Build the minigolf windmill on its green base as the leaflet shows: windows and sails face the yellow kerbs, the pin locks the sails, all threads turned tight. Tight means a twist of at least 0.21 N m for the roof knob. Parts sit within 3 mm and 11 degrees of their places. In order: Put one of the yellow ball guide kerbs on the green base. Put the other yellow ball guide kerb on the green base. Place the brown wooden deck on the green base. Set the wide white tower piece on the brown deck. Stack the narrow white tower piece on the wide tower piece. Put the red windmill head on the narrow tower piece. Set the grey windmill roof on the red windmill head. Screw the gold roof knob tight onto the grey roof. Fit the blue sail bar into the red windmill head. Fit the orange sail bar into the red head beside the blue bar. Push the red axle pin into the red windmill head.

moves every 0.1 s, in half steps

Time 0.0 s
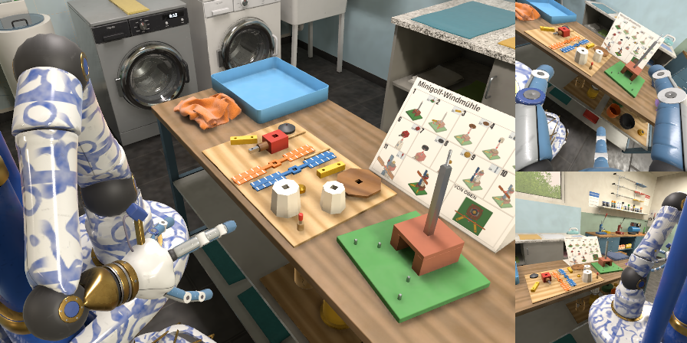C536 R470634382558538572574513434142t500418647i571541647m429541647e426559400

Rt500501500i499499500m501499500
Rt500503500i494497501m506497501
Rt500522506i478487506m522487506
Rt500533507i478487505m522487505
Rt500533506i478487504m522487504
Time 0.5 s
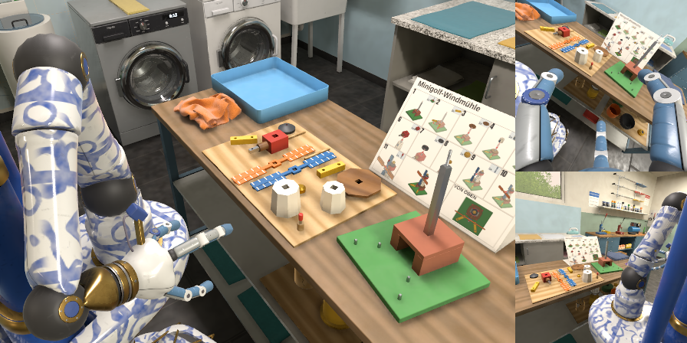C536 R470634382558538572574513434110t500437652i555531651m445531651e426559400

Rt500537499i481489500m519489500
Rt500537494i485492499m515492499
Rt500537490i489494498m511494498
Rt500536482i491495497m509495497
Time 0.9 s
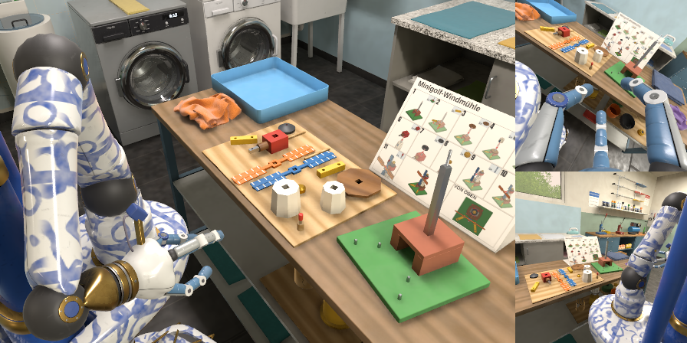C536 R470634382558538572574513434049t500483648i535520651m465520651e426559400

Rt500533477i493496497m507496497
Rt500527478i493496496m507496496
hold
Rt500507493
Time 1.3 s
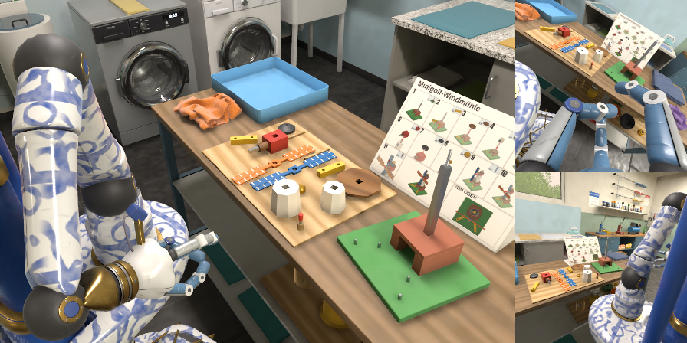C536 R470634382558538572574513434038t500519624i527516647m473516647e426559400

Rt500502496
Rt500500496
R504502503500498502500t500500496
R509504508501494506500t500500496
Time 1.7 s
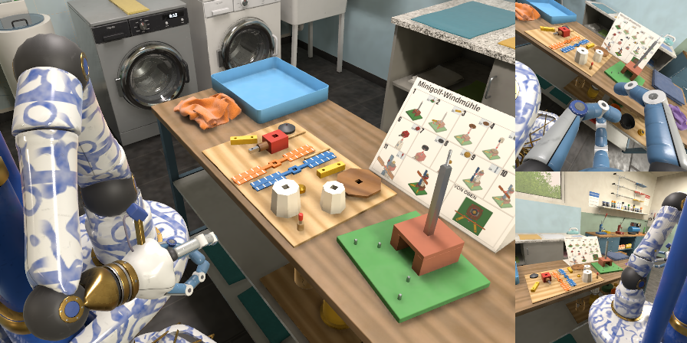C536 R470634383558538572574513434038t500521618i526515646m474515646e426559400

R514506513502490513500t500500496
R519508518503486517500
R526512524502482521500
R531514527499480524500
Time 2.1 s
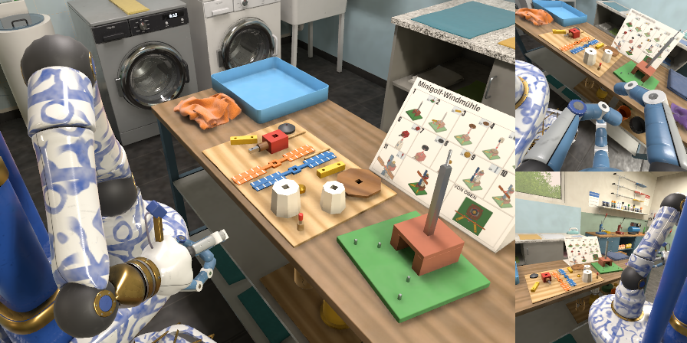C536 R474636386545543578578523442038t500521615i526515646m474515646e429559400

R534516534496478530500e537502510
R537518538493476533500e542502515
R542520543491474535500t500500501e544504515
R543520548486472538500e543506519
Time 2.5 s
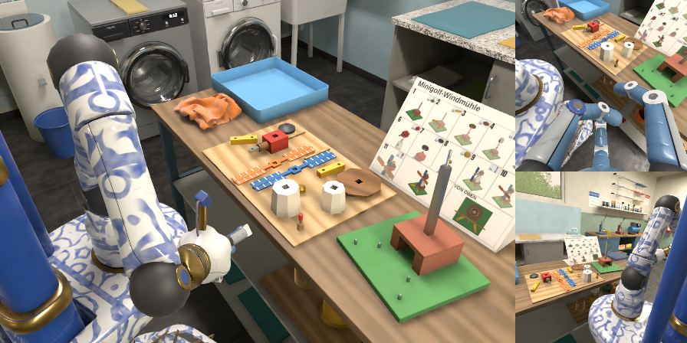C536 R481640394520554582580539455038t500521615i526515646m474515646e438560402

R546520554482470539500t500500501e546506526
R551520561476470538500t500500501e548504532
R553520568470472535500t500500502e547504538
R554520574465472532500t500500502e546504546
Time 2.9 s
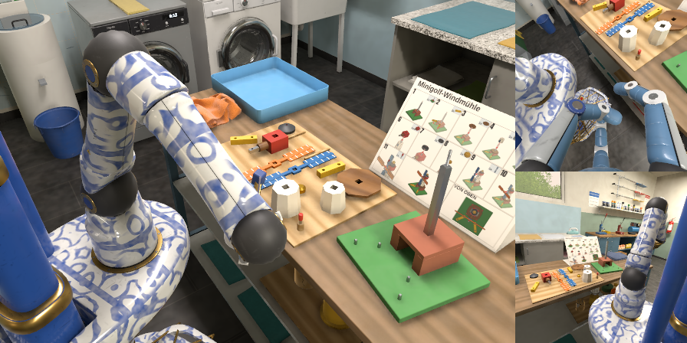C536 R491645407485568572575555464038t500521616i526515646m474515646e448561408

R556518583459472528500t500500503e544506554
R557514591455474521500e541506561
R557514601452476515500e533506570
R554510613450478506500e527506575
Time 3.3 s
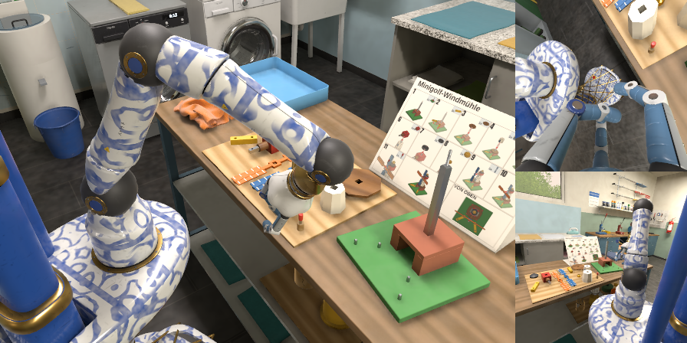C536 R502649425461582542573556460038t500521619i526515646m474515646e457563421

R552508627449478498500e520506580
R545504638453476488500e511506584
R535502648459476481500e502508588
R525500656464476474500
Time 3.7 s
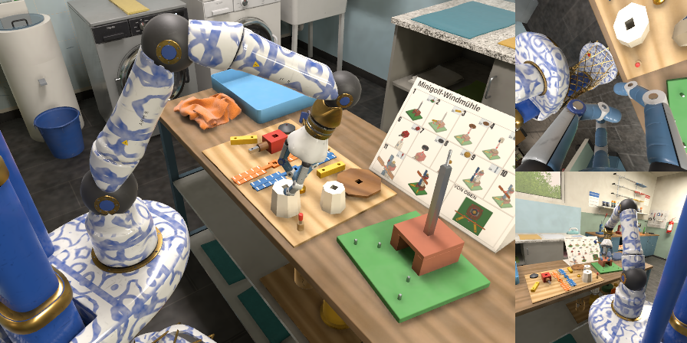C536 R512650453462592505583537457038t500521619i526515646m474515646e461565439

R513496664470474469500
R500492669475472464500
R485490674481472461500e466510585
R470488676490472461500e457510581
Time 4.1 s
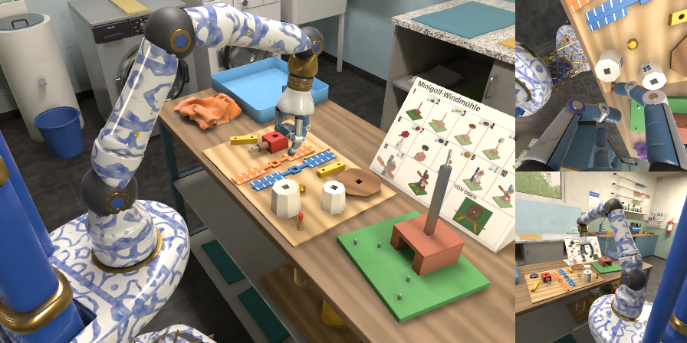C536 R514649488486597481595507470038t500521619i526515646m474515646e457567457

R454486672495472462500e453508572
R440484663501474465500e450508563
R429482655504476468500e446508556
R420480643508478469500
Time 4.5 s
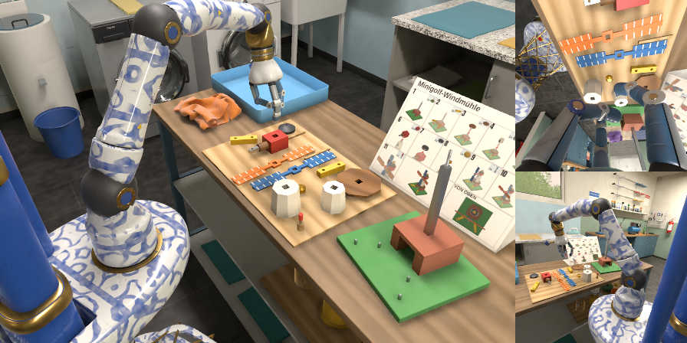C536 R503646523515597479598482488038t500521619i526515646m474515646e447570472

R414480631512480472500
R411480615513480476500
R414482599514482480500
R420482584513484484500
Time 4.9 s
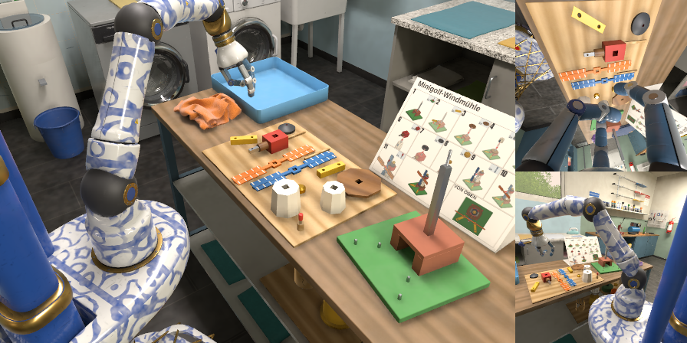C536 R485641549534594491594466500038t500521619i526515646m474515646e436571479

R429484569513488488500
R438488555510490492500
R453490539507492493500
R469494524505494495500
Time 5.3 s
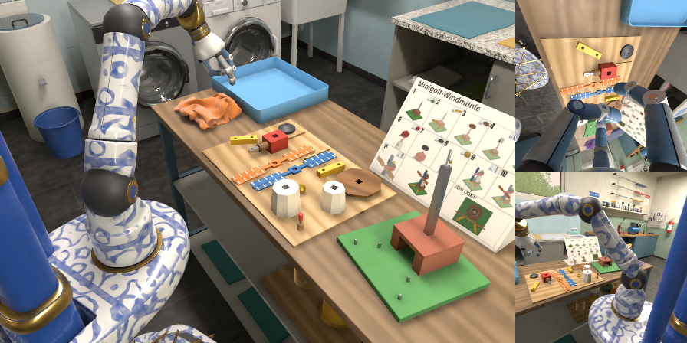C536 R472638562541591500591459504038t500521619i526515646m474515646e429572483

R483496513
hold
hold
hold
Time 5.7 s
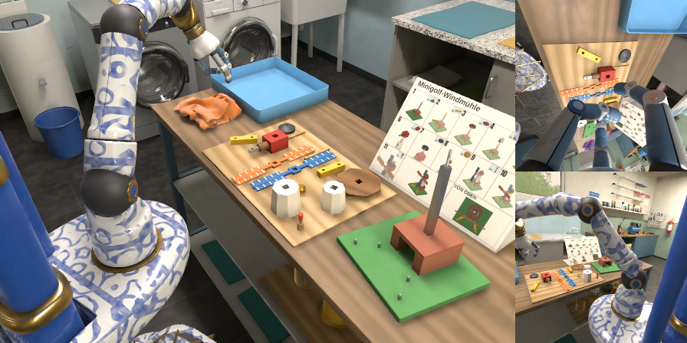C536 R470638563542591502591458505038t500521619i526515646m474515646e428572483

R502526498504498503500
R504556499507498506500
R507584497513498509500
R507602497514498509500
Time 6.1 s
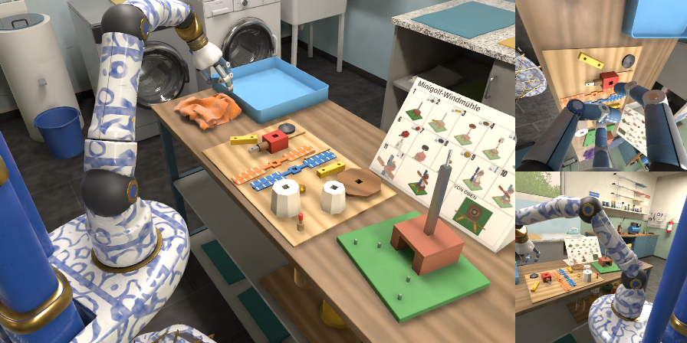C536 R470649564539592507592461504038t500521619i526515646m474515646e429572482

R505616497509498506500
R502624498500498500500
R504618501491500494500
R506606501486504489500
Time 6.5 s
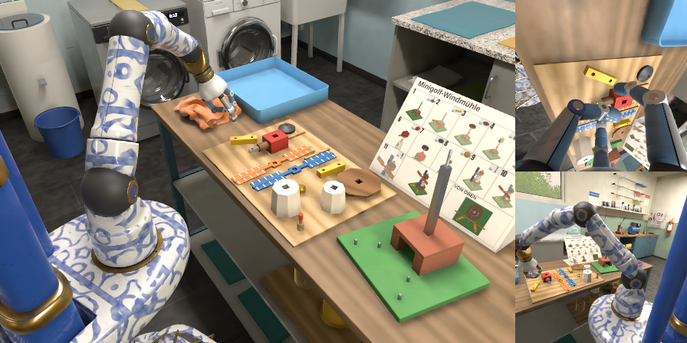C536 R471674563538592507592461504038t500521619i526515646m474515646e430578489

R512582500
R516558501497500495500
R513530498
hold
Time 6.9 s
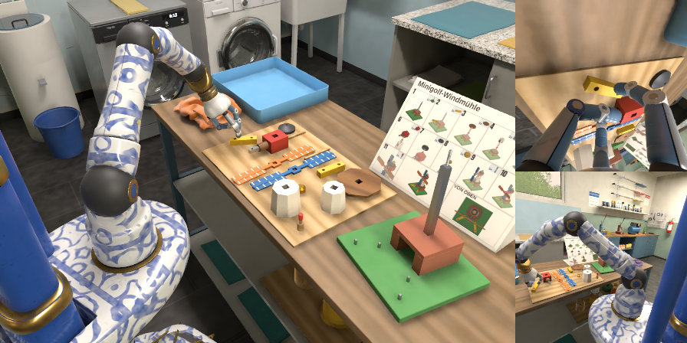C536 R474687563542591502590458505038t500521619i526515646m474515646e430586496

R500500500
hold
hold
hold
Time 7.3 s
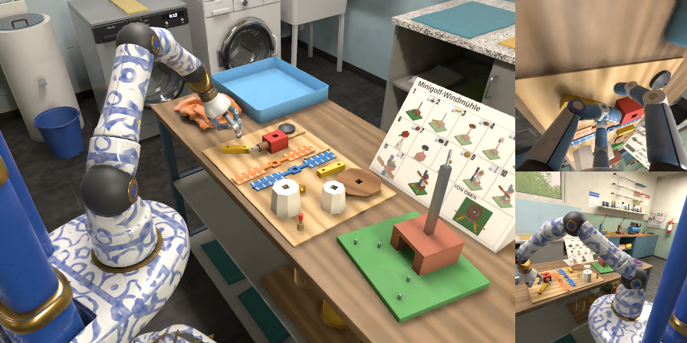C536 R474687564542591503590458505038t500521619i526515646m474515646e429586496

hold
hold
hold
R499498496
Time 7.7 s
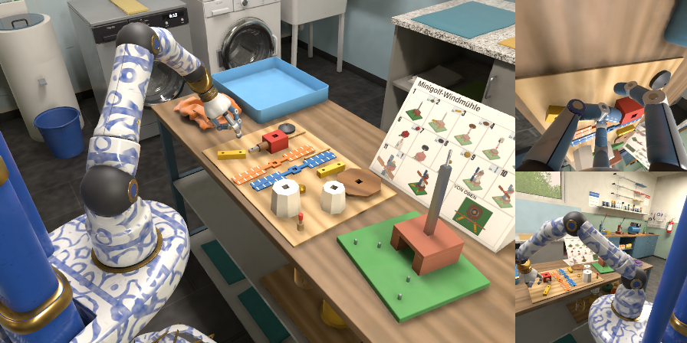C536 R474687564542591503590458505038t500521619i526515646m474515646e429586496

R492496480
R483492462500502500500
R473486443500504500500
R467480432500504500500
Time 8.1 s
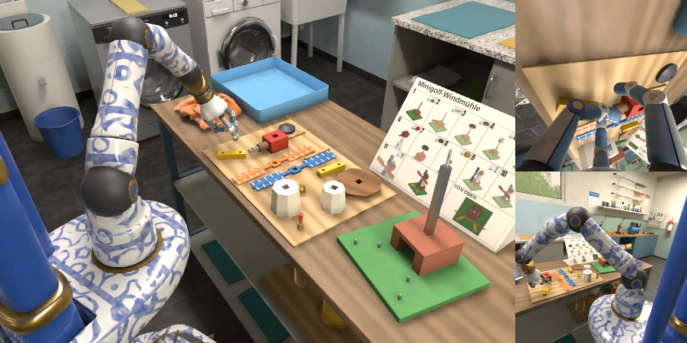C536 R471685556542591503590457504038t500521619i526515646m474515646e427580492

R464478427500504500500
R469484432
R485504456498502502500
R502522480498502502500
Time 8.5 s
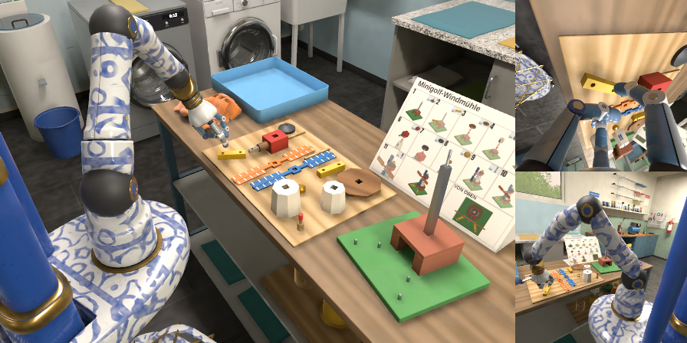C536 R465683543542591502591458502038t500521619i526515646m474515646e422572484

R509520496
hold
hold
R500500500
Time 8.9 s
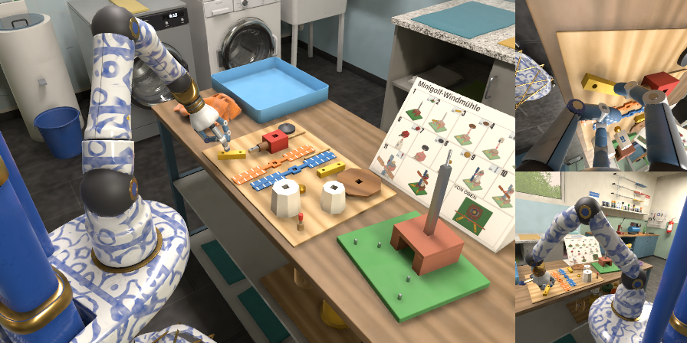C536 R466686543542591502591458502038t500521619i526515646m474515646e423573485

R502504500
R510522500
R518538502t500500499e514522521
R520542502
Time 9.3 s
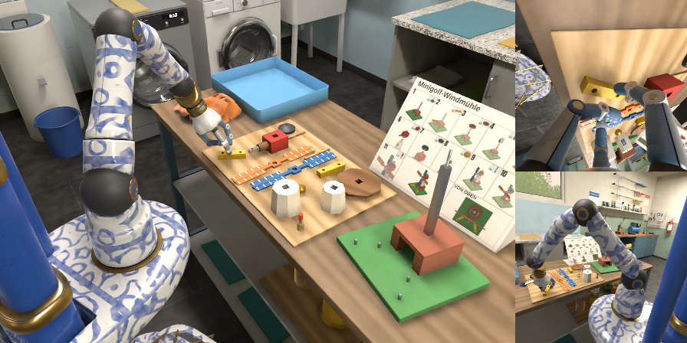C536 R468690543542591501591458502038t500521619i526515646m474515646e424576487

R516534501
R508520500t500500501
hold
hold
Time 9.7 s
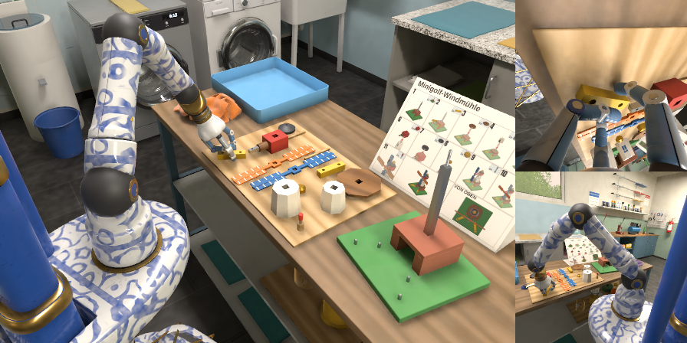C536 R470695543542591501591458502038t500521619i526515646m474515646e425579490

hold
Rt500500499i495497501m505497501
R500500500500502500500
Ri495497501m505497501
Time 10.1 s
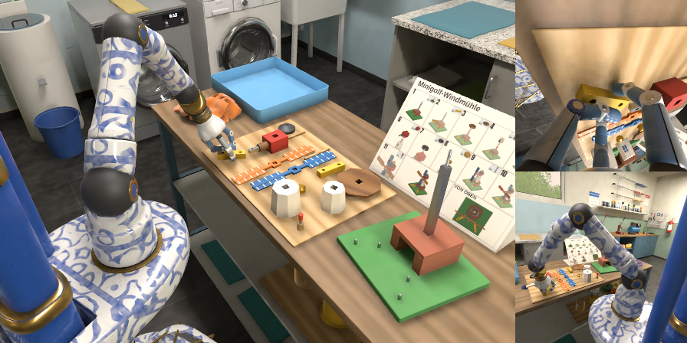C536 R470695543542591501591458501033t500522619i522513647m478513647e425579490

Rt500500501i495497501m505497501
Ri495497501m505497501
Ri495497501m505497501
Ri495497500m505497500
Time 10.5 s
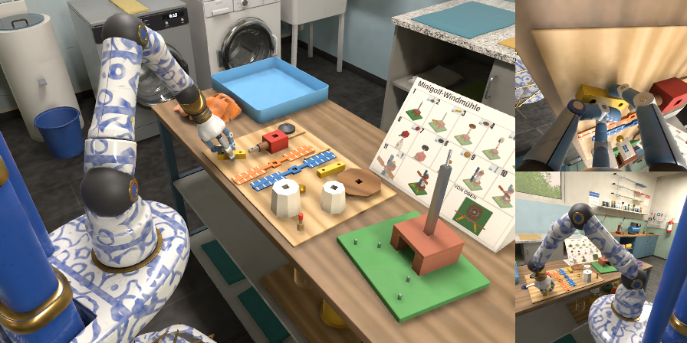C536 R470695543542591501591458501025t500521620i518510649m482510649e425579490

Rt500500499i495497500m505497500
Ri495497501m505497501
Ri494498500m506498500
Rt500500501i493497499m507498499
Ri491497498m509497498
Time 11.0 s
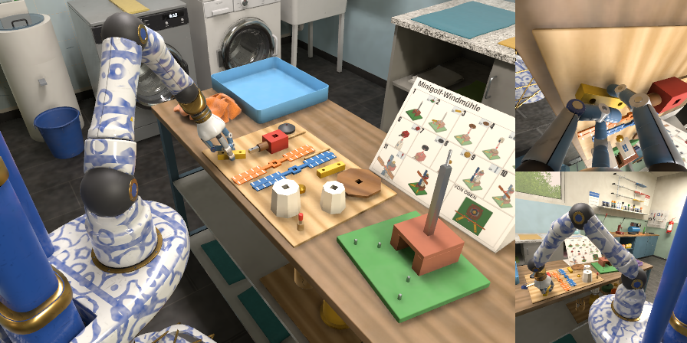C536 R470694543542591501591458501024t500522619i517509651m483509651e425578490

R500498500
R500476500
R503448496
R517422479
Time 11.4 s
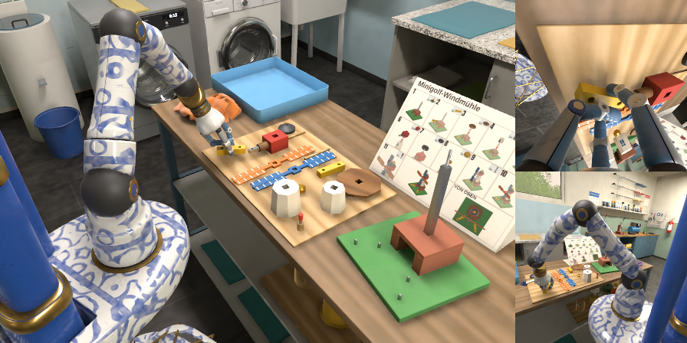C536 R470687542542591501591458501023t500522620i517508651m483508651e425576487

R534414462
R555422440500502500500
R569438420500506500500
R578456410498508500500
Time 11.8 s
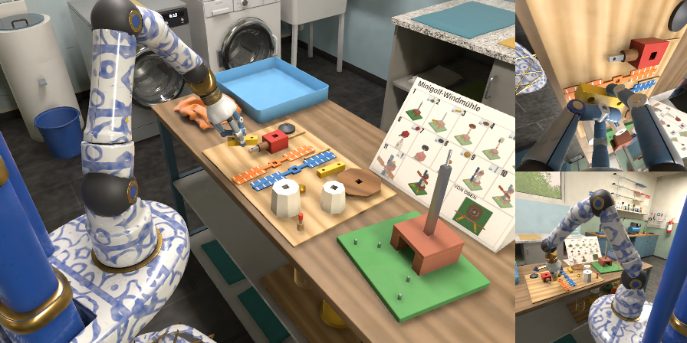C536 R483672528542591501591458499023t500522620i517508651m483508651e428565472

R580468406498508500500
R582474407498510500500
R583478405500510500500
R583484405500508500500
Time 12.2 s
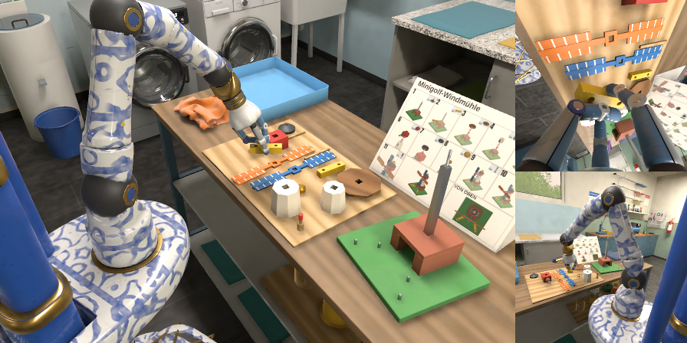C536 R500667508542591498591458493023t500522620i517508651m483508651e433560461

R583488403498508500500
R583492403498510500500
R583494403500510500500
R585496403500510500500
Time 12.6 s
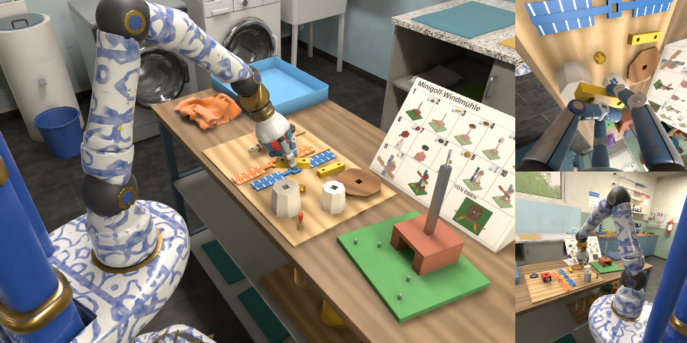C536 R518665487541591495590458487023t500522620i517508651m483508651e438559454

R585496405498508498500
R583500405498508498500
R583502405500508500500
R583508403500510500500
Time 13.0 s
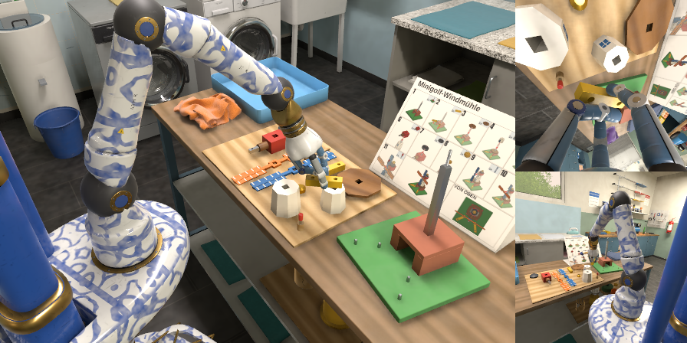C536 R536666466541591492589458482023t500522620i517508651m483508651e446561451

R585512403500508498500
R583522405500508498500
R578534408e571530472
R564552425500504498500e570534476
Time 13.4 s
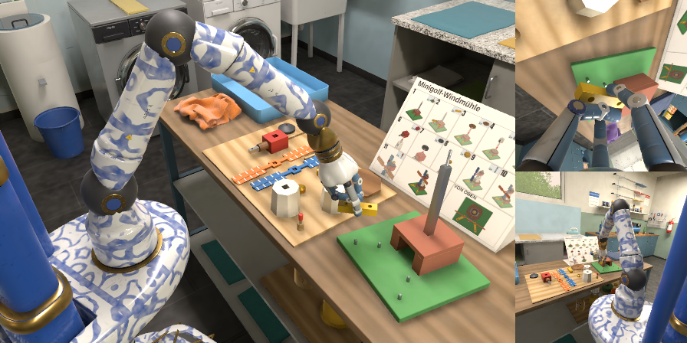C536 R553672446541591490588458478023t500522620i517508651m483508651e460566446

R548566445e564538485
R526568471e549536498
R508558491e533528507
R498534502e517514508
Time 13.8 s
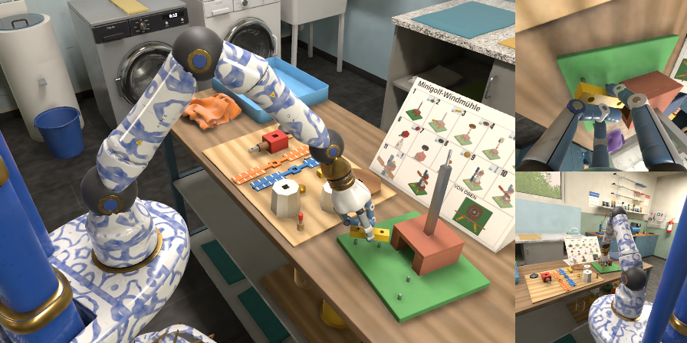C536 R558685441541591490588458477023t500522620i517508651m483508651e471573444

Re505504505
hold
hold
hold
R502502498500500502500
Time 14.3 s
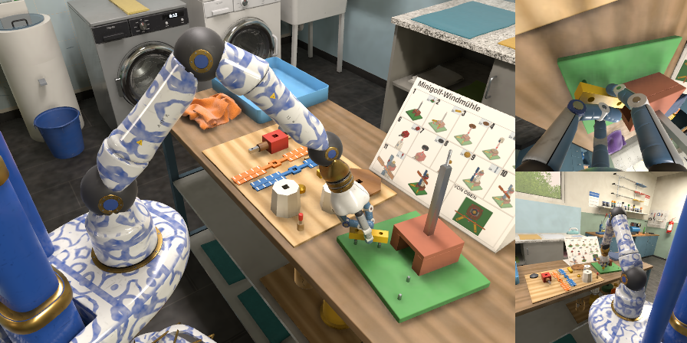C536 R557685441541590490587457477023t500522620i517508651m483508651e472573445

R502506498499500504500
R500510498
R500510500
R500510500
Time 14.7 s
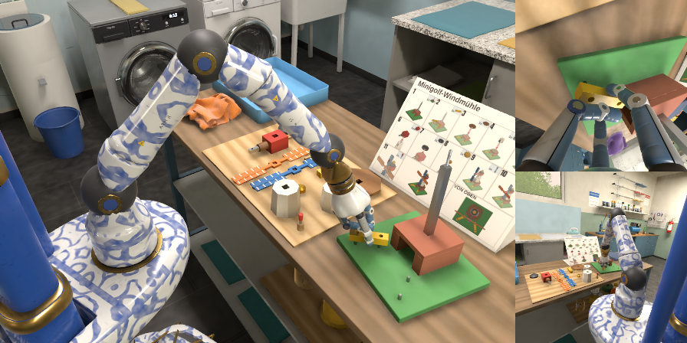C536 R558687440540591490588459477023t500522620i517508651m483508651e473575445

R500510500
R500510500
R500510500
R500510500
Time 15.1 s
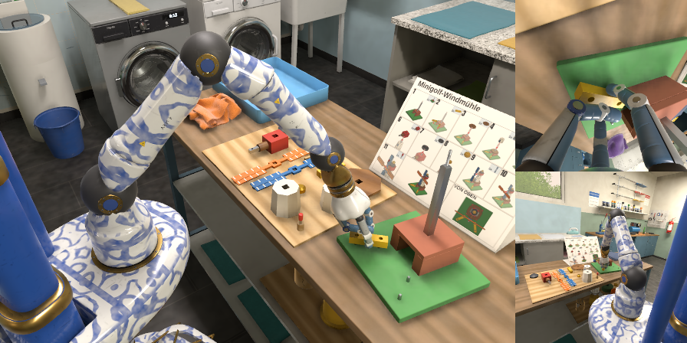C536 R558689441540591490588459477023t500522620i517508651m483508651e474576445

R500512500
R500512500
R500510500
hold
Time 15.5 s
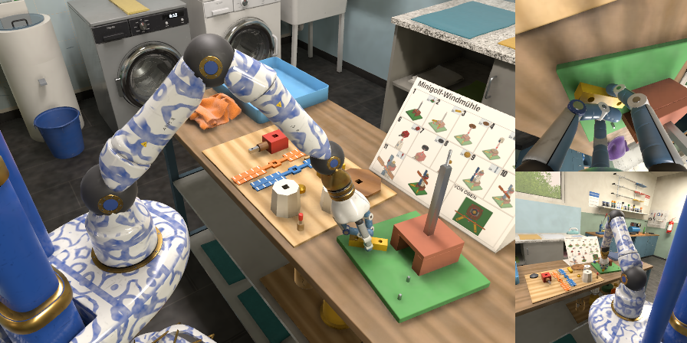C536 R558692441540591490588459477023t500521620i517508651m483508651e476577446

hold
Ri505503500m495503500
hold
Ri505504500m495504500
Ri504503500m496503500
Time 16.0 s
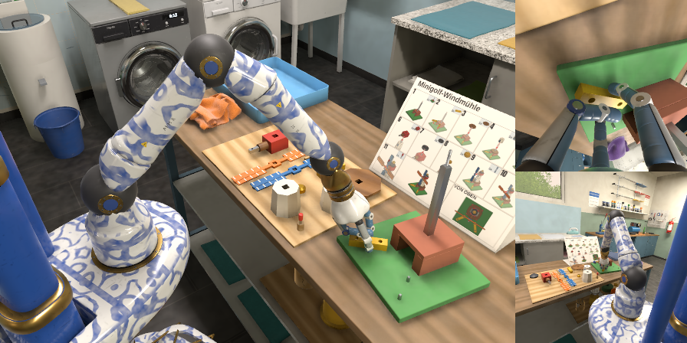C536 R558692441540591490588459477029t500522620i521510651m479510651e476577446

Ri502502499m499501499
Rt500500499i503502499m498502499
Ri503503499m497503499
Ri503503499m497503499
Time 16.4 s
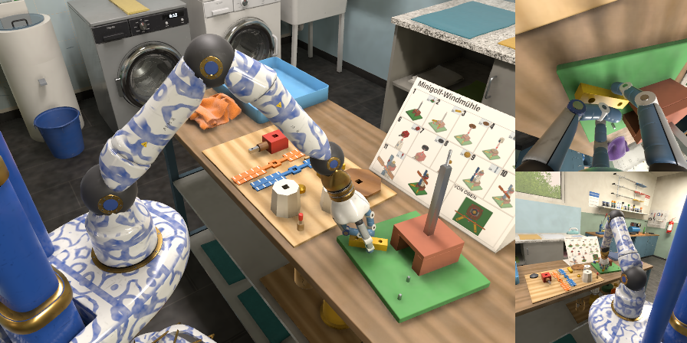C536 R558692441540591490588459477034t500522619i524513650m477513650e476577446

Rt500499500i502502498m498502498
Ri500500498
Rt500500501i499499498m501500498
Ri498499498m502499498
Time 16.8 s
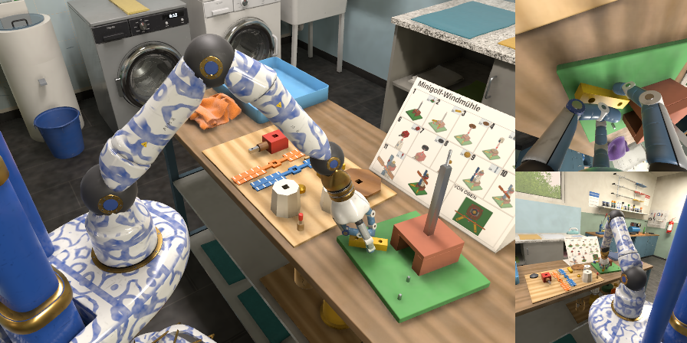C536 R558692441540591490588459477035t500521619i524514648m475514648e476577446

R498496502t500500499
R489474504t500500499
R478448510500498500500
R465430530504494501500t500500501
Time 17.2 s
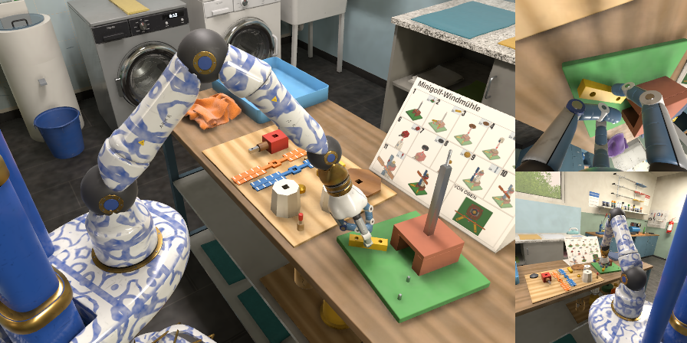C536 R556687441540591490588459477033t500521619i523513647m477513647e472573446

R460426557510486502500
R462440588514474501500
R463458609514462501500
R469474622508458500500t500500499
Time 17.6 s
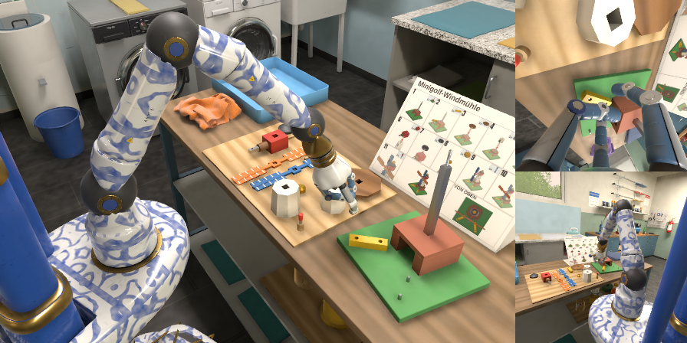C536 R547674459540591504591460490033t500521620i523513647m477513647e461565442

R473484629502456500500
R475494632498456500500
R477500630496458497500t500500501
R481506631495460495500
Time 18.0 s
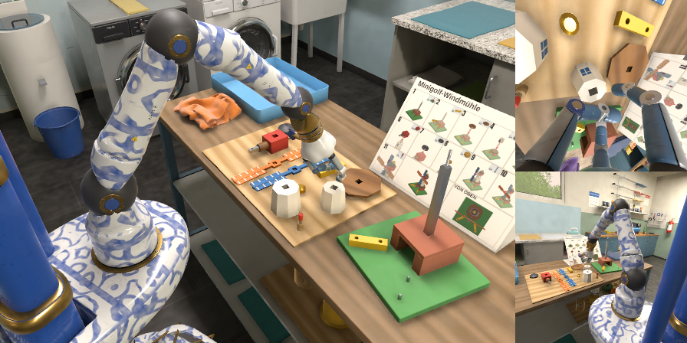C536 R542672486538591515589459519033t500521619i523513647m477513647e460566447

R484516629493462494500
R493532615493470494500
R503546595495480495500t500500499
R512554562499490496500
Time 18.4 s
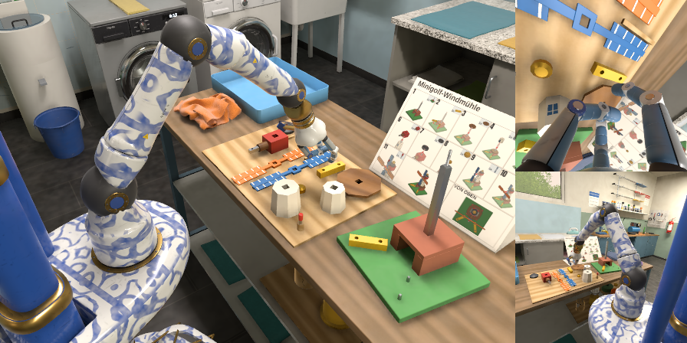C536 R540678511537591519581458540033t500521620i523513647m477513647e465573460

R516550530
R513530509t500500501
R506510501t500500501
hold
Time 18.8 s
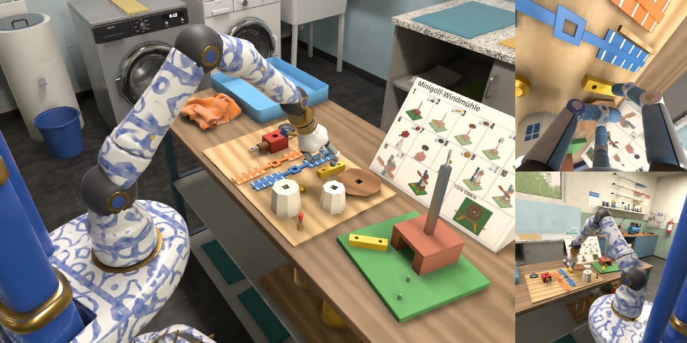C536 R543685515538590519580457541033t500521620i523513647m477513647e468578464

hold
R507520504t500500499
R517540508
R518544510
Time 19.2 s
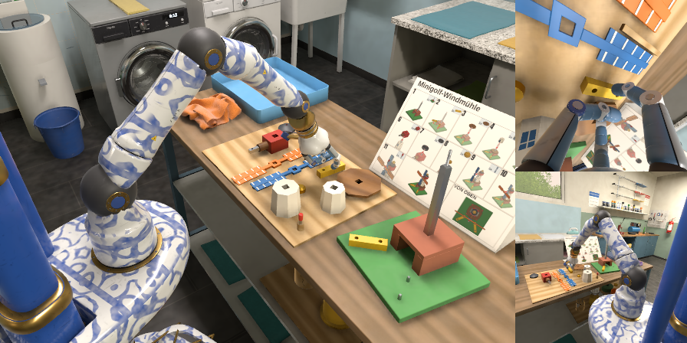C536 R544690516538590520580457541033t500521619i523513647m477513647e470581466

R515532507e521526506
R507516504t500500501
R502506500
hold
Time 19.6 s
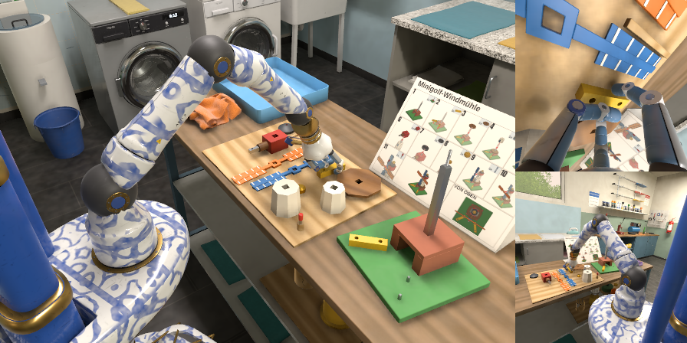C536 R546694517538590520580457541033t500521620i523513647m477513647e473585467

Rt500500499
Ri495497501m505497501
hold
Rt500500501i495497501m505497501
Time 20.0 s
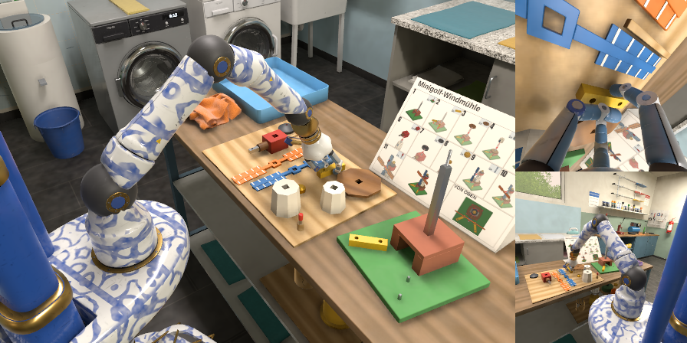C536 R546694517538590520580457541028t500521619i519511648m481511648e473585467

Rt500500501i495497501m505497501
Ri495497501m505497501
Ri495497501m505497501
Rt500500499i494498500m506498500
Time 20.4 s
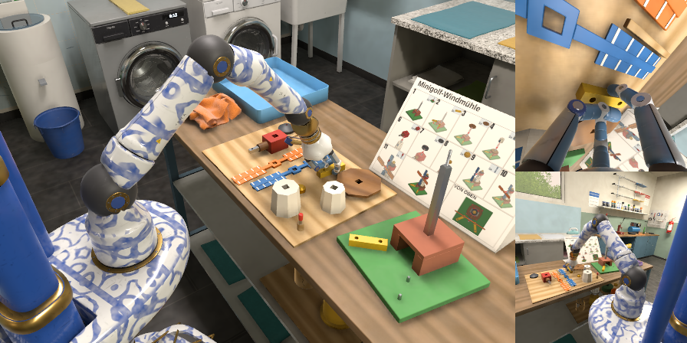C536 R546694517538590520580457541024t500521620i517509650m483509650e473585467

Ri493498500m507498500
Ri492498499m508498499
Rm508498498
Rt500500501
hold
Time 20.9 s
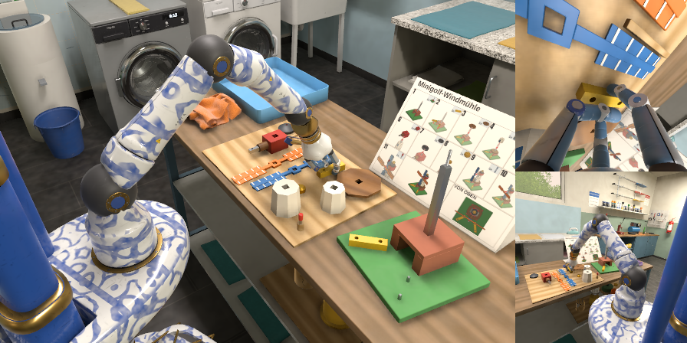C536 R546694517538590520580457541023t500521620i517509651m483509651e473585467

hold
R500480500
R500456500
R500430500
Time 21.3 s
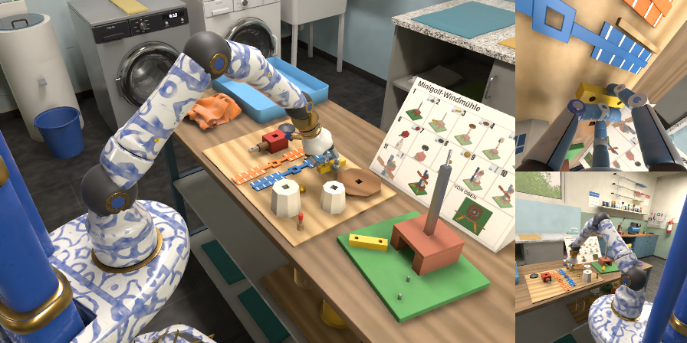C536 R546688517538590520580457541023t500522620i517508651m483508651e472582465

R500416500
R500414500
R502418500
R502432502
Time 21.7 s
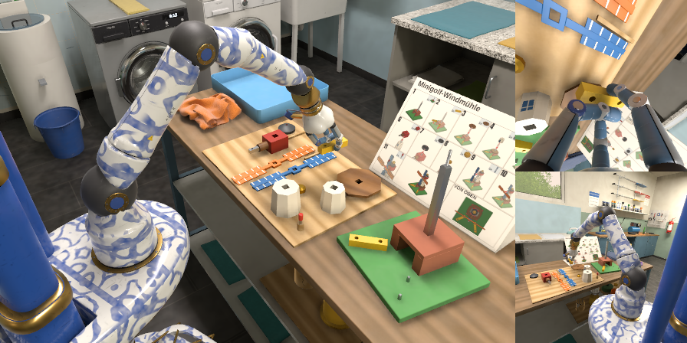C536 R546670517538590520580457541023t500521620i517508651m483508651e467575460

R500450500
R500472500
R500490500
hold
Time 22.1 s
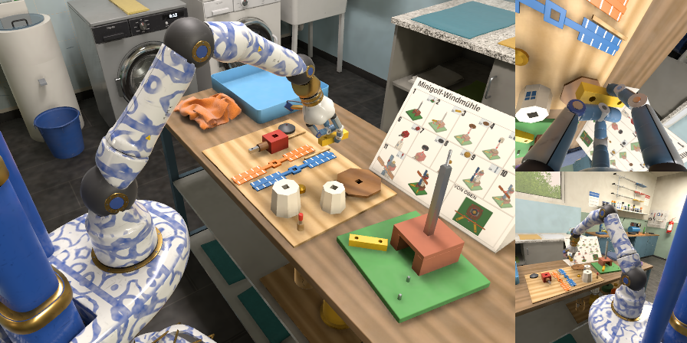C536 R546665517538590520580457541023t500522620i517508651m483508651e465573459

hold
B500500499
B500500491
B500500477
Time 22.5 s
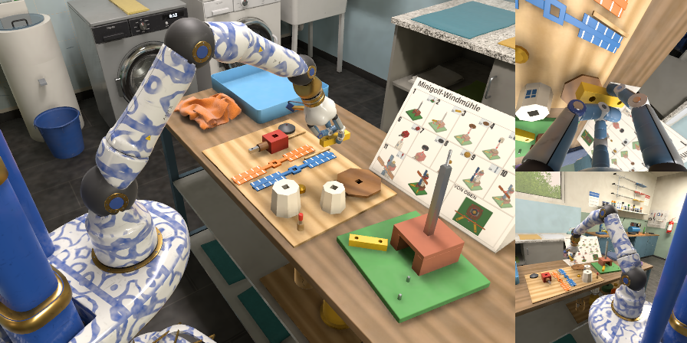C536 R548665514539590519581457540023t500521620i517508651m483508651e466573458

B500500461
B500500447
B500500437
B500500431
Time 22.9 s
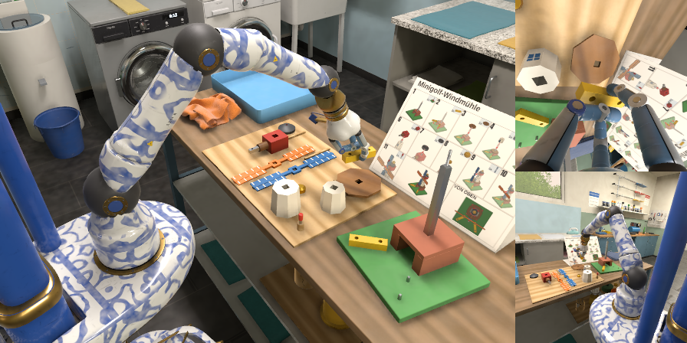C536 R562665491541590512586457526023t500522620i517508651m483508651e471573450

B500500430
B500500434
B500500442
B500500455
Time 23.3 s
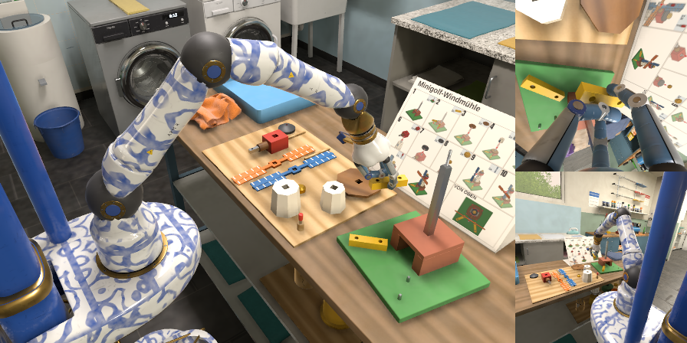C536 R573665462543590505590457510023t500522620i517508651m483508651e476573438

B500500470
B500500486
hold
hold
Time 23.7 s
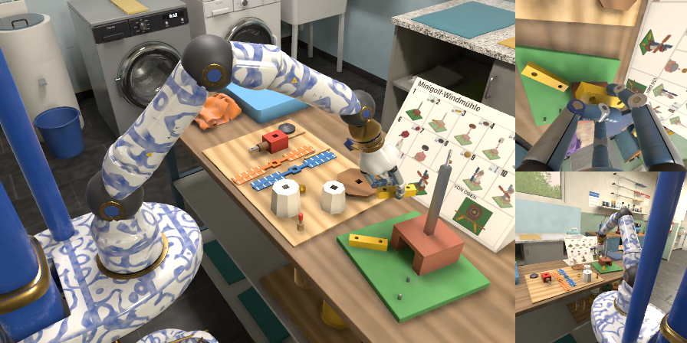C536 R574665455543590503590457506023t500522620i517508651m483508651e477573434

hold
hold
R494482480500498500500
R484466458500494500500
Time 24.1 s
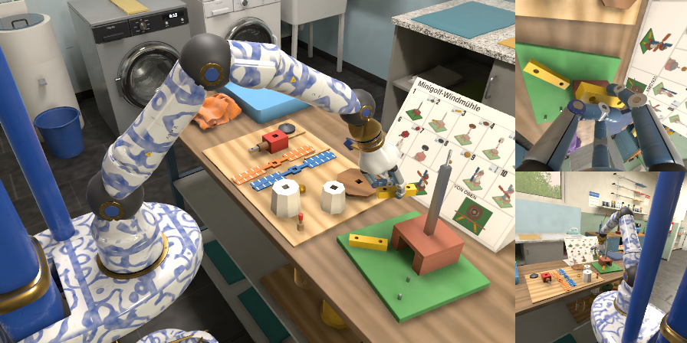C536 R574663453543590504590457508023t500522620i517508651m483508651e476572433

R463466433500480500500
R443482419500464500500
R426504411500452500500
R421526408500444502500
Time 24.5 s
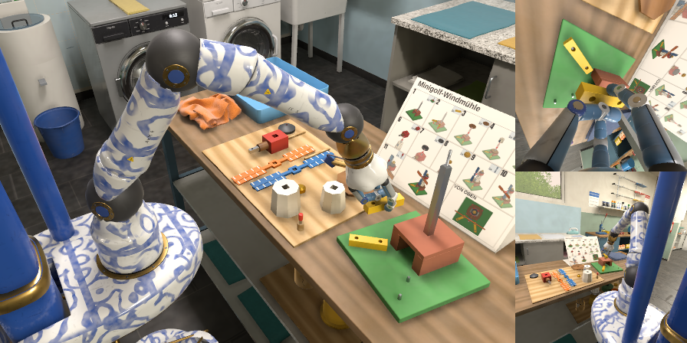C536 R561661436541590514584457532023t500521620i517508651m483508651e466565419

R447542399500440502500
R483548392502438502500
R531548396502440502500
R566544405502444500500
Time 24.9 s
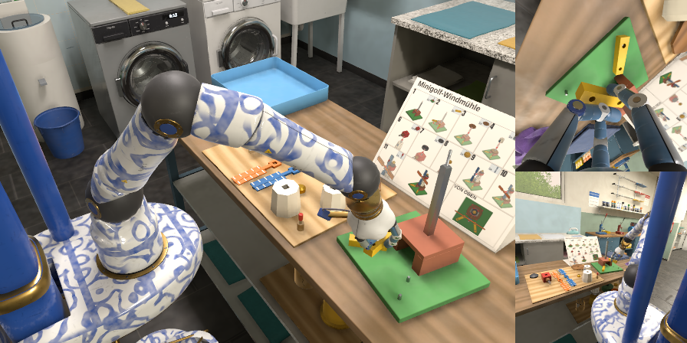C536 R560671415530591530563458565023t500522620i517508651m483508651e468572396

R576548420502458500500
R566552436500474500500
R540556463498488500500
R517552487
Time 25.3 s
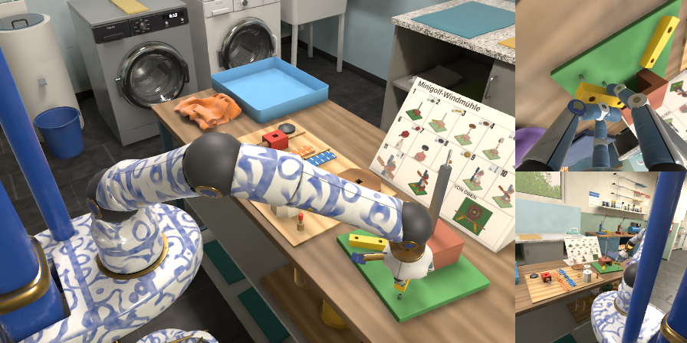C536 R571682404523591535551458575023t500521620i517508651m483508651e481592385

R502532498
hold
hold
hold
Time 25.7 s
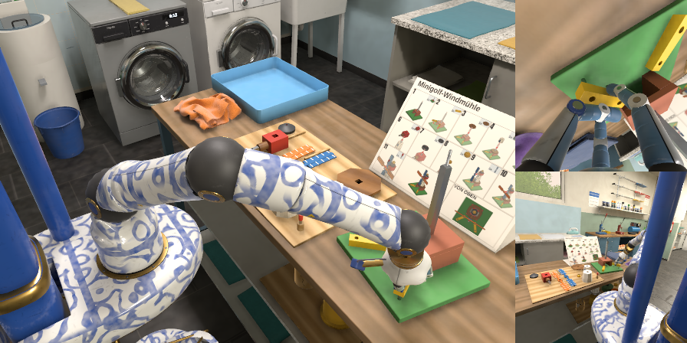C536 R571685404524591534551458575023t500522620i517508651m483508651e483594385

hold
hold
R500500500500498500500
R500504498502498502500
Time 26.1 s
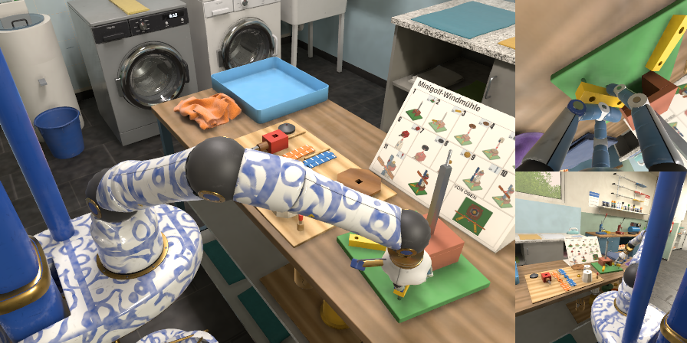C536 R571685404524591535551458575023t500522620i517508651m483508651e483594385

R498506498501498504500
R498510500
R500512500
R500512500
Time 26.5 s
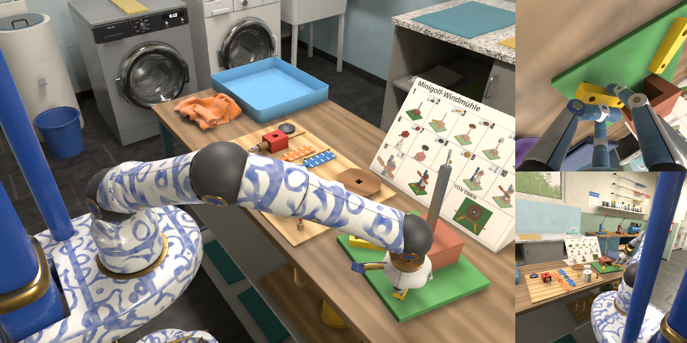C536 R571687403522591535551459575023t500522620i517508651m483508651e484596384

R500510500
R500510500
R500510500
R500510500
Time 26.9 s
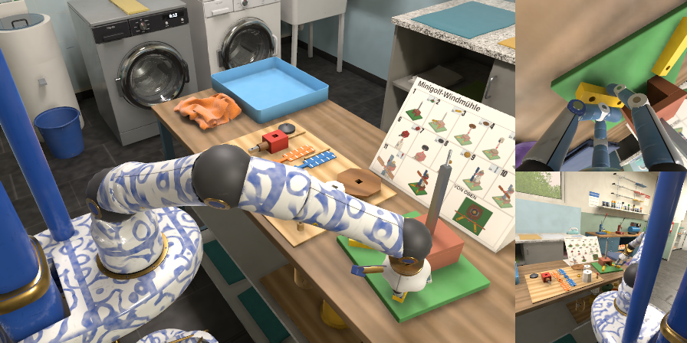C536 R571689404522591535551459575023t500522620i517508651m483508651e484597384

R500512500
R500512500
R500510500
R500506500
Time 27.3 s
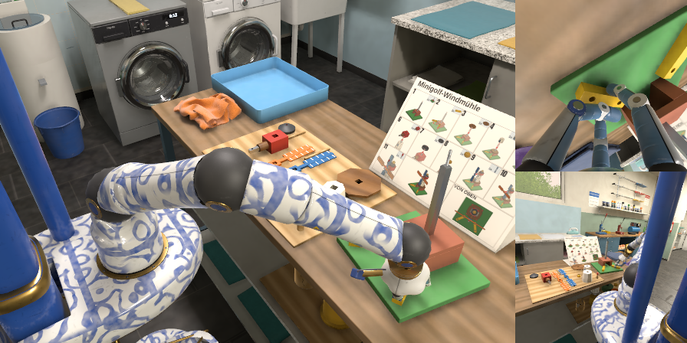C536 R571692403522591535551459575023t500521620i517508651m483508651e485598384

hold
hold
Rt500500499i507504500m493504500
Ri513507503m487507503
Ri513507503m487507503
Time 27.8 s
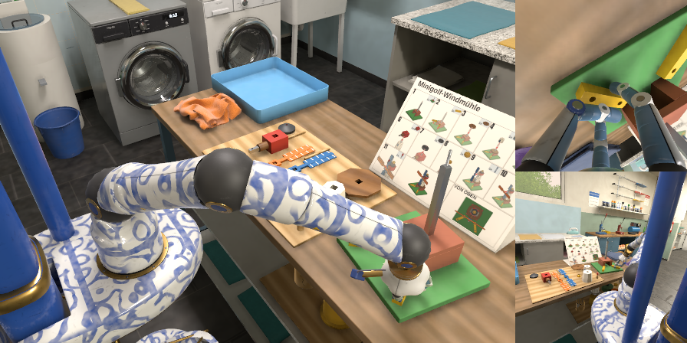C536 R571692403522591535551459575035t500522619i525512653m476512653e485598384

Rt500499500i512508502m488508502
Ri512508501m488508501
Ri512509501m488509501
Rt500500499i513508500m487508500
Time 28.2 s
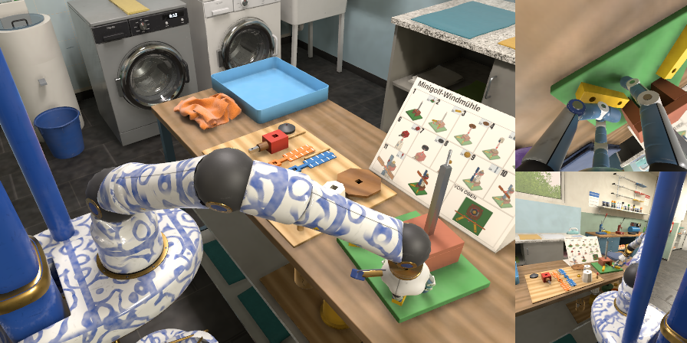C536 R571692403522591535551459575057t500521619i539522655m461522655e485598384

Rt500501498i513508499m487508499
Rt500500498i513508499m487508499
Ri513508498m487508498
Rt500499498i513508497m487508497
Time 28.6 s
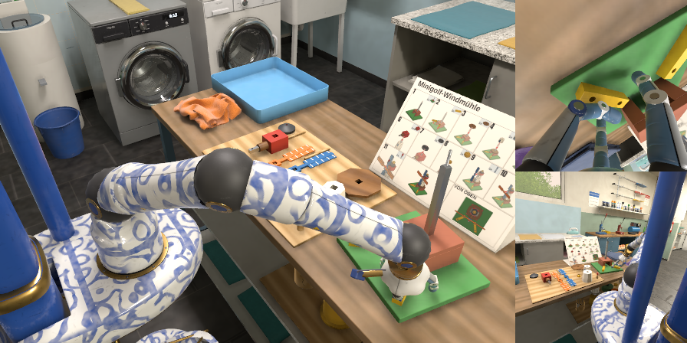C536 R571692403522591535551459575080t500521617i554531654m446531653e485598384

Rt500500498i510506497m489507497
R498496498t500500497i510506496m489506496
R494474491t500501497i509505496m490506496
R486446487498500500500i509505496m491505496
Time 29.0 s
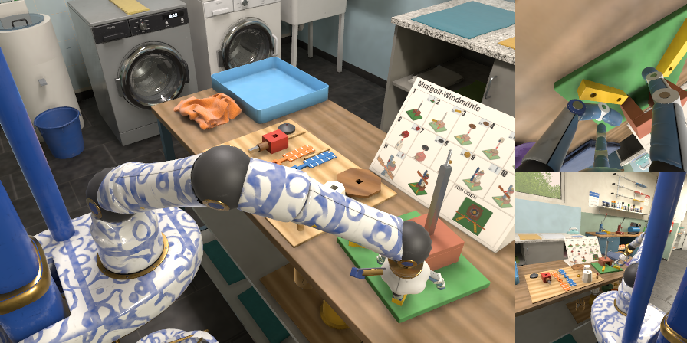C536 R571688402522591535551459575099t500521613i565538649m434538649e484597384

R474428517483496492500i510506495m491505495
R464420556466488485500t500500501
R460424588448474475500m496502498
R459434602439460469500
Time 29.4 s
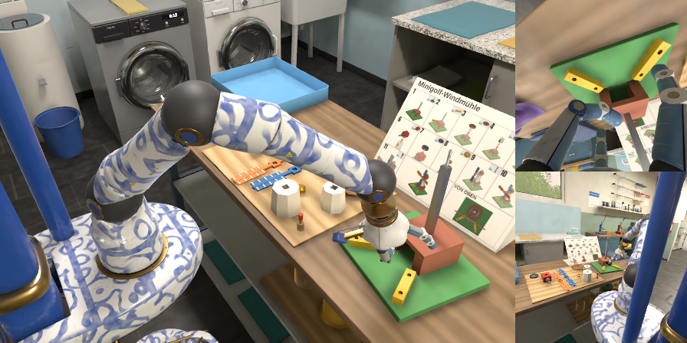C536 R564673414533594512535476590111t500521614i573543645m426542645e474577397

R458444614448448473500t500500498e443424607
R457454620464440485500
R455470621478438498500t500499500
R455484621486436507500t500499507
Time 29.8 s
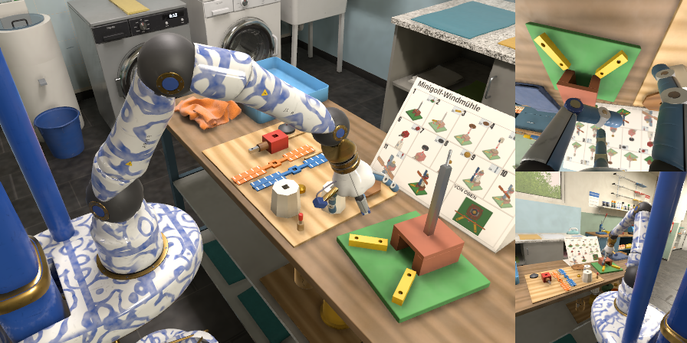C536 R554664439539592505492498600112t500521613i574543645m426543645e464565414

R456498617499434524500t500501503
R459508612511434545500t500501503
R463516603521444559500t500500504
R467518591522456562500t500499504
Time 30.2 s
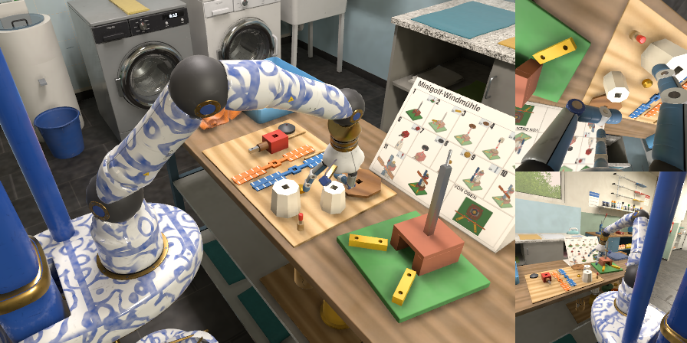C536 R545666463502597522454481587112t500522619i574543645m426542645e475573411

R472518576517472544500t500498505
R478518557511488525500
R485510532506496511500
hold
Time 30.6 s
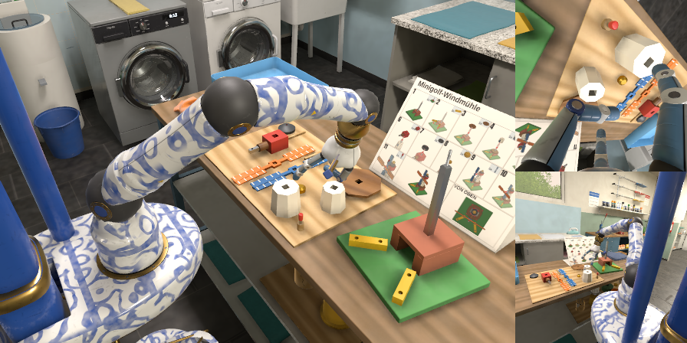C536 R540669473484595527450468580111t500520623i574543645m426542645e486583413

hold
R500500500
hold
B505498499
B513496499
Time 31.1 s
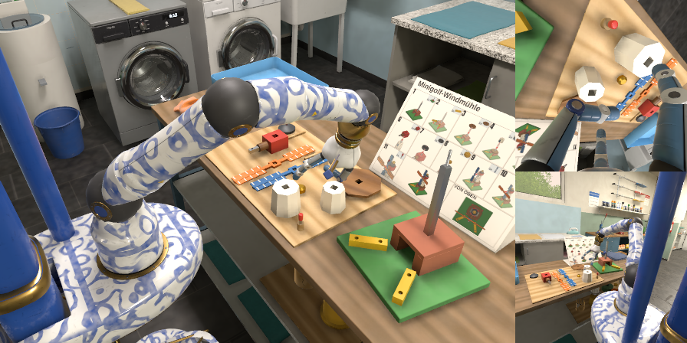C536 R541669473484595528450468580111t500520623i574543645m426542645e487584413

B521493500
B528490500
B535488500
B539487500
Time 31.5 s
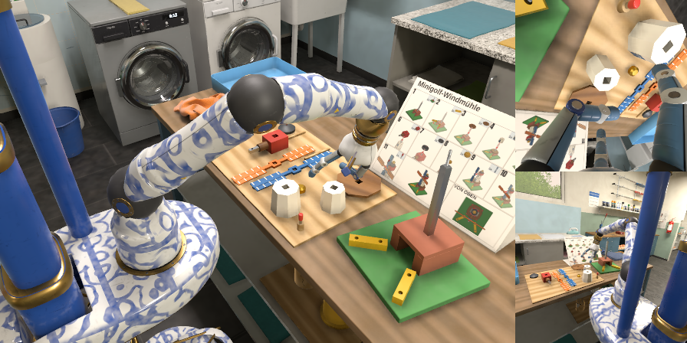C536 R553669475484595528450468580111t500520623i574543645m426542645e499584416

B541486500
B540486500
B537487499
B532489499
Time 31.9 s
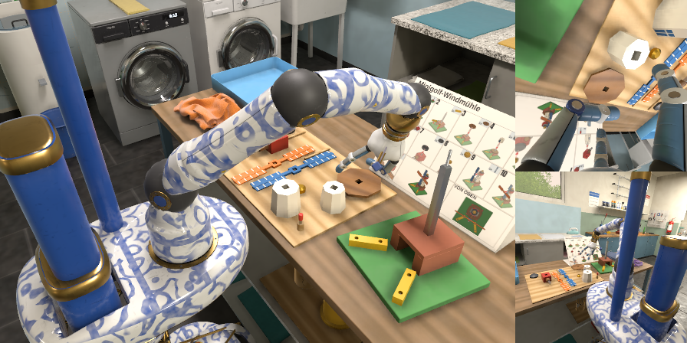C536 R570669479483595528450468581111t500520623i574543645m426542645e516584419

B526491500
B518494500
B509497500
hold
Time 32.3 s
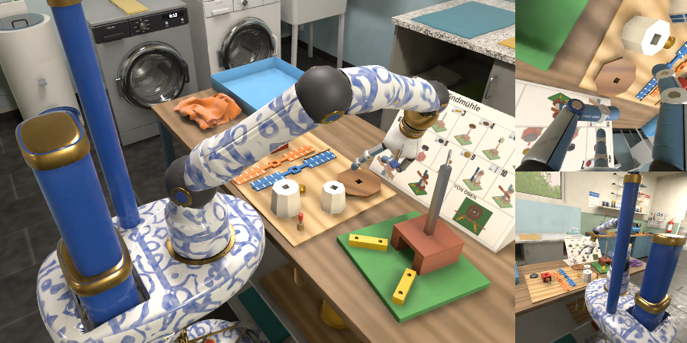C536 R578669481483595528450468581111t500520623i574543645m426542645e524584421

hold
hold
R496520507
R491540513
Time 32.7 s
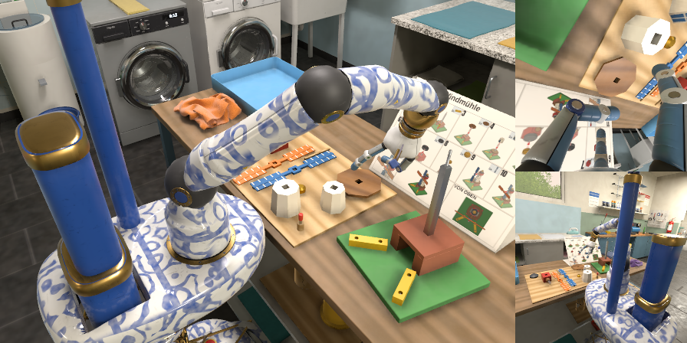C536 R578670482484595528450468581111t500520623i574543645m426542645e525584421

R488554518
R488558518
R488562518
R488562518
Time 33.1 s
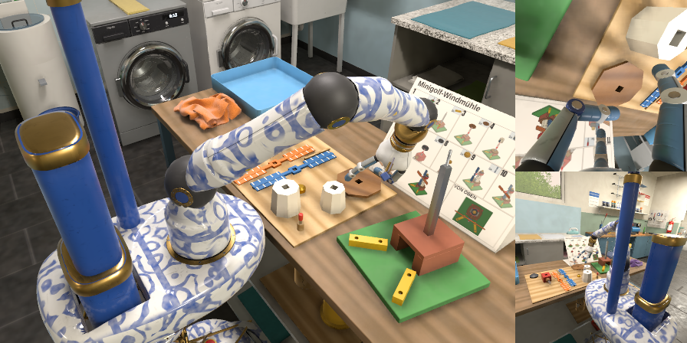C536 R576683486483595528450467580111t500520623i574543645m426542645e528588423

R488562518
R490556518
R491546513
R492534509
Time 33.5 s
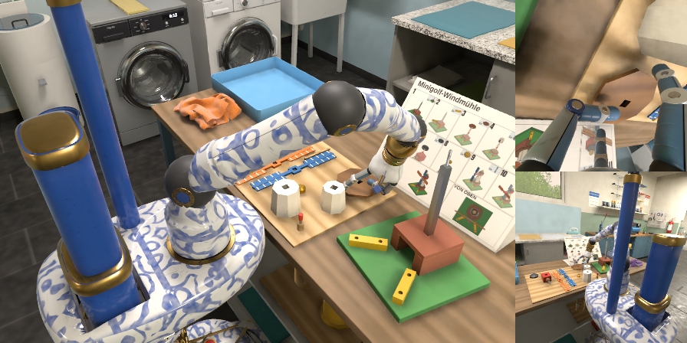C536 R574695489483595528450467580111t500520623i574543645m426542645e532593426

R497518505
hold
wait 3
Ri496498501m503498501
Ri495497502m505498501
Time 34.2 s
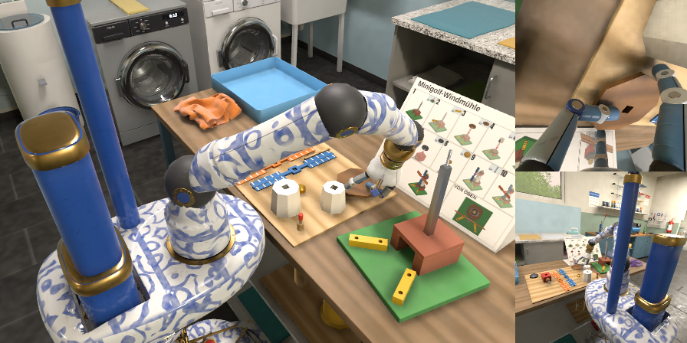C536 R573697490484595528450468580110t500520623i573542645m427542645e533594426

Ri495497501m505498501
Ri495497501m505497501
Ri495497501m505497501
Ri493496502m507496502
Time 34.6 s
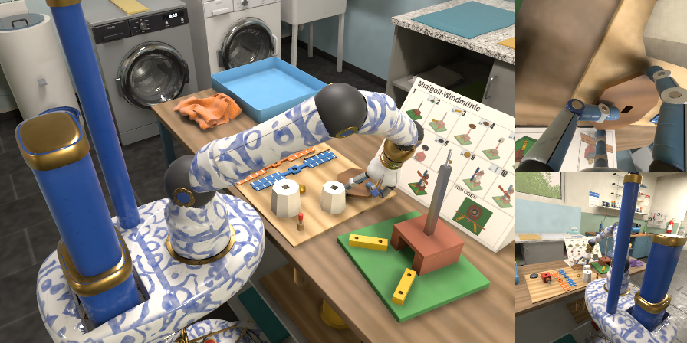C536 R573697490484595528450468580103t500520623i569539646m431539646e533594426

Rt500501497i490495503m509495503
Rt500498499i489495503m512495503
Rt500494503i490496503
Rt500493504
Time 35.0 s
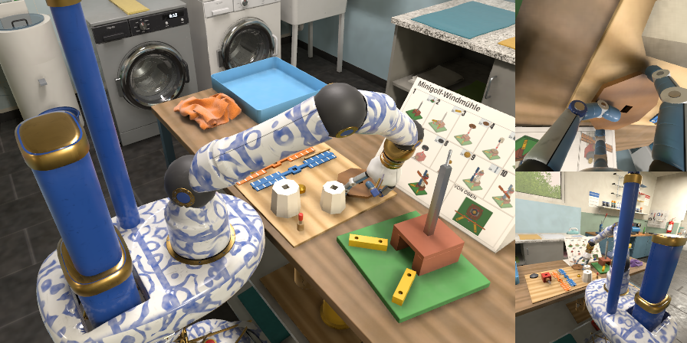C536 R573697490484595528450467580100t500520621i568537647m432537647e533594426

Rt500493504m511497503
hold
R498498500
R498476500
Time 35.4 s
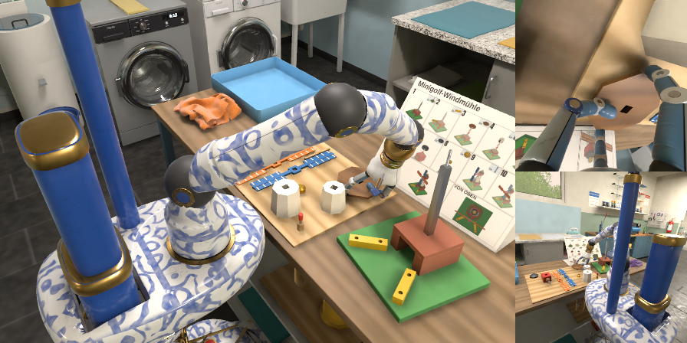C536 R573696490484595528450467580096t500514623i568537647m432537647e533594426

R500448500t500508492
R500414498500506500500t500509490
R501394494500516500500
R500380490500534500500
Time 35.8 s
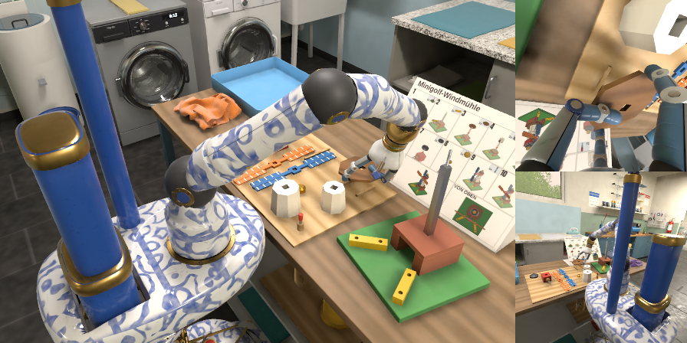C536 R573680489486595529455468583101t500522615i568536647m433536647e526585425

R499376484500552500500
R499374475500564502500
R501376467500570502500
R503382458500572500500
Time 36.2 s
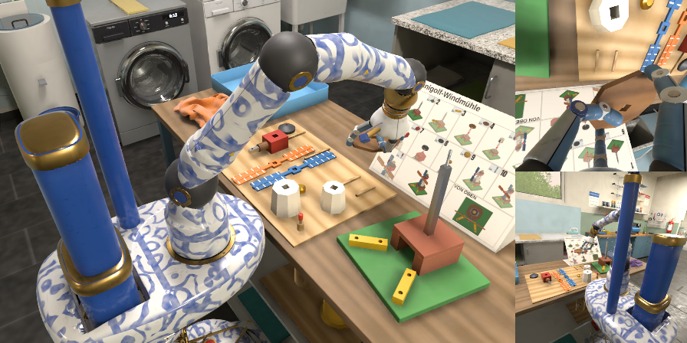C536 R574654484500595532495468595101t500522614i568536647m433536647e508568425

R505386448502574500500
R507392436502574500500
R507400424500574502500
R509412414500572502500
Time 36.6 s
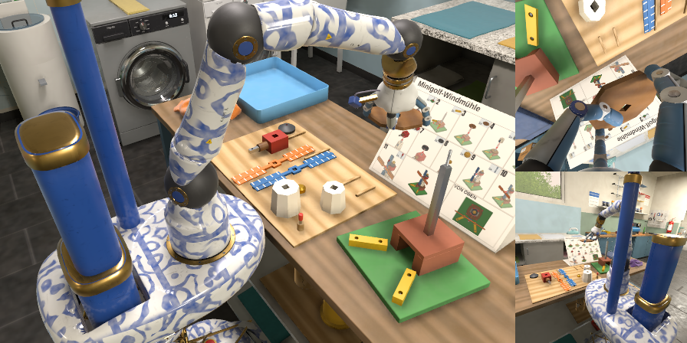C536 R575631471517594528545467583101t500523614i568536647m433536647e488558428

R511424404500572500500
R514442393500570500500
R513460384500566500500
R515482387500554500500
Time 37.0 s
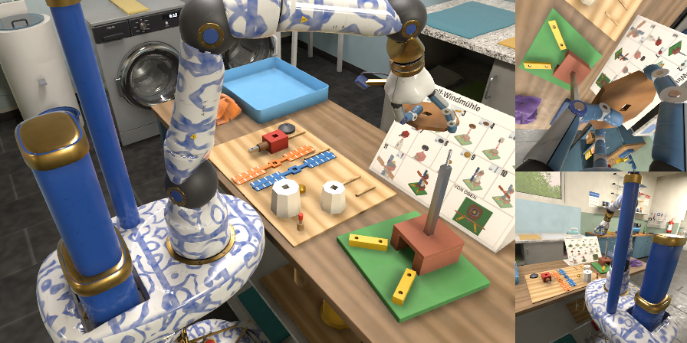C536 R578618448529594517580466549101t500523614i568536647m433536647e479555430

R513500395498538500500
R511510415498520502500
R509514438
R505510466498502500500
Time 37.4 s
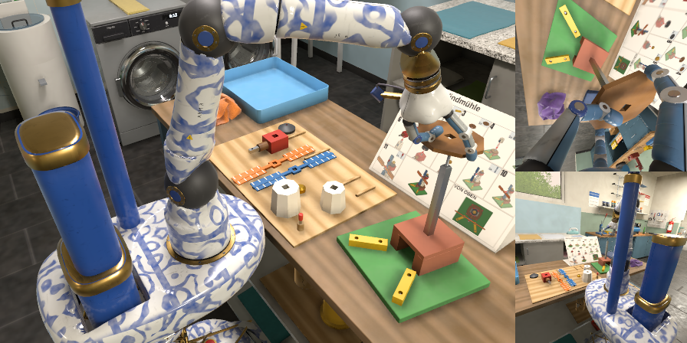C536 R580619430531594512588467534101t500522614i568536647m433536647e480555427

hold
hold
hold
R500514500504500493500
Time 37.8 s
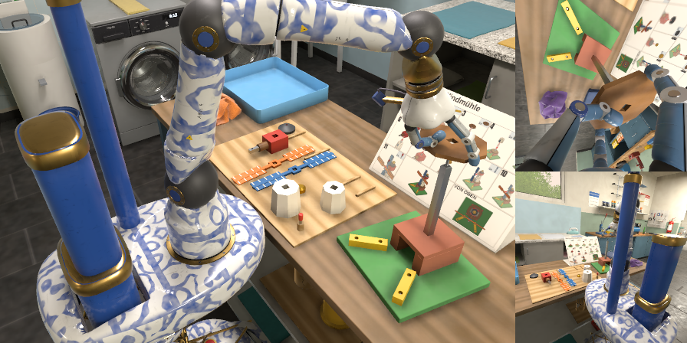C536 R580619428532594511588467534101t500523614i568536647m433536647e480556427

R500530500507500485500
R500540500
R500542500
R500540500
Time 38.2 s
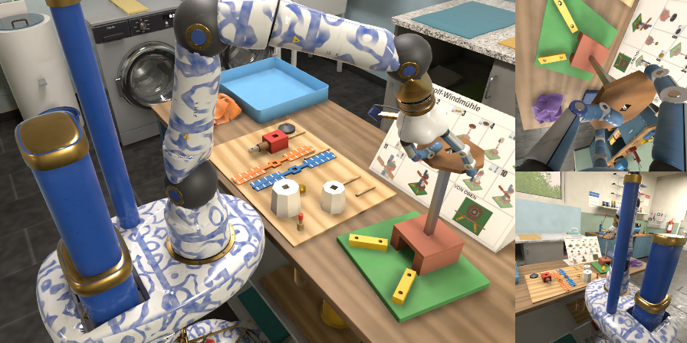C536 R581627428537592514586460533101t500523614i568536647m433536647e478555428

R500530500
R500516502
hold
hold
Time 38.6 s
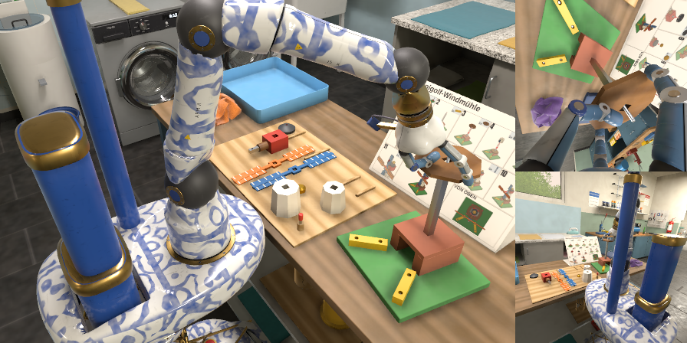C536 R581631429537592514586460533101t500523614i568536647m433536647e478555427

hold
R500500498500500498500
R500502498501500496500
R498506498501500496500
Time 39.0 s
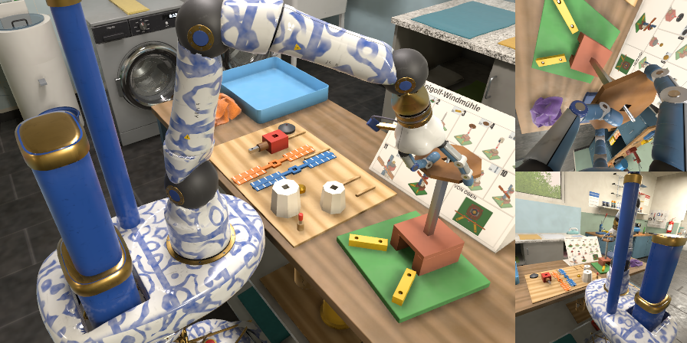C536 R581632428539591514585459533101t500522614i568536647m433536647e478555427

R498510500
R500512500
R502510500
R500510500
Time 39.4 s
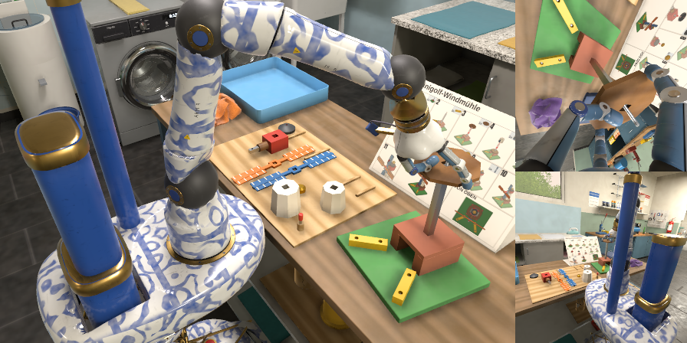C536 R581634428539591514585458533101t500523614i568536647m433536647e478555427

R500510502
R500510500
R500512500
R500512500
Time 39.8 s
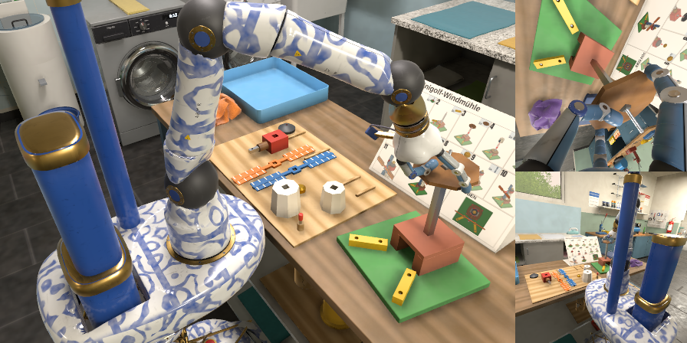C536 R581636428539591514585458533101t500523614i568536647m433536647e479555427

R500508500
hold
hold
hold
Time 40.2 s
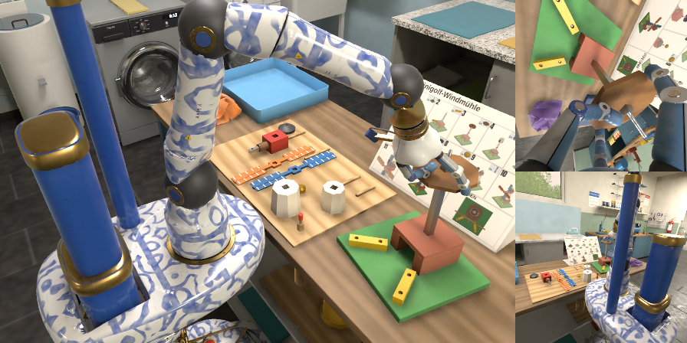C536 R581637428539591514585458533101t500522614i568536647m433536647e479555427

R500502500
R500518500e504502489
R500540500
R500560500
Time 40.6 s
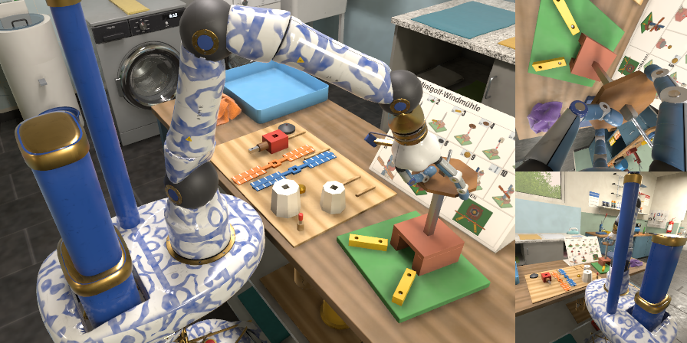C536 R581642428539591514585458533101t500523614i568536647m433536647e480556425

R500572502
R500582500
R500586498
R500586500
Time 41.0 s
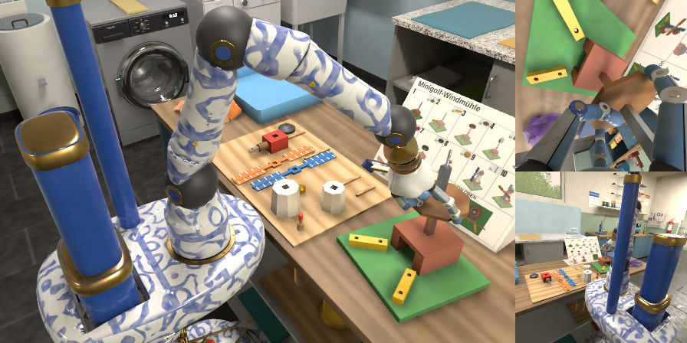C536 R581659428539591514585458533101t500523614i568536647m433536647e488559421

R498586500
R498580500
R500568500
R498552500
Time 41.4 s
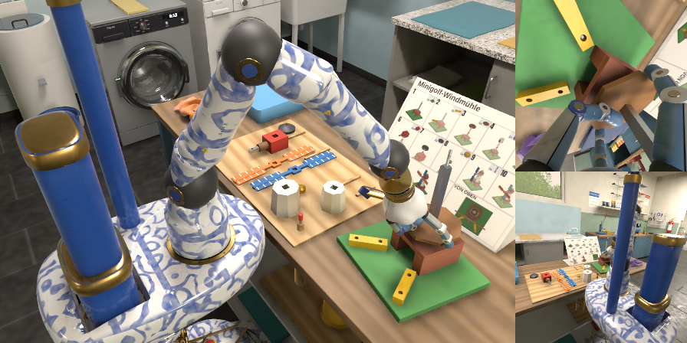C536 R581676428539591514585458533101t500523614i568536647m433536647e497563416

R498538500
R500520500
R500506500
hold
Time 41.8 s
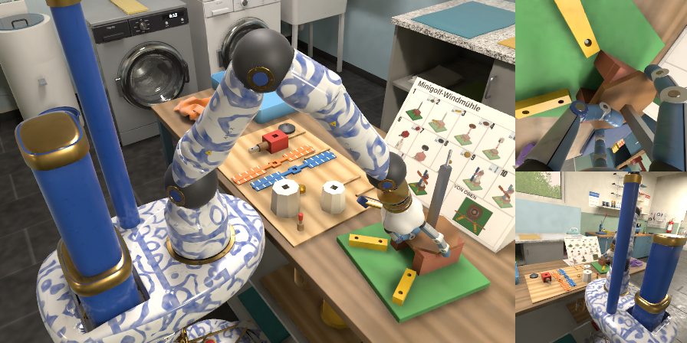C536 R581681428539591514585458533104t500523614i570537646m431537647e500565415

hold
Ri504502499m497502500
Rm498501500
hold
Ri503502500m498501500
Ri503502499m497502499
Rm496502499
Ri501502499m496504498
Ri500503500m498504499
Ri500503500
hold
Rt500500499
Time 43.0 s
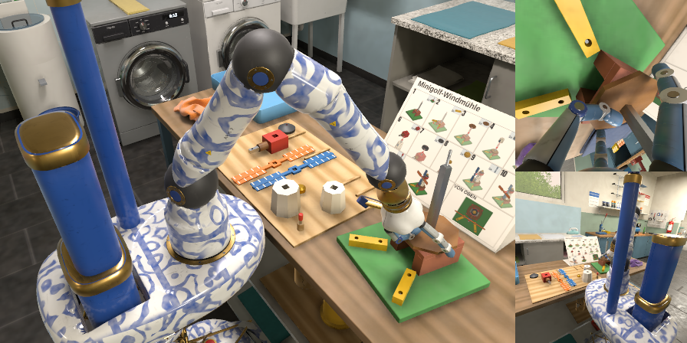C536 R581681428539591514585458533113t500523614i575542645m426542645e500565415

hold
R498496500
R491476496
R479448492500498500500
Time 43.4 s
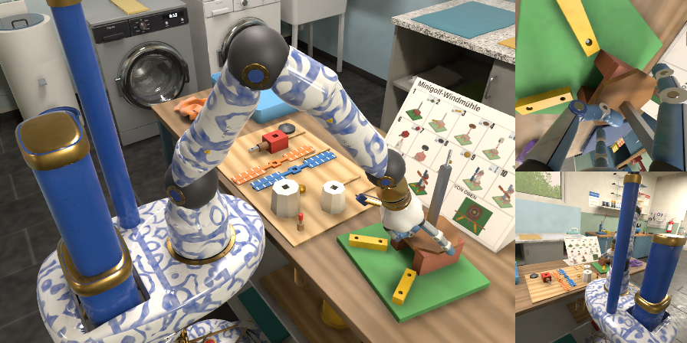C536 R580678428540591514585458533113t500523613i574542645m426542645e498564415

R463422490491490502500
R455406493481476502500
R449404502467454503500
R445412509455434501500
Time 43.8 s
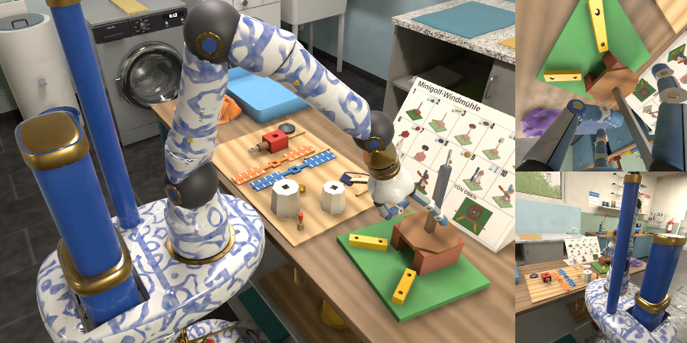C536 R570659427536593506574467559113t500523613i574543645m426542645e482556424

R441426519453422499500
R437438530456416497500
R433456546464414499500
R433472558469412502500
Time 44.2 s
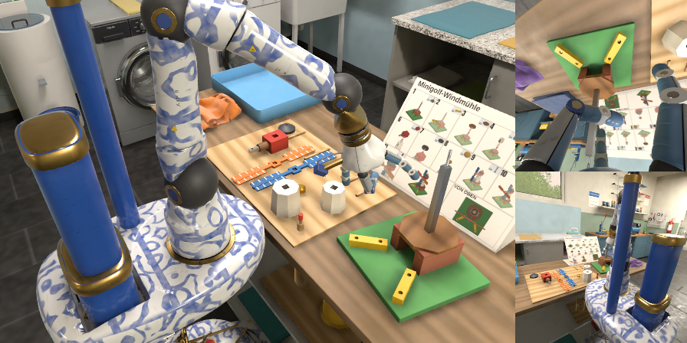C536 R556647434537593500525490596113t500523613i574542645m426543645e462553439

R435490566473410503500
R440506571475408501500
R444518574479408504500
R448524575482408511500
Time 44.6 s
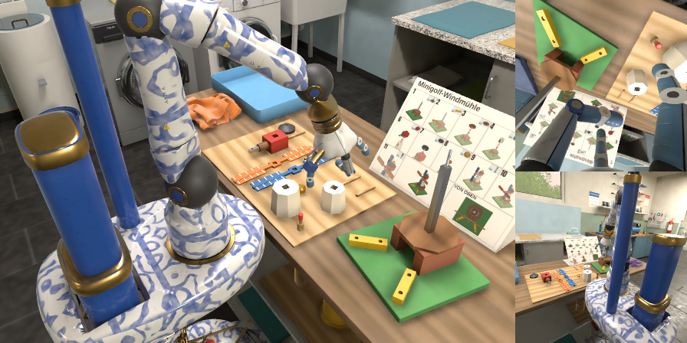C536 R544649450533594506460508591113t500523613i574542645m426543645e450554443

R455528572485410522500
R460530567491414535500
R462530564498420549500
R463530562504428558500
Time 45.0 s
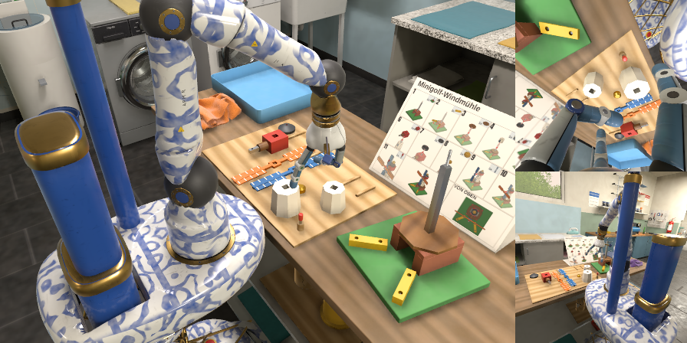C536 R534655464500599512415494552113t500523613i574542645m426543645e462553438

R462536564506444558500
R460544563505458554500e641530478
R464550546505476534500
R473546523503492513500
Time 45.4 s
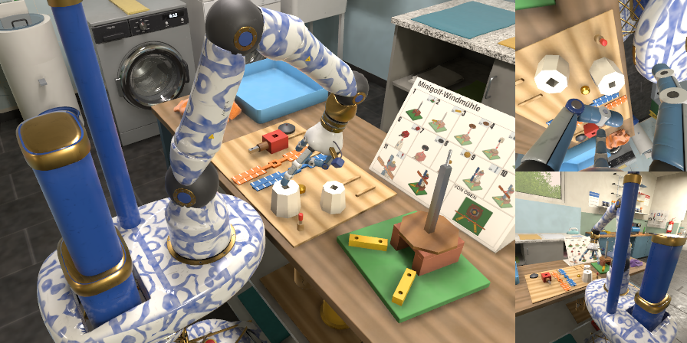C536 R526665475467594511411465529113t500523613i574542645m426543645e488558434

R484528509
hold
hold
hold
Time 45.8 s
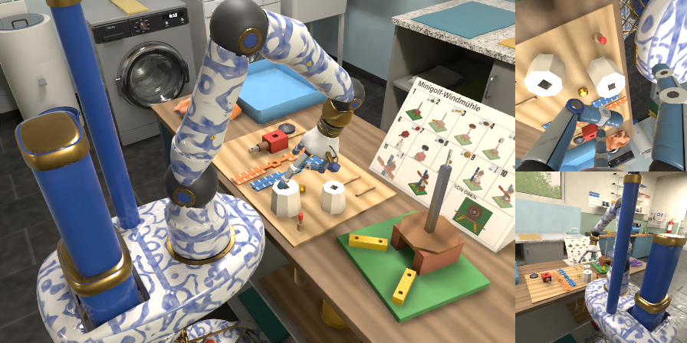C536 R524667475467594511411465529113t500523613i574542645m426543645e491559434

Rt500489513i482490503m518490503
R500500500t500458530i474486502m525486502
Rt500430531m522487500
Rt500440520
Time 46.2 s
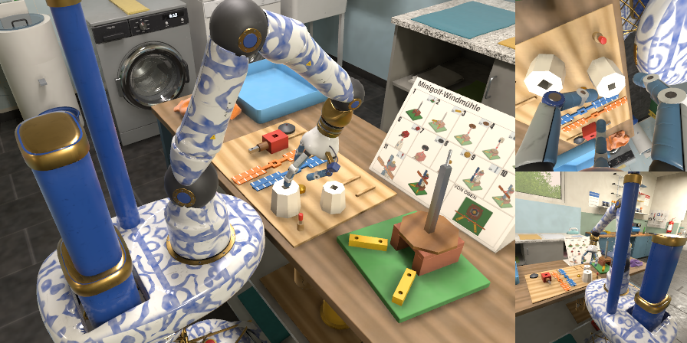C536 R524667475467594511411465529080t500472645i550529647m449529647e490559434

Rt500459505i497498499
Rt500482500m501500500
hold
hold
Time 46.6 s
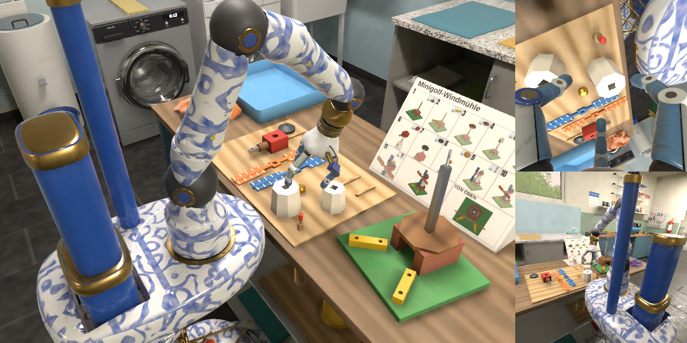C536 R524667475467594511411465529096t500444647i549528647m451528647e490559434

R498504500
R491522502
R485542505
R480556506
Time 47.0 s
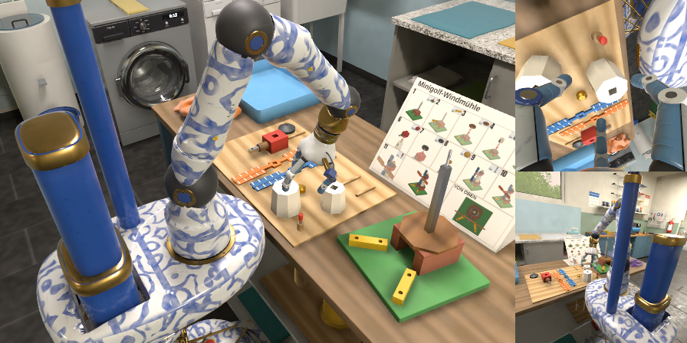C536 R522673476467594511411465529096t500444647i549528647m451528647e493560434

R478558506
R482550507
R487536505
R491520502
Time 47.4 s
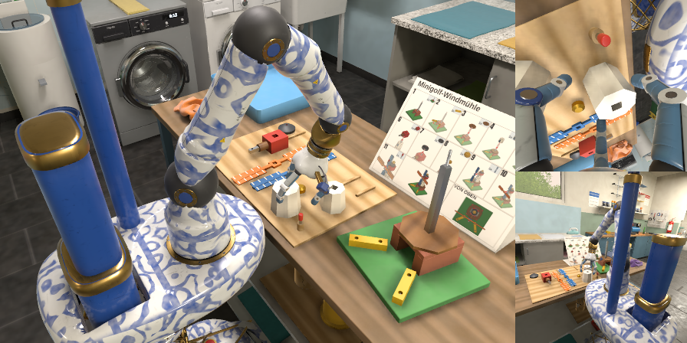C536 R519683477467594511411465529096t500444647i549528647m451528647e499563435

hold
hold
hold
R500500500500498500500
Ri492495500m508495500
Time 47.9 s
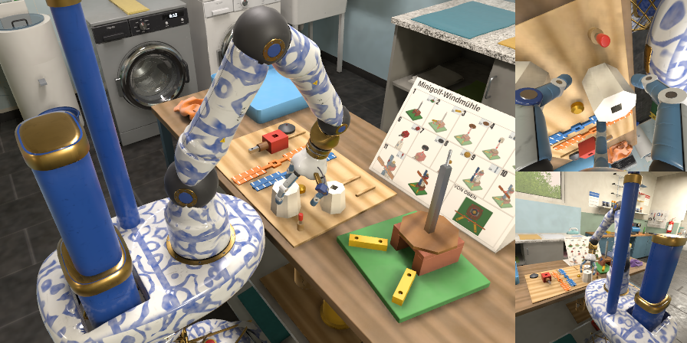C536 R519683477467594511411465528096t500444647i549528647m451528647e500563435

Ri489494500m511493500
Ri490494500m511494500
Ri491495500m509495500
Ri492495500m509495500
Ri491496500m509495500
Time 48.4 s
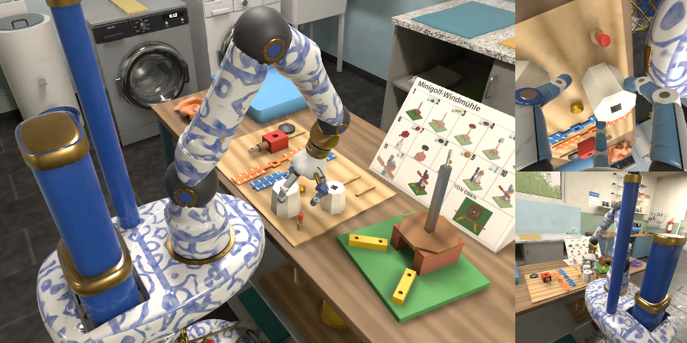C536 R518683477467594511411465528082t500444647i540522647m460522647e500563435

hold
hold
Rm509497499
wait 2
R502474500
R504444499500502500500
R514418491500512500500
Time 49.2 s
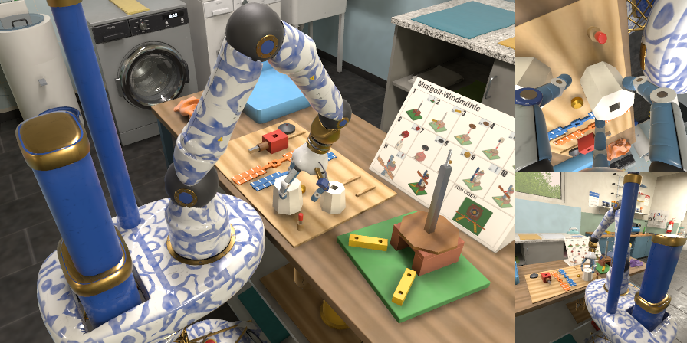C536 R519677477467594511411465528081t500444647i540520648m460520648e495561435

R529404479500524500500
R538402473502544502500
R541410472502562502500
R538424473500570502500
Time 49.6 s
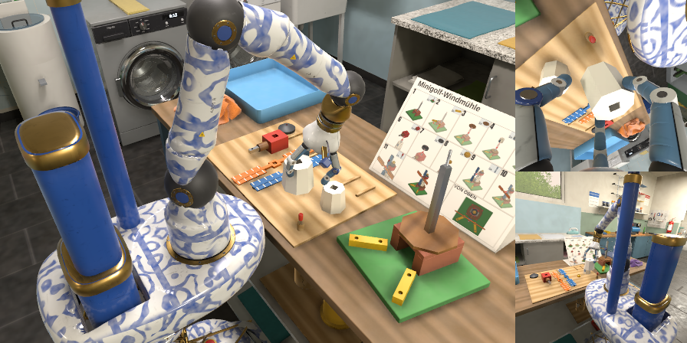C536 R526658473472594521423465554081t500444647i540520648m460520648e480555434

R533432476500572502500
R531438478502572502500
R533438478502574500500
R533440478500574500500
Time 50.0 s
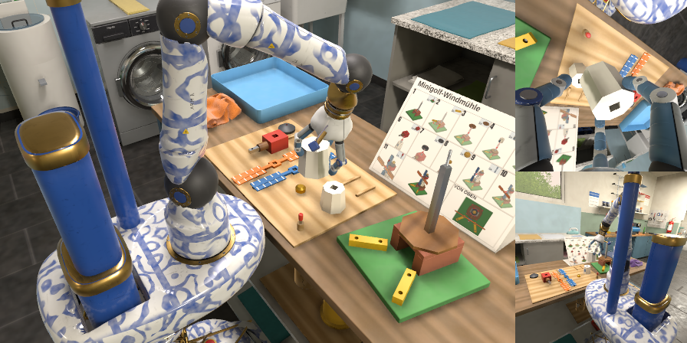C536 R533644468487593533462464585081t500444647i540520648m460520648e468553436

R533440478500572502500
R533440478500572502500
R533440478500572500500
R533442478500572500500
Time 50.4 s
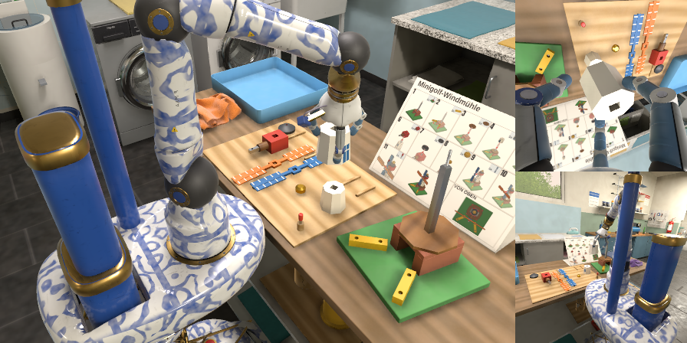C536 R541631463505593535511464593081t500444647i540520648m460520648e459553439

R535442477500572500500
R537444477500572500500e478502520
R537444477500574500500e485502522
R539446477500574500500
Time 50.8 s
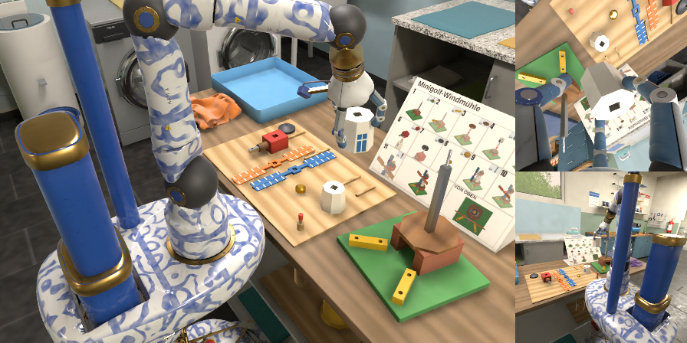C536 R549619458523593528557464574081t500444647i540520648m460520648e454554443

R544450476500572500500
R546452475500572498500
R546454473500574498500
R549458471500574498500
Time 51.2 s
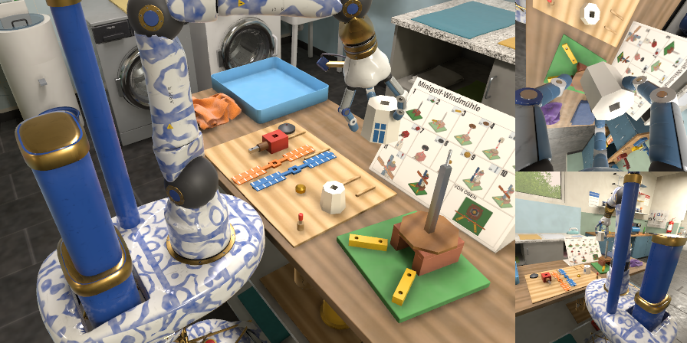C536 R559609452534593513587464534081t500444647i540520648m460520648e456554443

R553464470500572500500
R560470465500572500500
R569474461500572498500
R578484457500562498500
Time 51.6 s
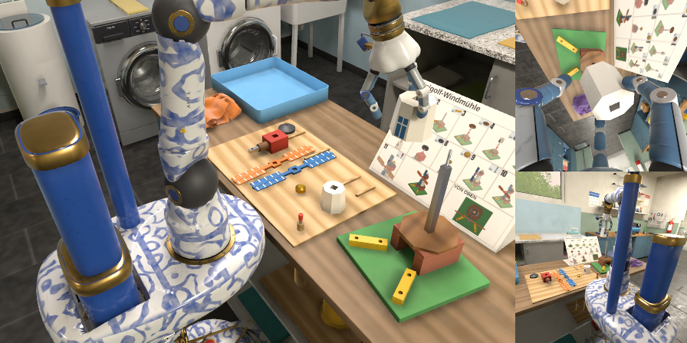C536 R571602444535593494592464485081t500444647i540520648m460520648e470554435

R581496453500550498500
R570508459500530498500e581524455
R551512470498514498500e555520468
R528508483
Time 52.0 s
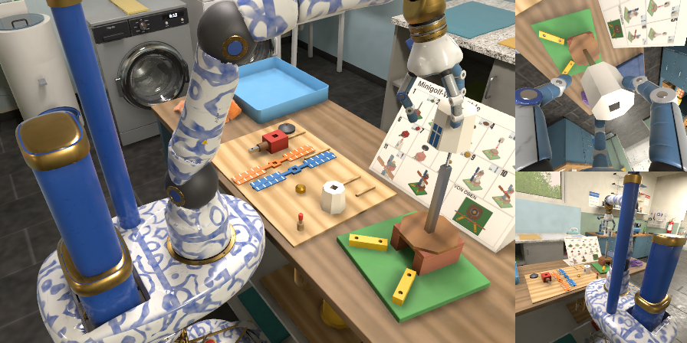C536 R586603435533593486586464463081t500444647i540520648m460520648e488558425

hold
hold
hold
R496512501498500498500
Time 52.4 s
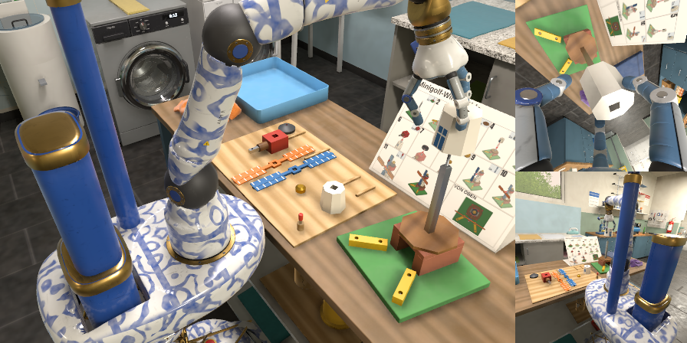C536 R587603435533593486585464463081t500444647i540520648m460520648e489558425

R494528501499500496500
R494536501
R498540500
R500536498
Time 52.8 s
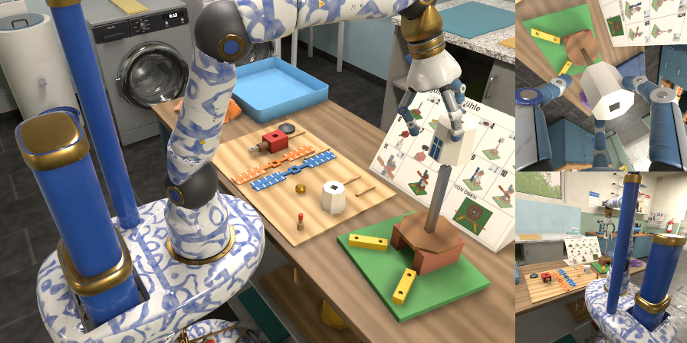C536 R586610435535592485585462463081t500444647i540520648m460520648e486557426

R500528500
R498516500
hold
hold
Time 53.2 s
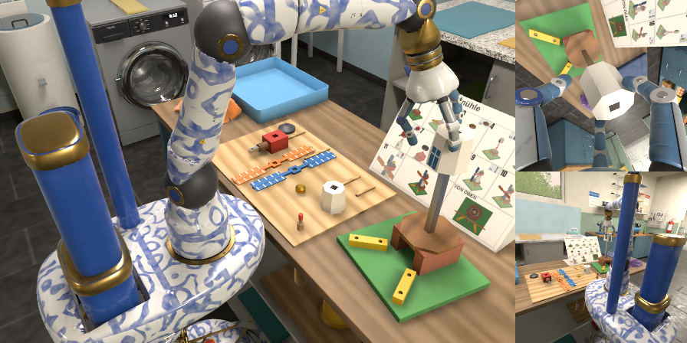C536 R586615435535592485585462463081t500444647i540520648m460520648e485557426

hold
hold
hold
R500500500
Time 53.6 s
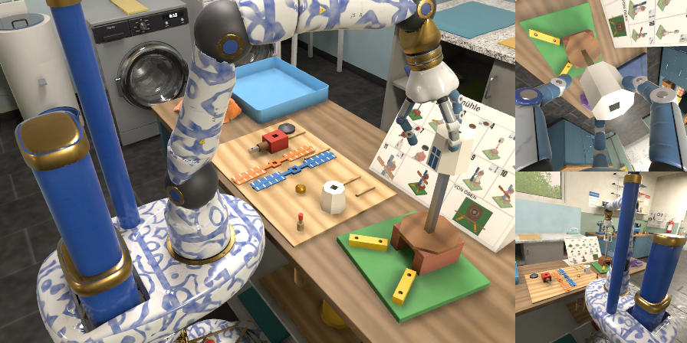C536 R586614435535592485585462463081t500444647i540520648m460520648e485557426

R502504500
R500508500
R500510500
R500510500
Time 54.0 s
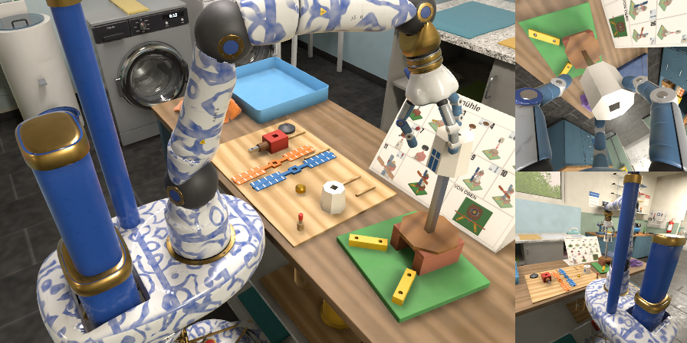C536 R587616435535592485585462463081t500444647i540520648m460520648e486557426

R500510500
R500510500
R498510500
R498510500
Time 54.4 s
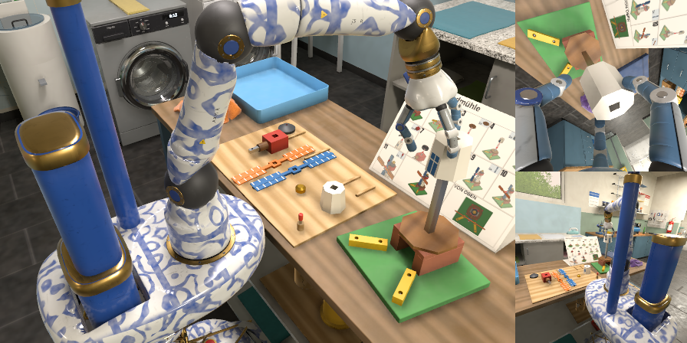C536 R587619435535592485585462463081t500444647i540520648m460520648e486557426

R500510500
R500508500
hold
hold
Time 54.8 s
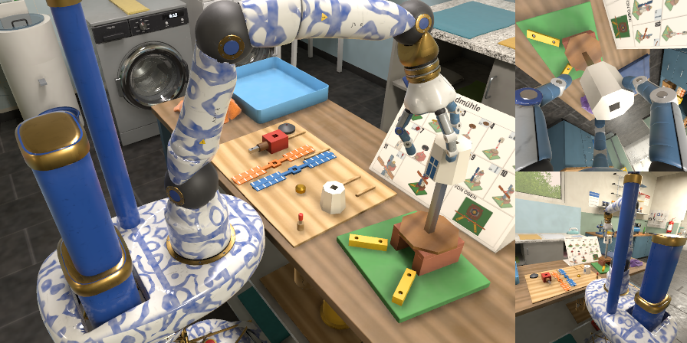C536 R587620435535592485585462463081t500444647i540520648m460520648e486557426

R500518500
R500538500
R500556500
R498568500
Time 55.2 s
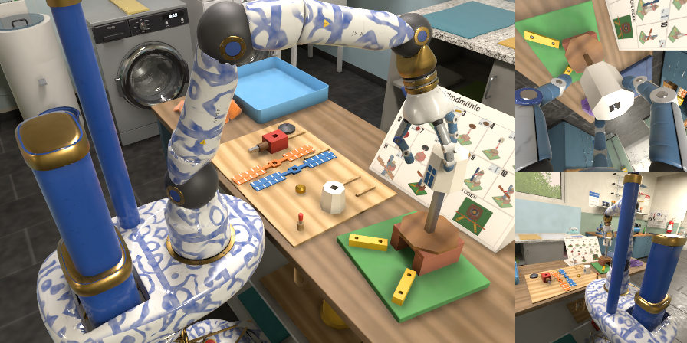C536 R587628435535592485585462463081t500444647i540520648m460520648e487558425

R500578500
R500582502e523510486
R498582502
R498580500
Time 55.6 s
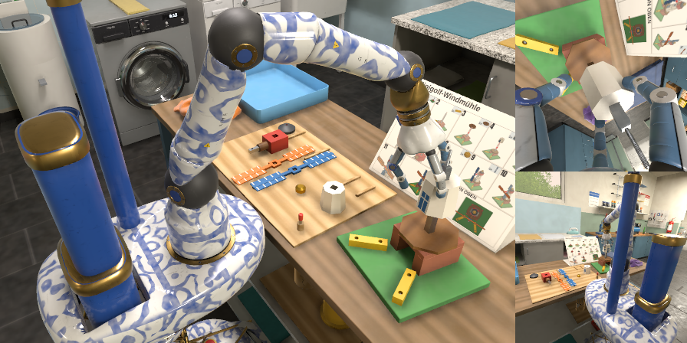C536 R587645435535593485585462463081t500444647i540520648m460520648e492560423

R500574500
R500566500
R498550500
R498534502
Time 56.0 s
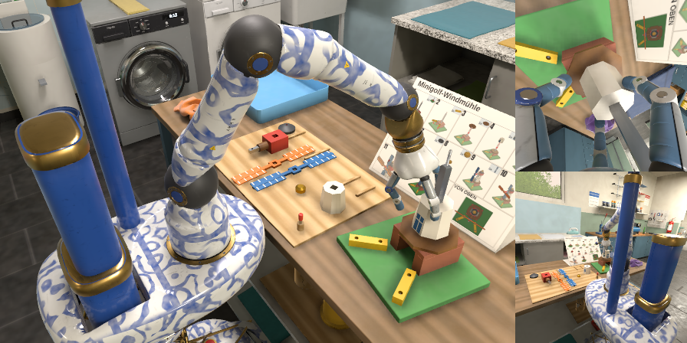C536 R587660435535593485585462463081t500444647i540520648m460520648e497562422

R498518500
hold
hold
Ri510506500m490506500
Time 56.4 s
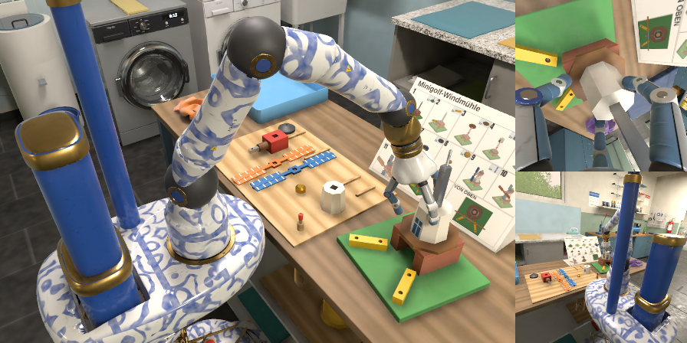C536 R587662435535592485585462463081t500444647i540520648m460520648e498563422

Ri512507500m488507500
Ri512507500m488507500
Ri510506499m490506499
Ri502503499m497503499
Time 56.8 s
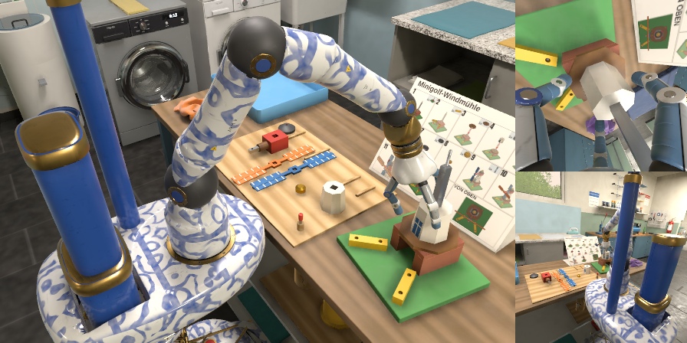C536 R587662435535592485585462463101t500444647i553528648m447528648e498563422

Ri499502499m501502499
Ri497500499
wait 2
R491476504t500503500i496498500m504498500
R479454512i495498500
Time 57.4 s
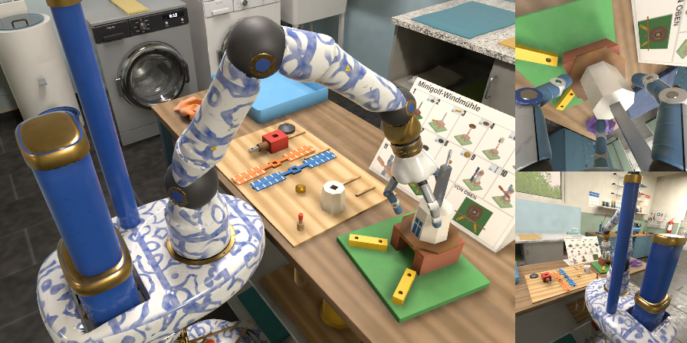C536 R586660435535592485585462463098t500444647i550528646m450529647e497562423

R456454534504500499500t500502500i495498500m504498500
R438470555511502498500t500501500i496498500m504498500
R424488572521504498500t500501500i497498500m504498500
R416504583529506500500t500502500
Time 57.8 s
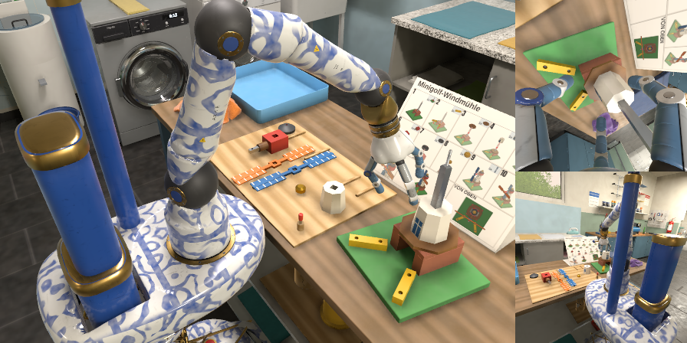C536 R574653446537593492583463459089t500447647i545526646m455526647e483556429

R415514587528510502500t500499500m501499500
R416518589522512504500t500505499i492495499m507496499
R416520589515514505500t500502500i499500500m501500500
R416522589509516506500t500505500i495497500m505497500
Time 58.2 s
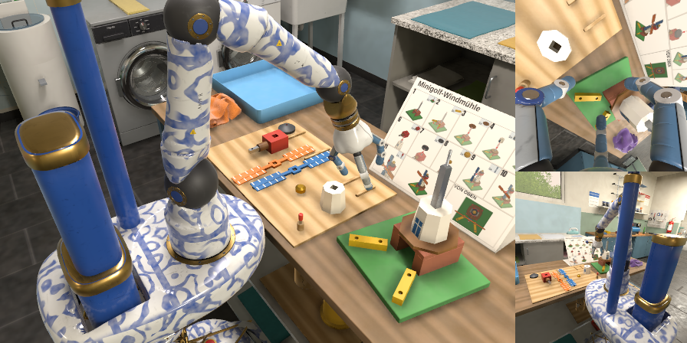C536 R556657465536593503580471447079t500450646i540523646m459524646e471554436

R419524587493516507500t500499500i504502500m497501500
R424526584476518507500t500499500i503502500e558508496
R433528578469516504500e604520501
R440532573465514499500
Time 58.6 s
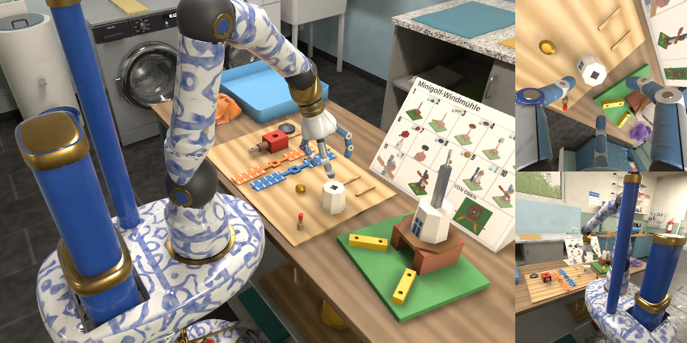C536 R540662482532594487574467441083t500450647i543525646m457524646e480556438

R459540553474510497500
R485546522
R500534500
hold
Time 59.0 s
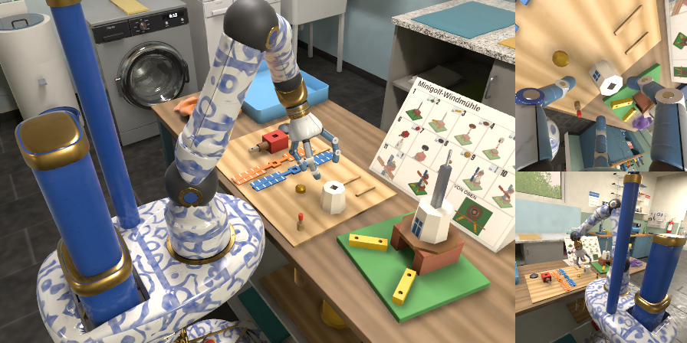C536 R535671488532591475571459442084t500450647i543525646m457525646e496562445

hold
hold
hold
hold
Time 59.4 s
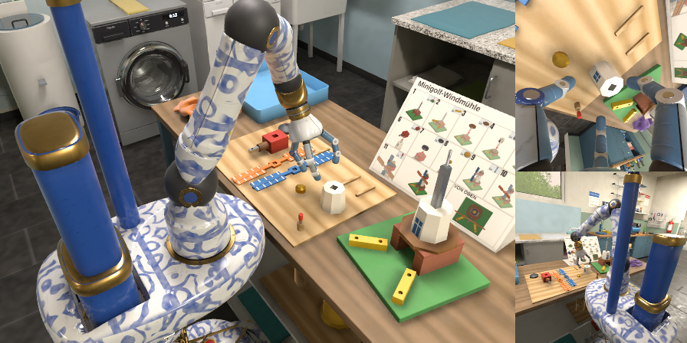C536 R535671488532591475571459442084t500450647i543525646m457525646e496561445

R507522493
R517544487
R522558482e548526506
R520558482500498500500
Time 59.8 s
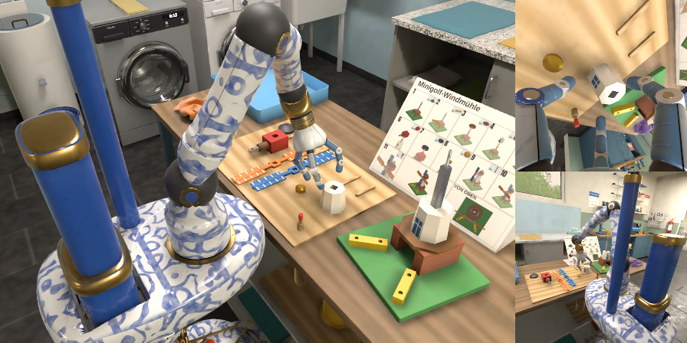C536 R538679486532591475571459442084t500450647i543525646m457525646e502565446

R515550485
R512536490
R507520495
R502506498
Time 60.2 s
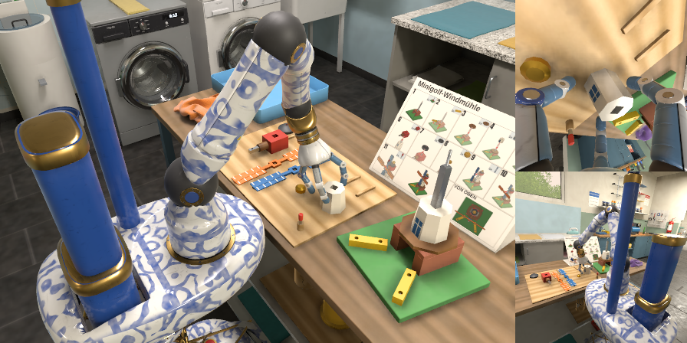C536 R541687484532591475571459443084t500450647i543525646m457525646e508569447

hold
hold
Ri491495500m509495500
Ri493496501m507496501
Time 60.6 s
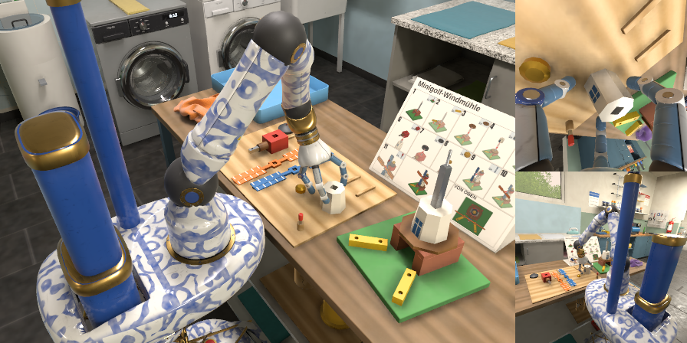C536 R540687484532591475571459443082t500450647i542525646m458524646e508569447

Ri493496501m507496501
Ri494496501m507497501
Ri493496501m507496501
Ri493496500m508496500
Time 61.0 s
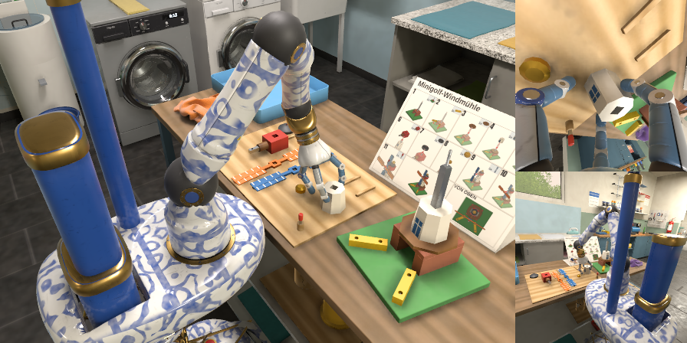C536 R540687484532591475571459443071t500450647i535520648m465520648e508569447

Ri492496500m508496500
Ri491495499m509496499
hold
Ri491496499m509497499
Ri491497499
hold
R500498500
R500474500
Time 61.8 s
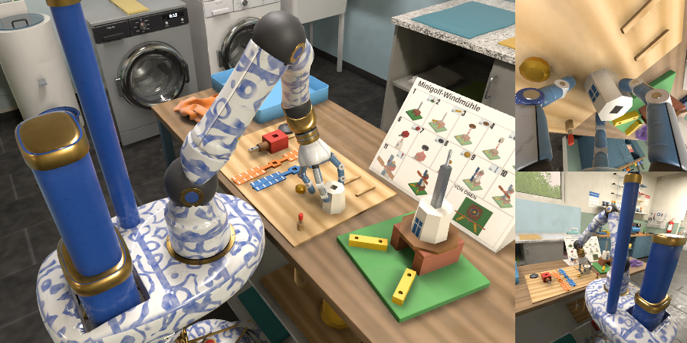C536 R541687484532591475571459443070t500450647i534518649m465518649e507568447

R502446498
R511418488500496500500e442462464
R521400476500492500500e424456454
R532390464500480500500
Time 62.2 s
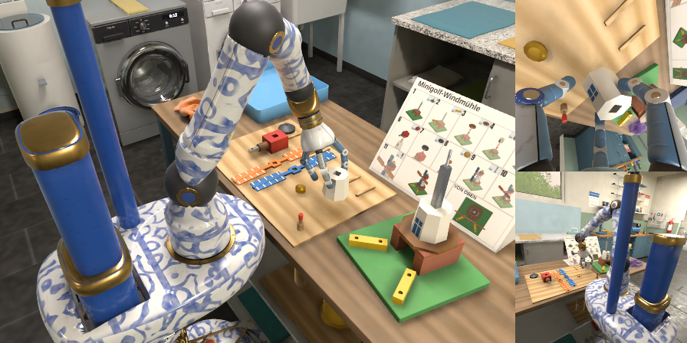C536 R543671481533591476573459445069t500450647i534517649m466517649e495561440

R535386458500470500500
R538386455498462500500
R540388453498458502500
R545390452498456502500
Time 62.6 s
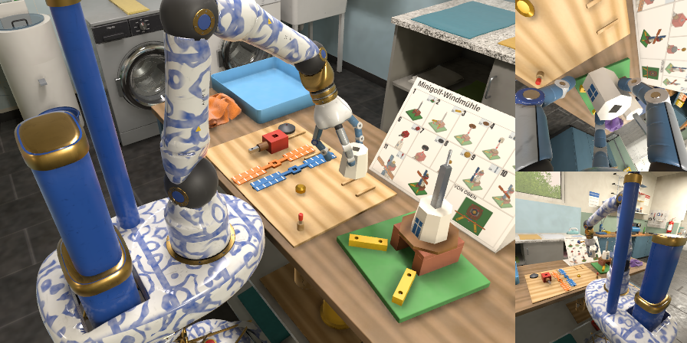C536 R551647472538591485585459466069t500450647i534517649m466517649e467553440

R545390450498454500500
R547390448498454498500
R550394445500454500500
R556402438500456500500
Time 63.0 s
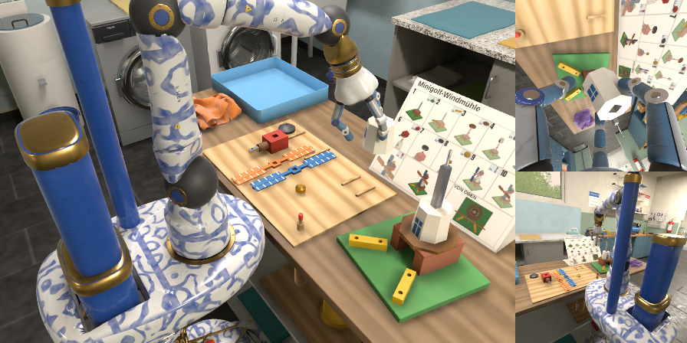C536 R561623461541591499591459495069t500450647i534517649m466517649e457553442

R561412431498456500500
R569426424498456500500
R576442418498458500500
R576466416498468500500
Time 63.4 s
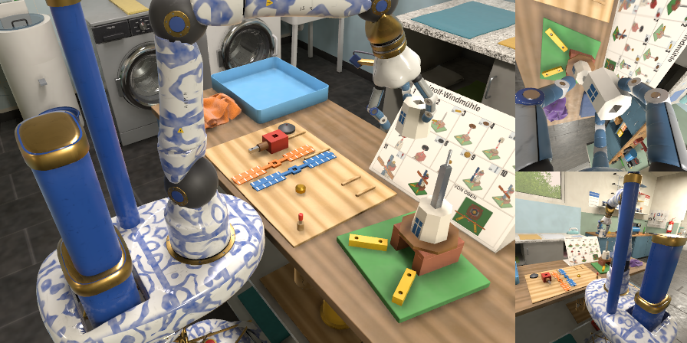C536 R575607446540591511588459524069t500450647i534517649m466517649e469553435

R571488423498478500500
R558504438
R542512454500496498500
R521510476
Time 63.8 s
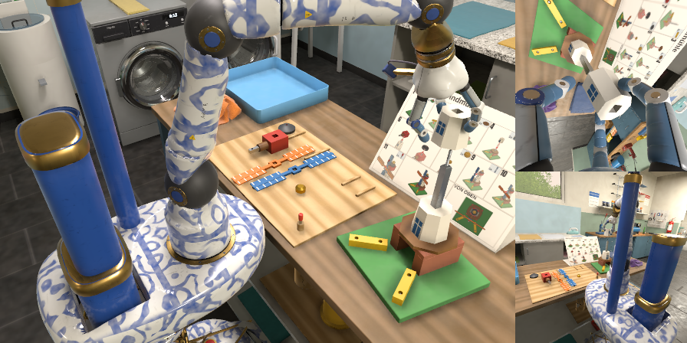C536 R587606432538591515585459533069t500450647i534517649m466517649e482556427

R506504491
hold
hold
R496522499500502498500
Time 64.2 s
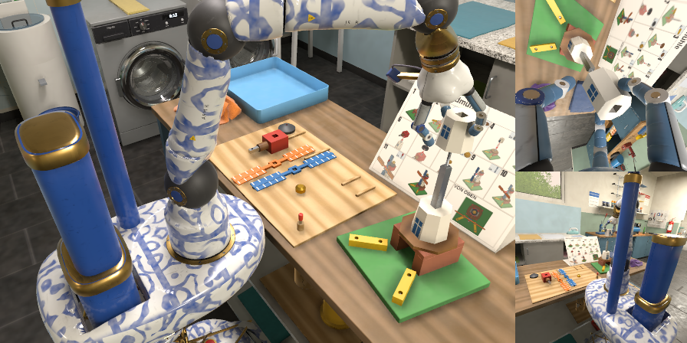C536 R588607431539591515585459533069t500450647i534517649m466517649e483556427

R492546498
R494552499502502498500
R498544500
R500526500
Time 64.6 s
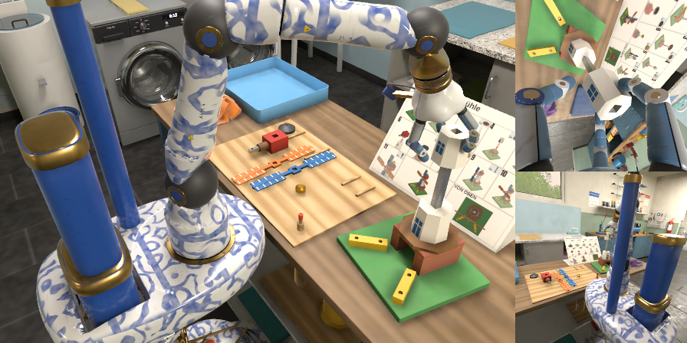C536 R587617431540590515585457532069t500450647i534517649m466517649e481556427

hold
R498500502
hold
R500500500
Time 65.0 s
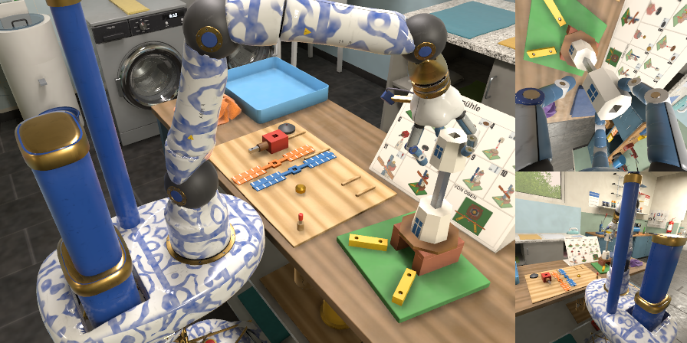C536 R587618431540590515585457532069t500450647i534517649m466517649e481556427

R500502500
R500504500
R500506500500498498500
R500508500
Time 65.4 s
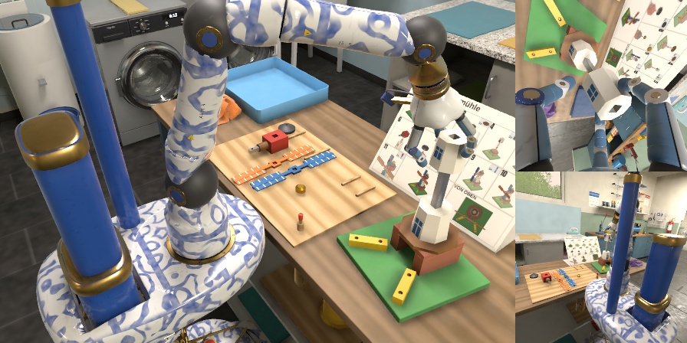C536 R587619431540590515584457532069t500450647i534517649m466517649e481556427

R500510500
R500510500
R500510500
R500510500
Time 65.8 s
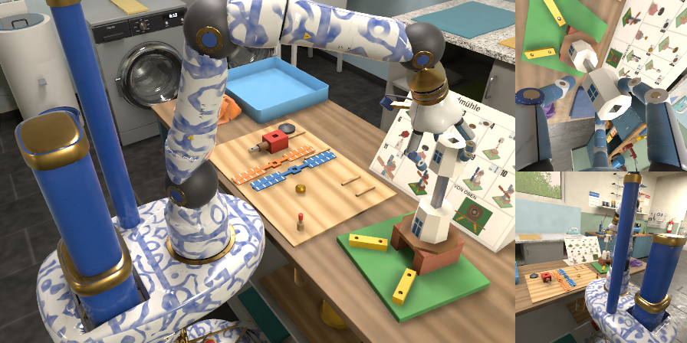C536 R587621431540590516584457532069t500450647i534517649m466517649e481556427

R500512500
R500512500
R498510500
R498506500
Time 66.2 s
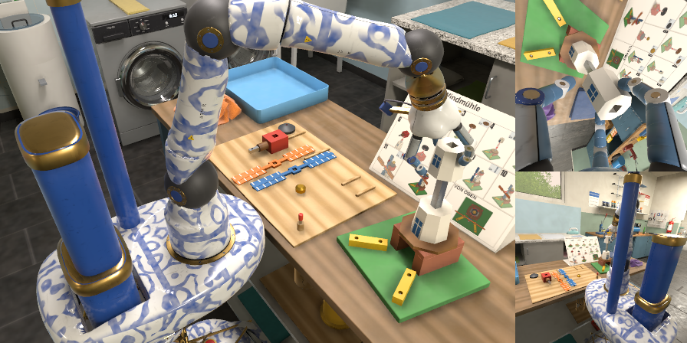C536 R587624431540590516584457532069t500450647i534517649m466517649e481556427

hold
hold
R500516500
R500538500500500502500
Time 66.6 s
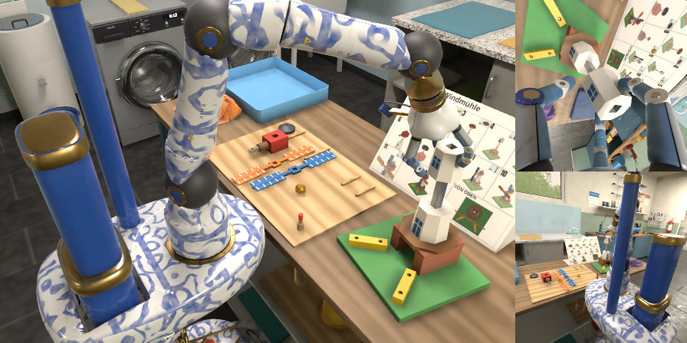C536 R587625431541590516584457532069t500450647i534517649m466517649e482556427

R500556500
R502566500500502502500
R500566500
R498560500e518508483
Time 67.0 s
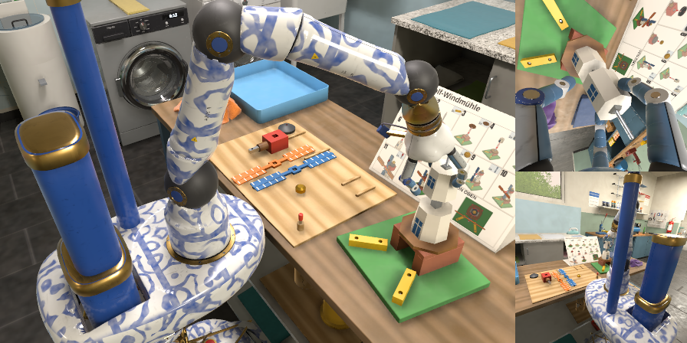C536 R587639431539591515585458532069t500450647i534517649m466517649e485557425

R498548500
R500534498
R500518500
hold
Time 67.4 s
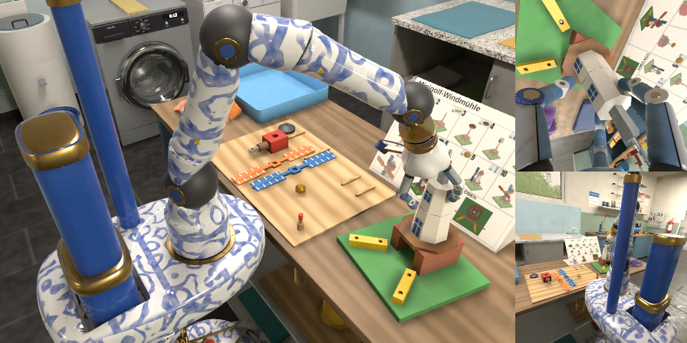C536 R587647431539591515585458532069t500450647i534517649m466517649e488558423

hold
hold
Ri510506500m490506500
Ri511507500m488507500
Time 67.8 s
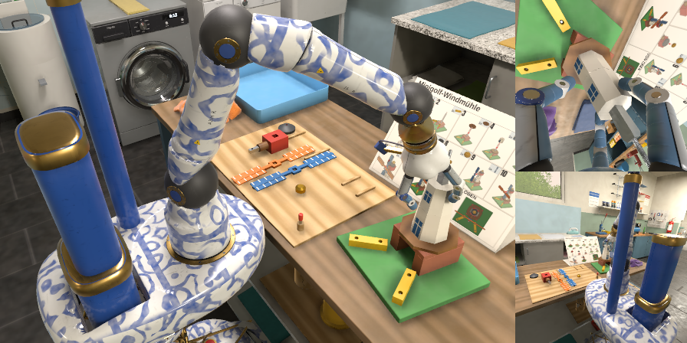C536 R587647431539591515585458532073t500450647i537519649m463519649e488558423

Ri512507501m488507501
R500500500i508506499m492505499
Ri502503498m499502498
Rm500502498
Ri498500498m502500498
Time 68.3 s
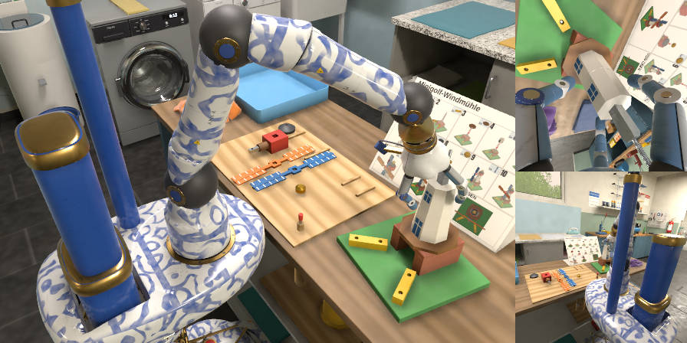C536 R587647431539591515585458532086t500450647i545525647m455525647e488558423

Ri498500499m502500499
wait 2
R491476496
R479452494
R470448498
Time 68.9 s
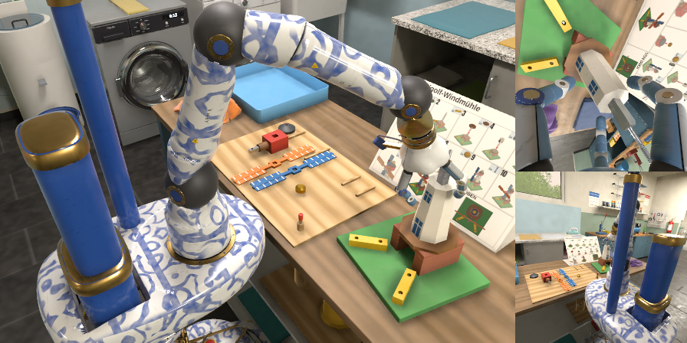C536 R585642430540591515585458532085t500450647i544525647m456525647e484557425

R473458503
R483476503
hold
R500500500
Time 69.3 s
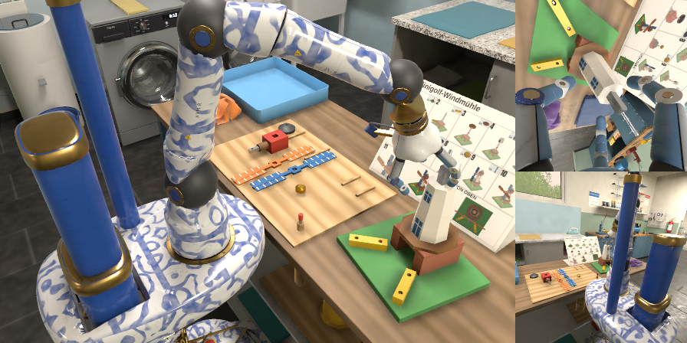C536 R581636430540591515585458532085t500450647i544525647m456525647e479555427

hold
Rt500511500i498499500m502499500
Rt500510502
Rt500510502
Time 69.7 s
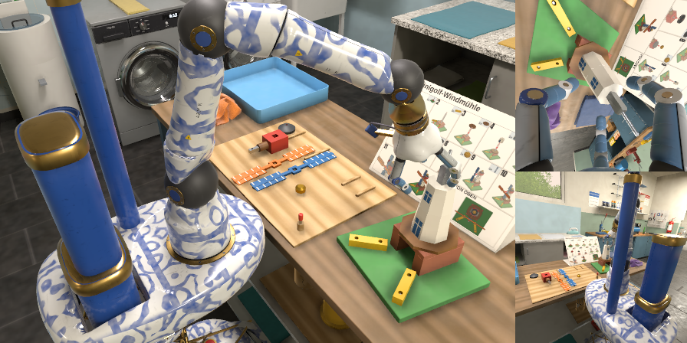C536 R581636430539591515585458532078t500457647i543525647m457525647e479555427

Rt500518497
Rt500521495
Rt500520494
Rt500516495
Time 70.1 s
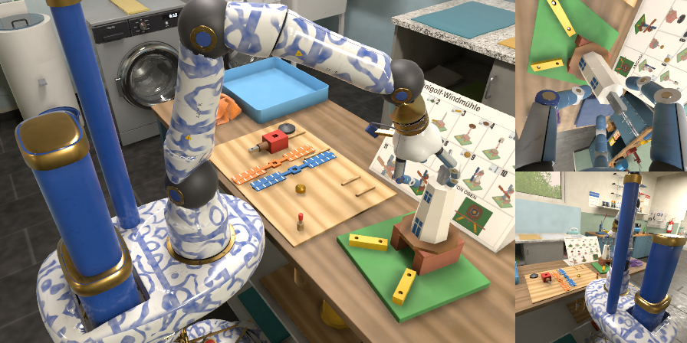C536 R581636430539591515585458532063t500478644i542524647m458524647e479555427

Rt500514495
Rt500513495
Rt500512495
Rt500512495
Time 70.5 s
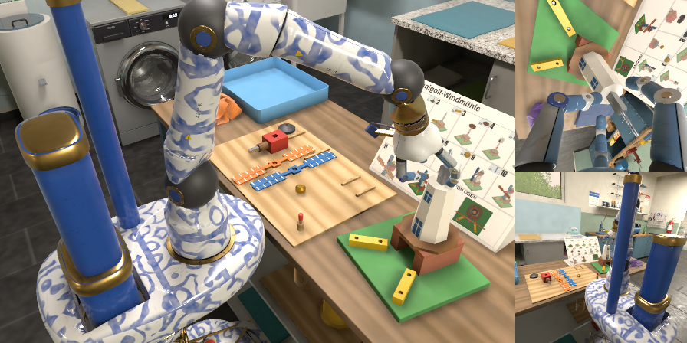C536 R581636430539591515585458532052t500495638i542524647m458524647e479555427

Rt500511495
Rt500511495
R497498504t500511494
R481498521t500511493
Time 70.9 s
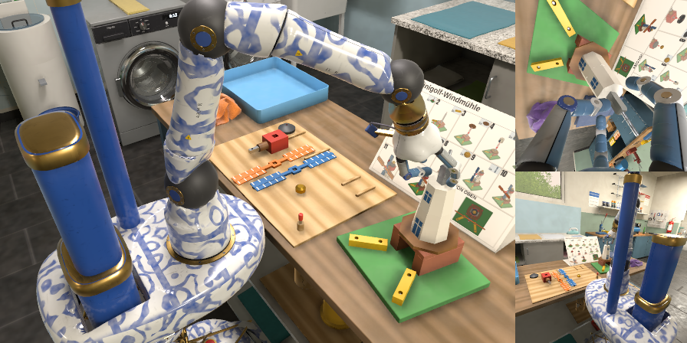C536 R581636431539591515585458532055t500509632i542524647m458524647e479555427

R461496541498498500500t500512489
R442500562496498501500t500507493
R431506578493498503500t500503496
R424512591493498503500t500501498
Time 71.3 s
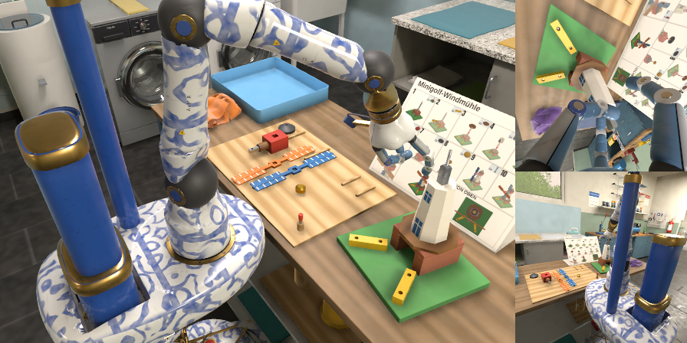C536 R570636443539591513585459534062t500520622i542524647m458524647e469553435

R421516596493496503500t500500498
R421518596497496505500t500501497
R423520597502494509500t500501497
R423522598507492507500t500501497
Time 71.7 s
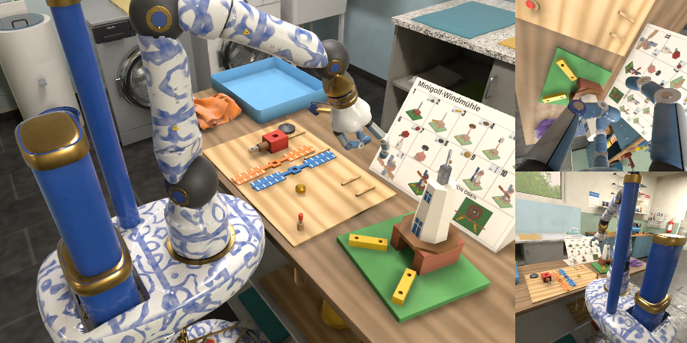C536 R553640463536592512585462537063t500520619i542524647m458524647e456553441

R423524598509492508500t500500498e461506519
R423524598509490508500e468506516
R425524599511490508500t500499499
R425524599513492509500t500500498
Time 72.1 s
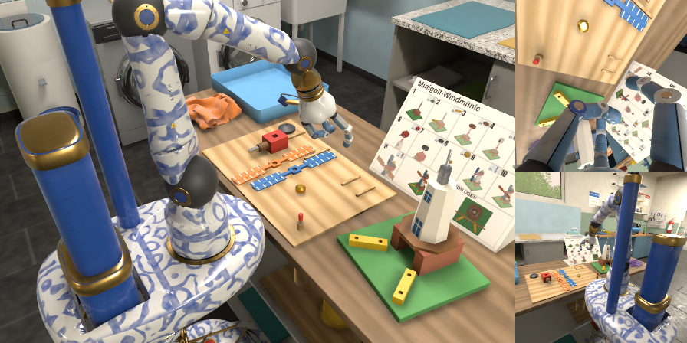C536 R537646485531593519584464540063t500520617i542524647m458524647e448555445

R425526597512492511500t500500498
R427528599510490510500t500501497
R427530599509492508500t500501497e518498504
R429532600507492504500e524498511
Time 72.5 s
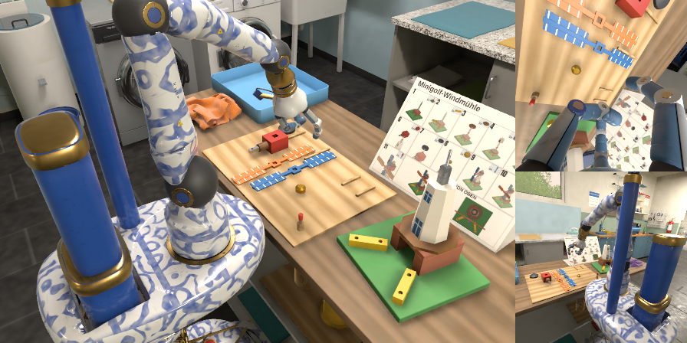C536 R521652506525593526584466543063t500521614i542524647m458524647e449555445

R431532598506492501500e533498517
R441528588502494498500e509504537
R451524578501496496500e473516560
R452528574499498494500t500500501e455524570
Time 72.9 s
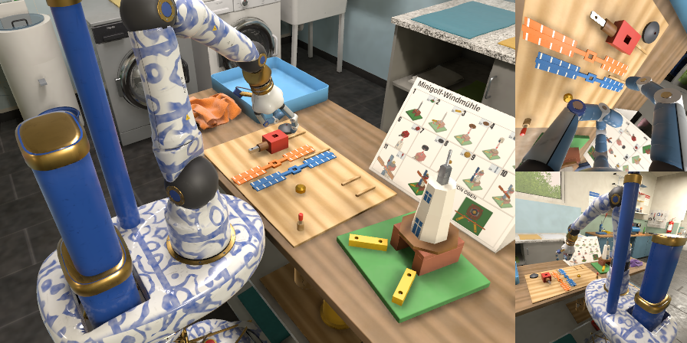C536 R508659524525593527582465546063t500522612i542524647m458524647e449556454

R450538584496498489500t500500502
R449550592495498487500t500500501
R455562591494498489500t500500498
R472568578498500491500t500499499
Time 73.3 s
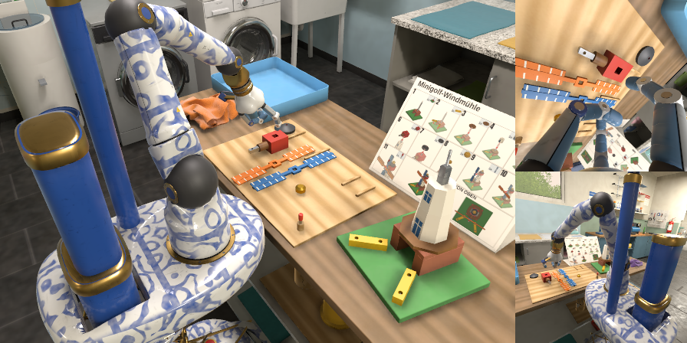C536 R497669542533592522578460548063t500522613i542524647m458524647e434568474

R493566552499500496500t500499499
R508554528t500500498
R512530513t500500498
hold
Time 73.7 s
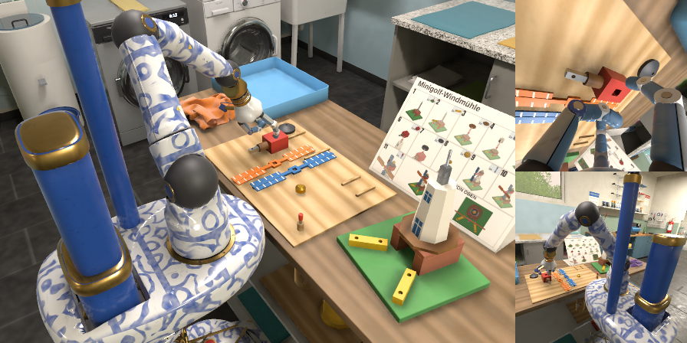C536 R498681549535591521577459549063t500521611i542524647m458524647e433576485

hold
R500498500t500500501
hold
Rt500500501
R502498502t500500502
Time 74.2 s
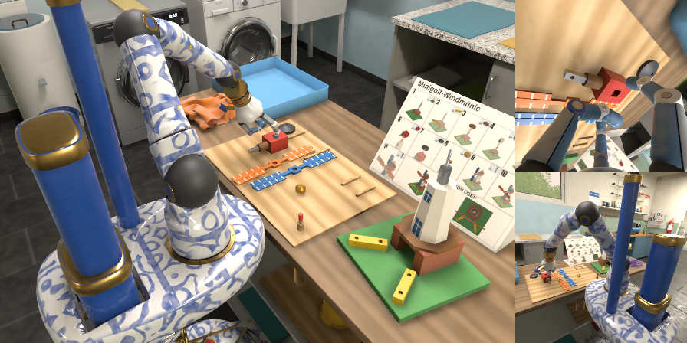C536 R498681549535591522577459549063t500521612i542524647m458524647e433576485

hold
Rt500500502
hold
Rt500500498
hold
R504508501
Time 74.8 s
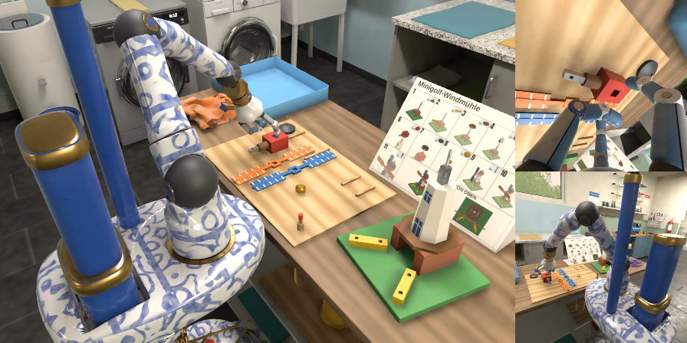C536 R498681549535591522577459549063t500521612i542524647m458524647e433576485

R511528504t500500499
R516542509t500500499
R516542509
R513530507
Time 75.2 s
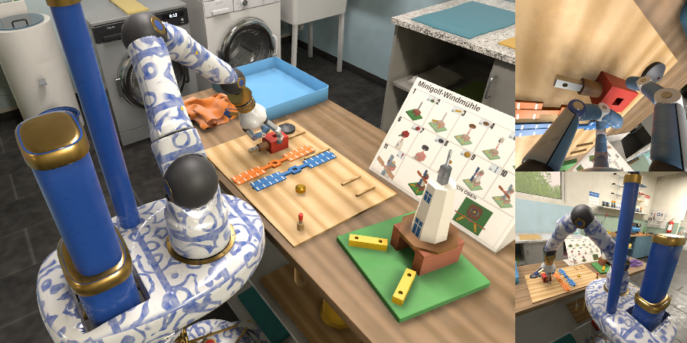C536 R501688551535591521577459549063t500521611i542524647m458524647e436579490

R505514503t500500501
hold
hold
Rt500500502
Ri491495500m509495500
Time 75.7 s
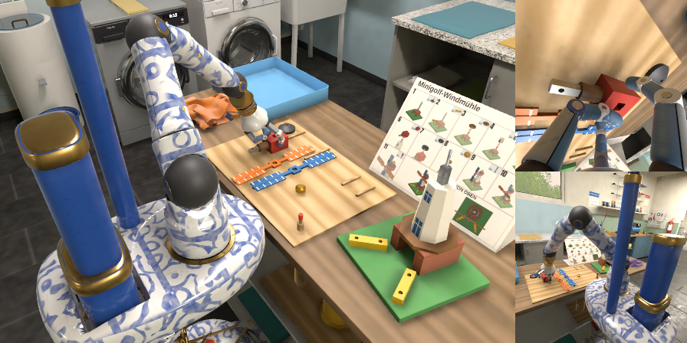C536 R501690551535591522577459549063t500521612i542524647m458524647e437580492

Rt500500502i493496501m507496501
Ri493496501m507496501
Rt500500498i493496501m507496501
Ri493496500m508496500
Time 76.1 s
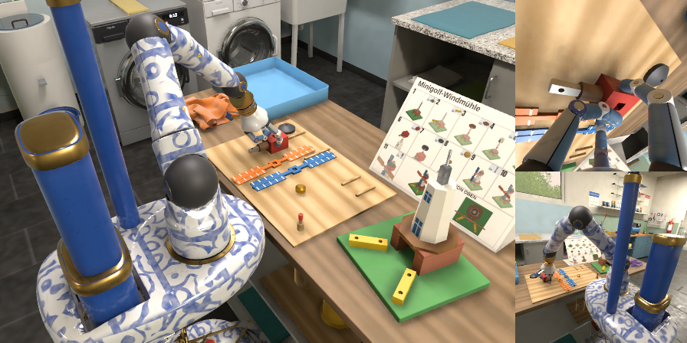C536 R501690551535591522577459549050t500521613i533519648m466519648e437580492

Ri492495500m508496500
Rt500500499i492496500m509496500
Rt500500499i491496499
Ri492497499
hold
Rt500500501m509497498
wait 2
R500474498
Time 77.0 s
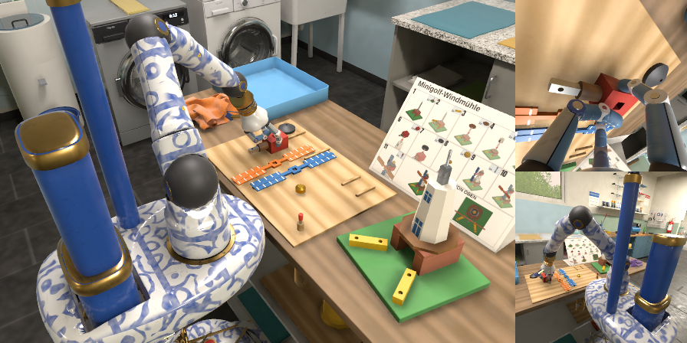C536 R501690551535591522577459548048t500521611i533518649m467518649e437580491

R503444495
R518422473
R537416448
R551416431e529440428
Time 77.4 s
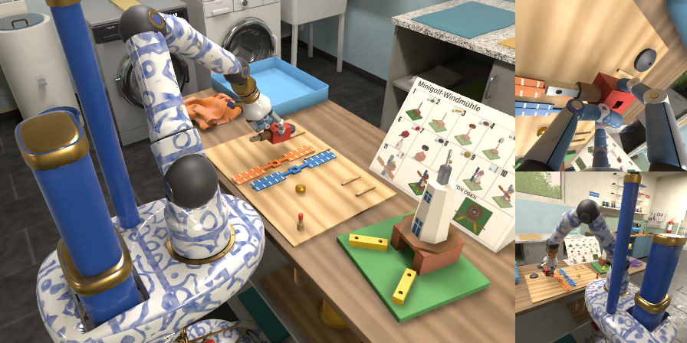C536 R505675546535591522577459549047t500521612i533516649m467517649e438572482

R557418420500502500500e534442423
R560420414500506500500e531450421
R561422412498506500500e526458422
R561424412498506498500e526464422
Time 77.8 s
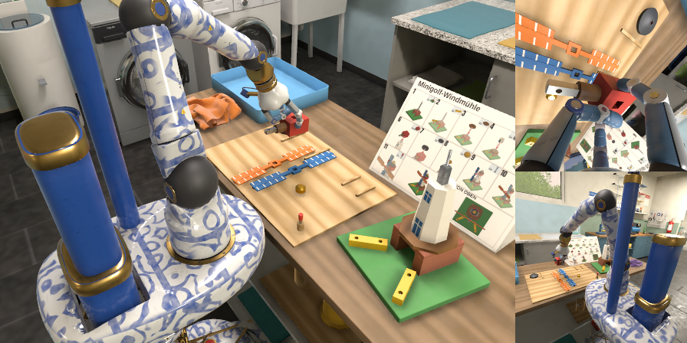C536 R517658528535591522578459546047t500521612i533516649m467517649e445560465

R563426411498506498500e524470421
R564428409498508500500e516480432
R564430409498508500500e498490451
R563428411498506498500e486496471
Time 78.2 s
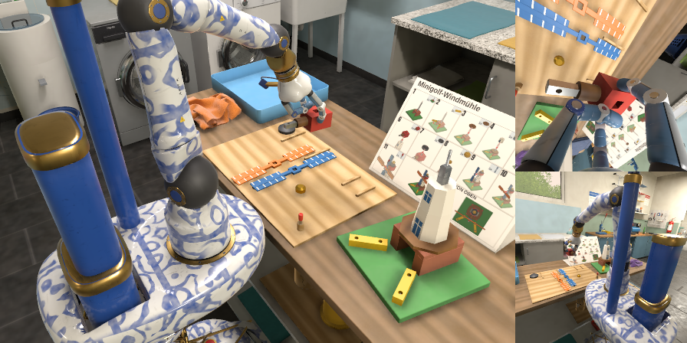C536 R531643509536591520580459543047t500521612i533516649m467517649e449555450

R563428411498506498500e485500483
R564430407498506498500e492500488
R564432405498506498500e504498491
R566432405498508500500e514496491
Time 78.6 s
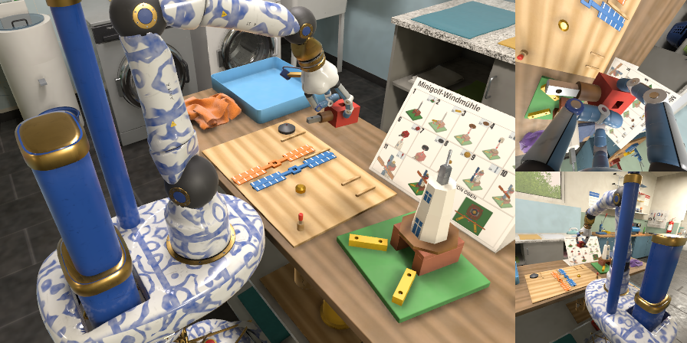C536 R544629490537591519582458540047t500521612i533516649m467517649e447555446

R568436406498508500500
R569440404498506498500
R569444402498506498500
R570448400498506498500
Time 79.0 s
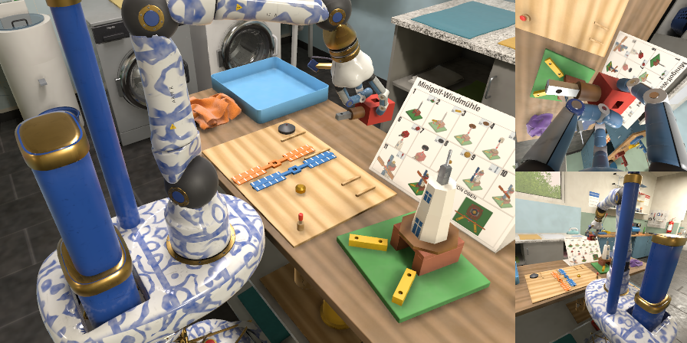C536 R558616469538591517583459536047t500521612i533516649m467517649e455554442

R572456398498506500500
R572464396498506500500
R572474396
R567486403500504498500
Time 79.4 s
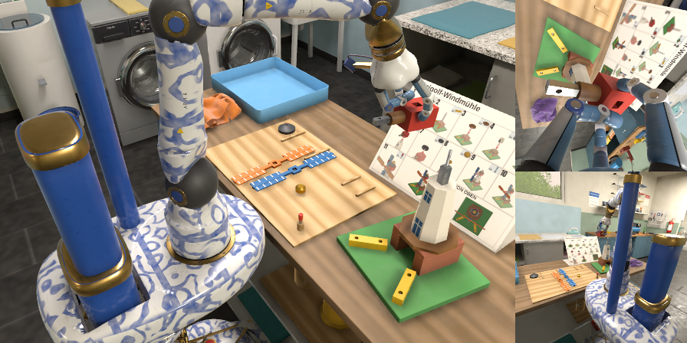C536 R573608447538591515585459534047t500522612i533516649m467517649e468553435

R561498410
R549506428
R537510448
R520506473
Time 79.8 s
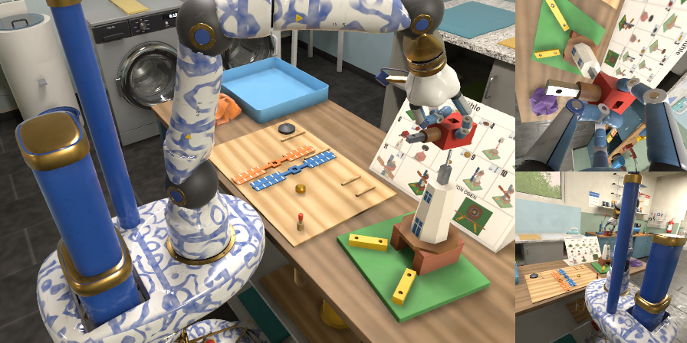C536 R584609431538591515585459533047t500521612i533516649m467517649e479555428

R506502491
hold
hold
R498514498504500493500
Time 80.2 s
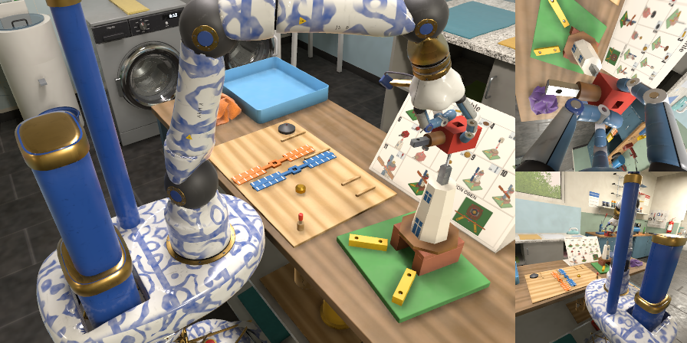C536 R585610430539591515585459533047t500521612i533516649m467517649e479555428

R496528497506498489500
R496536499504500491500
R498540500501500496500
R500538500
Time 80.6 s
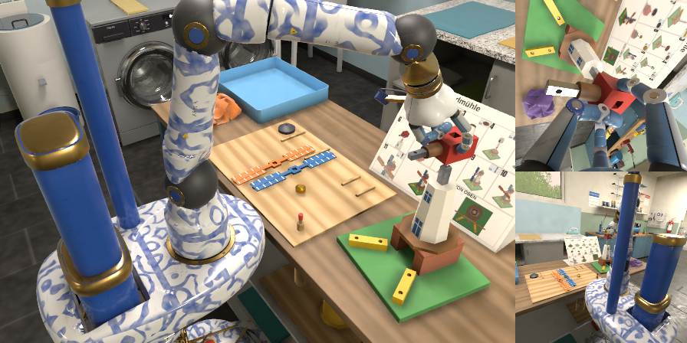C536 R584617430544588517582453532047t500521612i533516649m467516649e477555429

R498528500
R498514500
R500504500
R500500500
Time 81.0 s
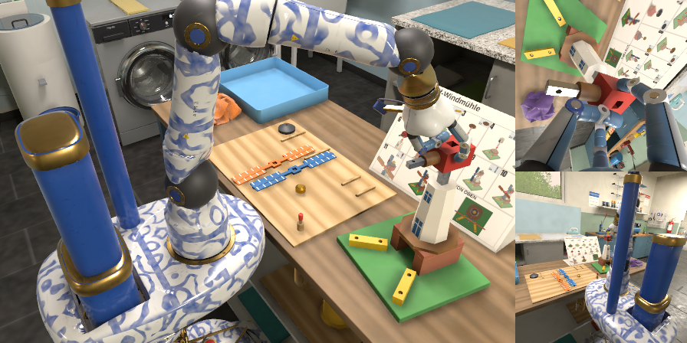C536 R584621430544588517582453532047t500521612i533516649m467516649e477555428

hold
hold
R500502500
R500504498502500498500
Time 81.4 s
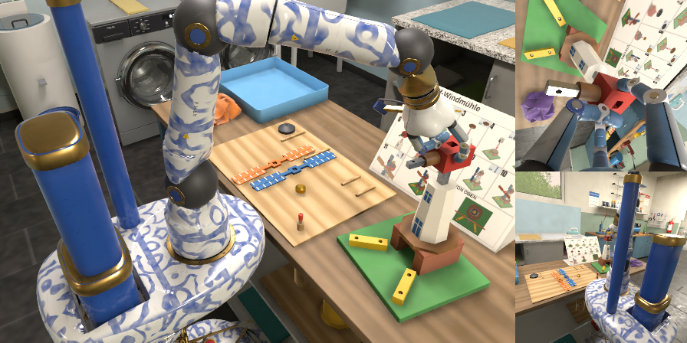C536 R584621430544588517582453532047t500521612i533516649m467516649e477555428

R500508500
R500508500
R500510500
R500510500
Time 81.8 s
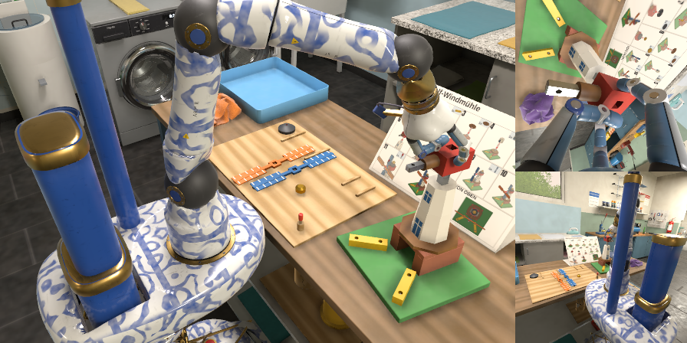C536 R584623430544588518582452532047t500521612i533516649m467516649e477555428

R500510500
R500510500
R500510500
R500510500
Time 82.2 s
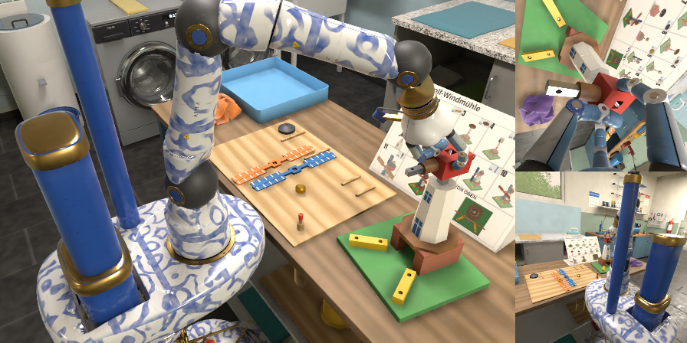C536 R585626430544588518582452532047t500521612i533516649m467516649e478555428

R500510500
R498510500
R498510500
R500510500
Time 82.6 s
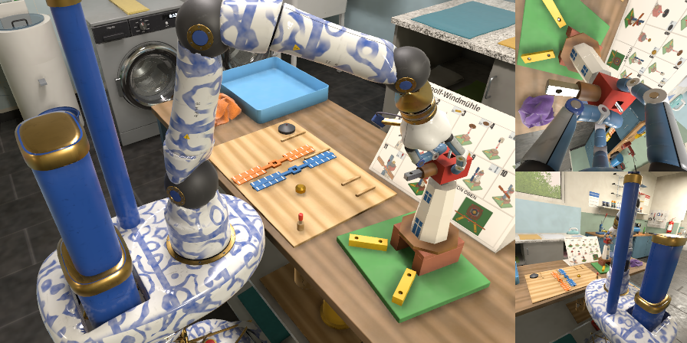C536 R584628430544588518582452532047t500521612i533516649m467516649e478555428

R500510500
R500510500
R500508500
R500510500
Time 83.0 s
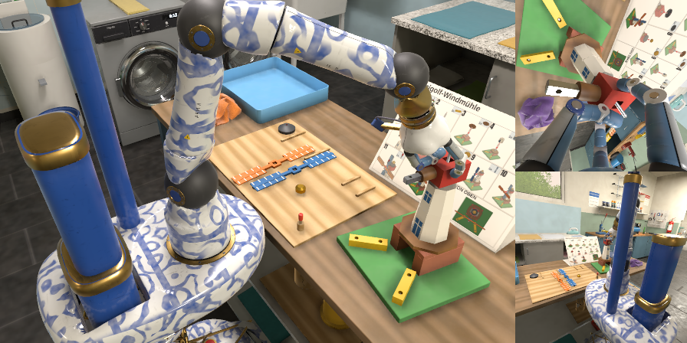C536 R585631430544588518582452532047t500521612i533516649m467516649e479555427

R500510500
R500510500
R498510500
R498510500
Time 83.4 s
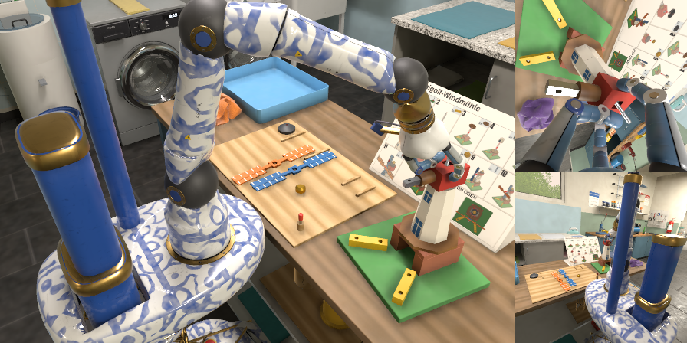C536 R584633430544588518582452532047t500521612i533516649m467516649e479555427

R500506500
hold
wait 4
R500500500
hold
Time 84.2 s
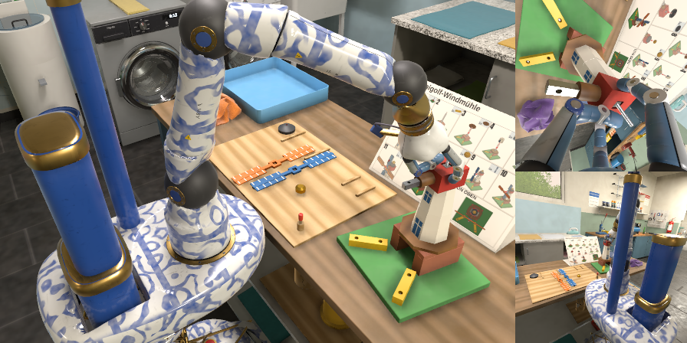C536 R584634430544588518582452532047t500521612i533516649m467516649e479556427

hold
Rt500500507i510506500m490506500
Rt500500505i511506501m489506501
Rt500500503i512507501m488507501
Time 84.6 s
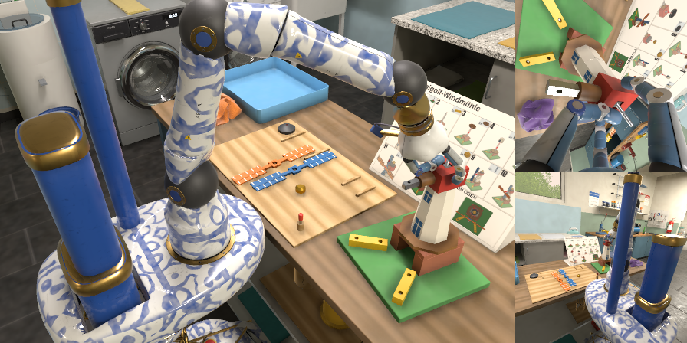C536 R584634430544588518582452532059t500521617i541521650m459521650e479556427

R500502500t500500501i508505499m492505499
Rt500500502i502503498m498503498
Rt500500501i500502498m500502498
Rt500500498i498501498m502501498
Rt500499499i498500498
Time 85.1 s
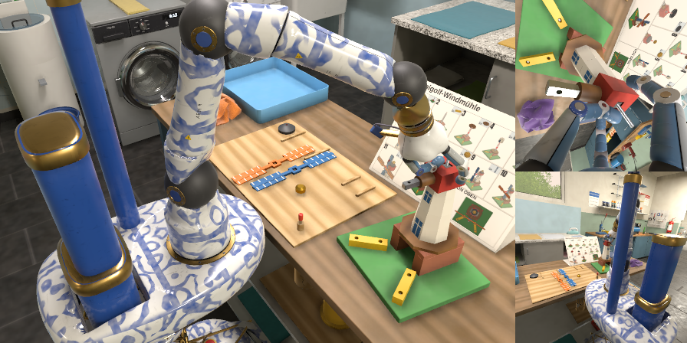C536 R584634430544588518582452532063t500521617i543524647m457525647e480556427

Rt500499499i498500499m502500499
Rt500499499
Rt500500498
Rt500500497
R498494498t500501497
R487474493
R473452494
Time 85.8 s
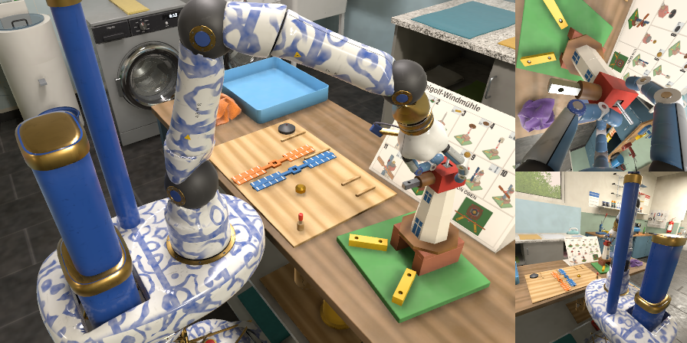C536 R583632429544588518582452532063t500521613i542524647m458525647e478555428

R454440517498500502500
R441444547495498503500
R436468581491496506500t500500501
R438496606488494508500e448498544
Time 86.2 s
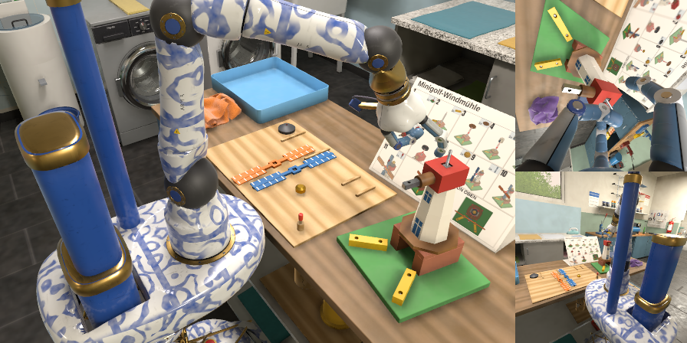C536 R572622438543589515582455534063t500522613i542524647m458525647e465553436

R443518617488492508500
R447528618490490508500t500500498
R451532619494486509500
R454536617499484506500
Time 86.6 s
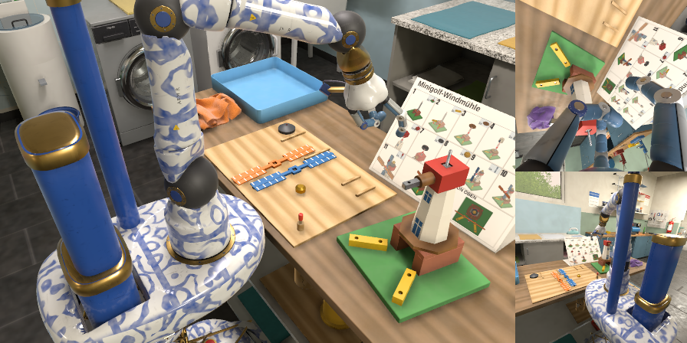C536 R561627463537592511582462543063t500522612i542524647m458525647e459553441

R456540617503482505500t500500499
R456540617507482504500
R458544616509482504500
R460544616507482504500
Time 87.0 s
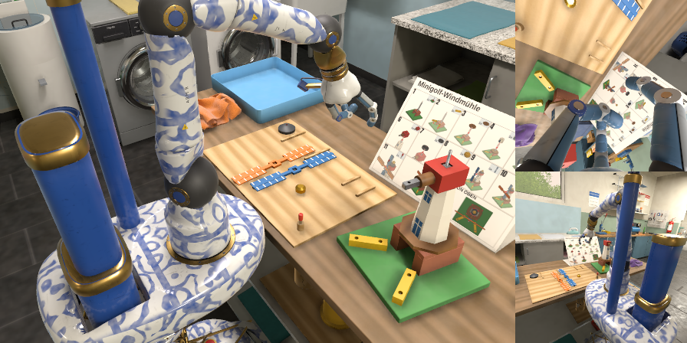C536 R551636488533593518577463552063t500522611i542524647m458525647e462553441

R460546616507482504500
R460546616508482502500t500500501
R462548617508484502500e597516493
R461548619507484504500t500500502
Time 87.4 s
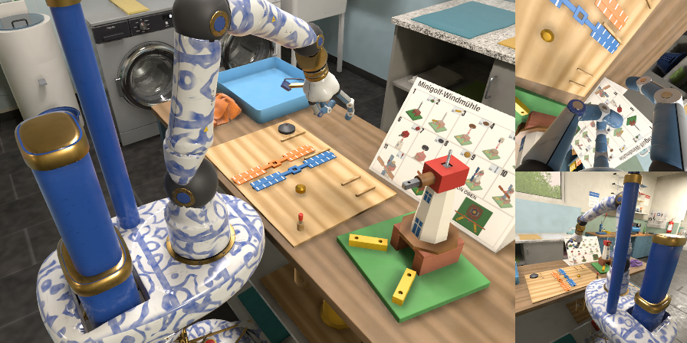C536 R542646513529592525571462560063t500522612i542524647m458525647e478555439

R463548619505482505500
R462550617499482504500t500500502
R462552617494484507500t500500501
R461552619488484510500t500500498
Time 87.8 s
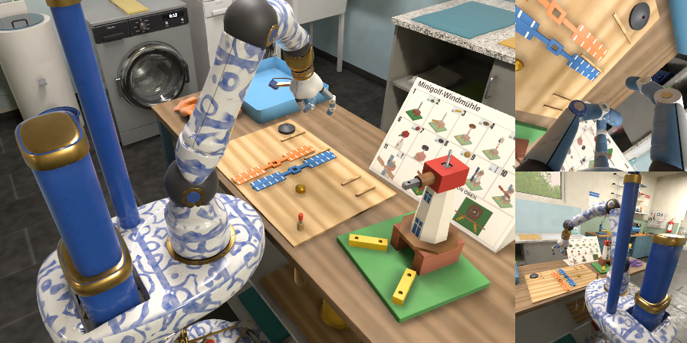C536 R534656538521594528564465568063t500522614i542524647m458525647e497563451

R463552619481486512500t500499499
R466554618476486516500t500499499
R466556616472488517500t500500498e539618639
R467560614472490517500t500500498e511636645
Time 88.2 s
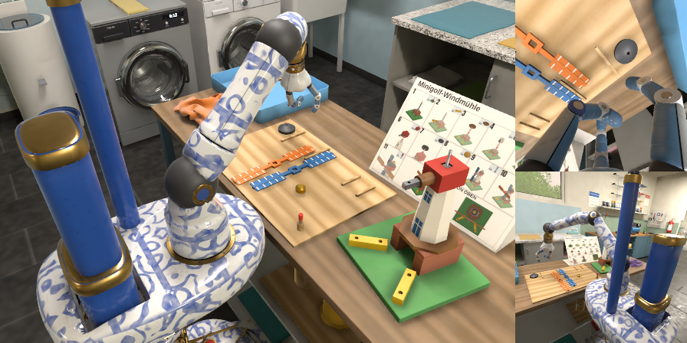C536 R526667563508599512560486579063t500521612i542524647m458525647e509584478

R466564605479494512500t500500499e481634635
R469564590486496507500
R481560555493498503500
R490556527t500500501
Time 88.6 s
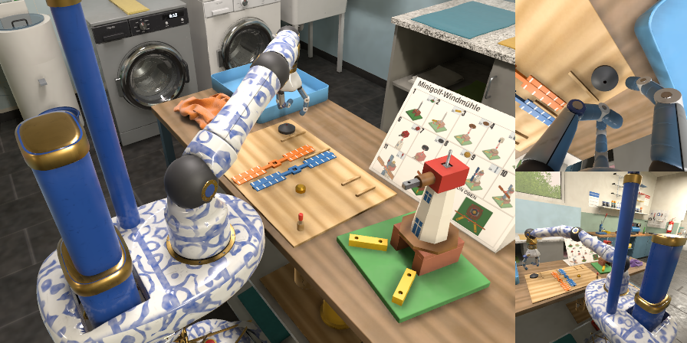C536 R519680581500600500558501582063t500521611i542524647m458525647e503609501

R500534508
Rt500500502
R502500500
Rt500500502
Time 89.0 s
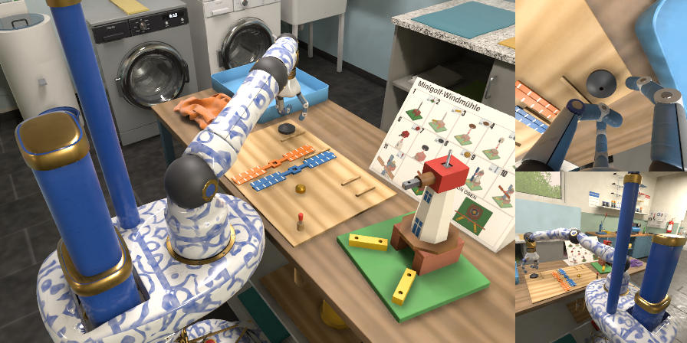C536 R519685582500600500558500582063t500521613i542524647m458525647e503612503

Rt500487516i485491500m515491500
Rt500452532i490494500m510494500
Rt500441530i497498500m503498500
Rt500455517i505503500m494503500
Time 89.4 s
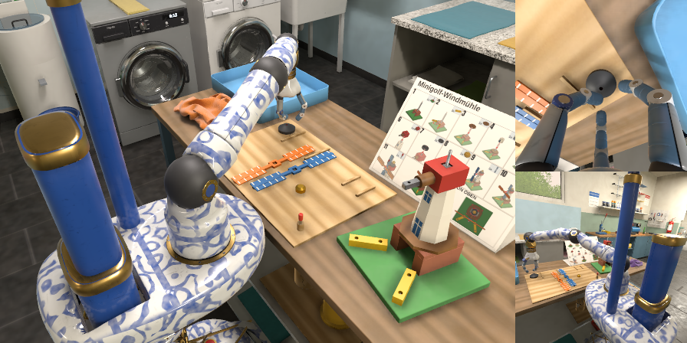C536 R519685582500600501558499582046t500483643i533519647m467519647e503612502

Rt500473504
Rt500485502
Rt500493499
hold
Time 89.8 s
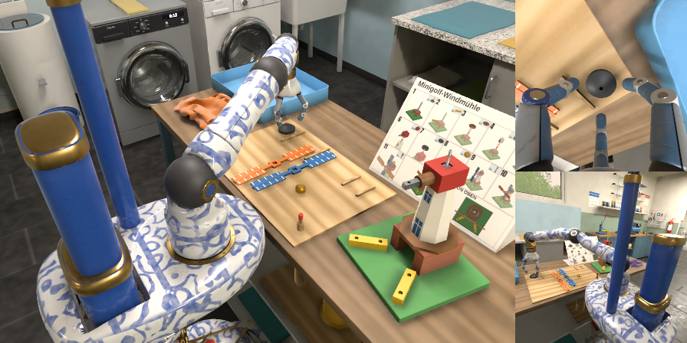C536 R519685582500600501558499582074t500454648i538522647m461522647e503612502

R500504500
R500524500
R500542500
R502546500
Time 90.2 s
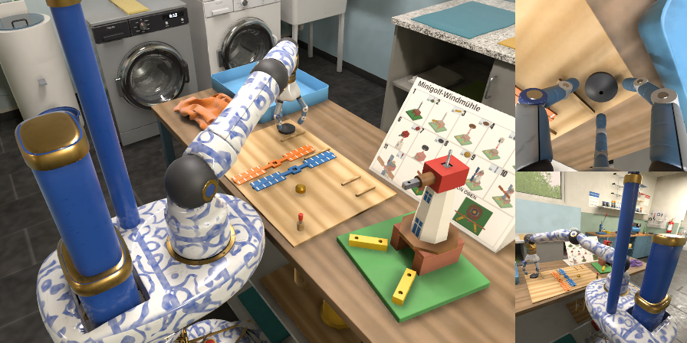C536 R519689582500600500558500582073t500455646i538522647m461523647e503614503

R502538500
R500522500
hold
hold
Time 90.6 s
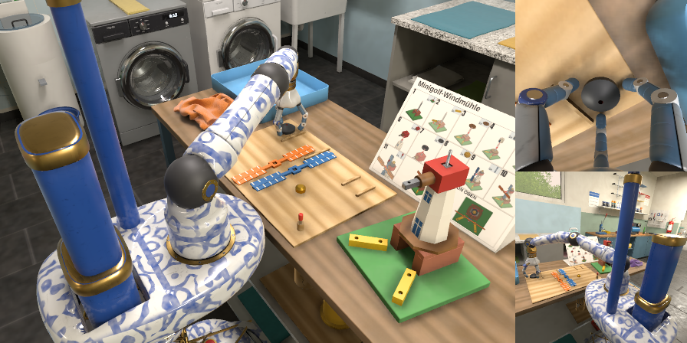C536 R520694582500600501558499582073t500455646i538522647m461523647e504616503

Ri501501499
Rt500503500i497499499m503499499
Rt500505501i496497500m505498500
Rt500505500
R500500500t500505500i496497500m504497500
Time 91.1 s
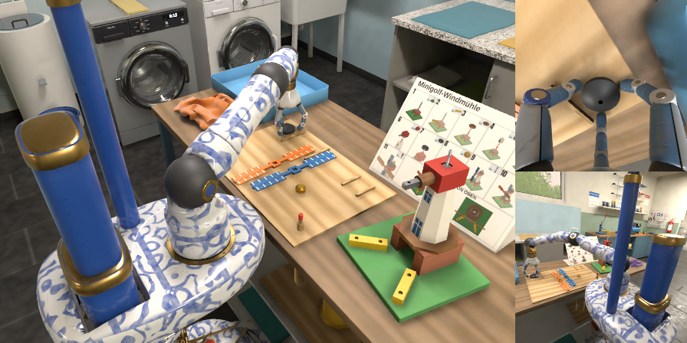C536 R520694582500600501558499582065t500460647i535520647m464521647e504616503

Rt500505500i496498500m504497500
Rt500505500i495498500m504497500
Rt500505500i496498500m504497500
Rt500505500i496498500m504497500
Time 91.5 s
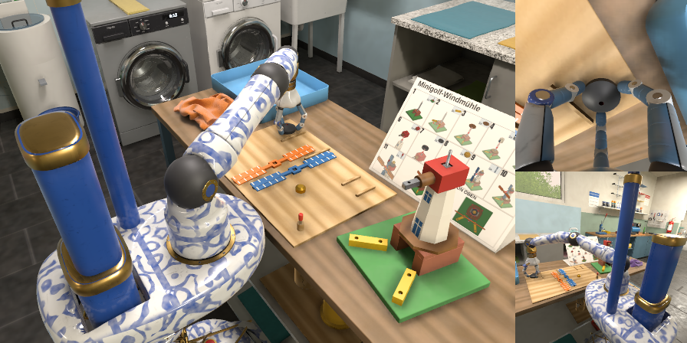C536 R520694582501600501558499582056t500465647i531518647m467519647e504616504

Rt500501500i500499500m505498500
Rt500504499i495497499m505497499
Rt500508498i490494497m511494497
Rt500512496i484491495m514492495
Ri485492495m514492495
Ri486492495
hold
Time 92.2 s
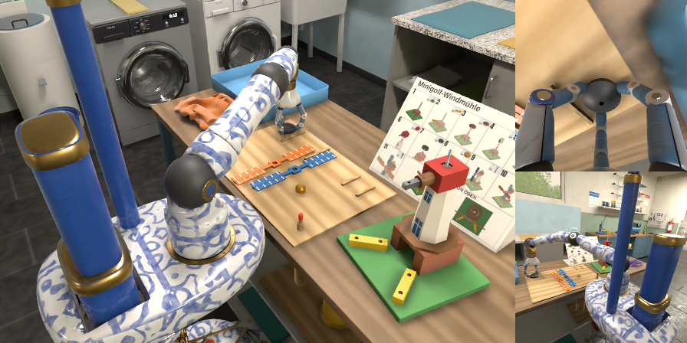C536 R519695582500600501558499582053t500467646i529517646m469518646e504616503

hold
R500472498
R504444493
R517424469504500499500
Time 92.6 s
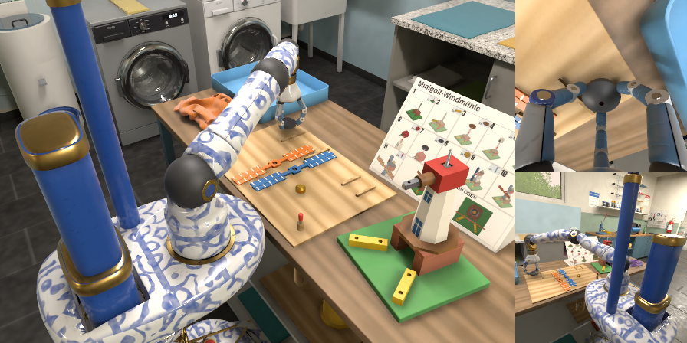C536 R520687581500600501558499582053t500467646i529517646m469518646e504613502

R531420439509502496500e540400423
R542418415516504491500e543378388
R545422401523506488500
R544428397525510487500
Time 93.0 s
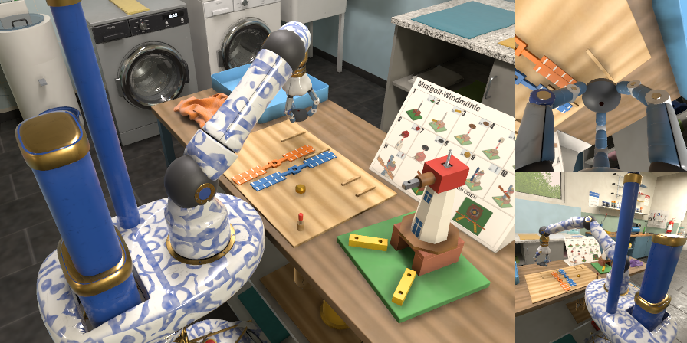C536 R529671563509599515560483578053t500467646i529517646m469518646e511588481

R546430393528514485500
R546432393524514484500
R548434394519514488500
R548434397512516490500e446442405
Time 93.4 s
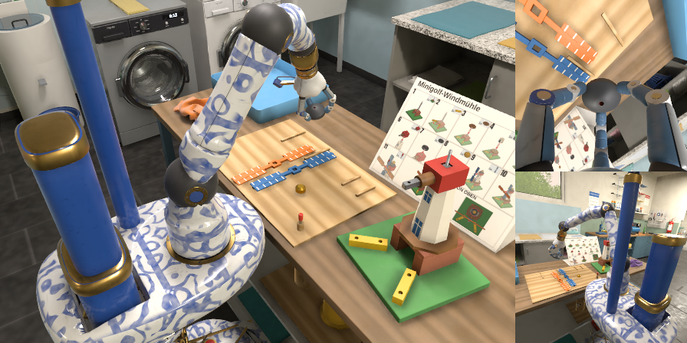C536 R539656541522593530565464567053t500467646i529517646m469518646e503567455

R550436398506516491500e443454419
R550436398501516494500e442462433
R551436398498516498500
R552436396496516499500
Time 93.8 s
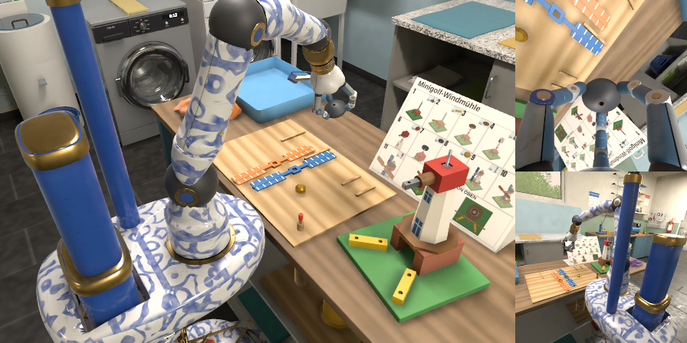C536 R550643519529591528571460558053t500467646i529517646m469518646e490558440

R552438396494516499500
R550438396494516499500
R552440394494516499500
R554442395492516500500
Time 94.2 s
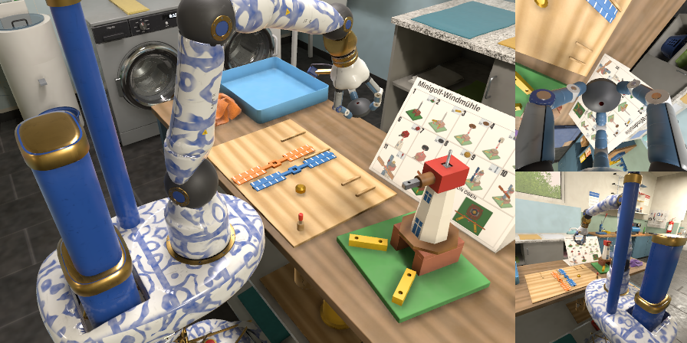C536 R561630497533592521576461551053t500467646i529517646m469518646e477555436

R554446395489516504500
R555448393488516510500
R557450389489516516500
R560456388487516522500e574522458
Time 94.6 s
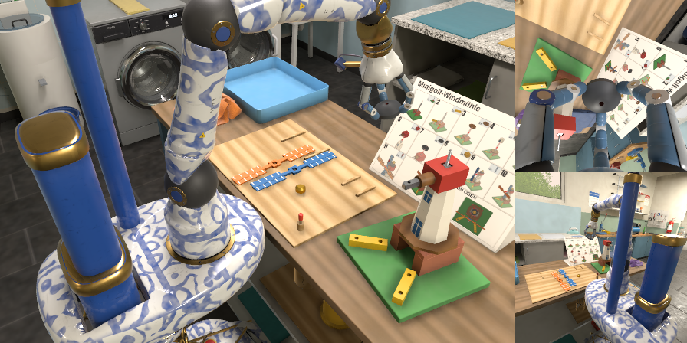C536 R572619473527596511585471544053t500467646i529517646m469518646e480555432

R562462386487516526500e593532454
R563470384488514528500e603544458
R560478386490512529500
R557492391493508525500
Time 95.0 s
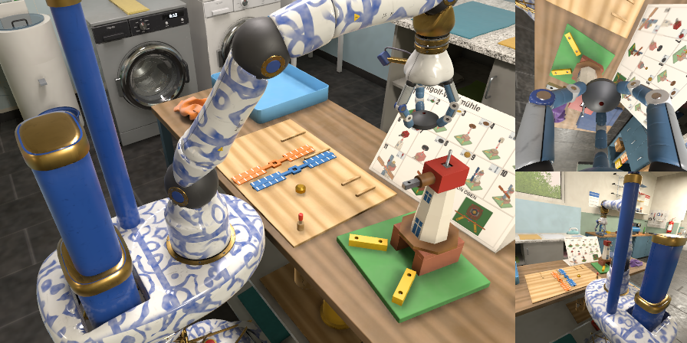C536 R584614449508600502592491537053t500467646i529517646m469518646e500564424

R553502399494506519500
R544510417496504511500
R530512441
R515510468498500502500
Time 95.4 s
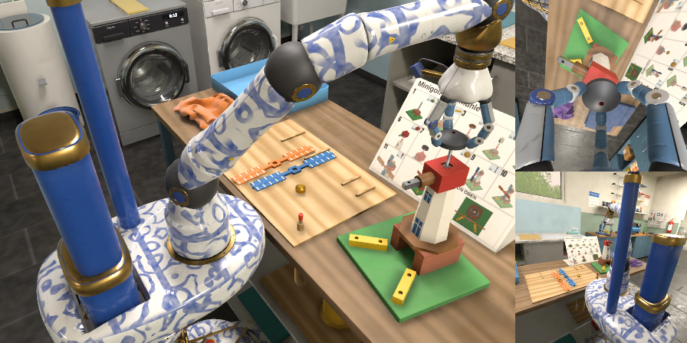C536 R591615433501600501593499536053t500467646i529517646m469518646e513573420

R506504489
hold
hold
R498508500
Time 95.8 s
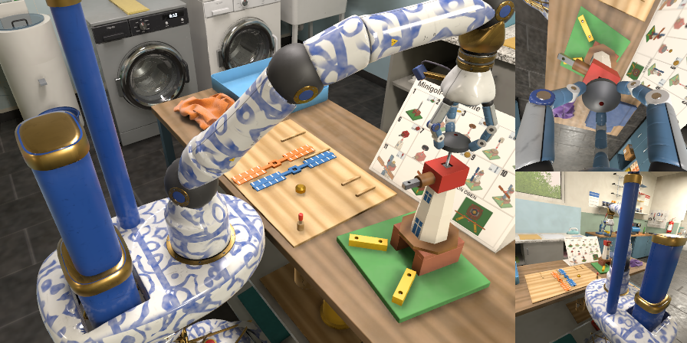C536 R592616433501600500593499536053t500467646i529517646m469518646e514573420

R498514500
R498510500
hold
R500500502
hold
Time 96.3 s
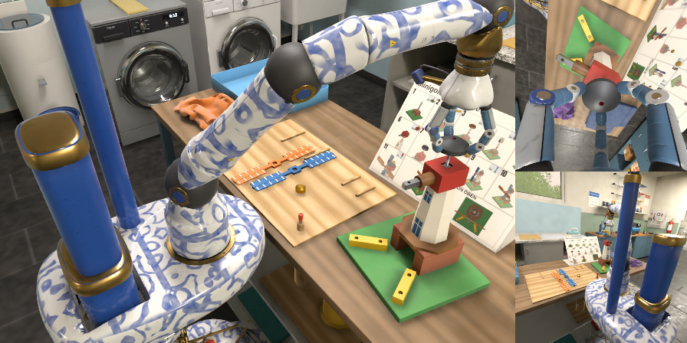C536 R591618433501600500593499536053t500467646i529517646m469518646e513573419

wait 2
R500502500
R500504500
R500506500
R500508500
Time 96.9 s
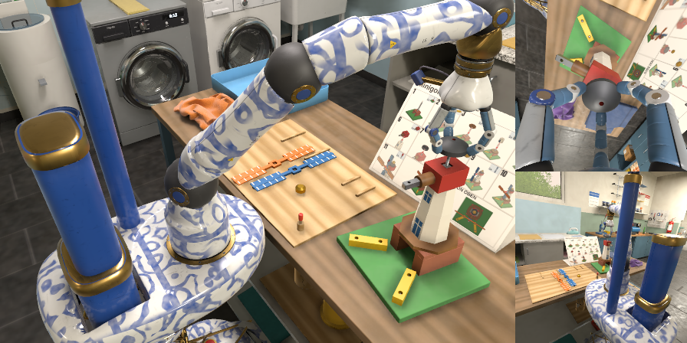C536 R591619433501600500593499536053t500467646i529517646m469518646e513573419

R500510500
R500500500
hold
hold
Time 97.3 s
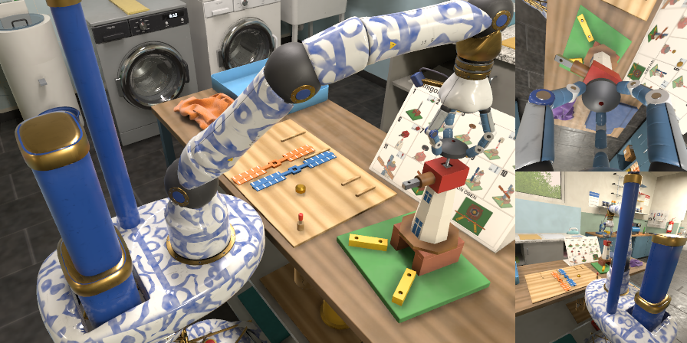C536 R591619433501600500593499536053t500467646i529517646m469518646e512573419

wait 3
R500498500
R500492500
R500486500
R500488500
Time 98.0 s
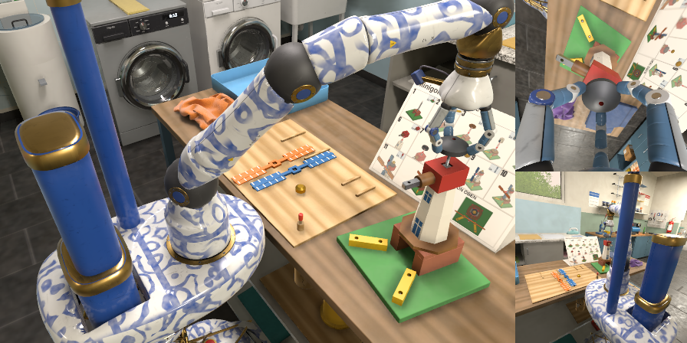C536 R591618433501600500593499536053t500467646i529517646m469518646e513573419

hold
hold
hold
R500500500502500502500
R500502500
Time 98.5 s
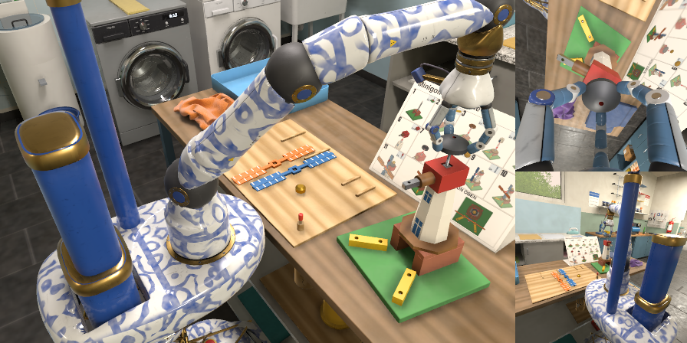C536 R591617433500600500593499536053t500467646i529517646m469518646e513573420

R500506500
R498508502
R498510500
R500512500
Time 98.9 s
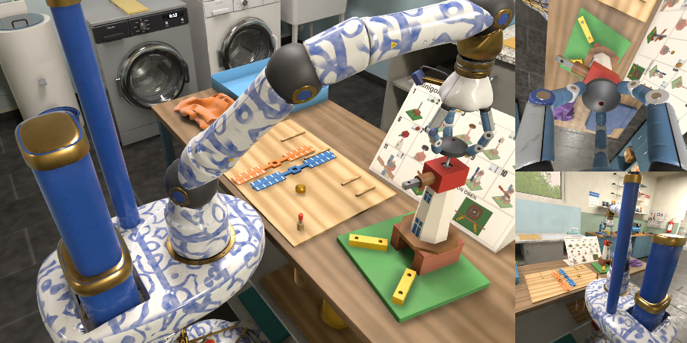C536 R591619433500600501593500536053t500467646i529517646m469518646e513573419

R500512500
R500510500
R500510500
R500512500
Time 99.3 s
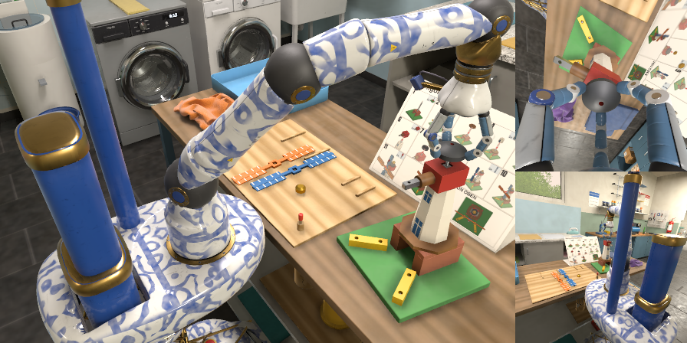C536 R591621433500600501593500536053t500467646i529517646m469518646e513573419

R500512500
R500510500
R500510500
R500510500
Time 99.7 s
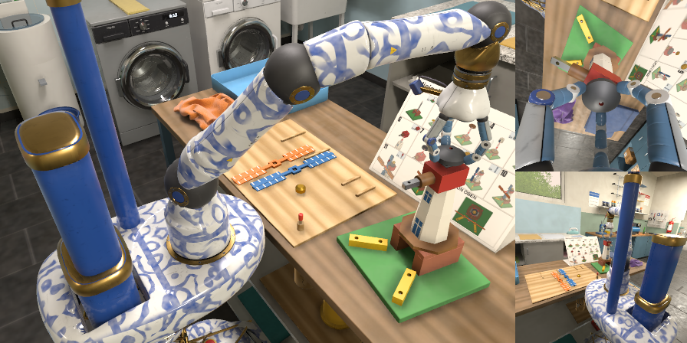C536 R591624433500600501593500536053t500467646i529517646m469518646e512573418

R500510500
R500512500
R500512502
R500512502i486492495m513492496
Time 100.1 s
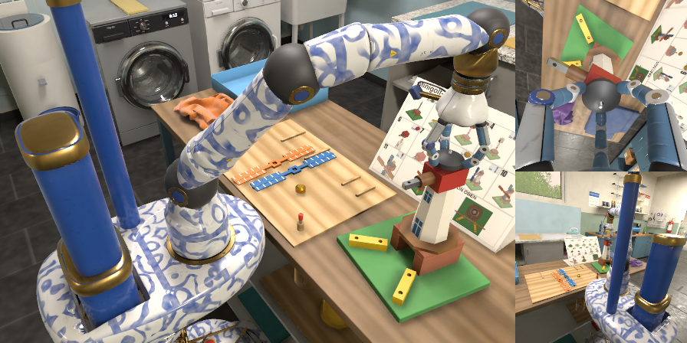C536 R591626433500600501593500536053t500467646i529517646m469518646e512573418

R500510500
R500508500
hold
R500500500
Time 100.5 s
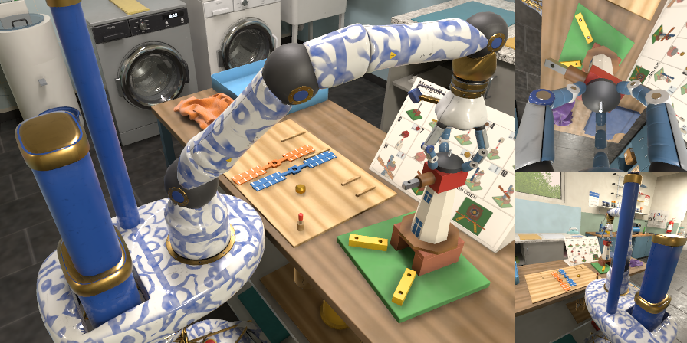C536 R591628433500600501593500536053t500466646i529517646m469517646e512572418

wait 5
Rt500509497i489493496m511493497
Rt500504499i495497499m505497499
Rt500499500i501500500m499500500
Rt500499500i501501500m499501500
Rt500499500i501501500m499501500
Rt500498500i502501500m498501500
Rt500495500i504502500m496502500
Rt500491500i507504500m493504500
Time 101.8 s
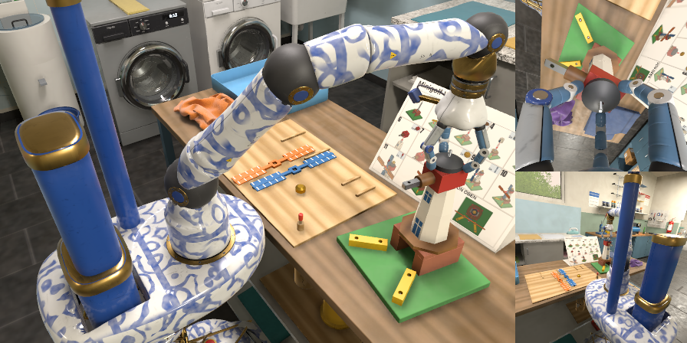C536 R591628433500600501593500536062t500461647i533519646m465519646e512573418

Rm495503500
Ri505503500
Rm499501500
hold
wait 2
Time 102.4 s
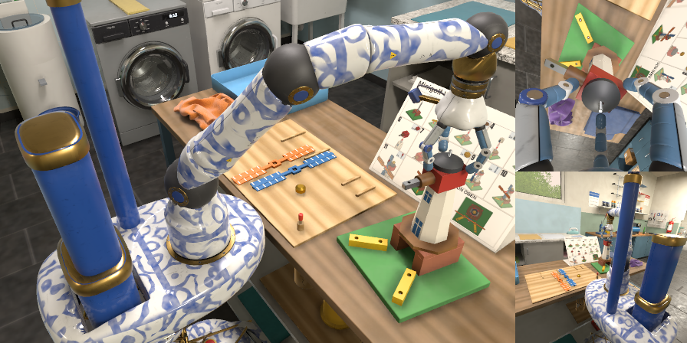C536 R591628433500600501593500536073t500455646i539522646m461522646e512573418

R500470500t500504500i496498500m504498500
R497442505500498498500t500510500i491495500m509495500
R490430531500492490500t500512500i490494500m510494500
R480440557500484480500t500511500i490494500m510495500
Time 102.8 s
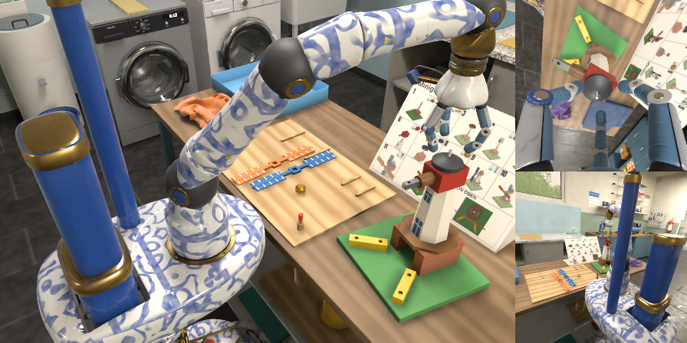C536 R590617437505600501592495539055t500465647i531518647m469517647e510571420

R471486584499468467500t500503499i495497499m505498499
R462540596499452457500t500501500i499499500m501500500
R456574597496442458500t500502500i498499500m502499500
R451584592495436464500t500507499i493496498m507496498
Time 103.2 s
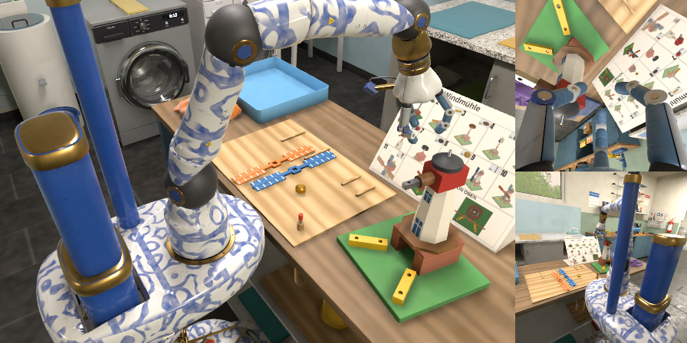C536 R583625457532595505568474569046t500469646i527516646m473516646e490559425

R444586584493434476500t500499500i500500501m500500501
R433584578489434485500t500504499i495497499m505497499e460488516
R424580572485434493500t500498501i502501501m498501501
R417578567484434497500
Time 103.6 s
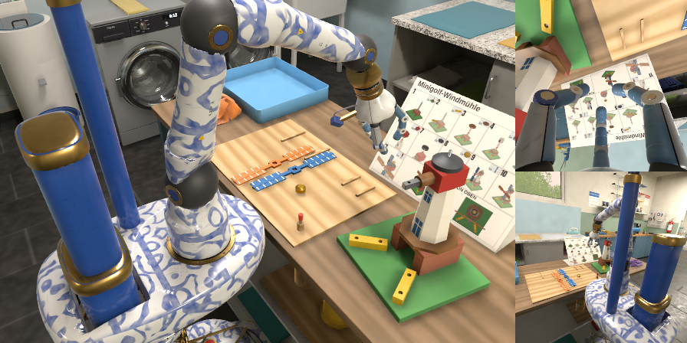C536 R569643474537592513525477594040t500471646i524514646m476514646e480555430

R408574561484434499500
R403570556483434503500
R400568551479436512500
R400568549477436522500
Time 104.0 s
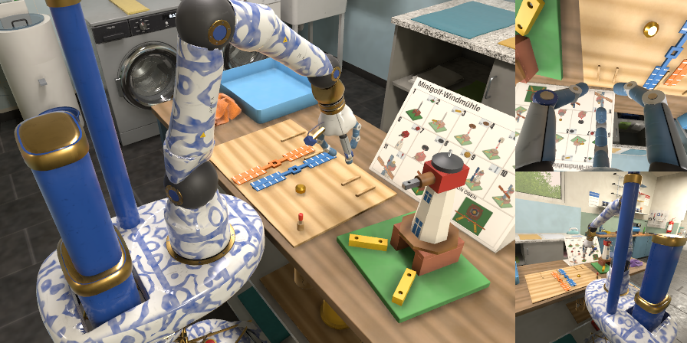C536 R548658486526596514479491597043t500470647i526515646m474515646e478555432

R402570547474438529500
R407572546473446531500
R416576542478462526500
R430576535484476519500
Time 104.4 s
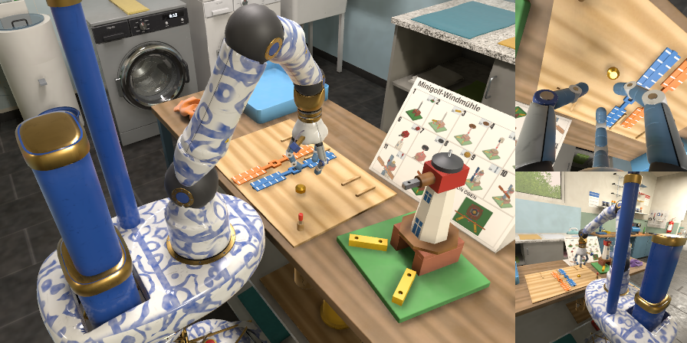C536 R528674495504600502448500585043t500470647i526515646m474515646e497561434

R455568519492488511500
R480558508
R494532501
R498510500
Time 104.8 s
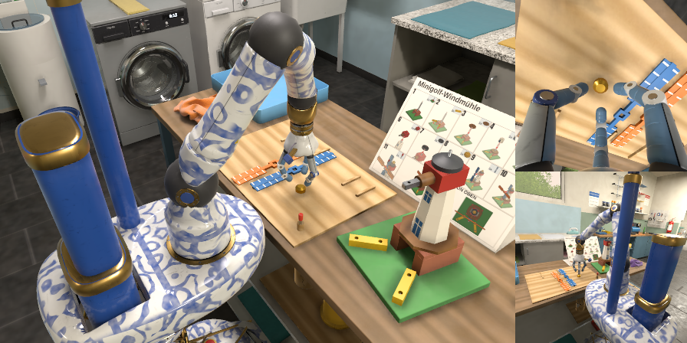C536 R524684496500600500445500583043t500470647i526515646m474515646e506566439

R500500500
hold
R500502500
R500522500
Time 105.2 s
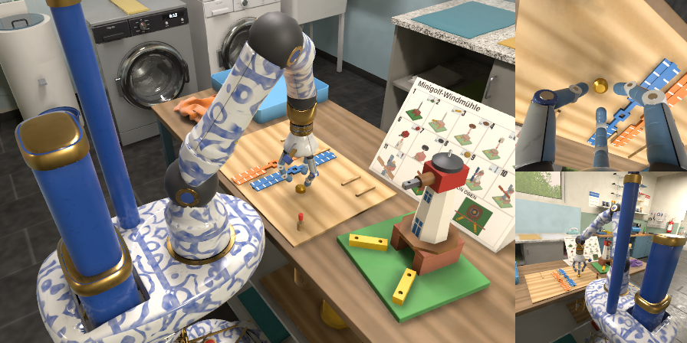C536 R524685496501600500445500583043t500470647i526515646m474515646e506567440

R502542500500502500500e532522513
R502548500e534524515
R500538500
R498520500
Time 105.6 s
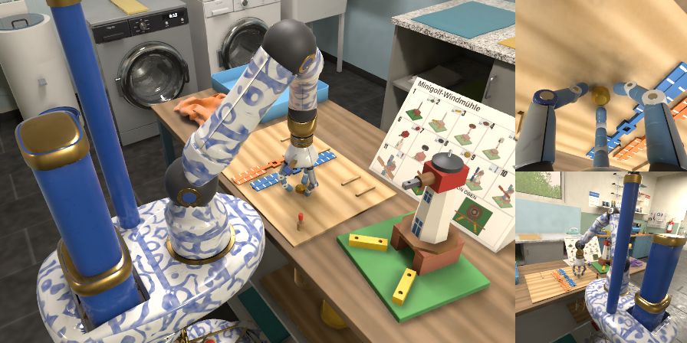C536 R524694497500600500446500584043t500470647i526515646m474515646e512571443

hold
R500500500
R500500500
Rt500503500i498499500m502499500
Rt500505500i496498500m504498500
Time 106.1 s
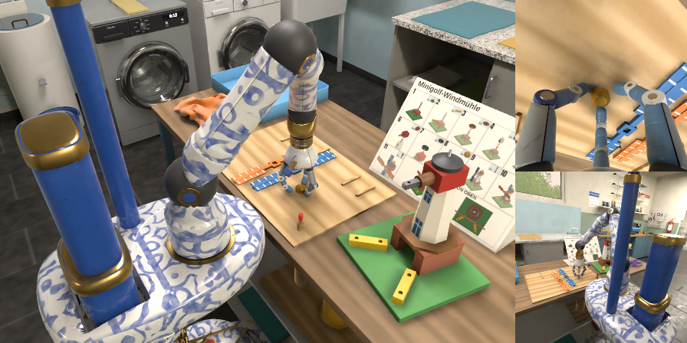C536 R524694497500600500446500584042t500471647i525514646m475515646e512571443

Rt500505500
Rt500505500i496498500m504498500
Rt500505500i496498500m504498500
Rt500505500i496498500m504498500
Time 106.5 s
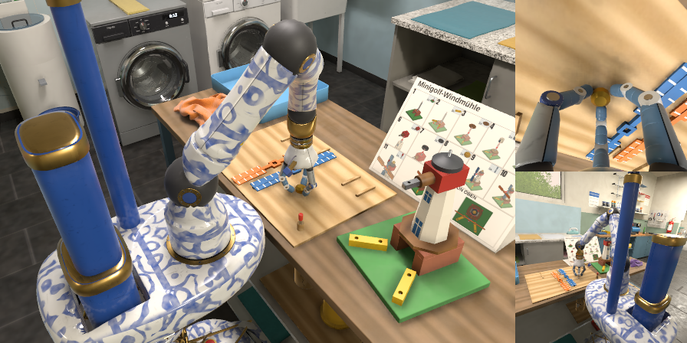C536 R524694497501600500446500584030t500478647i520512646m480512646e512571443

Rt500505500i496498500m504497500
Rt500505500i496498500m504497500
Rt500500499i496498500m499500500
Rt500503499i497498499m503498499
Rt500508497i492495496m509495496
Rt500510496i491495495m511493495
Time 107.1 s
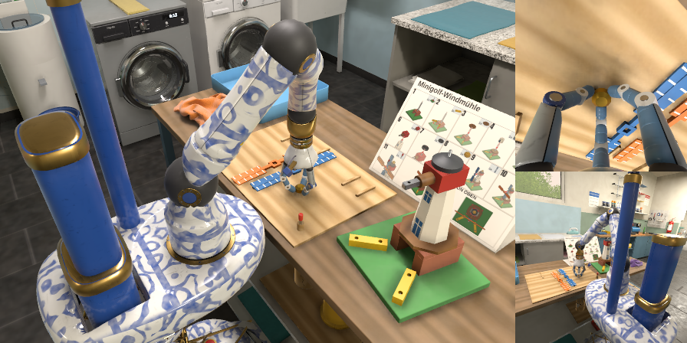C536 R524694497501600500446500584025t500480647i517510647m481511647e512571443

hold
hold
R500472500t500507497
R504444499
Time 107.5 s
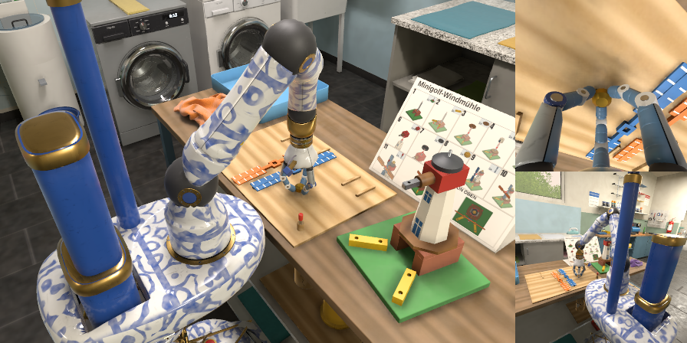C536 R524692497501600500446500584024t500481646i517510646m482511647e511570442

R525426497503498496500
R554420497507496493500t500509496i490494495m512492494
R577420495511490486500t500510496i488493494m514491493
R591422492515484477500t500511495
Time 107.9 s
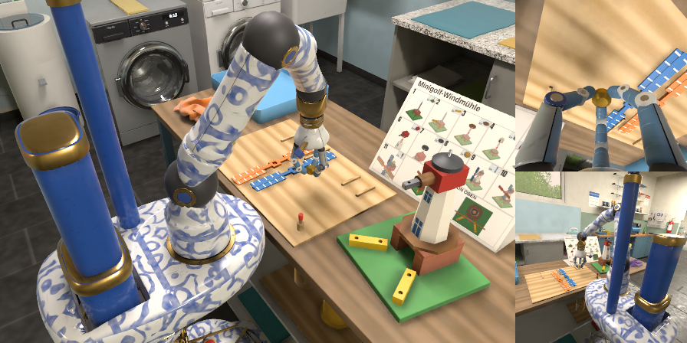C536 R534676496506600505443499582023t500481646i517510646m482511647e503564434

R600426492517478469500
R602430492513474466500
R602432492507472467500
R602432490502472470500e502504472
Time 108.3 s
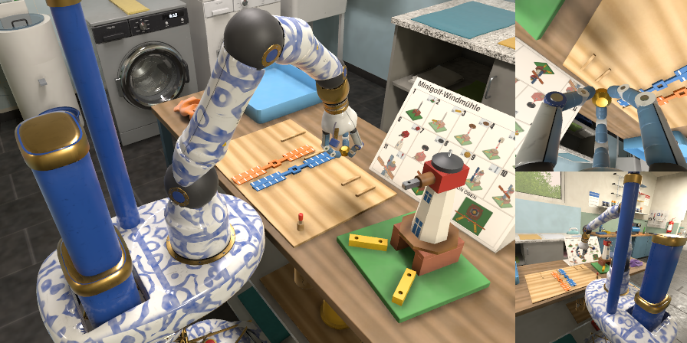C536 R556661495526595517429507570023t500481646i517510646m482511646e496561427

R599428484495472476500
R593422476489472482500
R580414467487474485500
R567408454486474489500
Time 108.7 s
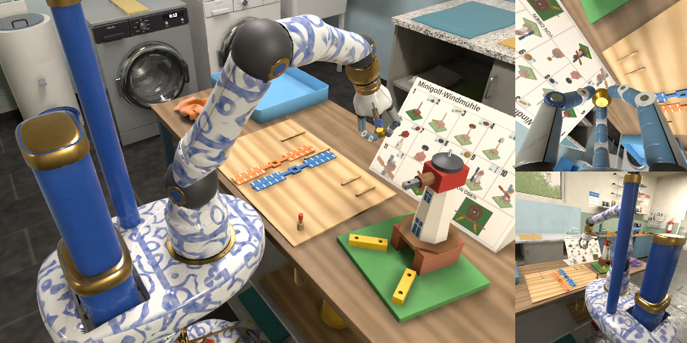C536 R575644490536592517418522553023t500481646i517510646m482511646e500564421

R543406439484474491500
R523404429481474494500
R498406422480474500500
R484414417480472508500e478498469
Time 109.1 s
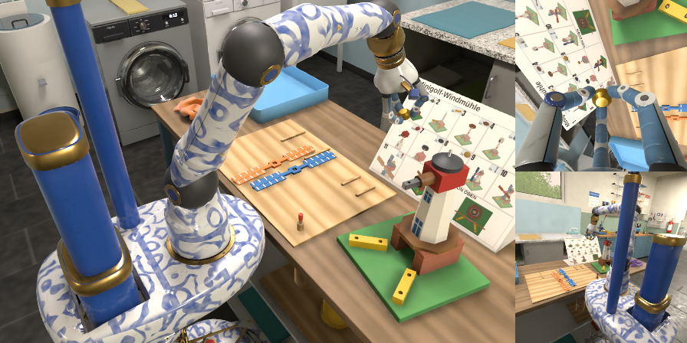C536 R581623475536592512411531533023t500482646i517510646m482511646e495563415

R482422409478472518500t500510496i487494494e500508471
R492432400476472526500
R511448394479474532500
R530468392483478535500
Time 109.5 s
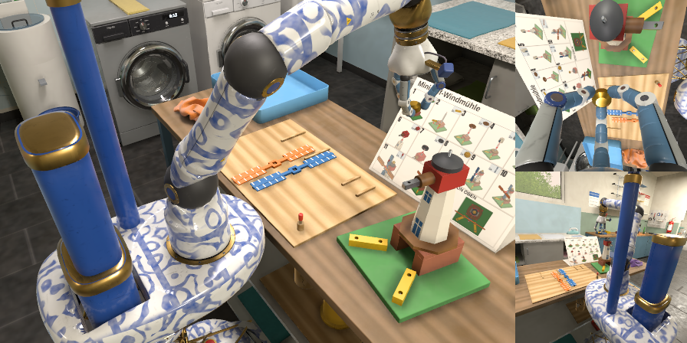C536 R579609454520598504402519510023t500481646i517510646m482511646e499566410

R547492399489484533500
R554510415493490525500
R550520437495494515500
R539520459
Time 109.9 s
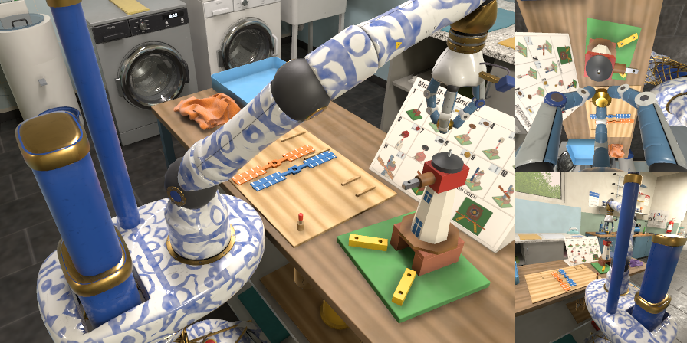C536 R589609435501600501400501500023t500481646i517510646m482511646e516578413

R520512480
R507506493
hold
hold
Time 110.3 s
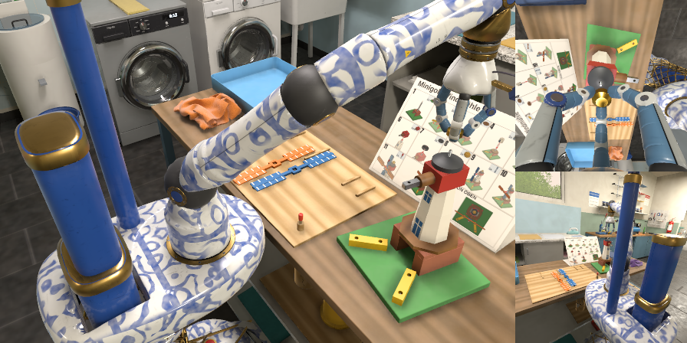C536 R591611432501600500400501500023t500481646i517510646m482511646e519580413

R502514502
R502528500500500498500
R500532500
R498524500
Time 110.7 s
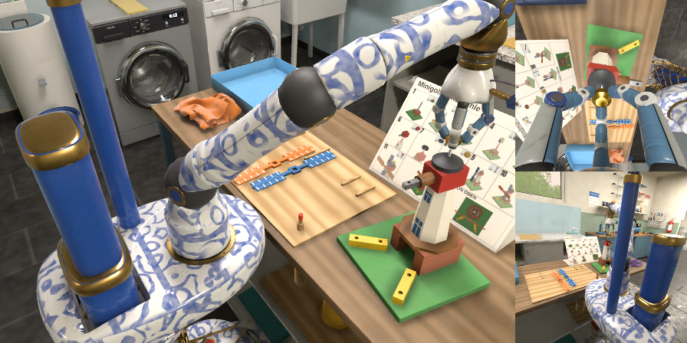C536 R592616432502600500400502500023t500481647i517510646m482511646e517580411

R500512500m514490492
R500504500
hold
hold
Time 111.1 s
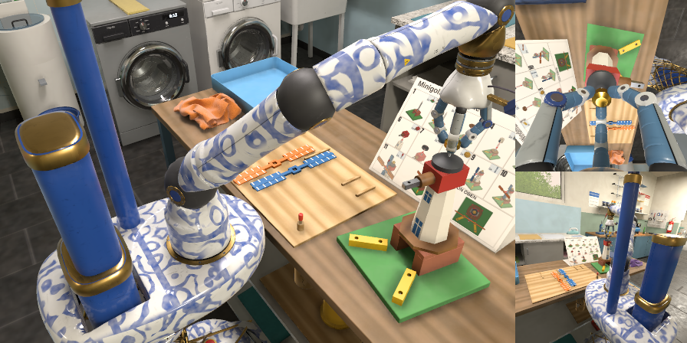C536 R592617432502600500400502500023t500481647i517510646m482510646e517579410

hold
R500502500
R500504502
R500508502e502506490
R500510500e500504490
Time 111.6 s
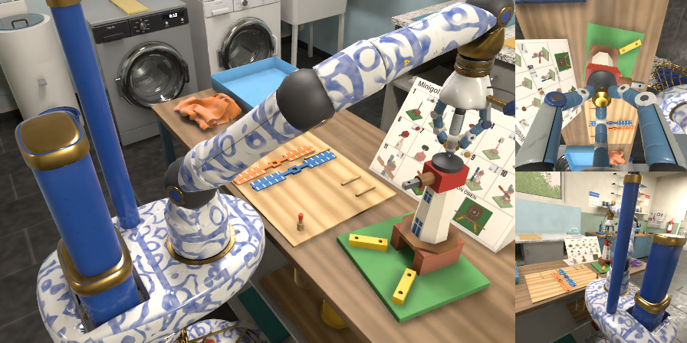C536 R592618433502600500400502500023t500481647i517510646m482510646e517580409

R500510498e498502491
R500498500
hold
hold
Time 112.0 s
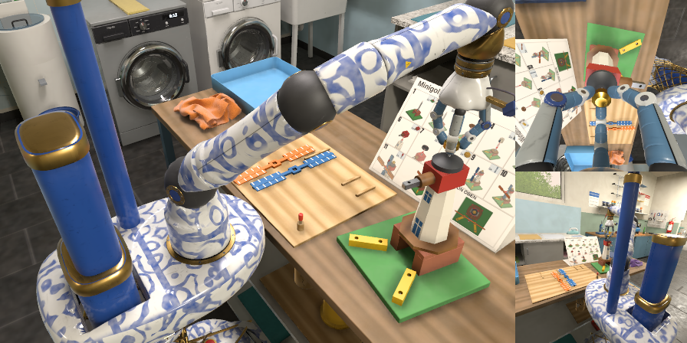C536 R592619433502600500400502500023t500481647i516510646m482510646e517580408

hold
hold
hold
R500500498
R500500498500500498500
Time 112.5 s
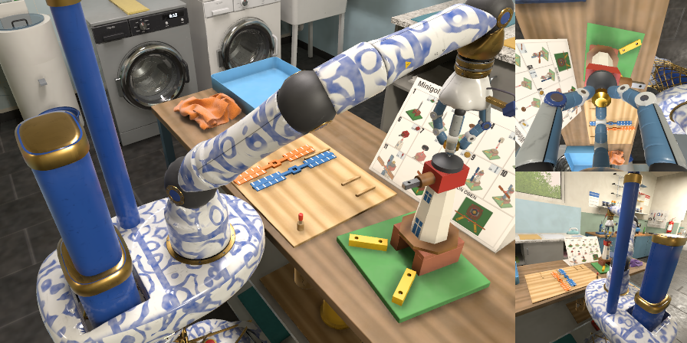C536 R592619433502600500400502500023t500481647i516510646m482510646e517580408

R500500498501500496500
R500500500
hold
hold
hold
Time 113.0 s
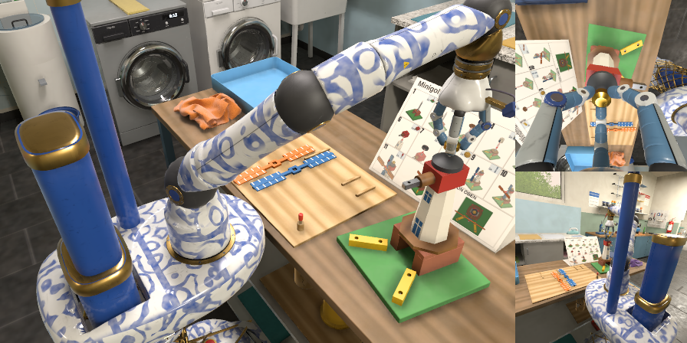C536 R592619433503600500400503500023t500481647i516510646m482510646e516579407

R502500500
hold
R500500502
hold
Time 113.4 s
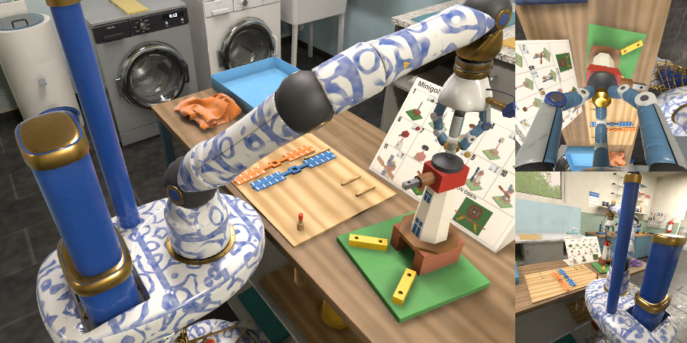C536 R592619433503600500400503500023t500481647i516510646m482510646e516580408

R500500500
R500504500
R500508500
R500510500
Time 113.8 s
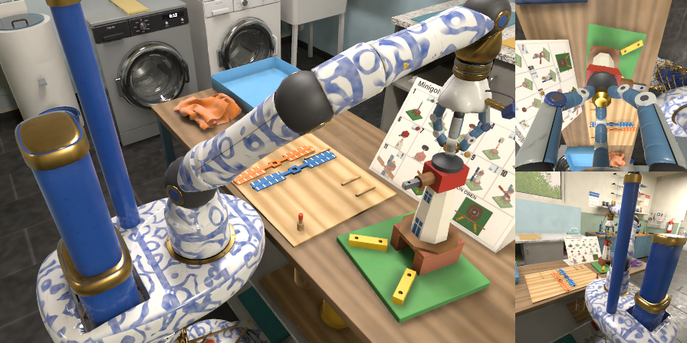C536 R592620433503600500400503500023t500481647i516510646m482510646e516580407

R500510500
R500508500
hold
R500500500m514492493
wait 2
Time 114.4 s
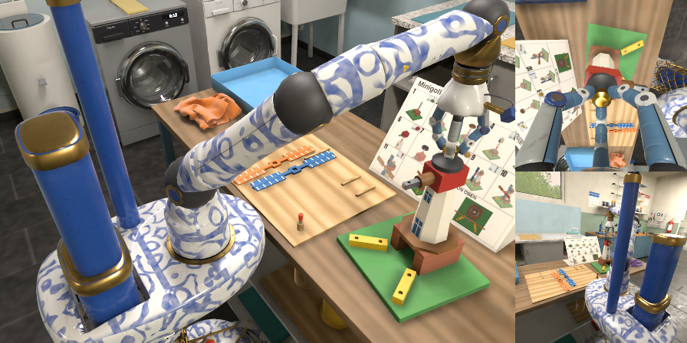C536 R592621432503600500400503500023t500481647i517510646m482511646e516580406

hold
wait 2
R499500504502524500500t499513494i485493492m516490491
R499500506502550500500t499516492i480490489m521488488
R499500506502582500500t499517491i479491488m520486487
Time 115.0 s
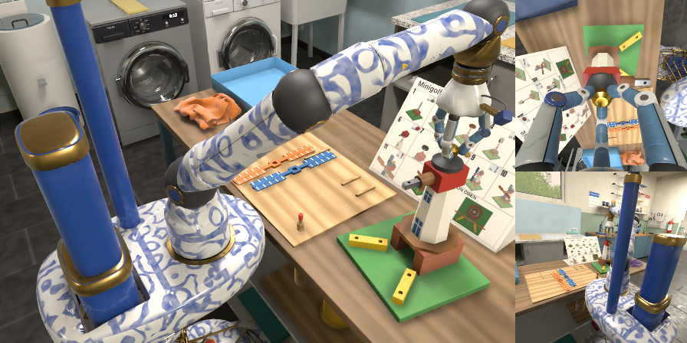C536 R592621433503600500403503525022t500482646i518508646m484511646e515579407

R499500506502606500500t499517492i478492488
R499500504504618501500t499517492m518486488
R499500504504620501500t499517492i477493488m518486488e493488513
R499500504504622501500
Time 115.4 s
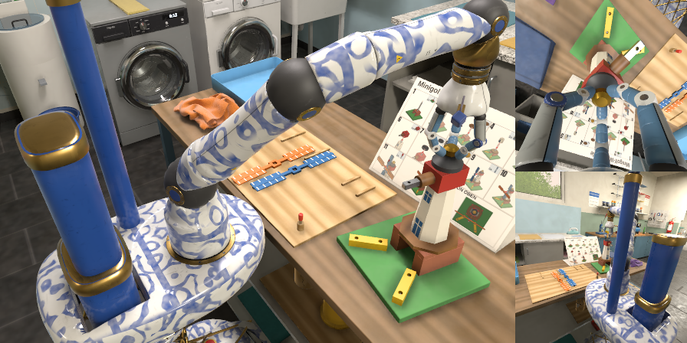C536 R591621432503600500455501589022t500481646i517508646m484511646e513576410

R501500506504620501500
R501500506504620501500
R501500506504620501500
R501500506504620501500i478494488m519486488e495492515
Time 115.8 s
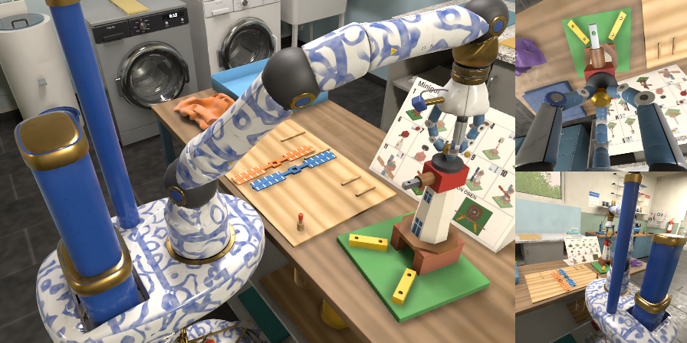C536 R591621433503600500540499592022t500481647i517508646m483510646e512573415

R503500505504622501500
R503500505504622499500
R503500505504622499500
R504500503504620501500
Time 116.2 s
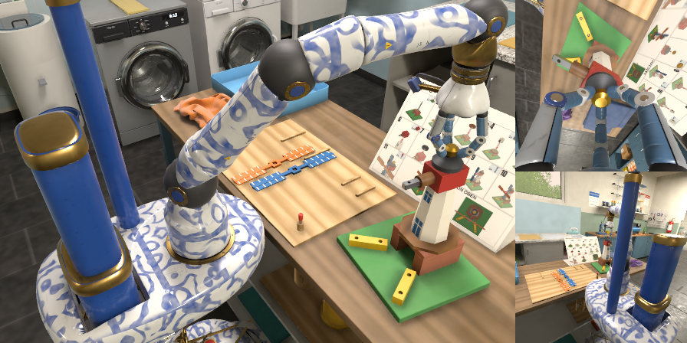C536 R591621433503600500596497527022t500481647i516509645m482510646e510571418

R504500503504620501500e497496514
R502500502502622498500
R502500502502620498500
R502500500504620501500
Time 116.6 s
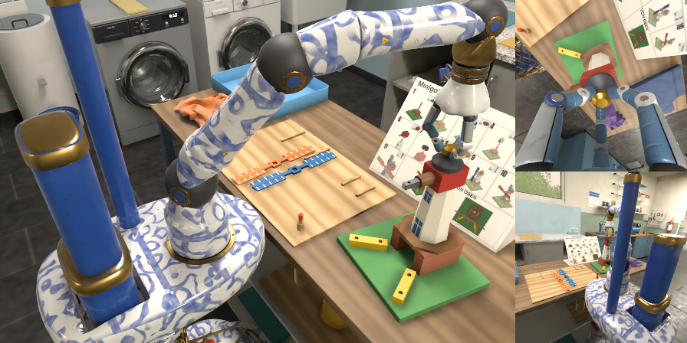C536 R591621433503600500582498443022t500482646i515510645m482510646e510570422

R502500500504620501500
R502500500502620500500e498498512
R500500500502620498500
R500500500502620498500
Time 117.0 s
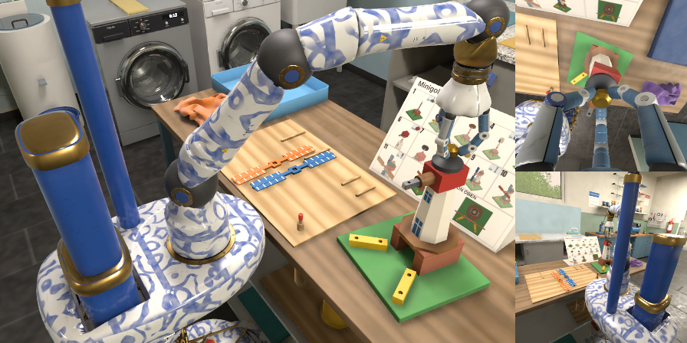C536 R592621433503600501508500400022t500482646i516510646m482511646e510569425

R498500500502620500500
R498500500504620501500
R498500502504620501500t499516492i479492489m521485487
R498500502502620500500e498498510
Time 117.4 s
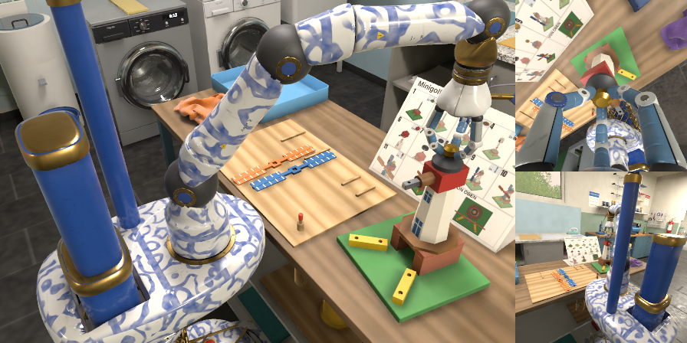C536 R592621433503600501428503430022t500482646i517510646m483511646e509569429

R498500502502612500500
R498500502502570500500
R497500504500526500500
hold
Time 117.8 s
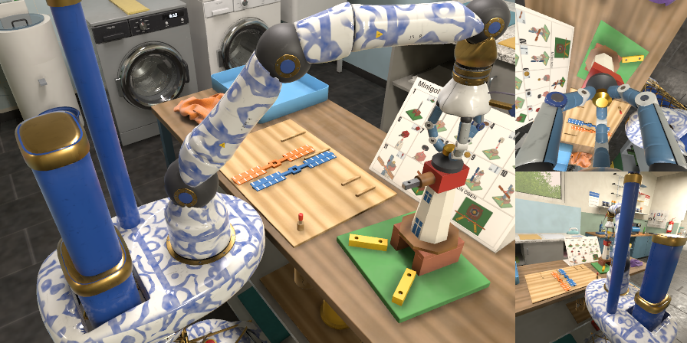C536 R592621433503600500406503467022t500482646i517510646m483511646e509568430

hold
R500498502500500500500
hold
Rt499516492i478493489m519484488
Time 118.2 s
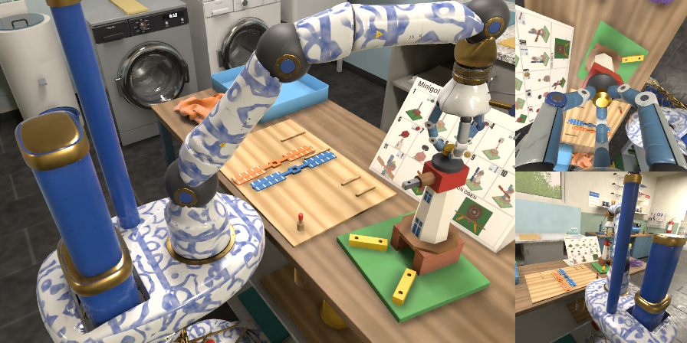C536 R592621433503600500406503467022t500482646i517510646m483511646e509568430

hold
R500498500500500500500
hold
hold
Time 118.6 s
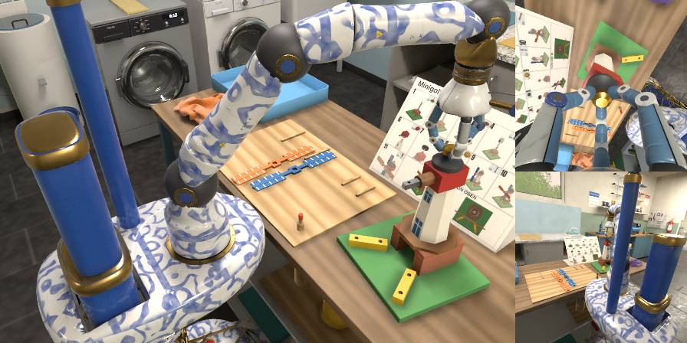C536 R592621433503600500405503468022t500482646i516510646m482511646e509569430

hold
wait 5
R497500504500496500500t500509496i488496495m512492494
R495500505500490500500t500501500i499500500m501499500
R495500505500478500500t500499500i501500500m499500500
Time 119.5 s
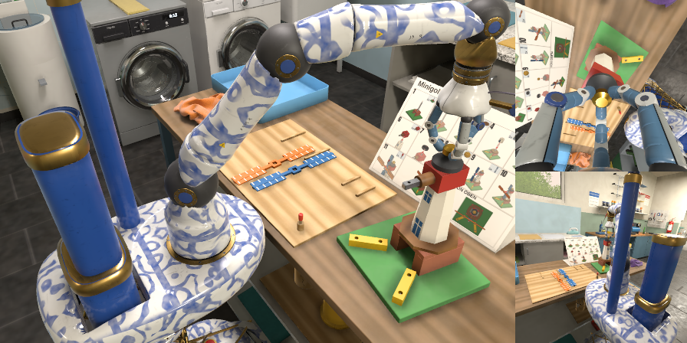C536 R592621433503600500407503464024t500481647i517510646m482510646e509568430

R497500504500460500500t500499499i501501499m498501500
R498500502498430500500t500499499i500501499m498502500
R500500500498402500500t500498499i500501499m497502500
R500500502498388500500t500495500i503501500m497502500
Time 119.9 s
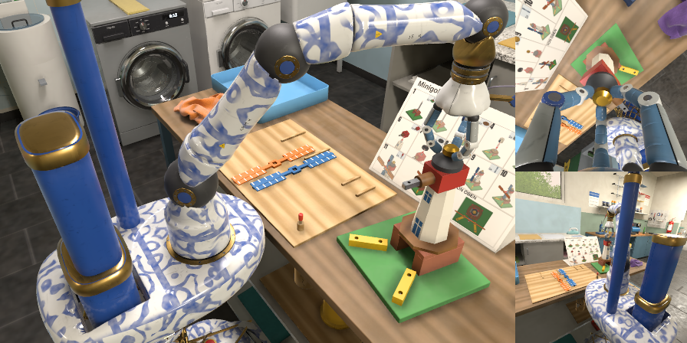C536 R591621433503600500434503425029t500479646i519513646m480512646e509568429

R500500500498386500500i504500500
R500500500496386499500i504500500
R500500498496386499500t500498500i502500500e502504480
R500500500498384500500
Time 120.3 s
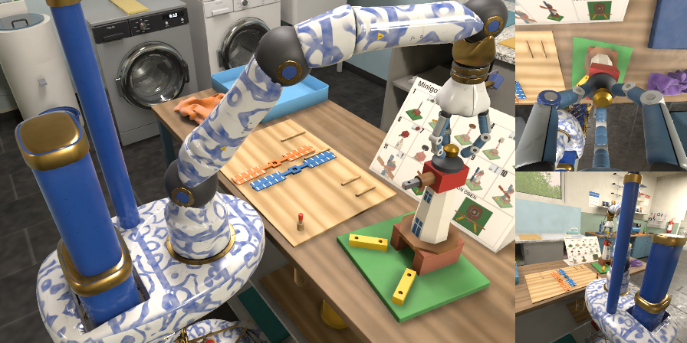C536 R591621433503600500512500401036t500475646i523513646m478513646e509569426

R500500498498384500500i499500500
R500500500498386500500
R500500500498386500500
R500500500498386500500
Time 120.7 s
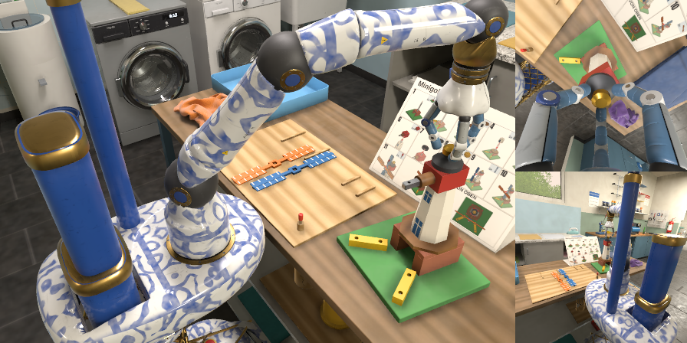C536 R592621433503600501582498443036t500474646i522513646m478513646e510570423

R498500500496386499500e504506480
R500500500496386499500
R500500500498386500500
R500500502498386500500
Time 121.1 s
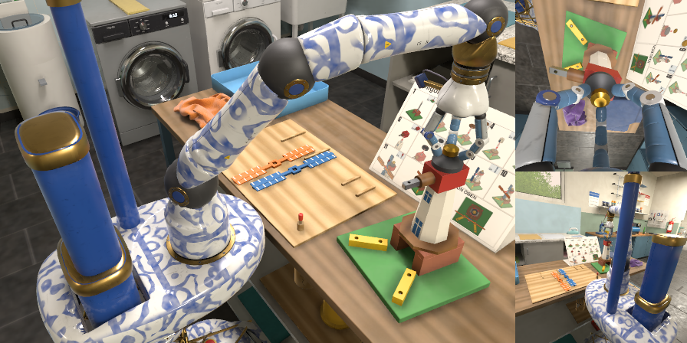C536 R591621433503600501597497523036t500474646i522513646m478513646e510571419

R500500500498386500500
R500500500496384499500
R500500500496384499500e506510479
R500498500496386499500
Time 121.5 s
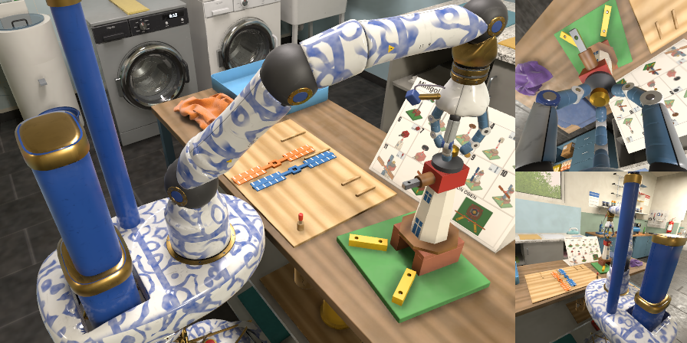C536 R591621433503600500547498588036t500474646i522513646m478513646e511572416

R500500498498386500500
R500500500498386500500
R500500500496386499500
R500500500496386499500e508514481
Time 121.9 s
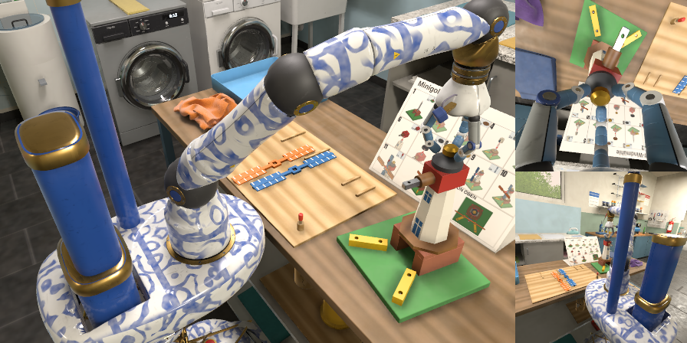C536 R592621433503600501465501594036t500474646i522513646m478513646e513575412

R500500502496386499500
R500500500498386500500
R498500500498386500500
R500500500498386500500e510518482
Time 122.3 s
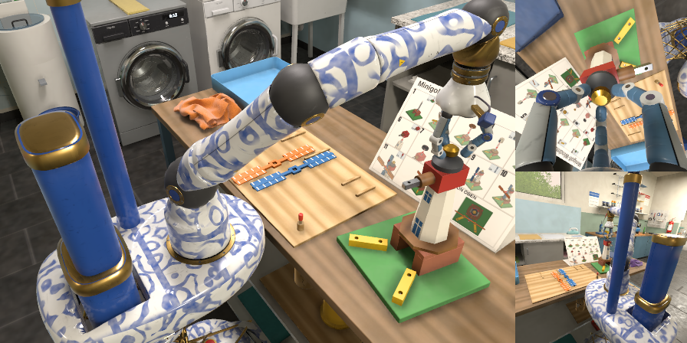C536 R591621433503600501407503537036t500474646i522513646m478513646e514577408

R500500500496392499500
R500500500498432500500
R498500500500474500500
hold
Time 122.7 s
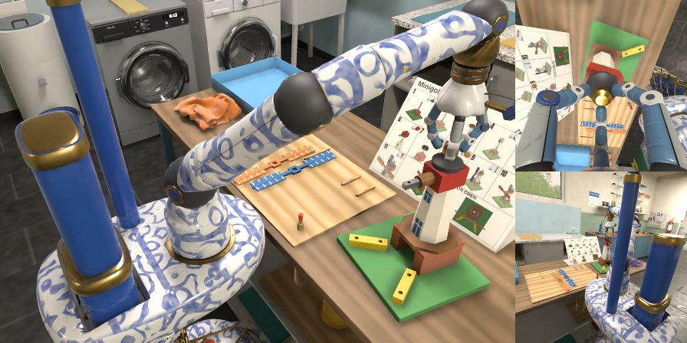C536 R591622433503600501401503486036t500474646i522513646m478513646e516580406

hold
R500498500500504500500t500502500i499499500m502499500
R500498500500506500500t500504500i497498500m503498500
R500498500500508500500m503498500
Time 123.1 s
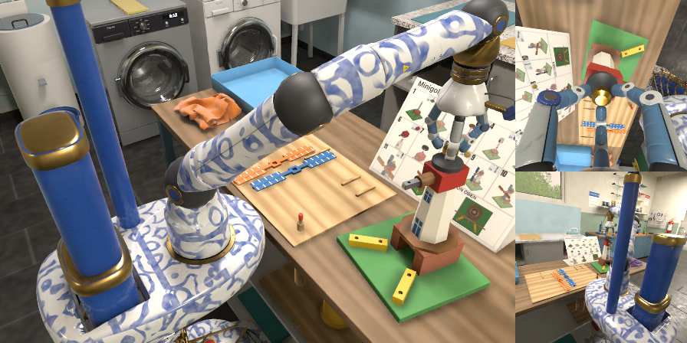C536 R591621433503600501401503488033t500476646i521513646m479512646e516580406

R500498500500514500500t500504500i497498500m503498500
R500500500500528500500t500504500i497498500m504498500
R500500500500544500500t500504500i496498500
R500500500502574500500t500499500i501500500m504498500
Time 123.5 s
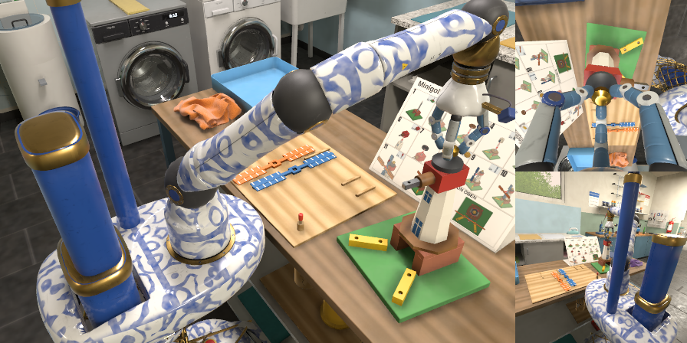C536 R591621433503600500400503508026t500479647i519511647m482511646e515579407

R500500500504598501500t500503498i496498498m503497498e494490509
R500500500504610501500t500510496i488493494m511492494
R500500500502614500500t500517492i480489489m517489489
R500498500502614500500t500518492i479488489m518489489
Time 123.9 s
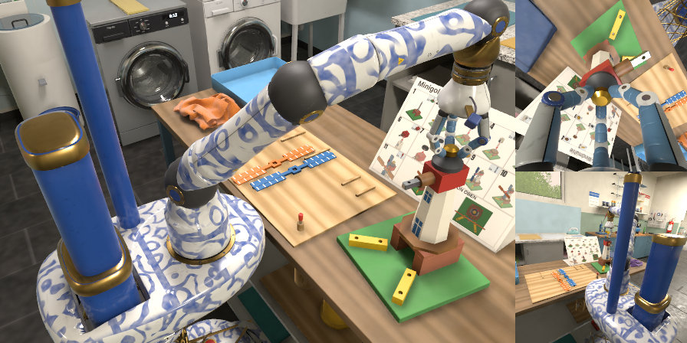C536 R592622433503600501434502575023t500480646i518510646m484509646e513576410

R498498500502614500500e493490513
R498498500504612501500i481488489
R498498502504614501500m519491489
R498498502504614501500
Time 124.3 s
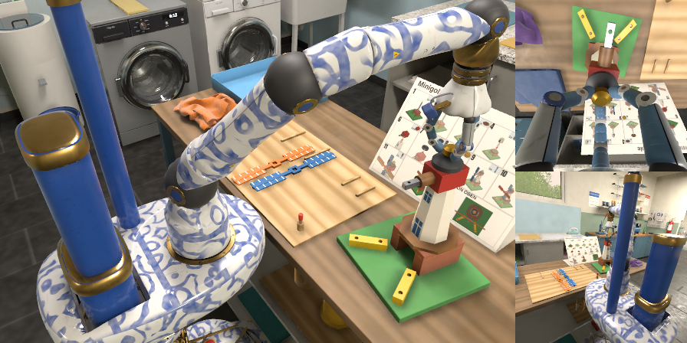C536 R592622433503600501511499599022t500480646i517511646m484508645e512574413

R498498502504612501500
R498498502504612501500
R499498504502614500500
R499498504502614500500e497496514
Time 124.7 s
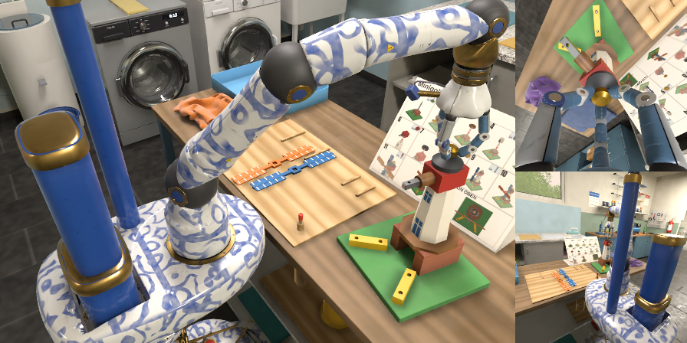C536 R592622432503600500581497559022t500480646i517511646m484508645e511571418

R499498504504614501500i482487489
R499498504504612501500
R499498504504612501500
R501498504502612498500
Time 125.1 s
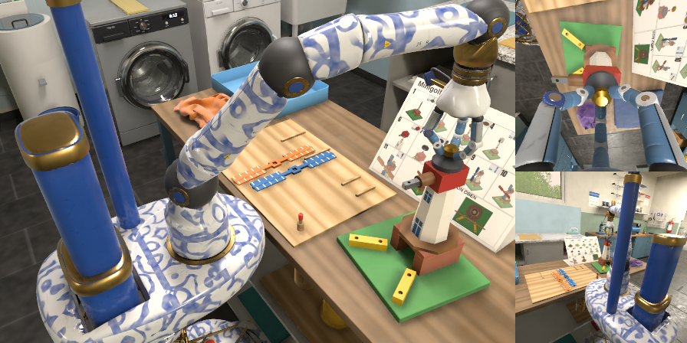C536 R591622432503600500598498480022t500481646i517511646m484509645e510571421

R501498504502614498500
R501498504504614501500
R501498504504612501500i482486488e500496510
R501498504502612500500
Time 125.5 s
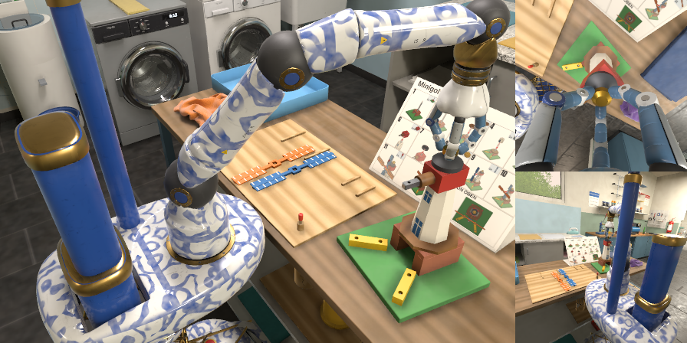C536 R591622433502600501551499414022t500481646i517511646m484509645e510569424

R502498502502614498500
R504498503502614498500
R502498502502614500500
R502498500502612500500
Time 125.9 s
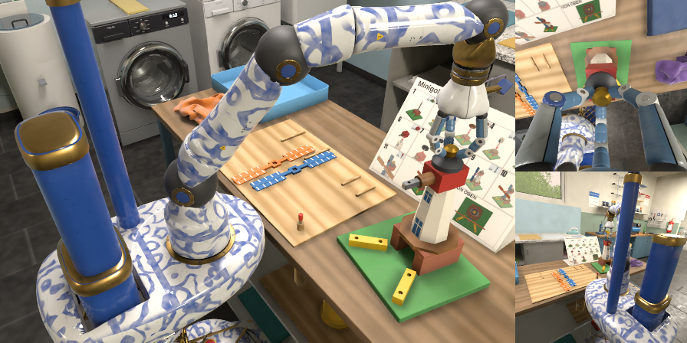C536 R591622433503600501470502405022t500481646i518510646m484509645e509568428

R502498500502612500500e500500508
R502498500502614500500
R502498500502606500500
R502498500500568500500
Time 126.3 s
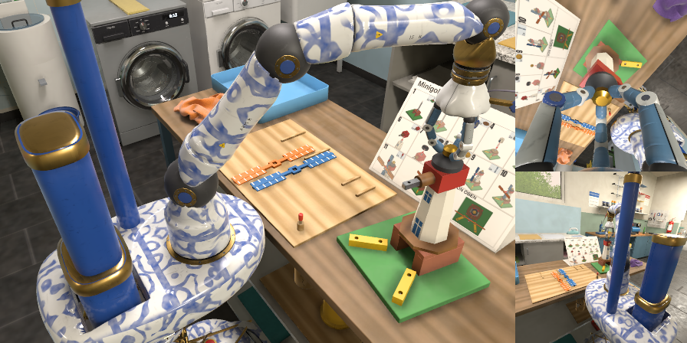C536 R591622433503600501410503456022t500481646i518510646m485509645e509568430

hold
hold
hold
R500498498t500508497i490492495m509495496
R500498498500492498500t500501500i499500500m501500500
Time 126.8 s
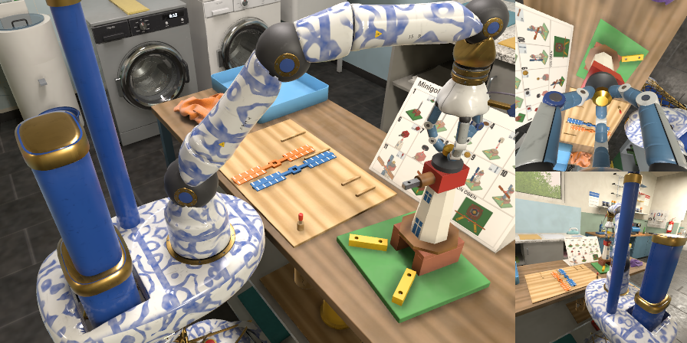C536 R591622433503600500406503466023t500481646i518510646m485509645e509568430

R500498498500478498500t500499500i501500500m499500500
R500498498500460500500t500499500i502500500m499501500
R500500500498430500500t500498499i502500499m499501499
R500500500496402499500t500497499i502501499m499502499
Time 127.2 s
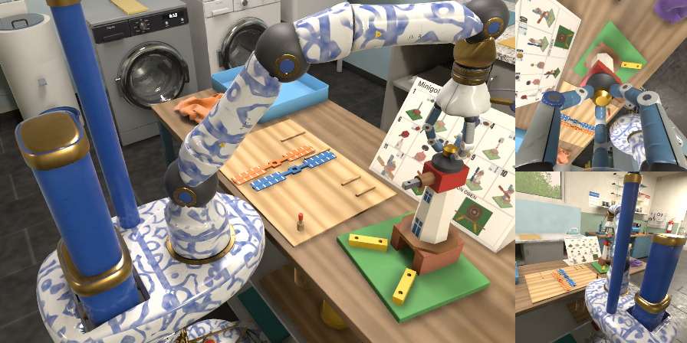C536 R592621433503600501420503440028t500479646i520512646m481510646e509568430

R500500500496388499500i503501500m500502499
R500500500498384500500t500498500i502501500e502504480
R500500500498384500500i501500500m499501500
R500500498498386500500
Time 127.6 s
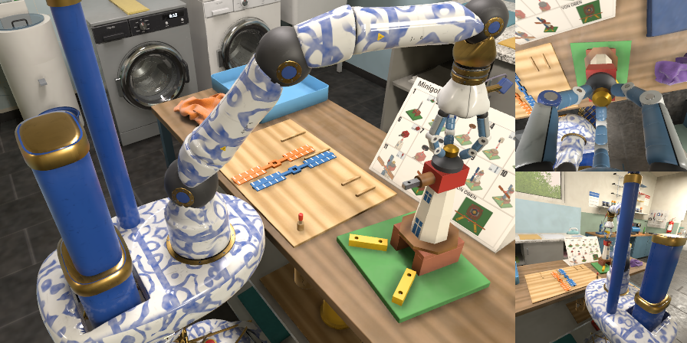C536 R591621433503600500491501400032t500476646i522513646m480512645e509569426

R500500500498386500500i499500500
R500500500498386500500t500499501i500500501m498501501
R500498498496386499500e502504480
R500500500496386499500
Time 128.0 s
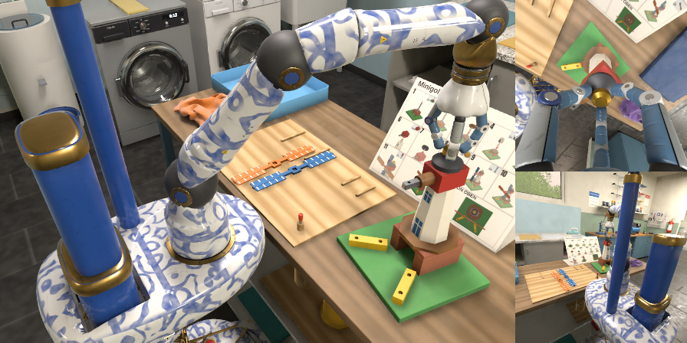C536 R592621433503600500568498427034t500475646i522513647m479513646e510569423

R500500500498386500500t500499500
R500500502498386500500m499500500
R500500500498386500500
R500500500498386500500
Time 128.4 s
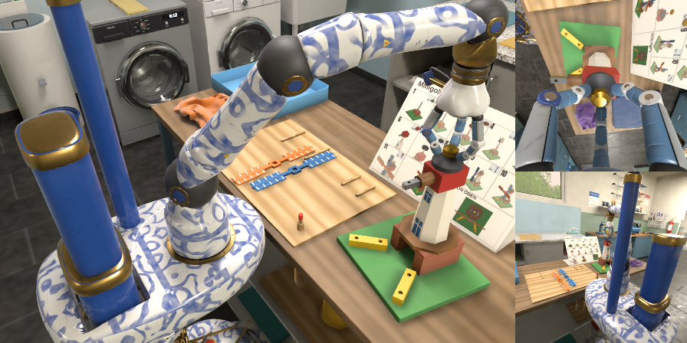C536 R592622433503600501600497502035t500474647i522513647m478513646e510570420

R500498500496384499500e506510479
R500500500496386499500
R500500500498386500500
R500500500498386500500
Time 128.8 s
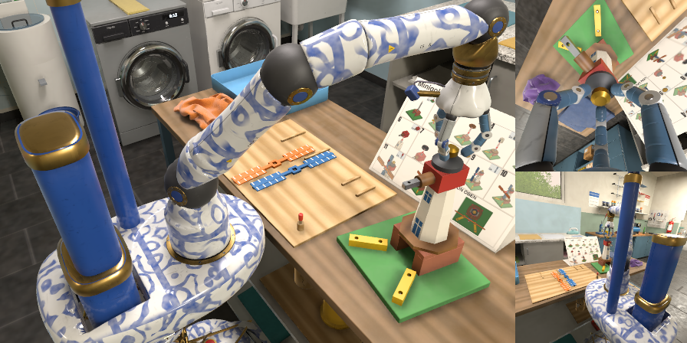C536 R592621433503600501565497576035t500474646i522512647m478513646e511572416

R500500500496386499500
R500500502496386499500
R500500502496384499500e508514479
R500500500498386500500
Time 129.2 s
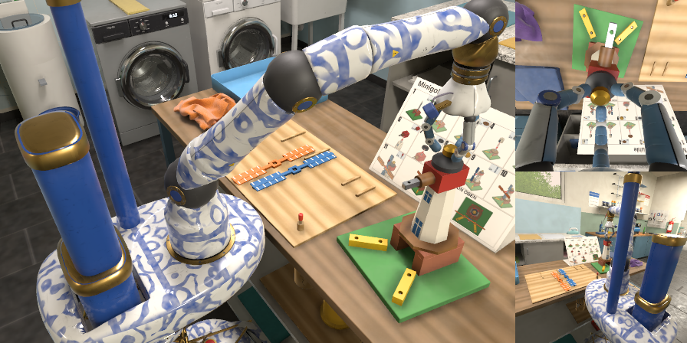C536 R592622433503600500486500599035t500474646i522512647m478513646e512574413

R500500498498386500500
R500500500496386499500
R498500500496386499500
R498500500498386500500
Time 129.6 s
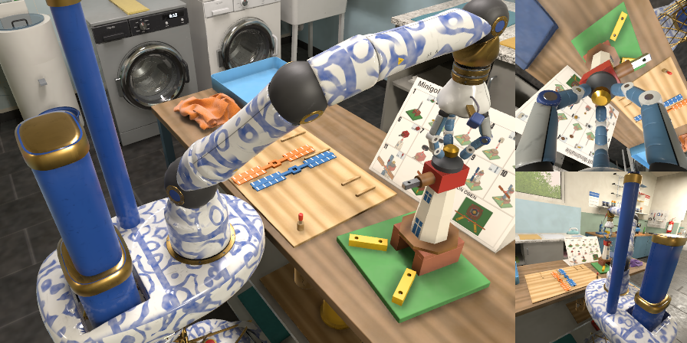C536 R591622433503600500417502556035t500474646i522512647m478513646e514577409

R500500500498386500500e510518480
R500500500496392499500
R500500500498432498500
hold
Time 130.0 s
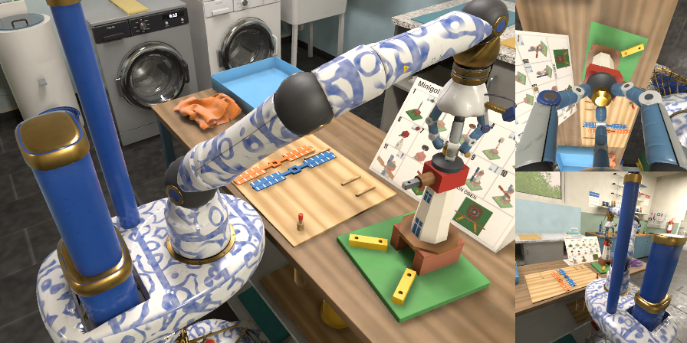C536 R591622433503600500401503488035t500474646i522512647m478513646e516580406

R500498500500496500500
hold
hold
R500500500500504500500t500503500i497499500m502499500
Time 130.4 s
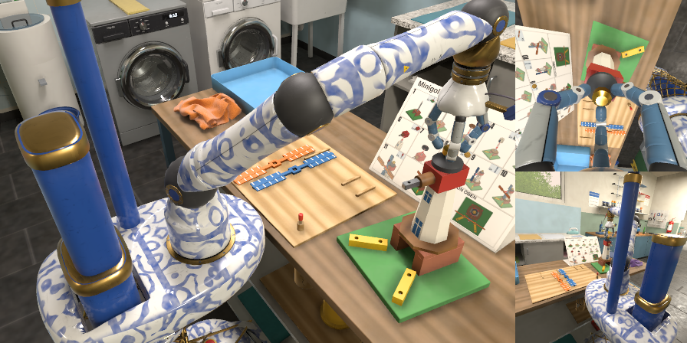C536 R592621433503600501401503486035t500474646i522512647m478513646e516580406

R500500500500506500500t500505500i495498500m504498500
R500500500500508500500i495497500
R500498500500514500500t500505500i495497500m504498500
R500498502502528500500t500505500i500500499m504498500
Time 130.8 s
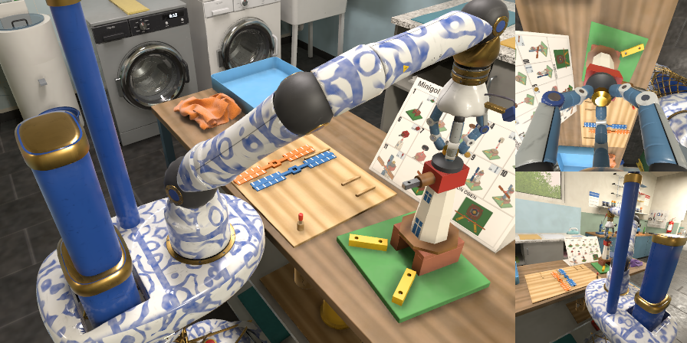C536 R592621433503600500400503493027t500479647i519511647m481511646e516579406

R500500502502544500500t500503500m501499500
R500500502502572500500t500506497i488495495m507495496
R500500500502598500500t500510495i481490492m513491493
R498500498502610500500t500513493i479488490m516490491e493490513
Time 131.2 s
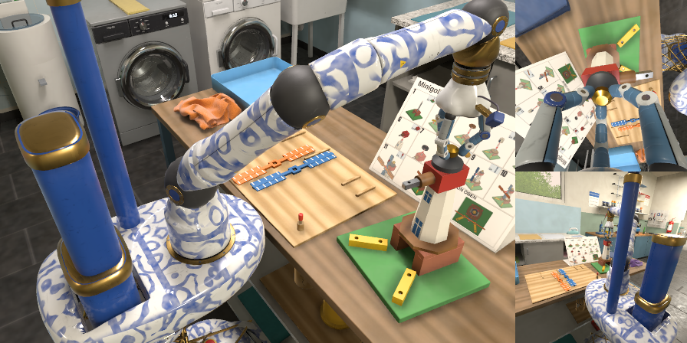C536 R592622433503600501409503542024t500481646i518510647m483510646e514577409

R498498500504614501500t500515492i478488488m517490490
R500498500504614501500t500517492i478487487m520490489
R500498500502614500500
R500498500502614500500t500516492
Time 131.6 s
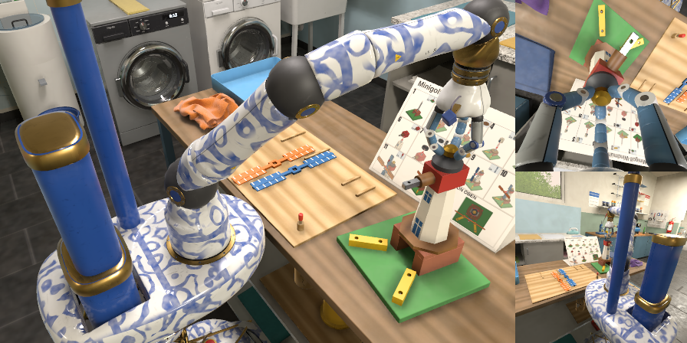C536 R592622433503600500470501595022t500481646i517510646m483509646e513575412

R498498502504612501500
R498498502504612501500e496492511
R498498502504614501500
R498498502504612501500
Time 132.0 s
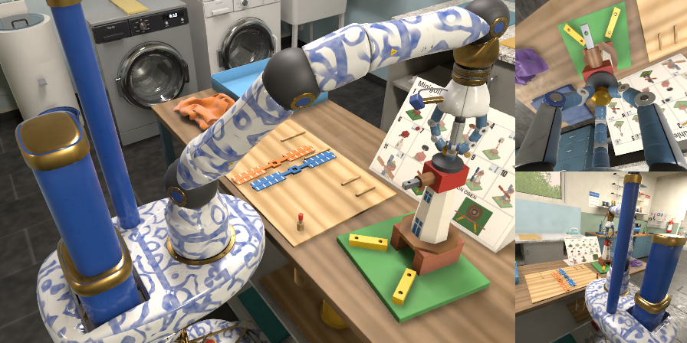C536 R592622433503600501551498586022t500481646i517510646m483509646e511573415

R498498502502612500500
R499498504502614500500
R499498504504614501500
R499498504504612501500e498494512
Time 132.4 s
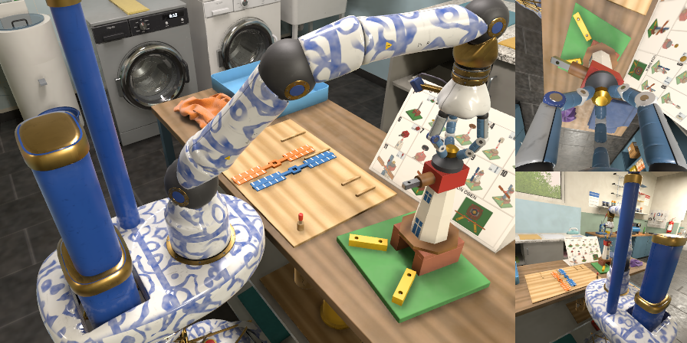C536 R591622432503600500598497520022t500481646i517510646m483509646e510571420

R499498504502612500500
R499498504502612500500m520491489
R501498504504614499500
R501498504504614499500
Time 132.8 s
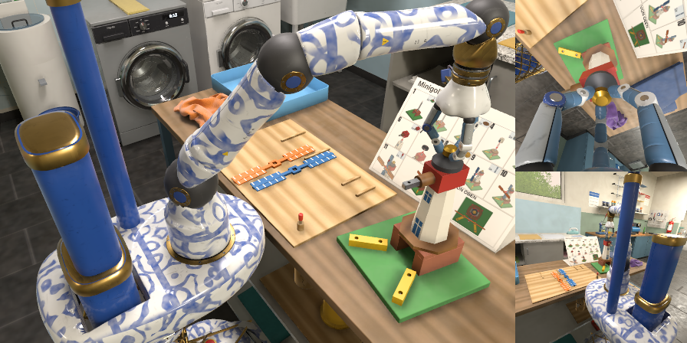C536 R591622432503600501581498442022t500481646i517510646m483509646e509569423

R502498502502612500500e500498512
R504498503502612500500
R502498502502614500500
R502498502502614500500
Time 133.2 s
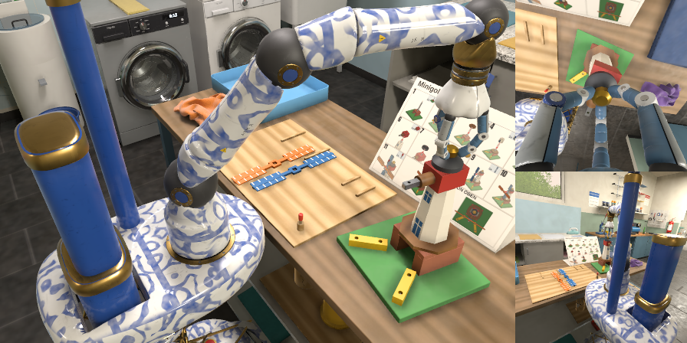C536 R591622433503600500511500401022t500481646i518510647m484509646e509569426

R504498503502612498500
R502498500502612498500
R502498500504614501500e500500508
R502498500504614501500
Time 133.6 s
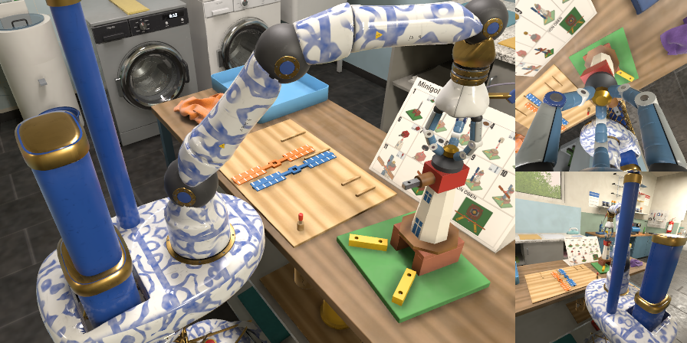C536 R591622433503600501434502425022t500482646i518510647m484510646e509568429

R502498498502606500500
R502498500500568500500
hold
Ri478486487m520491489
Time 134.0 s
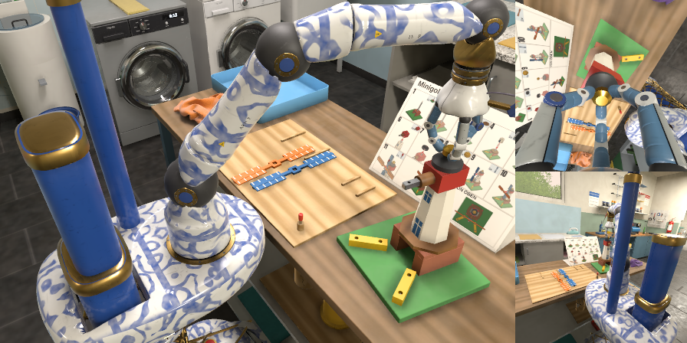C536 R591622433503600501406503467022t500482646i518510647m484510646e509568431

hold
Rt500512494i483489491m515493492
R500498498t500504499i494496498m505497498
R500498498500492500500t500499500i500501500m499500500
R500498498500478500500t500499500i501501500
R500500498500460498500t500499499i501501499m499501499
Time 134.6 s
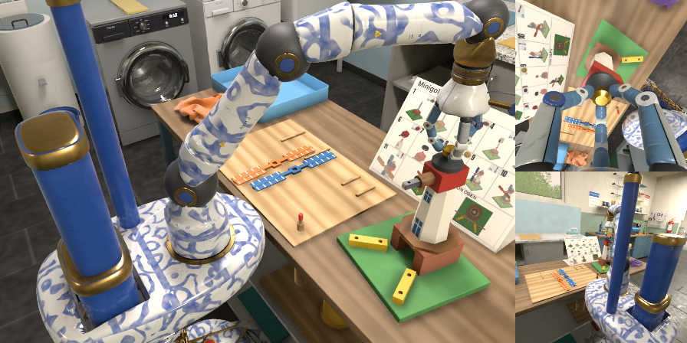C536 R591621433503600501408503460026t500480647i519511647m481510646e509568430

R500500500498428498500t500498499i502500499m499501499
R500500500496402499500t500496500i504501500m498502500
R500500500496388499500t500496500e504504480
R500500500498386500500
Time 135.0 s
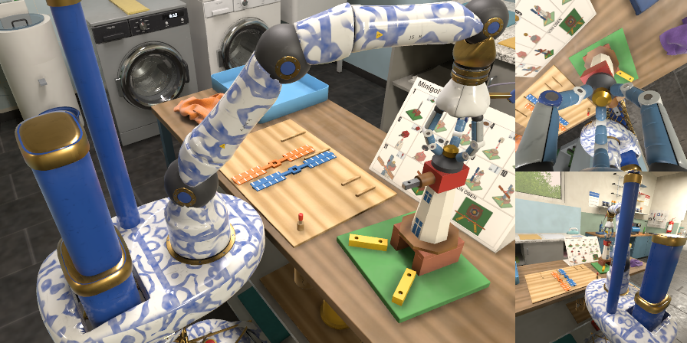C536 R592622433503600500451502413032t500476646i522512647m480512646e509568428

R500500498498386500500i501501500m498501500
R500500500498386500500
R500500500498386500500
R500500500498384500500t500499501m499501501
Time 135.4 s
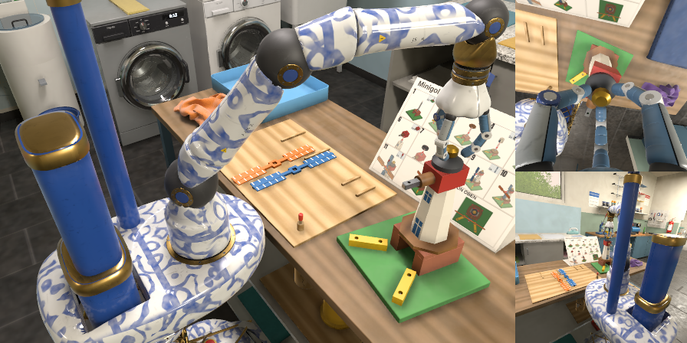C536 R591622433503600501532500405035t500475646i523513647m478512646e509569425

R500500500496384499500
R500500500496386499500e502504480
R498500500498386500500
R500500498498386500500
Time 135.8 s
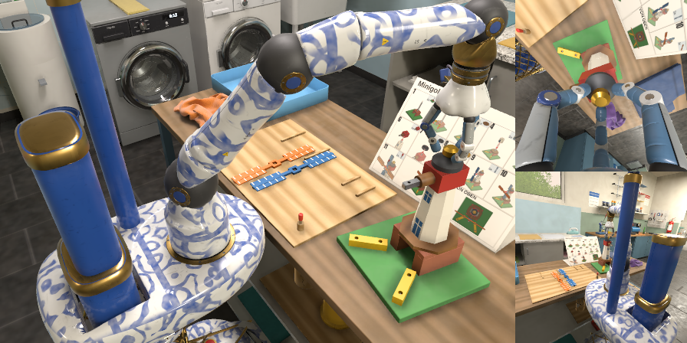C536 R591622433503600500592497461037t500474647i523513647m477513647e510570421

R500500500498386500500
R500498500498386500500
R500498500496386499500e506510481
R500500500496386499500
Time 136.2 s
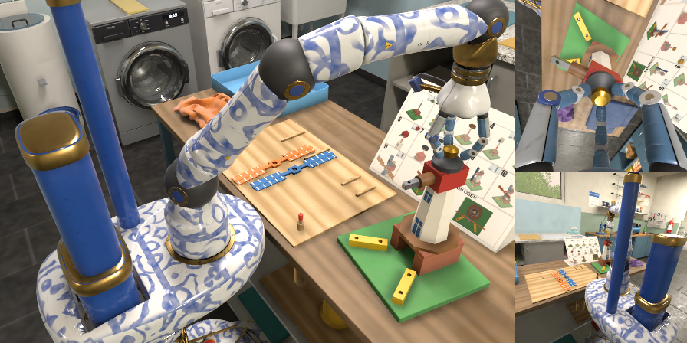C536 R592622433503600501590497543037t500474647i523513647m477513647e510571418

R500500500498384500500
R500500500498384500500
R500500500496386499500
R500500502496386499500
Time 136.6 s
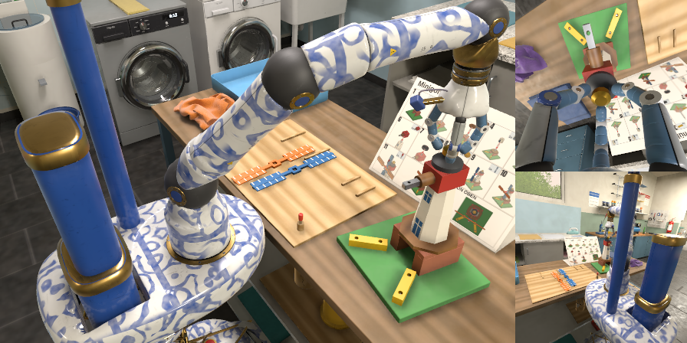C536 R592622433503600501528498596037t500474647i523513647m477513647e512573415

R500500502496386499500e508512479
R500500500498386500500
R500500498498386500500
R500500500496386499500
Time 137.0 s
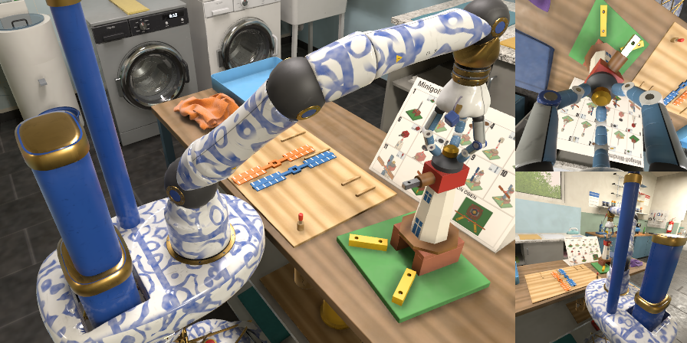C536 R592622433503600501447501585037t500474647i523513647m477513647e513576411

R500500500496386499500
R500500500498386500500e508518479
R500500500498386500500
R498500500498394500500
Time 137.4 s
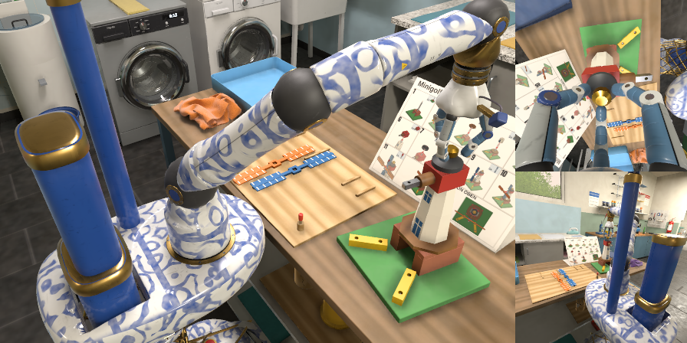C536 R592622433503600501401503517037t500474647i523513647m477513647e515579407

R500500500498432498500
R500500500
R500500500500496500500
hold
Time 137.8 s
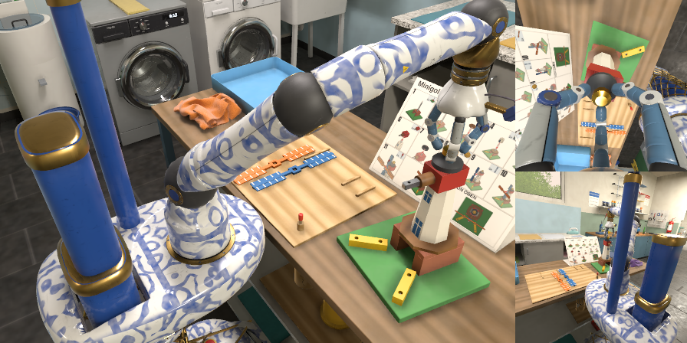C536 R591622433503600501401503486037t500474647i523513647m477513647e515580406

hold
R500498500500502500500t500504500i497498500m503498500
R500498500500504500500t500506500i495497500m505497500
R498500502500510500500t500506500
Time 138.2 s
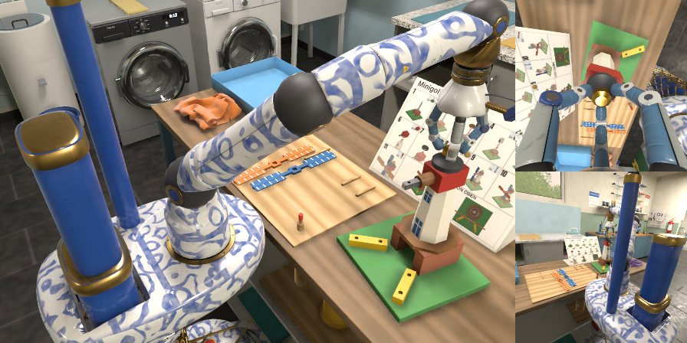C536 R592622433503600501401503488031t500477647i521512647m479512647e516580406

R498500502500516500500t500506500i495497500m505497500
R500498500500528500500t500501500i495497500m505497500
R500500500502544500500t500501499i499500499m505497499
R500500500502572500500t500506497i493497497m505496497
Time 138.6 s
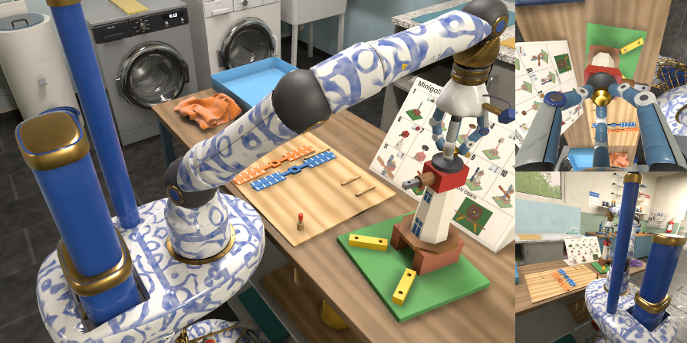C536 R591622433503600501400503509026t500479648i519509648m483510648e515579407

R500500500502598500500t500514494i484493492m513492492e494490511
R500500500502610500500t500519491i477489487m520487487
R500498500504612501500t500519491i476489486m521486486
R500498502504614501500
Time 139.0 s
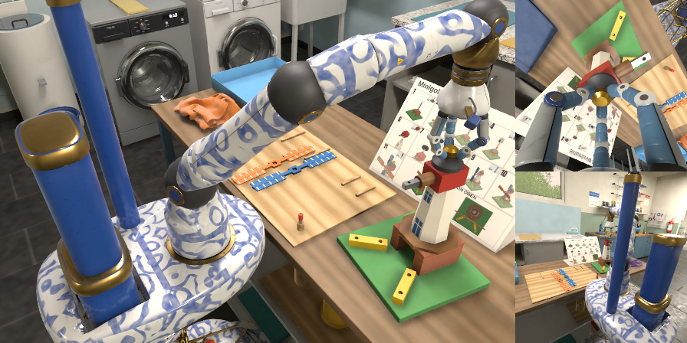C536 R592622433503600501434502575022t500481646i518508646m484510647e513576410

R500498502504614501500
R500498502502614500500e495490515
R500498502502614500500m521485487
R500498502504612501500
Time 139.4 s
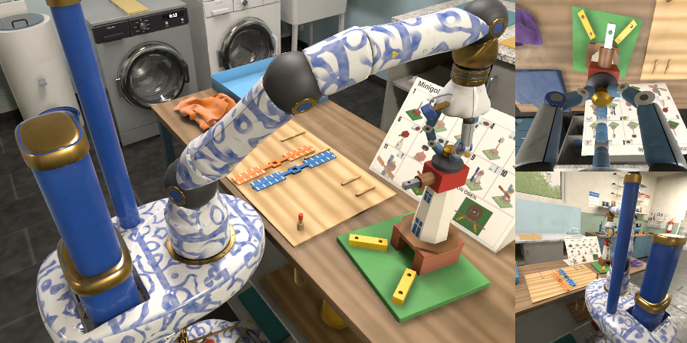C536 R591622433503600500512500599022t500481646i518508646m484510647e512573413

R500498502504612501500i476491487
R500498502504614501500
R500498502504614501500
R502498502504612501500e498496512
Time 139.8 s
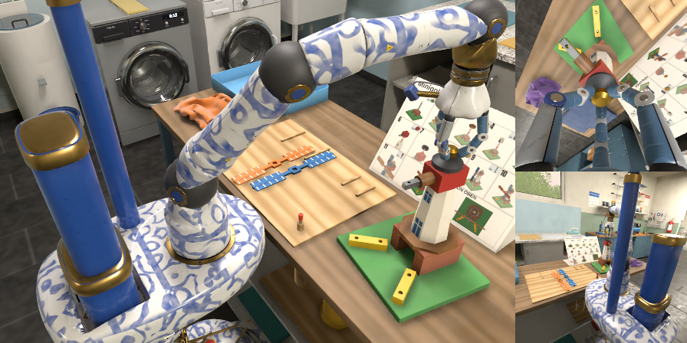C536 R591622433503600500581497558022t500481646i517509646m483510647e510571418

R502498500504612501500
R502498500502614500500
R502498500502614500500
R500498500504612501500
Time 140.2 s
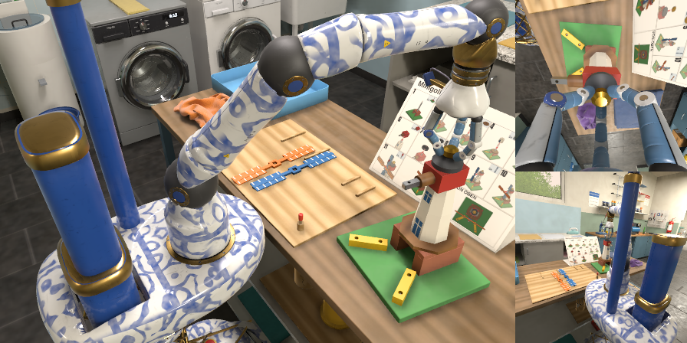C536 R591622433503600500598497479022t500481646i517509646m483510647e510570421

R500498500504612499500
R500498500502614500500e496496509
R500498500502614500500
R500498500502614500500
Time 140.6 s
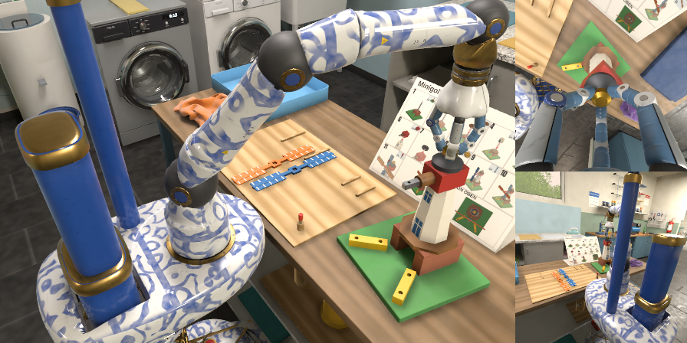C536 R591622433503600501551499414022t500481646i517509647m483510647e510569424

R500498500502612500500
R500498500502612500500
R500498500502614498500
R500498500502614498500t500517492i476491487m522485485
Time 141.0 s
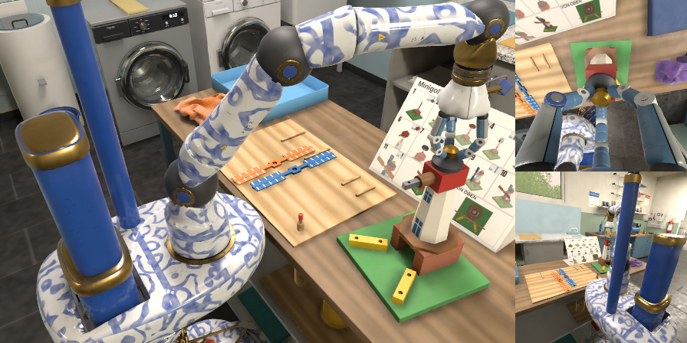C536 R592622433503600501470501405022t500482646i517509647m483510647e509569428

R500498500502612500500e498498508
R500498500502614500500
R498498500502606500500
R498498500502566500500
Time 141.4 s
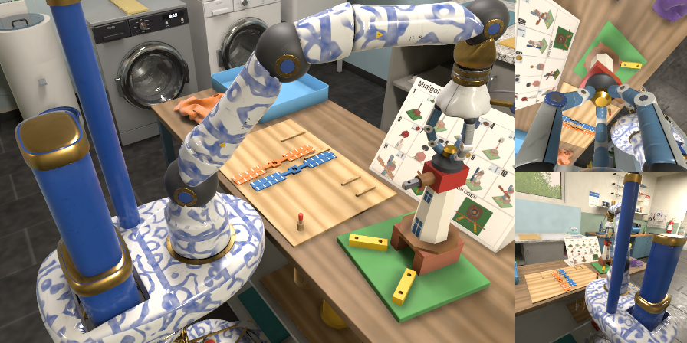C536 R592622433503600501410503456022t500481647i517509647m483510647e509568430

R498498500500524500500
Rt500514493i479492489m519487488
R498498502500500500500t500512495i483494492m516488491
Rt500510496i486495494m513491493
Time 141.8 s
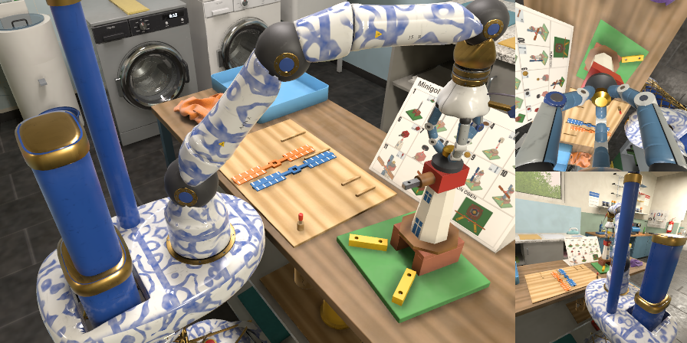C536 R592622433503600501406503466023t500481647i517509647m483510647e509568430

R500498502500498500500t500504499i495498498m505497498
R500498502500494500500t500500499i500501500m500501500
R500498502500480500500t500499500i501501500m499501500
R498500500498460500500t500499500i501501500m499501500
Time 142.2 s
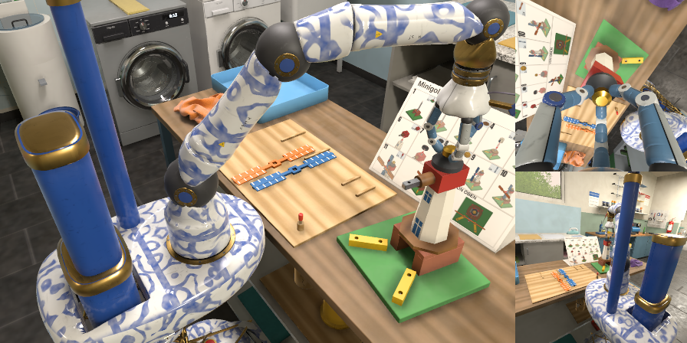C536 R592622433503600501410503457027t500479647i519511647m482511647e509568430

R498500500498428500500t500498499i501500499m498501499
R500500500498402500500t500495499i504502499m496502499
R500498500498388500500e502504482
R500500500498386500500t500497500
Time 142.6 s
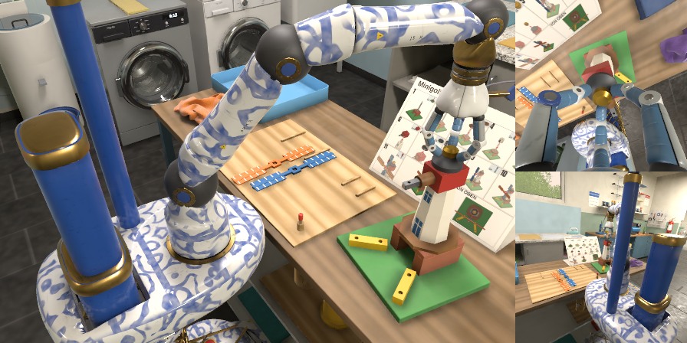C536 R591622433503600500461501408035t500474646i522513646m478512646e509568428

R500500498498386498500
R500500500498386498500
R500500500496386499500
R500500500496386499500i499500500
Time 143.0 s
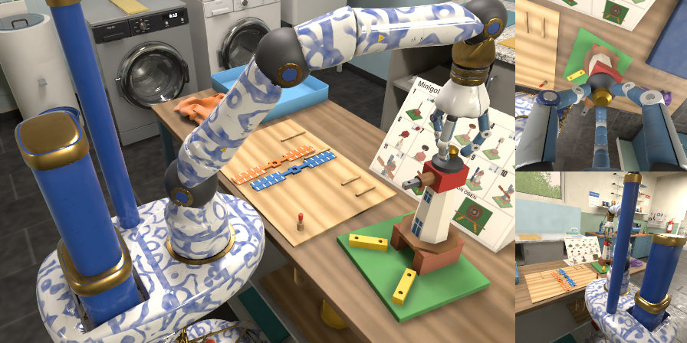C536 R591622433503600500542499409036t500474646i523513647m478513646e509569425

R500500498498386500500e504506478
R500498500498386500500
R500498500498386500500
R500500502498386500500
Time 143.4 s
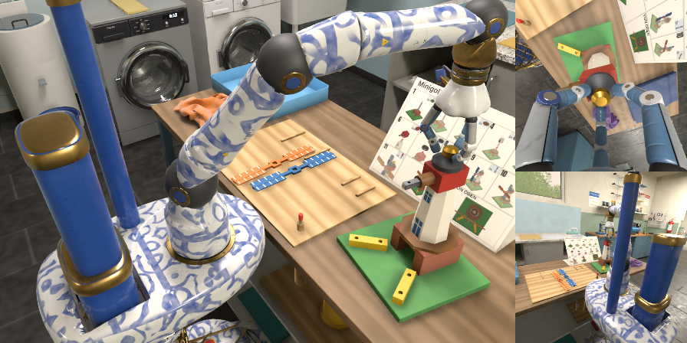C536 R591622433504600501596497471036t500474646i522513646m478513646e509570421

R500500500496384499500
R500500500496384499500e506508481
R500500500496386499500
R500500498498386500500
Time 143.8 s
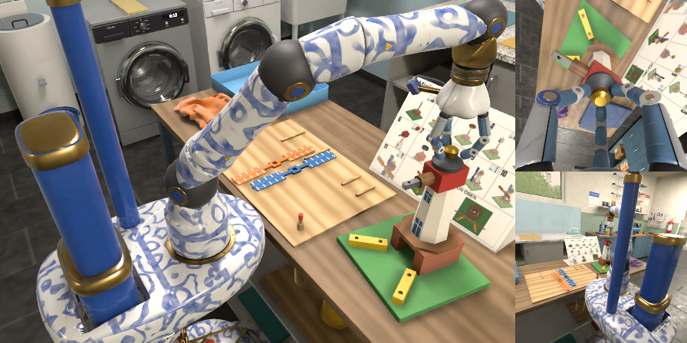C536 R591622433504600500585497553036t500474646i522513646m478513646e510571418

R500500500498386500500
R500500500496386499500
R500500500496386499500e508512481
R500500500496386499500
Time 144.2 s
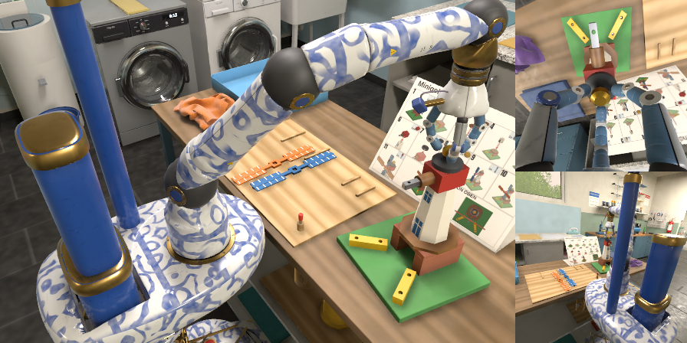C536 R592622433503600501517499598036t500474646i522513646m478513646e511573414

R500500500498386500500
R498500502496386499500
R500500500496386499500e508514479
R500500500496386499500
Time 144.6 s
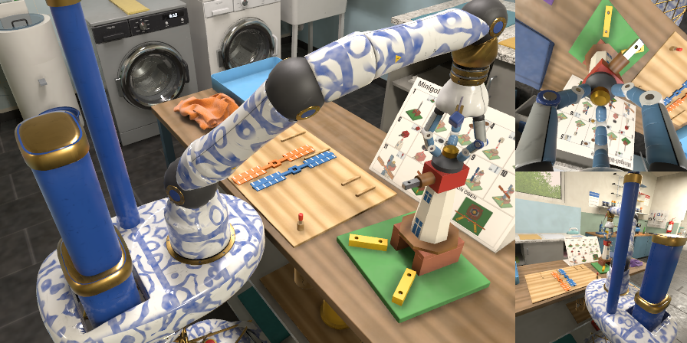C536 R591622433503600500438502579036t500474646i522513646m478513646e513575411

R500500498498386500500
R500500500498386500500
R500498500496386499500
R500500500496392499500
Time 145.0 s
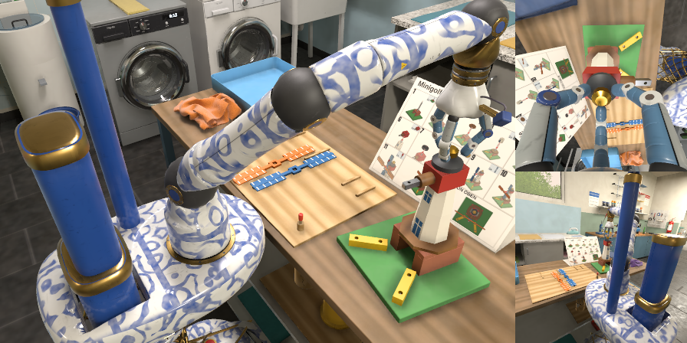C536 R591622433503600500400503507036t500474646i522513646m478513646e515578407

R498500502498432500500e507512487
R500500500500474500500
hold
hold
hold
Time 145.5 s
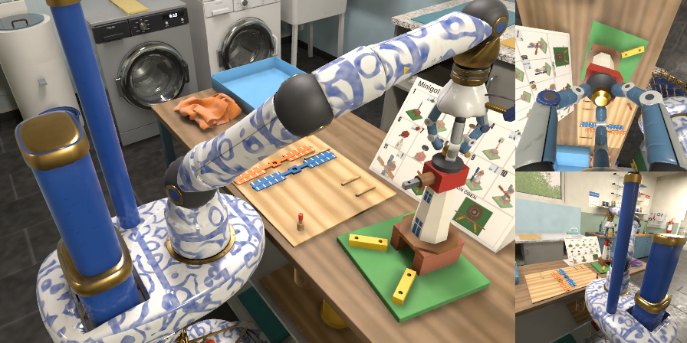C536 R591622433503600500401503486036t500474646i522513646m478513646e516580406

hold
R500500500500502500500t500504500i496497500m503498500
R500500500500506500500
R500500500500510500500t500504500i496497500m503498500
R500498502500514500500t500504500i496497500m503498500
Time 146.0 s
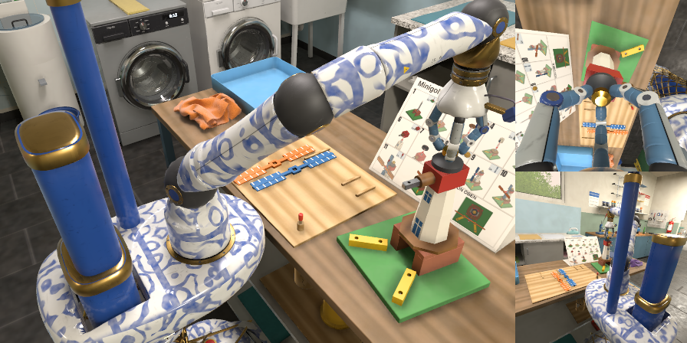C536 R591622433503600500401503490029t500478646i519511647m480511646e516580406

R500498502500526500500t500504500i500500499m503498500
R500500500502544500500t500504500i500500499m504498500
R500500500502574500500t500503499i494497498m503498499
R500500500502598500500t500509496i485492494m510494495
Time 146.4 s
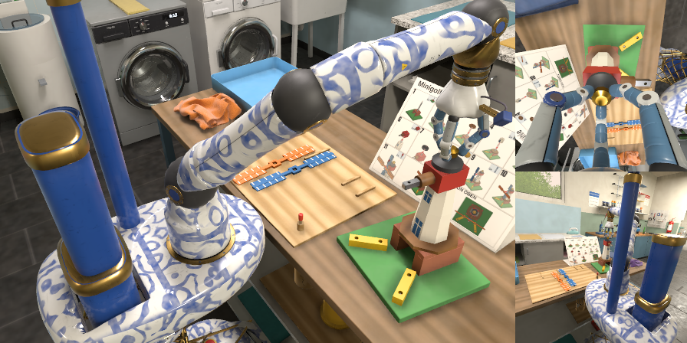C536 R592622433503600500403503524026t500480647i519510646m483510647e515578408

R498500500502610500500t500515492i478488489m517490489
R498498500504612501500t500517491i477488487m520489488e491488513
R498498500504614501500m519490489
R498498500504614501500i479488488
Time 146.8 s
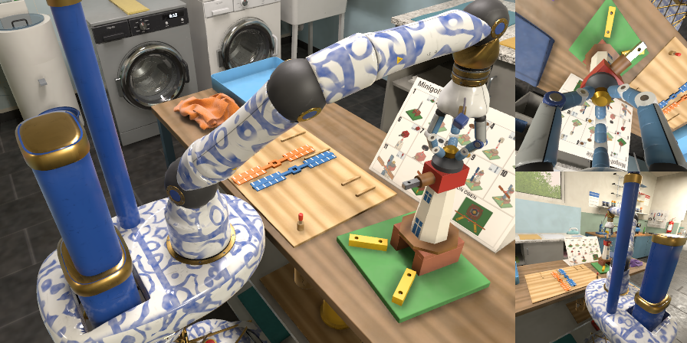C536 R592622433503600501451501587022t500481646i517510646m483509645e513575411

R498498502502614500500m519491489
R498498502502614500500e495490515
R498498502502612500500
R498498502504612501500
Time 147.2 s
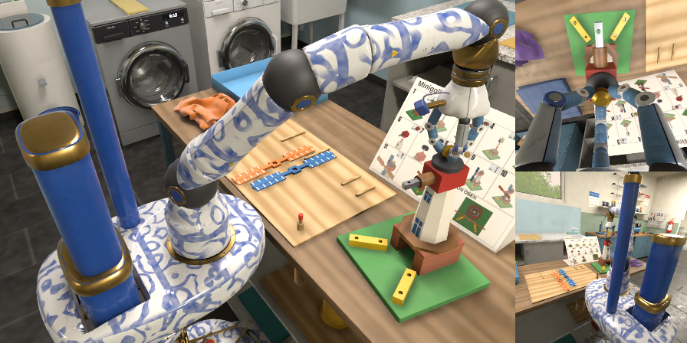C536 R592622433503600500531499595022t500481646i517510646m483509645e512573414

R498498502504614501500
R499498504504614501500
R499498504502614500500
R499498504502612500500e495494513
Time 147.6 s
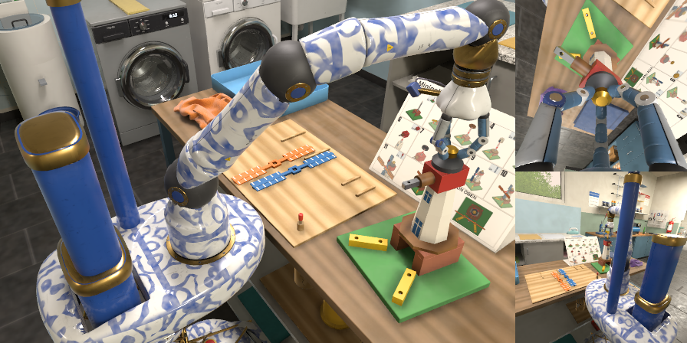C536 R591622432503600500591497541022t500481646i518509646m484510645e510571419

R499498504502614500500
R499498504504614501500
R501498504502614498500
R501498504502614498500
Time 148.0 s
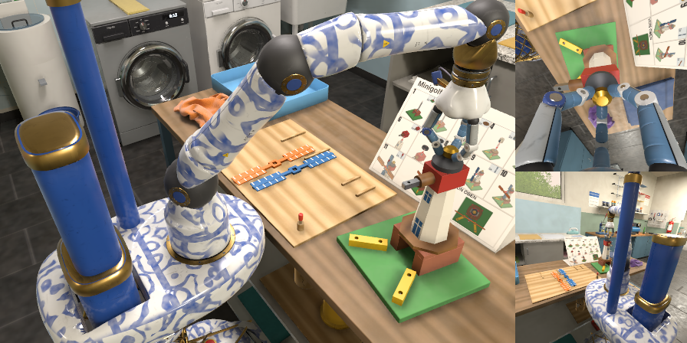C536 R591622432503600501592498460022t500481646i519508647m485510645e510570422

R501498504502614500500m516488490
R504498503504614501500e500498510
R504498503502612500500i476490487m515487490
R504498503502614500500
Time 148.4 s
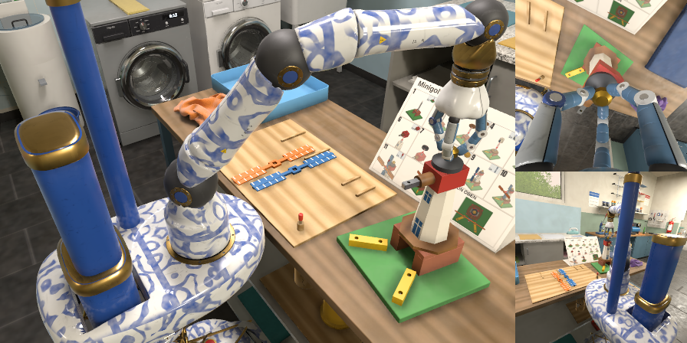C536 R591622433503600501532500405022t500481646i519505646m486513645e509569425

R500498502502614500500i476495487m514483489
R498498500502614500500i476499489m513479489
R498496500502614500500i475502489m510475489
R498496500502610500500i474503489m510475489e496498507
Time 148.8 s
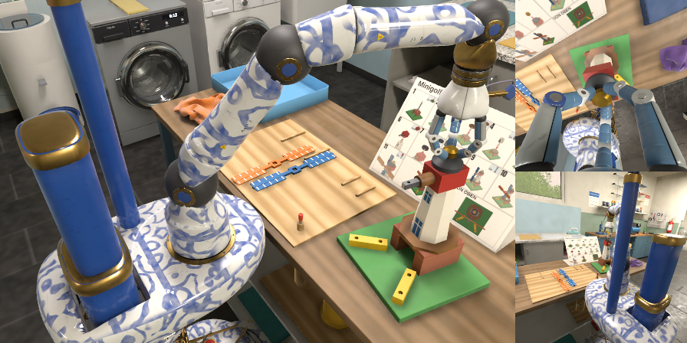C536 R592622433503600501452502412022t500482645i519501645m488516645e509568428

R498496500502584500500t501515493i473504489m509474489
R498496500500556500500t501515493i473505489m508472489
R498498502500542500500t501515492i472506488
R498498500500496500500t501515492i472507488
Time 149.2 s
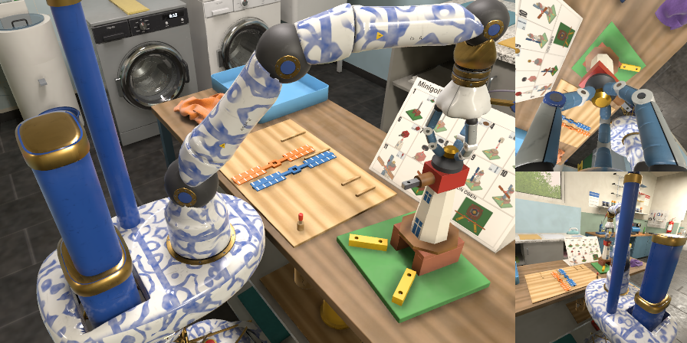C536 R592622433503600501417503444022t500482646i518502645m487515645e509568429

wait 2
R497500504
hold
Rt501515493i475504489m511477489
Rt501508497i480507493m507479492
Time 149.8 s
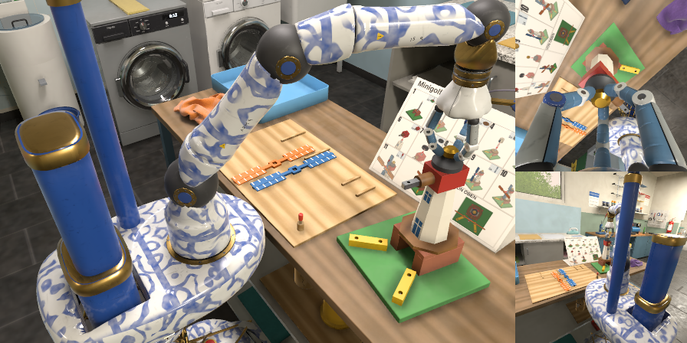C536 R592622432503600501422503437021t500482646i517504646m484514646e509568429

Rt501486505i501514503m491493503
Rt500461507i526521506m470512506
Rt500446503i549532502m455523503
Ri543522500m461526500
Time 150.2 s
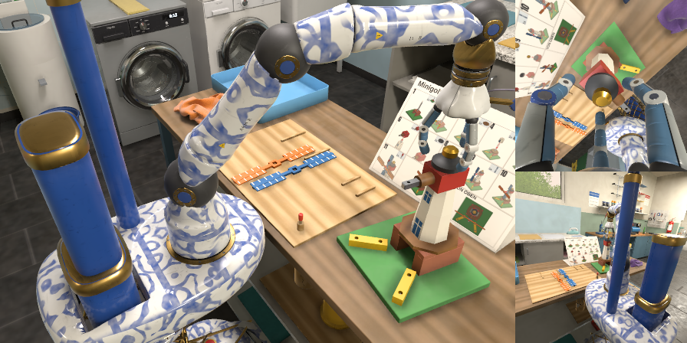C536 R592622433503600501422503437099t500438652i548528652m452526652e509568429

Rt500473494i530516495m472518495
Rt500488496i516509495m483510495
Rt500493498
Rt500497499
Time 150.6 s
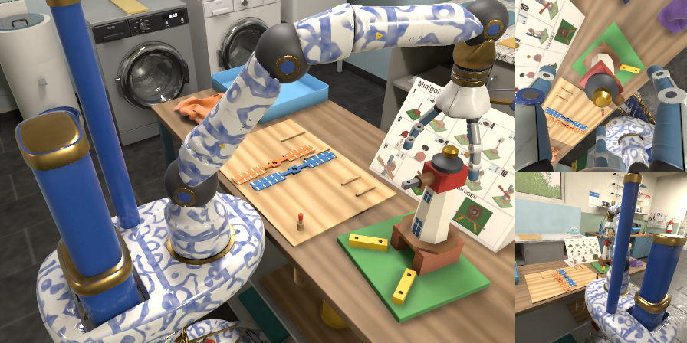C536 R592622433503600501422503437142t500420648i570540647m430540647e509568429

Rt500497499
R500494500t500504499i497499500m502499500
R500472500t500512499i492496500m508496500
R495448505i489494500m510495500
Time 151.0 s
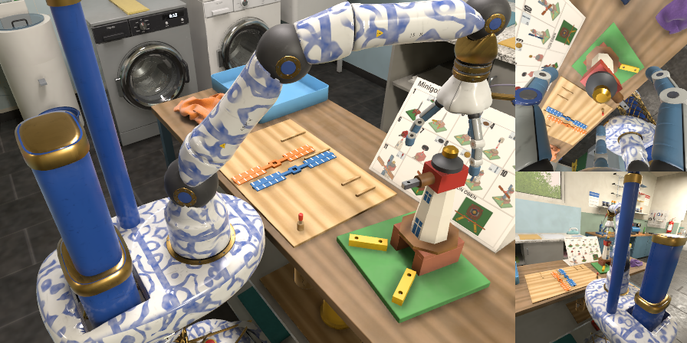C536 R591618433503600501422503437133t500427647i565538647m434538647e509569429

R473444533499490494500t500510500i490494500m510495500
R448454563498476487500t500506500i491494500m509495500
R430470584498452479500t500505500i490494500m509495500
R427488589495430474500t500504500i490494500m509495500
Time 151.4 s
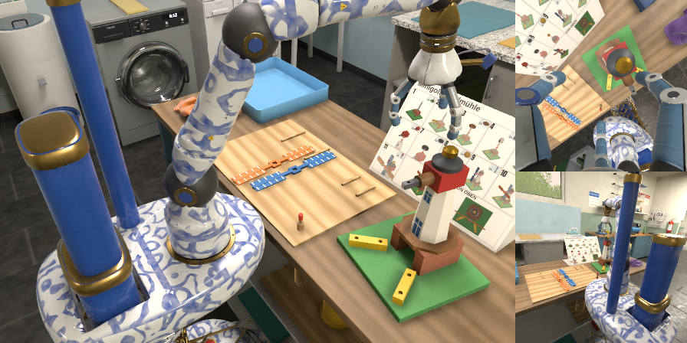C536 R581610447514599501442510419109t500436647i553530647m446531647e496561433

R433500580493418474500t500505500i490495500m509495500
R441506570491414476500t500507500i490495500m509494500
R448510565486412477500t500508500i490494500m509494500
R448514563484412478500t500508500i490494497m510494500
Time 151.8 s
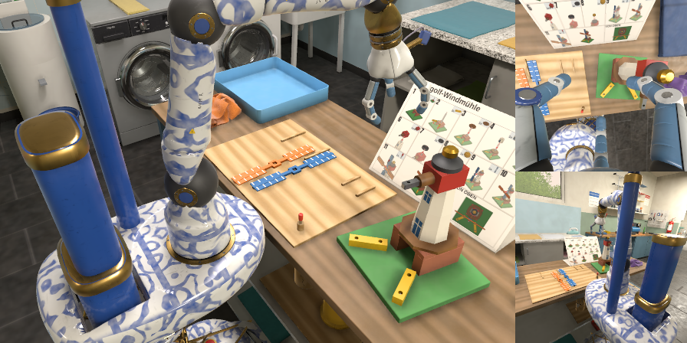C536 R569612462530595506503506400087t500444647i542524647m456525647e474554436

R449518561483410482500t500508500i490494493m510494496
R451524559481410484500t500508500i490494489m510494491
R453530560478412485500t500508500i491495488m511494487
R453534560478412487500t500511494i496498494m508496489
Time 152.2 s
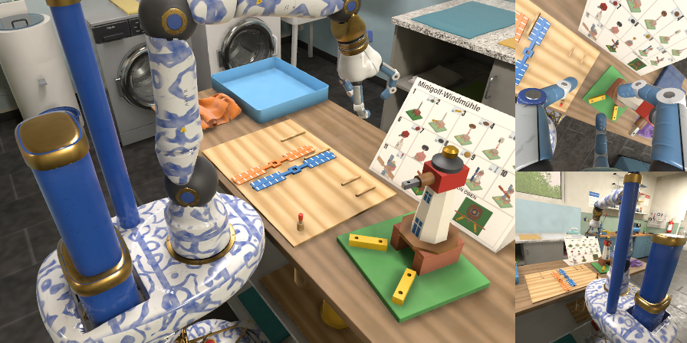C536 R559618475535593513563487423060t500454647i529516635m470517637e462553437

R453536558478410489500t500512490i497498496m504498494
R456540556476410489500t500511488m502499498
R456544556476412487500t500509495i497498498m502499499
R458546555476412487500t500505502i492496497m508496497
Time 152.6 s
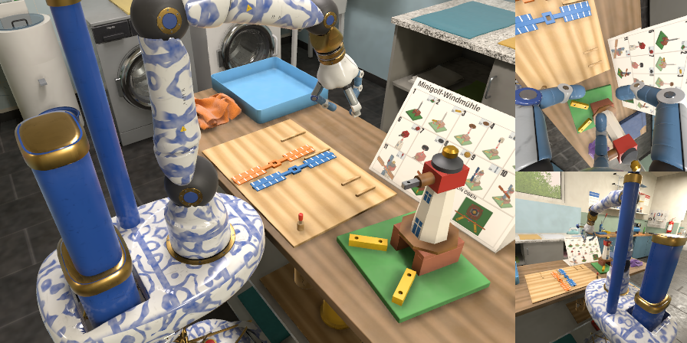C536 R549627488533592519593470481046t500468636i526515632m474515633e459553437

R459548551476410487500t500498502i500501500m500500499
R461552551478410487500t500500496i502501501m498501501
R461554549478412487500t500500495m496502501
R461554549476412487500t500502496m498501501
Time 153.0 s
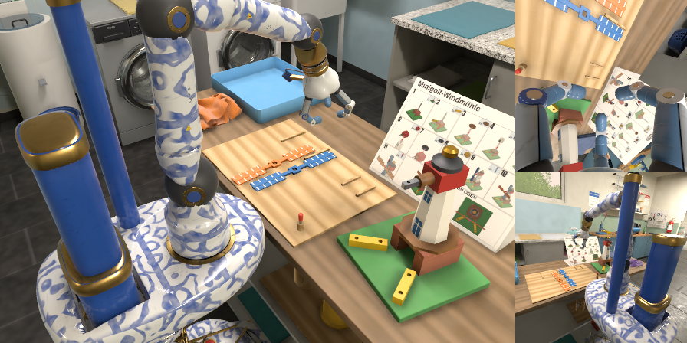C536 R541638499529593522581464546046t500468634i526515633m473515632e461553438

R462556547476410489500
R464558546475410491500
R466558544475412493500
R466560544474412497500
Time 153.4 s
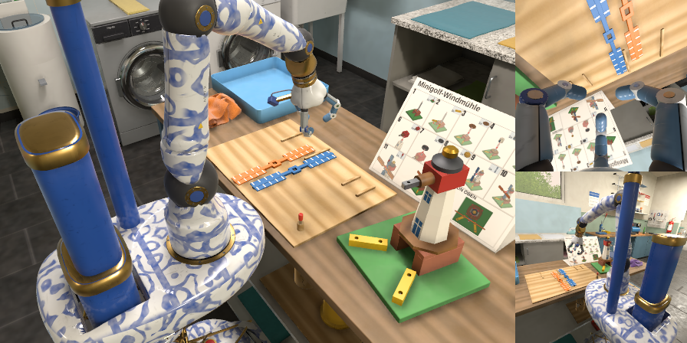C536 R533650509521596520532474591046t500469633i527515633m473516633e469554441

R468562545473412501500e576516530
R470566545473412503500e587524534
R468576545472414507500
R466590546473420511500
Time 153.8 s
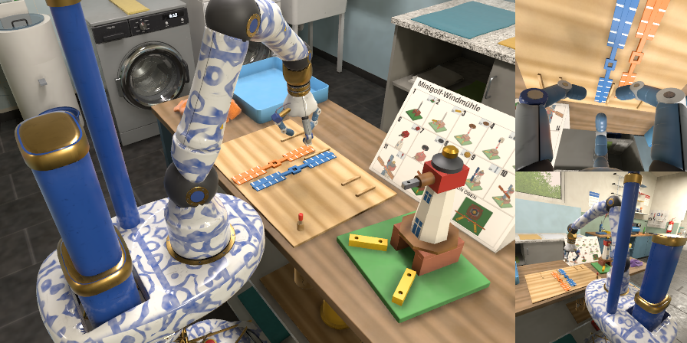C536 R526666518508599509470494595046t500469633i527515633m473516633e487559450

R472598539479440512500
R480598529486464509500
R489584516493482505500
R494562507
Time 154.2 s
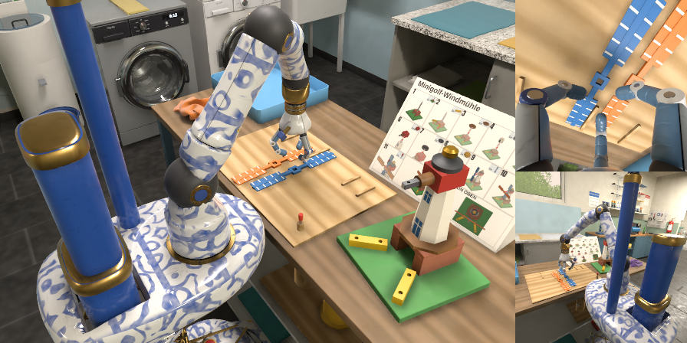C536 R522686523500600500447500585046t500469633i527515633m473516633e503570463

R498534500
hold
hold
hold
hold
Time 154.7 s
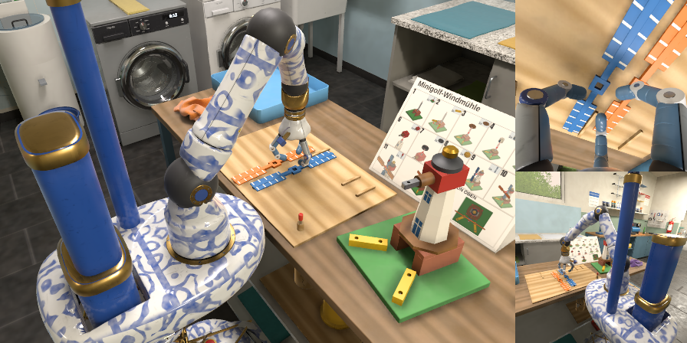C536 R522688523501600500447500585046t500469633i527515633m473516633e504572464

hold
R498522500
R498544500
R500548500502500500500
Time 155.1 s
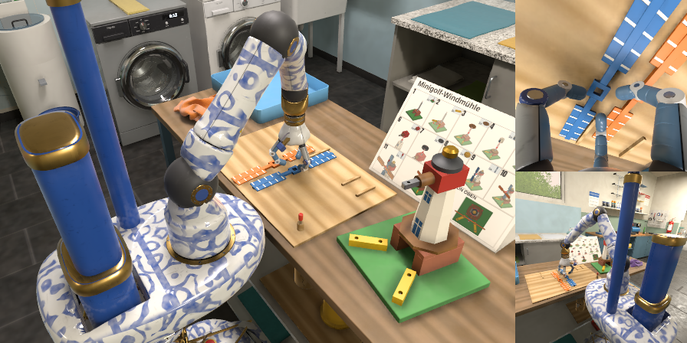C536 R522694523500600500447500585046t500469633i527515633m473516633e506574466

R500538498
R498522498
R500508500
hold
hold
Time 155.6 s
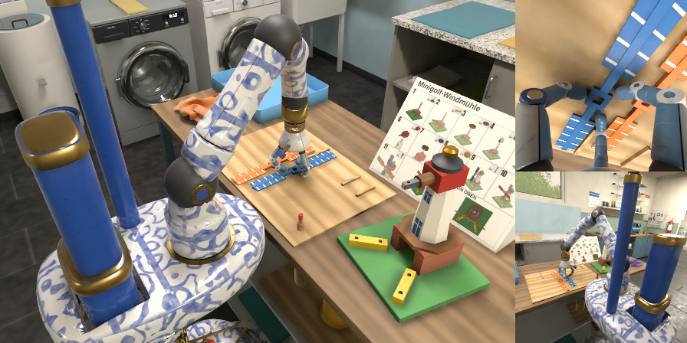C536 R522698523500600501448499585046t500469633i527515633m473516633e508576468

Rt500504500i495498500m504497500
hold
Ri495497500m504497500
Rt500506500i496497500m505498500
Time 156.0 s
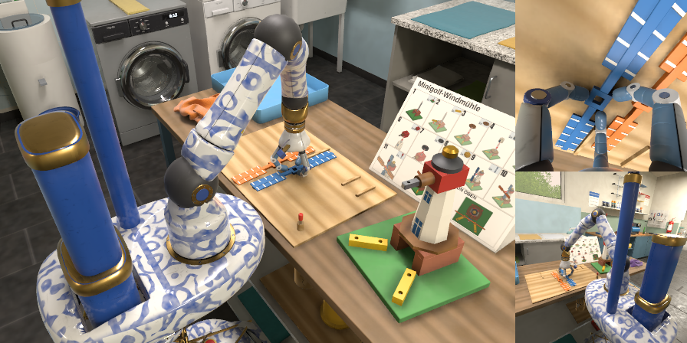C536 R522698523500600501448499585037t500472633i522513633m477513633e508576468

Ri496497500m505498500
Rt500499500i501500500m505498500
Rt500500499i497499498m502498498
Rt500502497i494497496m505497496
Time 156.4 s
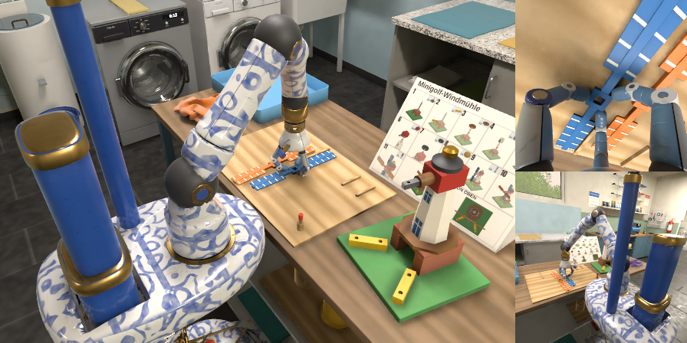C536 R522698523500600501448499585034t500474633i522512633m479511633e508576468

hold
hold
Ri495498498
Rm505498498
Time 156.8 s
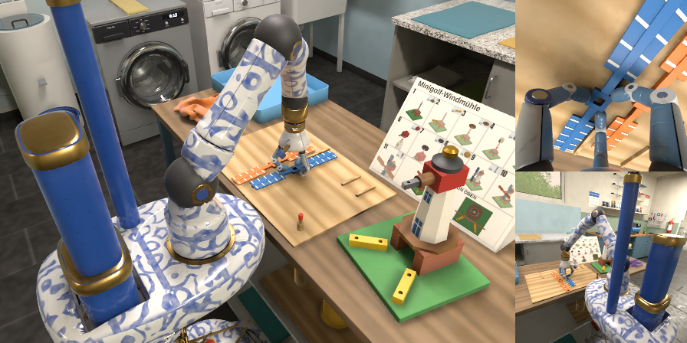C536 R522698523500600501448499585032t500475631i521511632m479511632e508576468

hold
Ri494497498
Ri494497497
R500488500t500503499m506498497
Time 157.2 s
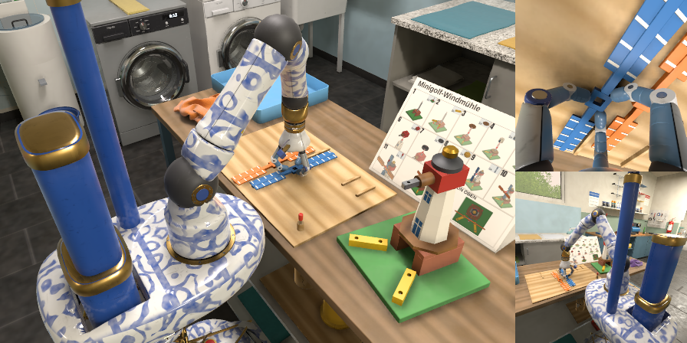C536 R522698523500600501448499585032t500475631i521511632m479511632e508576468

R500466500
R500442500
R500422500i493497497
R500414500m507498497
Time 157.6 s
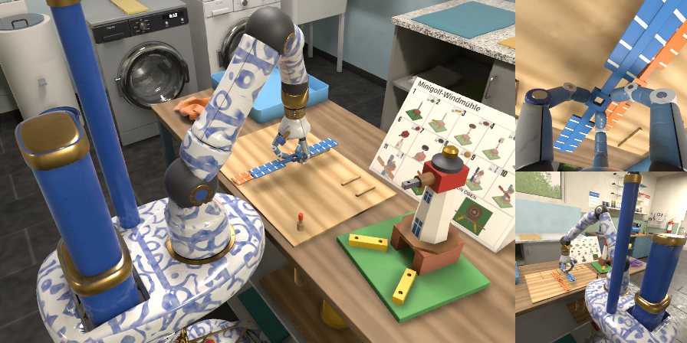C536 R522685523501600501448499585032t500475632i521511632m479511632e504571463

R500416500t500504499i492497496
R500426500
R500440500
R500460500m507497497
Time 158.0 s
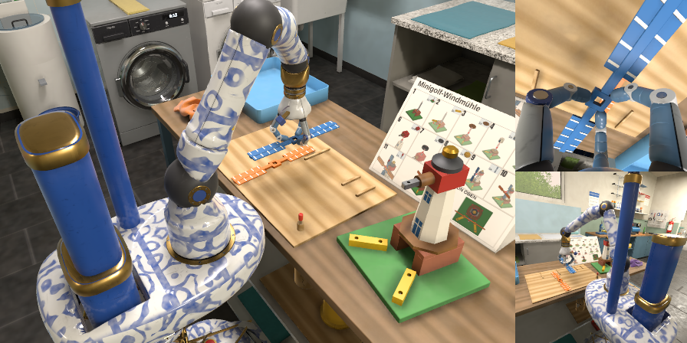C536 R521670523501600501448499585032t500476632i521511632m479511632e498565458

hold
hold
hold
B497501500
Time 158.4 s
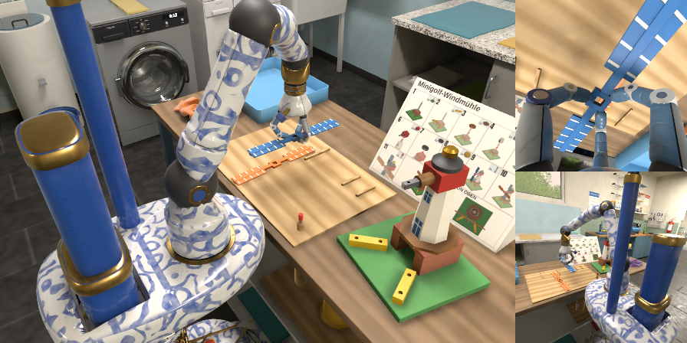C536 R522669523500600501448499585032t500476632i521511632m479511632e497565457

B488503500
B476506500
B464509500
B454512500
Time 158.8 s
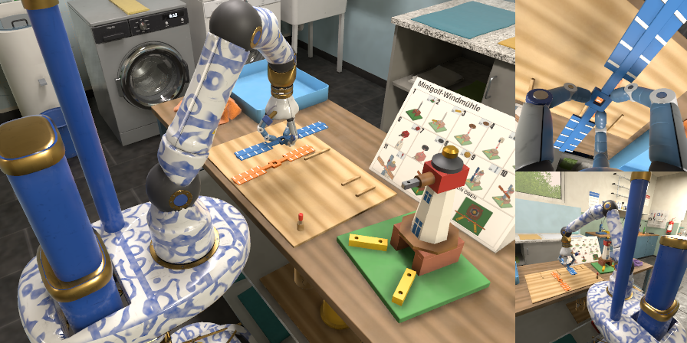C536 R510669519500600501448499585032t500476632i521511632m479511632e488565454

R498498500 B447514500
B444514500
B445514499
B448514499
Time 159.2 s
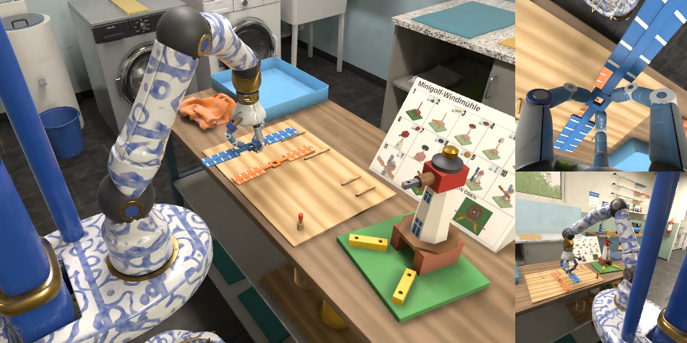C536 R487669512500600501448499585032t500476632i521511632m479511632e465565447

B454512500
B464509500
B477506500
B490503500
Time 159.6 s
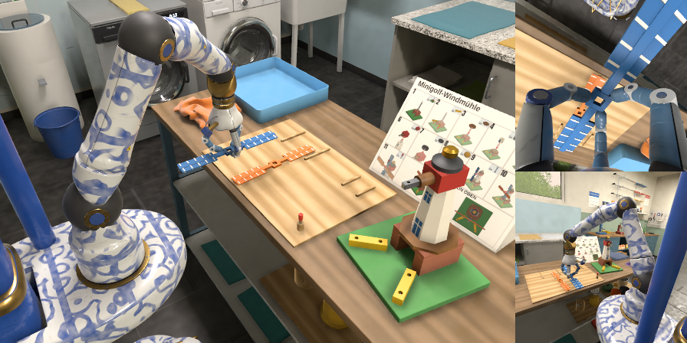C536 R474669508501600501448499585032t500476632i521511632m479511632e450565442

hold
hold
Rt500503499m508498497
hold
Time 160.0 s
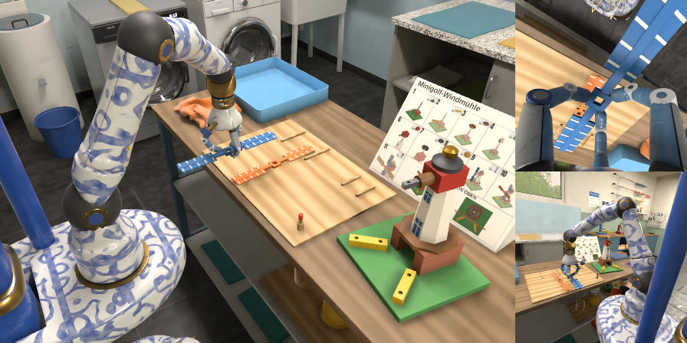C536 R474669508500600501448499585032t500476632i521511632m479511632e449565442

hold
R520492482
R543484462
R567478444
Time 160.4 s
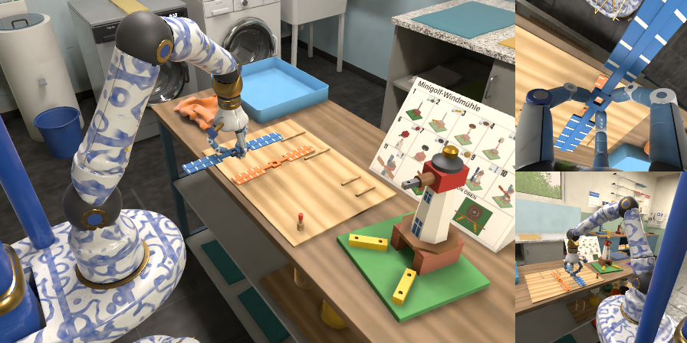C536 R480667503500600501448499585032t500476632i521511632m479511632e449564440

R581474435
R592472429
R601470427
R604470430
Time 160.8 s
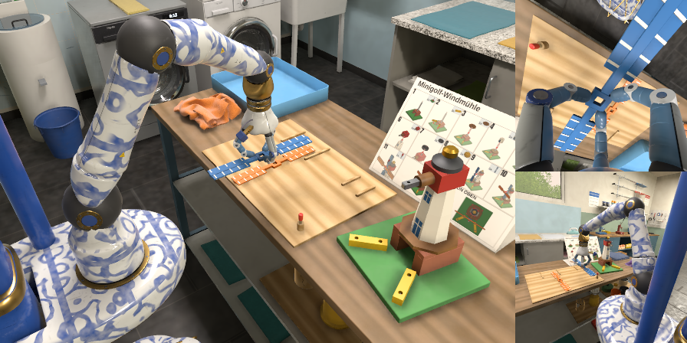C536 R500661488500600501448499585032t500476632i521511632m480511632e452563432

R608470430
R608472432502502490500
R605474434506504479500
R595474436514506460500
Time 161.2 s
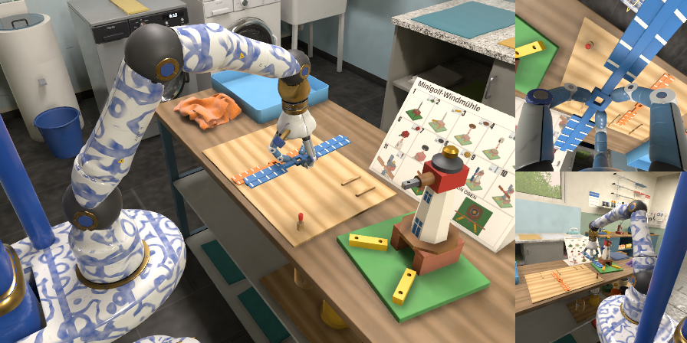C536 R523655474510599505449501586032t500476632i521511632m480511632e456565426

R585474434522508441500
R572474429529508430500
R564474427531508429500
R555474421532508431500
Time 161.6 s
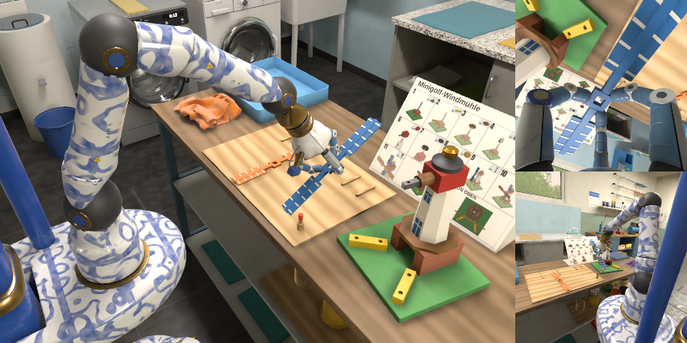C536 R540649459555581522456506590031t500476632i521511632m480512632e442558419

R548476416532508431500i491498495m508498496
R538476406533508429500e492502439
R530476404533506429500e516514430
R523474407536504432500e542532413
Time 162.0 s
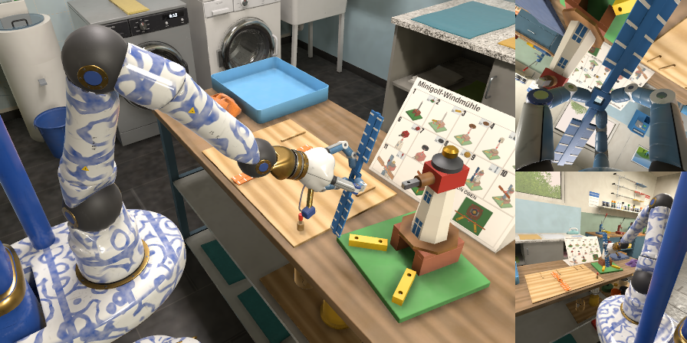C536 R549643439586539532463505593031t500476632i520512632m480512632e440559406

R526476405536502434500i492497495m507498497
R538476412530502445500
R551478429522500462500m507497497
R558486467513500478500
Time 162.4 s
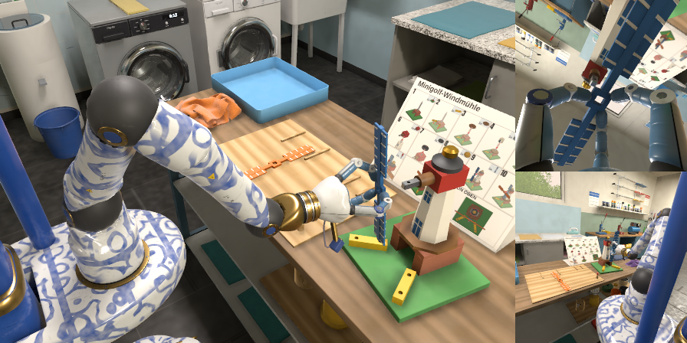C536 R558637422594502535465500594031t500476632i520512632m480512632e452570387

R553494501
R532500513
hold
hold
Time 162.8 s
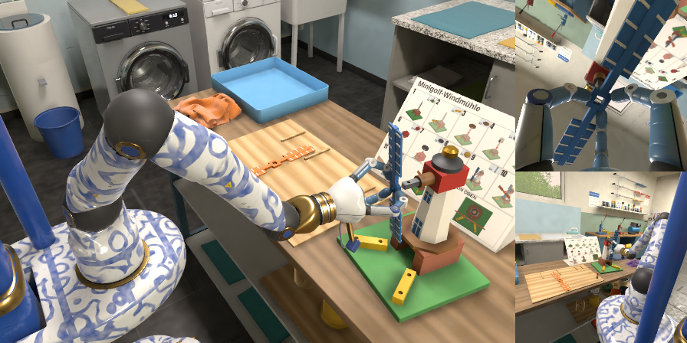C536 R564637423594500535465500594031t500476632i520512632m480512632e457574385

hold
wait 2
R498498502
hold
hold
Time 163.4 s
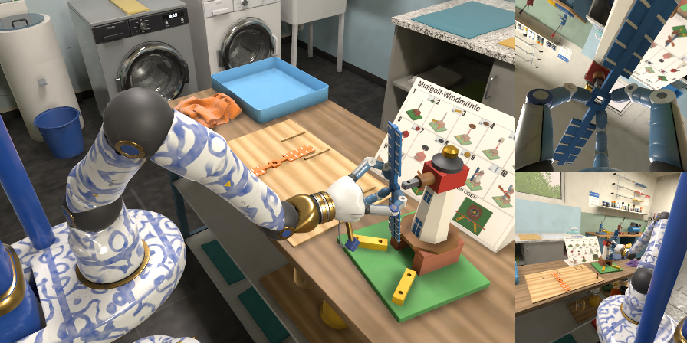C536 R564637424594500535465500594031t500476632i520512632m480512632e457574385

hold
R506498501496494509500
R510498502492488521500e477484501
R512498502489488522500
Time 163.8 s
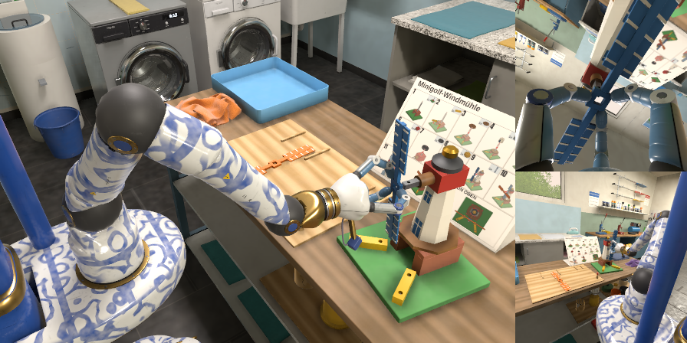C536 R565637424591509540460500592031t500476632i520512632m480512632e455572386

R510498500492490519500
R506500501494494511500
hold
hold
R500498500
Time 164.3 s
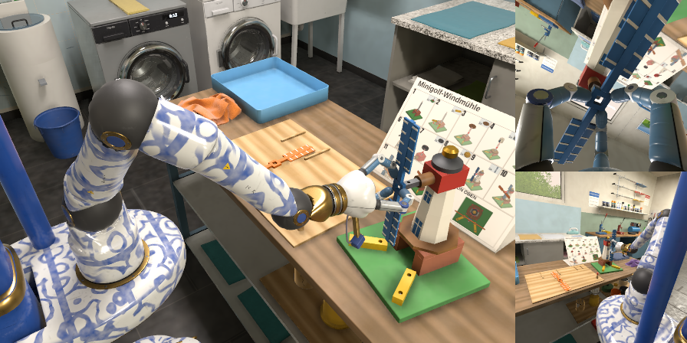C536 R566637425589517542457500590031t500476632i520512632m480512632e453571386

hold
R502498500502500500500
R506500501
R508500502502500498500
R509500504
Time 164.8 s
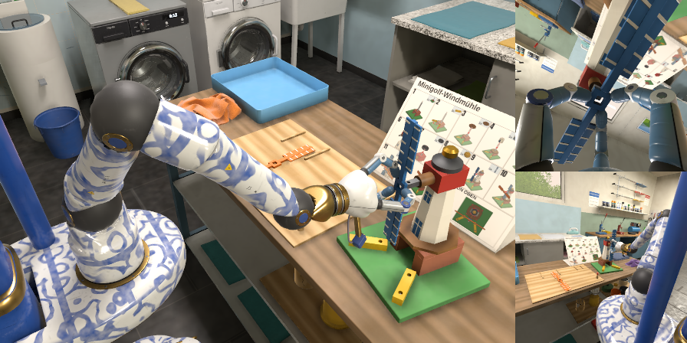C536 R567637425589516543457499590031t500476632i520512632m480512632e453571386

R511500504
R511500504
R509500504
R509498504
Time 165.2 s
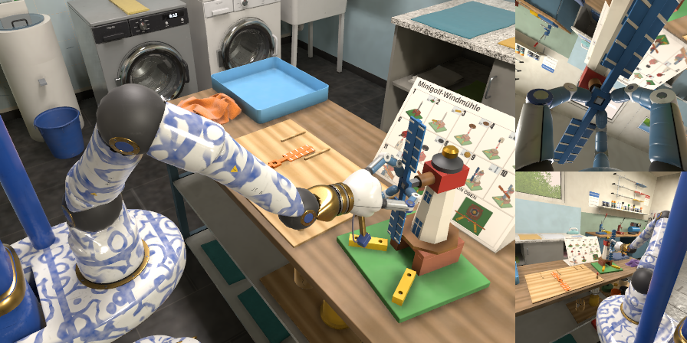C536 R569637426589516543457499590031t500476632i520512632m480512632e455572386

R509498504
R511500504
R511500504
R509500504
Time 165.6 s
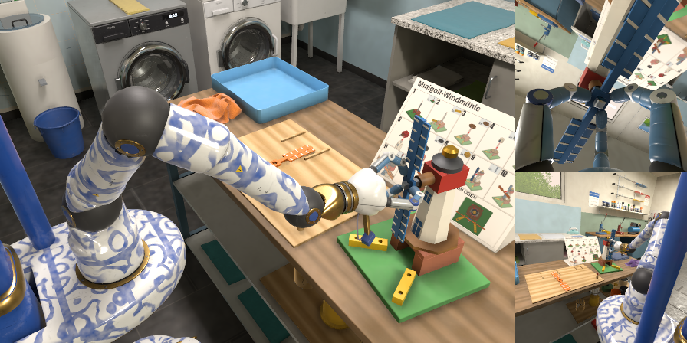C536 R572637426589516543457499590031t500476632i520512632m480512632e457573386

R509498504
R509498504
R511500504
R511500504
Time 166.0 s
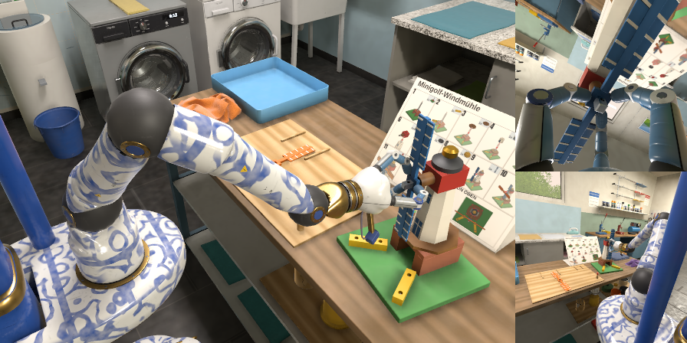C536 R574637427589516543457499590031t500476632i520512632m480512632e458574386

R509500504
R507500504
R505500503
hold
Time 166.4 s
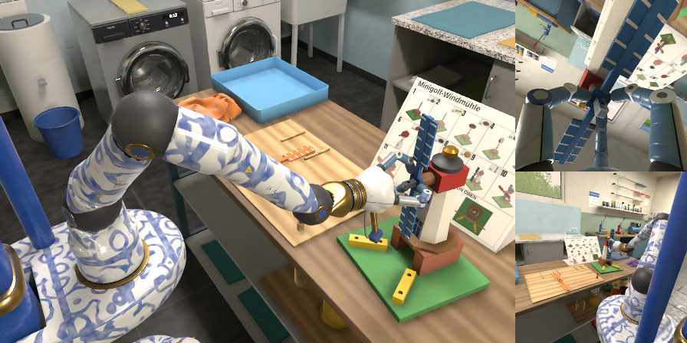C536 R575637428589516543457499590031t500476632i521512632m480512632e459575386

hold
R500500500i492496495m506496496
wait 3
Rt500502499i495498497m504498498
Rt500501500i499500500m501500500
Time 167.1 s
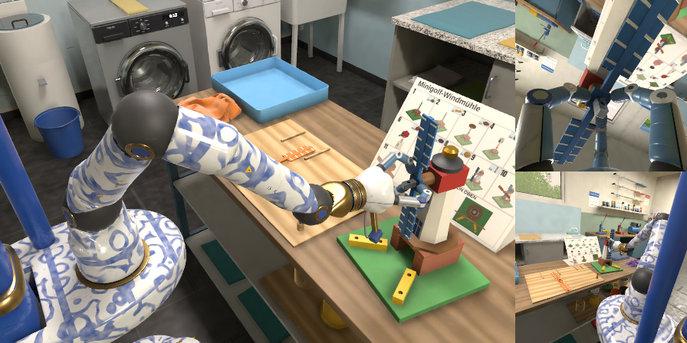C536 R575637428589516543457499590032t500475632i520512632m480512632e459575386

Rt500499500i501500500m499500500
Rt500498500i502501500m498501500
Rt500497500i502501500m498501500
Rt500497500i503502500m497502500
Rt500496500i505503500m495503500
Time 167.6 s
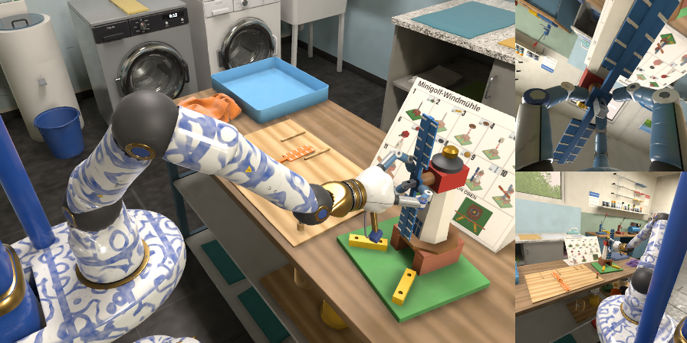C536 R575637428589516543457499590038t500472632i523513632m477513632e459575386

hold
hold
hold
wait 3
R476494489
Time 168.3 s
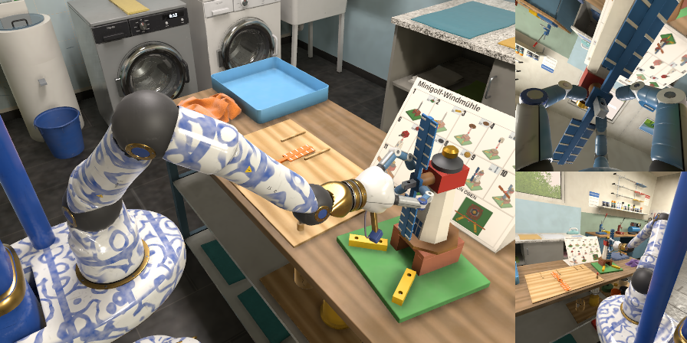C536 R575637428589516543457499590045t500470632i527515632m474515632e459575386

R449492481
R419496498497498504500
R403506523494498509500
R403518556488498518500
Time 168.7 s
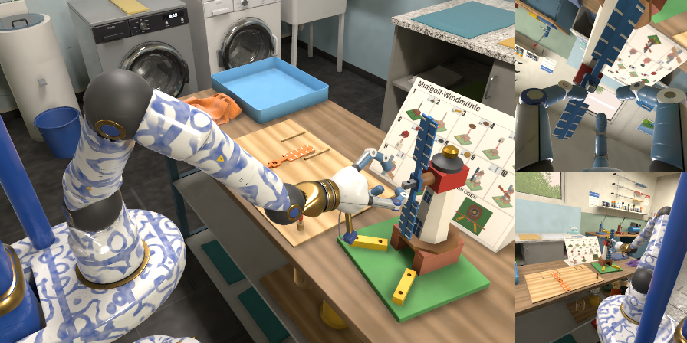C536 R560637428589519543457500590045t500469632i527515632m474515632e449567390

R412528582482498527500
R425536599478498536500
R431538606475498542500
R439538610473498541500
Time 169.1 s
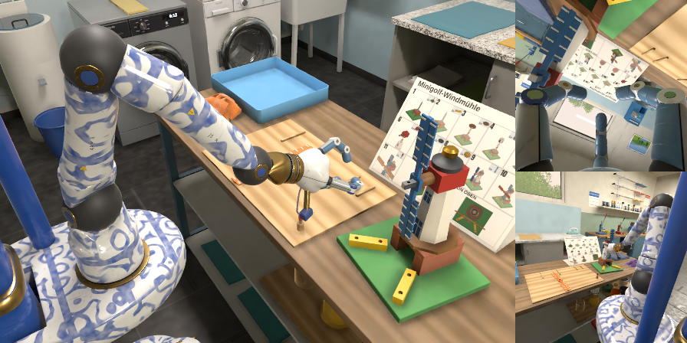C536 R543644447581545539456502590045t500469632i527516632m474515632e439558408

R445536607473496541500
R459530592481496535500
R469524569486496528500
R475520560487498522500
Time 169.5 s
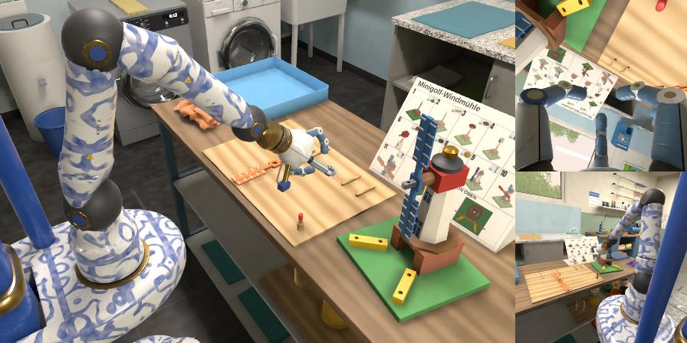C536 R534652466566568532453504588045t500469632i527516632m474516632e436556420

R475520560487498522500
R469524583484496529500
R463534601478496536500
R458542614475494540500
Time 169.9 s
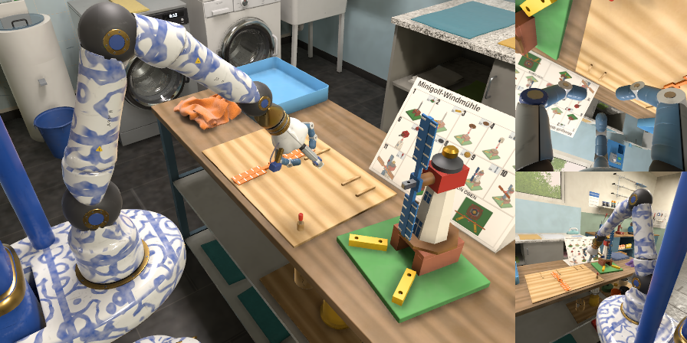C536 R527658482549584524451504587045t500469632i527516632m473516632e439558433

R456544617475494542500
R456546616477494544500
R456548616477494542500
R456552614480494539500
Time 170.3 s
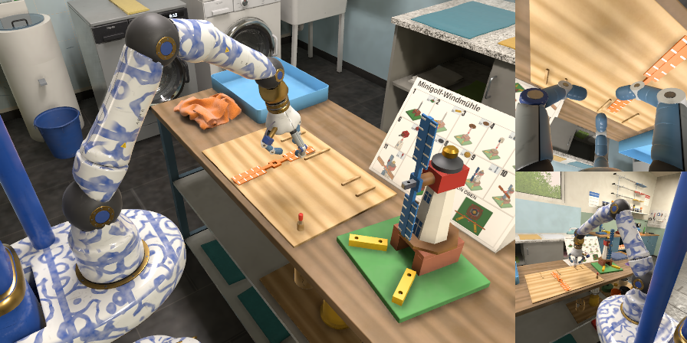C536 R517668506520598509446503584045t500469632i527516632m473516632e452569451

R457554612485496534500
R461558600491496525500
R464560587495498513500
R476558556499500506500
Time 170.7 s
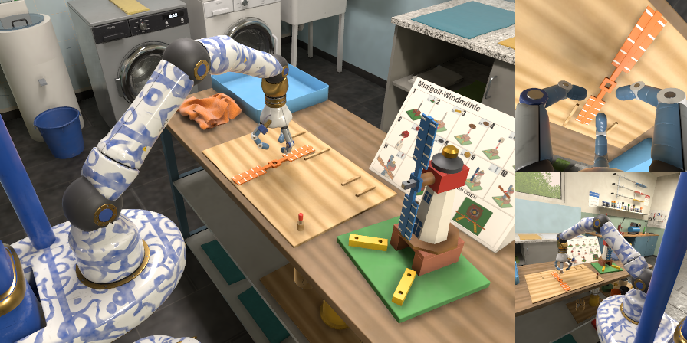C536 R508681528501600500444500583045t500469632i527516632m473516632e461587468

R489552526
R499534506
hold
hold
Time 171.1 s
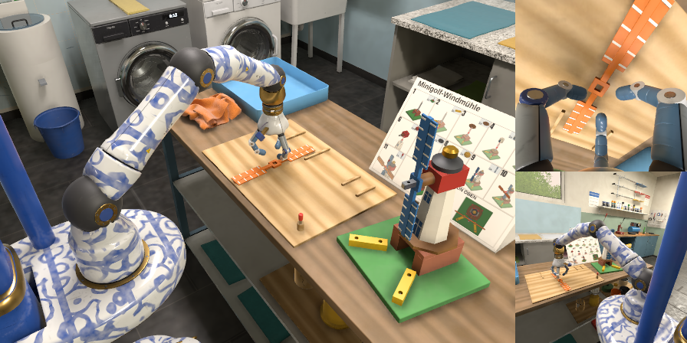C536 R506688531500600500444500583045t500469632i527516632m473516632e462592471

hold
hold
hold
R502500500
R502500498
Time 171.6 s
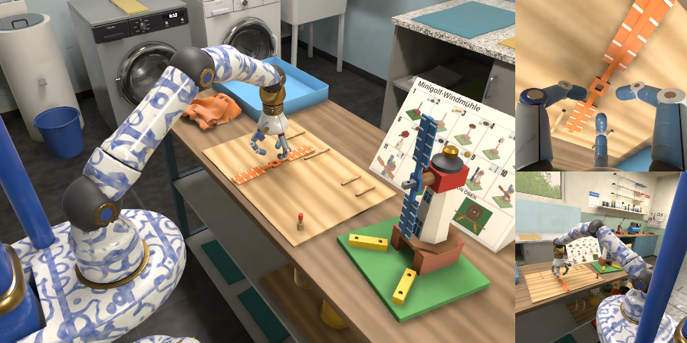C536 R507688531500600501444500583045t500469632i527516632m473516632e462592471

hold
hold
hold
R500522500
R500544500500498500500
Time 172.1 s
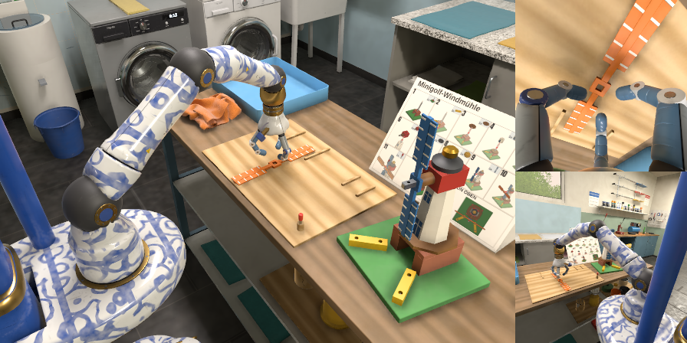C536 R507690531500600501444500583045t500469632i527516632m473516632e463593471

R500550500
R498538500
R500520500
hold
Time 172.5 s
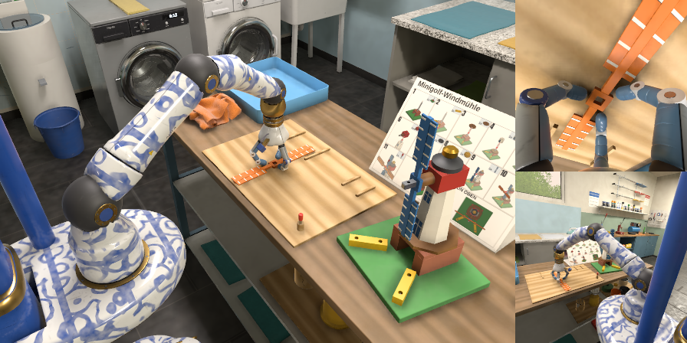C536 R507698531500600501443500582045t500469632i527516632m473516632e464597473

hold
hold
Rt500503500i496498500m504498500
hold
Ri496498500m504498500
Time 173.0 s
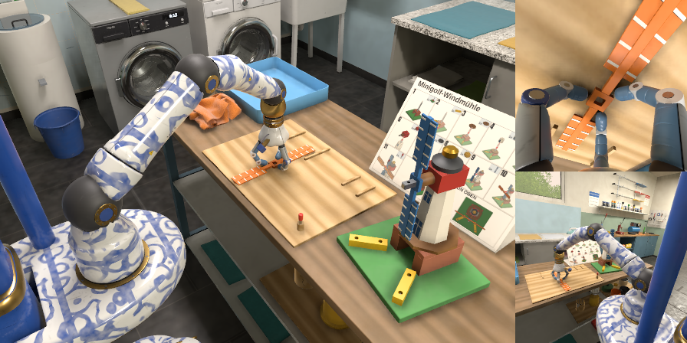C536 R507698531501600501443500582040t500472632i525514632m476514632e464597473

Rt500505500i496498500m504497500
Ri496498500m504497500
Ri496498500m504497500
Rt500498500i500499500m501500500
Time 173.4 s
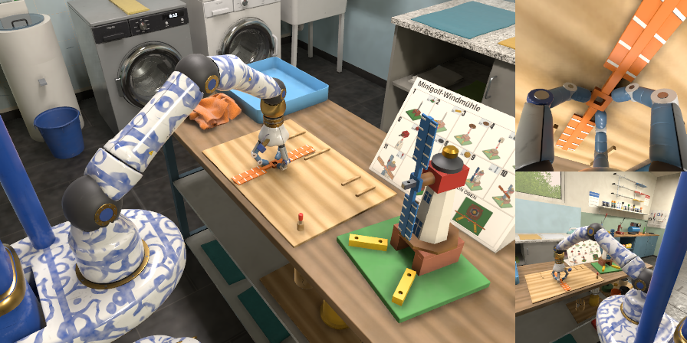C536 R507698531501600501443500582034t500475632i522512633m479512633e464597473

Rt500500499i497498498m503499498
Rt500503498i494497496m506497496
Rt500505498i492496496m507496496
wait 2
R500474500
R503446496
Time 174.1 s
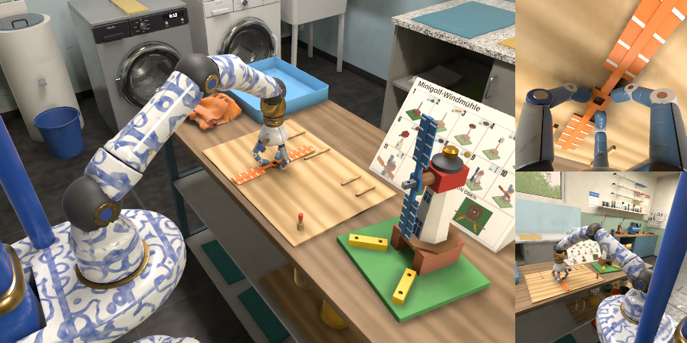C536 R507696531501600501443500582031t500476632i521511632m479511632e464596473

R516420483501504496500m507497496
R531410468501508494500
R547404452505516487500
R554406444510526480500
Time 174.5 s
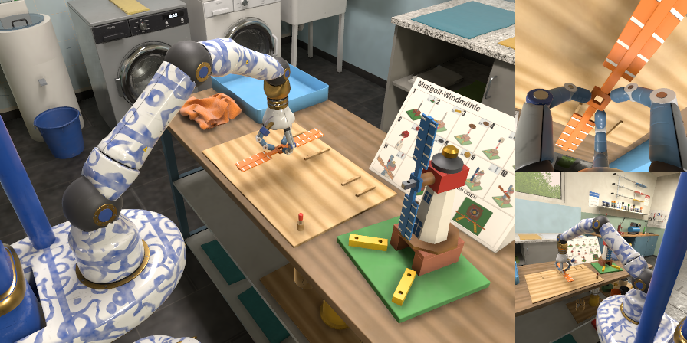C536 R513678525506600503448501586031t500476632i521511632m479511632e461585465

R558408438516538473500
R558410436521546468500
R558412434528548465500
R561414431532550464500
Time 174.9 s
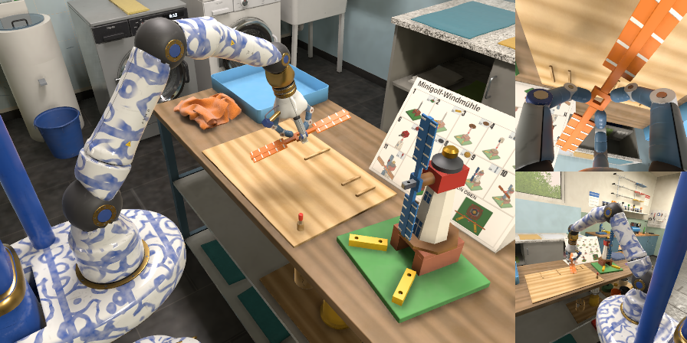C536 R526659512531594513477494597031t500476632i521511632m479511632e451570453

R560418427536548464500
R556422424538546465500
R554426417541544468500
R549434408547542469500
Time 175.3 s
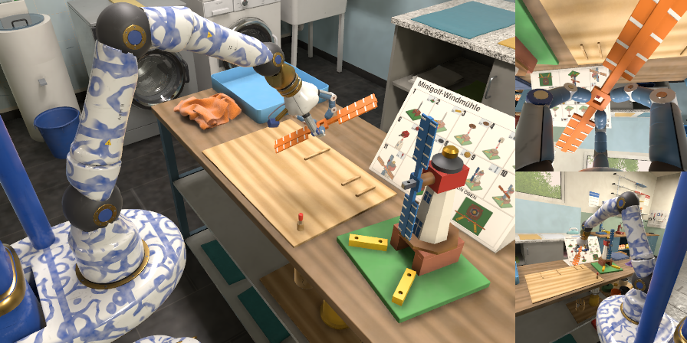C536 R539642496558578522506468595031t500476632i521511632m479511632e439560442

R542444396551538470500
R533454390553534470500
R526470383555532472500
R519482377557528473500i493499497m507498497
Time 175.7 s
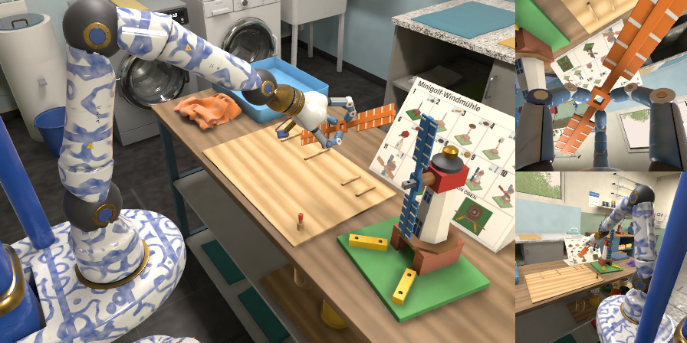C536 R547631473579553530518432572031t500476632i521511632m479511632e431556431

R508496373559524473500
R496508373561520474500
R493518376561516474500i493498496
R495522376560512476500
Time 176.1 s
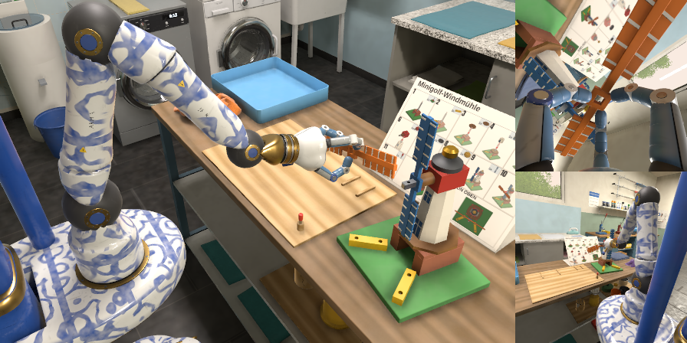C536 R547631446591522534511406533031t500476632i521512632m480511632e436556426

R505524378551506480500
R522524384540502484500
R552522415527500489500
R575516454514500493500
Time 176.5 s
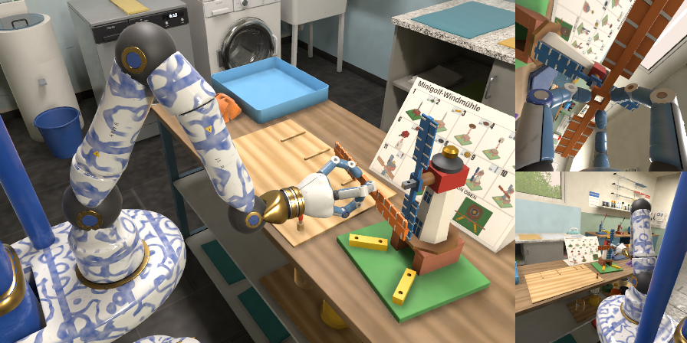C536 R551635423594502535501400503031t500476632i521512632m480511632e456565422

R575508491
R560502508500502498500
R534500511
hold
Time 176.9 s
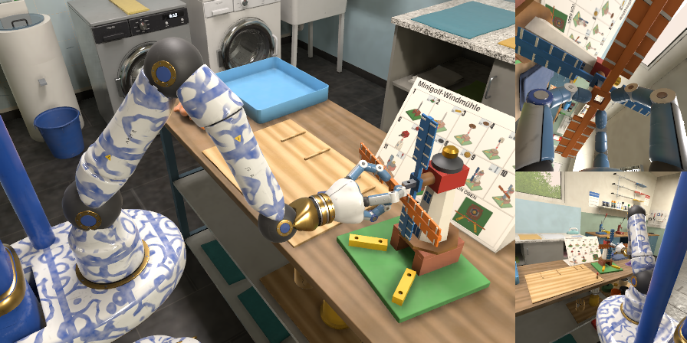C536 R564636422594499535499400500031t500476632i521512632m480512632e464570423

hold
hold
R505500503502494502500
R510498502501488506500
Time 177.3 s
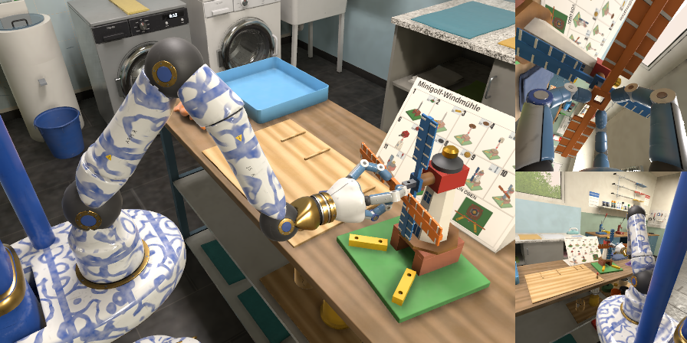C536 R564636423593499536499400500031t500476632i521512632m480512632e464570423

R510498500500486508500
R506498499501490506500
R504500501501494504500
hold
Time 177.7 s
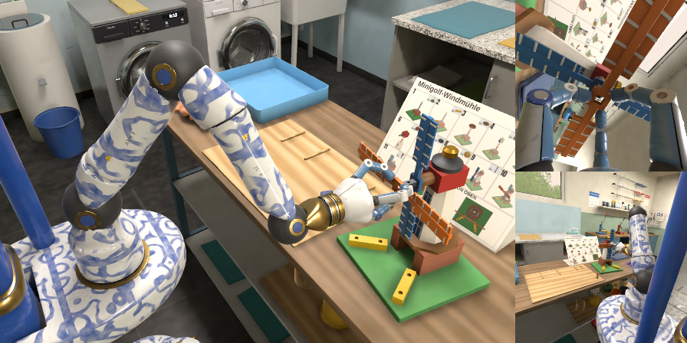C536 R566636423590503543504400500031t500476632i521512632m480512632e465570421

hold
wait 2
R502498502498500498500
R505498503
R509500504
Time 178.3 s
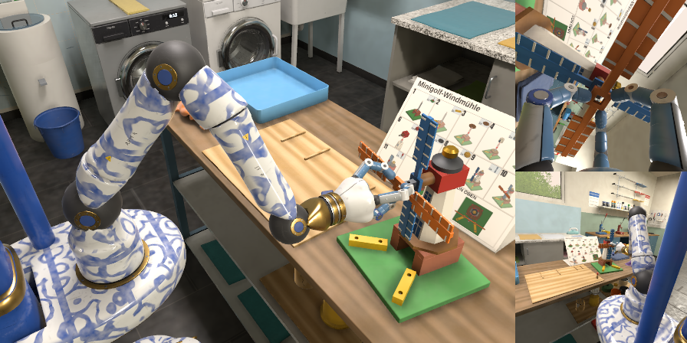C536 R566636424590503543503400500031t500476632i521512632m480512632e465571421

R511500504
R511500504
R511500504
R509500504
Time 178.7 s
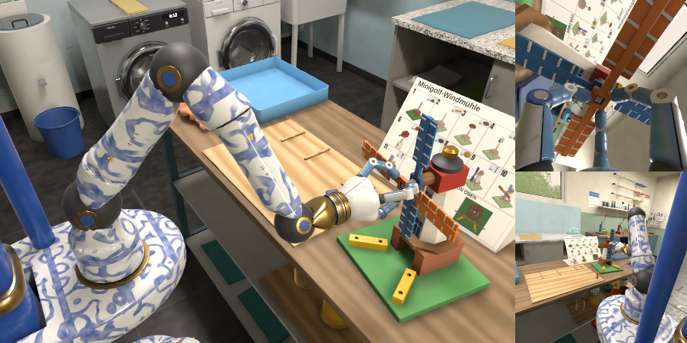C536 R569636425590503543503400500031t500476632i521512632m480511632e466572422

R509500504
R511498504
R511498504
R509500504
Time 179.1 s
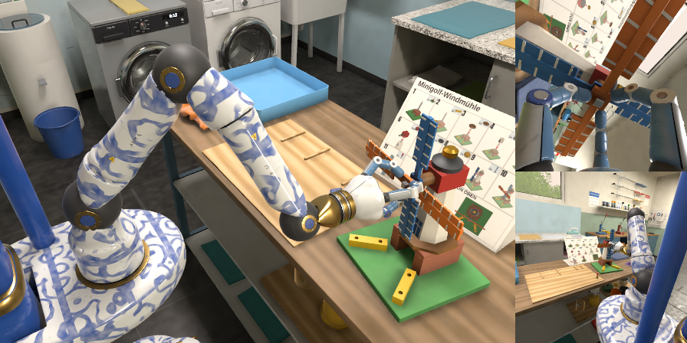C536 R571636425590503543503400500031t500476632i521512632m480511632e467572422

R509500504
R511498504
R509498504
hold
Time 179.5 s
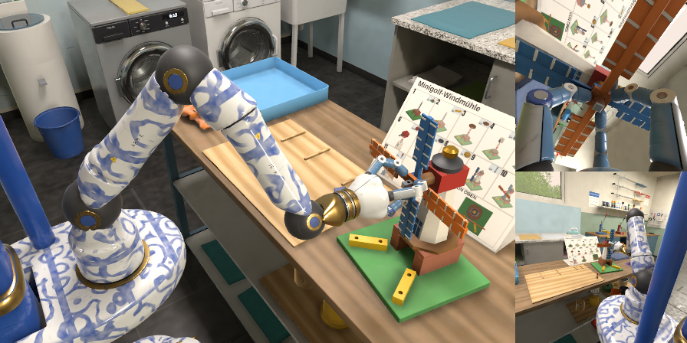C536 R573636426590503543503400500031t500476632i520512632m480511632e468573422

hold
Rt500502499i495499498m506499498
R500500500t500501499i498500499m502499499
Rt500499500i501500500m499500500
Rt500498500i501501500m499501500
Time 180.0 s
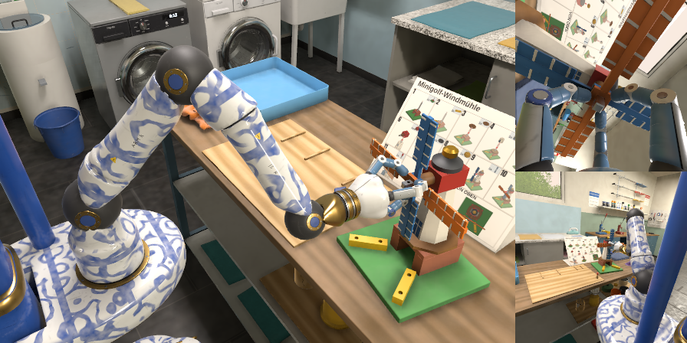C536 R573636426590503543503400500032t500476632i521512632m479511632e468573422

Rt500497500i502501500m498501500
Rt500497500i503502500m497502500
Rt500495500i505503500m495503500
hold
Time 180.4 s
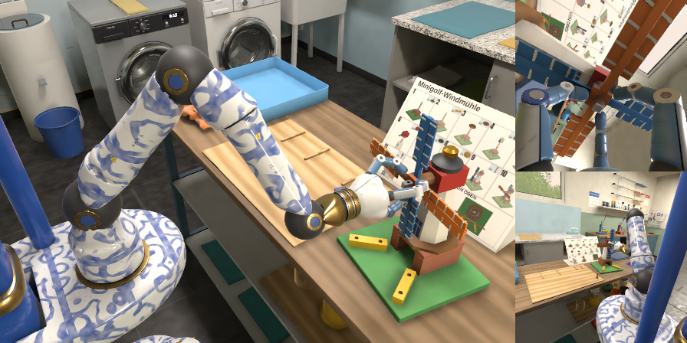C536 R573636426590503543503400500041t500471632i524514632m475514632e468573422

Rt500497501
hold
Rm499501500
R498500500
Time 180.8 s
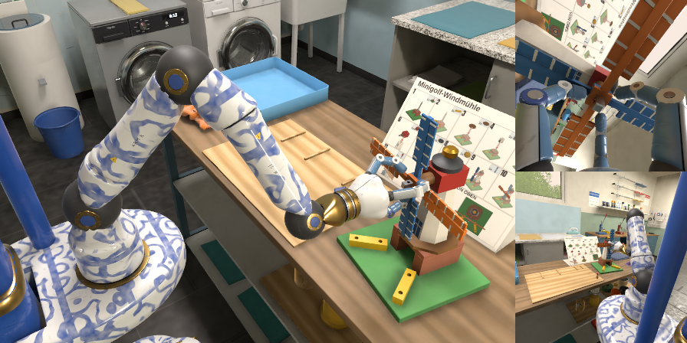C536 R573636426590503543503400500045t500469633i526515632m473515632e468573422

hold
R498498498
R498498498
hold
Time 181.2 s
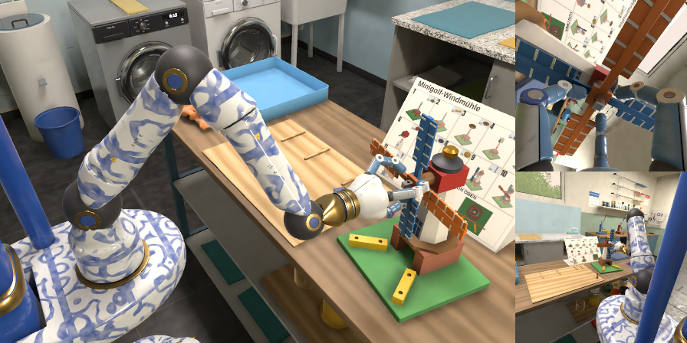C536 R573636426590503543503400500045t500469633i526515632m473515632e468573422

hold
hold
hold
hold
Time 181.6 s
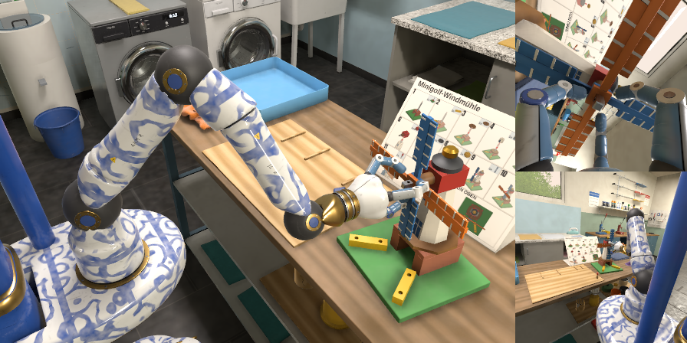C536 R573636426590503543503400500045t500469633i526515632m473515632e468573422

hold
hold
hold
R496500499
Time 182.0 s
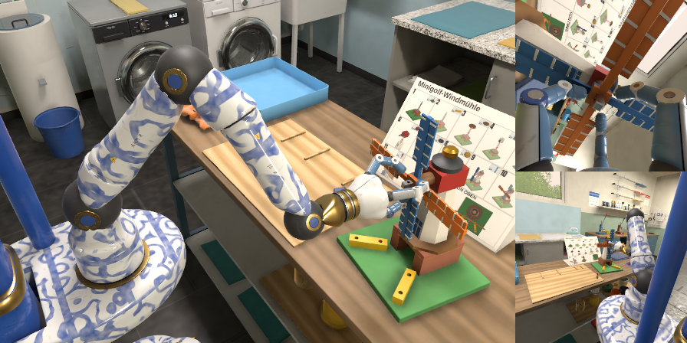C536 R573636426590503543503400500045t500469633i526515632m473515632e468573422

R476500489
R453498480
R443500480497500504500
R449506488495498505500
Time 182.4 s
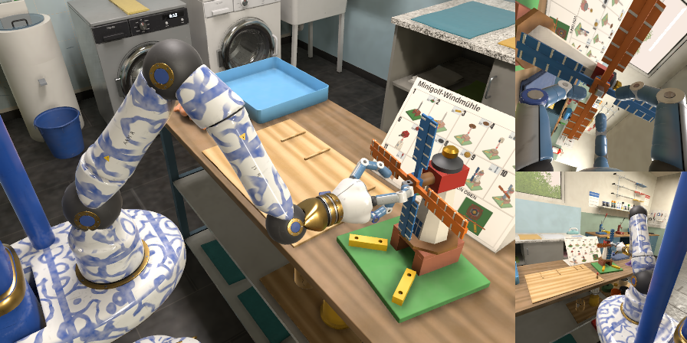C536 R563636422590505543505400502046t500469633i526515632m473515632e464570421

R468506496
hold
hold
hold
Rt500507499i498499501m502499501
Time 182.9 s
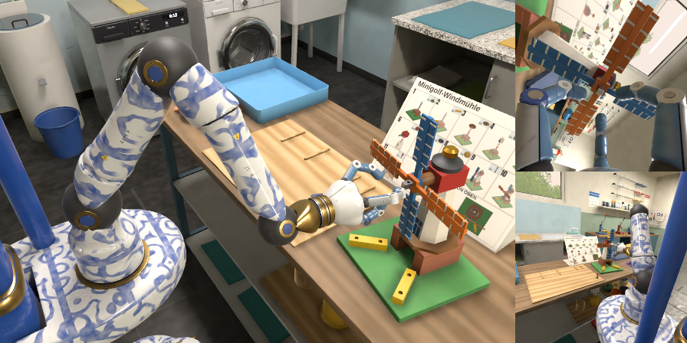C536 R561637422590506544505400503045t500469633i526515632m473515632e462569420

Rt500505500
Rt500505500i498499501m502499501
Rt500505500i498499501m502499501
Rt500505500i498499501m502499501
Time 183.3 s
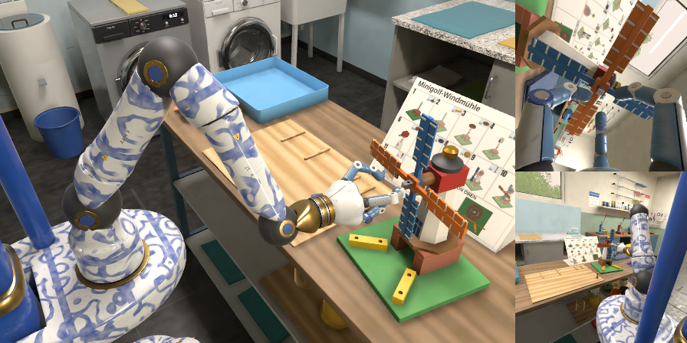C536 R561637422590506544505400503037t500477632i524514633m475514634e462569420

Rt500505500i498499501m502499501
Rt500506500i498499501m502499501
Rt500506499i498499501m502499501
Rt500506499i498499501m502499501
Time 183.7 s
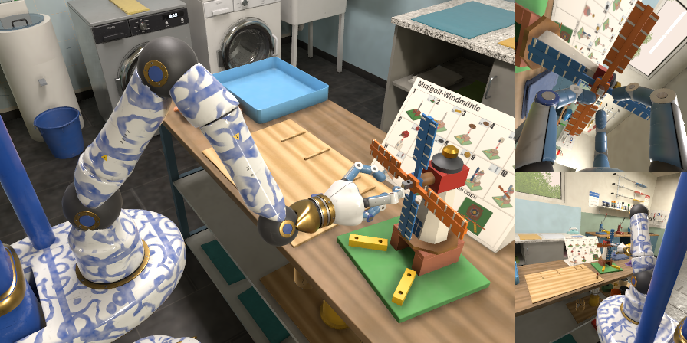C536 R561637422590506544505400503029t500484632i522513635m477513635e462569420

Rt500504500i498499501m502499501
Ri498499501m502499501
Ri498499501m502499501
R496502499498500502500t500500501i498499501m502499501
R473510501490496508500i498499501m502499501
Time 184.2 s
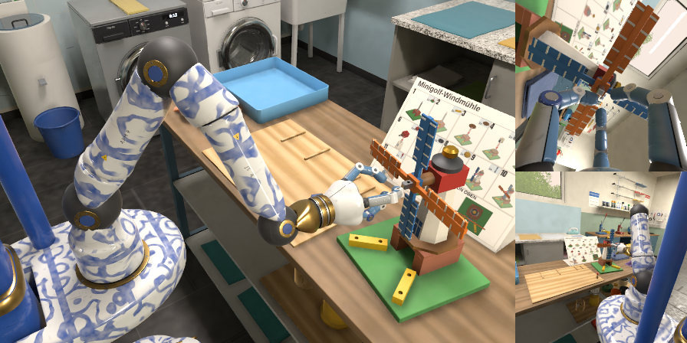C536 R560637422590507544506400503024t500487632i520512636m480512636e462568420

R447518508480490518500t500500501i498499501m502499501
R424532521467482532500i498498501m502499501
R409546534457474542500t500500501i498498501m502499501
R403556543452464547500i498499501m502499501
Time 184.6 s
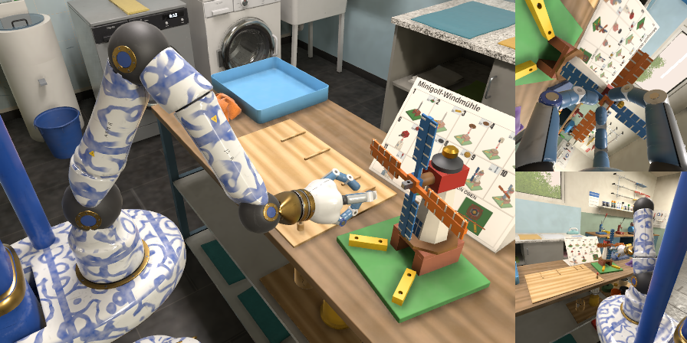C536 R546645427580534549524406526020t500487633i518510637m482511638e450561421

R404562550451456549500i497499501m502499501
R409568555455450550500t500499501m502499501
R415570558461448549500i498499501m502498501
R423572556471456541500i498499501m502498501
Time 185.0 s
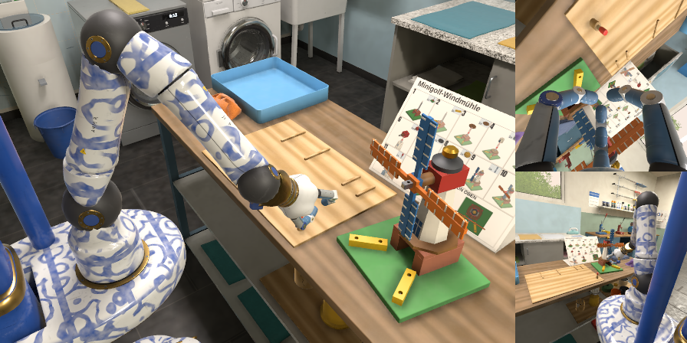C536 R525660438544572554536431563018t500486634i515509639m484509639e442558423

R436572554479468530500i499499501m502499501
R462564547490482518500i500500501m501500501
R488550536496492507500i501500501m500501501
R500528518i501501502m499501502
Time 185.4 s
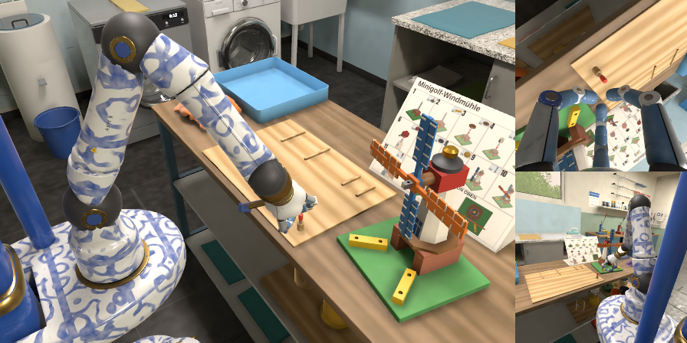C536 R516674448525582552535443574016t500486635i515509640m485509640e448561428

R501510506t500500501
Ri501501502m499500502
Ri502501502m498501502
Rt500500501
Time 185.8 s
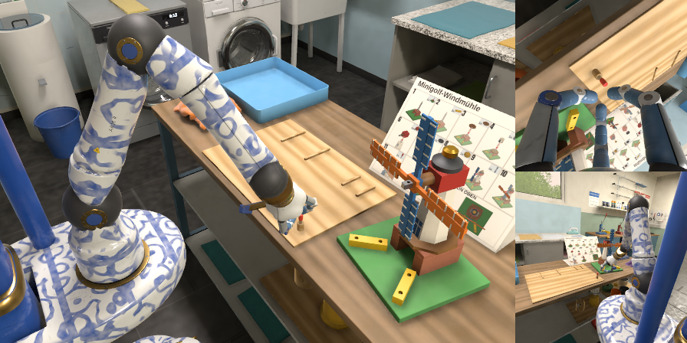C536 R516675449525582552535443574019t500486636i517510643m483510643e449562428

Rt500499502i502501502m498501502
Rt500498503
Rt500497504i502501502m498501502
hold
Rt500497503i502501501m498501501
Rt500497503i502501501m498501501
Rt500497503i502501501m498501501
Rt500497503
Rt500497503i501500501
Rt500496503
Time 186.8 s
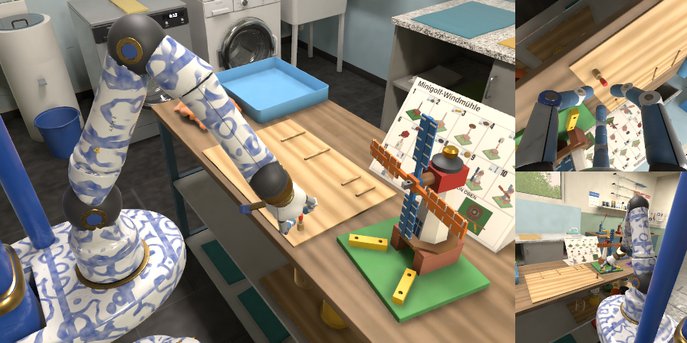C536 R516675449525582552535443574031t500478645i521512646m479512646e449562428

R504514509
R509530518
R513542527
R514546529e540526525
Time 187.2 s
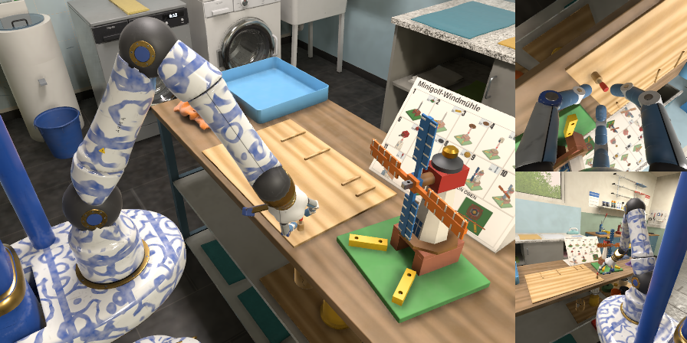C536 R518680452524582552535443574033t500475647i521512647m479512646e454564431

R511540525e534526523
R508530520
R504516511
hold
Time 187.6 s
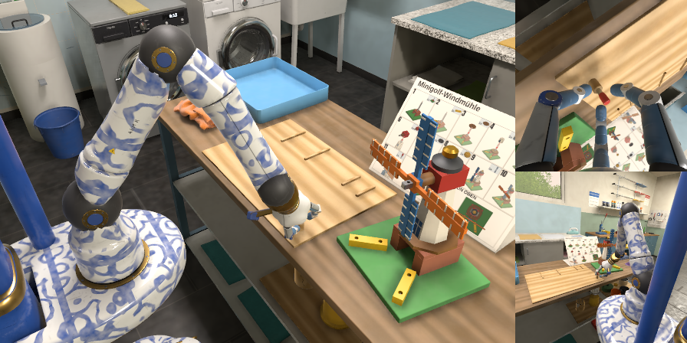C536 R520687456525582552535443574033t500475647i521512647m479512646e460569434

hold
R500500500i497498501m503498501
Ri495497499m505497499
Ri494497499m505497499
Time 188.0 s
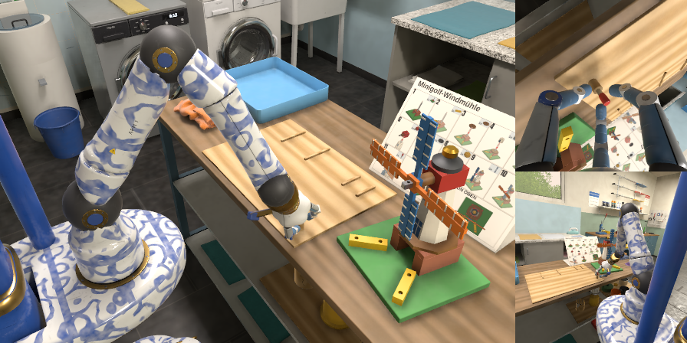C536 R520687457525582552535443574028t500475647i518510647m482511646e460569434

Ri493496498m506497498
Ri494497498m505497498
Ri494497498m505497498
Ri494497498m505497499
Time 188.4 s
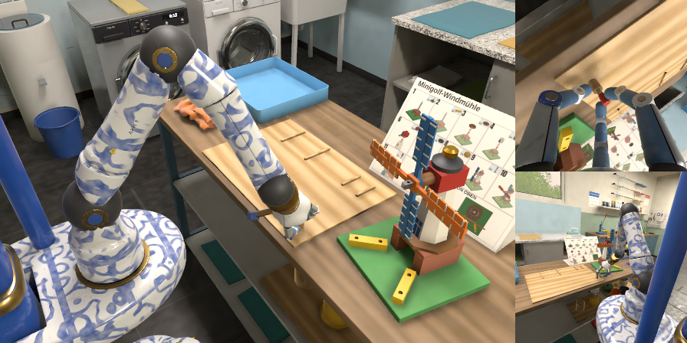C536 R520687457525582552535443574020t500475647i512507645m487507645e460569434

Ri494497498m505497499
Ri494497497m505498499
hold
hold
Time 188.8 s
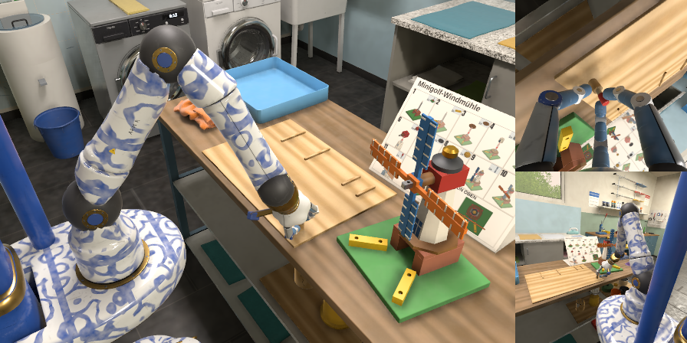C536 R520687457525582552535443574018t500475647i511505644m487506645e460569434

R500474498i495499498
R503446496m505499498
R515422487500504498500
R531410476502510500500
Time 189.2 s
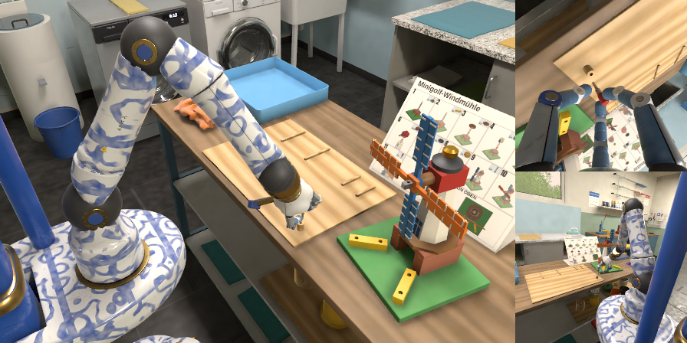C536 R522675455526582551536442573018t500475647i511505644m487506645e453564432

R546402463502520500500
R552402456500530500500
R556402454500538500500
R559402453500542500500
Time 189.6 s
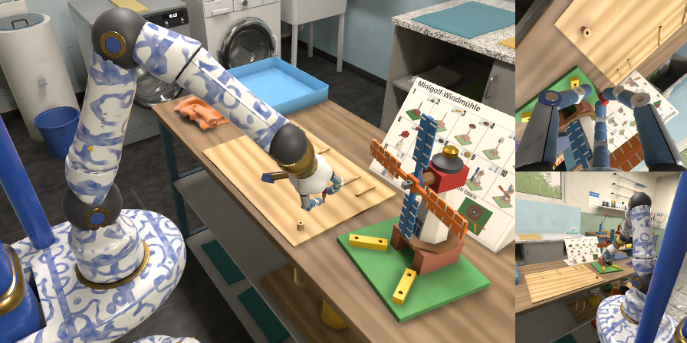C536 R533654445537582544552442563018t500475647i511505644m487506645e444559429

R559404451500542500500
R559404451500542500500
R563406452500542500500
R565408452500542500500
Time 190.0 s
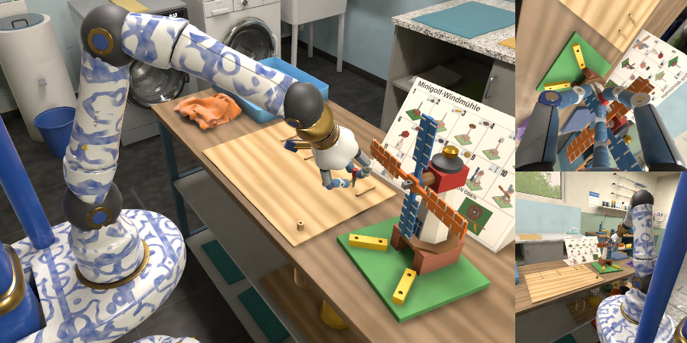C536 R546634434548582531569443544018t500475647i511505644m487506645e440558429

R567410452500538500500
R568416455498534500500
R571440462498524500500
R569470473500512498500
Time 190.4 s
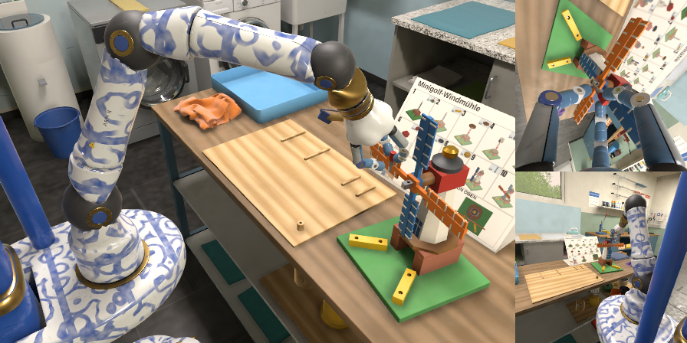C536 R561618425553583520577444529018t500475647i511505644m487506645e447561432

R555506489
R536530501
R517526506
R505510503
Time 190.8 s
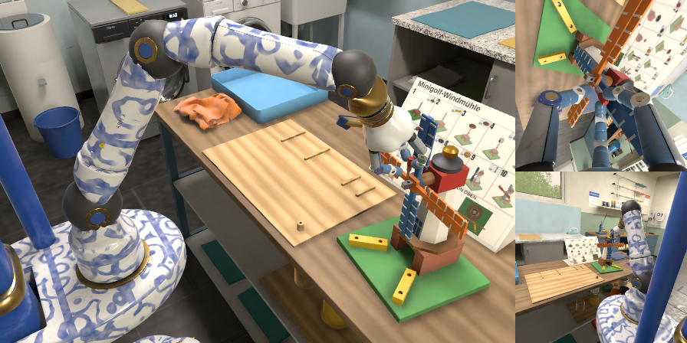C536 R568622424553582520577443528018t500475647i511505644m487506645e456566434

hold
hold
R505506503494500501500
R509508506489500504500
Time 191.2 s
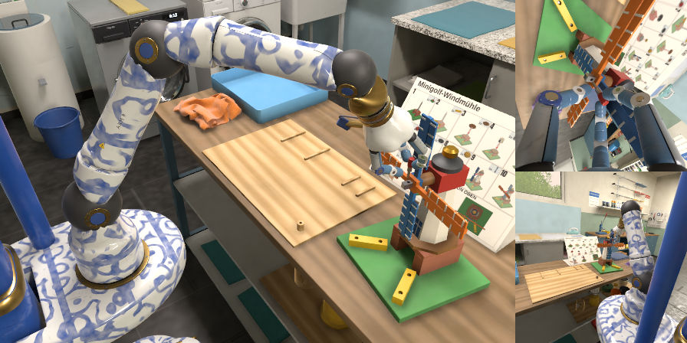C536 R568623425553583518577444530018t500475647i511505644m487506645e456566434

R509506506491500502500
hold
hold
hold
hold
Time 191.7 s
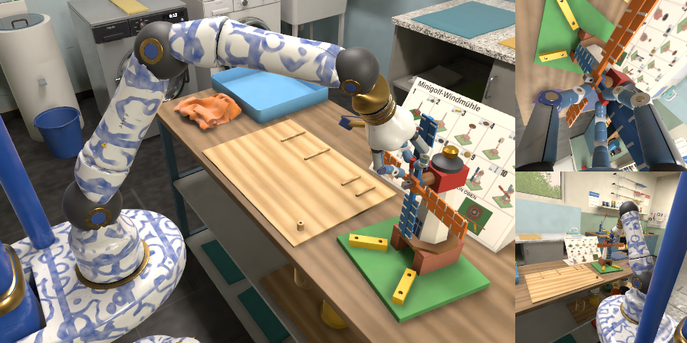C536 R569623425552584516578445531018t500475647i511505644m487506645e457567436

R498502500
hold
hold
hold
R500502498
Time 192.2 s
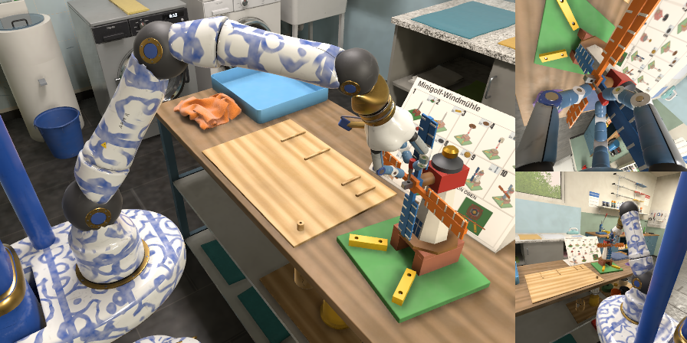C536 R569624425553584516578445531018t500475647i511505644m487506645e457567436

R498504498500500498500
R498508500503500496500
R498510500
R500510500
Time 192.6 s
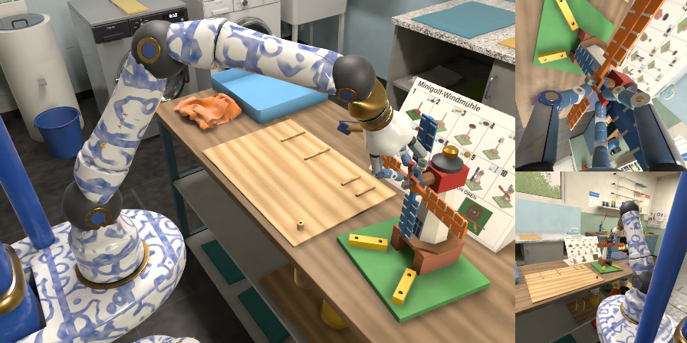C536 R569626425554583517577444531018t500475647i511505644m487506645e457567435

R500510500
R500512502
R500512500
R500512500
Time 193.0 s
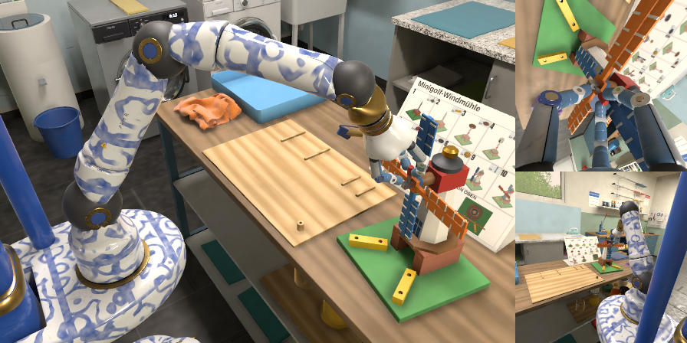C536 R569628425554583517577444531018t500475647i511505644m487506645e457567436

R500512500
R500512500
R500508500
hold
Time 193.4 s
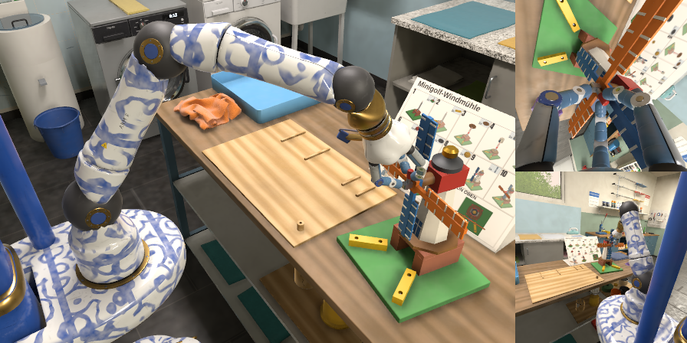C536 R569630425554583517577444531018t500475647i511505644m487507645e457567436

hold
Ri503502500m497502500
hold
hold
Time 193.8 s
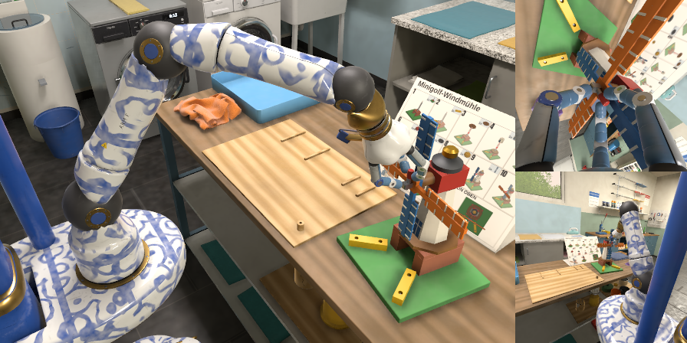C536 R569630425554583517577444531021t500475647i513506644m485508645e457567436

Ri503502500m497502500
Ri503502500m496502500
Ri504503501m496503501
Ri505504502m496503501
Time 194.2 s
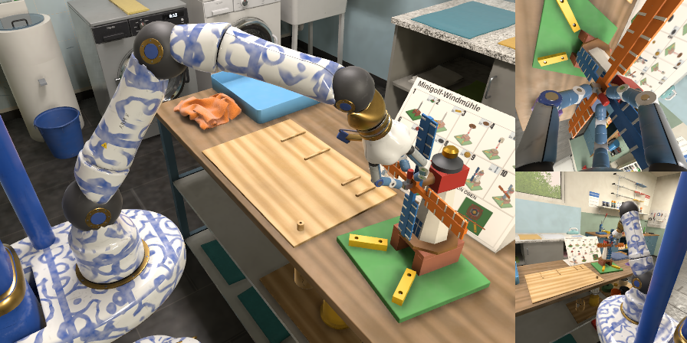C536 R569630425554583517577444531027t500475647i517509644m481510646e457567436

Ri506504502
hold
Ri502502501
hold
hold
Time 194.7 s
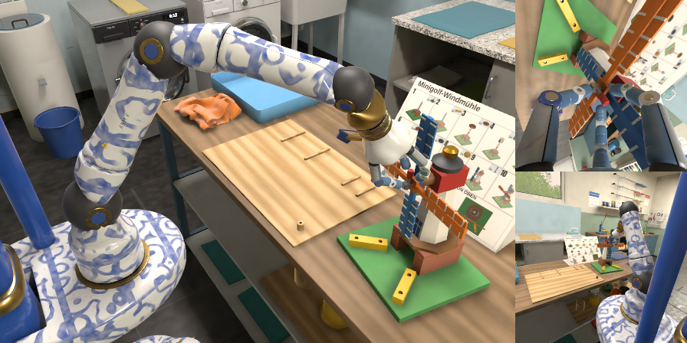C536 R569630425554583517577444531033t500475647i521512646m479512646e457567436

R487480495t500475500i522513500m478513500
R471462490498500500500t500470500i527515500m473516500
R446460483493502505500t500474499
R430470475485504513500
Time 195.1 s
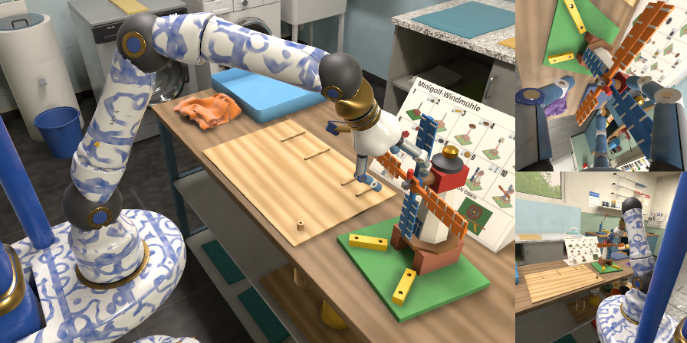C536 R561624422552584513578446532089t500447647i545526647m455526647e451564435

R422484470478504520500
R423494468475506523500m498501500e463488521
R434500474482504519500e469492524
R449500481490502510500e474494517
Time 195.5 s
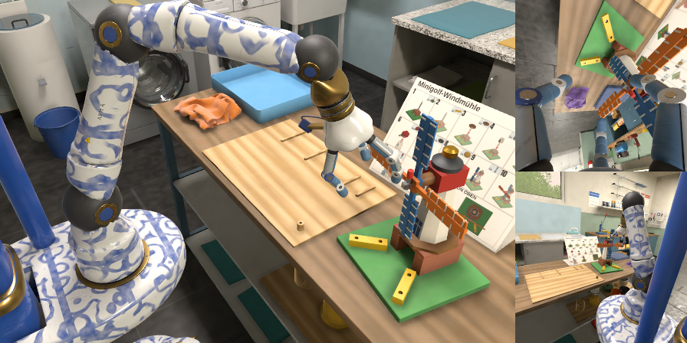C536 R545623416542591500585461536094t500445646i548527647m452528646e442560438

R472500488
R491500496
hold
hold
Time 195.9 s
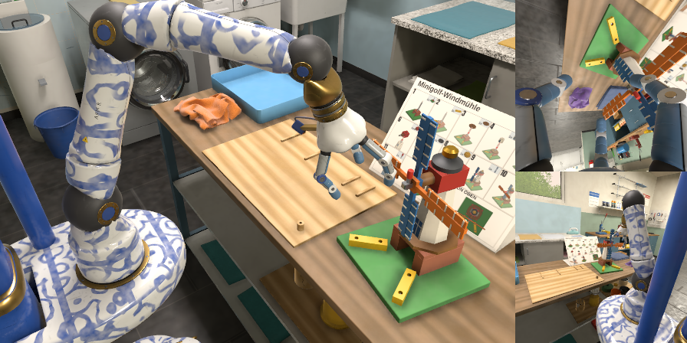C536 R543623415541591499585463536094t500445646i548527647m452528646e440559438

hold
hold
hold
hold
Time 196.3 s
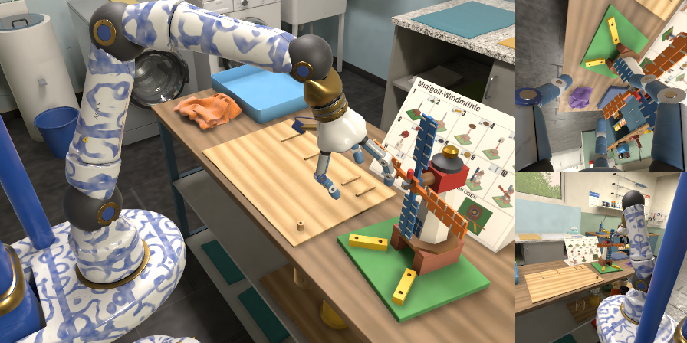C536 R543623415541591499585463536094t500445646i548527647m452528646e440559438

hold
hold
hold
hold
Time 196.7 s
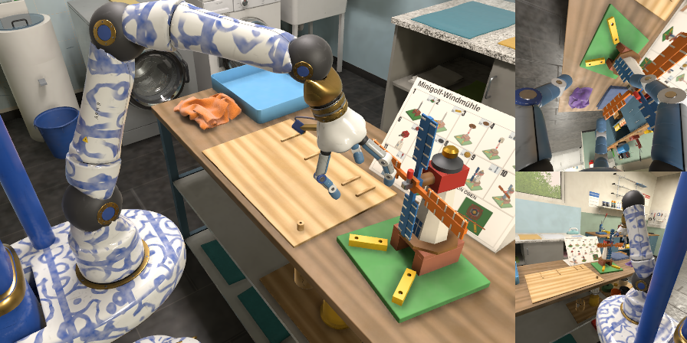C536 R543623415541591499585463536094t500445646i548527647m452528646e440560438

done
